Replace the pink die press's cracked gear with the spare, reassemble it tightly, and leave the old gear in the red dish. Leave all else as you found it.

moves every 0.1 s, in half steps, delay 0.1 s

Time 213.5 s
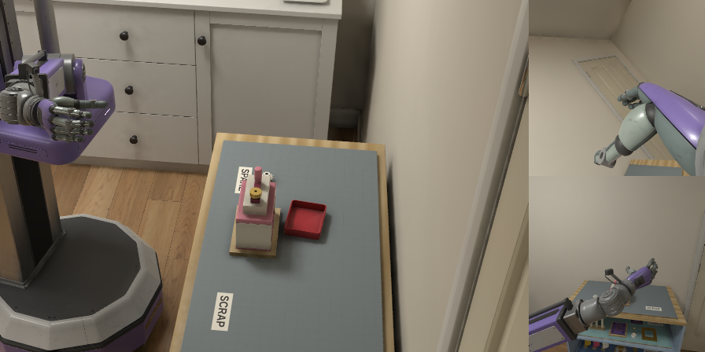C539 R418744598600495496494465406093t515490622i521603619m504605623r487605619l472601598e367770648

hold
R500496500
R500488500e500488500
R500474502e500476500
R500462502e500462500
R500452502e500454500
R502444500e500446498
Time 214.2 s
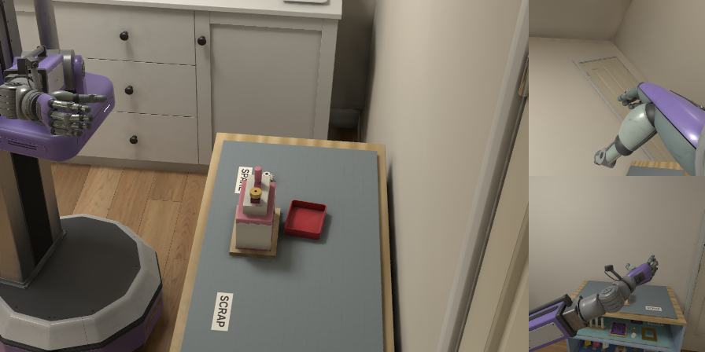C539 R418739598600495496494465406093t515490622i521603619m504605623r487605619l472601598e367765648

R502438500e500440498
R502442500e500444498
R500448500e498448500
R500450502e500450500
R500450502e500452500
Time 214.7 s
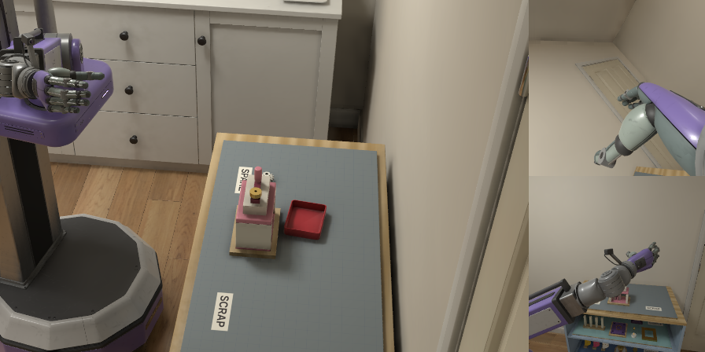C539 R418725598600495496494465406093t515490622i521603619m504605623r487605619l472601598e367751648

R500452502e500452500
R500450500e500452498
R500452500e500452500
R502452500e500452500
R502450500e500452498
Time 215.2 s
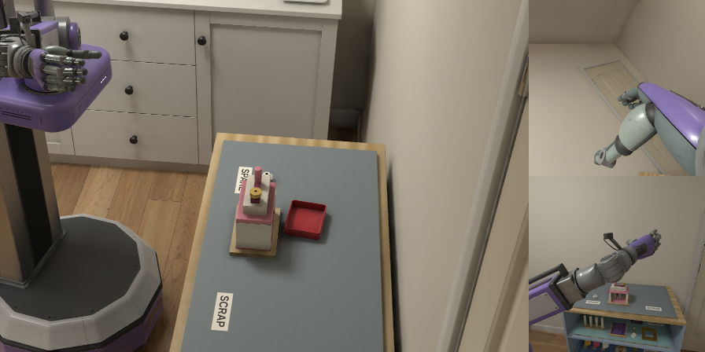C539 R418712598600495496494465406093t515490622i521603619m504605623r487605619l472601598e367739648

R502450500e500450500
R500450502e500452500
R500456502e500456502
R500464502e500464500
R500476500
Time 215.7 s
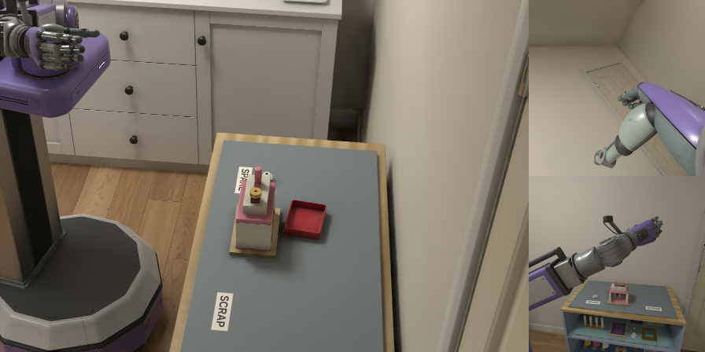C539 R418700598600495496494465406093t515490622i521603619m504605623r487605619l472601598e367727648

Re500488500
hold
hold
B501496500
B505485500
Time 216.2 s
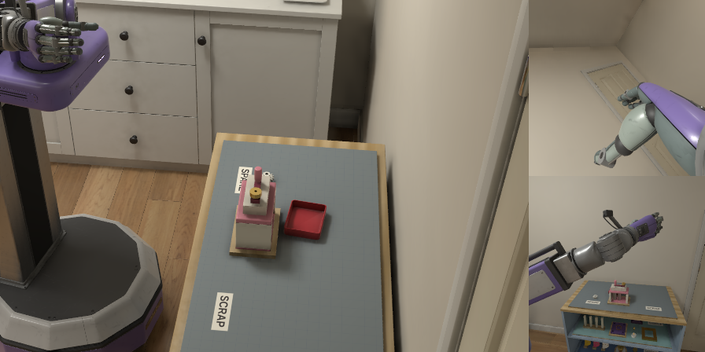C539 R418698598600495496494465406093t515490622i521603619m504605623r487605619l472601598e367724648

B510469500
R502502492 B514456500
B515448500
B515448499
B514454499
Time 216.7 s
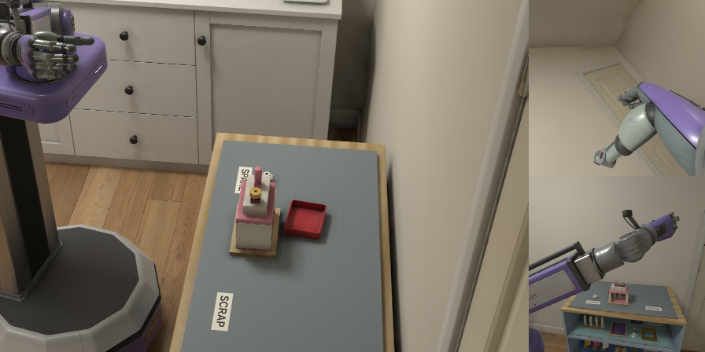C539 R418698581600495496494465406093t515490622i521603619m504605623r487605619l472601598e367724631

B511468500
B505484500
hold
hold
hold
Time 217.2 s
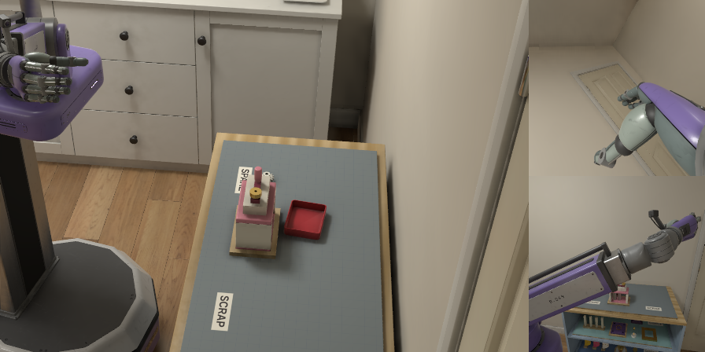C539 R418698566600495496494465406093t515490622i521603619m504605623r487605619l472602598e367724616

hold
hold
hold
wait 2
Ri501500500r500496501
Rm501500500r500473503l501488505
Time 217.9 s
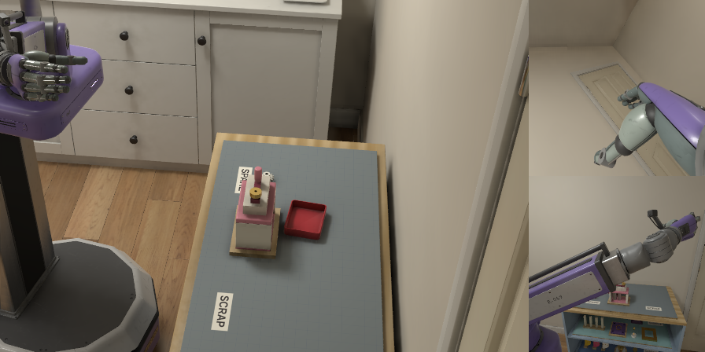C539 R417698566600495495494465406093t515490622i521603619m504605623r487605619l472602598e367724616

Ri502500500m502500500r501446490l504462505
Rr503439468l508441489
Rr504455457l508447470
Rr502480472
Rr501495490l503491484
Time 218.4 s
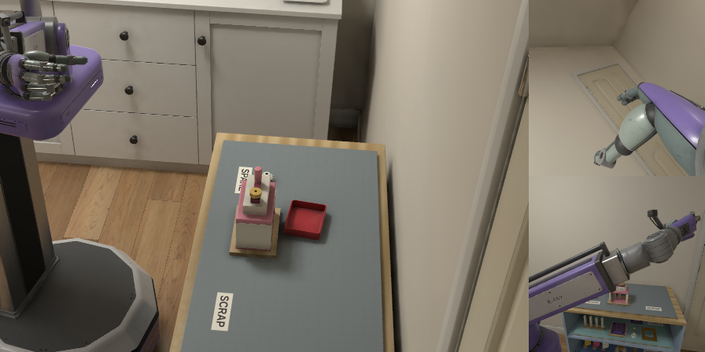C539 R417698566600495495494465406093t515490622i523603619m506605623r491534587l480538584e367724616

Rr500499497
R514510501503498505500t500503500i500498501m500497500r500499495l502499495
R547540502508494512500t500506500i500495502m500494500
R575566504514492521500t500509500i500492502m500491500
R588578509517490526500t500510500i500490503m500490500
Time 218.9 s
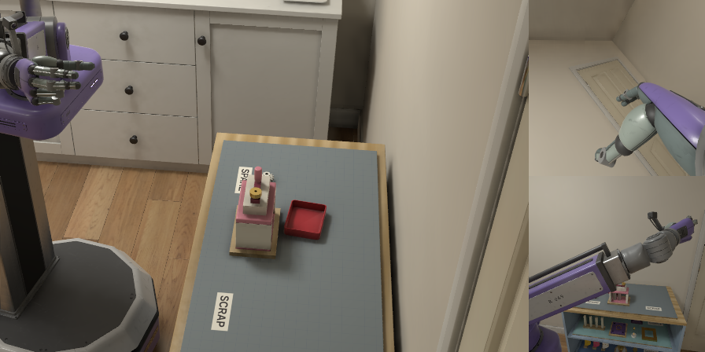C539 R423703567600500498498468405091t515494622i523600620m506601623r491531579l481533571e369725616

R585580512516490528500t500511500i500491502m500489500r500500499
R581582516516492528500t500511500i500493502m500489500
R576580519514492528500t500510500i500492501m500489500
R575580523514492528500t500508500i500491500m501489500
R571580524514494530500t500506500i500490500m501495500
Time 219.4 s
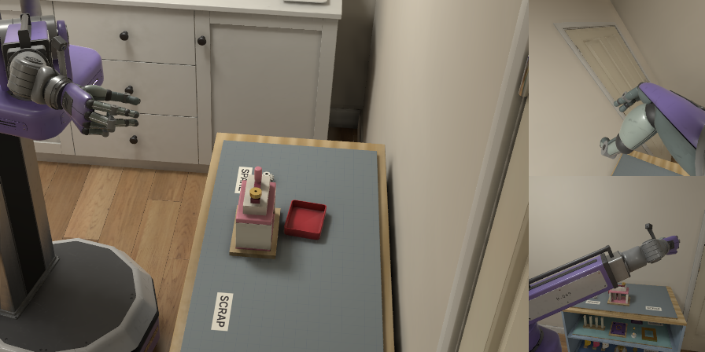C539 R443724570597522507511483402059t515510622i523586623m506584623r491531578l481533571e383730616

R566578525512496529500t500505500i500492500m500495500
R564580526512496529500t500506500i500497500m500496500
R560578527510494529500t500499500i500499500m500497500
R555578530510496531500t501514497i500490499m500489498r500499497l501499498
R550576531508498530500t500498500i500498500m500499500r500500499l501500500
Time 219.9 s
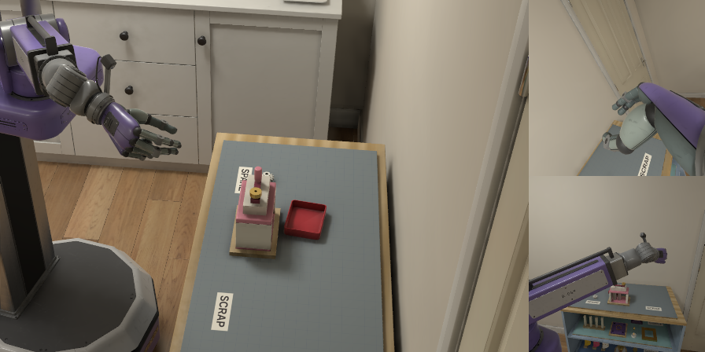C539 R460745577589544515518497402045t515517622i523577623m506576623r491531578l481532571e397735618

R548574533508498530500t499500500m500502500
R546572535506498530500t499496501r500500501
R542570534506498530500
R537568535504500529500
R535566534502500529500
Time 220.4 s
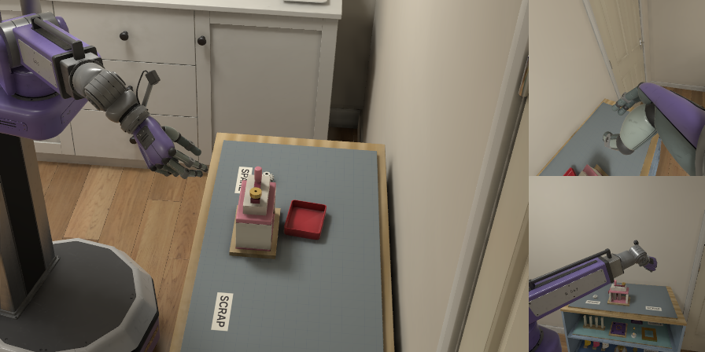C539 R471765585575563519519507402042t515519622i523575623m507576623r491531578l482532570e411740623

R533564536500502529500
R529560535498502528500
R525556534498502528500
R523554534496502526500
R523550534494502525500
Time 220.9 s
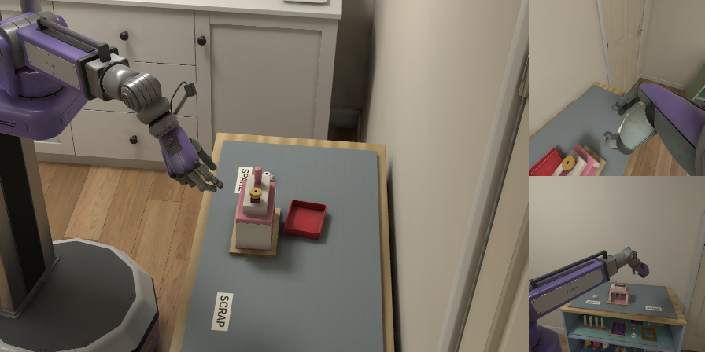C539 R478781594558580517515511402042t515519622i523575623m507576623r491531578l482532570e424745630

R521546533492502525500
R518544531491504525500
R516540530489504524500
R516536532489504524500
R516532532487504524500
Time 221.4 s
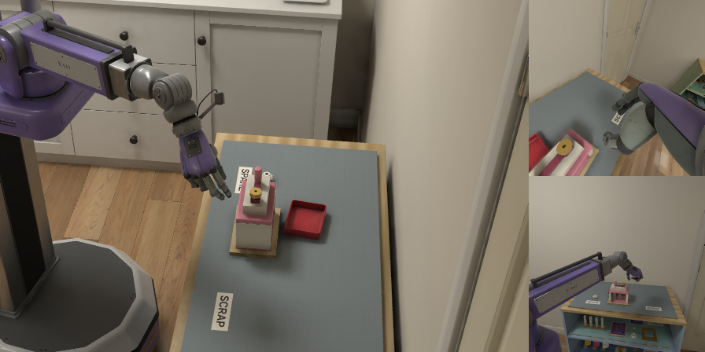C539 R483793601540591509510505401042t515519622i523575623m507576623r491531578l482532570e436751639

R516528530485504521500
R516524530484504519500
R516520530482502519500
R516516530480502518500
R516512530478502516500
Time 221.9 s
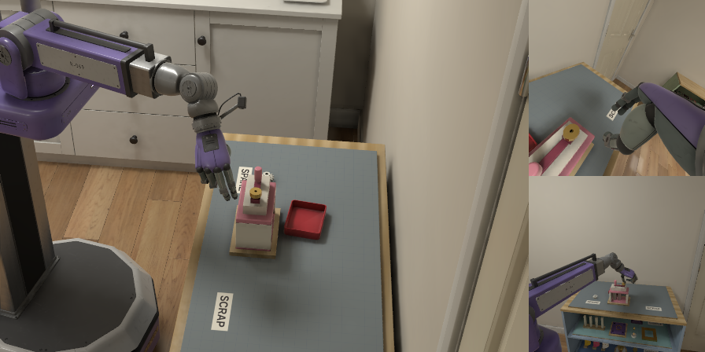C539 R486800608523597494507493401042t515519622i523575623m507576623r491531578l482532570e447756651

R518508531479502514500
R519504533477502511500
R519500533475502511500
R521498535473500511500
R521494535474498509500
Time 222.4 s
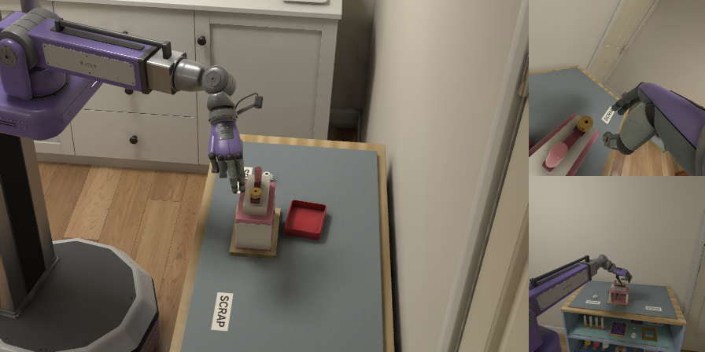C539 R491801616512596474507473404042t515519622i523575623m507576623r491531578l482532570e455762664

R522490538472498506500
R524486540472498504500
R526484542471498504500
R527482545469496501500
R528478549469494499500
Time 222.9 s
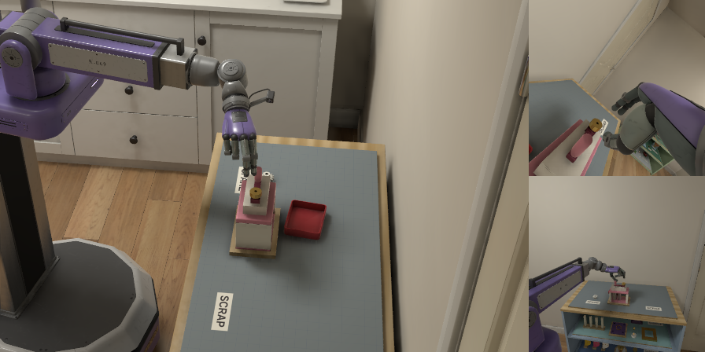C539 R497798625508587451510451414042t515519622i523575623m507576623r491531578l482532570e462767678

R523478544474494498500
R513488525
hold
R498498498
hold
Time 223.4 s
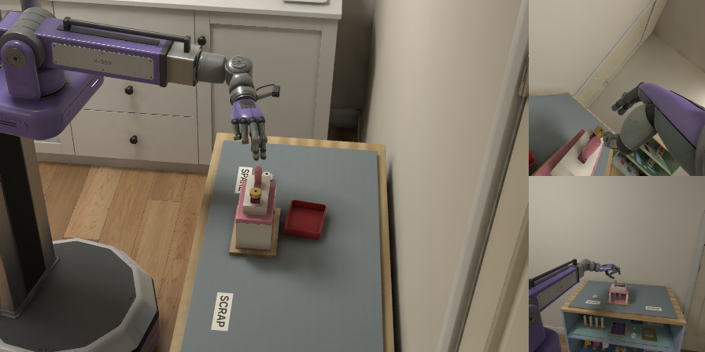C539 R502795632510579439513439422042t515519622i523575623m507576623r491531579l482532570e465771688

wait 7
R497498497
hold
hold
hold
hold
hold
hold
R498496489507488506500
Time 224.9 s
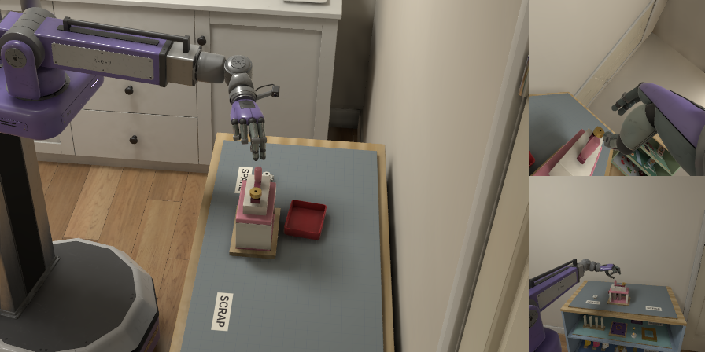C539 R501795632510579440513439422042t515519622i523575623m507576623r491531579l482532570e464771687

R496496481516474512500
R495498474521468515500
R495504474522466513500
R497508475522468513500
R497510475522468513500
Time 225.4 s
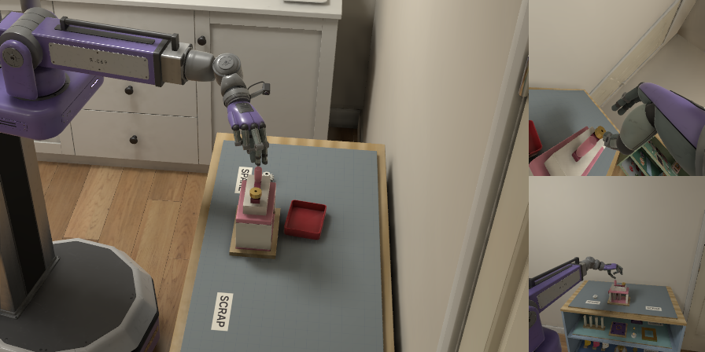C539 R501795628513587452533451420042t515519622i523575623m507576623r491531579l482532570e458765680

R499510477521468515500
R497510477521466515500
R497510477520468513500
R497510477520468513500
R498512479521468515500
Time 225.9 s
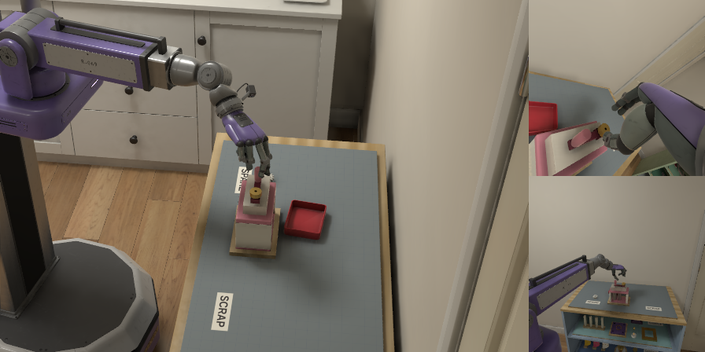C539 R501798623512595472560471425042t515519622i523575623m507576623r491531579l482532570e452760665

R500512480521466515500
R500514480521466515500
R500516480522468513500
R499520485518474512500
R498526491514480509500
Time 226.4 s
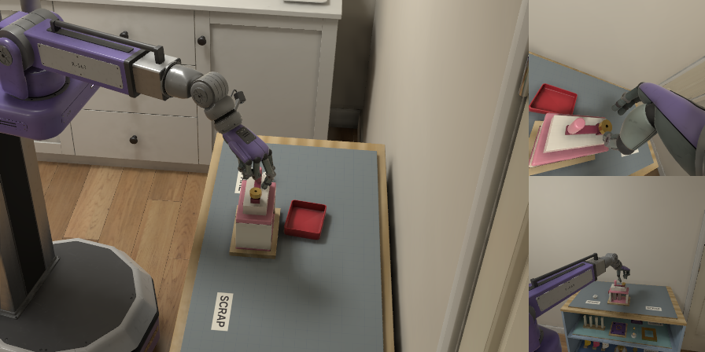C539 R501803618504600493581492442042t515519622i523575623m507576623r491531579l482532570e453757648

R499532496509488506500
R498532498
R498522500
hold
hold
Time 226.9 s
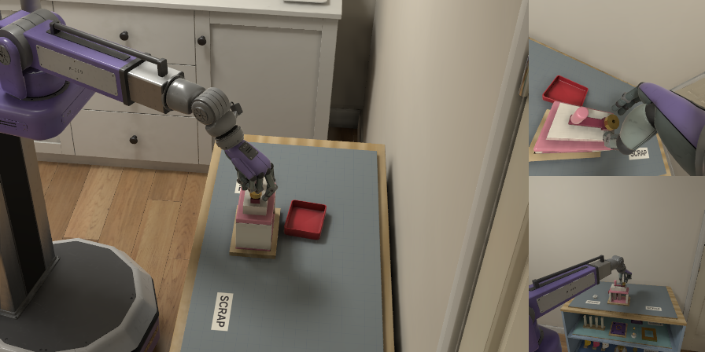C539 R501810617500600500587500450042t515519622i523575623m507576623r491531579l482532570e454761642

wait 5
Rt500503500i500498500m500499500
Rt500507500i500494500m500495500
Rt500510500i500491500m500492500
Rt500511500i500489500m500490500
Rt500506500i500494500m500490500
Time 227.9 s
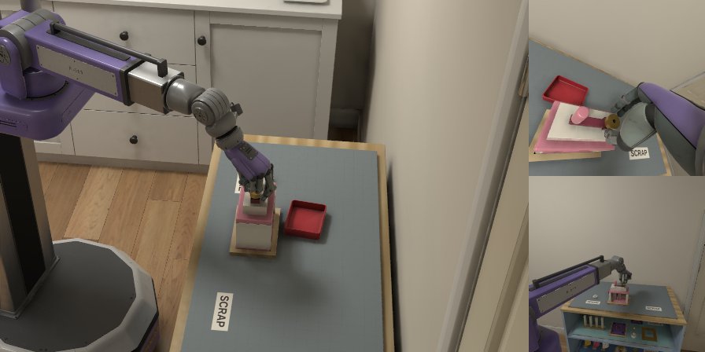C539 R501810617500600500587500450028t515526622i523568623m506570623r491531579l482532570e454761642

R498500500500498500500t500498499i500494499m500495500
Rt500502499i500497500m499500500
Rt501514496i499493499m499495498r500500497l501500499
Rt503526491i498488497m499490495r500499496l501499496
Ri498487497r500499496l502499496
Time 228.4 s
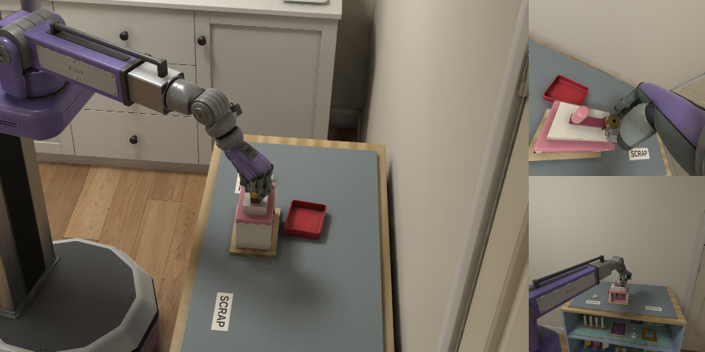C539 R501810617500600500587500451021t515528622i524564623m506564623r491531577l482532570e454761642

R498500500500494498500t503522492m500491496r500499496l502499496
R498498500500486498500t503524491i498486497m500489496r500499496l502500496
R498498500500476500500t503522492i498488497m500491497r500499496l501499496
R500498500500466500500r500499496l501499496
R500498500500460500500r500499496l501500496
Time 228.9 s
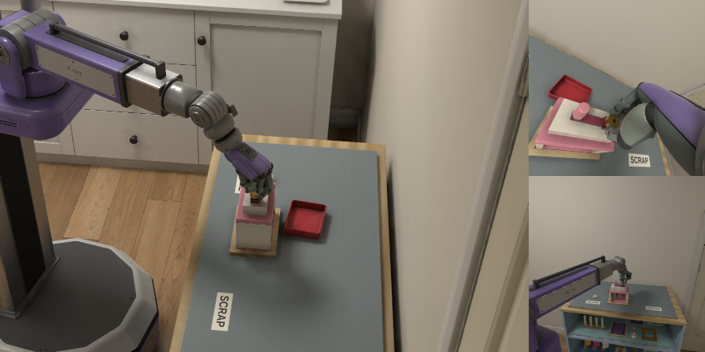C539 R501810617500600500592500461019t516529622i524564623m506563622r492529572l483531563e453761640

R498500500500458500500t501523491r500499496l501500497
R498500500500452500500t500526489i498486496m500491496r500499496l500500498
R498500500500444500500t500529487i498484495m500489495r500500496l500500498
R500500500500428500500t499526489i498485496m500490496r500500496
R500498500500412498500t499527488i498483495m500489495l500501499
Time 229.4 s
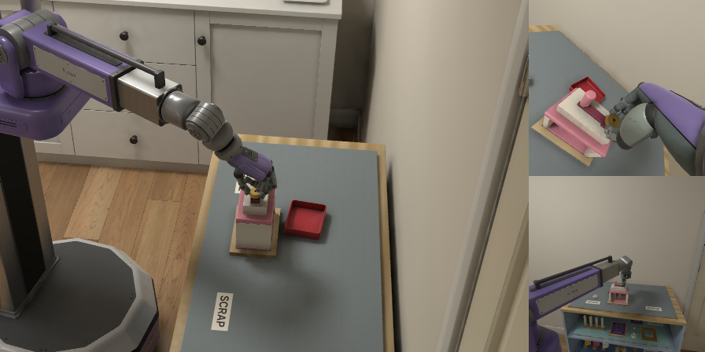C539 R500810617500600499600500502019t517530622i524564623m505563622r492528567l483530558e453761630

R500498500502404498500t500529487m500488494r500500497
R500498500502410500500i497483495
R500498500500442500500r500501497
R500498500500476500500
hold
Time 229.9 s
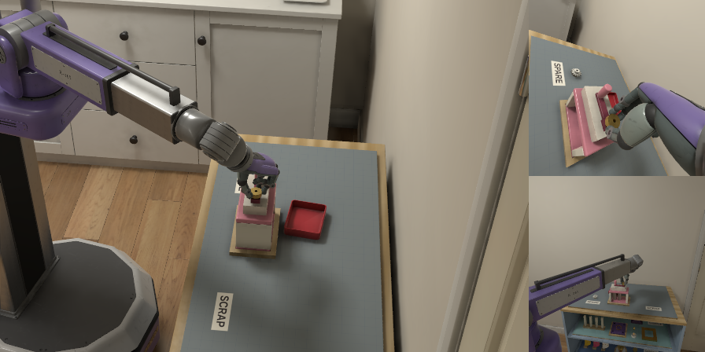C539 R501810617501600500577500563019t515530622i524563623m505563622r492529564l483531556e462761614

hold
R500498500500500500500
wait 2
R500498500500504500500t500522491i498487496m500491496r500500499
R500500500500508500500t500508498i499496499m500497499r500500499
R500500500500520500500t500499500i500501500m500501500r499500500l500500499
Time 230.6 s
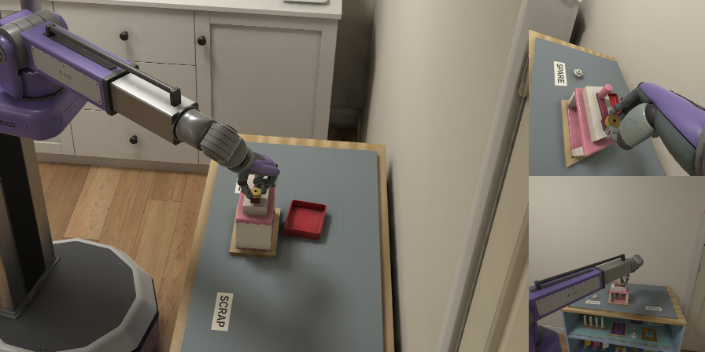C539 R501810617500600500577500564019t515530622i524564623m505563622r492529564l483531556e462761613

R500498500500536502500r499500500l500500499
R498500500500568502500i500501500m500501500r500500499l500500501
R498500500500596500500t500500499r501500500l500500501
R498500502500614500500t501498500i500503500m500503500
R498498502498616500500t501496500i499505500m500505500r500500503l500500502
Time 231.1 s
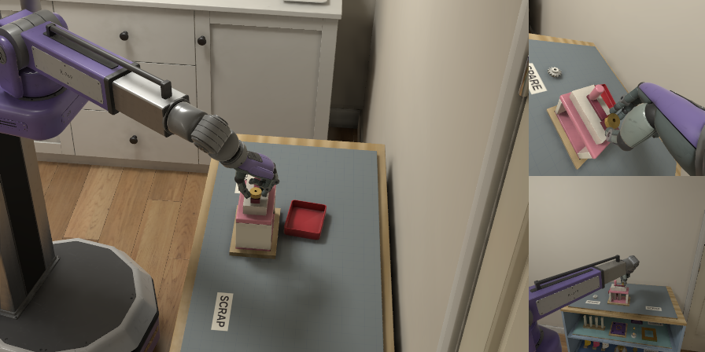C539 R501811617499600501597500525024t515527622i525566623m505565622r492529564l482531556e456761623

R498498502498616500500t500497500m501504500r499499506l500500508
R498498502498616500500t500499500r499501509l500500510
R500498502498616502500l500501509
R500498500498616502500t500501500l500501506
R500498500498618502500i500499500r500501503l500501504
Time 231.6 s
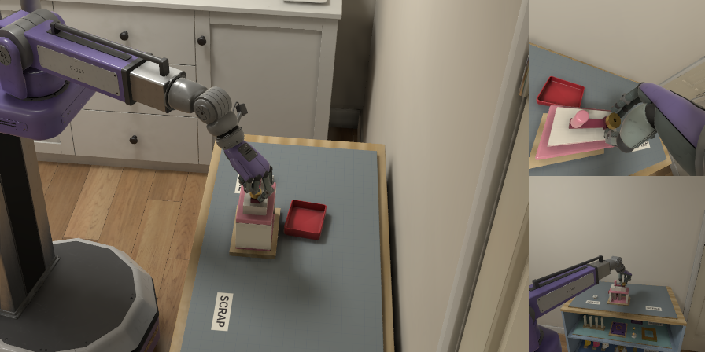C539 R500811617500600502574501433031t515524622i524571623m506570622r492529573l482531565e456761646

R500498500498618502500r500501503l500501504
R500496500498616502500r500501503l500501502
R498496498497616503500l500501502
R498498498497616503500
R500498500499616504500
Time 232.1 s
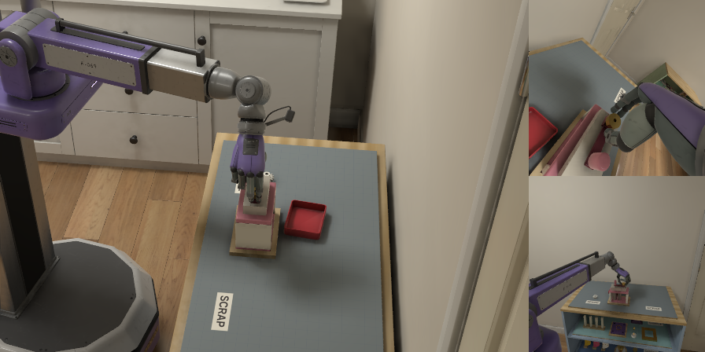C539 R501810617501600501483501401030t515525622i524570623m506570622r492531578l482532570e478761655

R500498500500618502500
R498496500500610502500
R498496500501572504500
hold
R496498499502506502500
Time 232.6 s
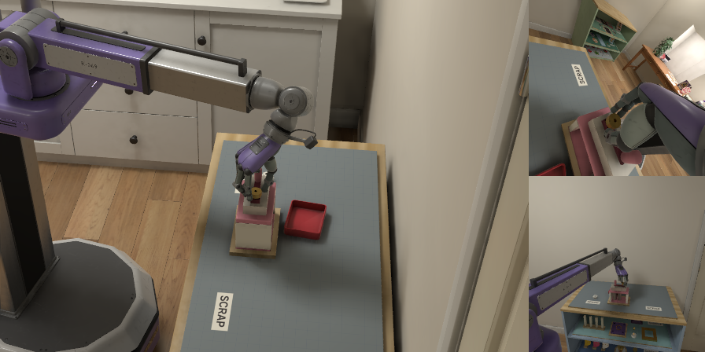C539 R501810617501600499413500451030t515525622i524570623m506570622r492531578l481533570e500761645

hold
hold
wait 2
Rt500503500i500496500m500498501
R498500500t500505500i500494500m500496500
Ri500494500m500496500
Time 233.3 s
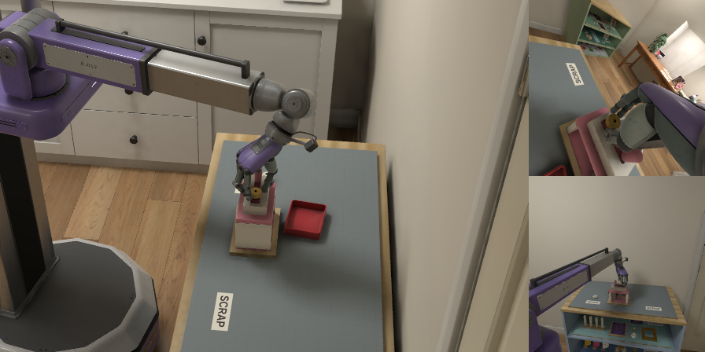C539 R501810617500600500412500453027t515526622i524568623m506569623r492531578l481533570e500761644

R498500500498498498500t499500500i500495500m500495500
R498498500498484498500t500501500i500497500m500499500
R498498502500464500500t501508498i499495499m500498499r500500498l501499499
R498500502500432500500t501514496i499493499m500496498r500499496l501499496
R498500502500404500500t501516494i499491498m500494497l502499496
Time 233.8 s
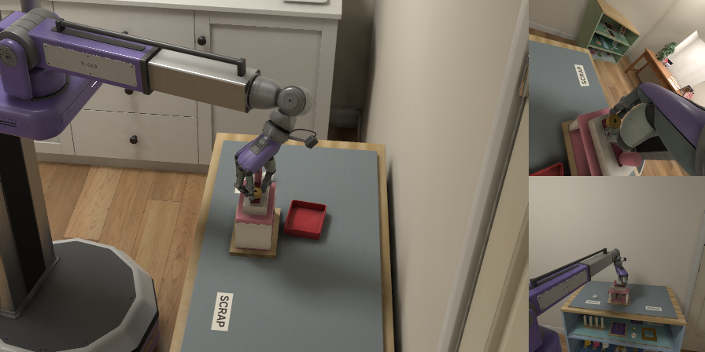C539 R501810617500600500420500440022t516528622i524565623m506566623r492531577l482532570e498761646

R496498499500388498500t500514495r500499496l502500496
R496498499500384498500t500515496i498490498m500493498r500499496l502500496
R496498499498384498500i498491498r500499496l501499496
R498498500498384498500t500515495m500494498r500499496l501499496
R498498500498384498500r500499496l500499496
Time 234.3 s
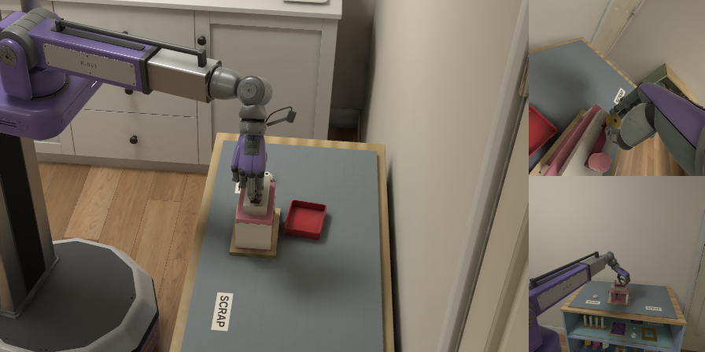C539 R501811617499600500503500400020t516529622i524563623m506564622r492529572l483531562e476761655

R496498499500382498500r500499496
R496498499501382496500r500499496l500500497
R496498499501384496500r500500496
R496496499499386496500
R498496500500384498500
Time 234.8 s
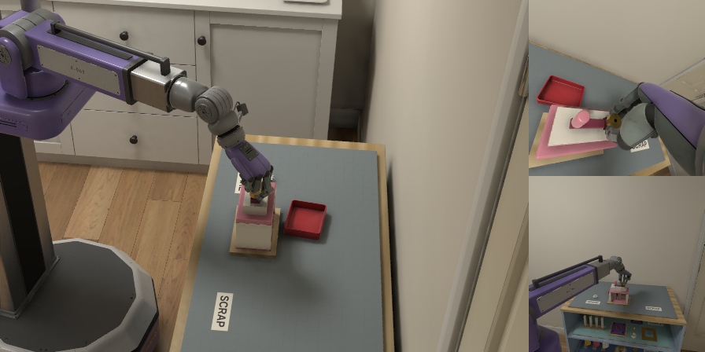C539 R501811618499600500586501449020t516529622i524564623m506565622r492528566l483530557e455761644

R498496498500384498500r500500497
R498496498502382498500
R498496498503384497500
R498496498502390498500
R498496498502428498500
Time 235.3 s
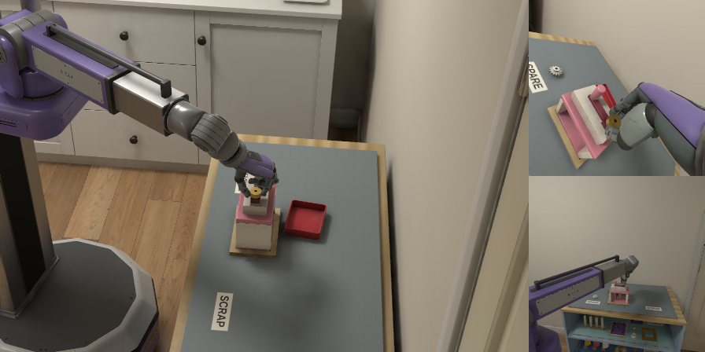C539 R501811618500600499590500544020t516529622i524563623m506564622r492528565l483530557e457761621

R498496498502468500500
hold
hold
R498496498500502500500t499512497i499494499m500496499
R498496500500506500500t500504499i500498500m500499500r500500499
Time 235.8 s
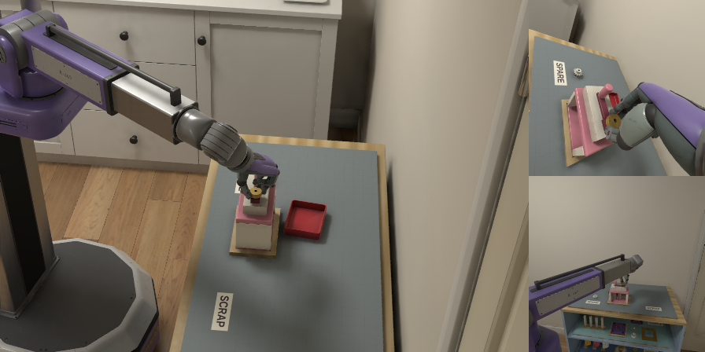C539 R501811617500600500577500563020t516529622i524564623m506564622r492528565l483530557e462761614

R498496500500518500500t500499500i500501500m500501500r500500501
R498498500502536500500r499500500
R498498500500568500500t500499500r500500499
R498498500500596500500i499501500m500501500r500500499
R498498502500612500500t500497500i499502500m500503500
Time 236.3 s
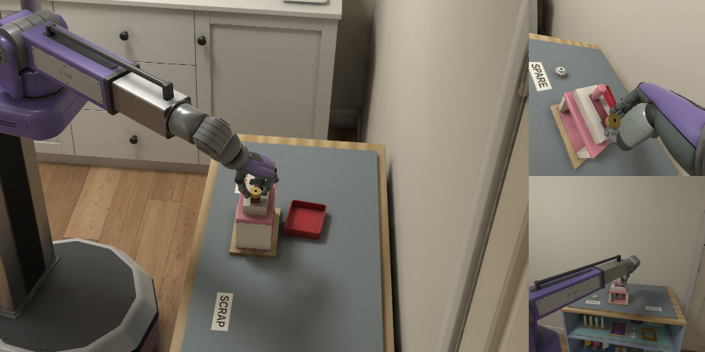C539 R501811617499600500594501534024t516527622i524566623m506566623r492528565l483530557e458761619

R498498502498616500500i500504500m500504500
R498498500498616500500t500498500i500503500m500502500
R500498500498614500500r500500502l500500502
R500498502498616500500i500502499r500500503l500499505
R500498502498616500500t499500500r499502506l500501508
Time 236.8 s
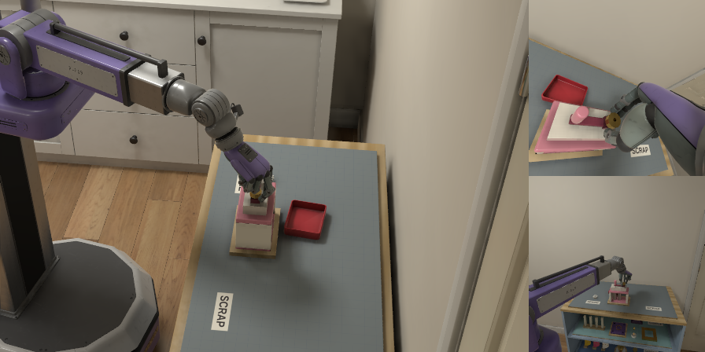C539 R500811617500600501580501440030t516524622i524570623m506570623r492528566l483530558e454761642

R500498500498616502500i500501500m500501500r499502506l500501506
R500498498498616502500r499501505
R500498500497616503500r500500505l500502506
R498498500499616504500i500499500r500501503l500501506
R498498500500616502500r500501503l500501505
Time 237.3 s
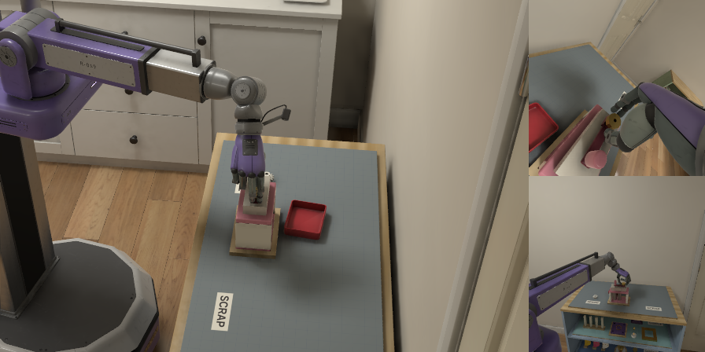C539 R501810617501600500492500400031t515524622i524571623m506570623r492530576l482532567e472761655

R498498500500616502500
R500498500501616504500
R500498500501608504500
R498498500501572504500
R496498499502532502500
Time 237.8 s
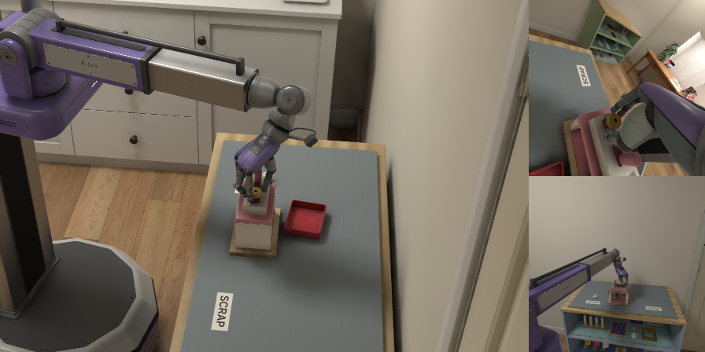C539 R501810617501600499414500448031t515524622i524570623m506570623r492531578l482532570e497761647

hold
hold
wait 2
Rt500502500i500496500m500499500
Rt500505500i500493500m500496500
Rt500505500i500493499
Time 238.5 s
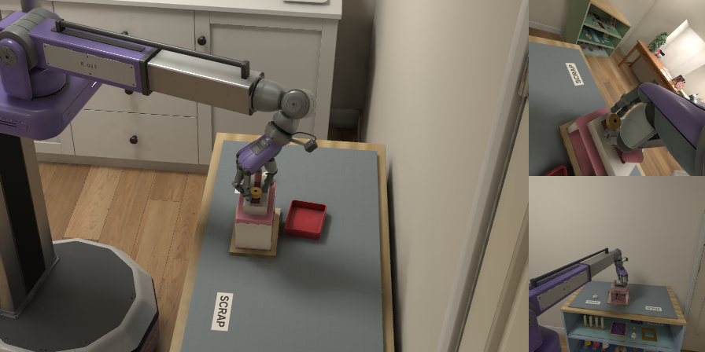C539 R501810617500600500411500454030t515525622i524569623m506570623r492531578l482532570e500761643

R498498502500496500500t500505500m500496500
R498498502500484500500t500499500i500498500m500496500
R498498502500466500500t500501499i500499500m500498500
R498498500500434500500t500507498i499496499r500500499
R498498500500404498500t501513496i499494498m500496498r500499496l501500497
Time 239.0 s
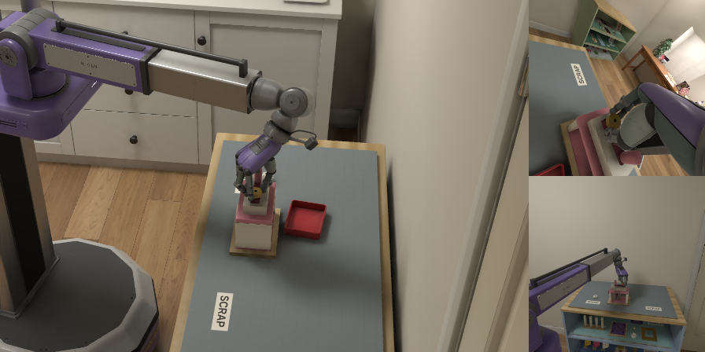C539 R501810617500600500417500445024t515527622i524566623m506565623r492531578l482532570e498761646

R498498502498388498500i499494499m500495498l502499496
R498498502498384498500t500512497i499493499m500494498r500499496
R498496500498382498500t500513496i499492498r500499496l501499496
R498496500500384498500t500514496m500493497r500499496l501499496
R496498499498384498500r500499496l501499496
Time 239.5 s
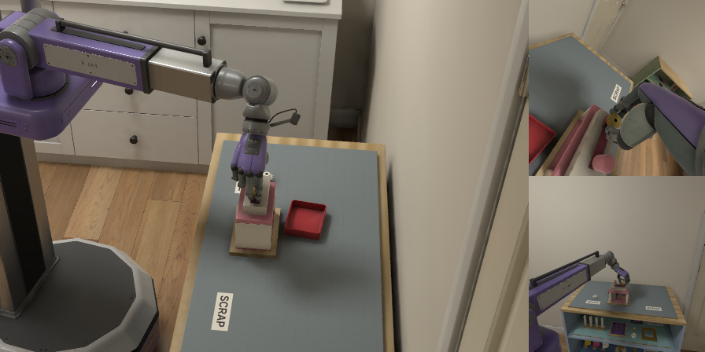C539 R501811617499600500493500400020t516529622i524564623m506565623r492530574l483531565e476761655

R498498500499384496500r500499496l501500496
R498496500501384496500r500499496
R498496500500384498500r500499496l500500498
R498496500500384498500r500499496l500500498
R498496500501384496500
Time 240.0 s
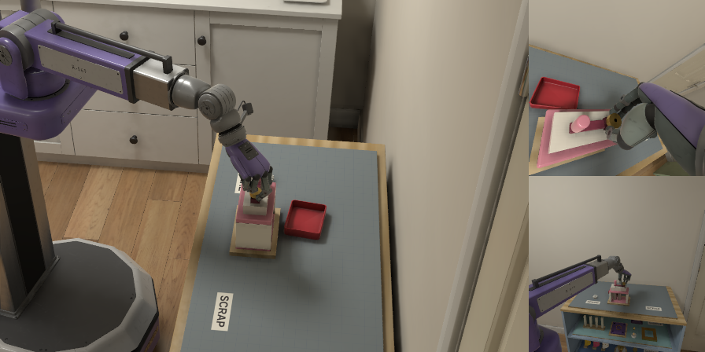C539 R501811618498600500580501440020t515530622i524564623m507565622r492528569l484530559e455761645

R498496498503382497500
R500494500503382497500r500500497l500501499
R500494500502382498500
R500494500502390498500
R500494500502428498500
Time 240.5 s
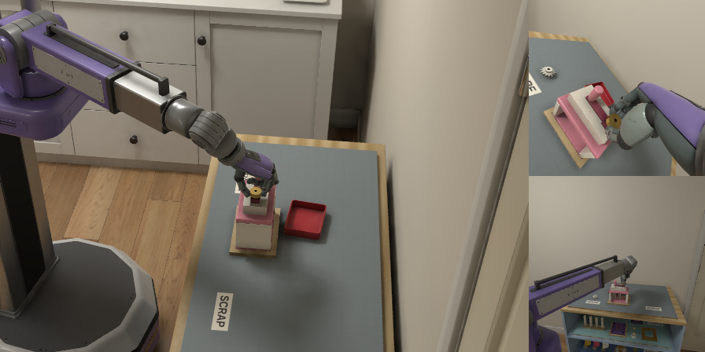C539 R500811617499600499593501536020t515529622i524564623m507565622r492528565l483531557e457761621

hold
hold
hold
Rt500507498i499496499m500497499
R498496500500506500500t501500500i500499500m500499500r500500501
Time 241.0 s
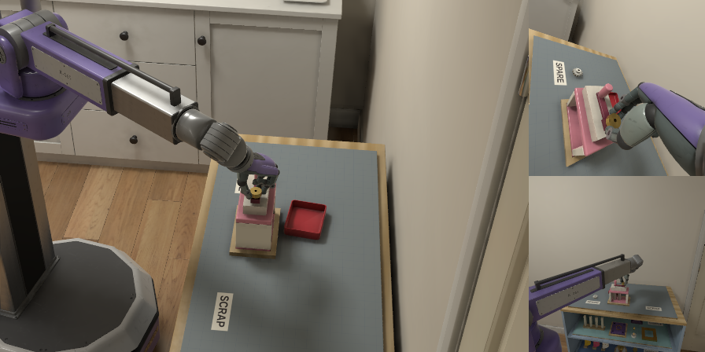C539 R501811617500600499578500563020t516529622i524564623m507565622r492528565l483531556e462761614

R498496500500518500500t500499500i500501500m500501500r500500501
R498496500500536500500r500500499
R498498502500568500500t500499500i500501500m500501500r500500499
R498498502500596500500i500501500m500501500
R498498502500612500500t500498500i500503500m500503500
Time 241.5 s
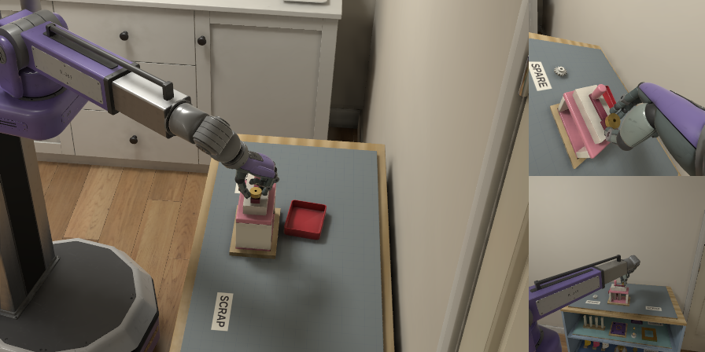C539 R501810617499600500594501534025t516526622i525566623m507566623r492528565l483531557e458761619

R498498502500616500500
R498498502498616500500r500500503l500499504
R500498502498616500500i499501500m500501500l499500505
R500498502498616500500i499501500m500501500r499502507l499501509
R500498500498616500500t499500500r499502506l500501508
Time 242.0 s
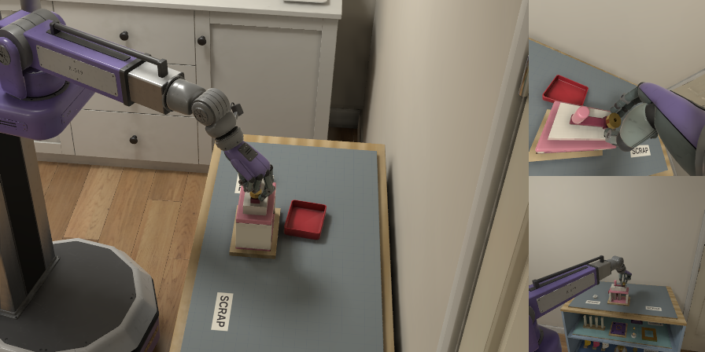C539 R500810617500600501580501440029t516525622i524569623m507569622r492528568l482531560e454761642

R500498500498616502500l500501503
R500498498498616502500r500501503l500501502
R498498500497618503500r500501503l500501502
R498498500497618503500r500501503
R498498500499618504500r500501503l500500504
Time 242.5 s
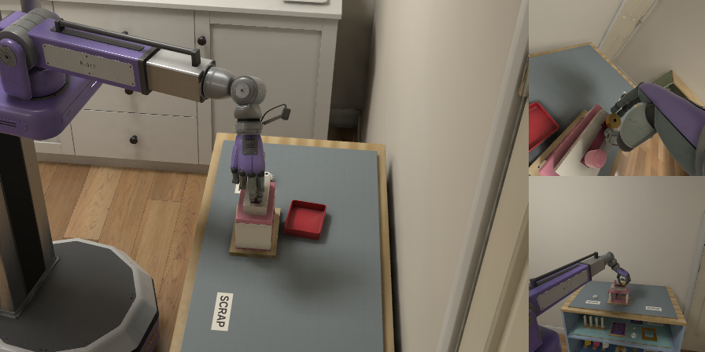C539 R500810617501600500493501400030t515525622i524570623m507570622r492530576l482532567e472761655

R500498498500616502500
R500498500502616502500
R498498500502610502500
R498498500501572504500
R498498500501532504500
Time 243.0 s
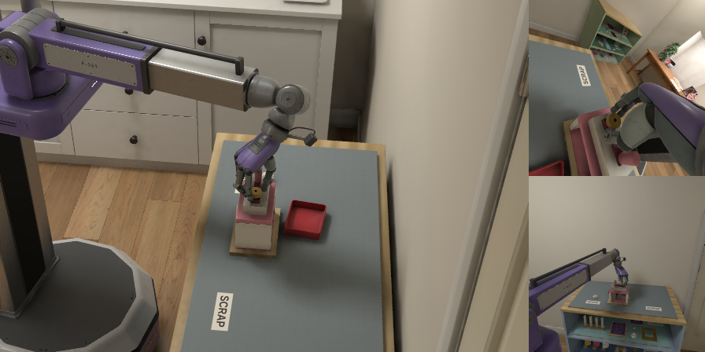C539 R501810617502600499414501449030t515525622i524570623m507570622r492531578l482532570e497761647

hold
hold
hold
Rt500505499i500497500m500497500
Rt500506499i500496500m500496500
Rt500505500i500496500m500496500
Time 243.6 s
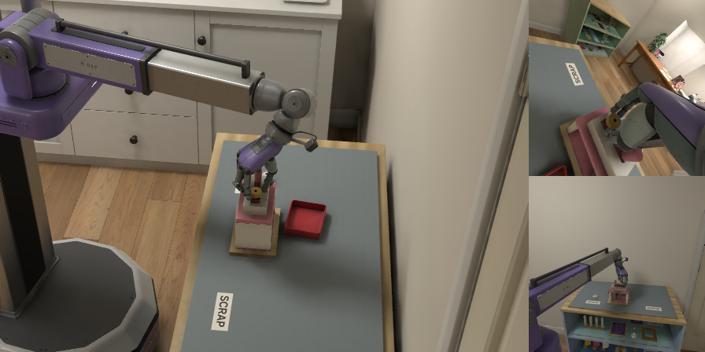C539 R501810617500600500411500454026t515527622i524568623m507568622r492531578l482532570e501761644

R496498499500496500500t500499500i500495500m500496500
R496498499500484500500t500502500i500499500m499500500
R498498502500466498500t501508497i499497499m499498499r500500497l501500499
R498500502500434498500t502515495i499495498m500496498r500499496l501499496
R498498502500404498500t501515495i499493498m500494498r500499496l502499496
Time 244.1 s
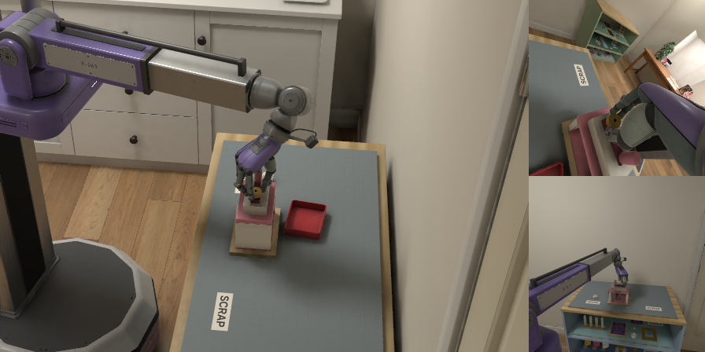C539 R501810618500600500420500440022t516529622i524566623m506566622r492531577l482532569e498761646

R496498499498388500500m500493498r500499496l502499496
R496498499498384498500r500499496l502500496
R496498499498382498500t500513496i499493499m500494498r500499496l501499496
R498498500498384498500r500499496l501499496
R498498500498384498500r500499496l500500497
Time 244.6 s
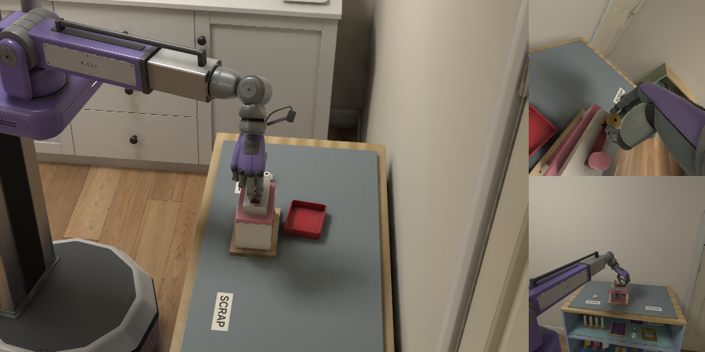C539 R501810618499600500503500400020t516530621i524566623m506565622r492529572l484530562e476761655

R498498500500384498500t499513496r500499496l500500498
R498498500500384498500r500499496l500500498
R498496500501384496500r500499496l500501498
R498496500501382496500
R500496500501382496500
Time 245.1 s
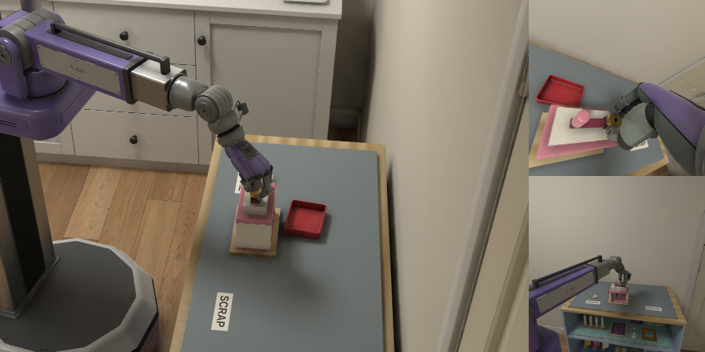C539 R500810618499600500586501449020t515530621i524566623m506566622r492528567l483531558e455761645

R500496500501384496500r500501498
R500496500502384498500
R500496500502382498500
R500496500502390498500r500501497l501500500
R500496500502426498500
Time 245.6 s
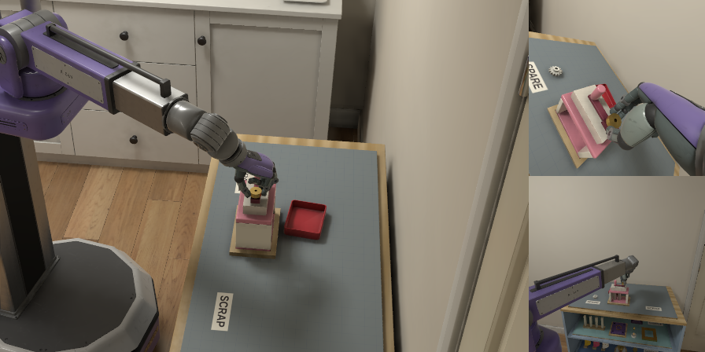C539 R500810617500600499590501544020t514530622i523565623m506565622r492529565l483531557e457761621

hold
R500496502502494500500
hold
hold
R500496502500502500500t500507498i500497499m500497499r500500499
R500496502500506500500t499500500i500499500m500501500r500500501
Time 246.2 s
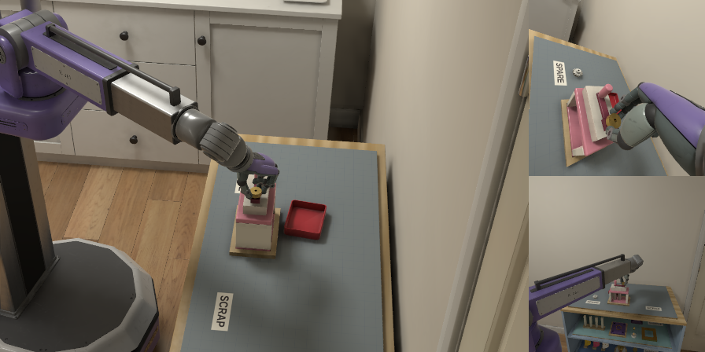C539 R500810617500600500577500563020t515530622i524565623m506565622r493529564l483531556e462761614

R500496502500518500500t500499500i500501500r499500500
R498496502500536500500m500501500r500500499
R498498500500568500500t500500499i500502500m500501500r500500499
R498500500500596500500m500502500
R498500502500612500500t501498500i500503500m500503500
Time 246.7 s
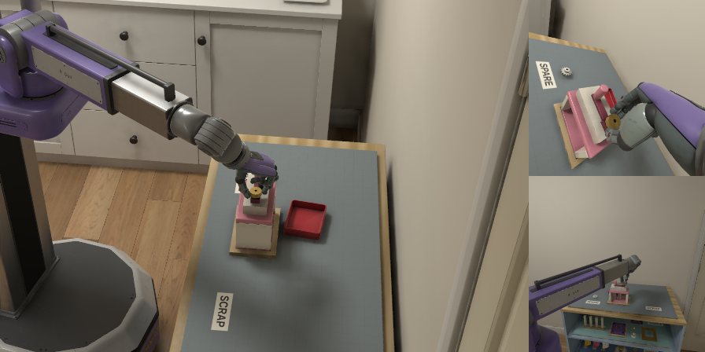C539 R501810617500600500591500542025t514527622i524566623m506567622r493529565l484531557e458761619

R498498502500616500500m500502500
R500498502498616500500r499500503l500500502
R500498502498614500500i500501500m500501500r499501507l499500509
R500498502498616500500r499501505l499500506
R498498500498616500500r500500503l500500506
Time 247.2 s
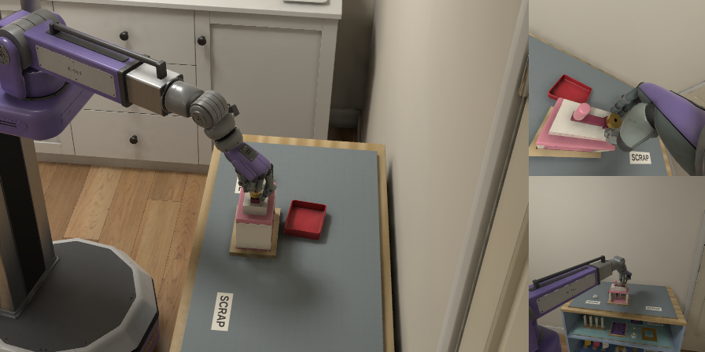C539 R500810618499600501585501448029t515525622i524569623m506569622r492529568l483531559e454761643

R500498500498616502500r500501503l500501506
R500498498498616502500l500501506
R500498498498618502500r499501503l500502505
R498498500497616503500r499501503l500501502
R498498500499616504500l500501502
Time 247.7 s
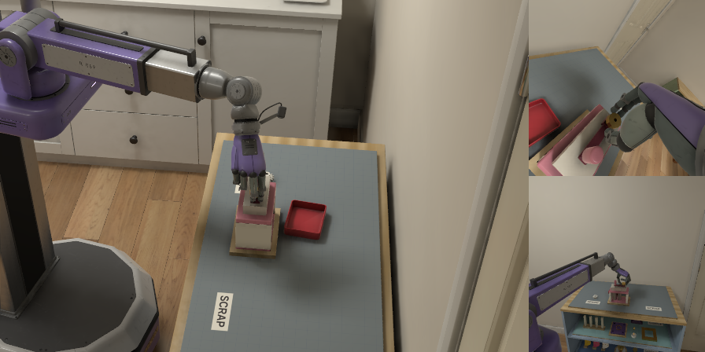C539 R501810618501600501502501400030t515525622i524570623m506570623r492531575l482532568e472761655

R498498500502618502500r500500502
R500498500502618502500
R500496500501608504500l501500501
R498496498501572504500
hold
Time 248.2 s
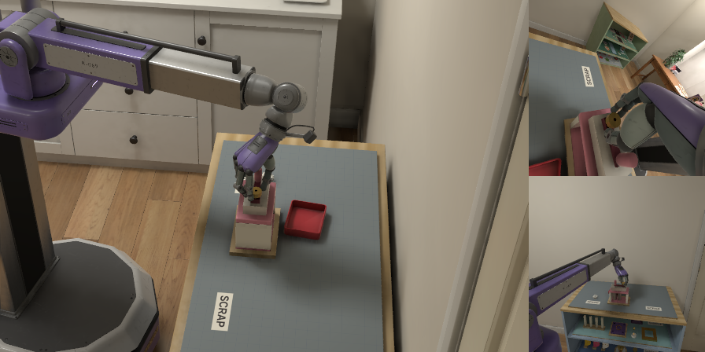C539 R501810618501600499418501442030t515525622i524570623m506570623r491531578l482532570e497761647

hold
R498498502
R498498502500500500500
hold
R498498500
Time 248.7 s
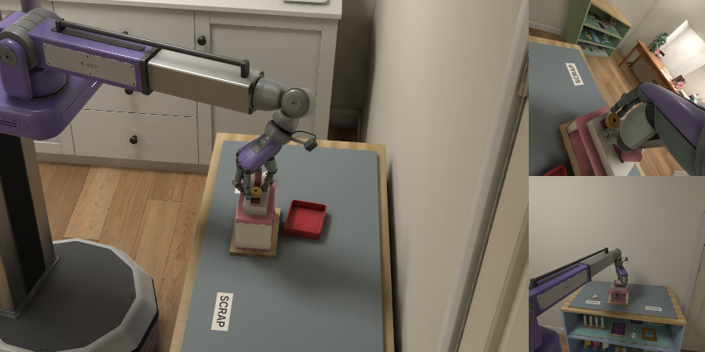C539 R500810618500600500411500454030t515525622i524570623m506570623r491531578l482532570e500761644

Rt500504500i500497500m500497500
Rt500505500i500496500m500496500
Rt500505500i500495500m500496500
Rt500499500i500495500m500496500
R498498500500492500500t500499500i499500500m500496500
R498500500500476500500t500507498i499497499m500499499r500500499
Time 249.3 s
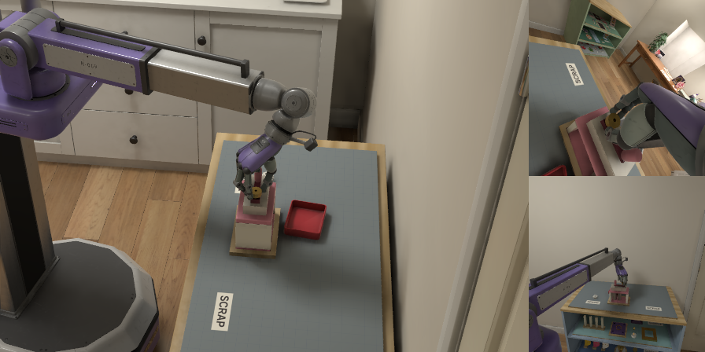C539 R501810618500600500411500454024t515527622i524566623m506566623r491531578l482532570e500761644

R500500500500450500500t501513496i499494498m500496498r500499496l501500497
R498500500500418500500t501517495i499491498m500494497l502499496
R498498500500394498500t501514495r500499496
R496498501498384498500t501514496m500493498r500499496l502499496
R498498502498384498500m500494498r500499496l501499496
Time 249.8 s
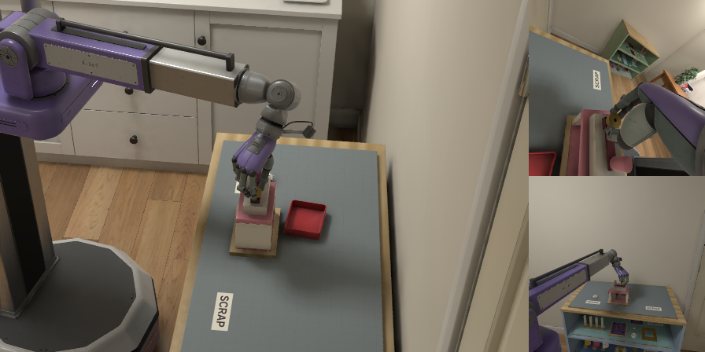C539 R501810618500600501446500416020t515530621i524565623m506565622r492530575l483531566e489761652

R498498500498384498500r500499496l501499496
R498498500500384498500r500499496l501499496
R498498500500384498500r500499496
R498498500501386496500r500499496l500500498
R498498500501384496500t500513496r500499496
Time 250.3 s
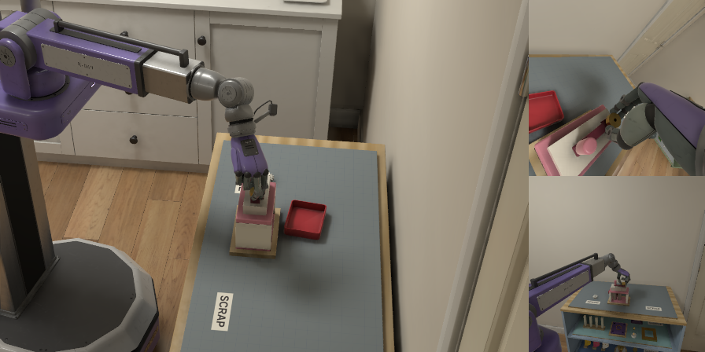C539 R500810618499600500542501409020t516530622i524566623m506565622r492529570l484530560e464761653

R500498500501384496500
R500496500500384498500r500500496l500501499
R500496500502384498500
R500496500502384498500
R500496500503382497500
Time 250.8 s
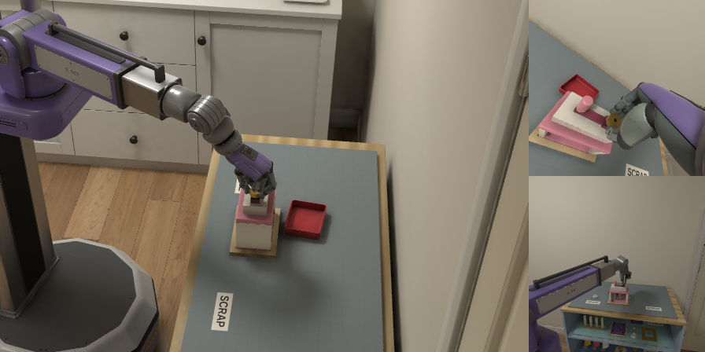C539 R500810617499600499599501486020t515530622i524565623m506565622r492528566l483530557e453761634

R500496502502382498500
R500496502502406498500
R500496502502450498500
hold
hold
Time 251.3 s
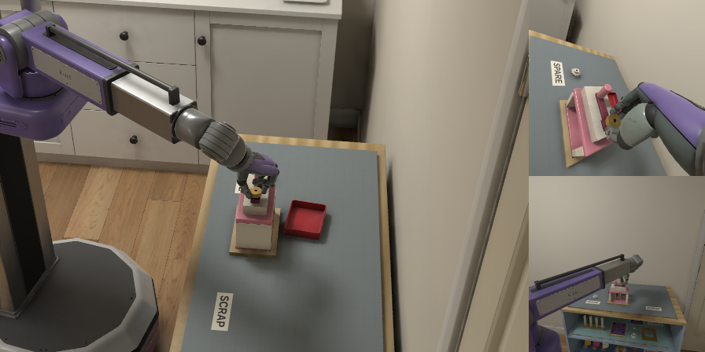C539 R501810617501600500578500563020t516529622i523565623m506564622r492528565l483531557e462761614

R500496502500500502500
hold
hold
R498498502500502500500t500511496i499495499m500496499l501500500
R498498502500506500500t500504499i500498500m500499500r500500499l501500500
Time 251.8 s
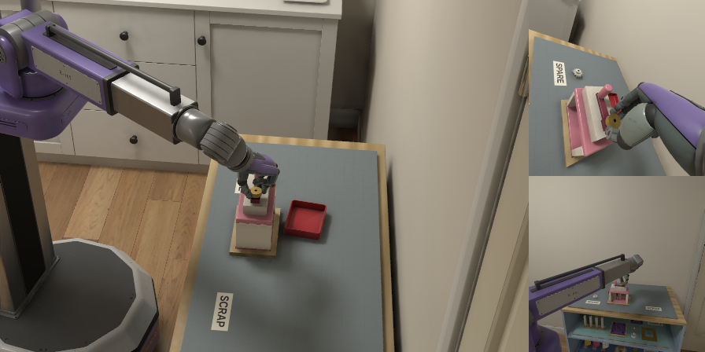C539 R501810617500600500577500564020t516529622i523565623m506564622r492528565l483531557e462761614

R498496502500520500500t500499500i500501500m500501500r500500501l499500500
R500496502500538502500r500500501l499500500
R500498502500568502500t500499500i500501500r499500500
R498500502500596500500i500501500m500501500r500500499l501500500
R496500501500612500500t501498500i500503500m500503500
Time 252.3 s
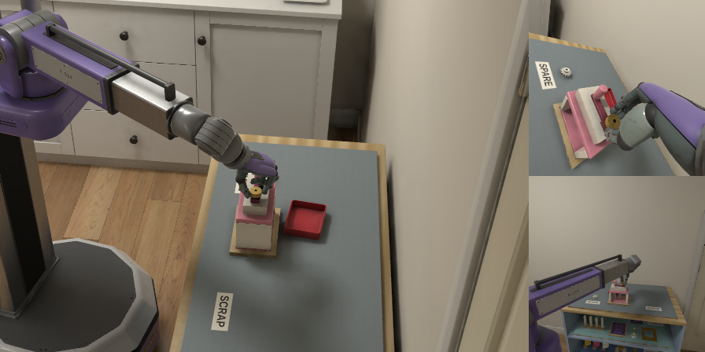C539 R501810617499600500591501542025t515526622i524566623m506566622r492528566l482530557e458761619

R498498502500616500500m500503500
R500498500498616500500
R500498502498616500500i500501500m500501500r500500503l500500502
R498498502498616500500i500501500m500501500r499502508l500501508
R498498500498616502500i500501500r499502508l500500506
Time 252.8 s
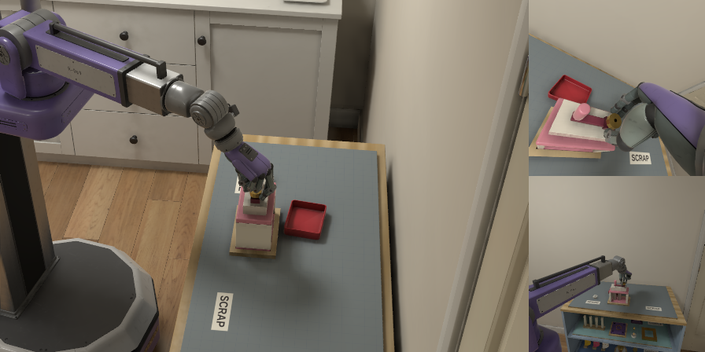C539 R500810618499600501585501448030t516524622i524569623m506569622r492528566l483530557e454761642

R500498498498616502500t499500499m500501500r500501505l499501509
R500498498498616502500r500501503
R500498500498616502500r500501503l500501505
R498498500497616503500
R498498500497616503500r500501502l500501502
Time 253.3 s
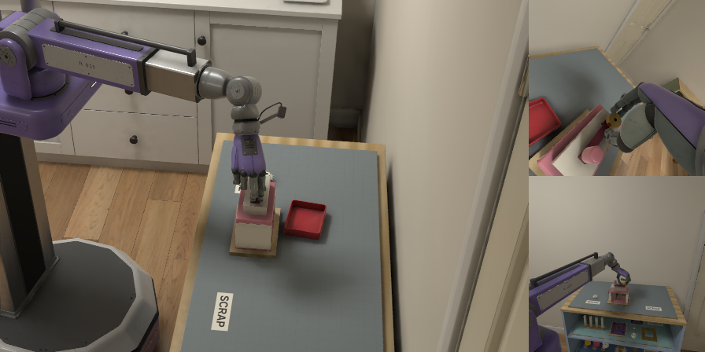C539 R501810618501600501503501400031t515524622i524570623m506570622r492530576l482531568e472761655

R498496498499618504500l500501502
R500496500502616502500
R500496500502610502500
R498498500499572504500
R497498497499530504500
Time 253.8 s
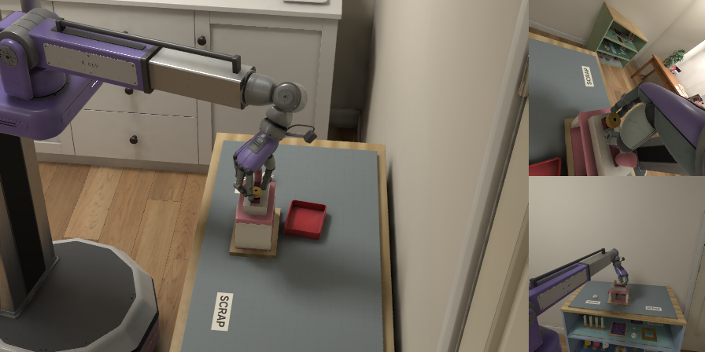C539 R501810618502600500418501443031t515524621i524570623m506570622r492531578l482532570e497761647

R496498499
hold
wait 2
Rt500501500i500498500m500499500
Rt500504500i500495500m500496500
Ri500495500
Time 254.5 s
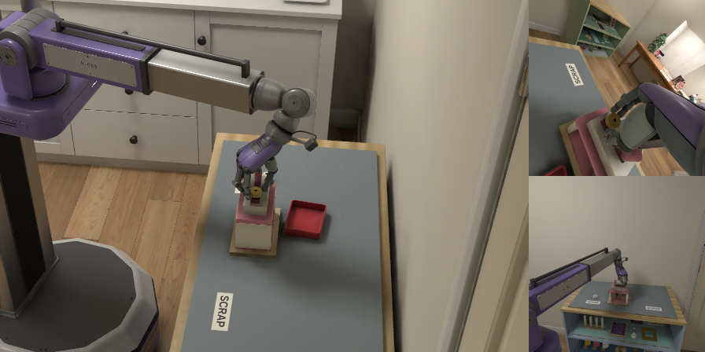C539 R501810618500600499411499454030t515524621i524570623m506570622r492531578l482532570e500761644

R498498500500498498500t500504501i500495500m500496501
R498498500500484498500t500500501i500499500m500496501
R498498500500464500500i500498500m500500499
R498500500500432500500t501507498i499495499m500498498r500499498l501500499
R498500500500404500500t501512496i499492498m500495497r500499496l501499496
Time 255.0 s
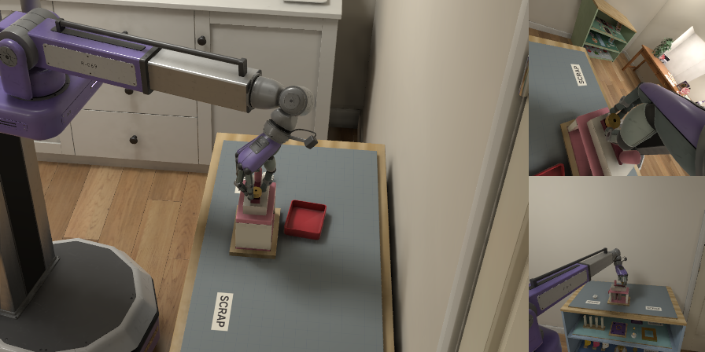C539 R501810617500600500417500444024t515527623i524566623m506566623r492531578l482532570e498761646

R498498502500390498500t501514495i499491498m500493498l502499496
R498496502500384498500r500499496l502499496
R498496502498384498500t501514495i499491498m500493498r500499496l501500496
R498498500498382498500t500513496r500499496l501499496
R498498500498382498500r500499496l501499496
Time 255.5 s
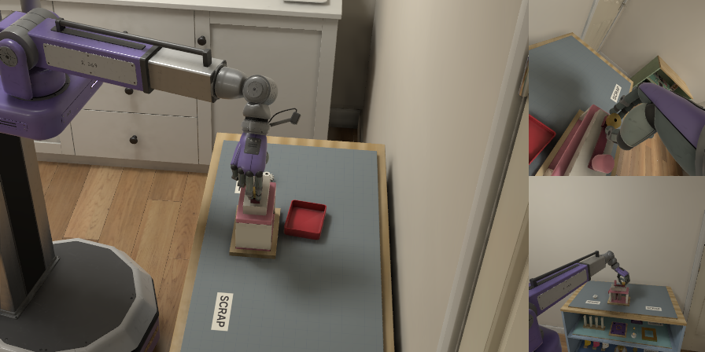C539 R501810618499600501493501400020t516530621i524565623m506565622r492530573l483531564e476761655

R498496502500384498500i498491498r500499496l501500496
R498496502501384496500r500499496
R498496500501384496500r500499496l500500498
R498496500501384496500r500500496l500500498
R498496500501384496500
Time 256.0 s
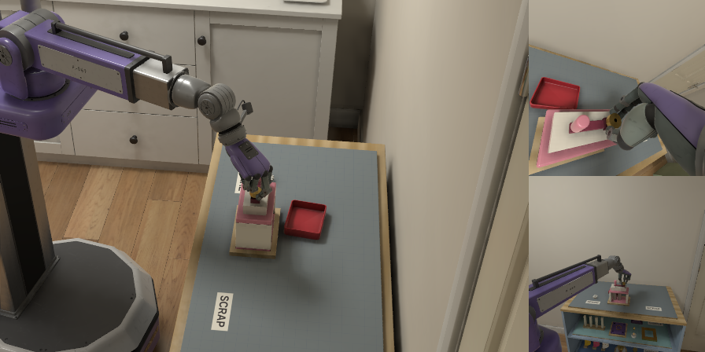C539 R501810618499600500581501441020t515530622i524564623m506565622r492528568l484531559e455761645

R498496500503384497500
R500496500502384498500r500500497
R500494500502382498500
R500494500502390498500
R498494500502428498500
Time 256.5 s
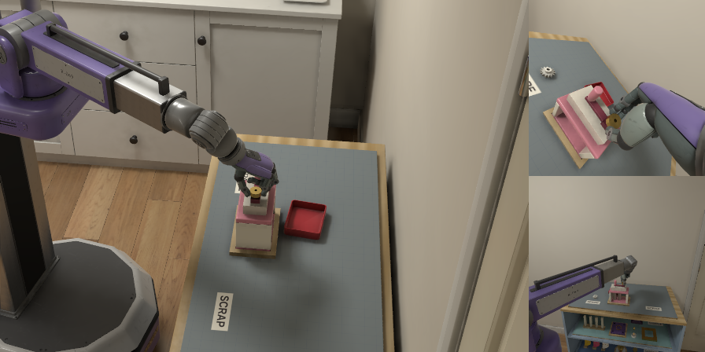C539 R501810617500600499593501536020t515529622i524564623m506564622r492528565l483531557e457761621

R498496500502468498500
R498496502502494500500
hold
hold
R498496500500502500500t500507498i500496499m500497499r500500499
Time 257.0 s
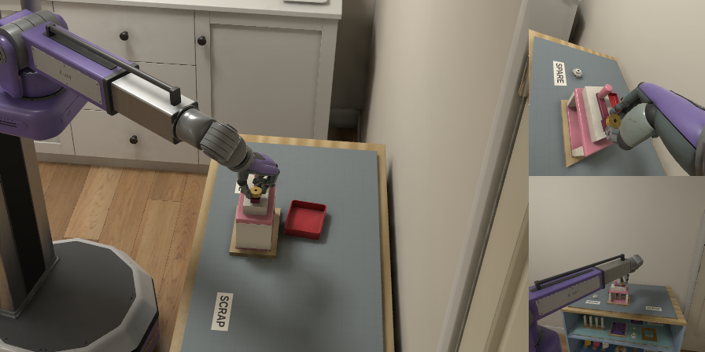C539 R501810617500600500577500563020t516529622i524564623m506564622r492528565l483531556e462761614

R498496500500506500500t501500500i500501500m500501500r500500501
R498496502500518500500t500499500r499500500
R498496502500536500500r500500499
R498498502500568500500t500499500i500501500m500501500r500500499
R498498502500596500500
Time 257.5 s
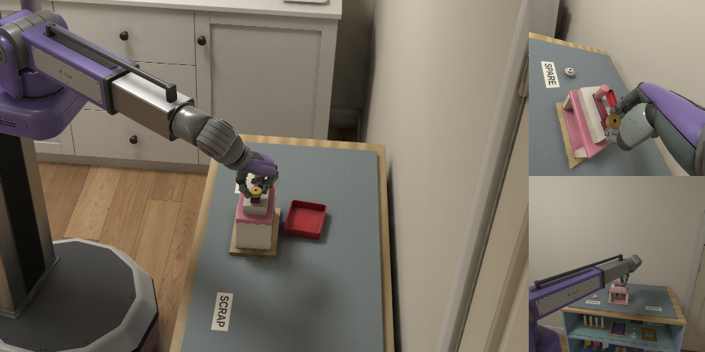C539 R501810617500600500587500548024t515527622i524566623m506566623r492528565l483531557e460761616

R498498502500612500500t500497500i500504500m500504500
R498498502500614500500i500503500
R500498500498616500500t500498500m500502500r500500501l500500501
R500498502498614500500i500501500r499501506l500500502
R500498502498614500500t500501500l499501507
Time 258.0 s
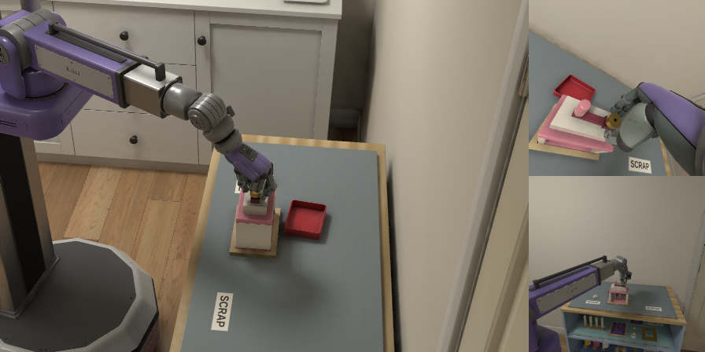C539 R500810617500600501590501456030t515524622i524569623m506570623r492528566l483531557e453761638

R500498500498616502500m500501500r500500506l500500508
R500498500498616502500r500502507l500501509
R500498500498616502500r500501503l500501504
R498498500498618502500r499501503l500501503
R498498498497616503500r499501502l500501503
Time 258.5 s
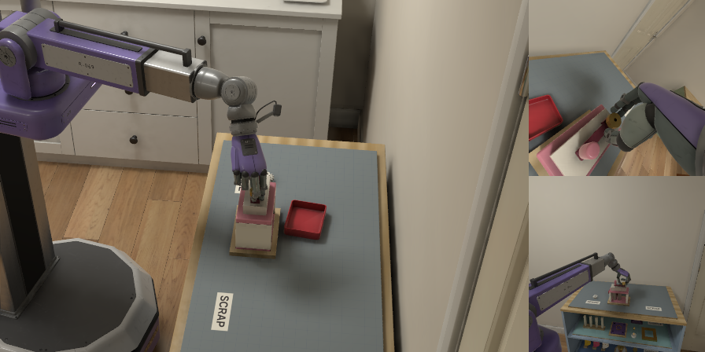C539 R501810618501600501512501401030t515525622i524570623m506571623r492530576l483531567e467761654

R498498500499616504500
R500498500499616504500r500501501l500501502
R500498500502616502500l500501502
R500498500502610502500
R498498500502572502500
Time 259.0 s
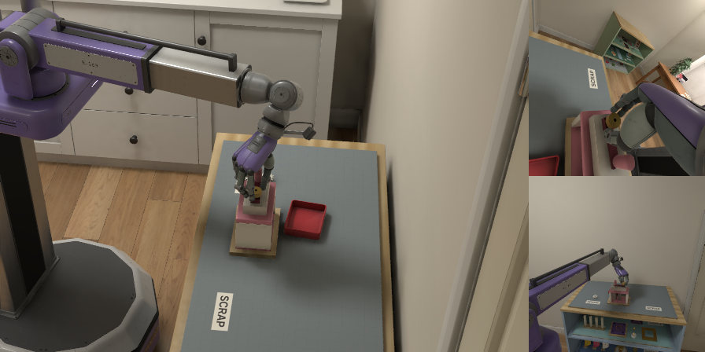C539 R501810618502600499424501436030t515525622i524570623m506571623r491532578l482532570e493761650

R498498500501530504500l500500501
R496498499502506502500
hold
hold
Rt500504500i500496500m500497500
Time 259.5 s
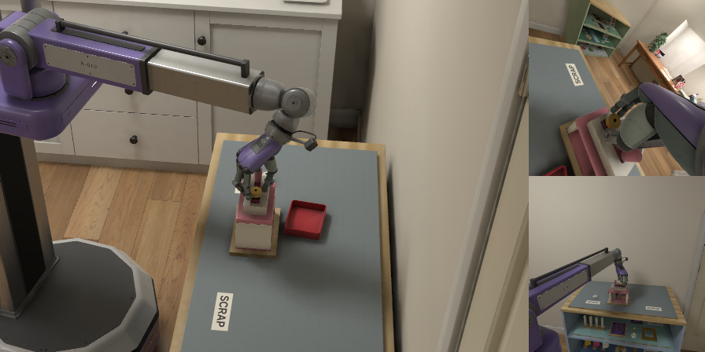C539 R501810617500600500411500454030t515525622i524570623m506571623r491532579l482532570e500761644

Rt500506500i500494500m500495500
Ri500494500
R498498502500498500500t499500500m500495500
R498498502500484500500t500503499m500499500
R498500502500464500500t501510497i499494499m500497499r500499497l500500499
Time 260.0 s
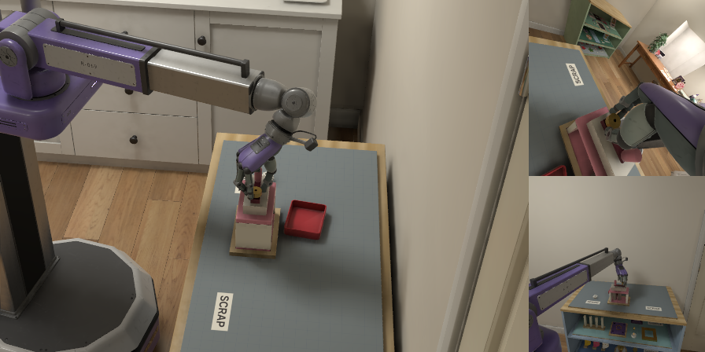C539 R501810617500600500412500453023t515527623i524566623m506566623r491532579l482532570e500761644

R498500502500432498500t501516495i498491498m500495498r500499496l501499496
R496498499500404498500t501516495i498490498m500494498r500499496
R496498499500388498500m500494497r500499496l502499496
R498498500498384500500r500499496l502500496
R498498502498384498500r500499496l501500496
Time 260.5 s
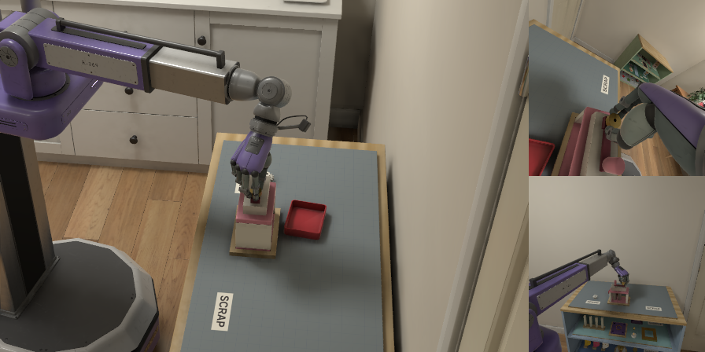C539 R501810617500600501463501407020t516529622i524564623m506565622r491530574l483531565e486761653

R498498502498382498500m500495498r500499496l501499496
R498498502500384498500r500499496l500499496
R498498502500384498500r500499496l500500496
R498498502501382496500r500499496
R498496500501382496500r500500496
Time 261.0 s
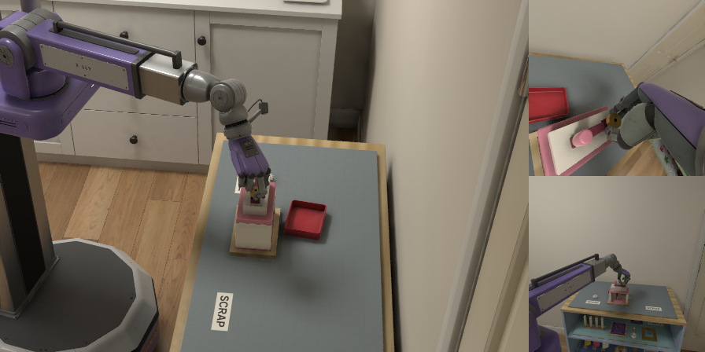C539 R501810618499600500559501419020t515530622i524564623m506565622r492529568l483531558e462761651

R498496500501382496500r500500496
R498496500501384496500
R498496500501382496500
R498496500500382498500
R500496500502384498500
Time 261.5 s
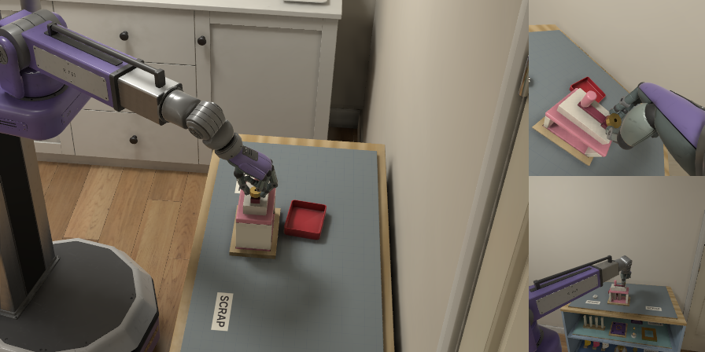C539 R500810617499600499600501507020t515530622i524564623m506565622r492529566l483531557e453761631

R500496500502392498500
R498496500502428498500
R498496502
R498496502502494500500
hold
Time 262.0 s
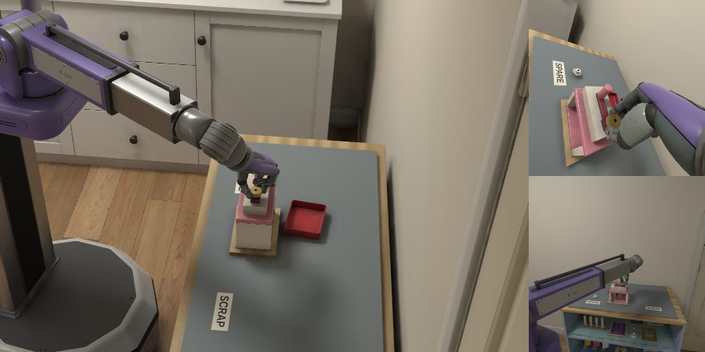C539 R500810617500600499578500563020t515529622i524564623m506565622r492529566l483531557e462761614

hold
R498496502500502500500t501508497i499496499m500497499
R498496502500506500500t499500500i500499500m500501500r500500501
R498496502500518500500t500499500i500501500r500500501
R498496502500536500500m500501500r500500499
R498498500500568500500t501500500i500501500m500501500r500500499
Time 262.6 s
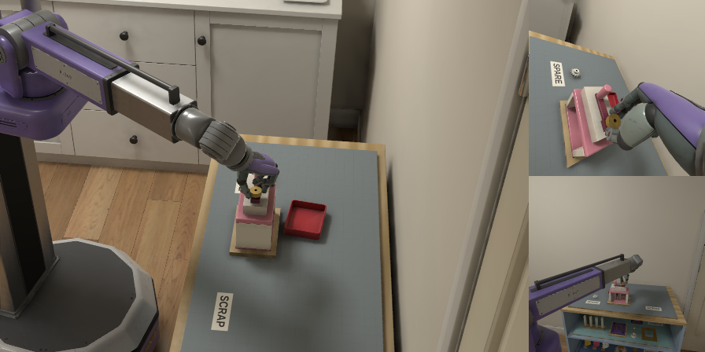C539 R500810618500600500581500559023t515527622i524565623m506566622r492528566l483531557e461761615

R498498500500596500500t501499500i500501500m500501500
R498498502500612500500t501496500i500505500m500504500
R498498502500616500500t500497500i499505500
R498500502498616500500m500502500r500500501l500500501
R500500502498614500500i500502499r500500503l499501504
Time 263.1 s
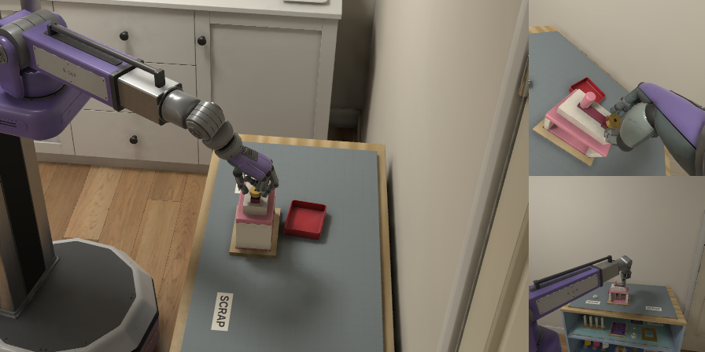C539 R500810618499600501599501484030t515524622i524569624m506570622r492528566l483531557e453761633

R500498502498614500500t500501499l499500505
R500498500498616502500t500501500i501500500r499502506l500501509
R500498500498616502500i500499500r499502506l500500506
R500498498498618502500r500502506
R500498498498618502500r500501503l500501502
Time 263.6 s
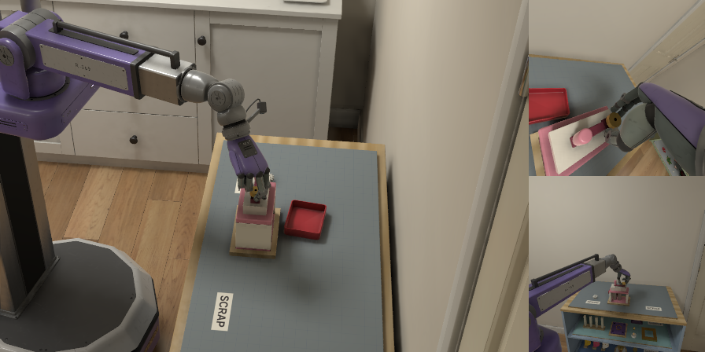C539 R500810618500600501542501409031t515525622i524571623m506570622r491530573l482531565e463761652

R498498498497616503500r500501503l500501505
R498498500499616504500
R498498500501616504500l500500502
R500498500502618502500l500500501
R500498500502608502500
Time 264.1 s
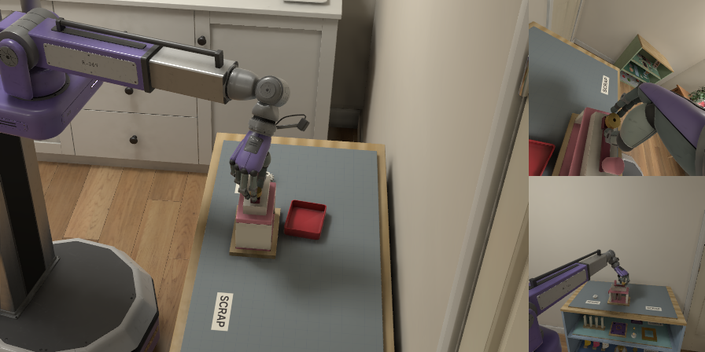C539 R500810618501600500446501416030t515525622i524570623m506570622r491531578l482532570e488761653

R498498500501572504500
R498498500501530504500
hold
hold
hold
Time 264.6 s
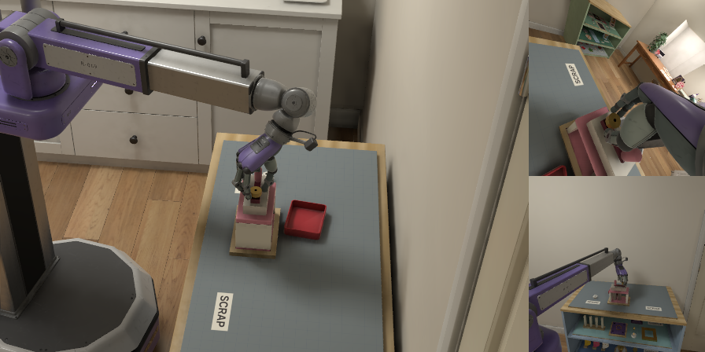C539 R501810618500600499411500454030t515525622i524570623m506570622r491531578l482532570e500761644

Rt500504500i500497500m500498501
Rt500506500i500496500m500496501
Ri500496500m500496500
R496498499500498498500t500501500i500495500m500494500
R496498499500484500500t500504499i500499500m500498500
R498498500500466500500t500510497i499497499m500496499r500499498l501500499
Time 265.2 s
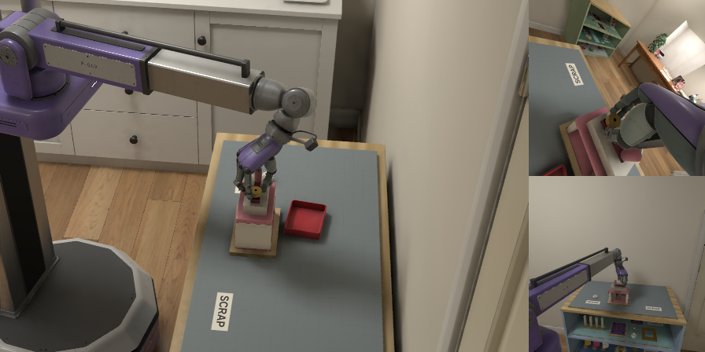C539 R501810618500600500411500453024t515528623i524566623m506566623r491531578l482532570e500761644

R498498500500432500500t501517494i499495498m500495497r500499496l501499496
R496498499500404498500t501515495i499494498l502499496
R496498499498388498500t500511497r500499496l502499496
R496496499498384498500t500512496r500499496l502500496
R498496500498384498500t500514495i499493499m499494498r500499496l501499496
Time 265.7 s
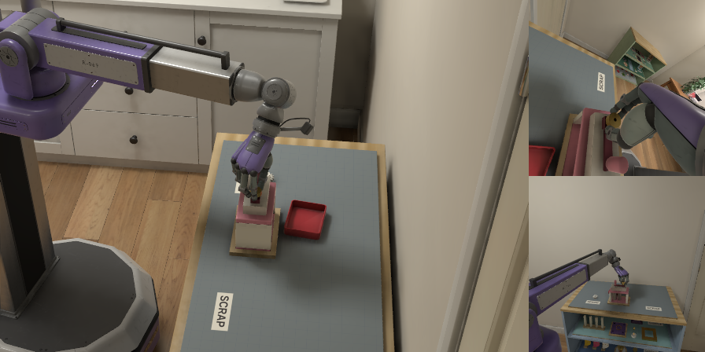C539 R501810618500600501455500411021t516530622i524566623m506565622r491530575l483531566e486761653

R498498500498384498500t500515495r500499496l501499496
R498496500498384498500i499492498r500499496l500500497
R498496500500384498500r500499496l500500498
R498496500501384496500r500499496l500500498
R498496500501384496500r500499496l500501498
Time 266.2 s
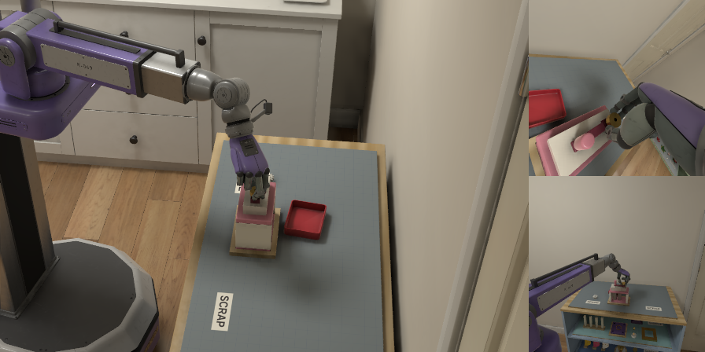C539 R500810618499600500551501414020t516530622i524566623m505565622r492529569l484530560e461761652

R498496500501384496500
R500496500500384498500m501493498r500500497l500501499
R500496500502382498500
R500494500502384498500
R500494500503384497500r500501498
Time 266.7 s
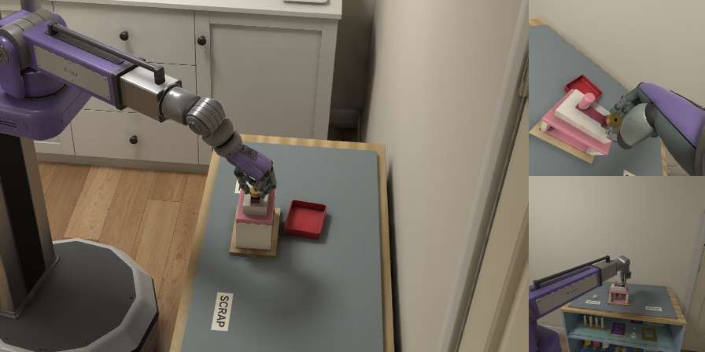C539 R500810617499600498600501496020t515530622i524566622m506566623r492528566l483531557e453761631

R500494500502392498500
R500494502504426499500
hold
R500496502502494500500
R500496502
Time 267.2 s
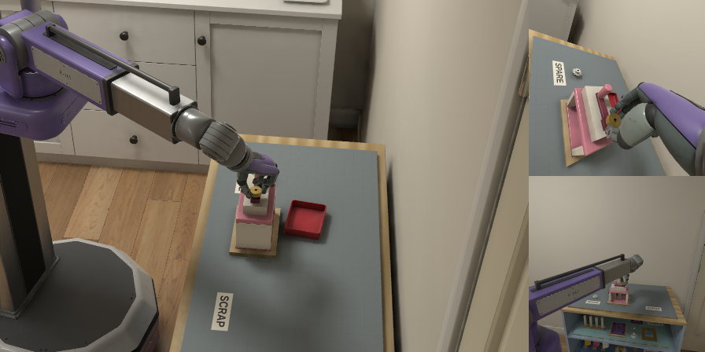C539 R500810617501600500577500563020t516530622i524566622m506565623r492529565l483531556e462761614

hold
Rt500508498i499497500m500497499
R500496502500504500500t500501500i500501500m500501500r500499500
R498496502500512500500t500499500r500499500
R498496502500526500500m500501500r500500499
R498498502500550500500t500500499i500501500m500501500r500501500
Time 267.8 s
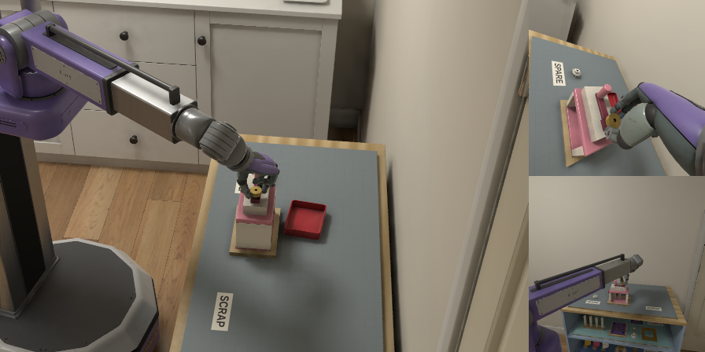C539 R501810617500600500579500561024t516528623i524567623m506566623r492528565l483531557e462761614

R500498502500580500500t500500499i500501500m500501500
R498498502500600500500t500498500i500503500m500503500
R498498502500608500500i500502500r500500499
R498498502500610500500t500498500i500501500r500500501l500500501
R498498502498610500500m500501500r499501504l500499505
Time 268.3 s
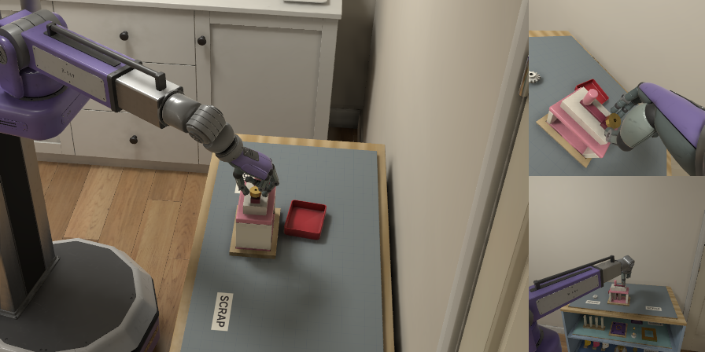C539 R500810617499600500600501498028t515526622i524569623m506569623r492529566l483531557e453761630

R498498502498612500500r499501506l499500509
R500498500498612500500l500500506
R500498500498610502500i500501501r500501503l500500506
R500498500498610502500r500501503l500500505
R500498500498610502500r500501503
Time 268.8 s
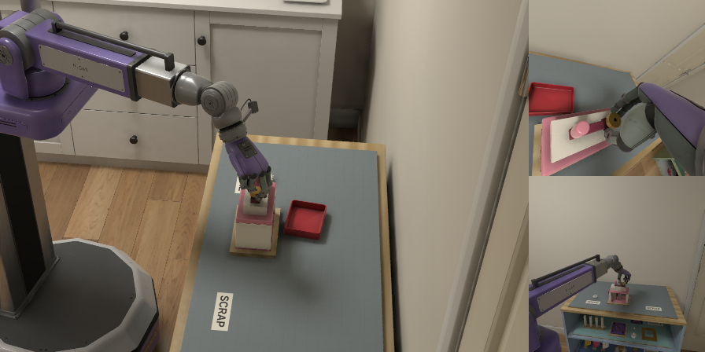C539 R500810618500600501557501418030t515525622i524570623m506570623r491530573l482531564e459761650

R498498498498610502500r500501503
R498498498500612502500r500500502l500501502
R498498500500610502500r500500502
R500498500499610504500l500501502
R500498500499610504500l500501502
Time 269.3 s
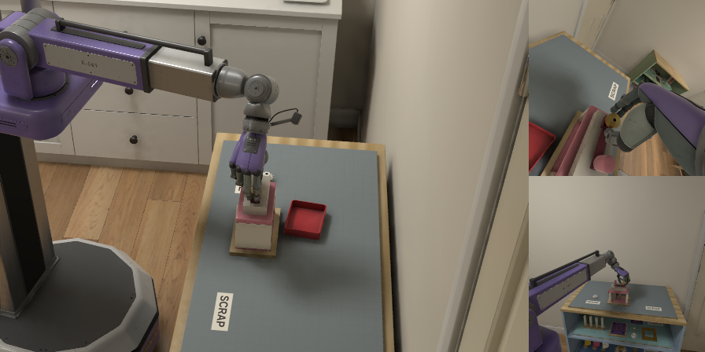C539 R500810618502600500466501406030t515525622i524570624m506570623r492531577l482531569e482760655

R500498500502588502500
R498498500502548502500
R496498499502516502500
hold
hold
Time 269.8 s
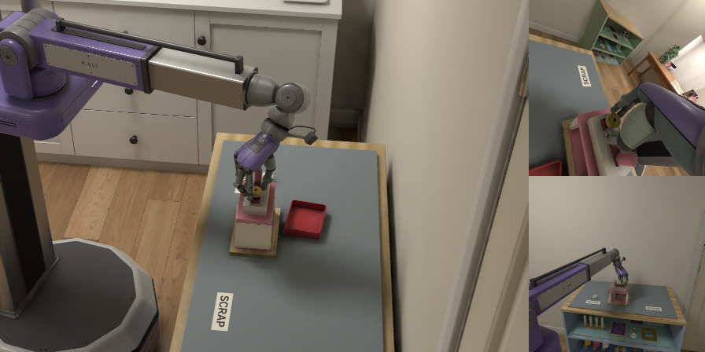C539 R501810618500600500420500440030t515525622i524570624m506570623r492531578l482532570e497760647

Rt500502500i500494500m500498500
Rt500505500i500492499m500494500
Ri500493499
R498498500500496500500t500504500i500497500m500494500
R498498500500484500500t500504499i499496500m500499499r500500499
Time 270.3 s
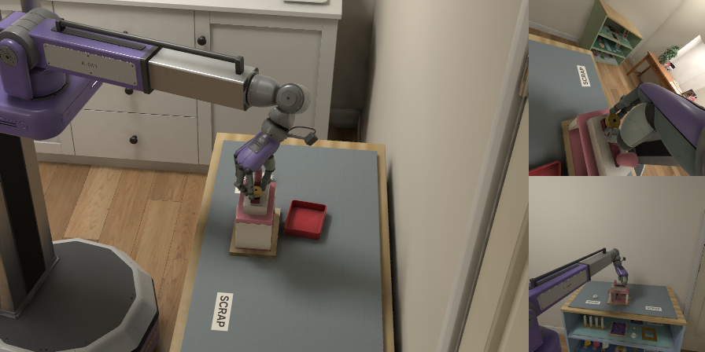C539 R500810618500600500420500440023t515527622i524565623m506565623r492531578l482532570e497760647

R498498500500466500500t501509497i499493499m500497498r500499496l501500497
R498500500500436498500t501511497m500497498l502499496
R498498502500408498500t500512496i499492498m500495498r500499496
R498498502498394498500r500499496l502500496
R498498502498390498500t500513496i498491498m500494498r500499496l502500496
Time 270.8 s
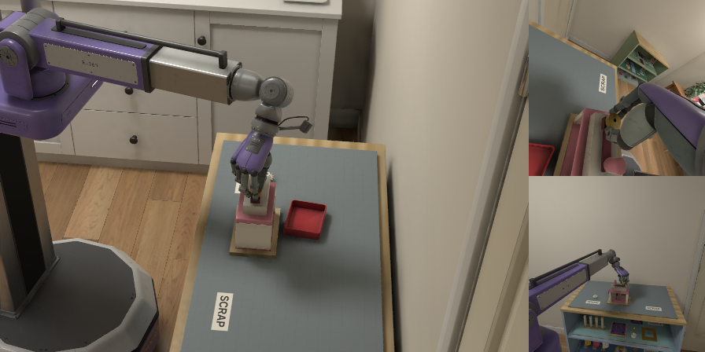C539 R500810617500600501459500409020t516529622i524564623m506564622r492530575l483531566e488760653

R498498502498390498500t501514496i498490498m499493498r500499496l501499496
R498498500500390498500t501515496r500499496l500499496
R498498502500392498500i498489498r500499496l500499496
R498498502500392498500t500514495r500499496
R498498502500390498500t500515495r500499496l501501498
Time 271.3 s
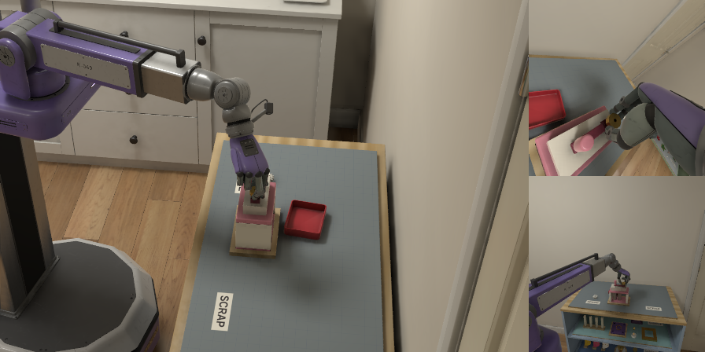C539 R501810617499600500549501413020t516529622i524564623m505564623r492529569l483530559e464761653

R498498502501390496500
R496498499501392496500r500500497l500501499
R498496500501398496500
R498494500500432498500
R498490502502470498500r500501498
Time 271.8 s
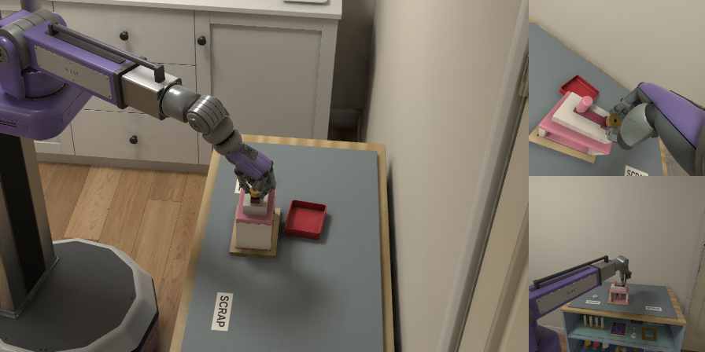C539 R501810617500600499599500485020t514529622i524564623m505564623r492528566l483531557e453761636

R498486502
R498482502t502511497i499493499m501496499r500501498
R498480500
R498480500
R500486500t502513496m500495498
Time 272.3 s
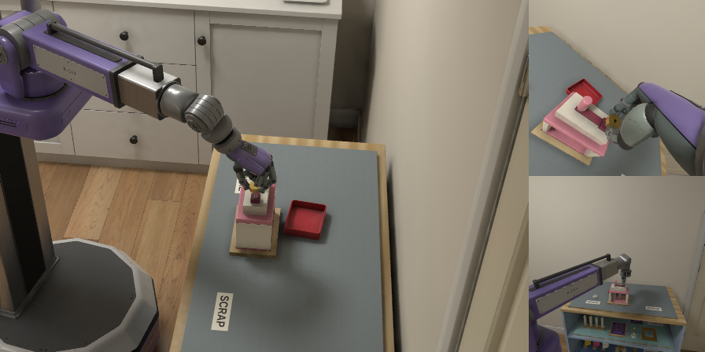C539 R500806618500600500600500491020t515528622i524563623m506564623r492529564l483531557e452758632

Rt502515495i499492498m500494497
Rt502516494i499491498m500493497
hold
hold
Rt502515495i498490498
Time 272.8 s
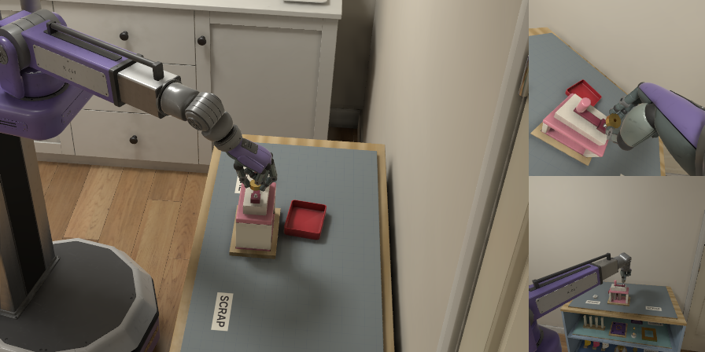C539 R500805618500600500600500491020t515529622i525564623m507564623r492529564l483531557e453757632

hold
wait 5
R493486492
R488480481
R478498460
R469530444
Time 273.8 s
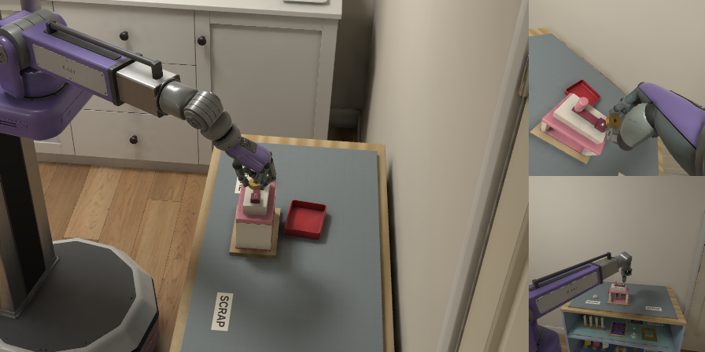C539 R500803616500600500600500491020t515529622i525563623m507564623r492529564l483531557e452755631

R465558435
R467572437t503516495
R471584445
R474588451
R478592460
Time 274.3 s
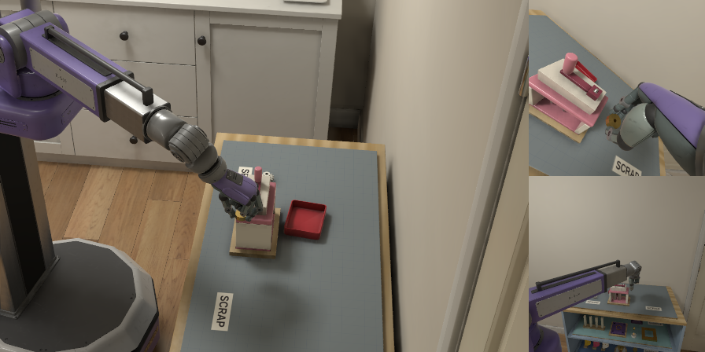C539 R492817602500600500600500491020t515529622i525563623m507564623r492529564l483531557e446767618

R483594468
R488588479
R494576490
R497558497
R498542500
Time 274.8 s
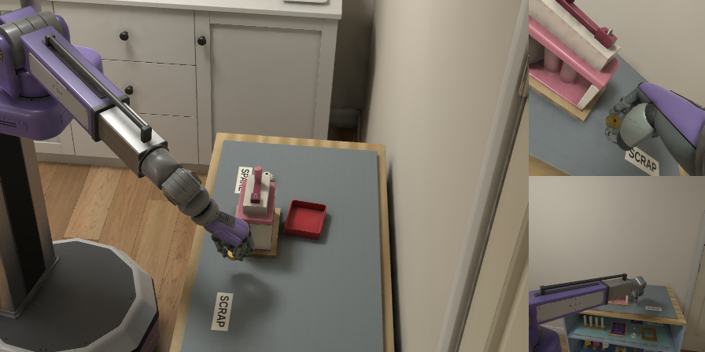C539 R488840594500600500600500491020t515529622i525563623m507564623r492529564l483531557e444786611

R498526500
R498516502t502512497i498493499m499497499r499500498
R498508502
hold
hold
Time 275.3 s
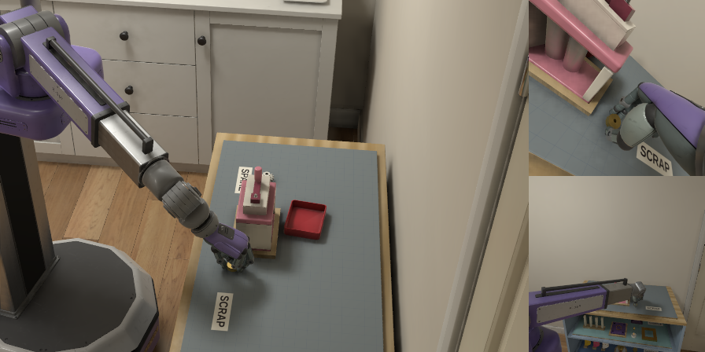C539 R488847594500600500600500491020t516528622i524563623m506564623r492529564l483531557e444792611

Rt502509497i499495499r500500499
Rt501503499i500498500m500499500
Rt500499500i500501500m500501500r500501500l501500500
Rr499500500l501500500
Rt500499500i500501500m500501500r500500499l500500501
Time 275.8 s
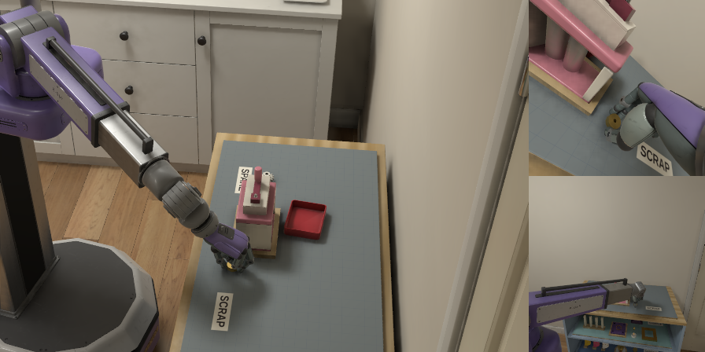C539 R488847594500600500600500491023t516527622i524565623m506565623r492529564l483531556e444792611

Ri500501500m500501500r500500499l499500500
Rt500497500i500503500m500503500l500500501
Rt500496500i500506500m500505500r500500503l500500502
Rr500501507l501499506
Rt499500500m500503500r500501505l500501510
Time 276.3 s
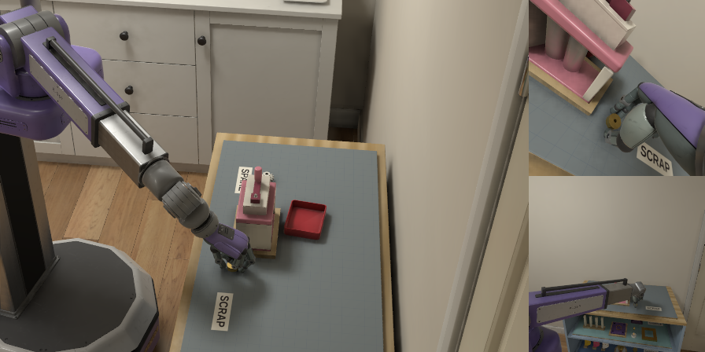C539 R488848594500600500600500491031t516523622i524569624m506569623r492529566l482531558e444792611

Rl500501506
Rm501501500r499501503l500501503
R500496500r499501503l500501502
R500484500r499501503l500501503
R500470500r500501503
R498456502r500501503l500501502
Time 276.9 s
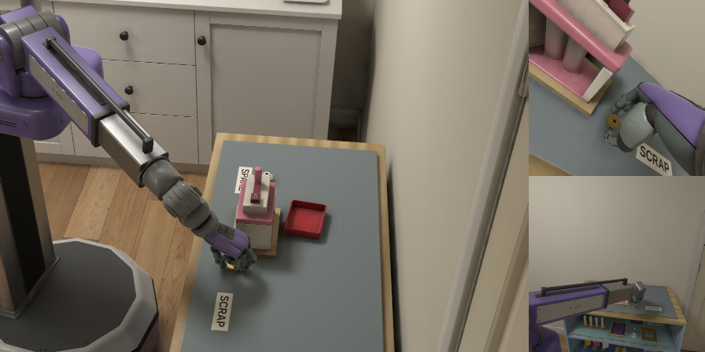C539 R488847594500600500600500491032t515524622i524571623m507571623r491531574l482532566e444792611

R500444502r500500502l501501502
R503426507r500500502
R505410513
R509400523r500500501l500500501
R516398532l500500501
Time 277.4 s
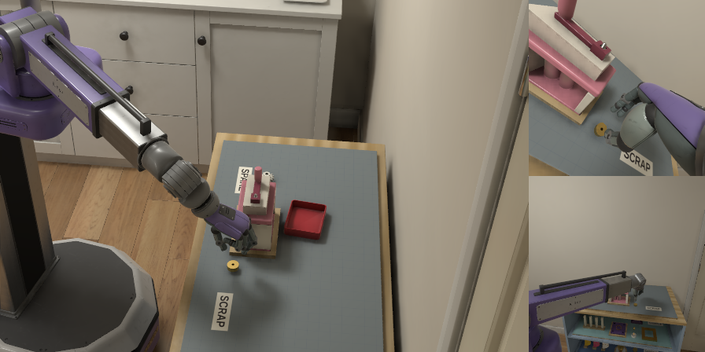C539 R489831595500600500600500491032t515524622i524571623m507571623r491532577l482533569e444778613

R521402544l500500501
R527412555l500500501
R534428569
R539448576
R535484565l500500501
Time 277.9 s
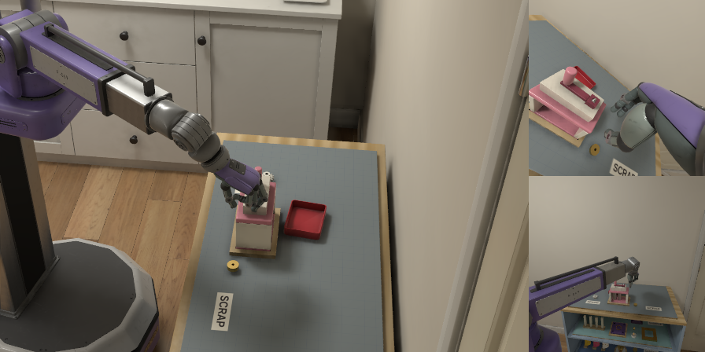C539 R495808607500600500600500491032t515524622i524571623m507571623r491532578l482532570e449759623

R524518548
R513538525
R502540509
R500532500
R498520500
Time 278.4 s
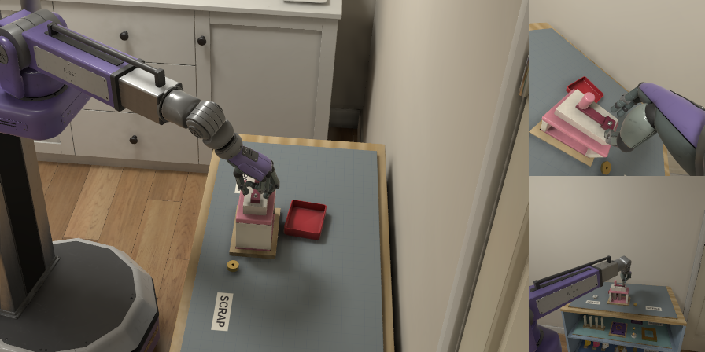C539 R501811617500600500600500491032t515524622i524571623m507571623r491532578l481532570e453762632

R498510500
hold
hold
R498500500500502500500
hold
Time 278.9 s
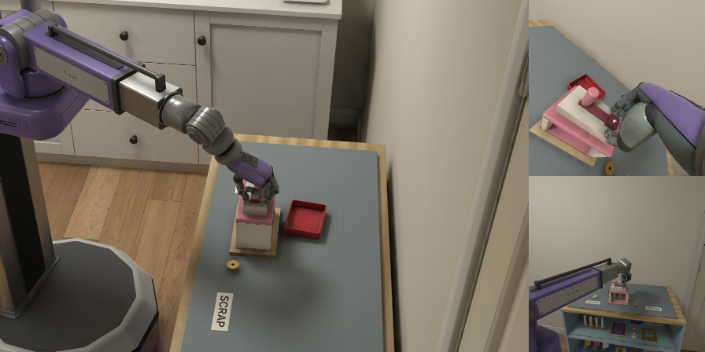C539 R501814617500600500600500491032t515524622i524571623m507571623r491532578l481532570e453765632

R500500500500500500500
Rt500503500i500494500m500497500
Rt500505500i500493500m500493500
Ri500492499m500495500
Rt500505500i499494499m500495500
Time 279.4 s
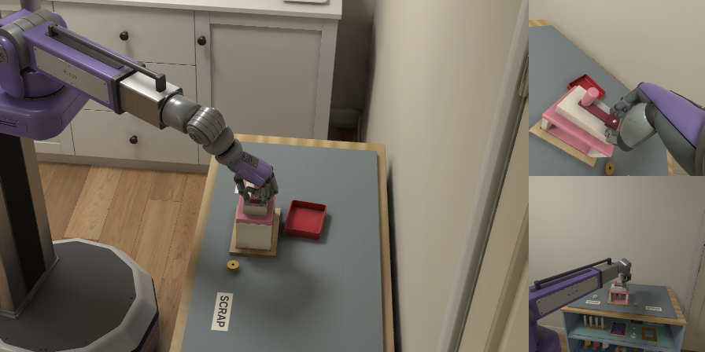C539 R501814617500600500600500490024t515527622i524566623m507567623r491532578l481532570e453764632

Rt500505500m500495500
R498500500t500502500i500501500
Rt501509497i499496499m499496498r500499498l501500499
Rt502519493i498490498m499492496r500499496l501499496
Rt503526489i498486496m499488494l502499496
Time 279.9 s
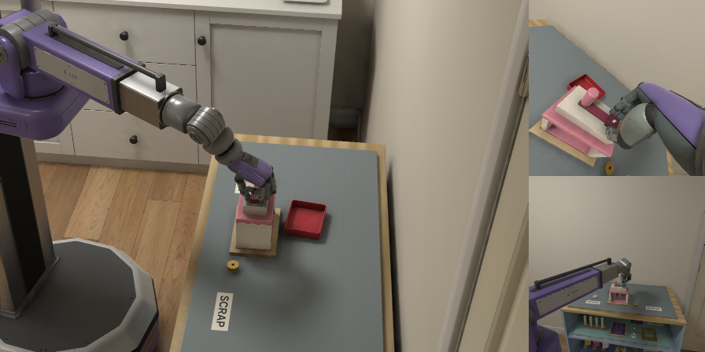C539 R501814617500600500600500490018t515530622i524563623m506563623r491531577l482532569e453764632

Ri498486496r500499496l502499496
R498496500t503525489i498485495m499487494r500499496l502500496
R498492500i498485496r500499496l501500496
R500486500r500499496l501499496
R498478500r500499496l500499496
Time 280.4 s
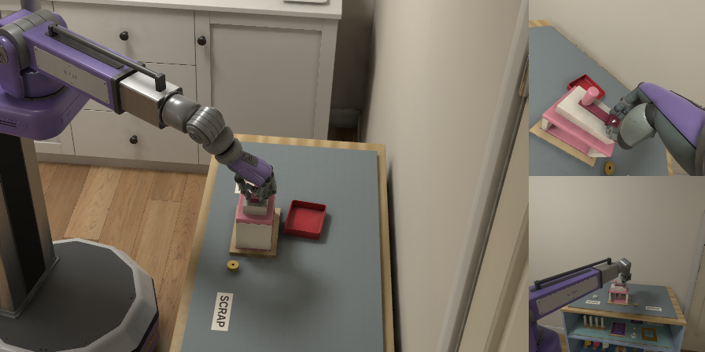C539 R501814617500600500600500490016t515531621i524563623m505563622r492530572l484531562e453764632

R498472500r500499496
R498468500t503526489i498486496m500488495r500499496l500500498
R500474502i498487496r500500496l500501498
Rt503525489r500500496
R498496500t503524490m500489495
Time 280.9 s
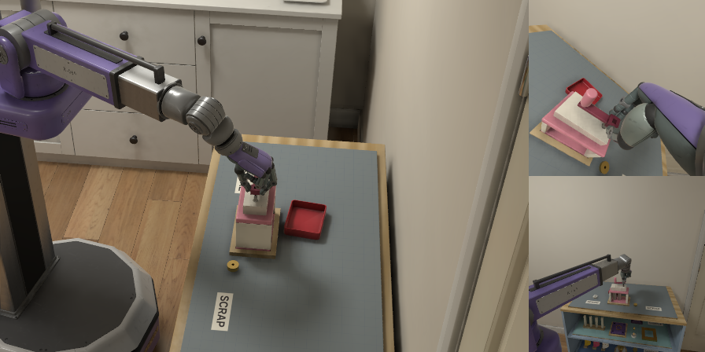C539 R501807617500600500600500490016t514531622i524562623m506562622r492529566l483531557e453759632

R498498500
Rt503525489i498486496m499488495r500500497
hold
hold
hold
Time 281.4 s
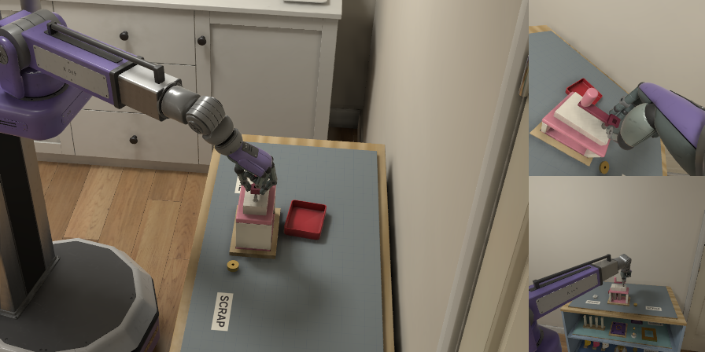C539 R501807617500600500600500490016t514531621i524562623m506563622r492528564l483531557e453759632

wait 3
R506486483
R516478465
R529482435502502498500
R539500414
R545522399502502498500
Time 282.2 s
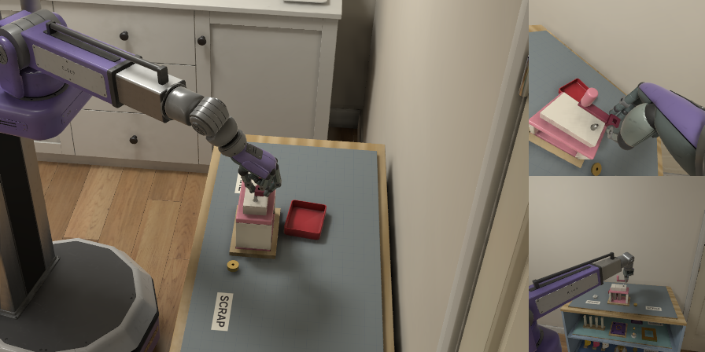C539 R504805611500600500600500490016t514531621i524562623m505563622r492528564l483531557e456757626

R544542401
R538564412502502498500
R532582427
R525598444502502498500
R518606457
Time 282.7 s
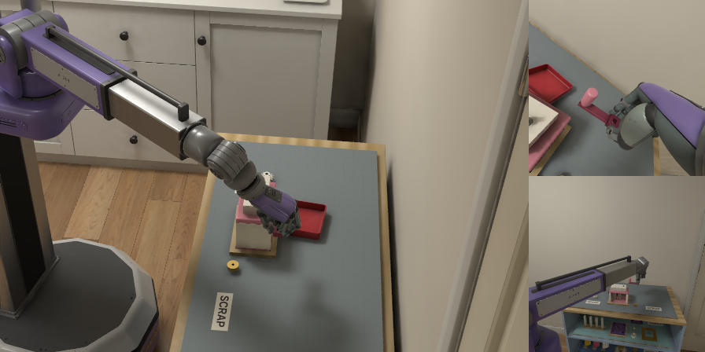C539 R514817588501600503599500489016t514531621i524562623m505563622r492528564l483531557e468767603

R512606474500502498500
R505600485
R501580494500502500500
R498560500
R498538502
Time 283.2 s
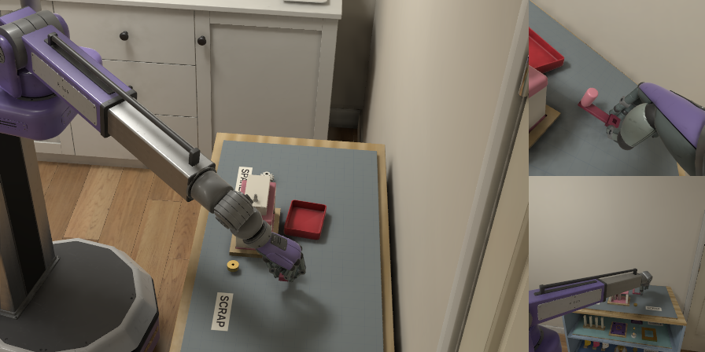C539 R518843581501600504599500488016t514531621i524562623m505563622r492528564l483531557e471789596

R498522502
hold
R498502502
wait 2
R498500500t501513496i499492498m500494498r500500499
R498498500t500499500i500499500m500499500r500500501l500500501
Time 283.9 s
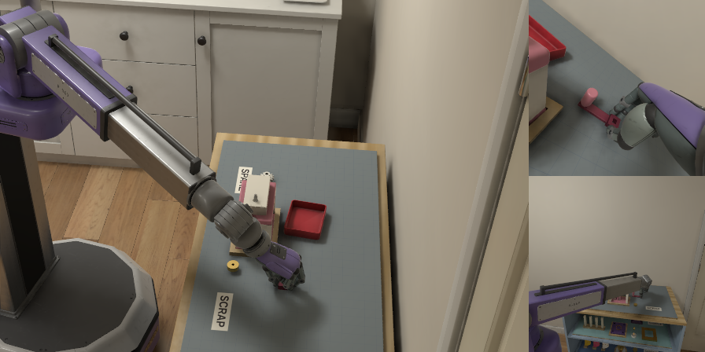C539 R517848581501600504599499487016t514531621i524562623m505562622r492528564l483531557e471794596

Ri500501500m500501500r499500500l500500499
Ri500501500r500500499l501500500
Rt500500499i500501500m500502500r500500499l501500500
R500498502t500499500i500501500m500502500
Rt500495500i500506500m500506500r500500501l500500501
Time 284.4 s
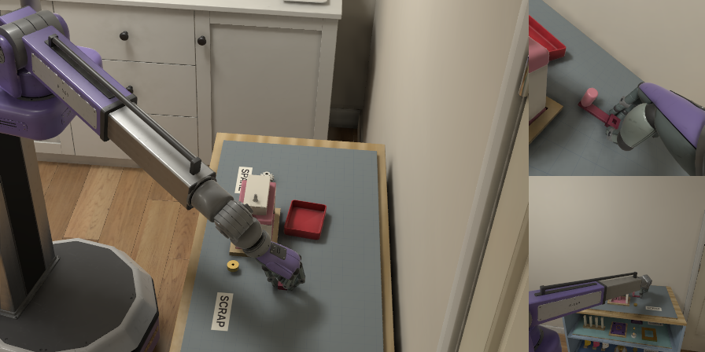C539 R517848581501600504599500487020t514529621i524564623m505564622r492528564l483531556e471794596

R500496502t500492500i500509499m500511500r499501505l500500506
R498486500t501488500i500511500m501516500r499501505l500499508
R498470500t501489500i500511500m501513500r499503507l500500506
R498454502t501490500i500511500m501510500r500502507l500500506
R496442507t500491501i500511500m500508501r500501507l500502507
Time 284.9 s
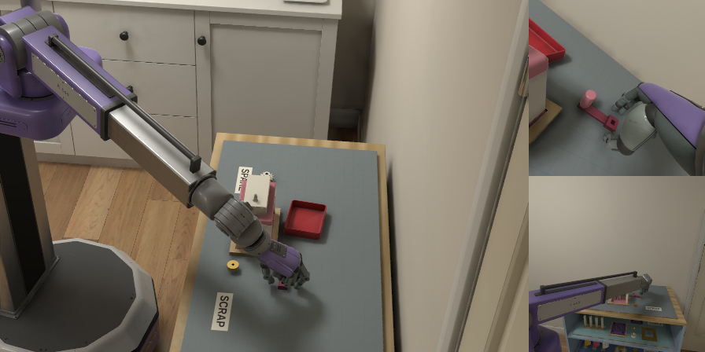C539 R517845581501600504599500487046t515517621i524576623m506580622r492530571l482530563e471792596

R491422521t500490501i500511500m500509501
R488406536498498500500
R483402551m500504500l500501502
R478408563498498500500
R474414574i500501500
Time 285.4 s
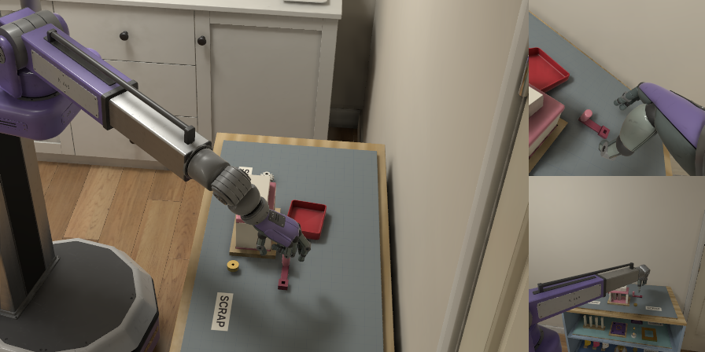C539 R516826587501600503599499488071t515505622i524590623m506591623r492531578l482532569e469775603

R470420581500498502500l500500501
R469430587500498502500
R467438593498498502500
R466454599
R465470603500498500500
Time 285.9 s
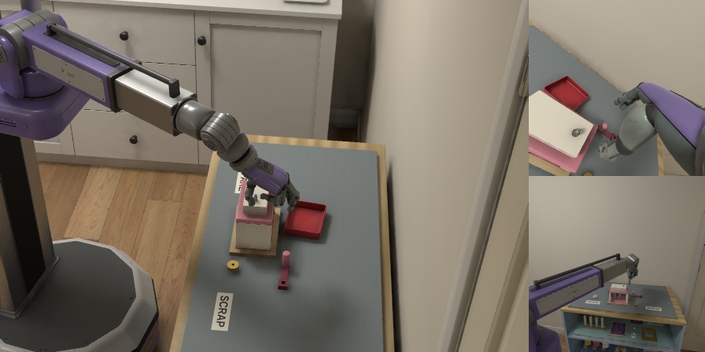C539 R509807608500600501599500489072t515504622i524591623m506591623r492531578l482532570e461759622

R467504593500498500500
R473534576
R484552546500498502500
R494552519
R497546503
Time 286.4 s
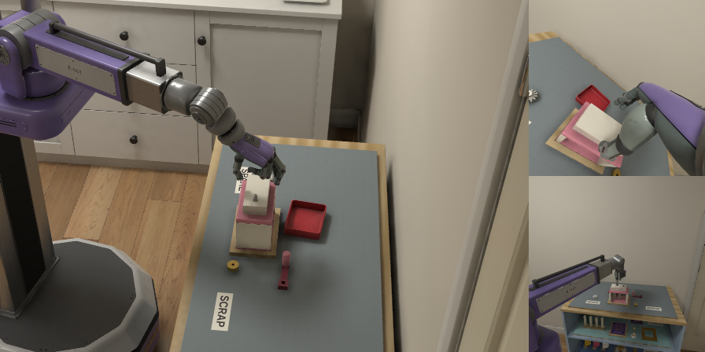C539 R502810628500600500600500490072t515504622i524591623m506591623r492531578l482532570e453761641

R498538500
R498520500
R498508500
hold
hold
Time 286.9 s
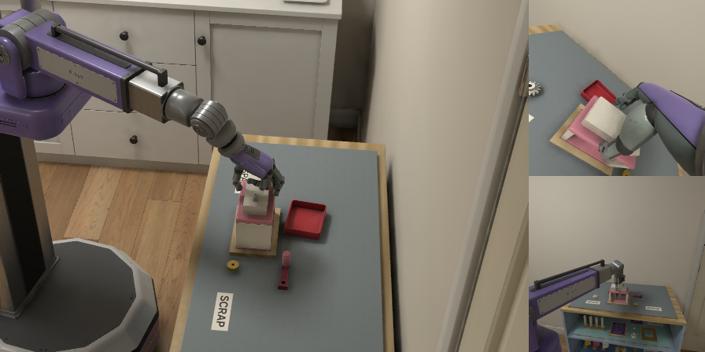C539 R502818629500600500600500491072t515504622i524591623m506591623r492531578l482532570e453767642

hold
Rt500504500i500497501m500497500
Rt500507500i500493501m500493500
Rt500510500i500490501m500490500
Rt500509500i500491500m500489500
Rt500507500i500493500m500495500
Rt500501500i500499500m500495500
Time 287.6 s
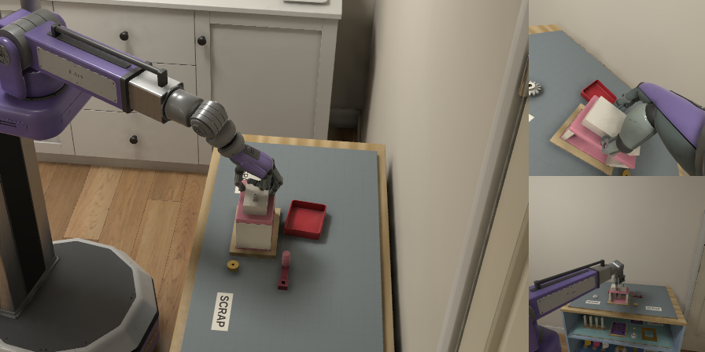C539 R502818629500600500600500491053t515513622i524581624m506581623r492531578l482532570e453767642

Rt500504499i499501500m500494499r500500498l501500499
Rt501517496i499495500m500489497r500499496l501499496
Rt502527493i499489499m499485495l502499496
Rr500499496l502499496
R498496500t502528492i499486498m499481495r500499496l501499496
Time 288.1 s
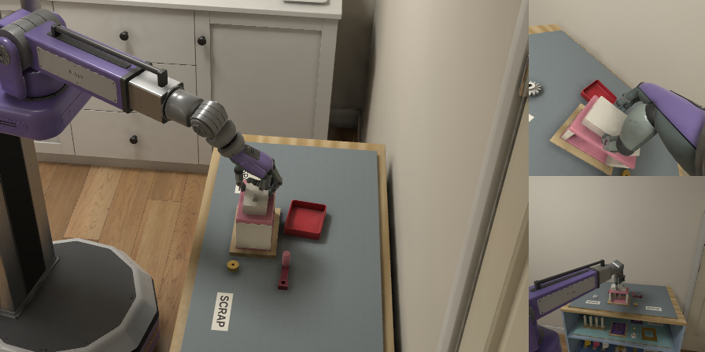C539 R502818629500600500600500491049t516515622i524580623m506579623r492530575l483532567e453767642

R500492500r500499496l501499496
R500482500r500499496l501499496
R498472500r500499496l501500496
R498462500r500499496
R498454500t501528492i499487499r500499496l500500498
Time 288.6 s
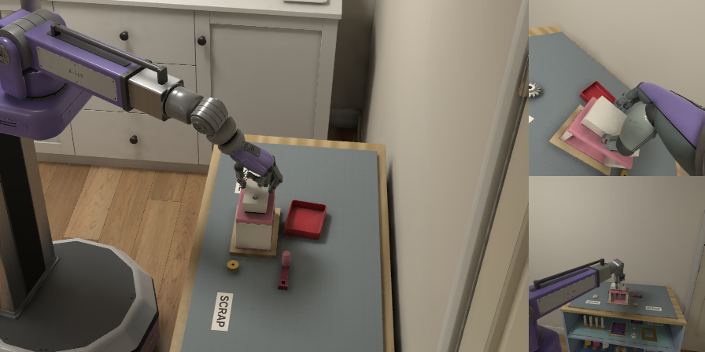C539 R502815629500600500600500491049t516515622i523579623m506578623r492529570l484530560e453765642

R498452500r500499496l500500498
R498456500
R498468500
R500482500
Rr500501498l500501500
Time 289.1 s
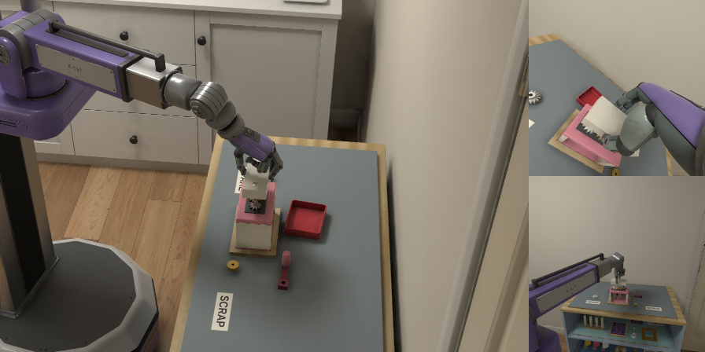C539 R502805629500600500600500491049t516515622i523579623m506579623r492527566l484530557e453757642

hold
hold
Rt500528492m500481495r500501498
hold
hold
hold
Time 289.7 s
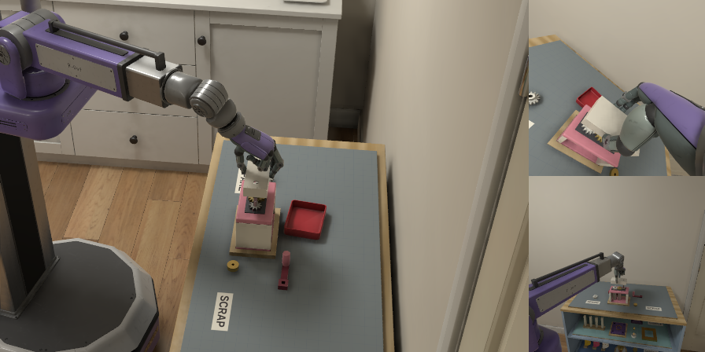C539 R502804629500600500600500491049t515515622i523579623m506579623r492529564l483531556e453756642

hold
hold
R503484497
R513470488
R539476472
R563498454
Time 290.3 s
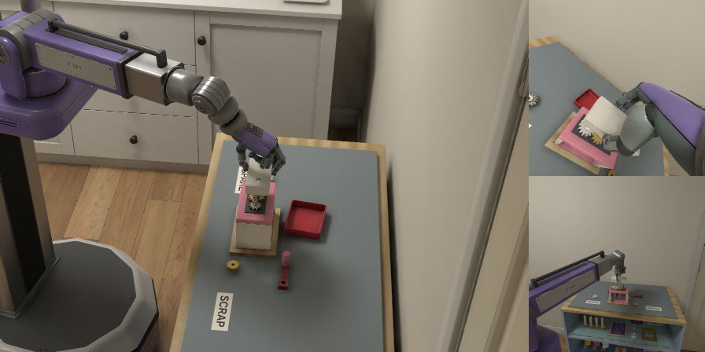C539 R504801627500600500600500491049t515515622i524579623m506579623r492529564l483531556e454754641

R580524444
R585542441
R582556442
R578564443498498500500
R573572446
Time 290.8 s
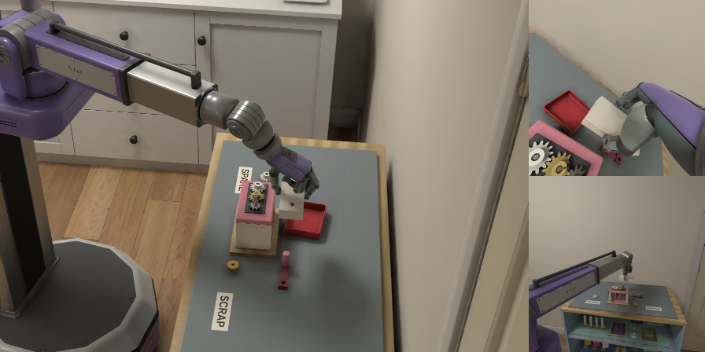C539 R524810614499600501600501491049t515515622i524579623m506579623r492529564l483531556e473759628

R571574448
R566580453
R560586458
R546588467
R534582477
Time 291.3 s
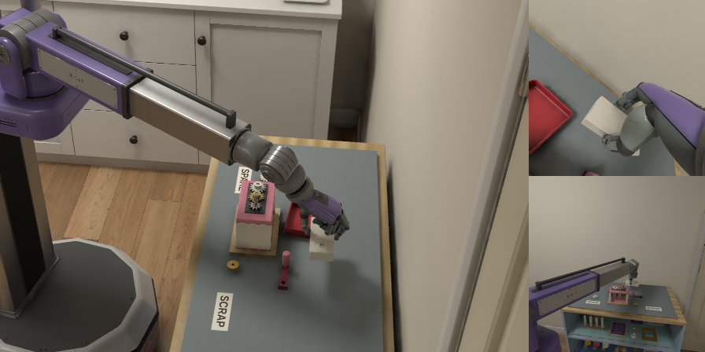C539 R541830601499600500600501492049t515515622i524579623m506579623r492529564l483531556e491776615

R515568487
R505552495
R498534500
R498520502
R498508502
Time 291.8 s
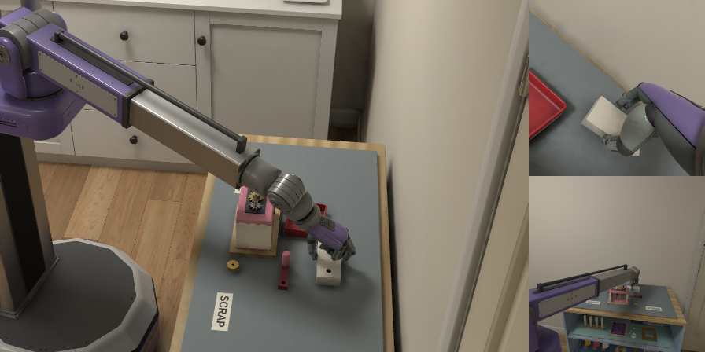C539 R544845599499600500600501492049t515515622i524579623m506579623r492529564l483531556e496790611

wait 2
Rt501515497i499493499m500490498
Rt501500500i500501500m500501500r500500499
Rt500499500r499500500
Rr499500500
Rt500499500i500501500m500501500r500500499
Rr501500500
Rt500495500i500505500m500505500
Rt500494500i500505500m500505500r500500503l500500502
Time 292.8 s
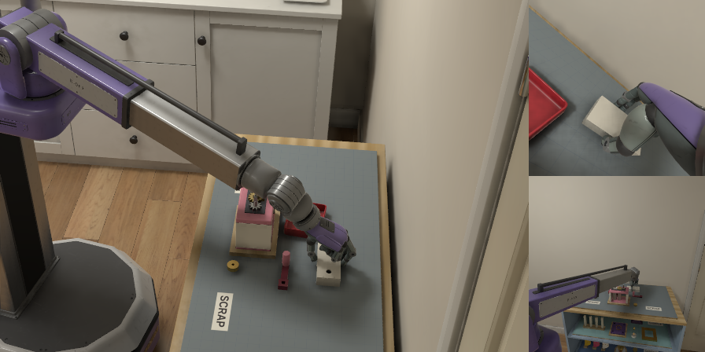C539 R544845599499600500600501492054t515513622i524582623m506582623r493529565l483531557e496791612

Rt500496500r499501509l500500505
Rt500499500i500501500l499500508
R498490500t500501500r499502508l499501507
R498476500r499502505l499501507
R496460501l500501506
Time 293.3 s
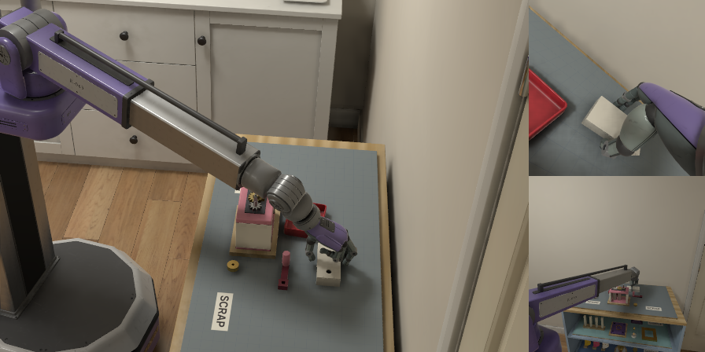C539 R544845599499600500600501492063t515508622i524586623m506586623r492530575l482532565e496791612

R496450501r500501502
R490440506r500500501
R479426512l500500502
R463414521
R449412528
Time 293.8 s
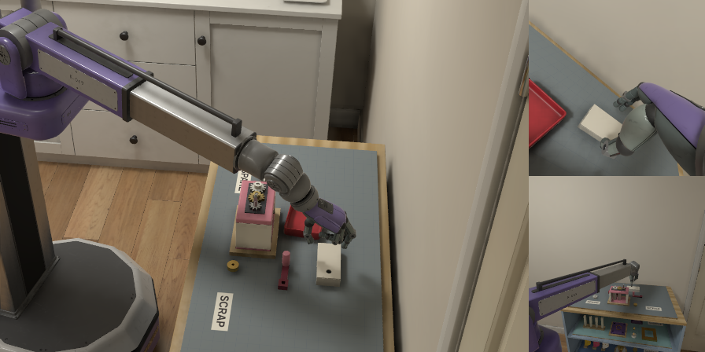C539 R542830600499600500600501492063t515509622i524586623m506586623r491532578l482532570e494780613

R439418536
R432426540
R425434545
R418442548
R414452549500500500500
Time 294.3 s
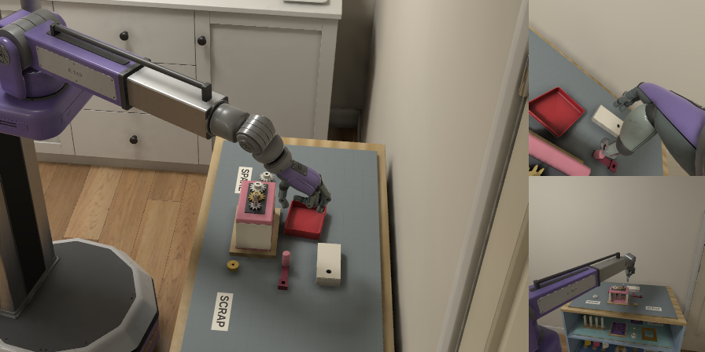C539 R526811610500600500600500492063t515509622i524586623m506586623r491531579l482532570e479763622

R411462550
R413478551
R418500548502502500500
R434518539
R458532524
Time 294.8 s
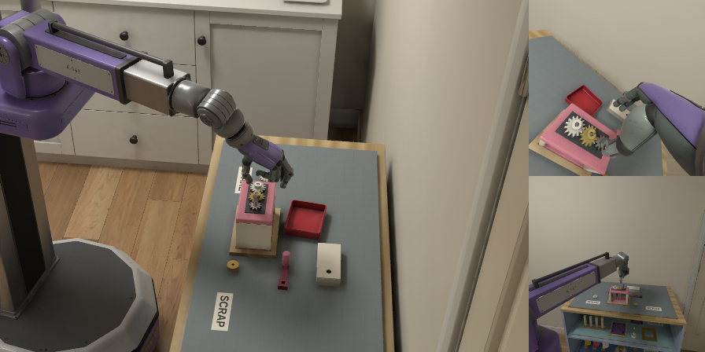C539 R505806623500600500600500491063t515509622i524586623m506586623r491531579l482532570e458757635

R481530510
R493518503
hold
hold
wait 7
R498512498t500504500i500497500m500496500
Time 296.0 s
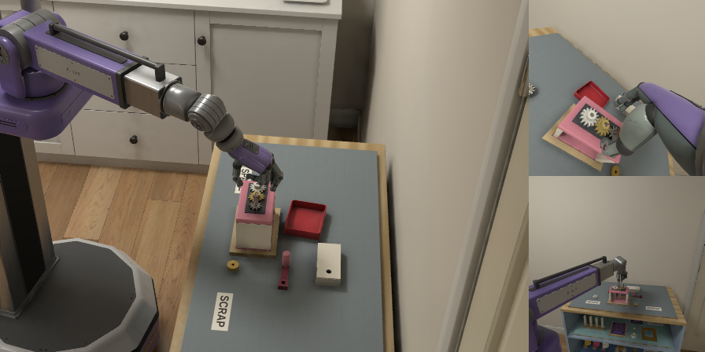C539 R501811625500600500600500491063t515509622i524586623m506586623r491531579l482532570e453762638

R498524498500498498500t500507500i500494500m500493500
R498526500t500510500i500491500m500490500
R498520500t500509500i500489500m500489500
R498514500t500507500i500489500m500489500
R498510500t500505500i500495500m500495500
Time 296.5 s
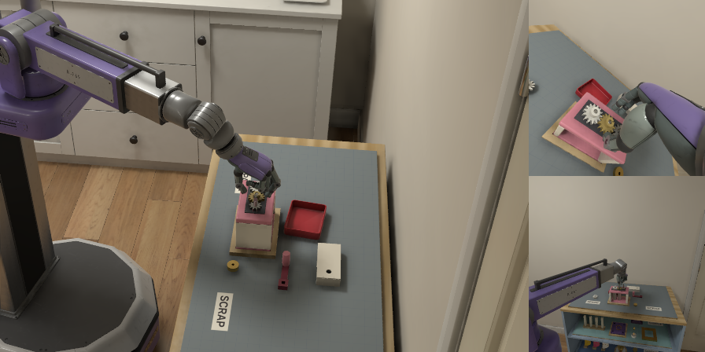C539 R501816624501600500600499492040t515519622i524575623m506574623r491531579l482532570e452766638

R498508502t500504500i500495500m500496500
R500506500t500505500
R500504500
Rt500504499i500497500m500497500
Rt500502500i500499500m500499500
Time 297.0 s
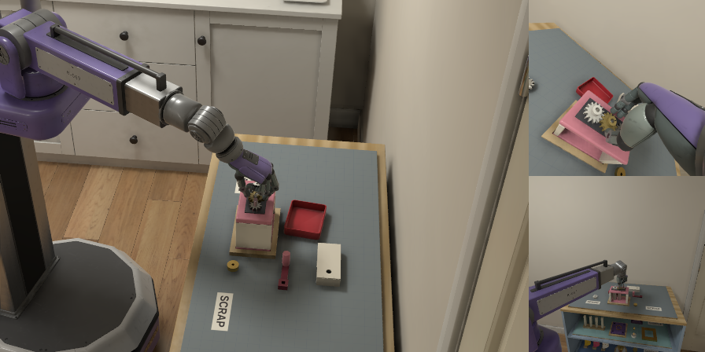C539 R501818624501600500600499492028t515526622i524568623m506569623r491531579l482532570e453768638

Rt500501500i500501500
Ri500501500m500501500
Rt500503500i500495500m500496500
Rt500505500i500494500m500494500
Rt500506500i500493499
Rt500505500i500495499m500494500
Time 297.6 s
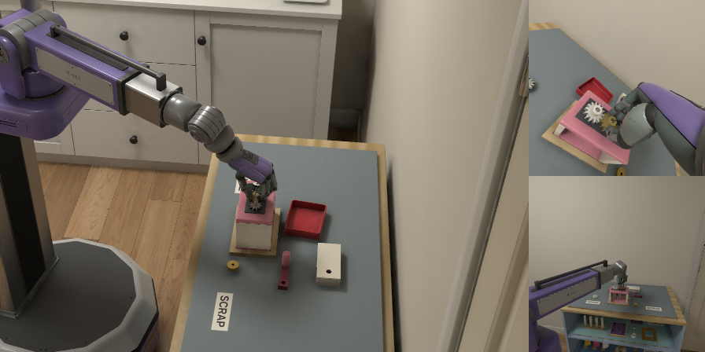C539 R501818624501600500600499492018t515530622i524563623m506563623r491531579l482532570e452768638

Rt500505500i500496499m500494500
Rt500500499i500502501m500494500
hold
Rt501506498i499500500m500498499r500500499
Rt501511497i499497500m500497498r500499496l501500497
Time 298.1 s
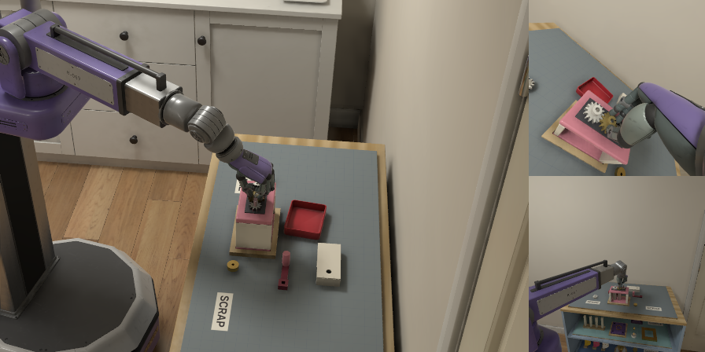C539 R501818624501600500600499492013t515532622i524563623m506557624r491531579l482532570e453768638

Rt501508498i500498499m500498498l502499496
Rm500497498r500499496
Rt501507498i500497499m499496498r500499496l501499496
Rt501508498m499495498r500499496l501499496
Rr500499496l501499496
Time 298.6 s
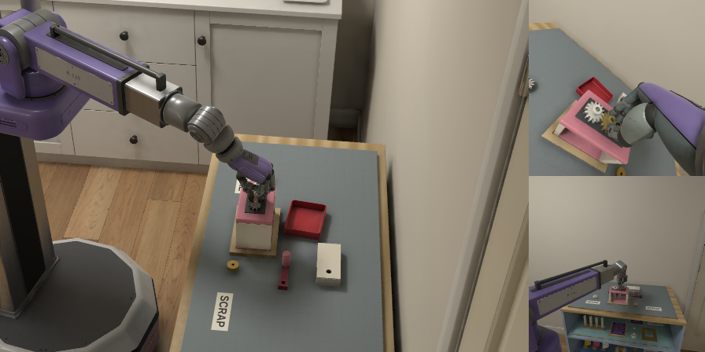C539 R501818624501600500600499492010t515534622i524561623m506557623r491530574l483531565e452768638

Rm500497499r500499496l501500497
Rt501510497i499496500m500497499r500499496l501500497
Rt501511496i499495499r500499496
Rt502512496m500496498r500499496l500500498
R500494502i499494499r500500496
R500490502r500500496l500501499
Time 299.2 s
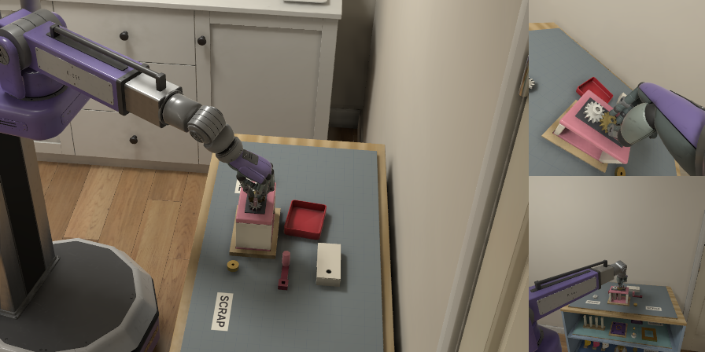C539 R501818624501600500600499492008t514535622i524561623m506556622r492528568l483530559e452768638

R500488502l501501499
R498488500
R498484500r500500497
R498478500t502510497i499496499m500497499
R500470500
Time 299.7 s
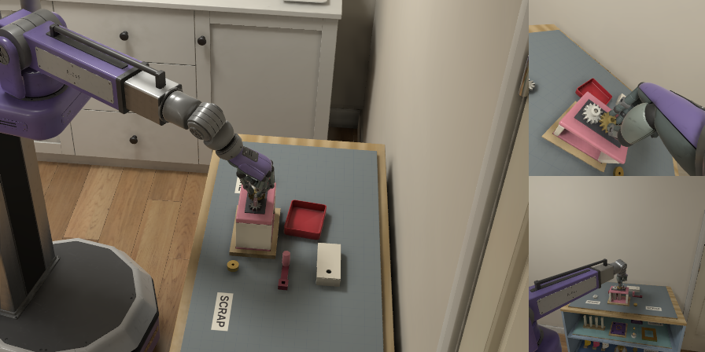C539 R501815624501600500600499492008t515535622i523561623m506555622r492528565l483531557e452766638

R498466500i499495499
R498476502
hold
hold
hold
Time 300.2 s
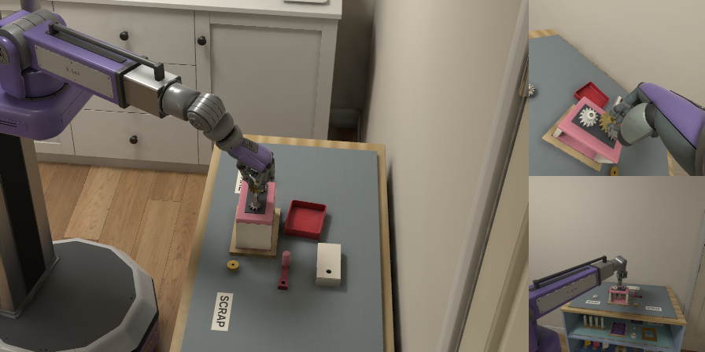C539 R501810625501600500600499492008t515535622i523561623m506555622r492528565l483531557e452761638

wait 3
R506486501497516497500
R514476503493530494500
R525478508492538492500
R534492512490538492500t501511496i499494498
R538504512490540492500
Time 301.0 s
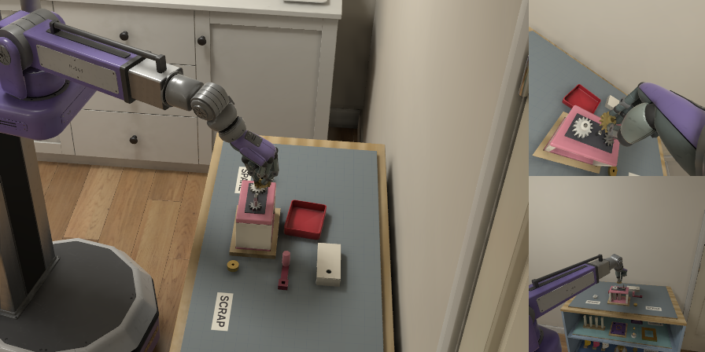C539 R505806625504600496596495472008t515535622i523561623m506555622r492528565l483531557e453759644

R538510512490540492500i499493498
R537516510492540492500t501511496i499492498
R537518510490540492500
R535520510490540492500
R533522509490540492500
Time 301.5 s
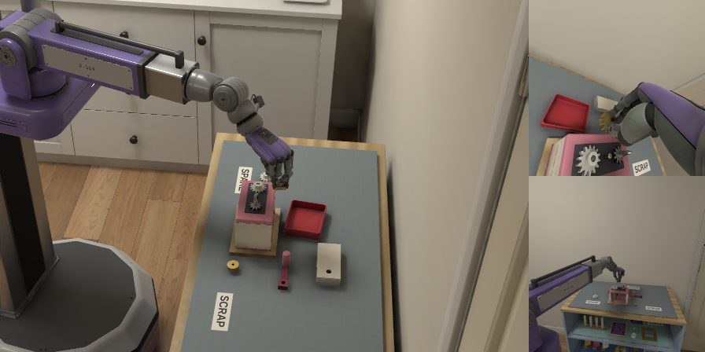C539 R515810628508599485580485442008t515536622i524562623m506556622r492528565l483531557e463764657

R533524509492540492500
R531526509492542492500
R531528509492542492500
R529530508490540492500
R527530508490540492500
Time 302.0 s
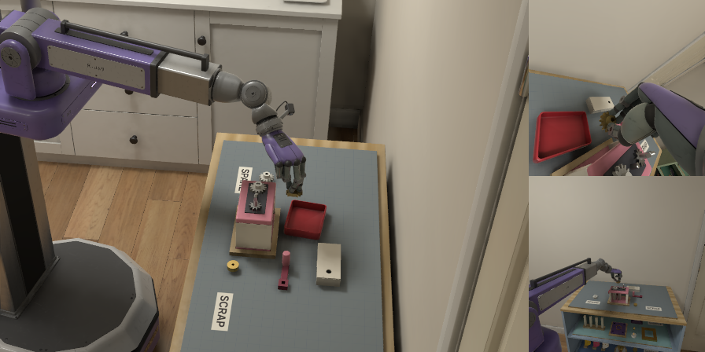C539 R523817630507597475554475420008t515536622i524561623m506556622r492528565l483531557e476772669

R525532508489540494500
R523534505491540494500
R521536505492540492500
R519536506492540492500
R513538505492540492500
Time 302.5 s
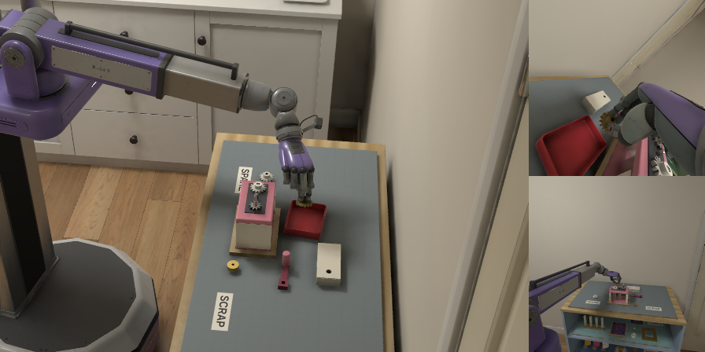C539 R530825631503594465522465409008t515536622i524561623m506556622r492528565l483531557e492784677

R509538504492540492500
R506536501491536494500
R504524501495524497500
R500508500
hold
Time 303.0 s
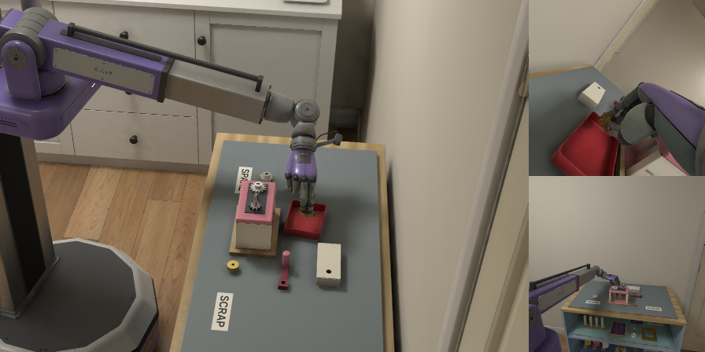C539 R532834632497591459494459409008t515536622i524561623m506556622r492528565l483531557e506795682

hold
Rt503511496i498491498
hold
hold
hold
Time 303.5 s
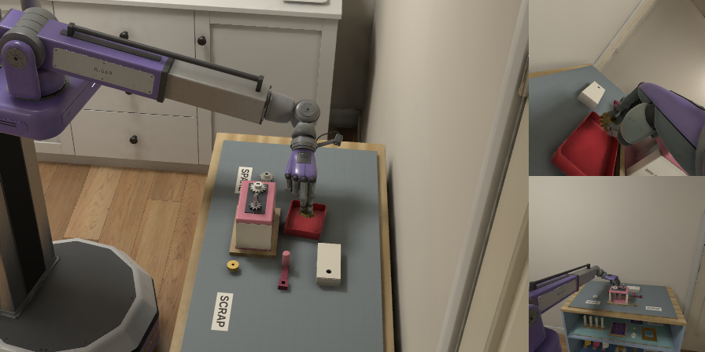C539 R532834632497591459494459409008t515536622i523561623m506555622r492528565l483531557e506795682

R498514500
R496530499
R496538499
R498534500
R498526500
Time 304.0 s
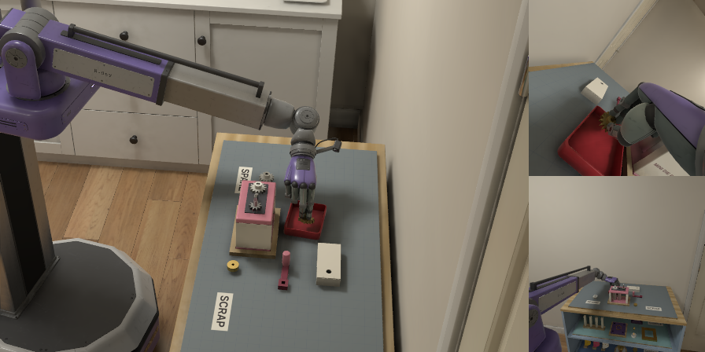C539 R532840632497591459495459409008t515536622i523561623m506555622r492528565l483531557e506799682

R498518500
hold
R498500500t501511496m500498500
hold
hold
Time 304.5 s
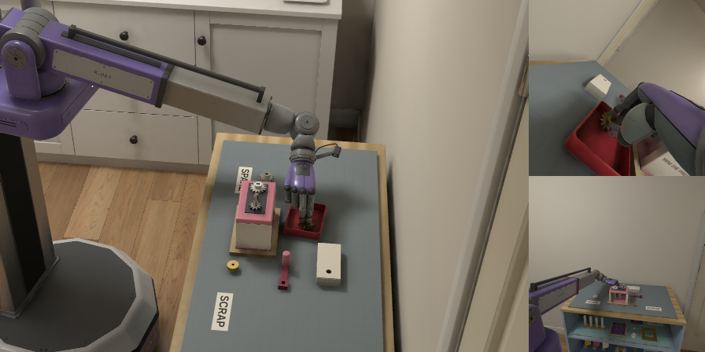C539 R532843632497591459495459409008t515536622i523561623m506555623r492528565l483531557e507803682

Rt501506498i499496499m500499499r500500499
Rt501500500i500501500m500500499r500500499l499500500
Rt501500500r499500500l499500500
Rt500499500i500501500m500501500r499500500l501500500
Rm500501500r501500500l501500500
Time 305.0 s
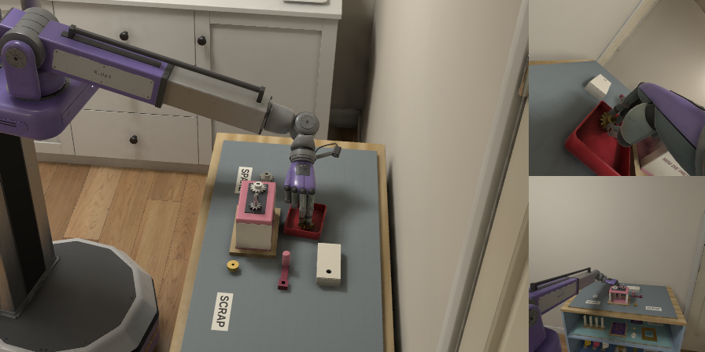C539 R532843632497591459495459409010t515534622i523563623m506556622r492528565l482531556e507803682

Rt500499500i500501500m500502500r501500500
Rt500495500i500505500m500506500r500500501l500500501
Rt500492500i500510500m500513500r499501506l500500506
Ri500508500m500512500l500499507
Ri500503500m500507500l499501507
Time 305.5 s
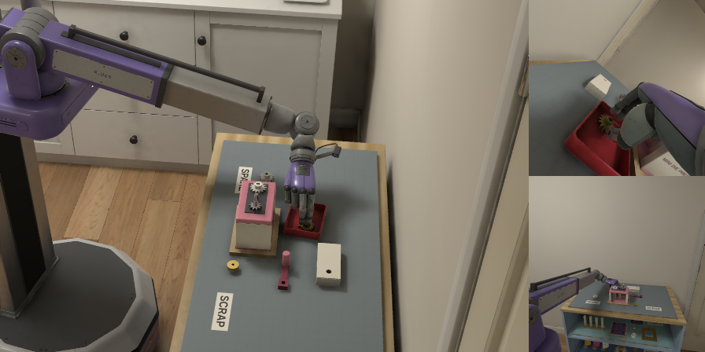C539 R532843632497591459495459409025t515528622i523570623m506566623r492529569l483531560e507803682

Rt500498500i500499500r500501503l500501504
Rr500501503
R498492500r500501503l500501502
R498482500r499501503l500501502
R496468499500498500500r499501503l500501502
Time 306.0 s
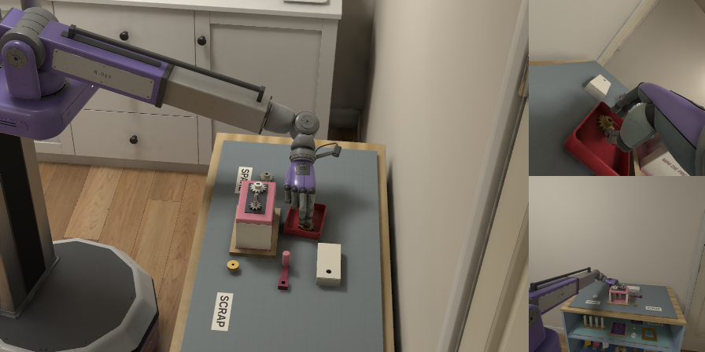C539 R532842632497591459495459409030t515525622i523570623m506570623r492530574l482532565e507802682

R496454499500496500500r500501503l500501505
R493448505504488501500
R489450514507476504500r500500501
R483458523509466506500
R479468530508462508500
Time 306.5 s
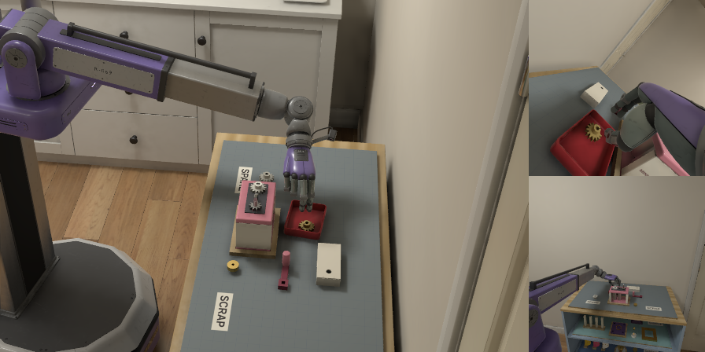C539 R531832634500592462506462408030t515525622i523570623m506570623r491532578l482532570e502793682

R476476536508460508500
R473480539509460506500
R473484541509460506500
R473486541509460506500
R475488540510460508500
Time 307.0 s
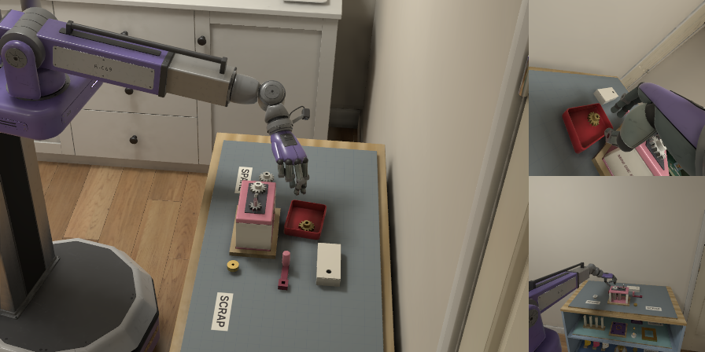C539 R525827644505595470540470413030t515525622i523570623m506570623r491532578l482532570e485784685

R473490539510460508500
R475492540511462506500
R473494541509462506500
R475494542509460506500
R475496542510460508500
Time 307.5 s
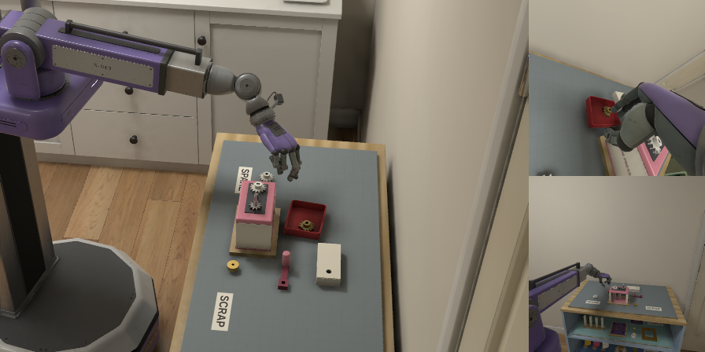C539 R519825654507598479568480430030t515525622i523570623m506570623r491532578l482532570e470779686

R475498542510460508500
R473502539510462508500
R475504540511462506500
R475506542510460508500
R475510540510460508500
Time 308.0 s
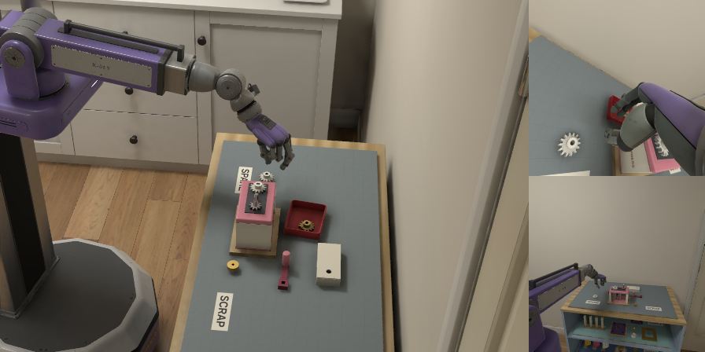C539 R513826665506599489589490456030t515525622i523570623m506570623r491532578l482532570e460776685

R475514538510460508500
R479522532510462508500
R484530527510462508500
R490528518509470506500
R494514507
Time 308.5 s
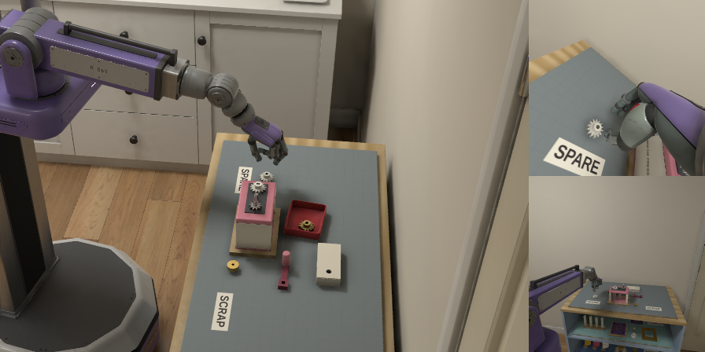C539 R508831674501600498599499488030t515525622i523570623m506570623r491532578l482532570e455778682

hold
hold
hold
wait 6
R500520500
R500540500
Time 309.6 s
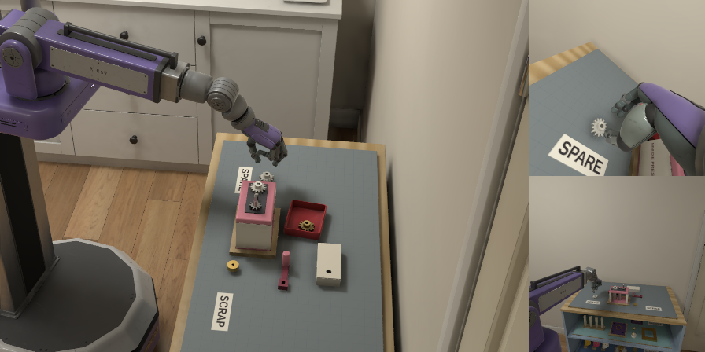C539 R508832675500600500600500491030t515525622i523570623m506570623r491532578l482532570e456779680

R500548500
R500538498
R498528498
R498520498
R498512500
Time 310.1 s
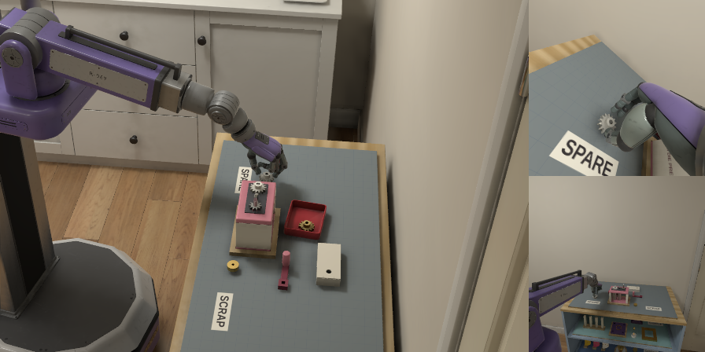C539 R508842675500600500600500491030t515525622i523570623m506570623r491532578l482532570e456787680

hold
R498498500
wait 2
Rt500504500i500496500m500497500
Rt500505500i500494500m500496500
Rt500505500i500494500m500496500
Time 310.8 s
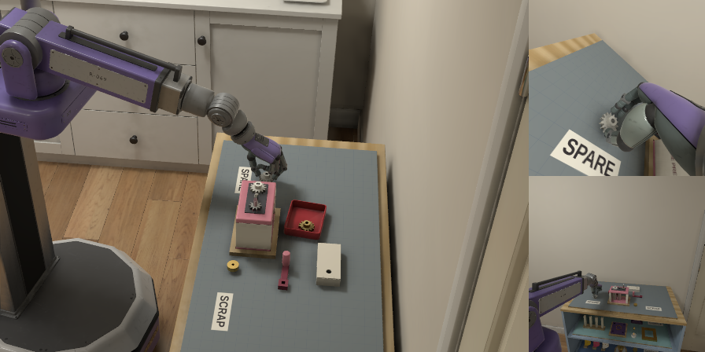C539 R508843675500600500600500491029t515526622i523569623m506569623r491532578l482532570e456788680

Rt500505500i500494499m500496500
Rt500504500i500494499m500496500
Rt500504500m500496500
Rt500505500m500496500
Rt500499500i500503501m500496501
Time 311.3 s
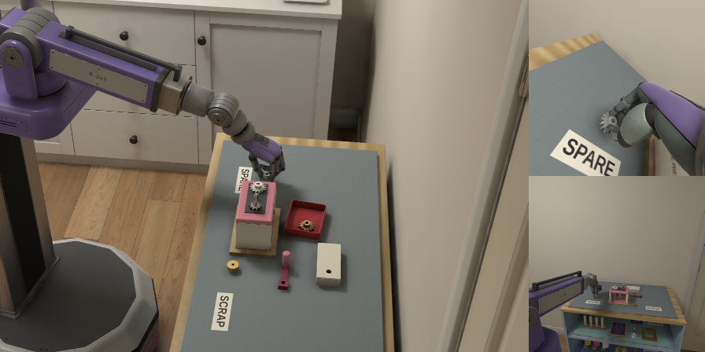C539 R508843675500600500600500491014t515532622i524561622m506563623r491532578l482532570e456788680

Rm500496500
Rt500499499
Rt501507498i500498500r500500499
Rt501509498i500496499m500499499r500499496l501499497
Rl501499496
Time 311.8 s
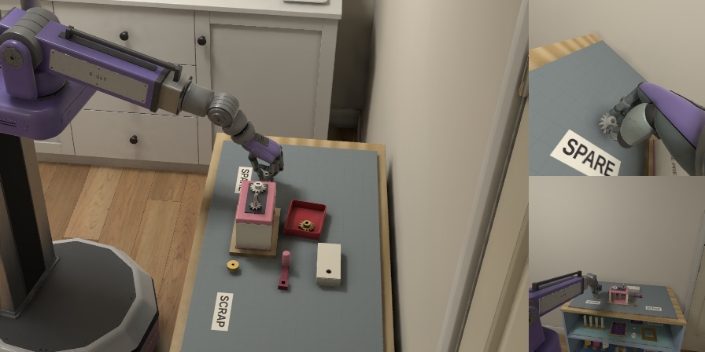C539 R508843675500600500600500491013t515532622i524563623m506558623r491532578l482532570e456788680

Rm500497498r500499496
Rt500507498m500496498r500499496l501499496
Rt500508497i499496499r500499496l501500496
Rr500499496
Rr500499496l501500496
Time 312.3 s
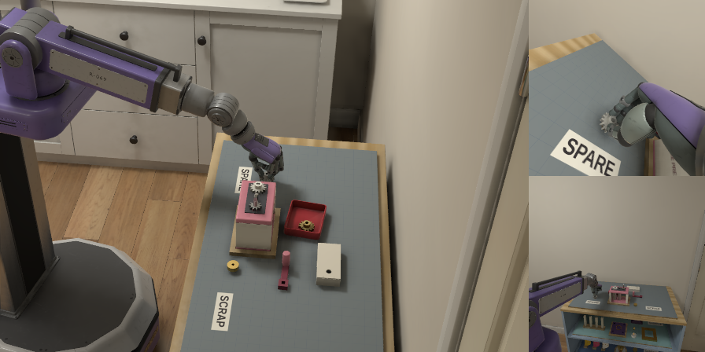C539 R508843675500600500600500491010t515535622i524561622m506558622r491530573l483531564e456788680

Rt501508498r500499496l501500496
Rr500499496
R498492500r500500496
R498486500
R498482500
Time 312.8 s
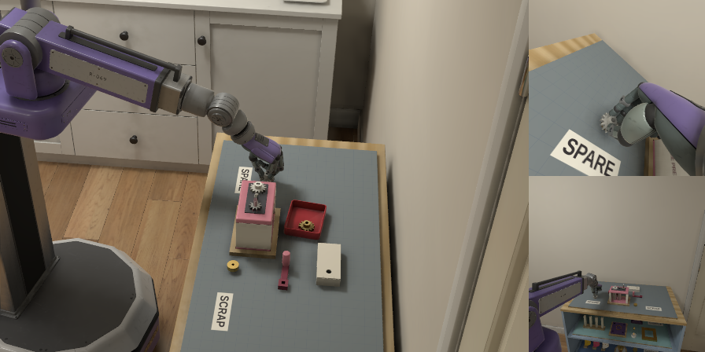C539 R508843675500600500600500491010t514535622i524561622m506558622r492529567l483531558e456788680

R500480500t502508497r500500497
R498474498
R499466496
R496446489500502500500
R494428478
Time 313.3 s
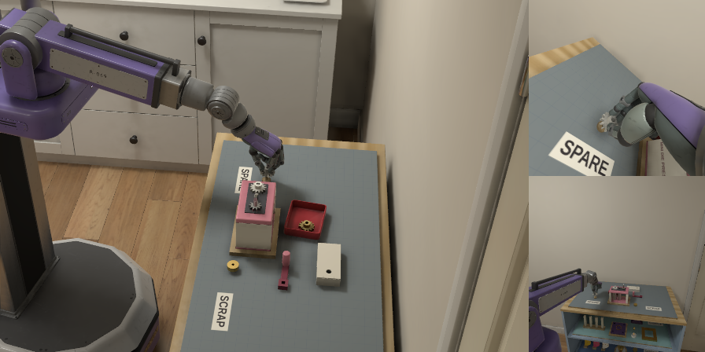C539 R508837675500600500600500491010t515535622i524562622m506559622r492529566l483531558e456783680

R493416456500504500500
R491416437502506500500t501509497m500496498r500500497l501500500
R488424422502506500500t501510497i499495499m500495498
R487432411500506500500t501511496i499494499
R486442403498506500500
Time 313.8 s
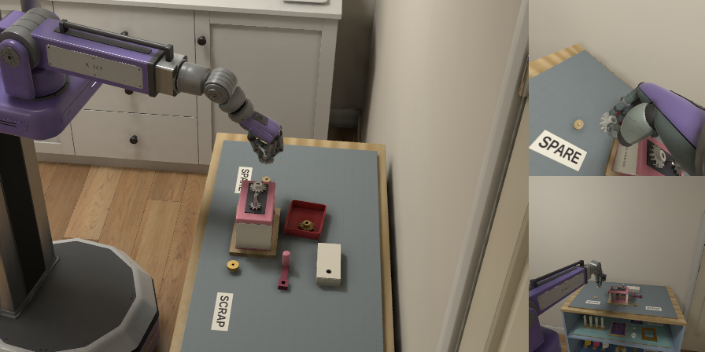C539 R507818663500600501599500487010t515535622i524562623m506559622r492529565l483531557e455768671

R485452399498506500500m499494498
R486462395500506500500
R486472395500506500500
R485490400
R487504411498504500500
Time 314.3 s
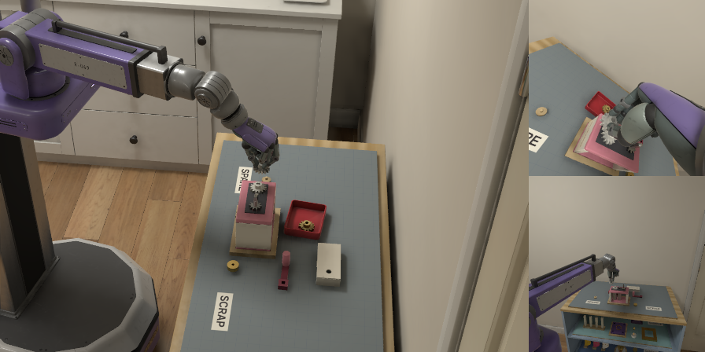C539 R503807638500600501598500482009t515536622i524561623m506558622r492529565l484531557e453759651

R490520441500504500500
R494530470
R496522491
R498508498t500507498i499496499m500497498
hold
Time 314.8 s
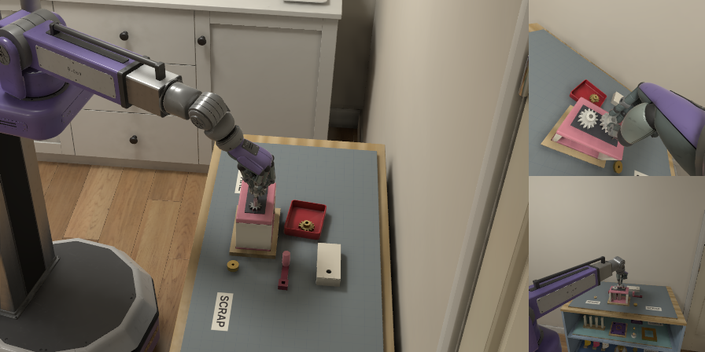C539 R501812624500600501598500480009t515536622i524561623m506558622r492529565l484531557e453762640

Rl500500501
Ri499497499m500497499
hold
hold
hold
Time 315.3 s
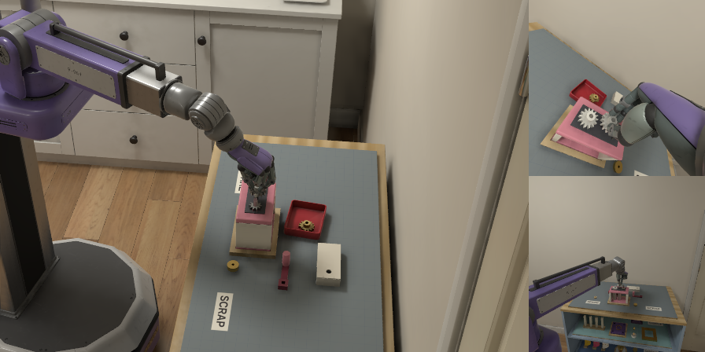C539 R501812624500600500598500480010t514535622i523562623m506559622r492529564l483531557e453762641

R498502502502516498500
R496504501504530499500
R496508501506532499500
R496512501504526499500
R496516499502514498500
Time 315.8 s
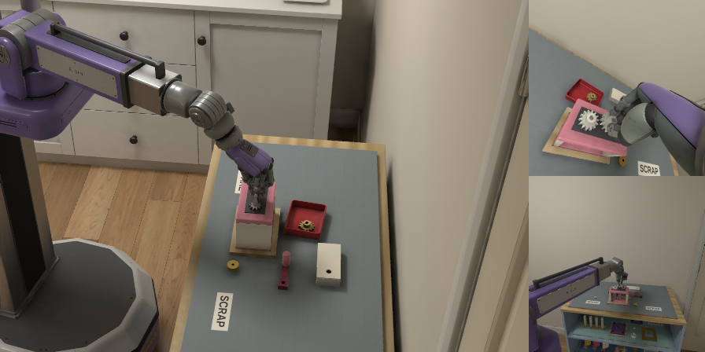C539 R501813625501600503594500465010t514535622i523562622m506559622r492529564l483531557e452763643

R498516500500506498500
R498512500
R498510500
R498510500
R498510500
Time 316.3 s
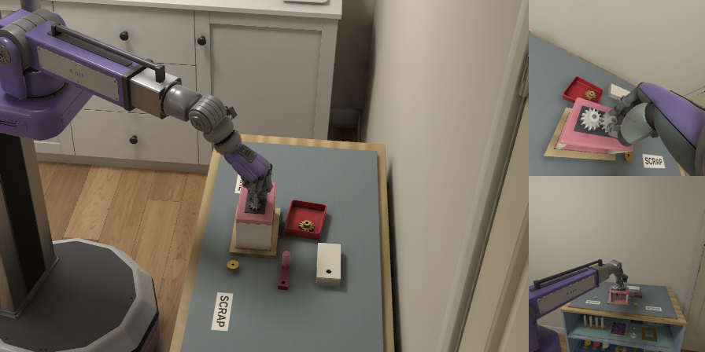C539 R501816625502600504591500459010t514535622i523562622m506559622r492529564l483531557e452767645

R498506500
hold
hold
R500500500
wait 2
Rt501506498m500498499r500500499
R498498500t500502500i500499500m500499500
Rt500499500i500501500m500501500r499500500l500500499
Rr499500500l500500499
Rt500499500i500501500m500501500r500500499l500500501
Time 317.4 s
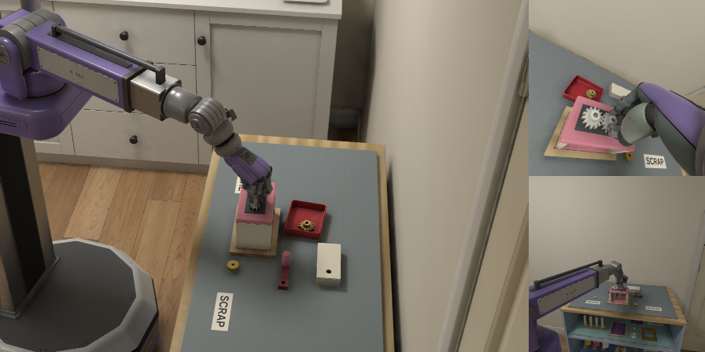C539 R501818625502600504591500459011t514534622i524562623m506559623r492529565l483531557e452768645

Rt500499500i500501500m500501500r501500500l500500501
Rt500497500i500503500m500504500
R500496500t500492500i500507500m500509500r500500503l500500502
R500486500t501490500i500511500m500511500r499499505l501499506
R498474500t501489499i500513500m500512500r499502509l500501510
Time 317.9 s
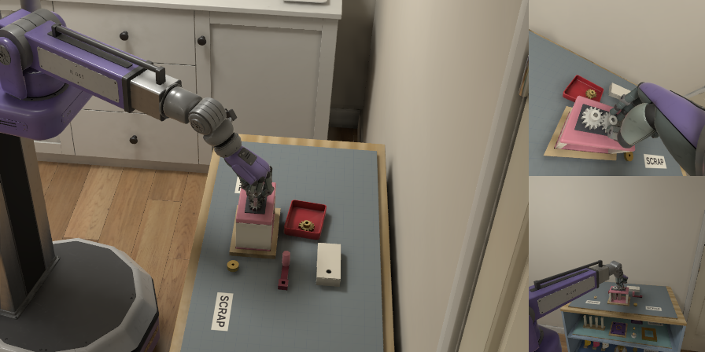C539 R501818625502600504591500459020t514530622i524566623m506564623r493529565l482531557e452768645

R498464500t501489499i500513500m500511500r500501504l500501509
R502460498500498500500t500489500i500512500m500511500r499503505
R519452488500494500500t500488500i500511500m500511500r500501503l500500504
R540450476498490500500t500488500i500511499m500511500l500501502
R566464461498488502500t500491500i500508499m500509500r500501502l500501502
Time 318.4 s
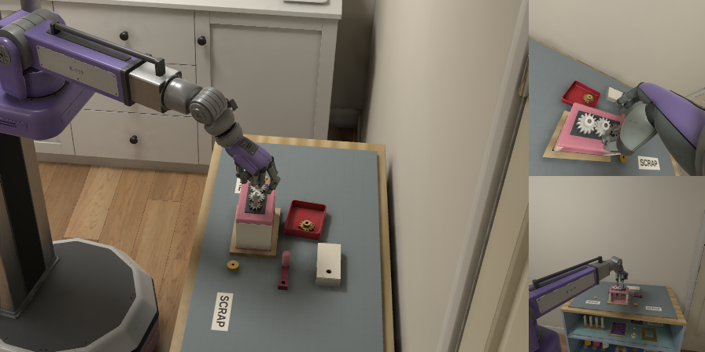C539 R502809624502600504592500461056t515513622i524586623m506582623r492531575l482531568e453761643

R582486450498486502500i500504499l500501502
R592508444498484500500i500500501
R592522444498484500500
R587536447498486500500i500498501
R582548450498486500500
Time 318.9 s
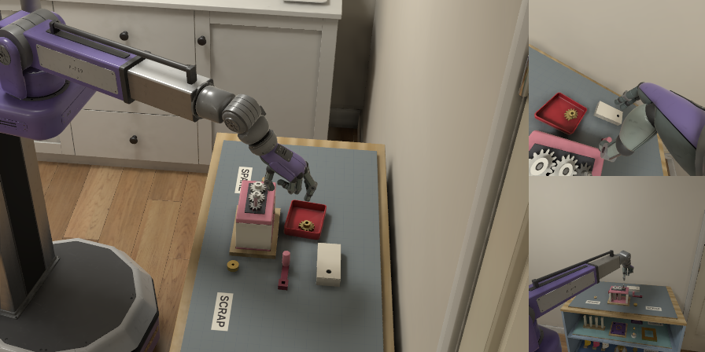C539 R522807612500600502596501472072t515505622i524593622m506591623r492532578l482532570e473758629

R576560453497486497500
R569570458497486497500
R555576465496486499500
R540578476498488500500
R521568486498490500500
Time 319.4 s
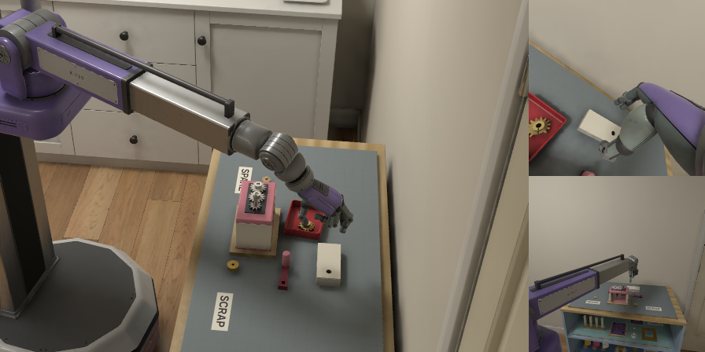C539 R541822601500600500599501485072t515505622i524591622m506591623r492532578l482532570e492771615

R508550493498492500500
R500526498
hold
R498498502
hold
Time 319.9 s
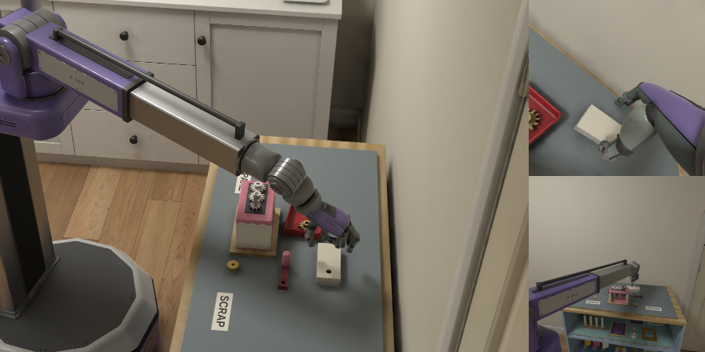C539 R544834599499600499600501490072t515505622i524591622m506591623r492532578l482532570e496781612

hold
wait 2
R498516500500498498500
R500532502502498498500
R500540502502498498500
R498534502
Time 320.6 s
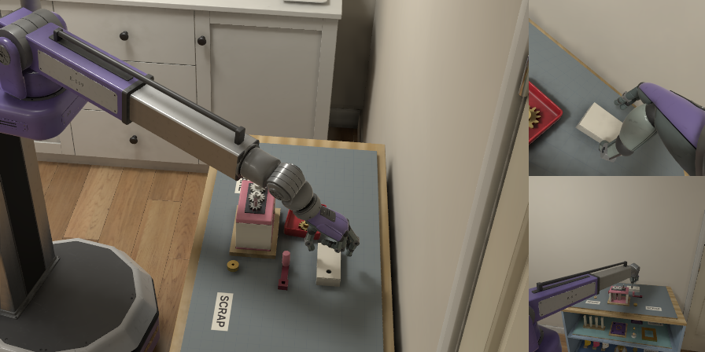C539 R545838599500600500600500491072t515505622i524591622m506591623r492532578l482532570e496784612

R498530500
R498526500
R498516502
R498504502
hold
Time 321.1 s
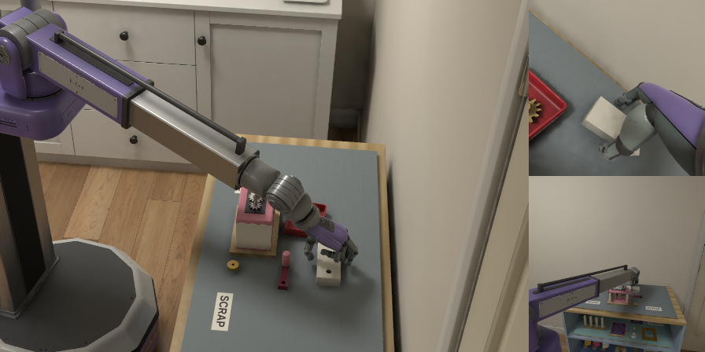C539 R544845599500600500600500492072t515505622i524591622m506591623r492532578l482532570e496791611

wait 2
R498498500t500501500i500498500m500498500
Rt500505500i500495500m500495500
Rt500508500i500492500m500491500
Rt500510500i500490500m500490500
Rt500509500i500492500m500490500
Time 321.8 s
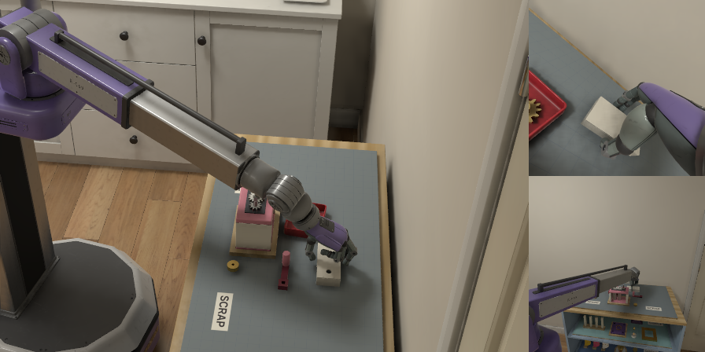C539 R544845599500600500600500492059t515510622i524585623m506584623r492532578l482532570e496791611

Ri500493500m500495500
Rt500499500i500496500m500498500
Rt501511498i499492500m500493498r500499497l501500498
Rt502524495i499487499m500487497r500499496l502499496
Rt502528494i499486499m500487497r500499496
Rt502530492i499482497m500483496r500499496l502499496
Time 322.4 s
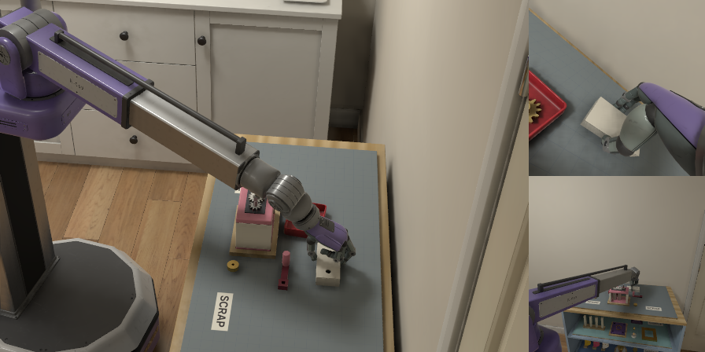C539 R544845599500600500600500492050t515514622i524578623m506578623r492531576l482532568e496791611

R498488502t502530492r500499496l501499496
R498478502r500499496l501499496
R495462503i498483498r500499496l501500496
R489450506t503531491r500499496l501500497
R476434515r500499496l501500497
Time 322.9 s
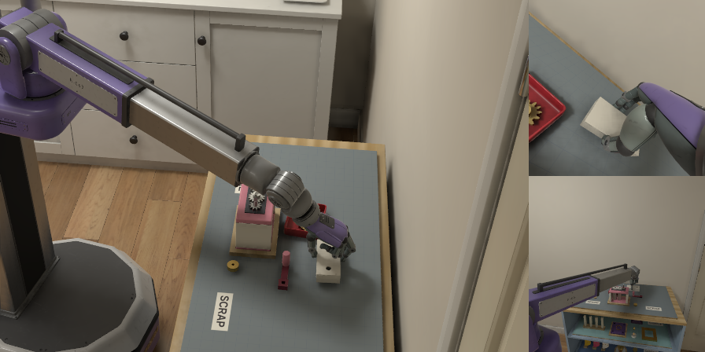C539 R544841599500600500600500492049t515514622i524577623m507577623r492530570l483530561e495788612

R462420524t503530492r500499496l500500498
R449414536t503528493i498483498m499485496r500500496
R440416540t502525494i498485498m499486497r500500496l500501499
R435422545t502523494i499486498m499487497
R432424547t502519496i499488499m500489498r500500497
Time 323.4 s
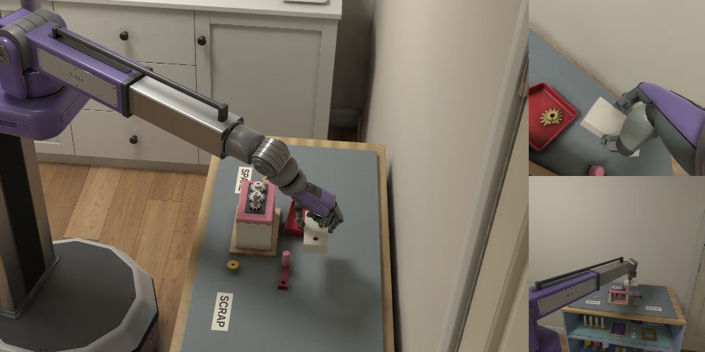C539 R535823606501600500600499492049t515514622i524577623m506578623r492529566l483530558e486772619

R430428548t501518496m500490498
R426434549t501519496
R423440553500502500500
R421448554
R418466556t501518496
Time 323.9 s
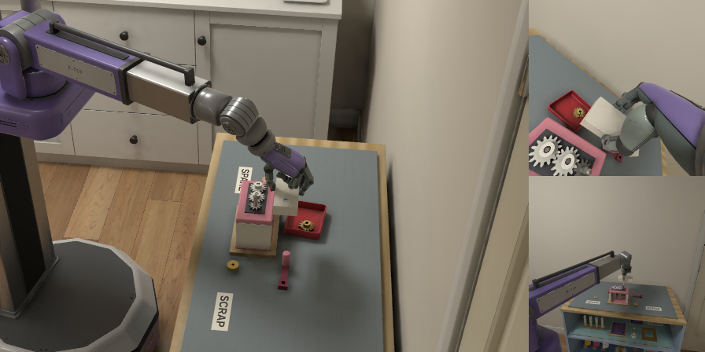C539 R517805618501600500600499491049t516514622i524578623m506578623r492529564l483531557e468757631

R423484553
R447516538
R471538520
R490548506
R498544502
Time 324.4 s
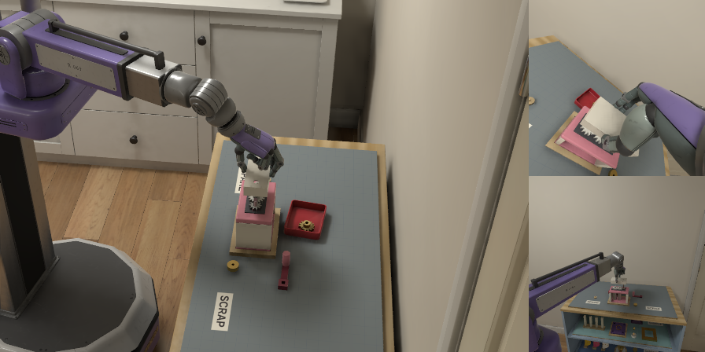C539 R502805629501600500600499490049t516514622i524578623m506578623r492529564l483531557e453757642

R498526500t500517497i499488499
hold
hold
Rt500516497i499490499m500491498
Rt500515497i499491499m500492498
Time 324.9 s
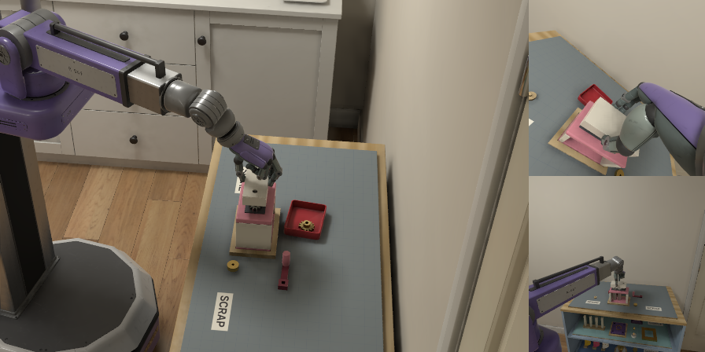C539 R502811629501600500600499491049t515513622i524577623m506578623r492529564l483531557e453762642

Rt501514497
hold
Rt501520496i499489499m500490498
Rt501525494i499486498m500487497
Rt502527493i499485498m499486496
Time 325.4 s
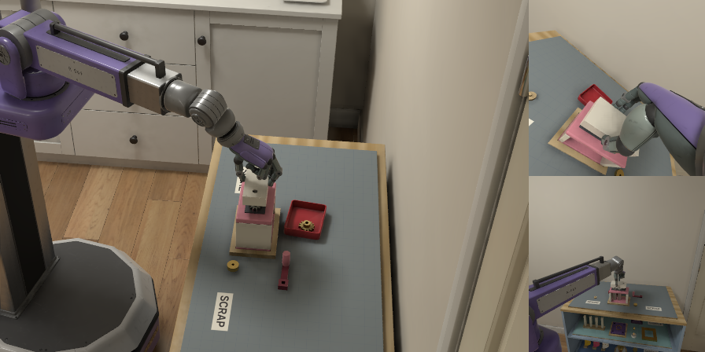C539 R502811629501600500600499491049t515513622i524577623m506578623r492529564l483531557e453762642

hold
hold
hold
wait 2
R500510498502500502500
R503520497t502525494
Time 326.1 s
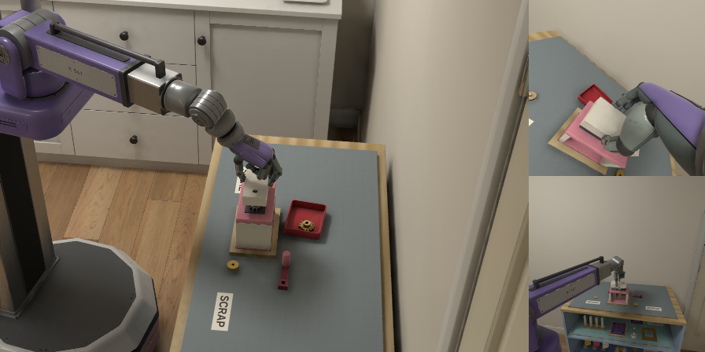C539 R502811629501600500600499491049t515514622i524577623m506578623r492529564l483531557e453762642

R502526498502502502500
R500522500
R498516500
R498510500
R498508500
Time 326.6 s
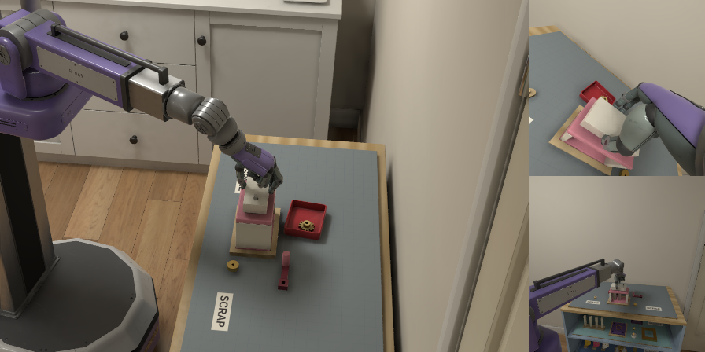C539 R502816629499600501599501490049t515514622i524577623m506577623r492529564l483531557e454766642

R498508500t502524494i498486498m500487497
hold
hold
Rt503525494
Rt503527493i499485498
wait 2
Rt501514498i499492500m500493499r500500499
Rt499500500i499500500m499500500r500500501l499500500
Rt500499500m500501500r499500500l500500499
Ri500501500r500500499l501500500
Rt500499500m500501500r500500499l501500500
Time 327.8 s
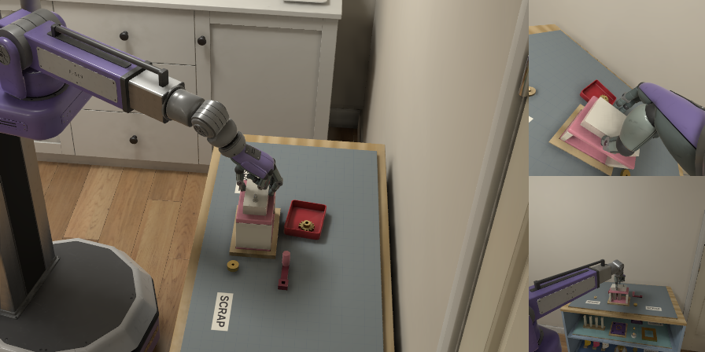C539 R502818629499600501599501490052t515512623i523579623m506579623r492529564l483531556e454767642

Ri500501500
Rt500495500i500505500m500505500r500500501l500500501
Rt500494499i500507500m500507500r499501507l500500506
Rt500497499r499501506l500501510
Rt500501500m500502500l500500506
R498492500r500501503l500500506
R498478500t500502500r500501503l500500505
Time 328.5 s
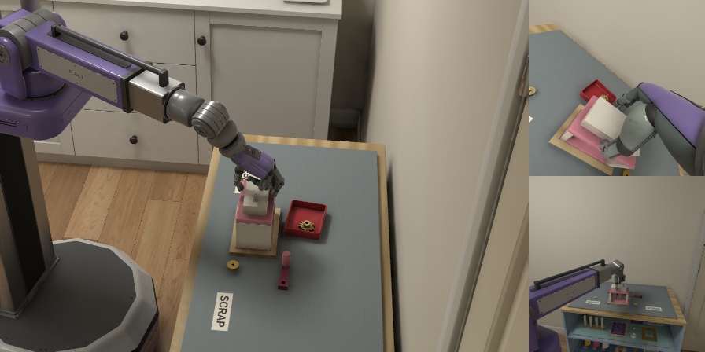C539 R502818629499600501599501490064t515507622i524587623m506586623r492530571l482531563e454767642

R498464500i500499500r500501503
R500452498r500501503
R505446485r500501503l500501502
R512444462l500501502
R520458435l500501502
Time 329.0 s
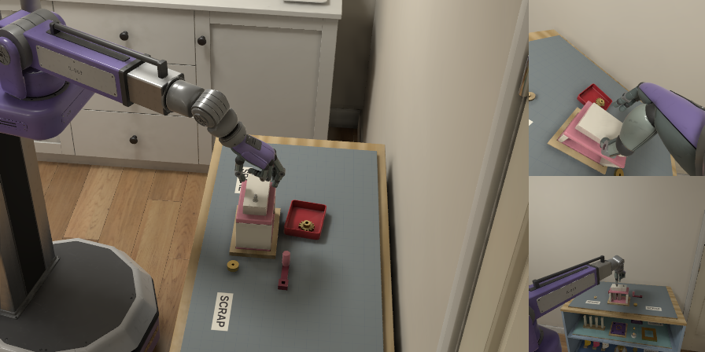C539 R503809628499600501599501490062t515509622i524586623m506586623r492531576l482531568e454760641

R527486414l500501502
R529516404
R529536404498498500500
R528548408
R525556413
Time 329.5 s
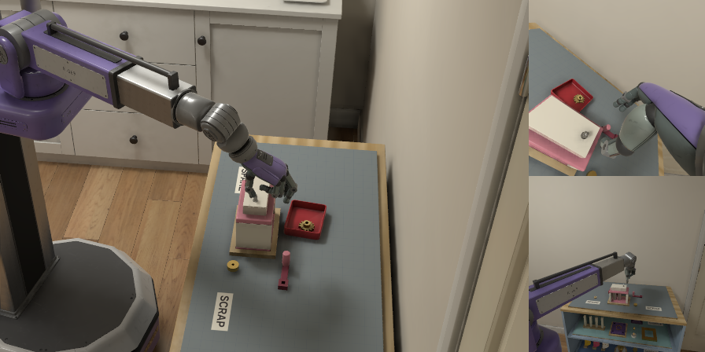C539 R509808607499600501600501490062t515509622i524586623m506586623r492532578l482532570e462758622

R524562419
R523570423
R521574433
R517576442498500498500
R511570459
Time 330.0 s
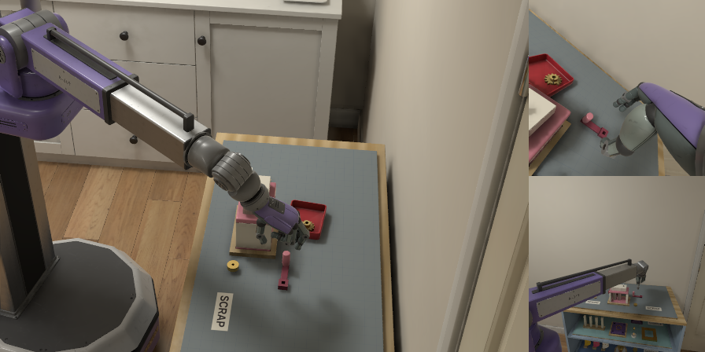C539 R516824587499600501600501491062t515509622i524586623m506586623r492532578l482532570e470773603

R506558475
R502538490
hold
hold
hold
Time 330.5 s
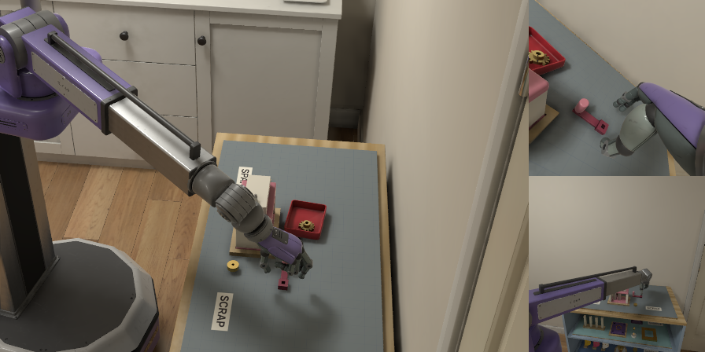C539 R517837581500600500600500491062t515509622i524586623m506586623r492532578l482532570e471784597

hold
hold
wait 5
R498518502500504500500t500503500i500499500m500496500
R498538500500506500500t500507500i500495500m500493500
R498546500t500510500i500492500m500490500
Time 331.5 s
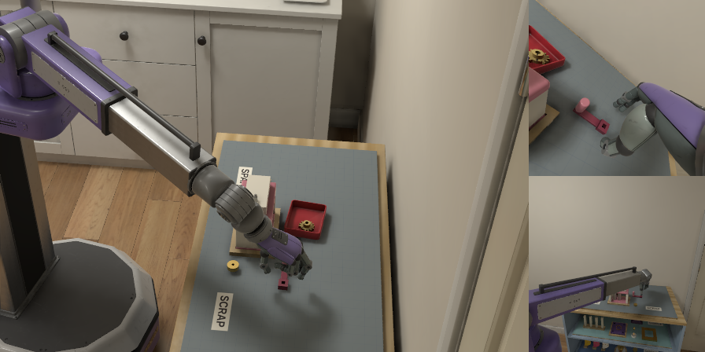C539 R517839581499600500599501489059t515510622i524585623m506584623r492532578l482532570e471785597

R498540500t500510500i500491500m500489500
R500528502i500492500m500494500
R500520502t500504500i500493500m500496500
R498510502t500497500m500498499
Rt500501499i500493499m500494498r500499499l501500499
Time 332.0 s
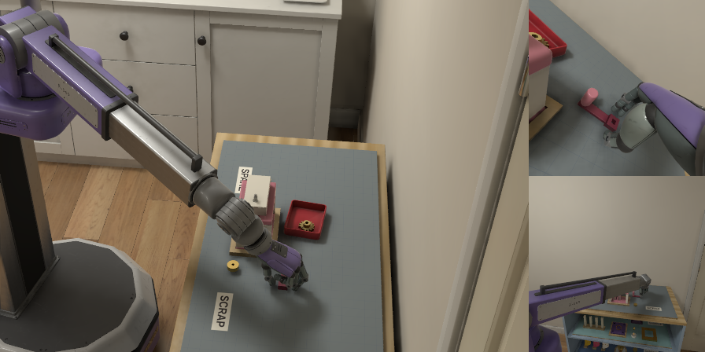C539 R518848581500600500599500488036t515522622i524572623m506572623r492532578l482532570e472793598

Rt501515496i499490498m500489497r500499496l501499497
Rt502525492i498486497m500486496l502499496
Rt502521493i499490498m500491497r500499496l502499496
Rt499497502i501503501m500502502r499500502l500501503
Rt500506499i500498499m500497499r499500500l500501502
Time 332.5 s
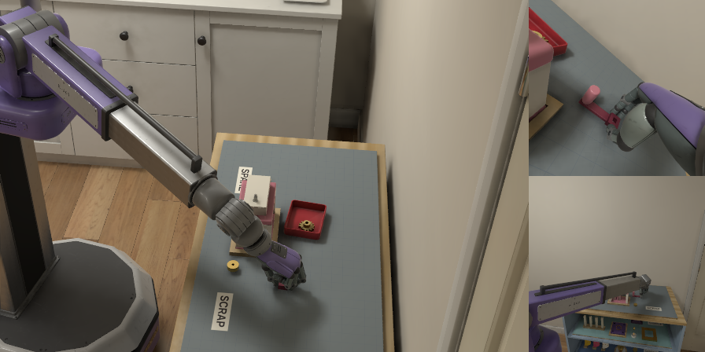C539 R517848581500600500599500488017t516531619i523564622m506564621r492531574l483531566e471793598

Rt501516495i499492498m499492497r500499496l500500498
Rt502520492i499490497m499490496r500499496l501499496
R500492502t502521492i499488497m499488496r500499496l502500496
R500484502r500499496l502500496
R498466502t502521492i498488497r500499496l501500496
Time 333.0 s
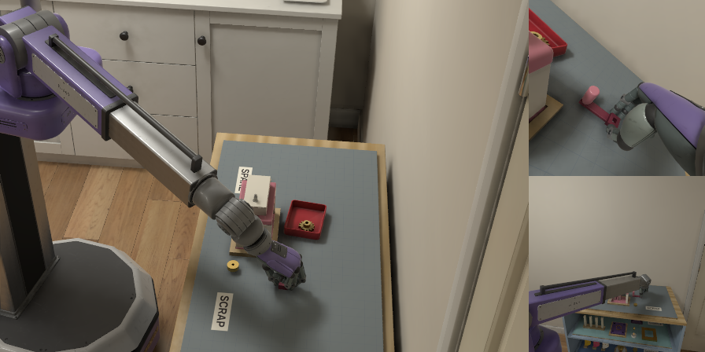C539 R517847581500600500599500488017t516532620i524564622m505563622r492530572l483531563e471793598

R498444502r500499496l501499496
R494422507r500499496l500500497
R492400517r500499496
R485392530
R479390540500498500500r500500497l500500499
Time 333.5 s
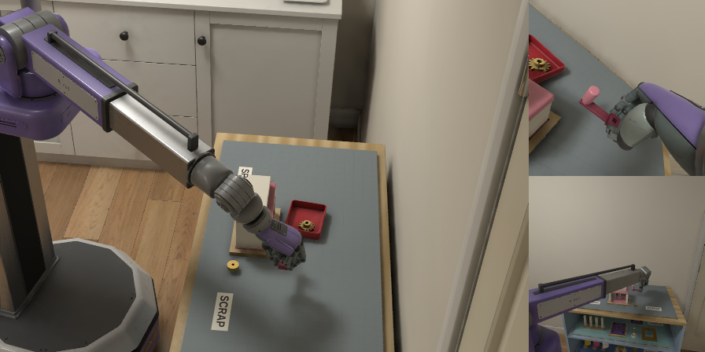C539 R517830583500600500599500488017t516532621i523564622m505563622r492528567l483531558e471780599

R472400553
R467410567
R462426580m500488495r500501497
R458440591500498500500
R455460595
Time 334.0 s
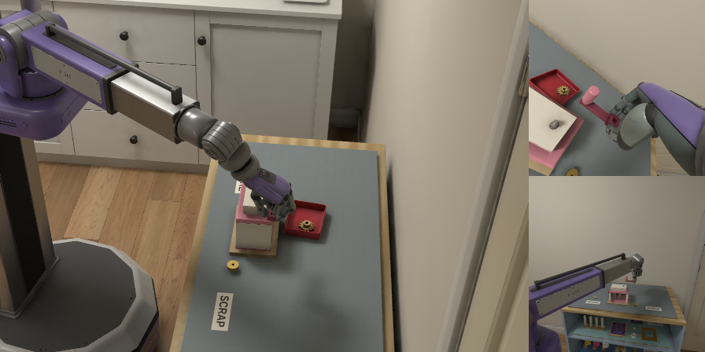C539 R509808599500600500599500489017t516532621i523564622m505563622r492529564l483531557e463760613

R455482593502498500500
R465502574
R478520546
R489524522
hold
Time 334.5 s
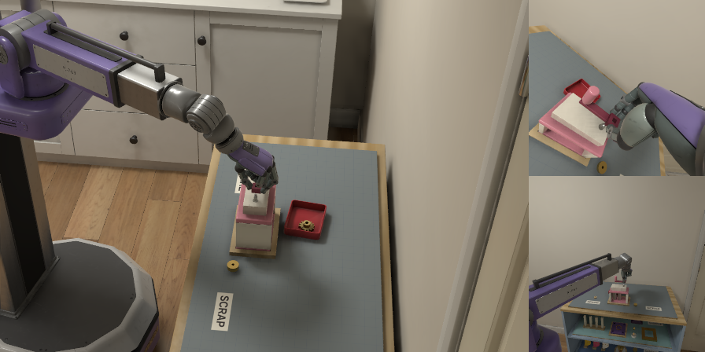C539 R501807617500600500599500490017t516532621i523563622m506563622r492529564l483531556e453758631

hold
hold
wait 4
R496510499502496498500
R496518499
R497520497502496498500
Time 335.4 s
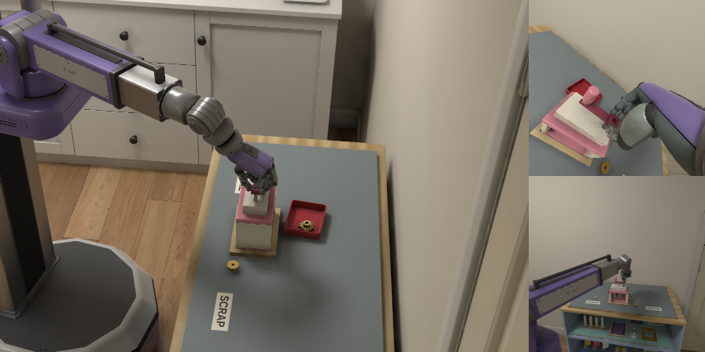C539 R501808617500600501600500491017t516532621i523563622m506563622r492529564l483531556e453760631

R498516500
R498514500
R498512502
R498512500
R498510500
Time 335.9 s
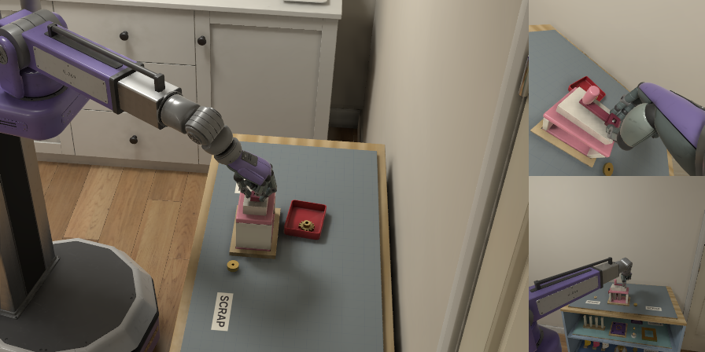C539 R501813617501600502600499493017t516532621i523563622m506563622r492529564l483531556e453764630

R498506500
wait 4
Rt500511497i500494499m500494498r500500499
R498498500t499500500i500499500m500499500r500500499
Rt500499500i500501500m500501500r499500500
Rr499500500
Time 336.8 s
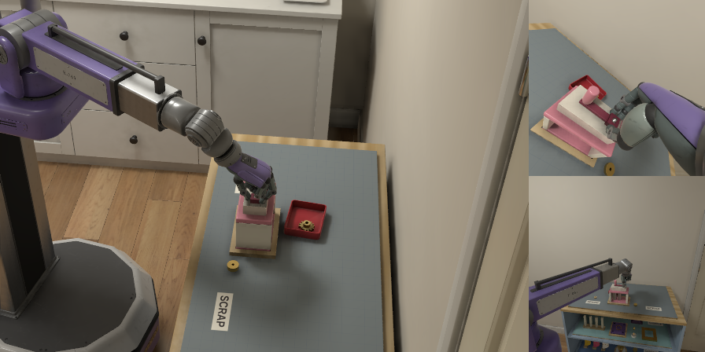C539 R501814617501600502600499493018t516531621i523564623m506563622r492529564l483531556e453765630

Rt500500499i500501500m500501500r500500499
Rt500499500i500501500r500500499
Rt500495500i500505500m500505500r500500501l500500501
R498496500t500491501i500508500m500510500r500501507l500500502
R500486500t500493501m500510500r500501506l500500508
R498472500m500505500r499502509l500500510
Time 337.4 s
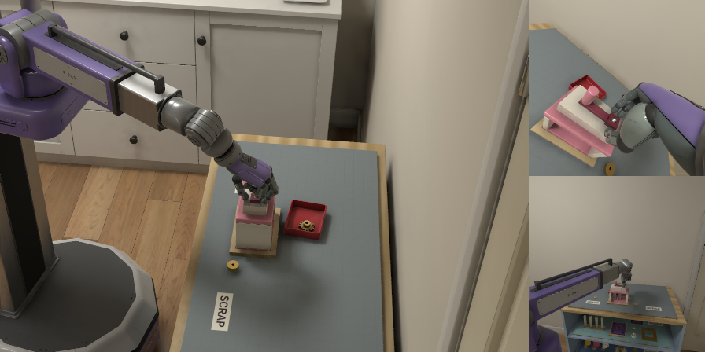C539 R500814617501600502600500493033t516524621i523572623m506572622r492529568l482531558e452765630

R497462497t499499500i501501500m501500500r499502507l500502510
R492458490r500500505l500501505
R481472465r500501502l500502504
R468494442r500500501
R461528426498502500500
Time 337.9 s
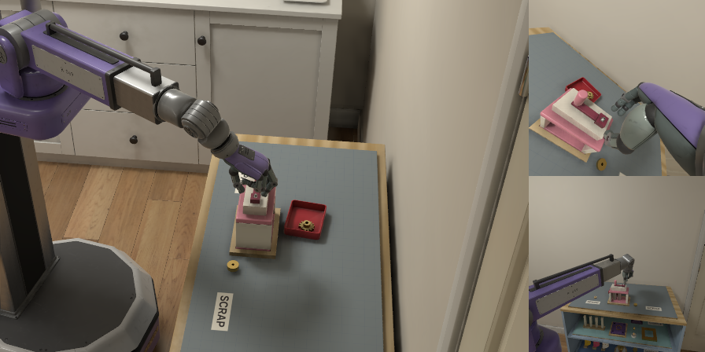C539 R498807613501600502600500493037t515522621i524574623m507574622r492531577l482532569e451758628

R460552428
R465574435l500500501
R471584447
R478588460
R485584474498502502500
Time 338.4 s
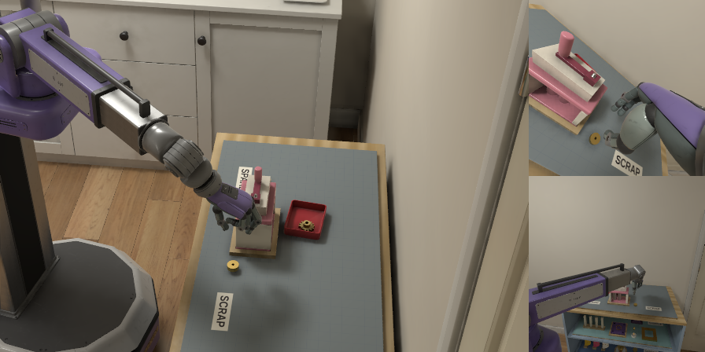C539 R490823597501600501600499492037t515522621i524574623m507574622r491531578l482532570e445770614

R492568488
R495550495
R496526499
R498508500
hold
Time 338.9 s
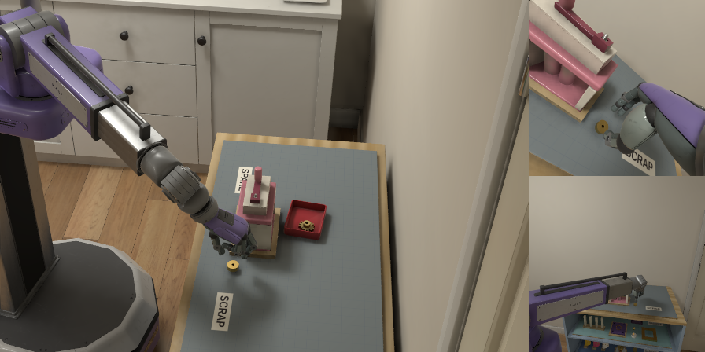C539 R488836594500600500600500491037t515522621i524574623m507574622r491531578l482532570e443783611

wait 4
R498518502
R498538502498502500500
R498548502
R500540502
R500530502
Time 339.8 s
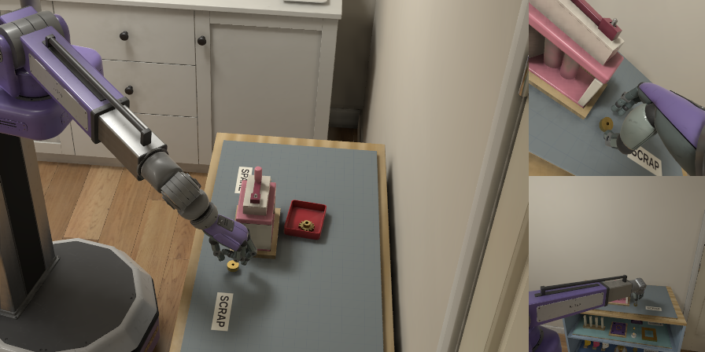C539 R488842594500600499600500490037t515522621i524574623m507574622r491531578l482532570e443788612

R500520500
hold
hold
hold
Rt500501500m500499500
Rt500504500i500496500m500496500
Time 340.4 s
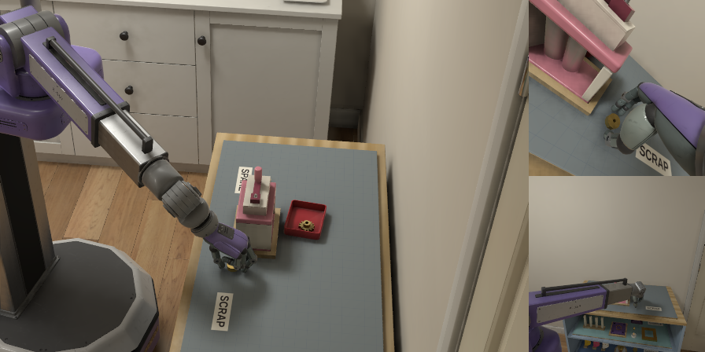C539 R488847594500600499600500490037t515522621i524574623m507574622r491531578l482532570e443792612

Rt500508500i500493500m500493500
Rt500510500i500490500m500490500
Rt500502500i500501500m500499500
Rt501505498i499500499m500500499r500499497l501500498
Rt501510496i499497499m499497498r500499496l501499496
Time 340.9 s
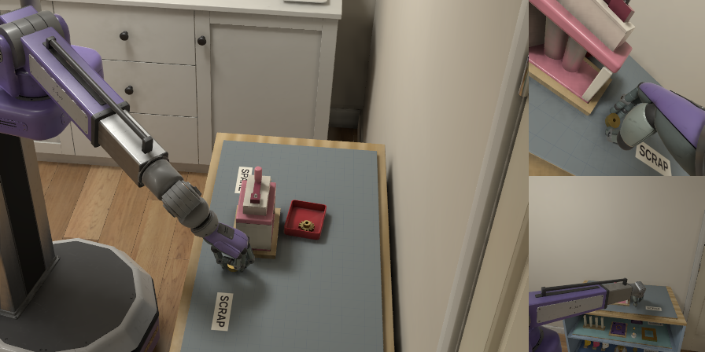C539 R488847594500600499600500490024t515528622i524568623m507567623r491531578l482532570e443792612

Rt501512496i499495499m499495498r500499496l502499496
Ri499493499m500494498r500499496l502500496
R498490502m500494498r500499496l502500496
R498476502500498500500r500499496l501499496
R500454502500490500500t501510497r500499496l500499496
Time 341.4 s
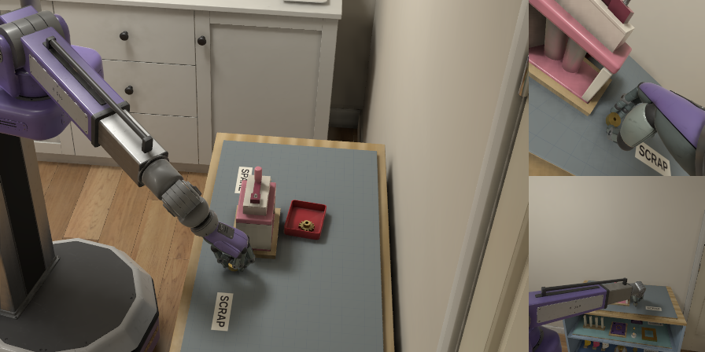C539 R488846594500600499600500490021t515531620i523567623m506566622r492530572l484531563e443792612

R502434502500480500500m500494498r500499496l500499496
R503410507500472500500i499493499r500499496
R505394515500466500500t501511497r500499496l501500498
R511388527500462500500
R519390537500460500500m500494499r500500497l500501499
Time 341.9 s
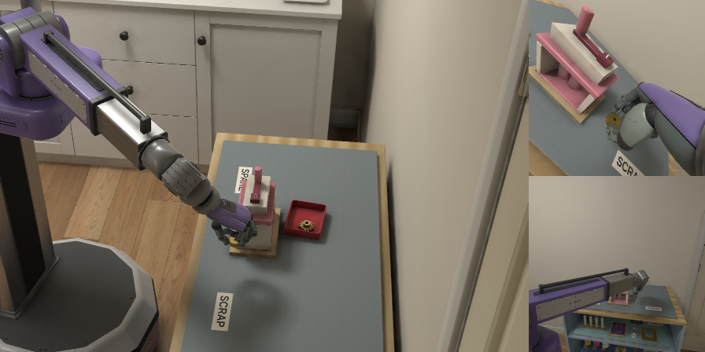C539 R489826596500600499599500512021t515531621i523567623m506566622r492528567l484530558e445777609

R526400551502460500500
R533414565502460500500
R539436576502462500500r500501497
R541462576500468498500
R532494560502476498500
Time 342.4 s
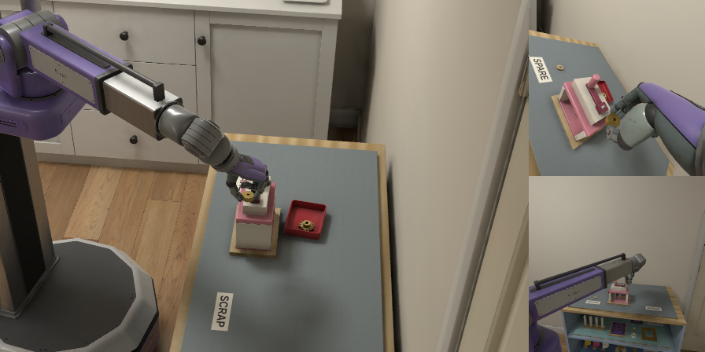C539 R497805611500600499590501544021t515531621i523567623m506566623r492529565l483531557e454757612

R519512537502484500500
R507514516
hold
hold
hold
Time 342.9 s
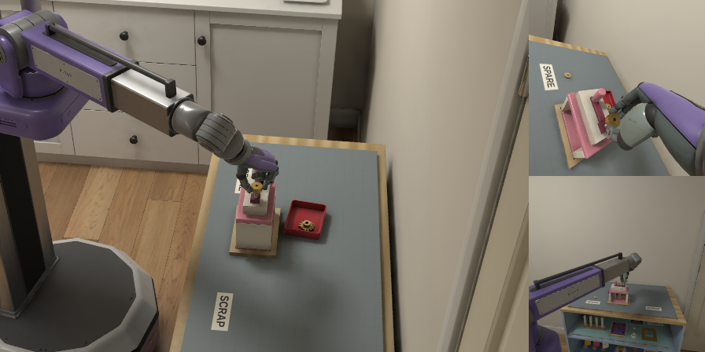C539 R501807618500600500585500552021t515531621i523567623m506566623r492529564l483531557e460758617

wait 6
R497506497
R497512495
R497514495t500511497
R498510500
hold
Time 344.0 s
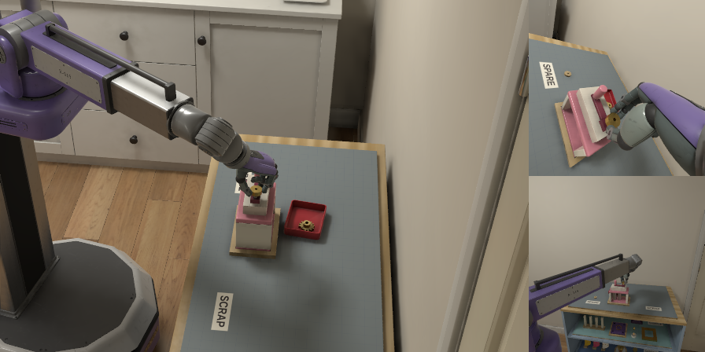C539 R500809617500600500586500552021t515531621i523567623m506566623r492529564l483531557e460760616

R498502500
hold
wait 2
R500502500500510500500
R500502500500522500500
R498502500500538500500
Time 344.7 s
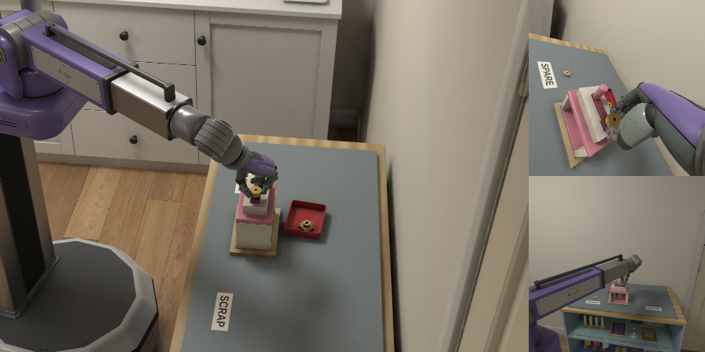C539 R500810617500600500588500548021t515530621i523566623m506565622r492529564l483531557e459761616

R498502500500554500500
R498502500500582500500
R498502500500606502500
R500502500500618502500
R500502498498622502500
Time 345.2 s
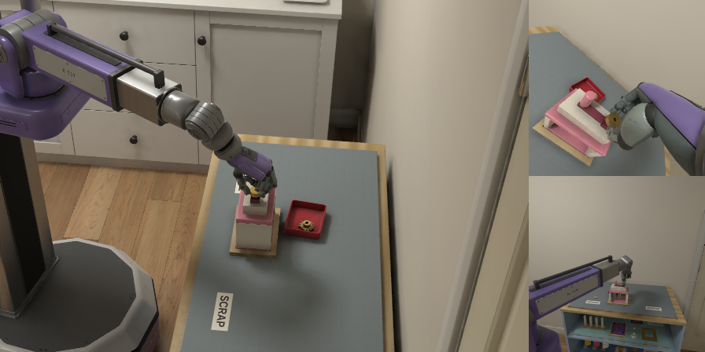C539 R500810617500600501599501486020t514530621i524566623m506565622r492529564l483531557e453761630

R498502498498622500500
R498502498498622500500
R500504498498622502500
R501502496498622502500
R499502496498622502500
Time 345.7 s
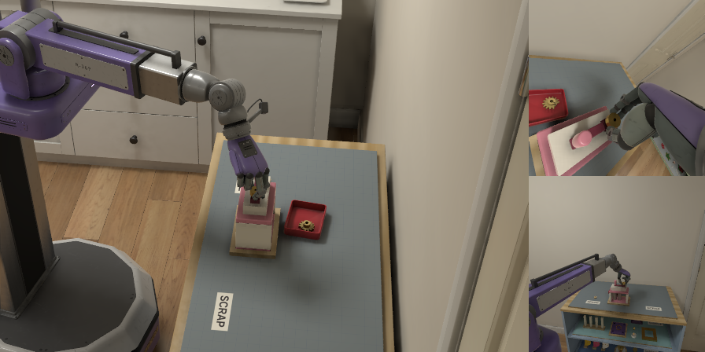C539 R500810617500600501538501407021t514530621i523566623m506565622r492529564l483531557e461761651

R499502496498620502500t502513496
R499502496499622504500
R498502498499622504500
R498502498502622502500
R498502498502616502500
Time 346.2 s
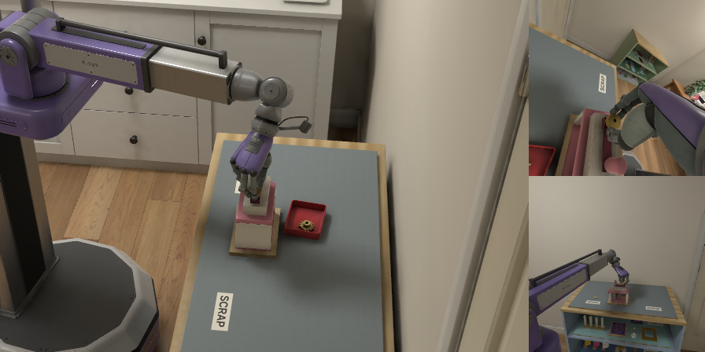C539 R501810617501600500440500420021t513529622i523565623m506564622r492529564l483531557e488760652

R499500496502576502500t504515495i500496499
hold
R497502497500506502500
Rt505514496
hold
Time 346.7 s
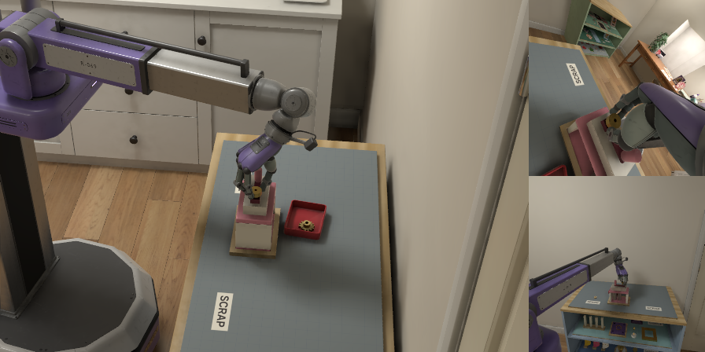C539 R501810617500600500411500454020t513529621i524565622m506565622r492529564l483531557e500760644

Rt502507499i499498500m500497499r500500499
R497502497500498500500t499500500i500499500m500501500r500500501l500500501
R498500498500488500500i500501500r499500500l499500500
R498500500500474500500t500500499r500500499l500500499
R498500502500450500500t501500500i500502500m500501500r500500499l501500500
R498500502500418498500t501499500i500502500m500501500l501500500
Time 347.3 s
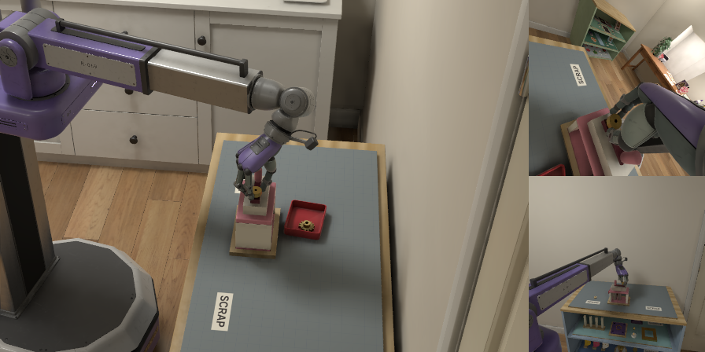C539 R501810617500600500416500447023t512527622i524566623m506566622r492529565l482531556e499761645

R498498500500394498500t500499500m500502500
R496496499498386498500i501500500
R496498499498384498500i500499500
R496498501498386498500
R498498500498384498500
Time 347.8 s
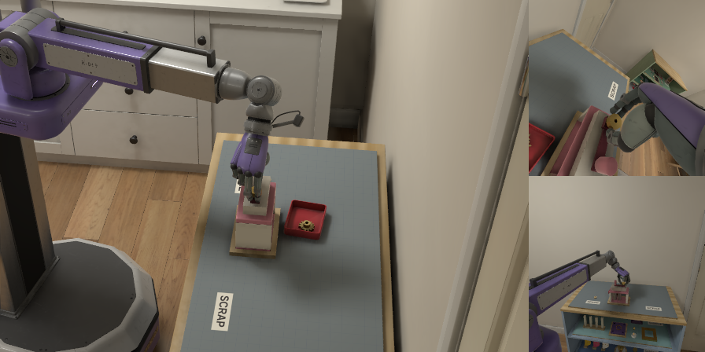C539 R501810617500600501484501401027t513526622i524567623m506568623r492529564l483531556e478761655

R498496500499384496500r500500501l500500501
R498496500499384496500t501499500i500502500m500501500r500500503l500501504
R498496500501384496500
R498496500501384496500t502499500i500503500m500501500r500500503l500500506
R498496498501384496500m500501500r499502506l500500509
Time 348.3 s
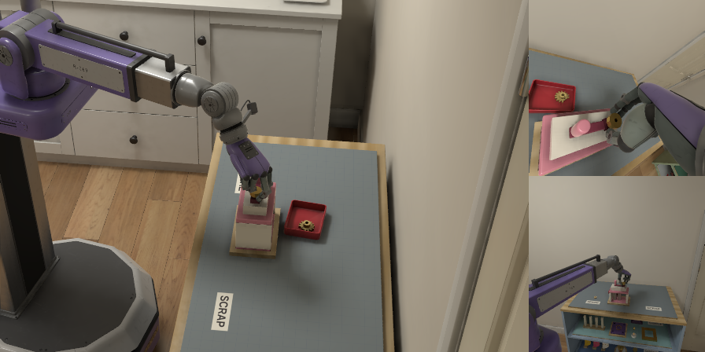C539 R501810618499600500575501433028t513525622i524568623m506569623r492529567l483532559e456761646

R498496498501384496500r499502506l500499507
R500496498501384496500r499502505l500500505
R500496498502384498500r500501503
R500496500502384498500r500501503l500501502
R498496500502408498500l500501502
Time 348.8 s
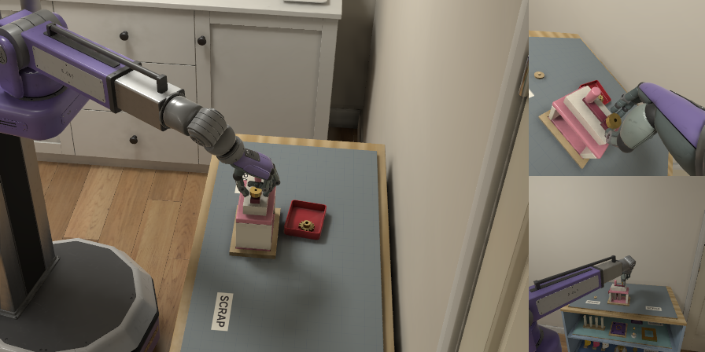C539 R501810617500600499596501527030t514525621i524570623m506570623r491531575l482531567e456761623

R498496500502450498500r500500502l500501502
Rl500501502
R498498502502498500500
R498498500
Rt501501500i500501500m500499500
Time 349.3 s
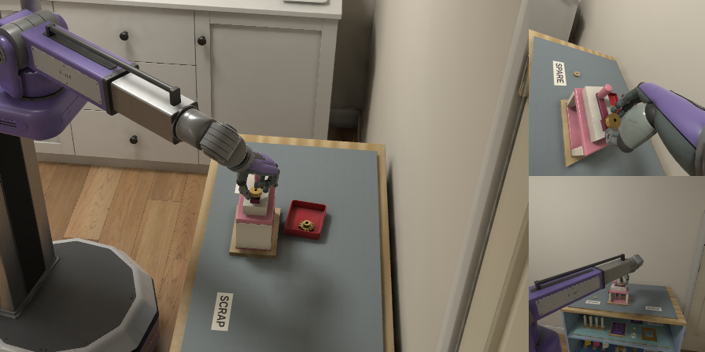C539 R501810617501600500577500563030t514525621i524570623m506570623r492531578l482533570e462761614

Rt501504500i500498500m500496500
Ri500494500
Rt500504500i500492500m500496500
R500498502500502500500t500500501i500497500m500496500
R498498502500516500500t500501500i499501500m500499500
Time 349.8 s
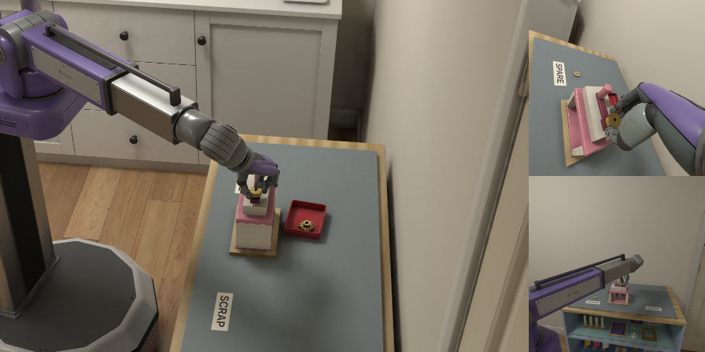C539 R501810617500600500577500563023t515528622i524566623m506566623r492531578l482533570e462761613

R498498500500536500500t501508498i499499500m500498499r500499497l501499499
R498500502500568500500t501514495i499496499m500496498r500499496l501499496
R498500502500596500500t501510497m500496498r500499496l502499496
R498500502500612500500t502511497i499493499m500495499r500499496l502500496
R500498502500614500500t503512497i499493499m499494499r500499496l502500496
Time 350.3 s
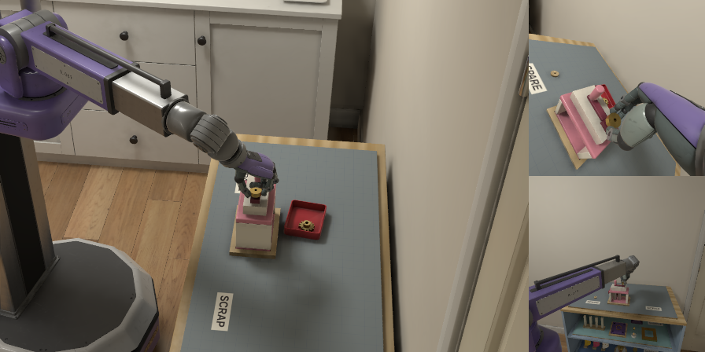C539 R500810617500600500597500525021t514529621i524566623m507565622r492530575l482532567e455761623

R500498502500616500500t503514496i499492498m499493498r500499496l501499496
R500500502498616502500t503515495r500499496l501499496
R500500502498618502500r500499496l500499496
R500500502498618502500r500499496
R500500500498616500500r500499496l500500498
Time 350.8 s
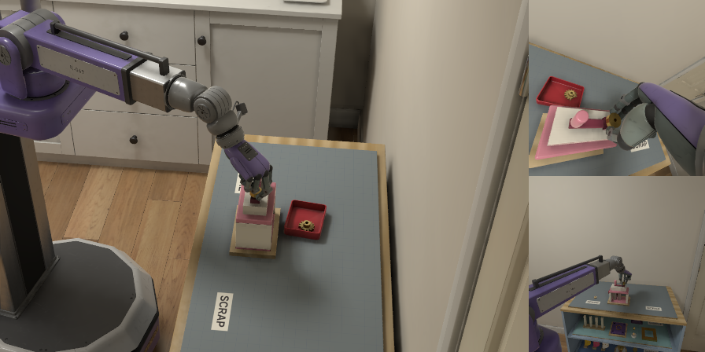C539 R500810617500600501574501433020t514530622i524565623m506564623r492529570l484530560e456761646

R500500500498616502500r500500496l500501498
R500500500500618502500
R500500498500618502500
R500500498500616502500r500500497
R500500498501616504500
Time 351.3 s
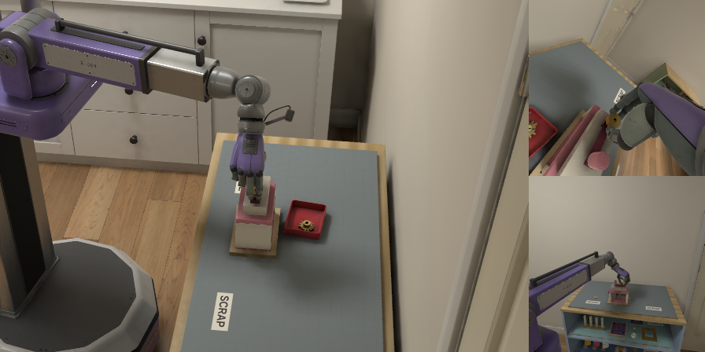C539 R500810617502600500483501401020t514530621i524565623m506564622r492528566l483531557e477761655

R500500498501618504500
R500498498502610502500
R498498498502572502500
R498498498502530502500
hold
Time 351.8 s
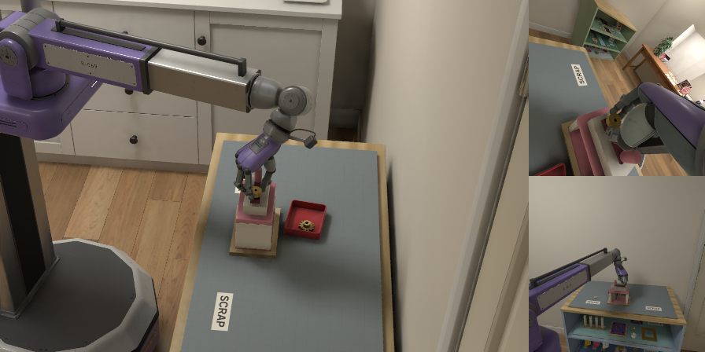C539 R501810617501600499413501451020t514530621i524565623m506564623r492528564l483531557e499761645

hold
Rt503511497i499494499m500495498
R498498500502494500500t501504499i500498500m500498500r500500499
R498498500502482500500t500499500i500501500m500501500r500500501
R498500500500464500500r499500500
R498500498500432500500t500499500i500501500m500501500r500500499
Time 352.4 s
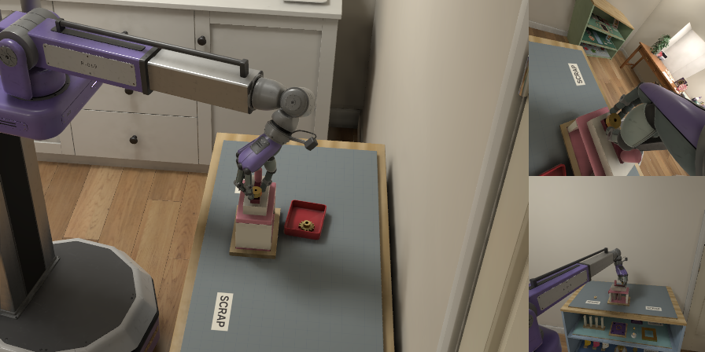C539 R501810617500600500414500449022t514529622i524566623m506565623r492528565l483531557e499761645

R496500499500404498500i500501500m500501500r500500499
R496498499500388498500t500498500i500503500m500502500
R496498501498384498500i500501500
R498498502498384498500t499498500
R498498502498384498500t500499500
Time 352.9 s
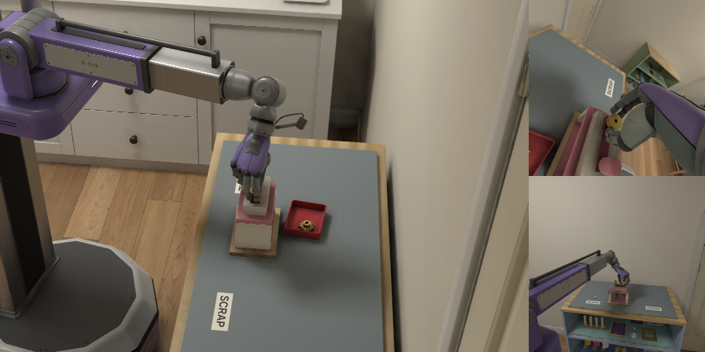C539 R501810617500600501475501403027t514526622i524568623m506568623r492528565l483531557e481761654

R498496500498384498500i500501500m500502500r500500503l500500505
R496496499498384498500t501500500l499500506
R496496499501386496500i500502500r499502508
R498498500501384496500m501501500r499501506l500501508
R498496498501386496500r500501505l500501505
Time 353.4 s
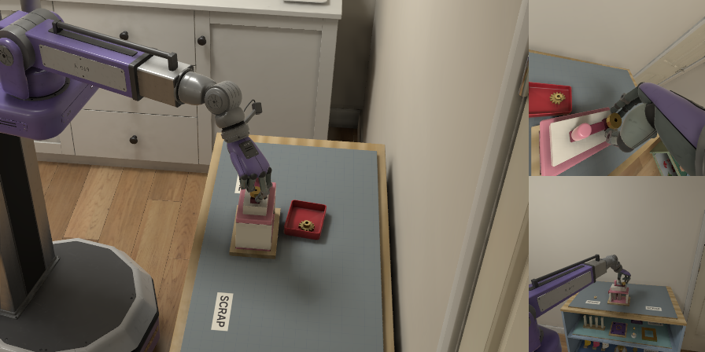C539 R500810618499600500568501427030t514525622i524569623m506570623r492529570l482531562e458761648

R498496498501384496500r500502504l500501504
R498496498503384497500r500501503l500501502
R500498500502382498500r499501503l500500504
R500496500502382498500
R500496500502390498500l500500502
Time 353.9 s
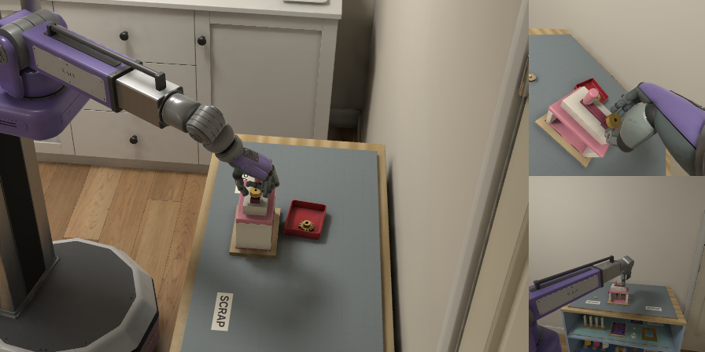C539 R500810617499600499599501516030t515525622i524570623m507571623r491531577l482532568e455761626

R500496498502428498500
R498498498502470498500
hold
R498498502
hold
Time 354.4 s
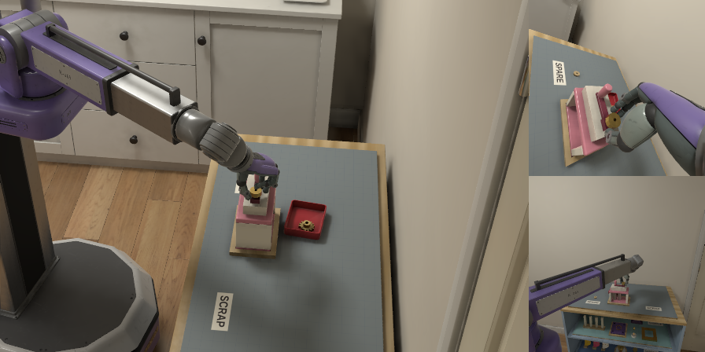C539 R501810617501600500577500563030t515525622i524570623m507571623r491531578l482532570e462761614

hold
Rt500502500i500499500m500498500
Rt500505500i500496500m500495500
Rm500495500
R498498500500502500500t500504500i500496500m500495500
R498498502500516500500t500499500i499496500m500496500
R498498502500534500500t501503499i499499500m500498499
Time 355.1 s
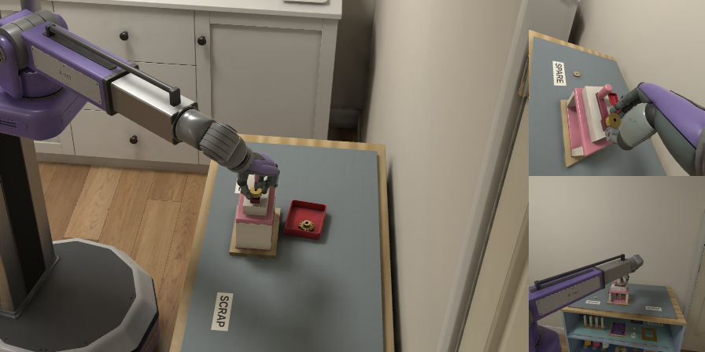C539 R501810617501600500578500563023t515528622i524566623m507566623r491531578l482532570e462761614

R498500502500568502500t501509497i499497499m499496498r500500497l501500499
R498500500500596502500t502515495i499495498m499494497r501499496l502499496
R498498502500612500500t502516495i499493498m499493497r501499496
R498498502500616500500r500499496l502499496
R498498502498616500500t502514496r500499496l501499496
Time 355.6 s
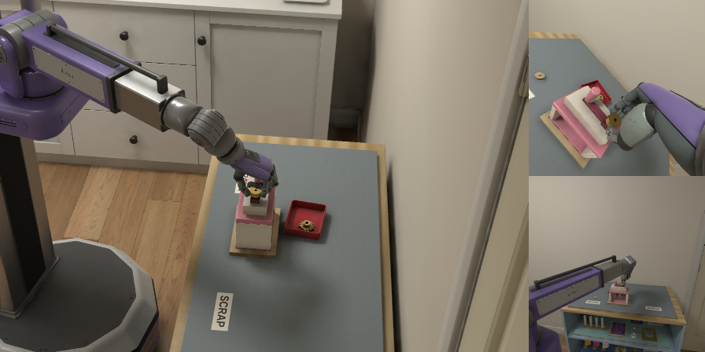C539 R500810617499600500600501506020t514529621i524565622m506564622r492530575l483531567e454761628

R500498500498616500500r500499496l501499496
R500498500498616500500r500499496l501499496
R500498500498616500500r500499496l501500497
R500500500498618502500r500499496
R500500500498618502500r500499496l500501498
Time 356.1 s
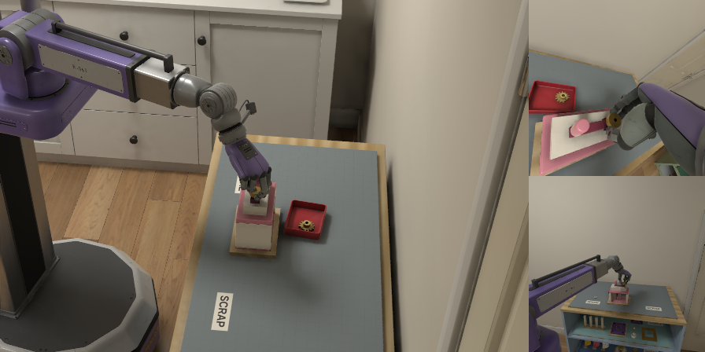C539 R500810617500600501560501420020t514530621i524565622m506565622r492529570l484530560e459761649

R500498500500618502500
R498498498500616502500r500500496l500501499
R498498498499618504500
R498498498499616504500
R500498500502618502500
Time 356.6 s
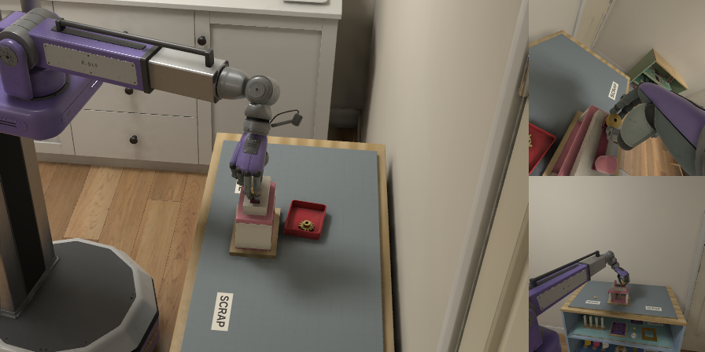C539 R501810617502600500465501406020t514529622i524565622m506564622r492528566l483531557e483761654

R498498500502610502500r500500497l500500499
R498498498502574502500
hold
R498498500502506502500
hold
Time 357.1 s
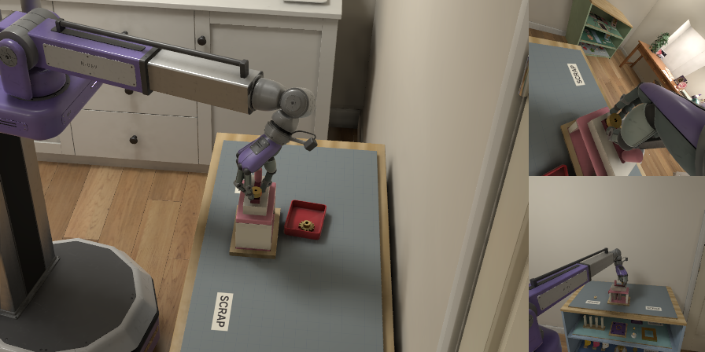C539 R501810617501600499412501453020t513530622i524565622m505565622r492528564l483531556e500761644

hold
R496498499500498500500t501507498i499497499m500497499
R496498499500494500500t499500500i500499500m500499500r500500501
R498498500500482500500t500499500i500501500m500501500r500500501
R498498500500464500500m500501500r500500499
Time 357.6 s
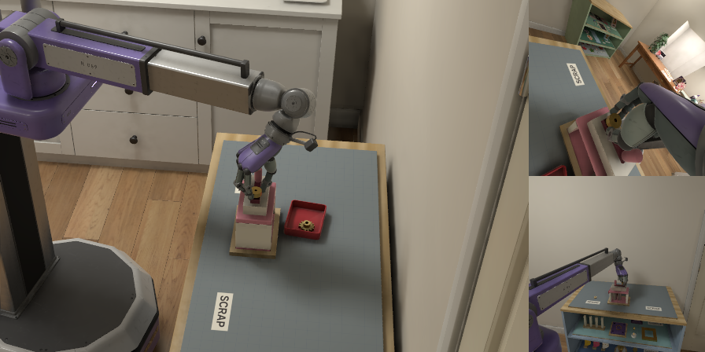C539 R501810617500600500412500452022t513528622i524565622m505565622r492528564l483531556e500761644

R498500500500432498500t500499500i500501500m500501500r500500499
R496500499500404498500i500502500m500501500
R496498501500390498500t500498500i500503500m500503500
R496496501498386500500i500502500m500502500
R498498502498384498500i500499500
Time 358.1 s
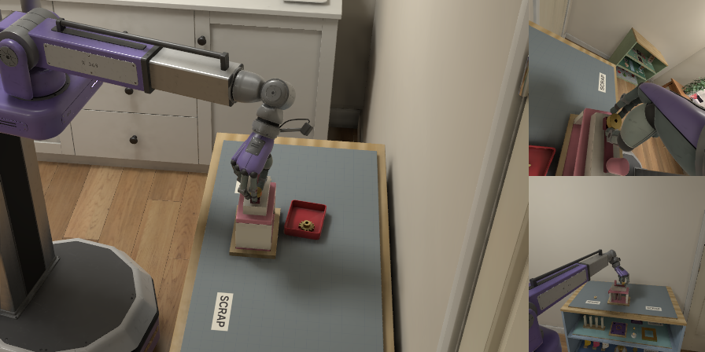C539 R501811617500600501456501410026t514526622i524568623m505567623r492528564l483531556e486761653

R498498500498384498500i500499500m500501500r500500503l499500504
R498498500499384496500t501499500i500501500r499501506l499500506
R498496500501382496500m501501500l500500510
R498496500501384496500m501501500r499502508l500500505
R498496498501386496500i500501500r500502506l500501507
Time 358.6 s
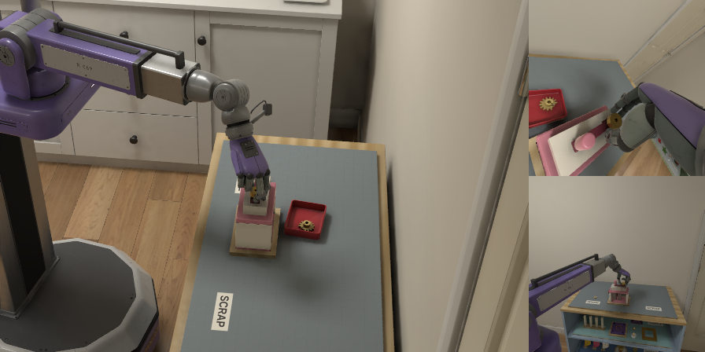C539 R501811618499600501552501415029t514525622i524569623m506569623r492529570l482531562e461761651

R498496500499384496500r500502505l500501506
R498496498501384496500r500501503l500501505
R498496498501384496500
R498496498502384498500
R500496500502382498500l500501501
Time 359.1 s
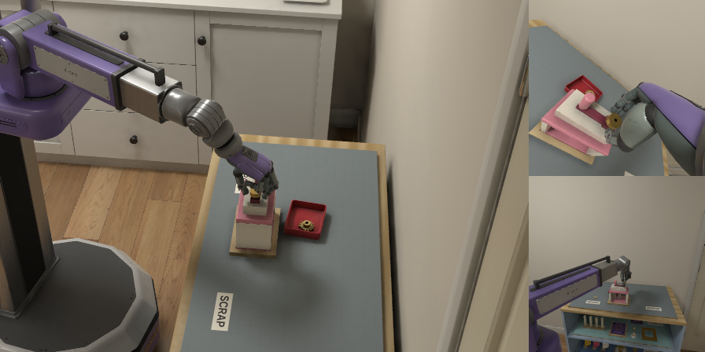C539 R500811617499600499600501497030t514525622i524570623m506570623r491531578l482532570e453761631

R500496500502390498500
R500496500502428498500
hold
hold
R498498500502500500500
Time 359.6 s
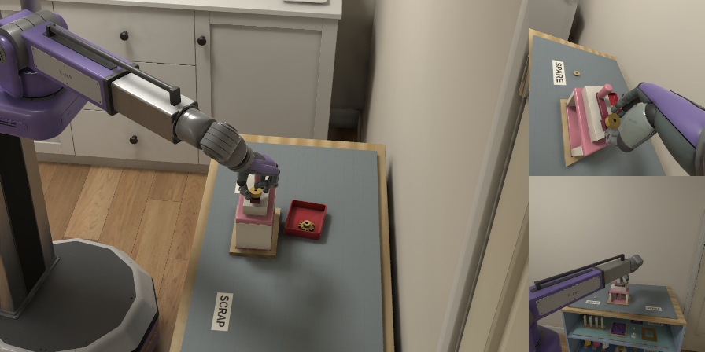C539 R501810617501600499577500564030t514525622i524570623m506570623r491531578l482532570e462761614

hold
Rt501504500i500499500m500497500
Rt501505500i500496500m500495500
Ri500492500
Rt500499500i500497500m500495500
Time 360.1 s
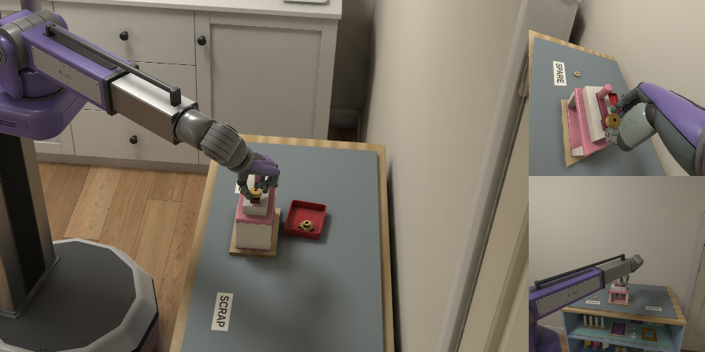C539 R501810617500600500577500564026t515527622i524569623m506568623r491531578l482532570e462761613

R498498502500510500500t500501500i500502500m500499500
R498500502500524500500t501508498i499500500m500498499r500500499l501500500
R498500502500550500500t501514496i499496499m500496498r500499496l501499496
R498500502500582500500t501509497i500497499m500497498l502499496
R498498502500606500500t502509497i500497499m500496498r500499496l502499496
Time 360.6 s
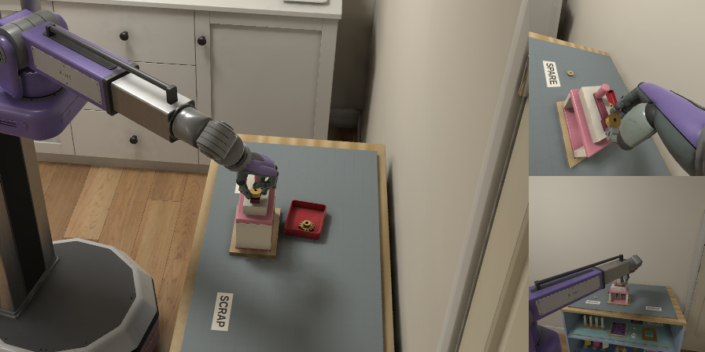C539 R501810617500600500587500550022t514529622i523566623m506565623r491531577l482532569e459761617

R498498502500616500500t503510497i499496499m499495498r500499496l502500496
R500498502500616500500t503511497i499495499m499494498r500499496l501499496
R500498502498616500500t503513496i499494499m499493498r500499496l501499496
R500498502498616500500m500493498r500499496l500499496
R500498502498618500500r500499496
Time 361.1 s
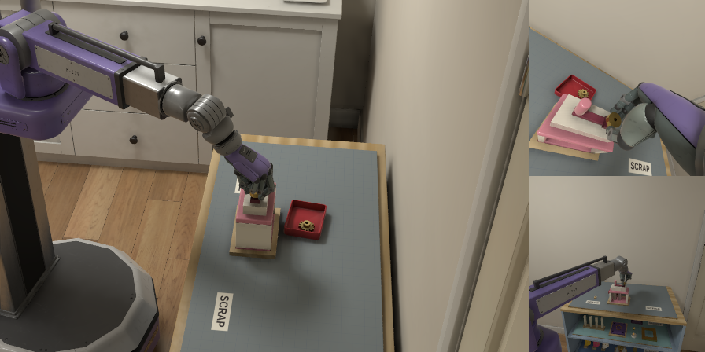C539 R500811617499600501591501458021t515530621i524566622m506565622r492529571l484530562e453761639

R500500500498618502500r500499496l500500498
R500500500498618502500r500499496l500501498
R500498500498618502500
R500498498500616502500
R500500498500618502500i499494499r500501498
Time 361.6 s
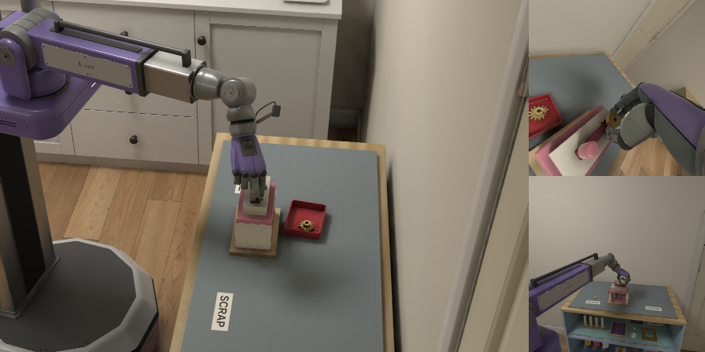C539 R500810618501600501514500401020t515530621i524566623m506564622r492528566l483531557e469761655

R500498498500618502500
R500498498502616502500
R500498498502616502500t503514496r500501497
R498498498501594504500
R498498498501550504500
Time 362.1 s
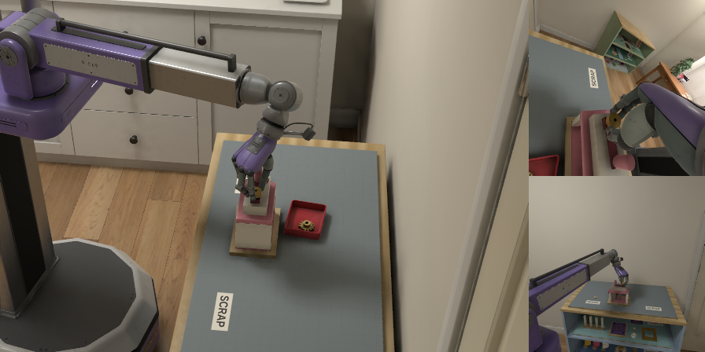C539 R501810618502600500424501435020t514530621i524566623m506564622r492529565l483531557e495761648

R498498498502516502500
hold
hold
R498498500500498500500t502507498i499497499m500497499r500500499
R498498500500494500500t501500500i500499500m500499500r500500501l501500500
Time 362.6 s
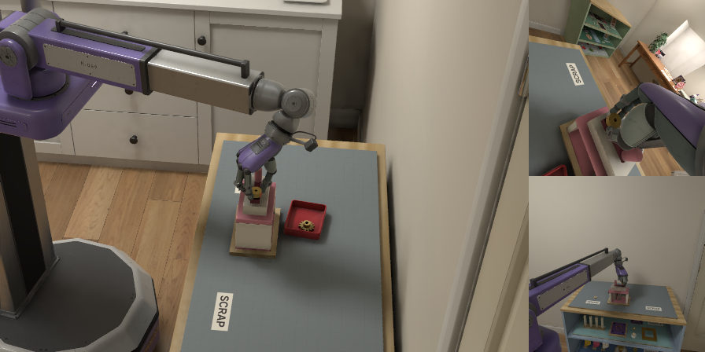C539 R501810618500600500411500454020t514530622i524566623m506565622r492529564l483531557e500761644

R496498499500482500500t500499500i500501500m500501500r499500500l501500500
R497500497500464500500r500500499l499500500
R498500498500434498500t500499500i500501500m500501500r500500499l499500500
R498500500500404498500i500502500m500502500
R496498501500388500500t500498500i500503500m500503500l501500500
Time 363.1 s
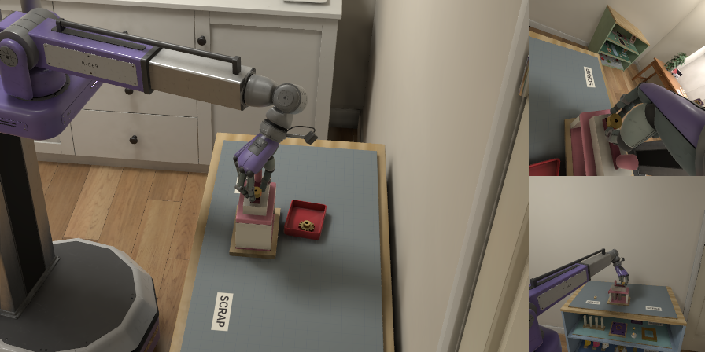C539 R501811617501600500432501427025t515527622i524567623m506567623r492529564l482531556e495761648

R496498501498384500500i500501500
R498498502498384498500m500501500
R498498502499384496500m500501500r500500502l500500502
R498496500500384498500i500501500r499501505l500500505
R496496499500384498500r499500506l500501510
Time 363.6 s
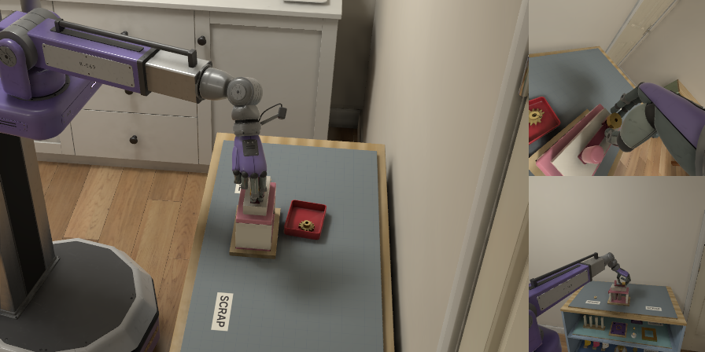C539 R501811618500600500524500403029t514525622i524568623m506569623r492529565l483531557e470761655

R498496500501384496500m500501500r499500503l500500506
R498496500501384496500i500501500r500500506l500501508
R498496498501384496500r500500505
R498496498501384496500l500501506
R498496498501384496500r500501502l500501502
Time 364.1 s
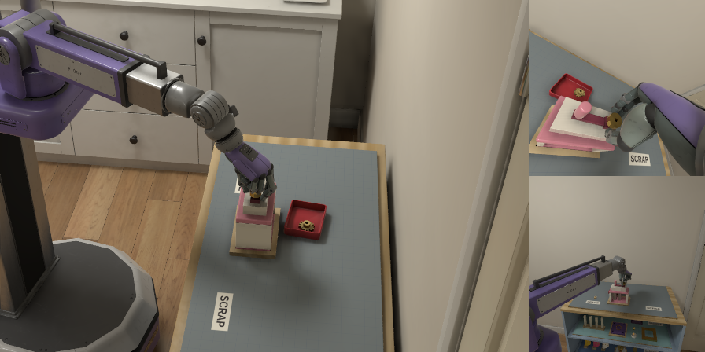C539 R500811617499600500595501468030t514525622i524570623m506570623r492530575l482531568e454761640

R500496500503384497500r500501501l500501502
R500496500502384498500r500501501
R500496500502390498500
R500496500502428498500
R498498500
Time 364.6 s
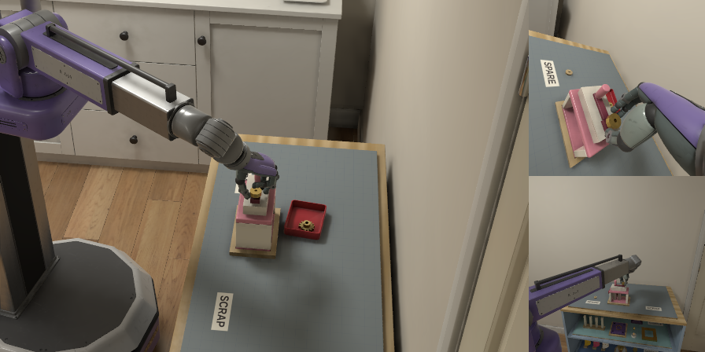C539 R501810617500600499581501559030t514525622i524570623m506570623r492531578l482532570e460761617

R498498500502494500500
R498498500
hold
Rt501504500i500498500m500497500
Rt501505500i500496500m500495500
hold
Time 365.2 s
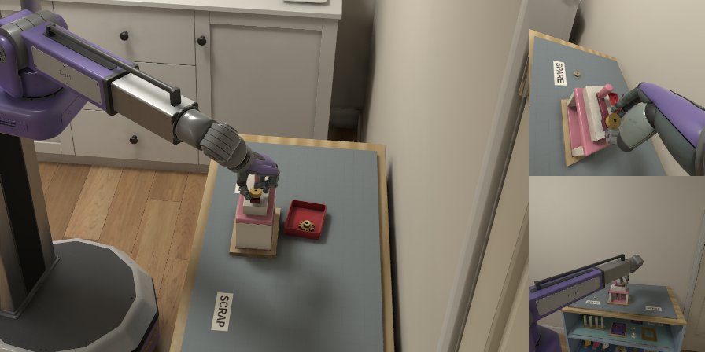C539 R501810617500600500577500564029t515526622i524570623m506570623r492531578l482532570e462761614

Rt500499500i500496500m500495500
R498498502500508500500i500496500m501500500
R498498502500524500500t500502499i500499500m500499499
R498500502500552500500t501508498i499498499m500497498r500500499l501500500
R498500500500584500500t501513497i499496499m499494498r500499496l501499496
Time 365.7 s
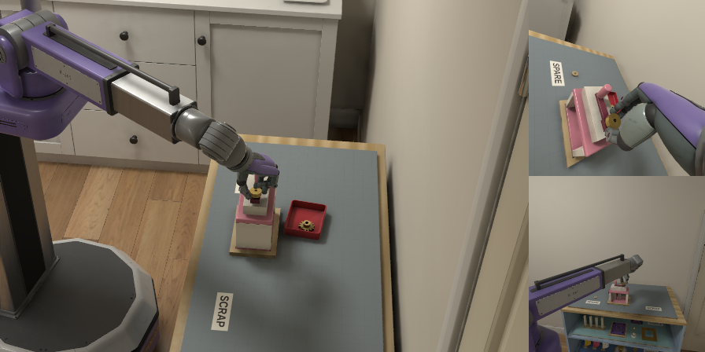C539 R501810617500600500581500558024t515527622i524565623m507566623r492531578l482532570e461761615

R498500502500606500500i499495499l502499496
R498498502500614500500t502513497i499494499m500494499r500499496l502499496
R500498502500616500500t502513496i499493498m500493498r500499496l502500496
R500500500498616500500t503514495r500499496l501499496
R498500500498618500500i499493498r500499496l501499496
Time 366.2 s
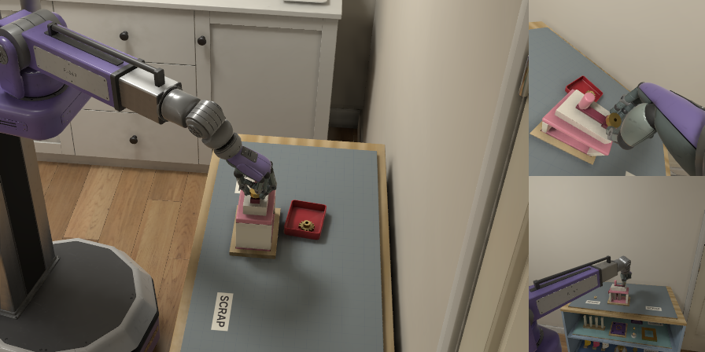C539 R500811617499600501597501477020t514530622i524565623m506565623r492530573l483531565e453761635

R498500500498618500500r500499496l501499496
R500500500498618502500r500499496
R500500500498618502500t502513496r500499496l500500498
R500500500500616502500
R498500500500616502500r500500497l500501499
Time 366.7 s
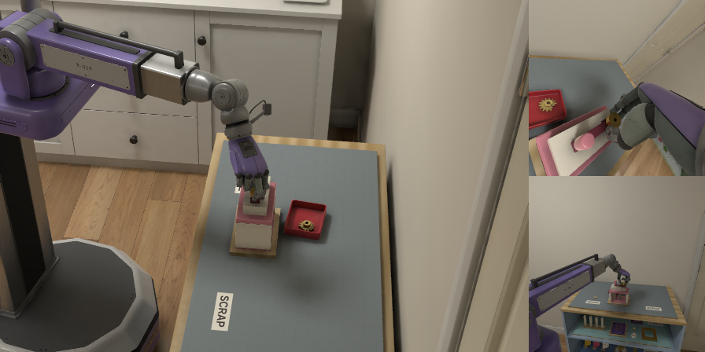C539 R500810618501600501532500405020t515530622i524565622m506565623r492528568l484530559e465761653

R498500498500616502500
R500498498499618504500
R498498498501616504500r499501498l500500499
R498500500502616502500
R498498500502592502500
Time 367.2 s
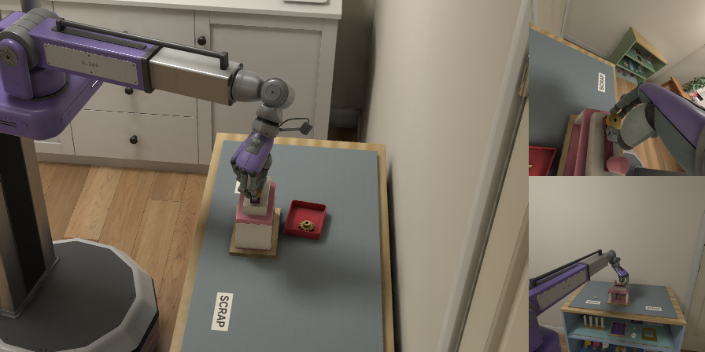C539 R501810617501600500438501422020t514529622i524565622m506564623r492528565l483531557e491761651

R498498500502552502500t502514495r500500498
hold
hold
Rt502510497i499496499m500496498
Rt502507498i499497500m500497499
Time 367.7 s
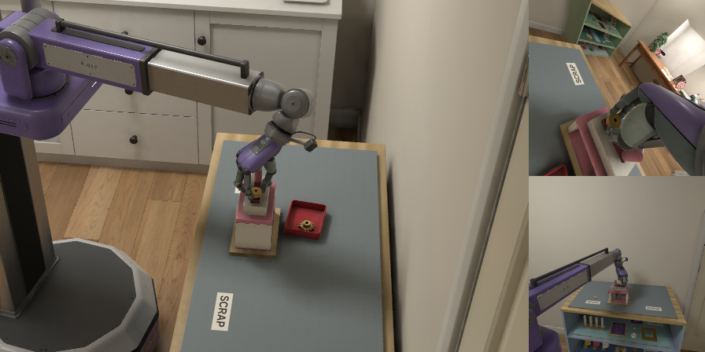C539 R501811617501600500411500454021t514529622i524565622m506565622r492528564l483531556e500761644

R498498500500498500500t501503500i500499500m500499500r500500499
R498498500500494500500t499500500i500500499m500500501r500500501
R498498500500482500500t500499500i500501500m500501500r500500501
R496500499500464500500i500501500r500500499
R496500499500434500500i500501500m500501499r500500499
R498500500500404498500t500498500i500502500m500502500
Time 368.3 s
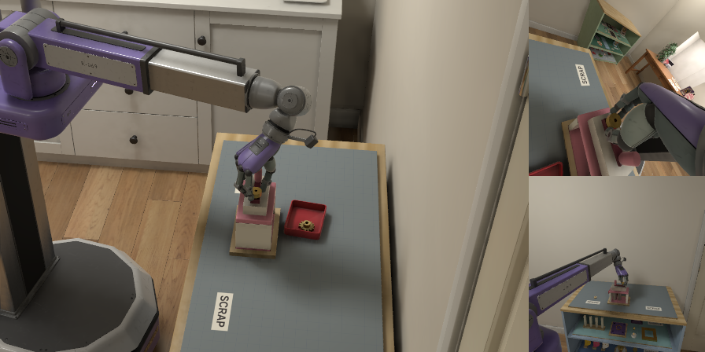C539 R501811617500600500421500439024t514527622i524567623m506566623r492528565l483531556e498761646

R498498500498388498500t500498499i500501500m500502500
R496496501498384498500i500499500
R496496501498386498500t500499500i500500501m500502500r499501505l500501504
R498498500498386498500i500501500m500502500r500501506l500500505
R498498500498384498500t501500501i500502500r500501504l500501509
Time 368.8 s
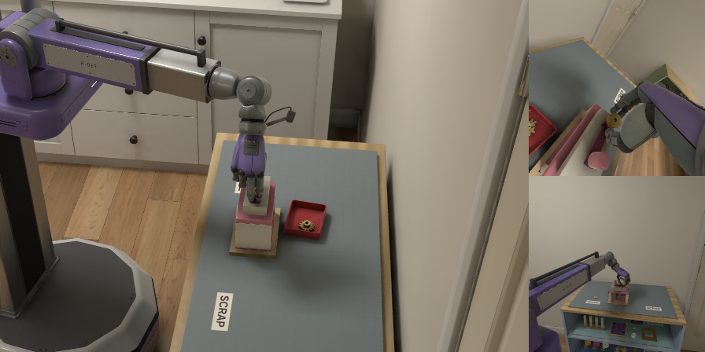C539 R501811617499600501505501400028t514525621i524568623m506569623r492529567l483531558e475761655

R498498500499384496500r500501503l500500505
R498496500501384496500r499501503l500500506
R498496500501384496500i500501500r499501503l500500505
R498496498501384496500r500501503
R498496498501384496500r500501503
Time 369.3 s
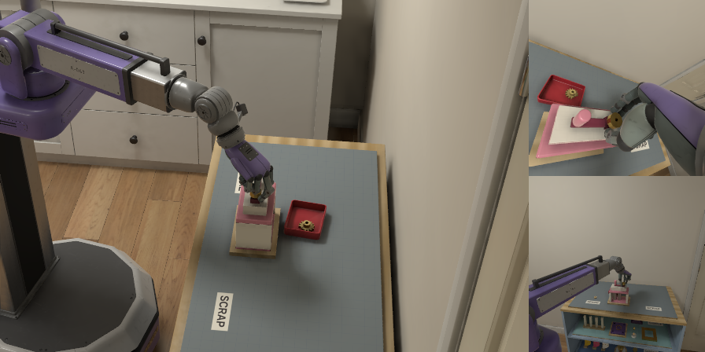C539 R500811618499600500586501450030t515525622i524570623m506570623r491530574l482531567e455761645

R498496498501384496500r500501503l500501502
R500496500503384497500l500501502
R500496498502384498500l500501502
R500496498502390498500
R498496498502428498500
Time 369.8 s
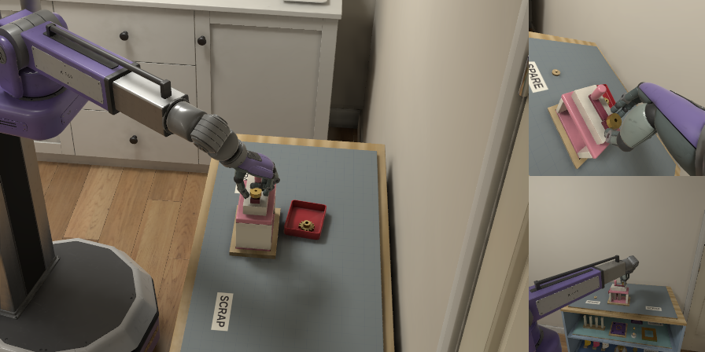C539 R500811617500600499589501545030t515525622i524570623m506570623r491532578l482532570e457761621

hold
R498498502502494500500
hold
hold
R498498500t500504500i500498500m500497500
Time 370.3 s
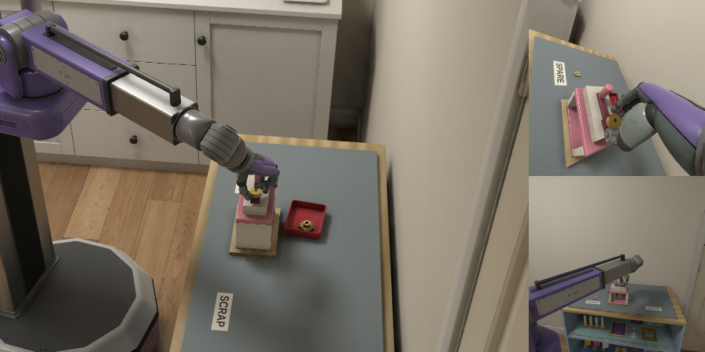C539 R501811617500600500577500564030t515525622i524570623m506570623r491532578l482532570e462761614

Rt500506500i500496500m500495500
hold
R498498502500504500500t500500499i500496500m500495500
R498498502500516500500t500500499i500496500m501500500
R498498502500534500500t500503499i499500500m500499499
R498498500500568500500t501510498i499499500m500496499r500499498l501500500
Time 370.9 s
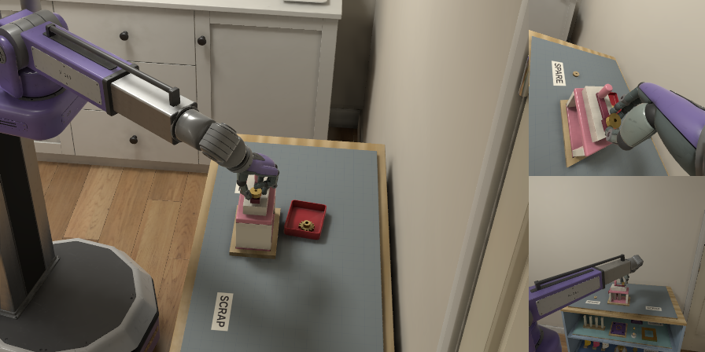C539 R501811617500600500580500560024t515527622i524566623m506566623r491532578l482532570e461761614

R498500500500596500500t502515496i499496499m500493498r500499496l501499497
R498500502500612500500t502513497m500494498l502499496
R498498502500614500500t502513496i499493498m500493497r500499496
R500498502500616500500t502514495i499492498r500499496l502500496
R500500502498616502500m499492497r500499496l501499496
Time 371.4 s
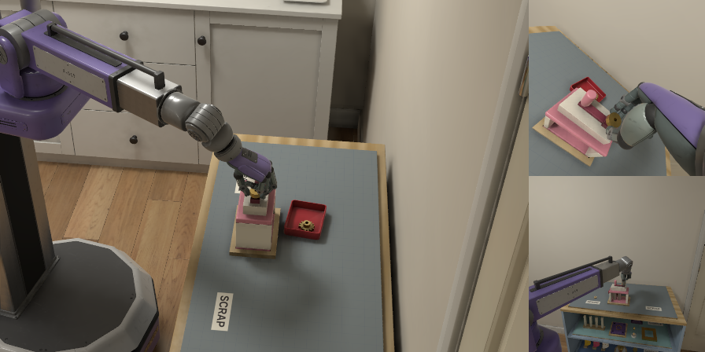C539 R500811617500600501599500486021t515530622i524566623m507565623r492531575l483531566e452761632

R500500502498616502500r500499496l501499496
R500500500498618502500r500499496l501499496
R498500500498618500500r500499496l501500497
R498498500498618502500r500499496
R498498500500618502500t503515496r500499496l500501499
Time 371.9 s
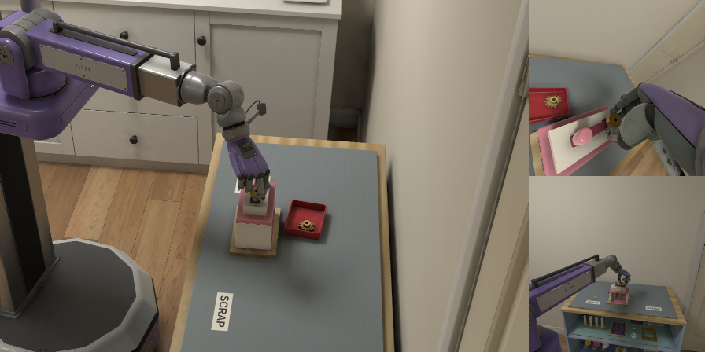C539 R500811618501600501542501409020t515530622i524566623m506565623r492529569l484530560e462761652

R500498498500618502500
R498500498499618504500r500500496l500501499
R498500498499616504500
R498498498502616502500
R498498498502610502500
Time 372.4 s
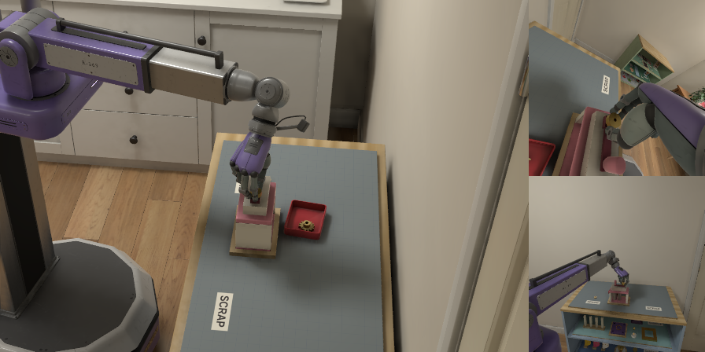C539 R500811618501600500446500416020t515529622i524565623m506564622r492528565l483531557e488761653

R498498498501572504500
R498498500501532504500
R496498499
hold
Rt502514495i499494499m500495498r500500498
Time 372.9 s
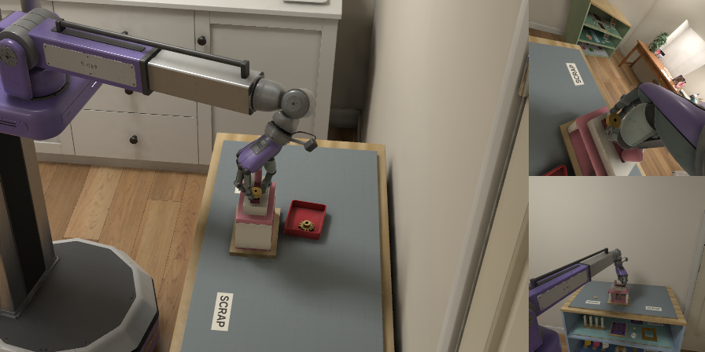C539 R501811618500600499411500454020t515530622i524565623m506564622r492528565l483531557e500761644

Rt501507498i500497499m500497499r500500499
R496498499500498500500t501500500i500500499m500499500r500500501
R496498499500488500500t500499500i500501500m500501500r500500501
R498498500500474500500r499500500
R498500500500448500500i500501501m500502500r500500499
R498500500500418498500t500499500i500502500
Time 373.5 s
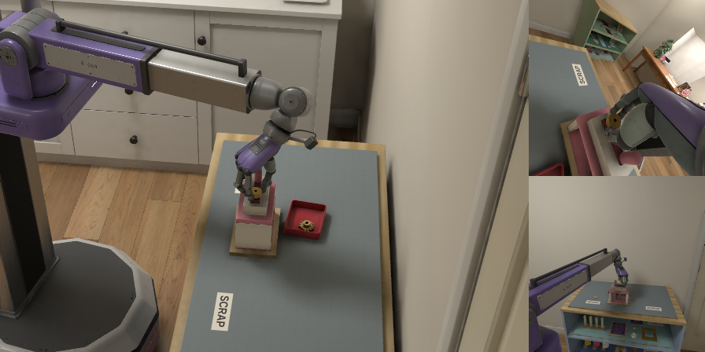C539 R501811617500600500417500444024t515527622i524566623m506566623r492528566l483531557e499761645

R496498499500394498500t500497500i500503500m500504500
R496498501500384498500t500497500i500502500
R496498501498384498500i500501500m500502500r499500500l500500501
R498498502498384498500r499500503l500499505
R498496500498384498500r499502506l499500509
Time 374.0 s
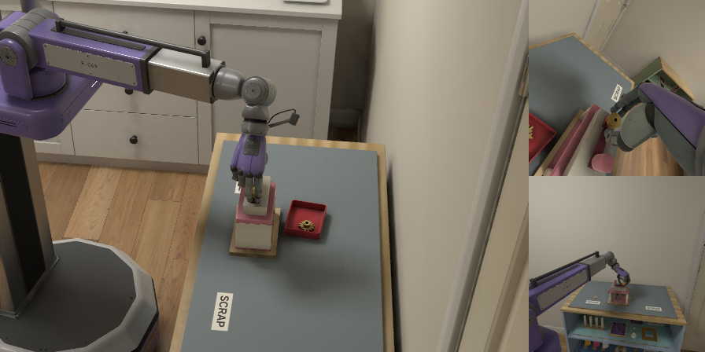C539 R500811617500600501494501400030t515524622i524569623m506570623r492528566l483531558e478761655

R498496500498384498500i500501500m501501500r500502506l500501506
R496496499499384496500t500501499r500502506l500501504
R496498499501384496500r500500505l500501502
R498496498501384496500r500501503l500501502
R500496498501386496500r500501503l500501505
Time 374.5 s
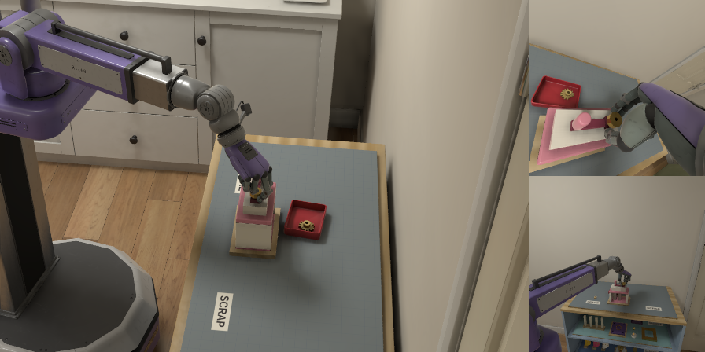C539 R500811618499600500581501442030t515525622i524570623m507570623r492530576l482531565e456762646

R500496498501384496500l500501505
R498496498501384496500
R498496498502382498500
R500496500502384498500
R500496500502408498500
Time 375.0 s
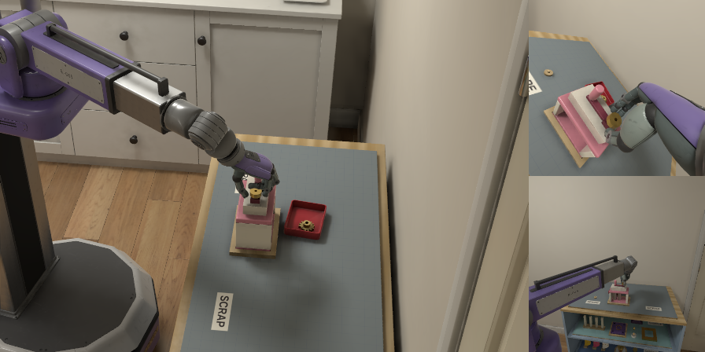C539 R500811617500600499593501536030t515525621i524570623m507570623r492531578l482532570e455761623

R500496500502450498500
hold
R498498502
R498498500502500500500
hold
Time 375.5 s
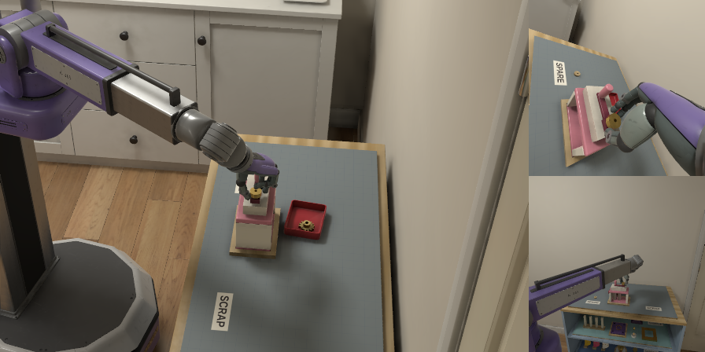C539 R500811617501600500577500564030t515525621i524570623m507570623r492532578l482532570e462761614

Ri500499500m500498500
Rt500504500i500496500m500495500
hold
Ri500496500m500495500
R498500502500504500500t500499500i500496500m499500500
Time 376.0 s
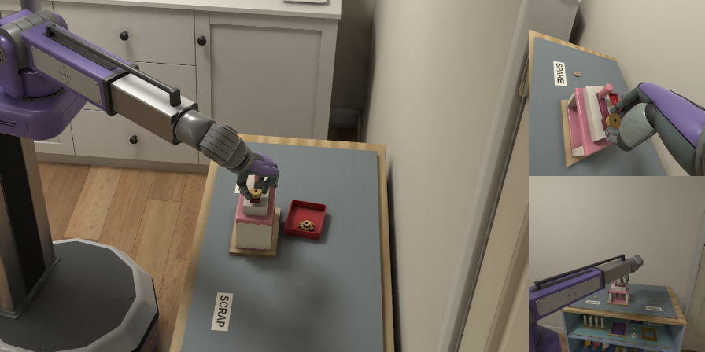C539 R500811617500600500577500564024t515528622i524567623m507567623r492532578l482532570e462761613

R498500502500516500500t500502500i500499500m500498500
R498500500500534500500t501508498i499497499m500496498r500499497l501500499
R498498500500568500500t501513496i499495498m500493497r500499496l501499496
R498498502500596502500t501509497i499495499m500495498r500499496l502499496
R498498502500612500500t501509498i499494499m500495499r500499496l502499496
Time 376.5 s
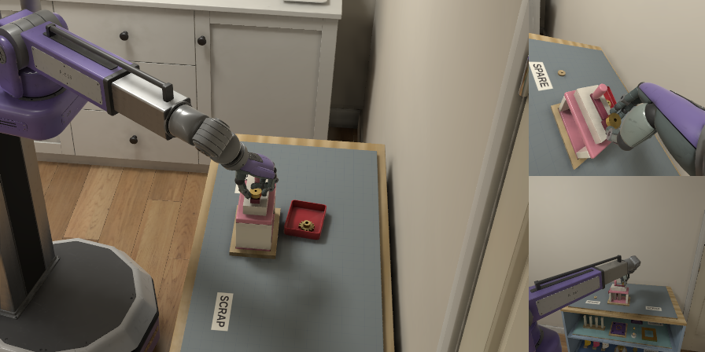C539 R500811617500600500594500535021t515529621i524565622m506565622r492531576l483532568e458762618

R498498502500616500500t502510497m500494498r500499496l501499496
R498498502498616500500t502512497i499493499m499493498r500499496l501499496
R498500502498616502500t502513496i499492498m499492497r500499496l501499496
R498500500498616502500r500499496l501500497
R500500500498616502500i498492498r500499496l500500497
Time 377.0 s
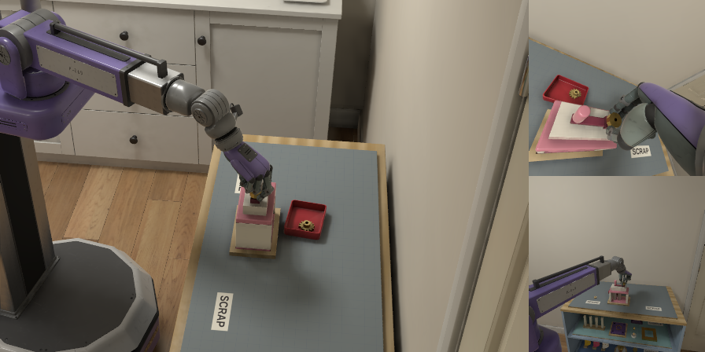C539 R500811617500600501580501440020t514530621i524565623m506565623r492529571l484530561e454762642

R498500500498618502500r500499496
R498500500498618502500t503513496r500499496l500501498
R498498500500616502500
R498498498500616502500
R498500500502616502500t501513496r500501497
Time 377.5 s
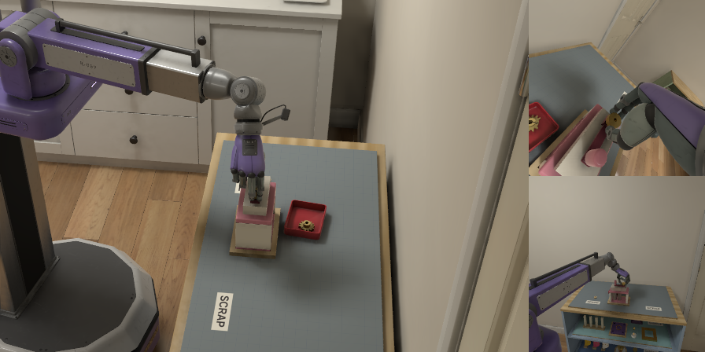C539 R500811618502600500493501400020t516530622i524565623m506564622r492528566l483531557e472761655

R498500500501616504500
R498498500501618504500
R498498500501610504500
R498498500502572502500
hold
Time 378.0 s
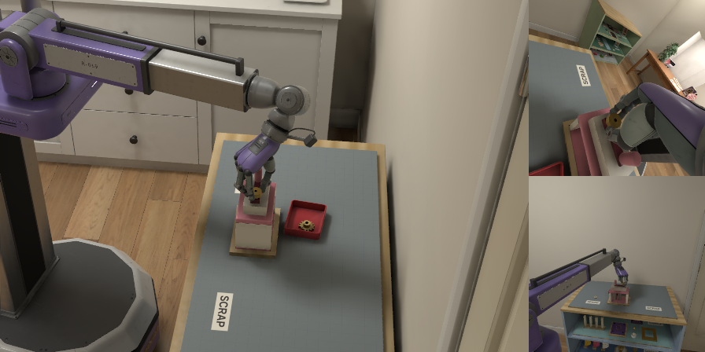C539 R501811617501600499414500448020t515529622i524564623m506564622r493529564l483531557e497761647

hold
hold
Rt501507498i499496499m500497499
R496498499502494500500t499500500i500499500m500501500r500499500l500500501
R496498499502482500500t500499500i500501500r500499500l500500501
R498498500500464500500m500501500r500500499l501500500
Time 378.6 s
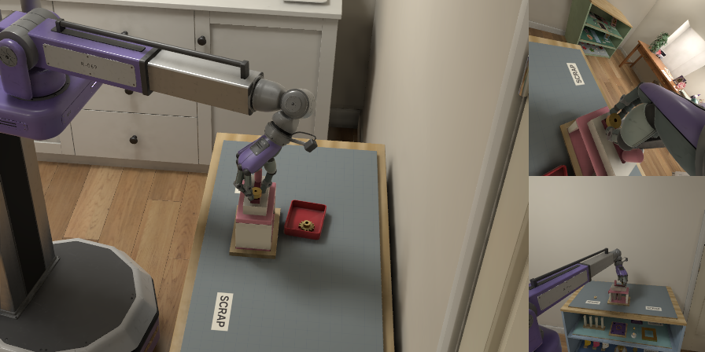C539 R501811617501600500412500452021t514528622i524565623m506565623r493528565l483531557e500761644

R498500502498432500500t500500499i500501500m500501500r500501499l500500499
R498500502498404498500t500499500i500502500m500501500
R496498501500388498500t500498500i500503500m500503500
R496496499500384498500l500500501
R498498500498386498500r499500503l500500505
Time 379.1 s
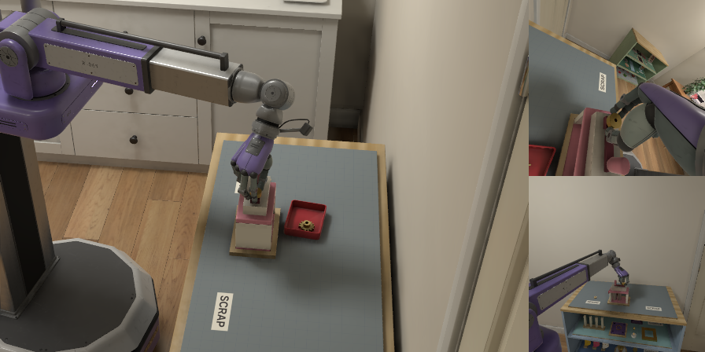C539 R501811617500600501457501410026t514526622i524568623m506567623r493529564l483531556e486761653

R498498500498384498500i500501500m500501500r499501506
R498498500498384498500i500501500l500501509
R496496499499384496500m501501500r500500506l500500504
R498496500501384496500r500500506l500500506
R498496500501384496500l500500505
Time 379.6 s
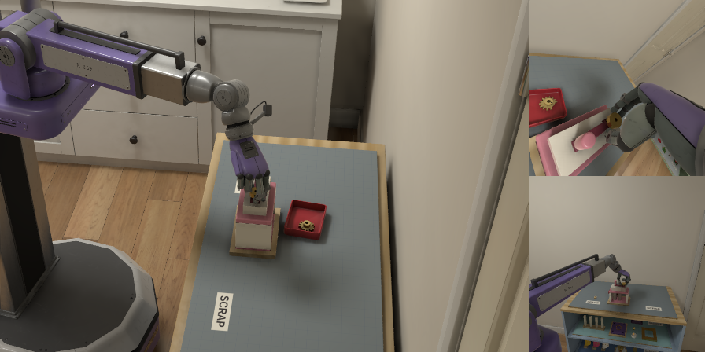C539 R500811618499600500552501414030t515525622i524570623m506570623r492530572l482531564e461762651

R498496498501384496500r499502504l500502506
R498496498501384496500r499501502l500501502
R500496498501384496500r500501501l500501502
R500496500501384496500
R500496500502384498500
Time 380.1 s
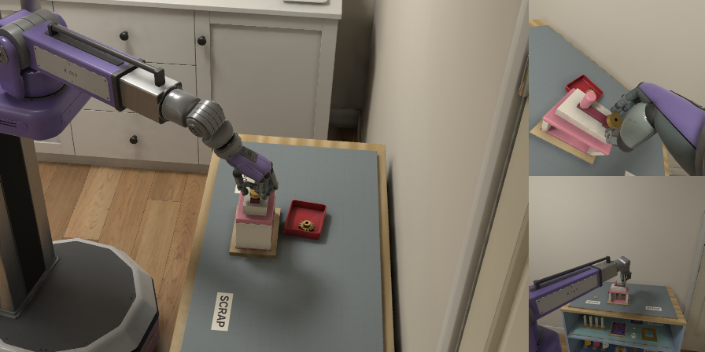C539 R500811617499600499600501497030t515525622i524570623m507570623r491531578l482532569e453762631

R498496498502390498500
R500496498502428498500
R498498498502470498500
R498498502
hold
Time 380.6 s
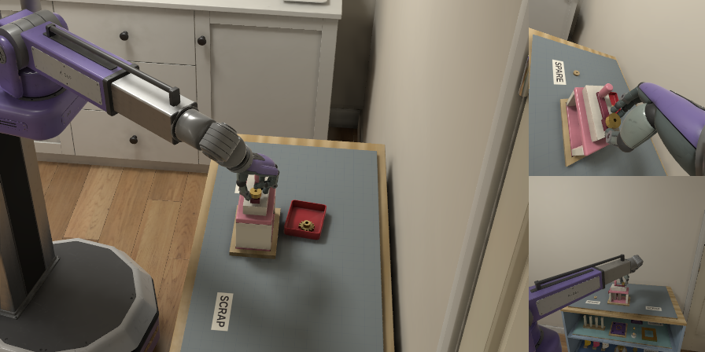C539 R501811617501600499577500563030t515525622i524570623m507570623r492531578l482532570e462761614

hold
Rt500503500i500497500m500497500
Rt500505500i500496500m500495500
Ri500496500
R500498500500502500500t500499500i500496500m500495500
R500498500500516500500t500501500i500498500m500499500
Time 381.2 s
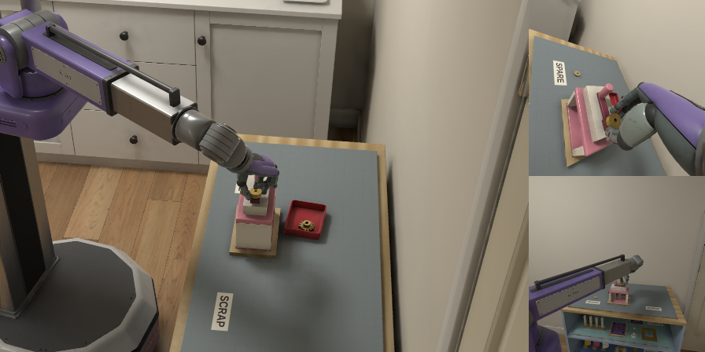C539 R500811617501600500577500563024t515528622i524566623m507567623r492531578l482532570e462762614

R498498500500534500500t501506499m500498499
R496500501500566500500t501512497i499497499m499497498r500499496l501500497
R498500502502592500500t502513496i499495499m499494498l502499496
R498498502500606500500r500499496
R500498502500610500500t503512496i499494498m500494498r500499496l501499496
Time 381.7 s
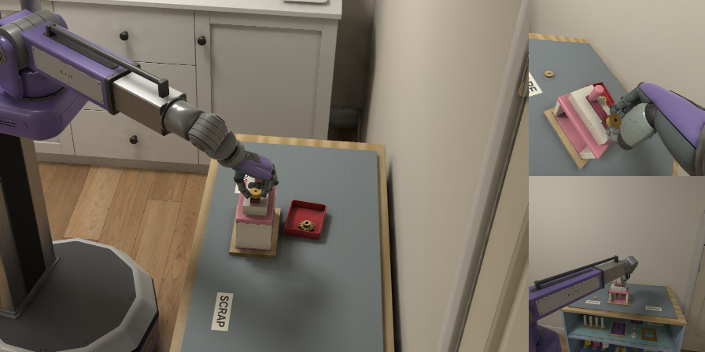C539 R500811617500600501598500518021t514530622i524566623m506565623r492530575l483531567e455762622

R500500502500612500500t502511497i499493499r500499496l501499496
R500500502500610500500r500499496l501499496
R500498502498610502500r500499496l501500496
R500500500498610502500r500499496
R500500500498610502500r500499496l500500498
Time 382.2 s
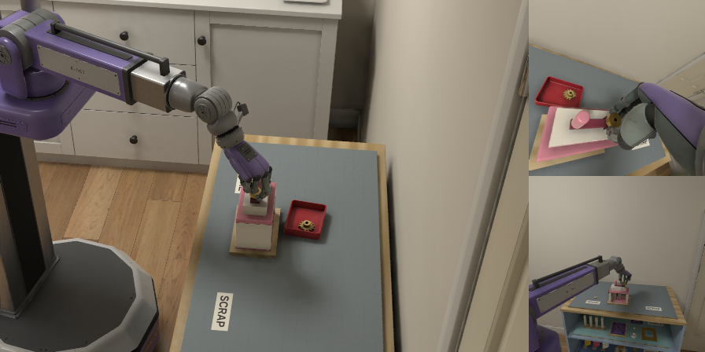C539 R500811617500600501573501431020t514530622i524565623m506565623r492529569l484530560e455762645

R498500500498612502500t503512496r500499496l500500498
R498500500500612502500
R498500500500612502500
R498500498500612502500r500501498l500501499
R500500498499612504500
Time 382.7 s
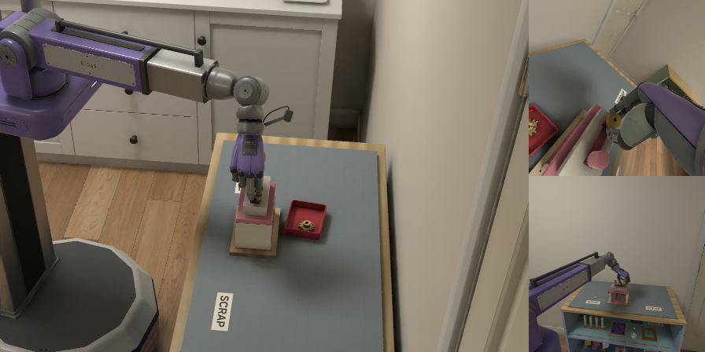C539 R500811618502600500486501401020t514530622i524565623m506565622r492528566l483530558e474761655

R498500500501610504500
R498498500502604502500r499501498l501500500
R498498500502568502500
R498498500502530502500
R496498499502506502500t505512497
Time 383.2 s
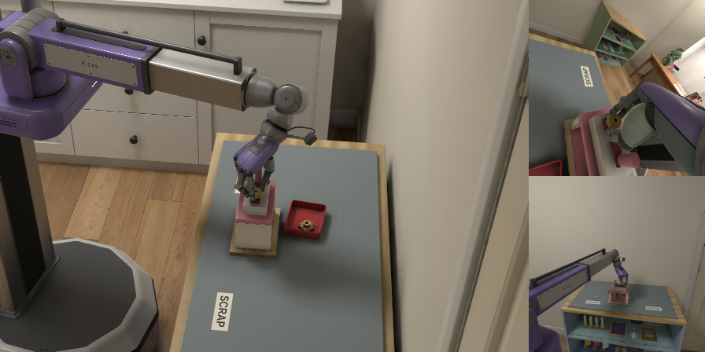C539 R501811617501600499421500438020t513529622i524564623m506565622r492529564l483531556e496761648

hold
hold
R498500500500498500500t502506498i499497499m500498499
R498500500500494500500t499500500i500501500m500501500r501500500l501500500
R498498500500482500500r501500500l501500500
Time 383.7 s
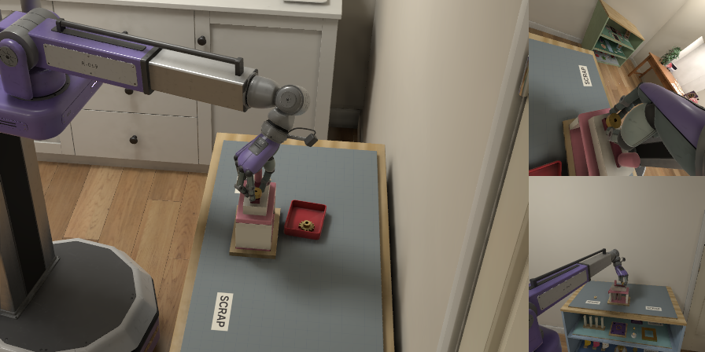C539 R501811617500600500421500438021t513529622i524565623m506565622r492529564l483531556e497761647

R498498500500466500500t500499500i500501500m500501500r499500500l499500500
R496500499500436500500i500501500m500501500r499500500l499500500
R496500499500410498500t500499500i500501500m500501500
R496498501500396498500t500497499i500504500m500504500l501500500
R498496502500394498500t500497499i500503500m500502500
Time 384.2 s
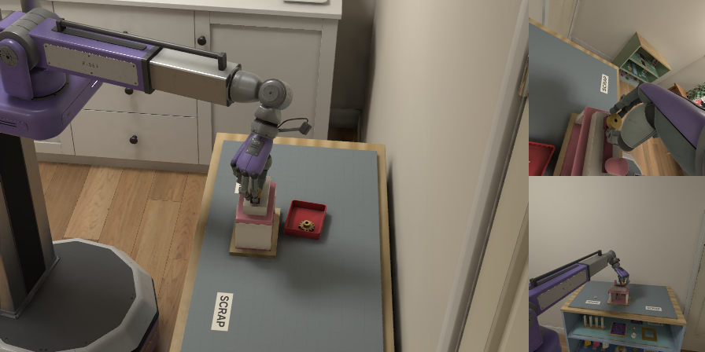C539 R501811617500600500460500408026t513526622i524567623m506567623r492529564l482531556e487762653

R498498502498392498500t500498500i500503500r500500501l501500502
R498498500498392498500t501500500m500501500r500501505l500500506
R498498500498392498500t502501501r500501506l500501510
R498496500500392498500r500500504l500500506
R496496499501392496500r500500506l500500506
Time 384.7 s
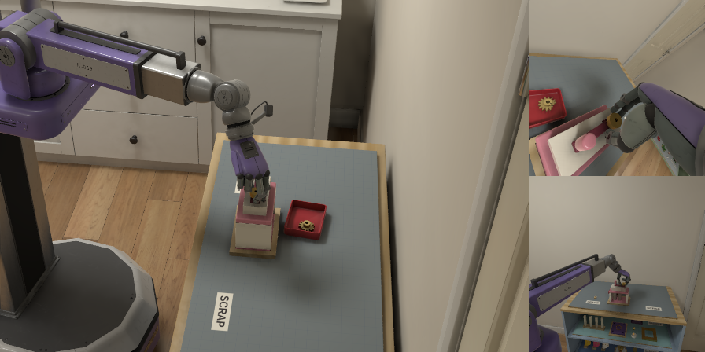C539 R501811618499600500550501413031t514525622i524570623m506570623r492530570l483531563e464762653

R498496500501392496500r499500505l500500505
R498496498501394496500r499501503
R500496498501394496500r500501502
R498496498501392496500r500501502l500501502
R500496500502398498500l500501502
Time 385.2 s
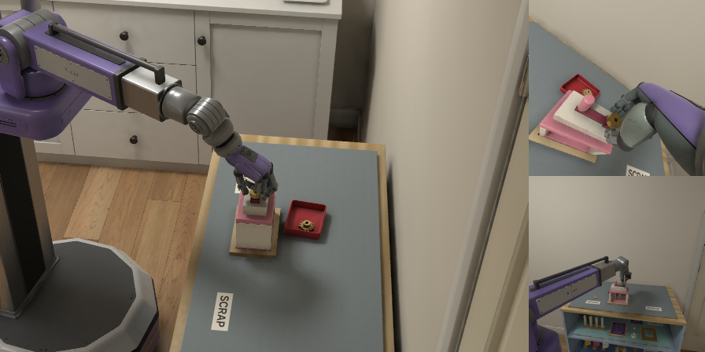C539 R500811618499600499599500487030t514525622i524570623m506570623r492530576l482531568e453762635

R500496500502432498500l500501502
R500498500502470498500
R498498502
hold
hold
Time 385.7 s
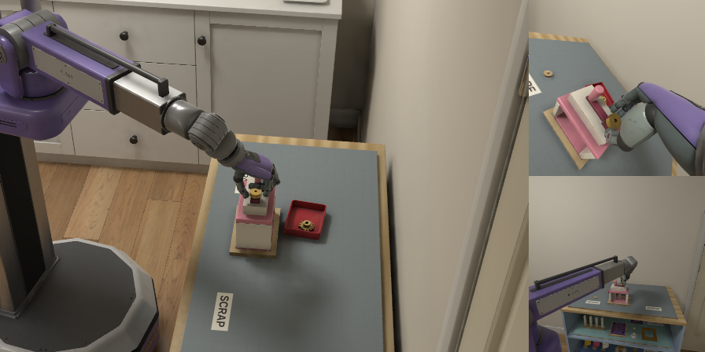C539 R500811617500600500596500526030t515525622i524570623m506570623r491531578l482532570e455762623

Rt500504500i499495500m500497500
Rt500506500i499494500m500496500
Ri500493500m500496501
Rt500500499m500496500
Rt501502499i500497500
Rt501512497i499494499m500496498r500500498l501500500
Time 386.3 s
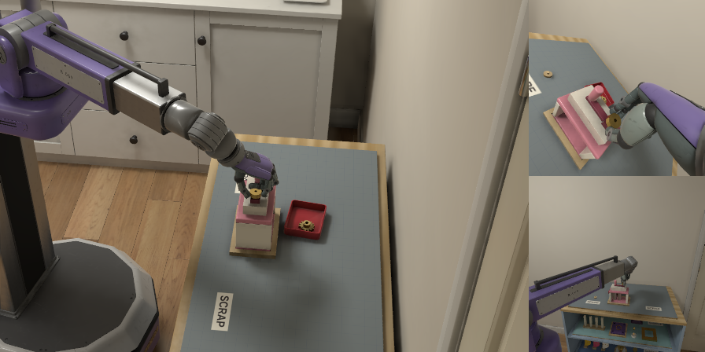C539 R500811617500600500596500526023t515527622i524565623m506566623r491531578l482532570e455762623

Rt502522493i498489498m500492497r500499496l501500497
Rt503528489i498486496m499489495l502499496
R498498500500508500500i498486496r500499496l502499496
R498498500500520500500i497485496m500488495r500499496l502500496
R498498500500532500500r500499496l501499496
R498498500500540500500r500499496l501499496
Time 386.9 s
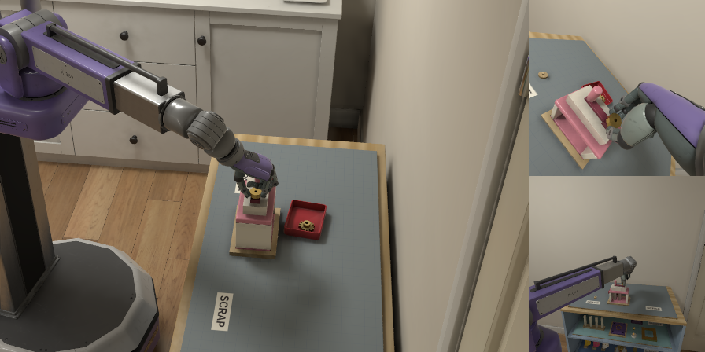C539 R500811617500600500598500518019t514530622i524564623m506565622r492530573l484531564e455762624

R498498498500546500500t505526489r500499496l500499496
R498498498500548500500t505519493i498489497m499491497r500499496
R498498498498548500500t506519493r500499496l500500498
R498498498498548500500t506522492i498488497m499490496r500499496l501501498
R498498498500538500500t506524491i498486497m499489496r500500496
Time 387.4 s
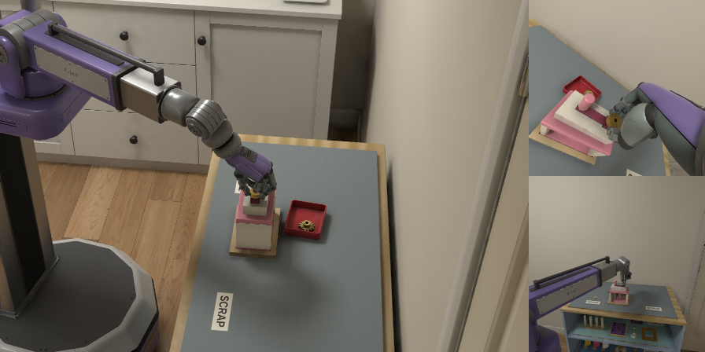C539 R500811618500600500598500478019t513530622i524564623m506565623r492528568l483530559e452762634

Rt506525490m499488495l500501499
Rt507526489i497485496
Ri497487496r500501497
Rt508524491i497488497m500490496
Rt508523491
Rt508526489i496486496m500488495
Rt508524491i496487497m499490496
Rt508522492i497488497m499491497
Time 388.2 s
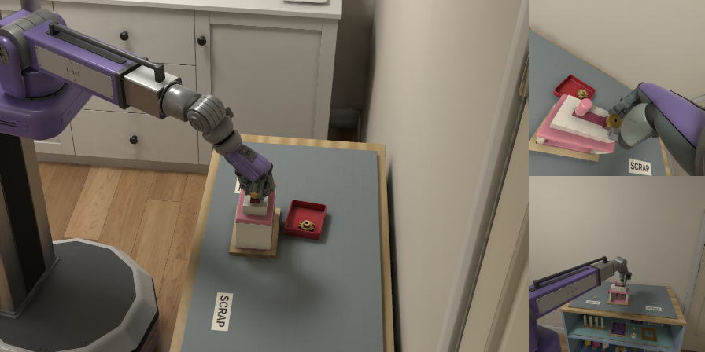C539 R500811617500600500594500466019t513530622i525563623m506565622r492529564l483531556e452762638

Rt506516495i498491498m500493498
Rt502506498i500497499m501498499r500500499
R498500500500494500500t499500500i500501500m501500500r500500501l501500500
R498500500500482500500m500501500r499500500l500500499
R498498500500466500500t500500499i500501500m500501500r500500499l499500500
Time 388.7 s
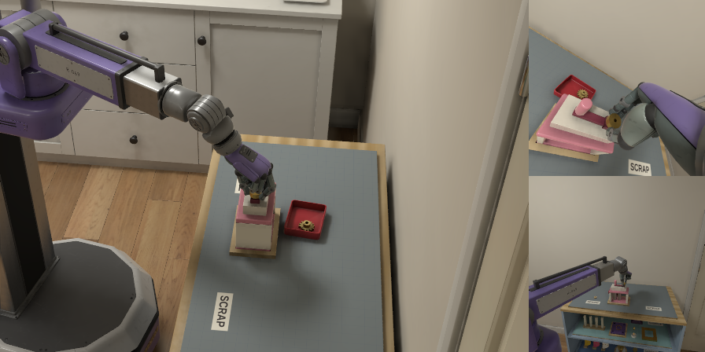C539 R501811617501600500595499469022t512528622i525564623m507566623r492529565l483531556e452762638

R498498500500446500500t500499500i500501500m500501500r500500499l500500501
R498498500500432500500t500497500i500503500m500503500l500500501
R498498500500424500500t501495500i499508500m500506500r500500503l501500504
R498498500500426498500t502497500i499506499l500500505
R498498500500452498500t502499500i499502500m500502500r499501509l500500509
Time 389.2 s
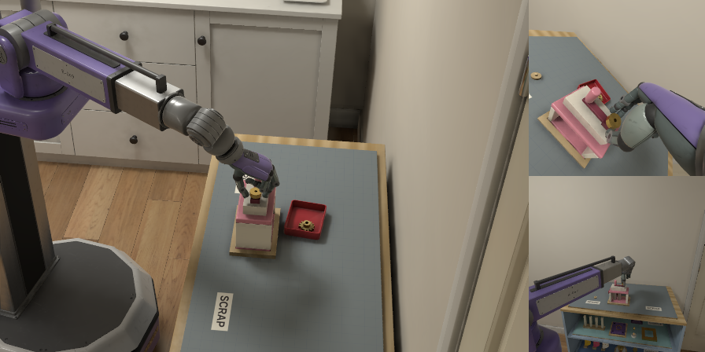C539 R500811617500600499598500520031t513524622i525570624m507571623r492529566l483531558e454762626

R500498500502480500500t501501500l500500505
Ri500499500m500498500l500501508
Rr500501503
Rr500501503l500502505
Rt501504500i500493500m500497500r500501503l500501504
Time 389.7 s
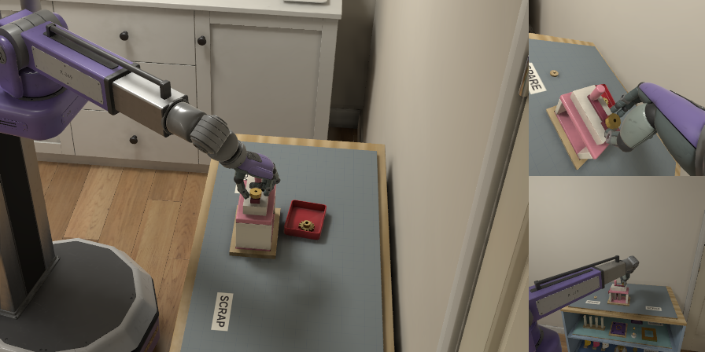C539 R501811617500600500594500534031t514524622i524571623m507570623r492530576l482531568e457762621

Rt501506500i500494500m500495500
Rt500505500i500493500m500495500
Rt500500499m500495500
Rt500506498i499495499m499498499r500500499
Rt502516495i498491498m499494497r500499496l501500497
Rt503525491i498487497m499490496l502499496
Rt503526490i498486497m500489496r500499496
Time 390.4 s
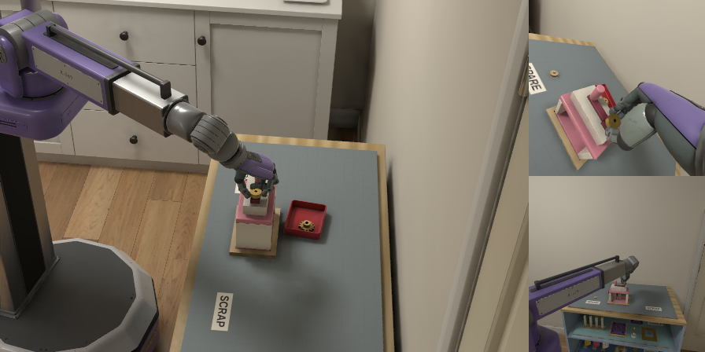C539 R501811617500600500594500534021t515528622i524564623m506565622r492531578l482532570e457762621

R498498500500506500500i498485496r500499496l502499496
R498498500500520500500r500499496l501499496
R498498500500532500500t503526489r500499496l501499496
R498498500498540500500m499489495r500499496l501499496
R498500500498546500500t505525490r500499496l501500497
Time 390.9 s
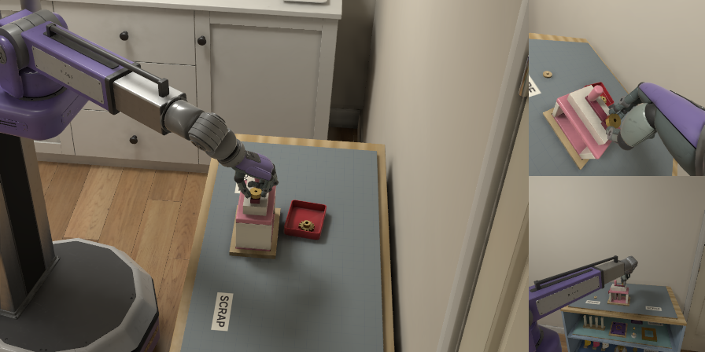C539 R501811617500600500597500523019t513530622i525563623m507564623r492529572l483530563e455762623

R498500500500548500500i496486496r500499496
R498498498500548500500t509525490r500499496l500501498
R498498498500548500500
R498498498498538500500t510525490m499487495r500500496l500501499
hold
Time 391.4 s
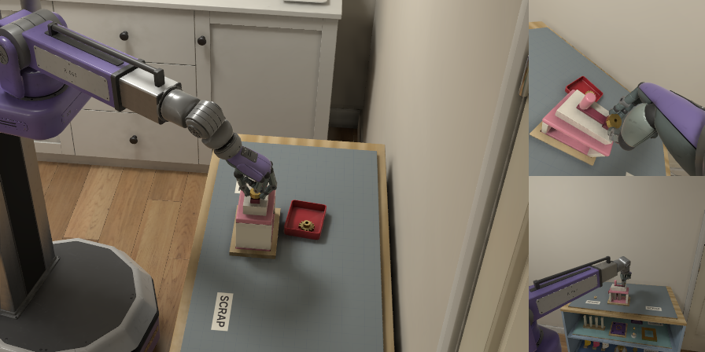C539 R501811618500600500598500483019t511530621i525562623m506565623r492528567l483530558e452762634

hold
R498500498500502500500t511525490r500500497l500500499
hold
Rt512526489i497486496r500501498
hold
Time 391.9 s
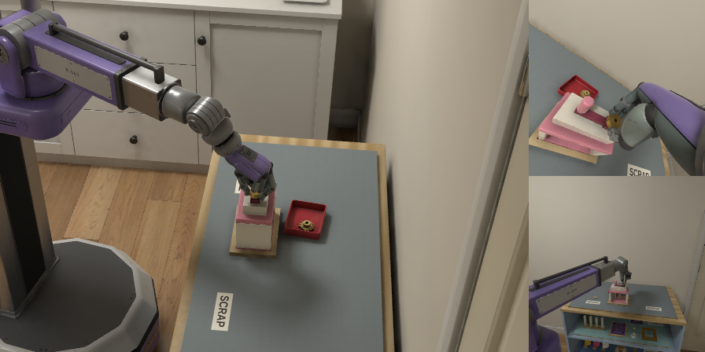C539 R501811618501600500597499474019t511530621i524562623m506565623r492528564l483531556e452762636

hold
R498498498500498500500t506513496i498493499m500494498r500500499
R498498498500494500500t499500500i499500500m500501500r500499500
R498500498500482500500t500499500i500501500
R498500500500466500500m500501500
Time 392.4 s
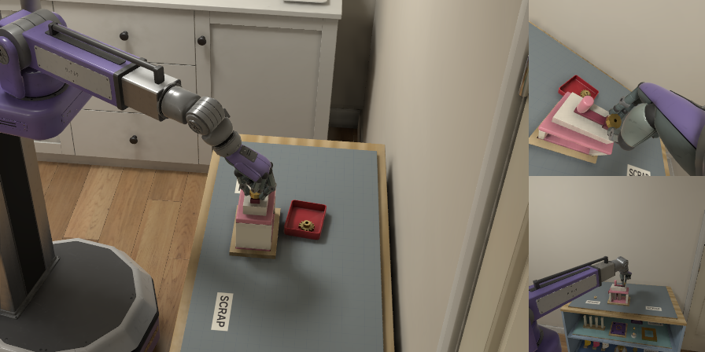C539 R501811618501600500597499476020t511529622i525563623m506565623r493529564l483531556e452762636

R498500500500438500500t501500500i500501500m500501500
R498498500500416500500t500499500
R498498500500404500500t500495500i500506500m500505500r500500501l500500501
R498498500500406498500t502496500i499507500r500500503l500501505
R498498500502436498500t503498500i499505499m500503500r499502507l500499507
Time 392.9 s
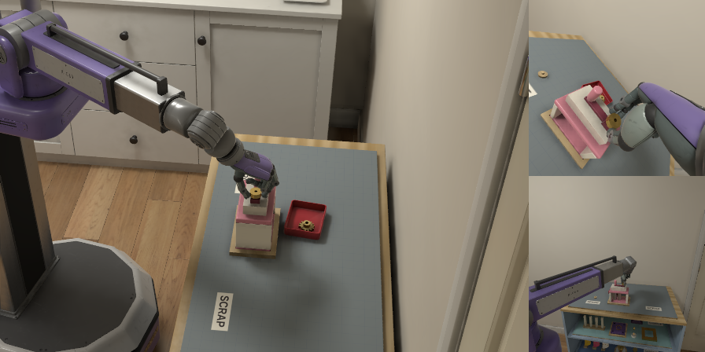C539 R500811617500600499596500529026t511526622i525567623m506568623r493528564l483531556e456762623

Ri499501499m501500500r499501507l500501507
Rt502501500m500499500r499501505l500500507
Ri500499500r500501503
Rr500501503l500500504
Rt500504500i500499500m500497500r500502504l500502505
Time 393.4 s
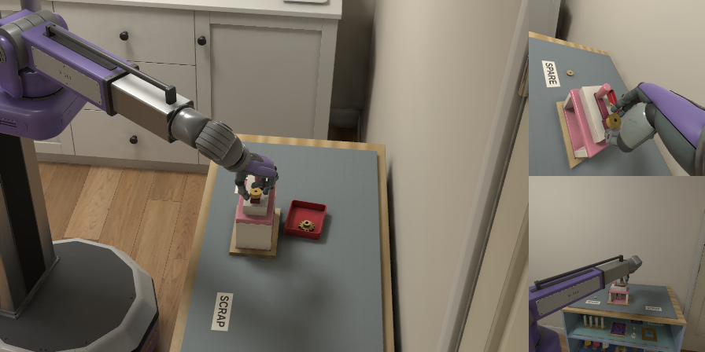C539 R500811617500600500584499554031t515525622i524571623m506570623r492530574l482531566e460762616

Rt500505500i500496500m500495500
Rt500505500m500495500
Rt500504500i500496500m500495500
Rt500499500i500496500m501500500
Ri500496500
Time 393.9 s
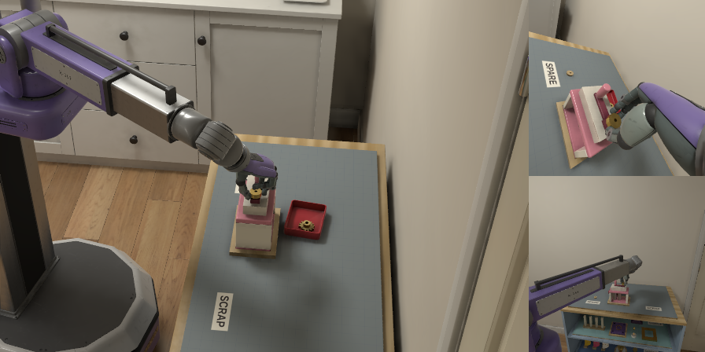C539 R500811617500600500584499554023t515528622i524566623m506566623r492532578l482532570e460762616

Rt501506499i500499500m500496499
Rt502516495i499495498m499491497r500499497l501499498
Rt502520493i498492498m499489496r500499496l501499496
Rr500499496l502499496
R500498500500506500500i499491498r500499496l502499496
R500498500500520500500r500499496l502500496
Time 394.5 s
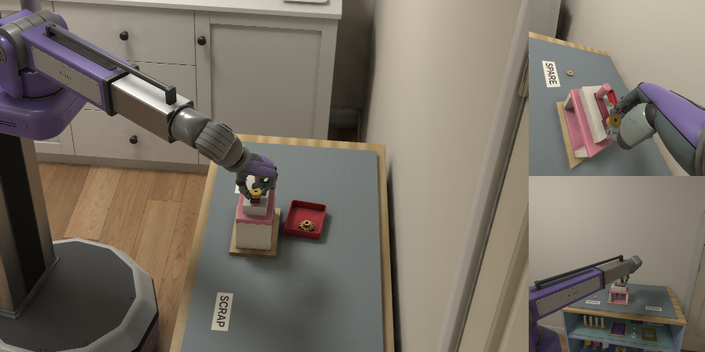C539 R500811617500600500584499554020t515530622i523565623m506565623r492531575l483531567e460762616

R500498500500532500500r500499496l501499496
R500498500500542500500i498492498r500499496l501499496
R500498500498546500500t503519493i498492498m499489496r500499496l500499497
R498498500498548500500t505522492i498491497m499488495r500499496
R498498498500548500500t507524490i498490497m499486494r500499496l500501498
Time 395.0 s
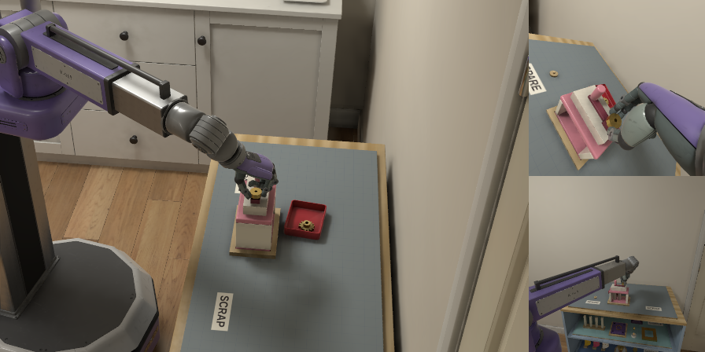C539 R500811617500600500596500529019t511530622i524564622m506565623r492529570l484530560e456762622

R498498498500548500500t510525490i498490497m500485494r500499496
R499498496500538500500r500500496l500501499
R499498496498522500500t512525490l500501499
hold
Rt513525489i497489497r499500497
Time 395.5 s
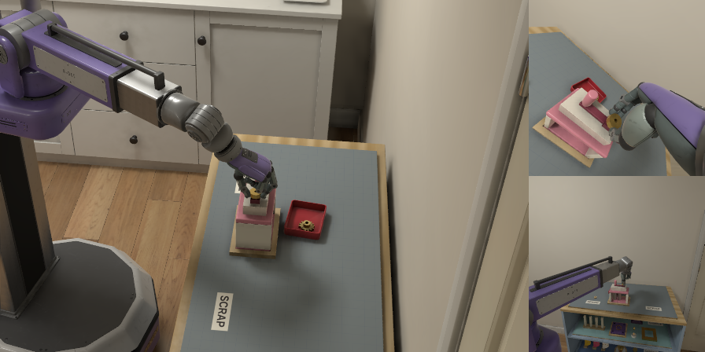C539 R500811617501600500600499497019t509530621i525563622m508565623r492528565l483531557e453762630

hold
R500498502
hold
hold
Rt512525489i497487496
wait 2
R500498502500502500500t507513496i498493499m499494498r500500499
Rt500501500i500501500m500501500r501500500l501500500
Rt500499500r499500500l500500499
R498498502500502500500i500501500m500501500r499500500l499500500
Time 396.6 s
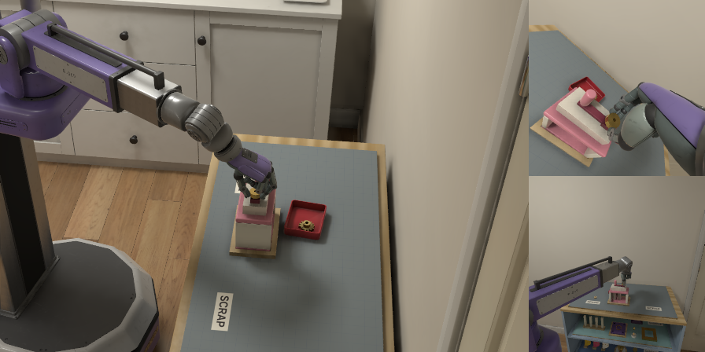C539 R501811617501600500600499496021t511529622i525565623m507565623r492528564l483531556e453762630

Ri500501500m500501500l500500501
Rt501500500i500501500m500501500l500500501
Rt502495500i500505500m500505500l501500501
Rt503491500i500509500m500510499r500500503l500500507
Rt504488500i499512501m500512500r500502509l500500505
R500496500t502489500i499513500m499511500l500500506
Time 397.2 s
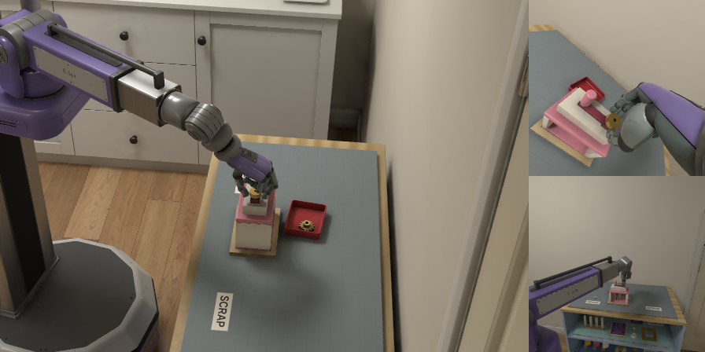C539 R500811617501600500600499495032t512524622i525571623m507571623r491528566l482531558e452762631

R498484500t501490500i499512500m499510500r500501504l500501508
R498470500500498500500t501490500i500512499m499510500r500501505l500501508
R498460500498502498500t501490500i500511499m500510500r500501503l500501502
R498460502497508495500t500489500i500511498m500511500r500501503l500501502
R497464505493518492500t500489500i500510498m500511500l500501502
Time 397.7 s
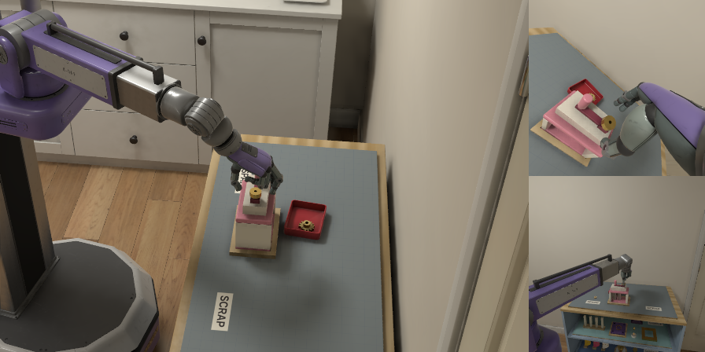C539 R501806617501600499600499495067t515507622i524591623m506588623r491531576l482532568e452758631

R496466509490528488500t500489500i500510497m500511500l500500503
R494470511487534485500t500490500m500510500
R494470511487536483500t500493500
R495470511487536483500
R495470511485536484500
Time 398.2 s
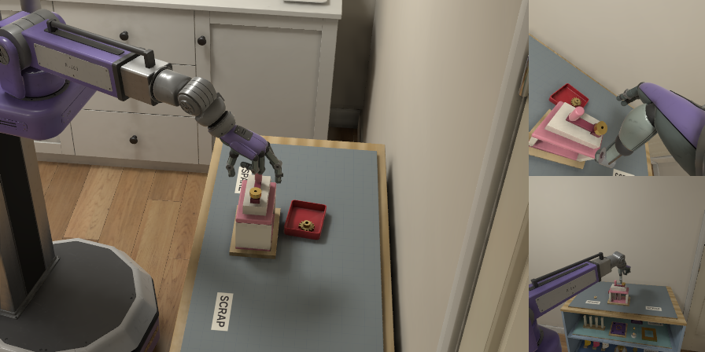C539 R500798619510599490595487473093t515491622i524604619m506604623r491531578l482532570e447754642

R495472513485534484500
R495472513485534484500
R495472513487534483500
R495472513487536483500
R495474513487536485500
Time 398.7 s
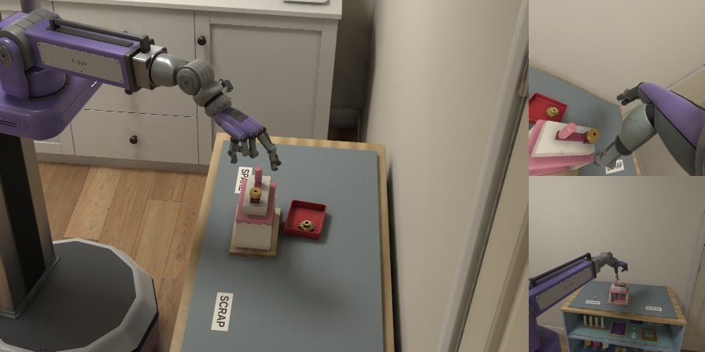C539 R500791621518595474580470448093t515490622i524604619m506605623r491531578l481532570e444754658

R495474513487536485500
R497474514487536485500
R497472514485536484500
R495474513485536484500
R495472513485536484500
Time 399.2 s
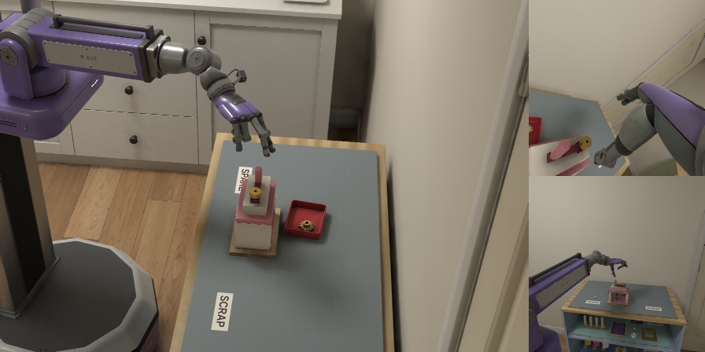C539 R499784624520588457556454431093t515490622i524604619m506605623r491531578l481532570e447755672

R495472515487536483500
R497472516487534483500
R497476516487534485500
R497480514487534487500
R498488510492522490500
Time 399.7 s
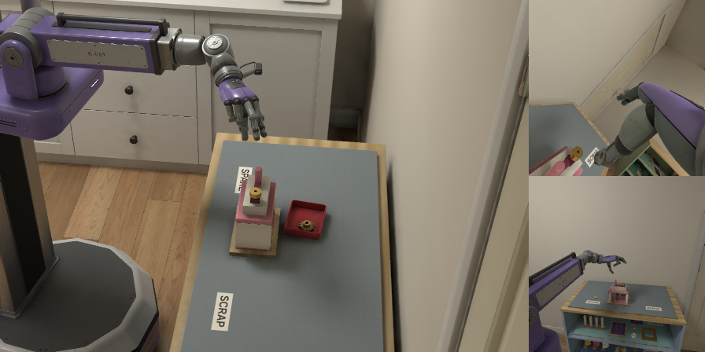C539 R498777628517579442527439425093t515490622i524604619m506605623r491531578l481532570e454756683

hold
R496500499498502500500
R498500498
hold
hold
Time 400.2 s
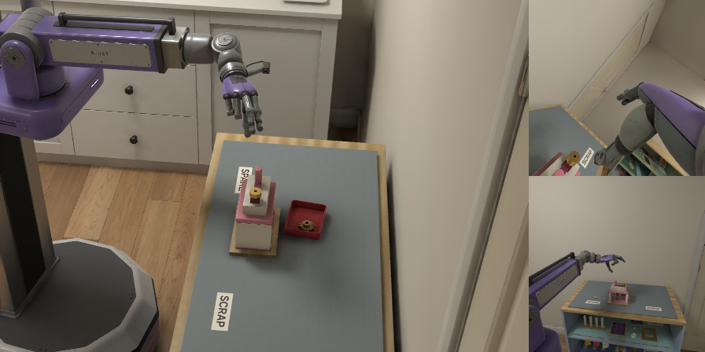C539 R498775629515576437516435426093t515490622i524604619m506605623r491531578l481532570e458757686

hold
hold
R497500497502500500500
hold
hold
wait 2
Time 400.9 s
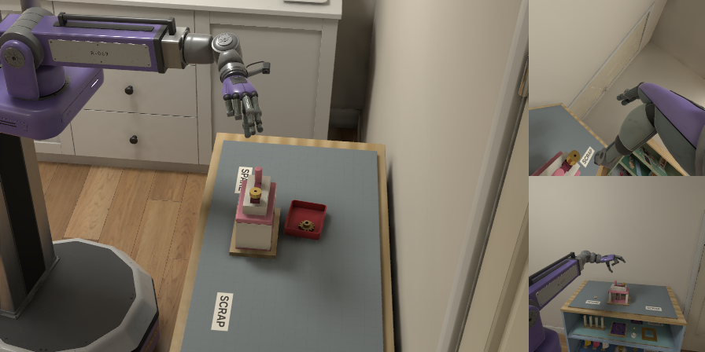C539 R498776629514577437516436425093t515490622i524604619m506605623r491531578l481532570e458757685

hold
hold
hold
hold
hold
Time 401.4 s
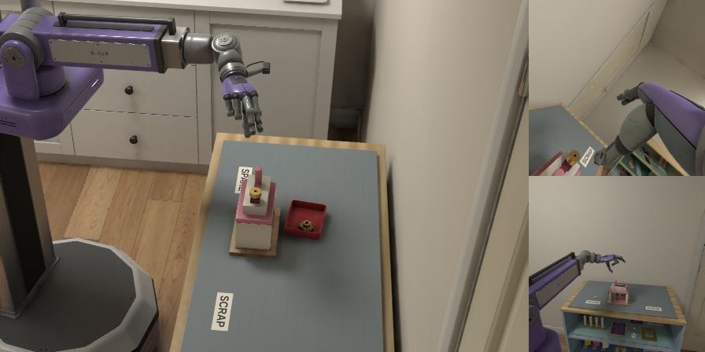C539 R498776629514577437516436425093t515490622i524604619m506605623r491531578l481532570e458757685

done
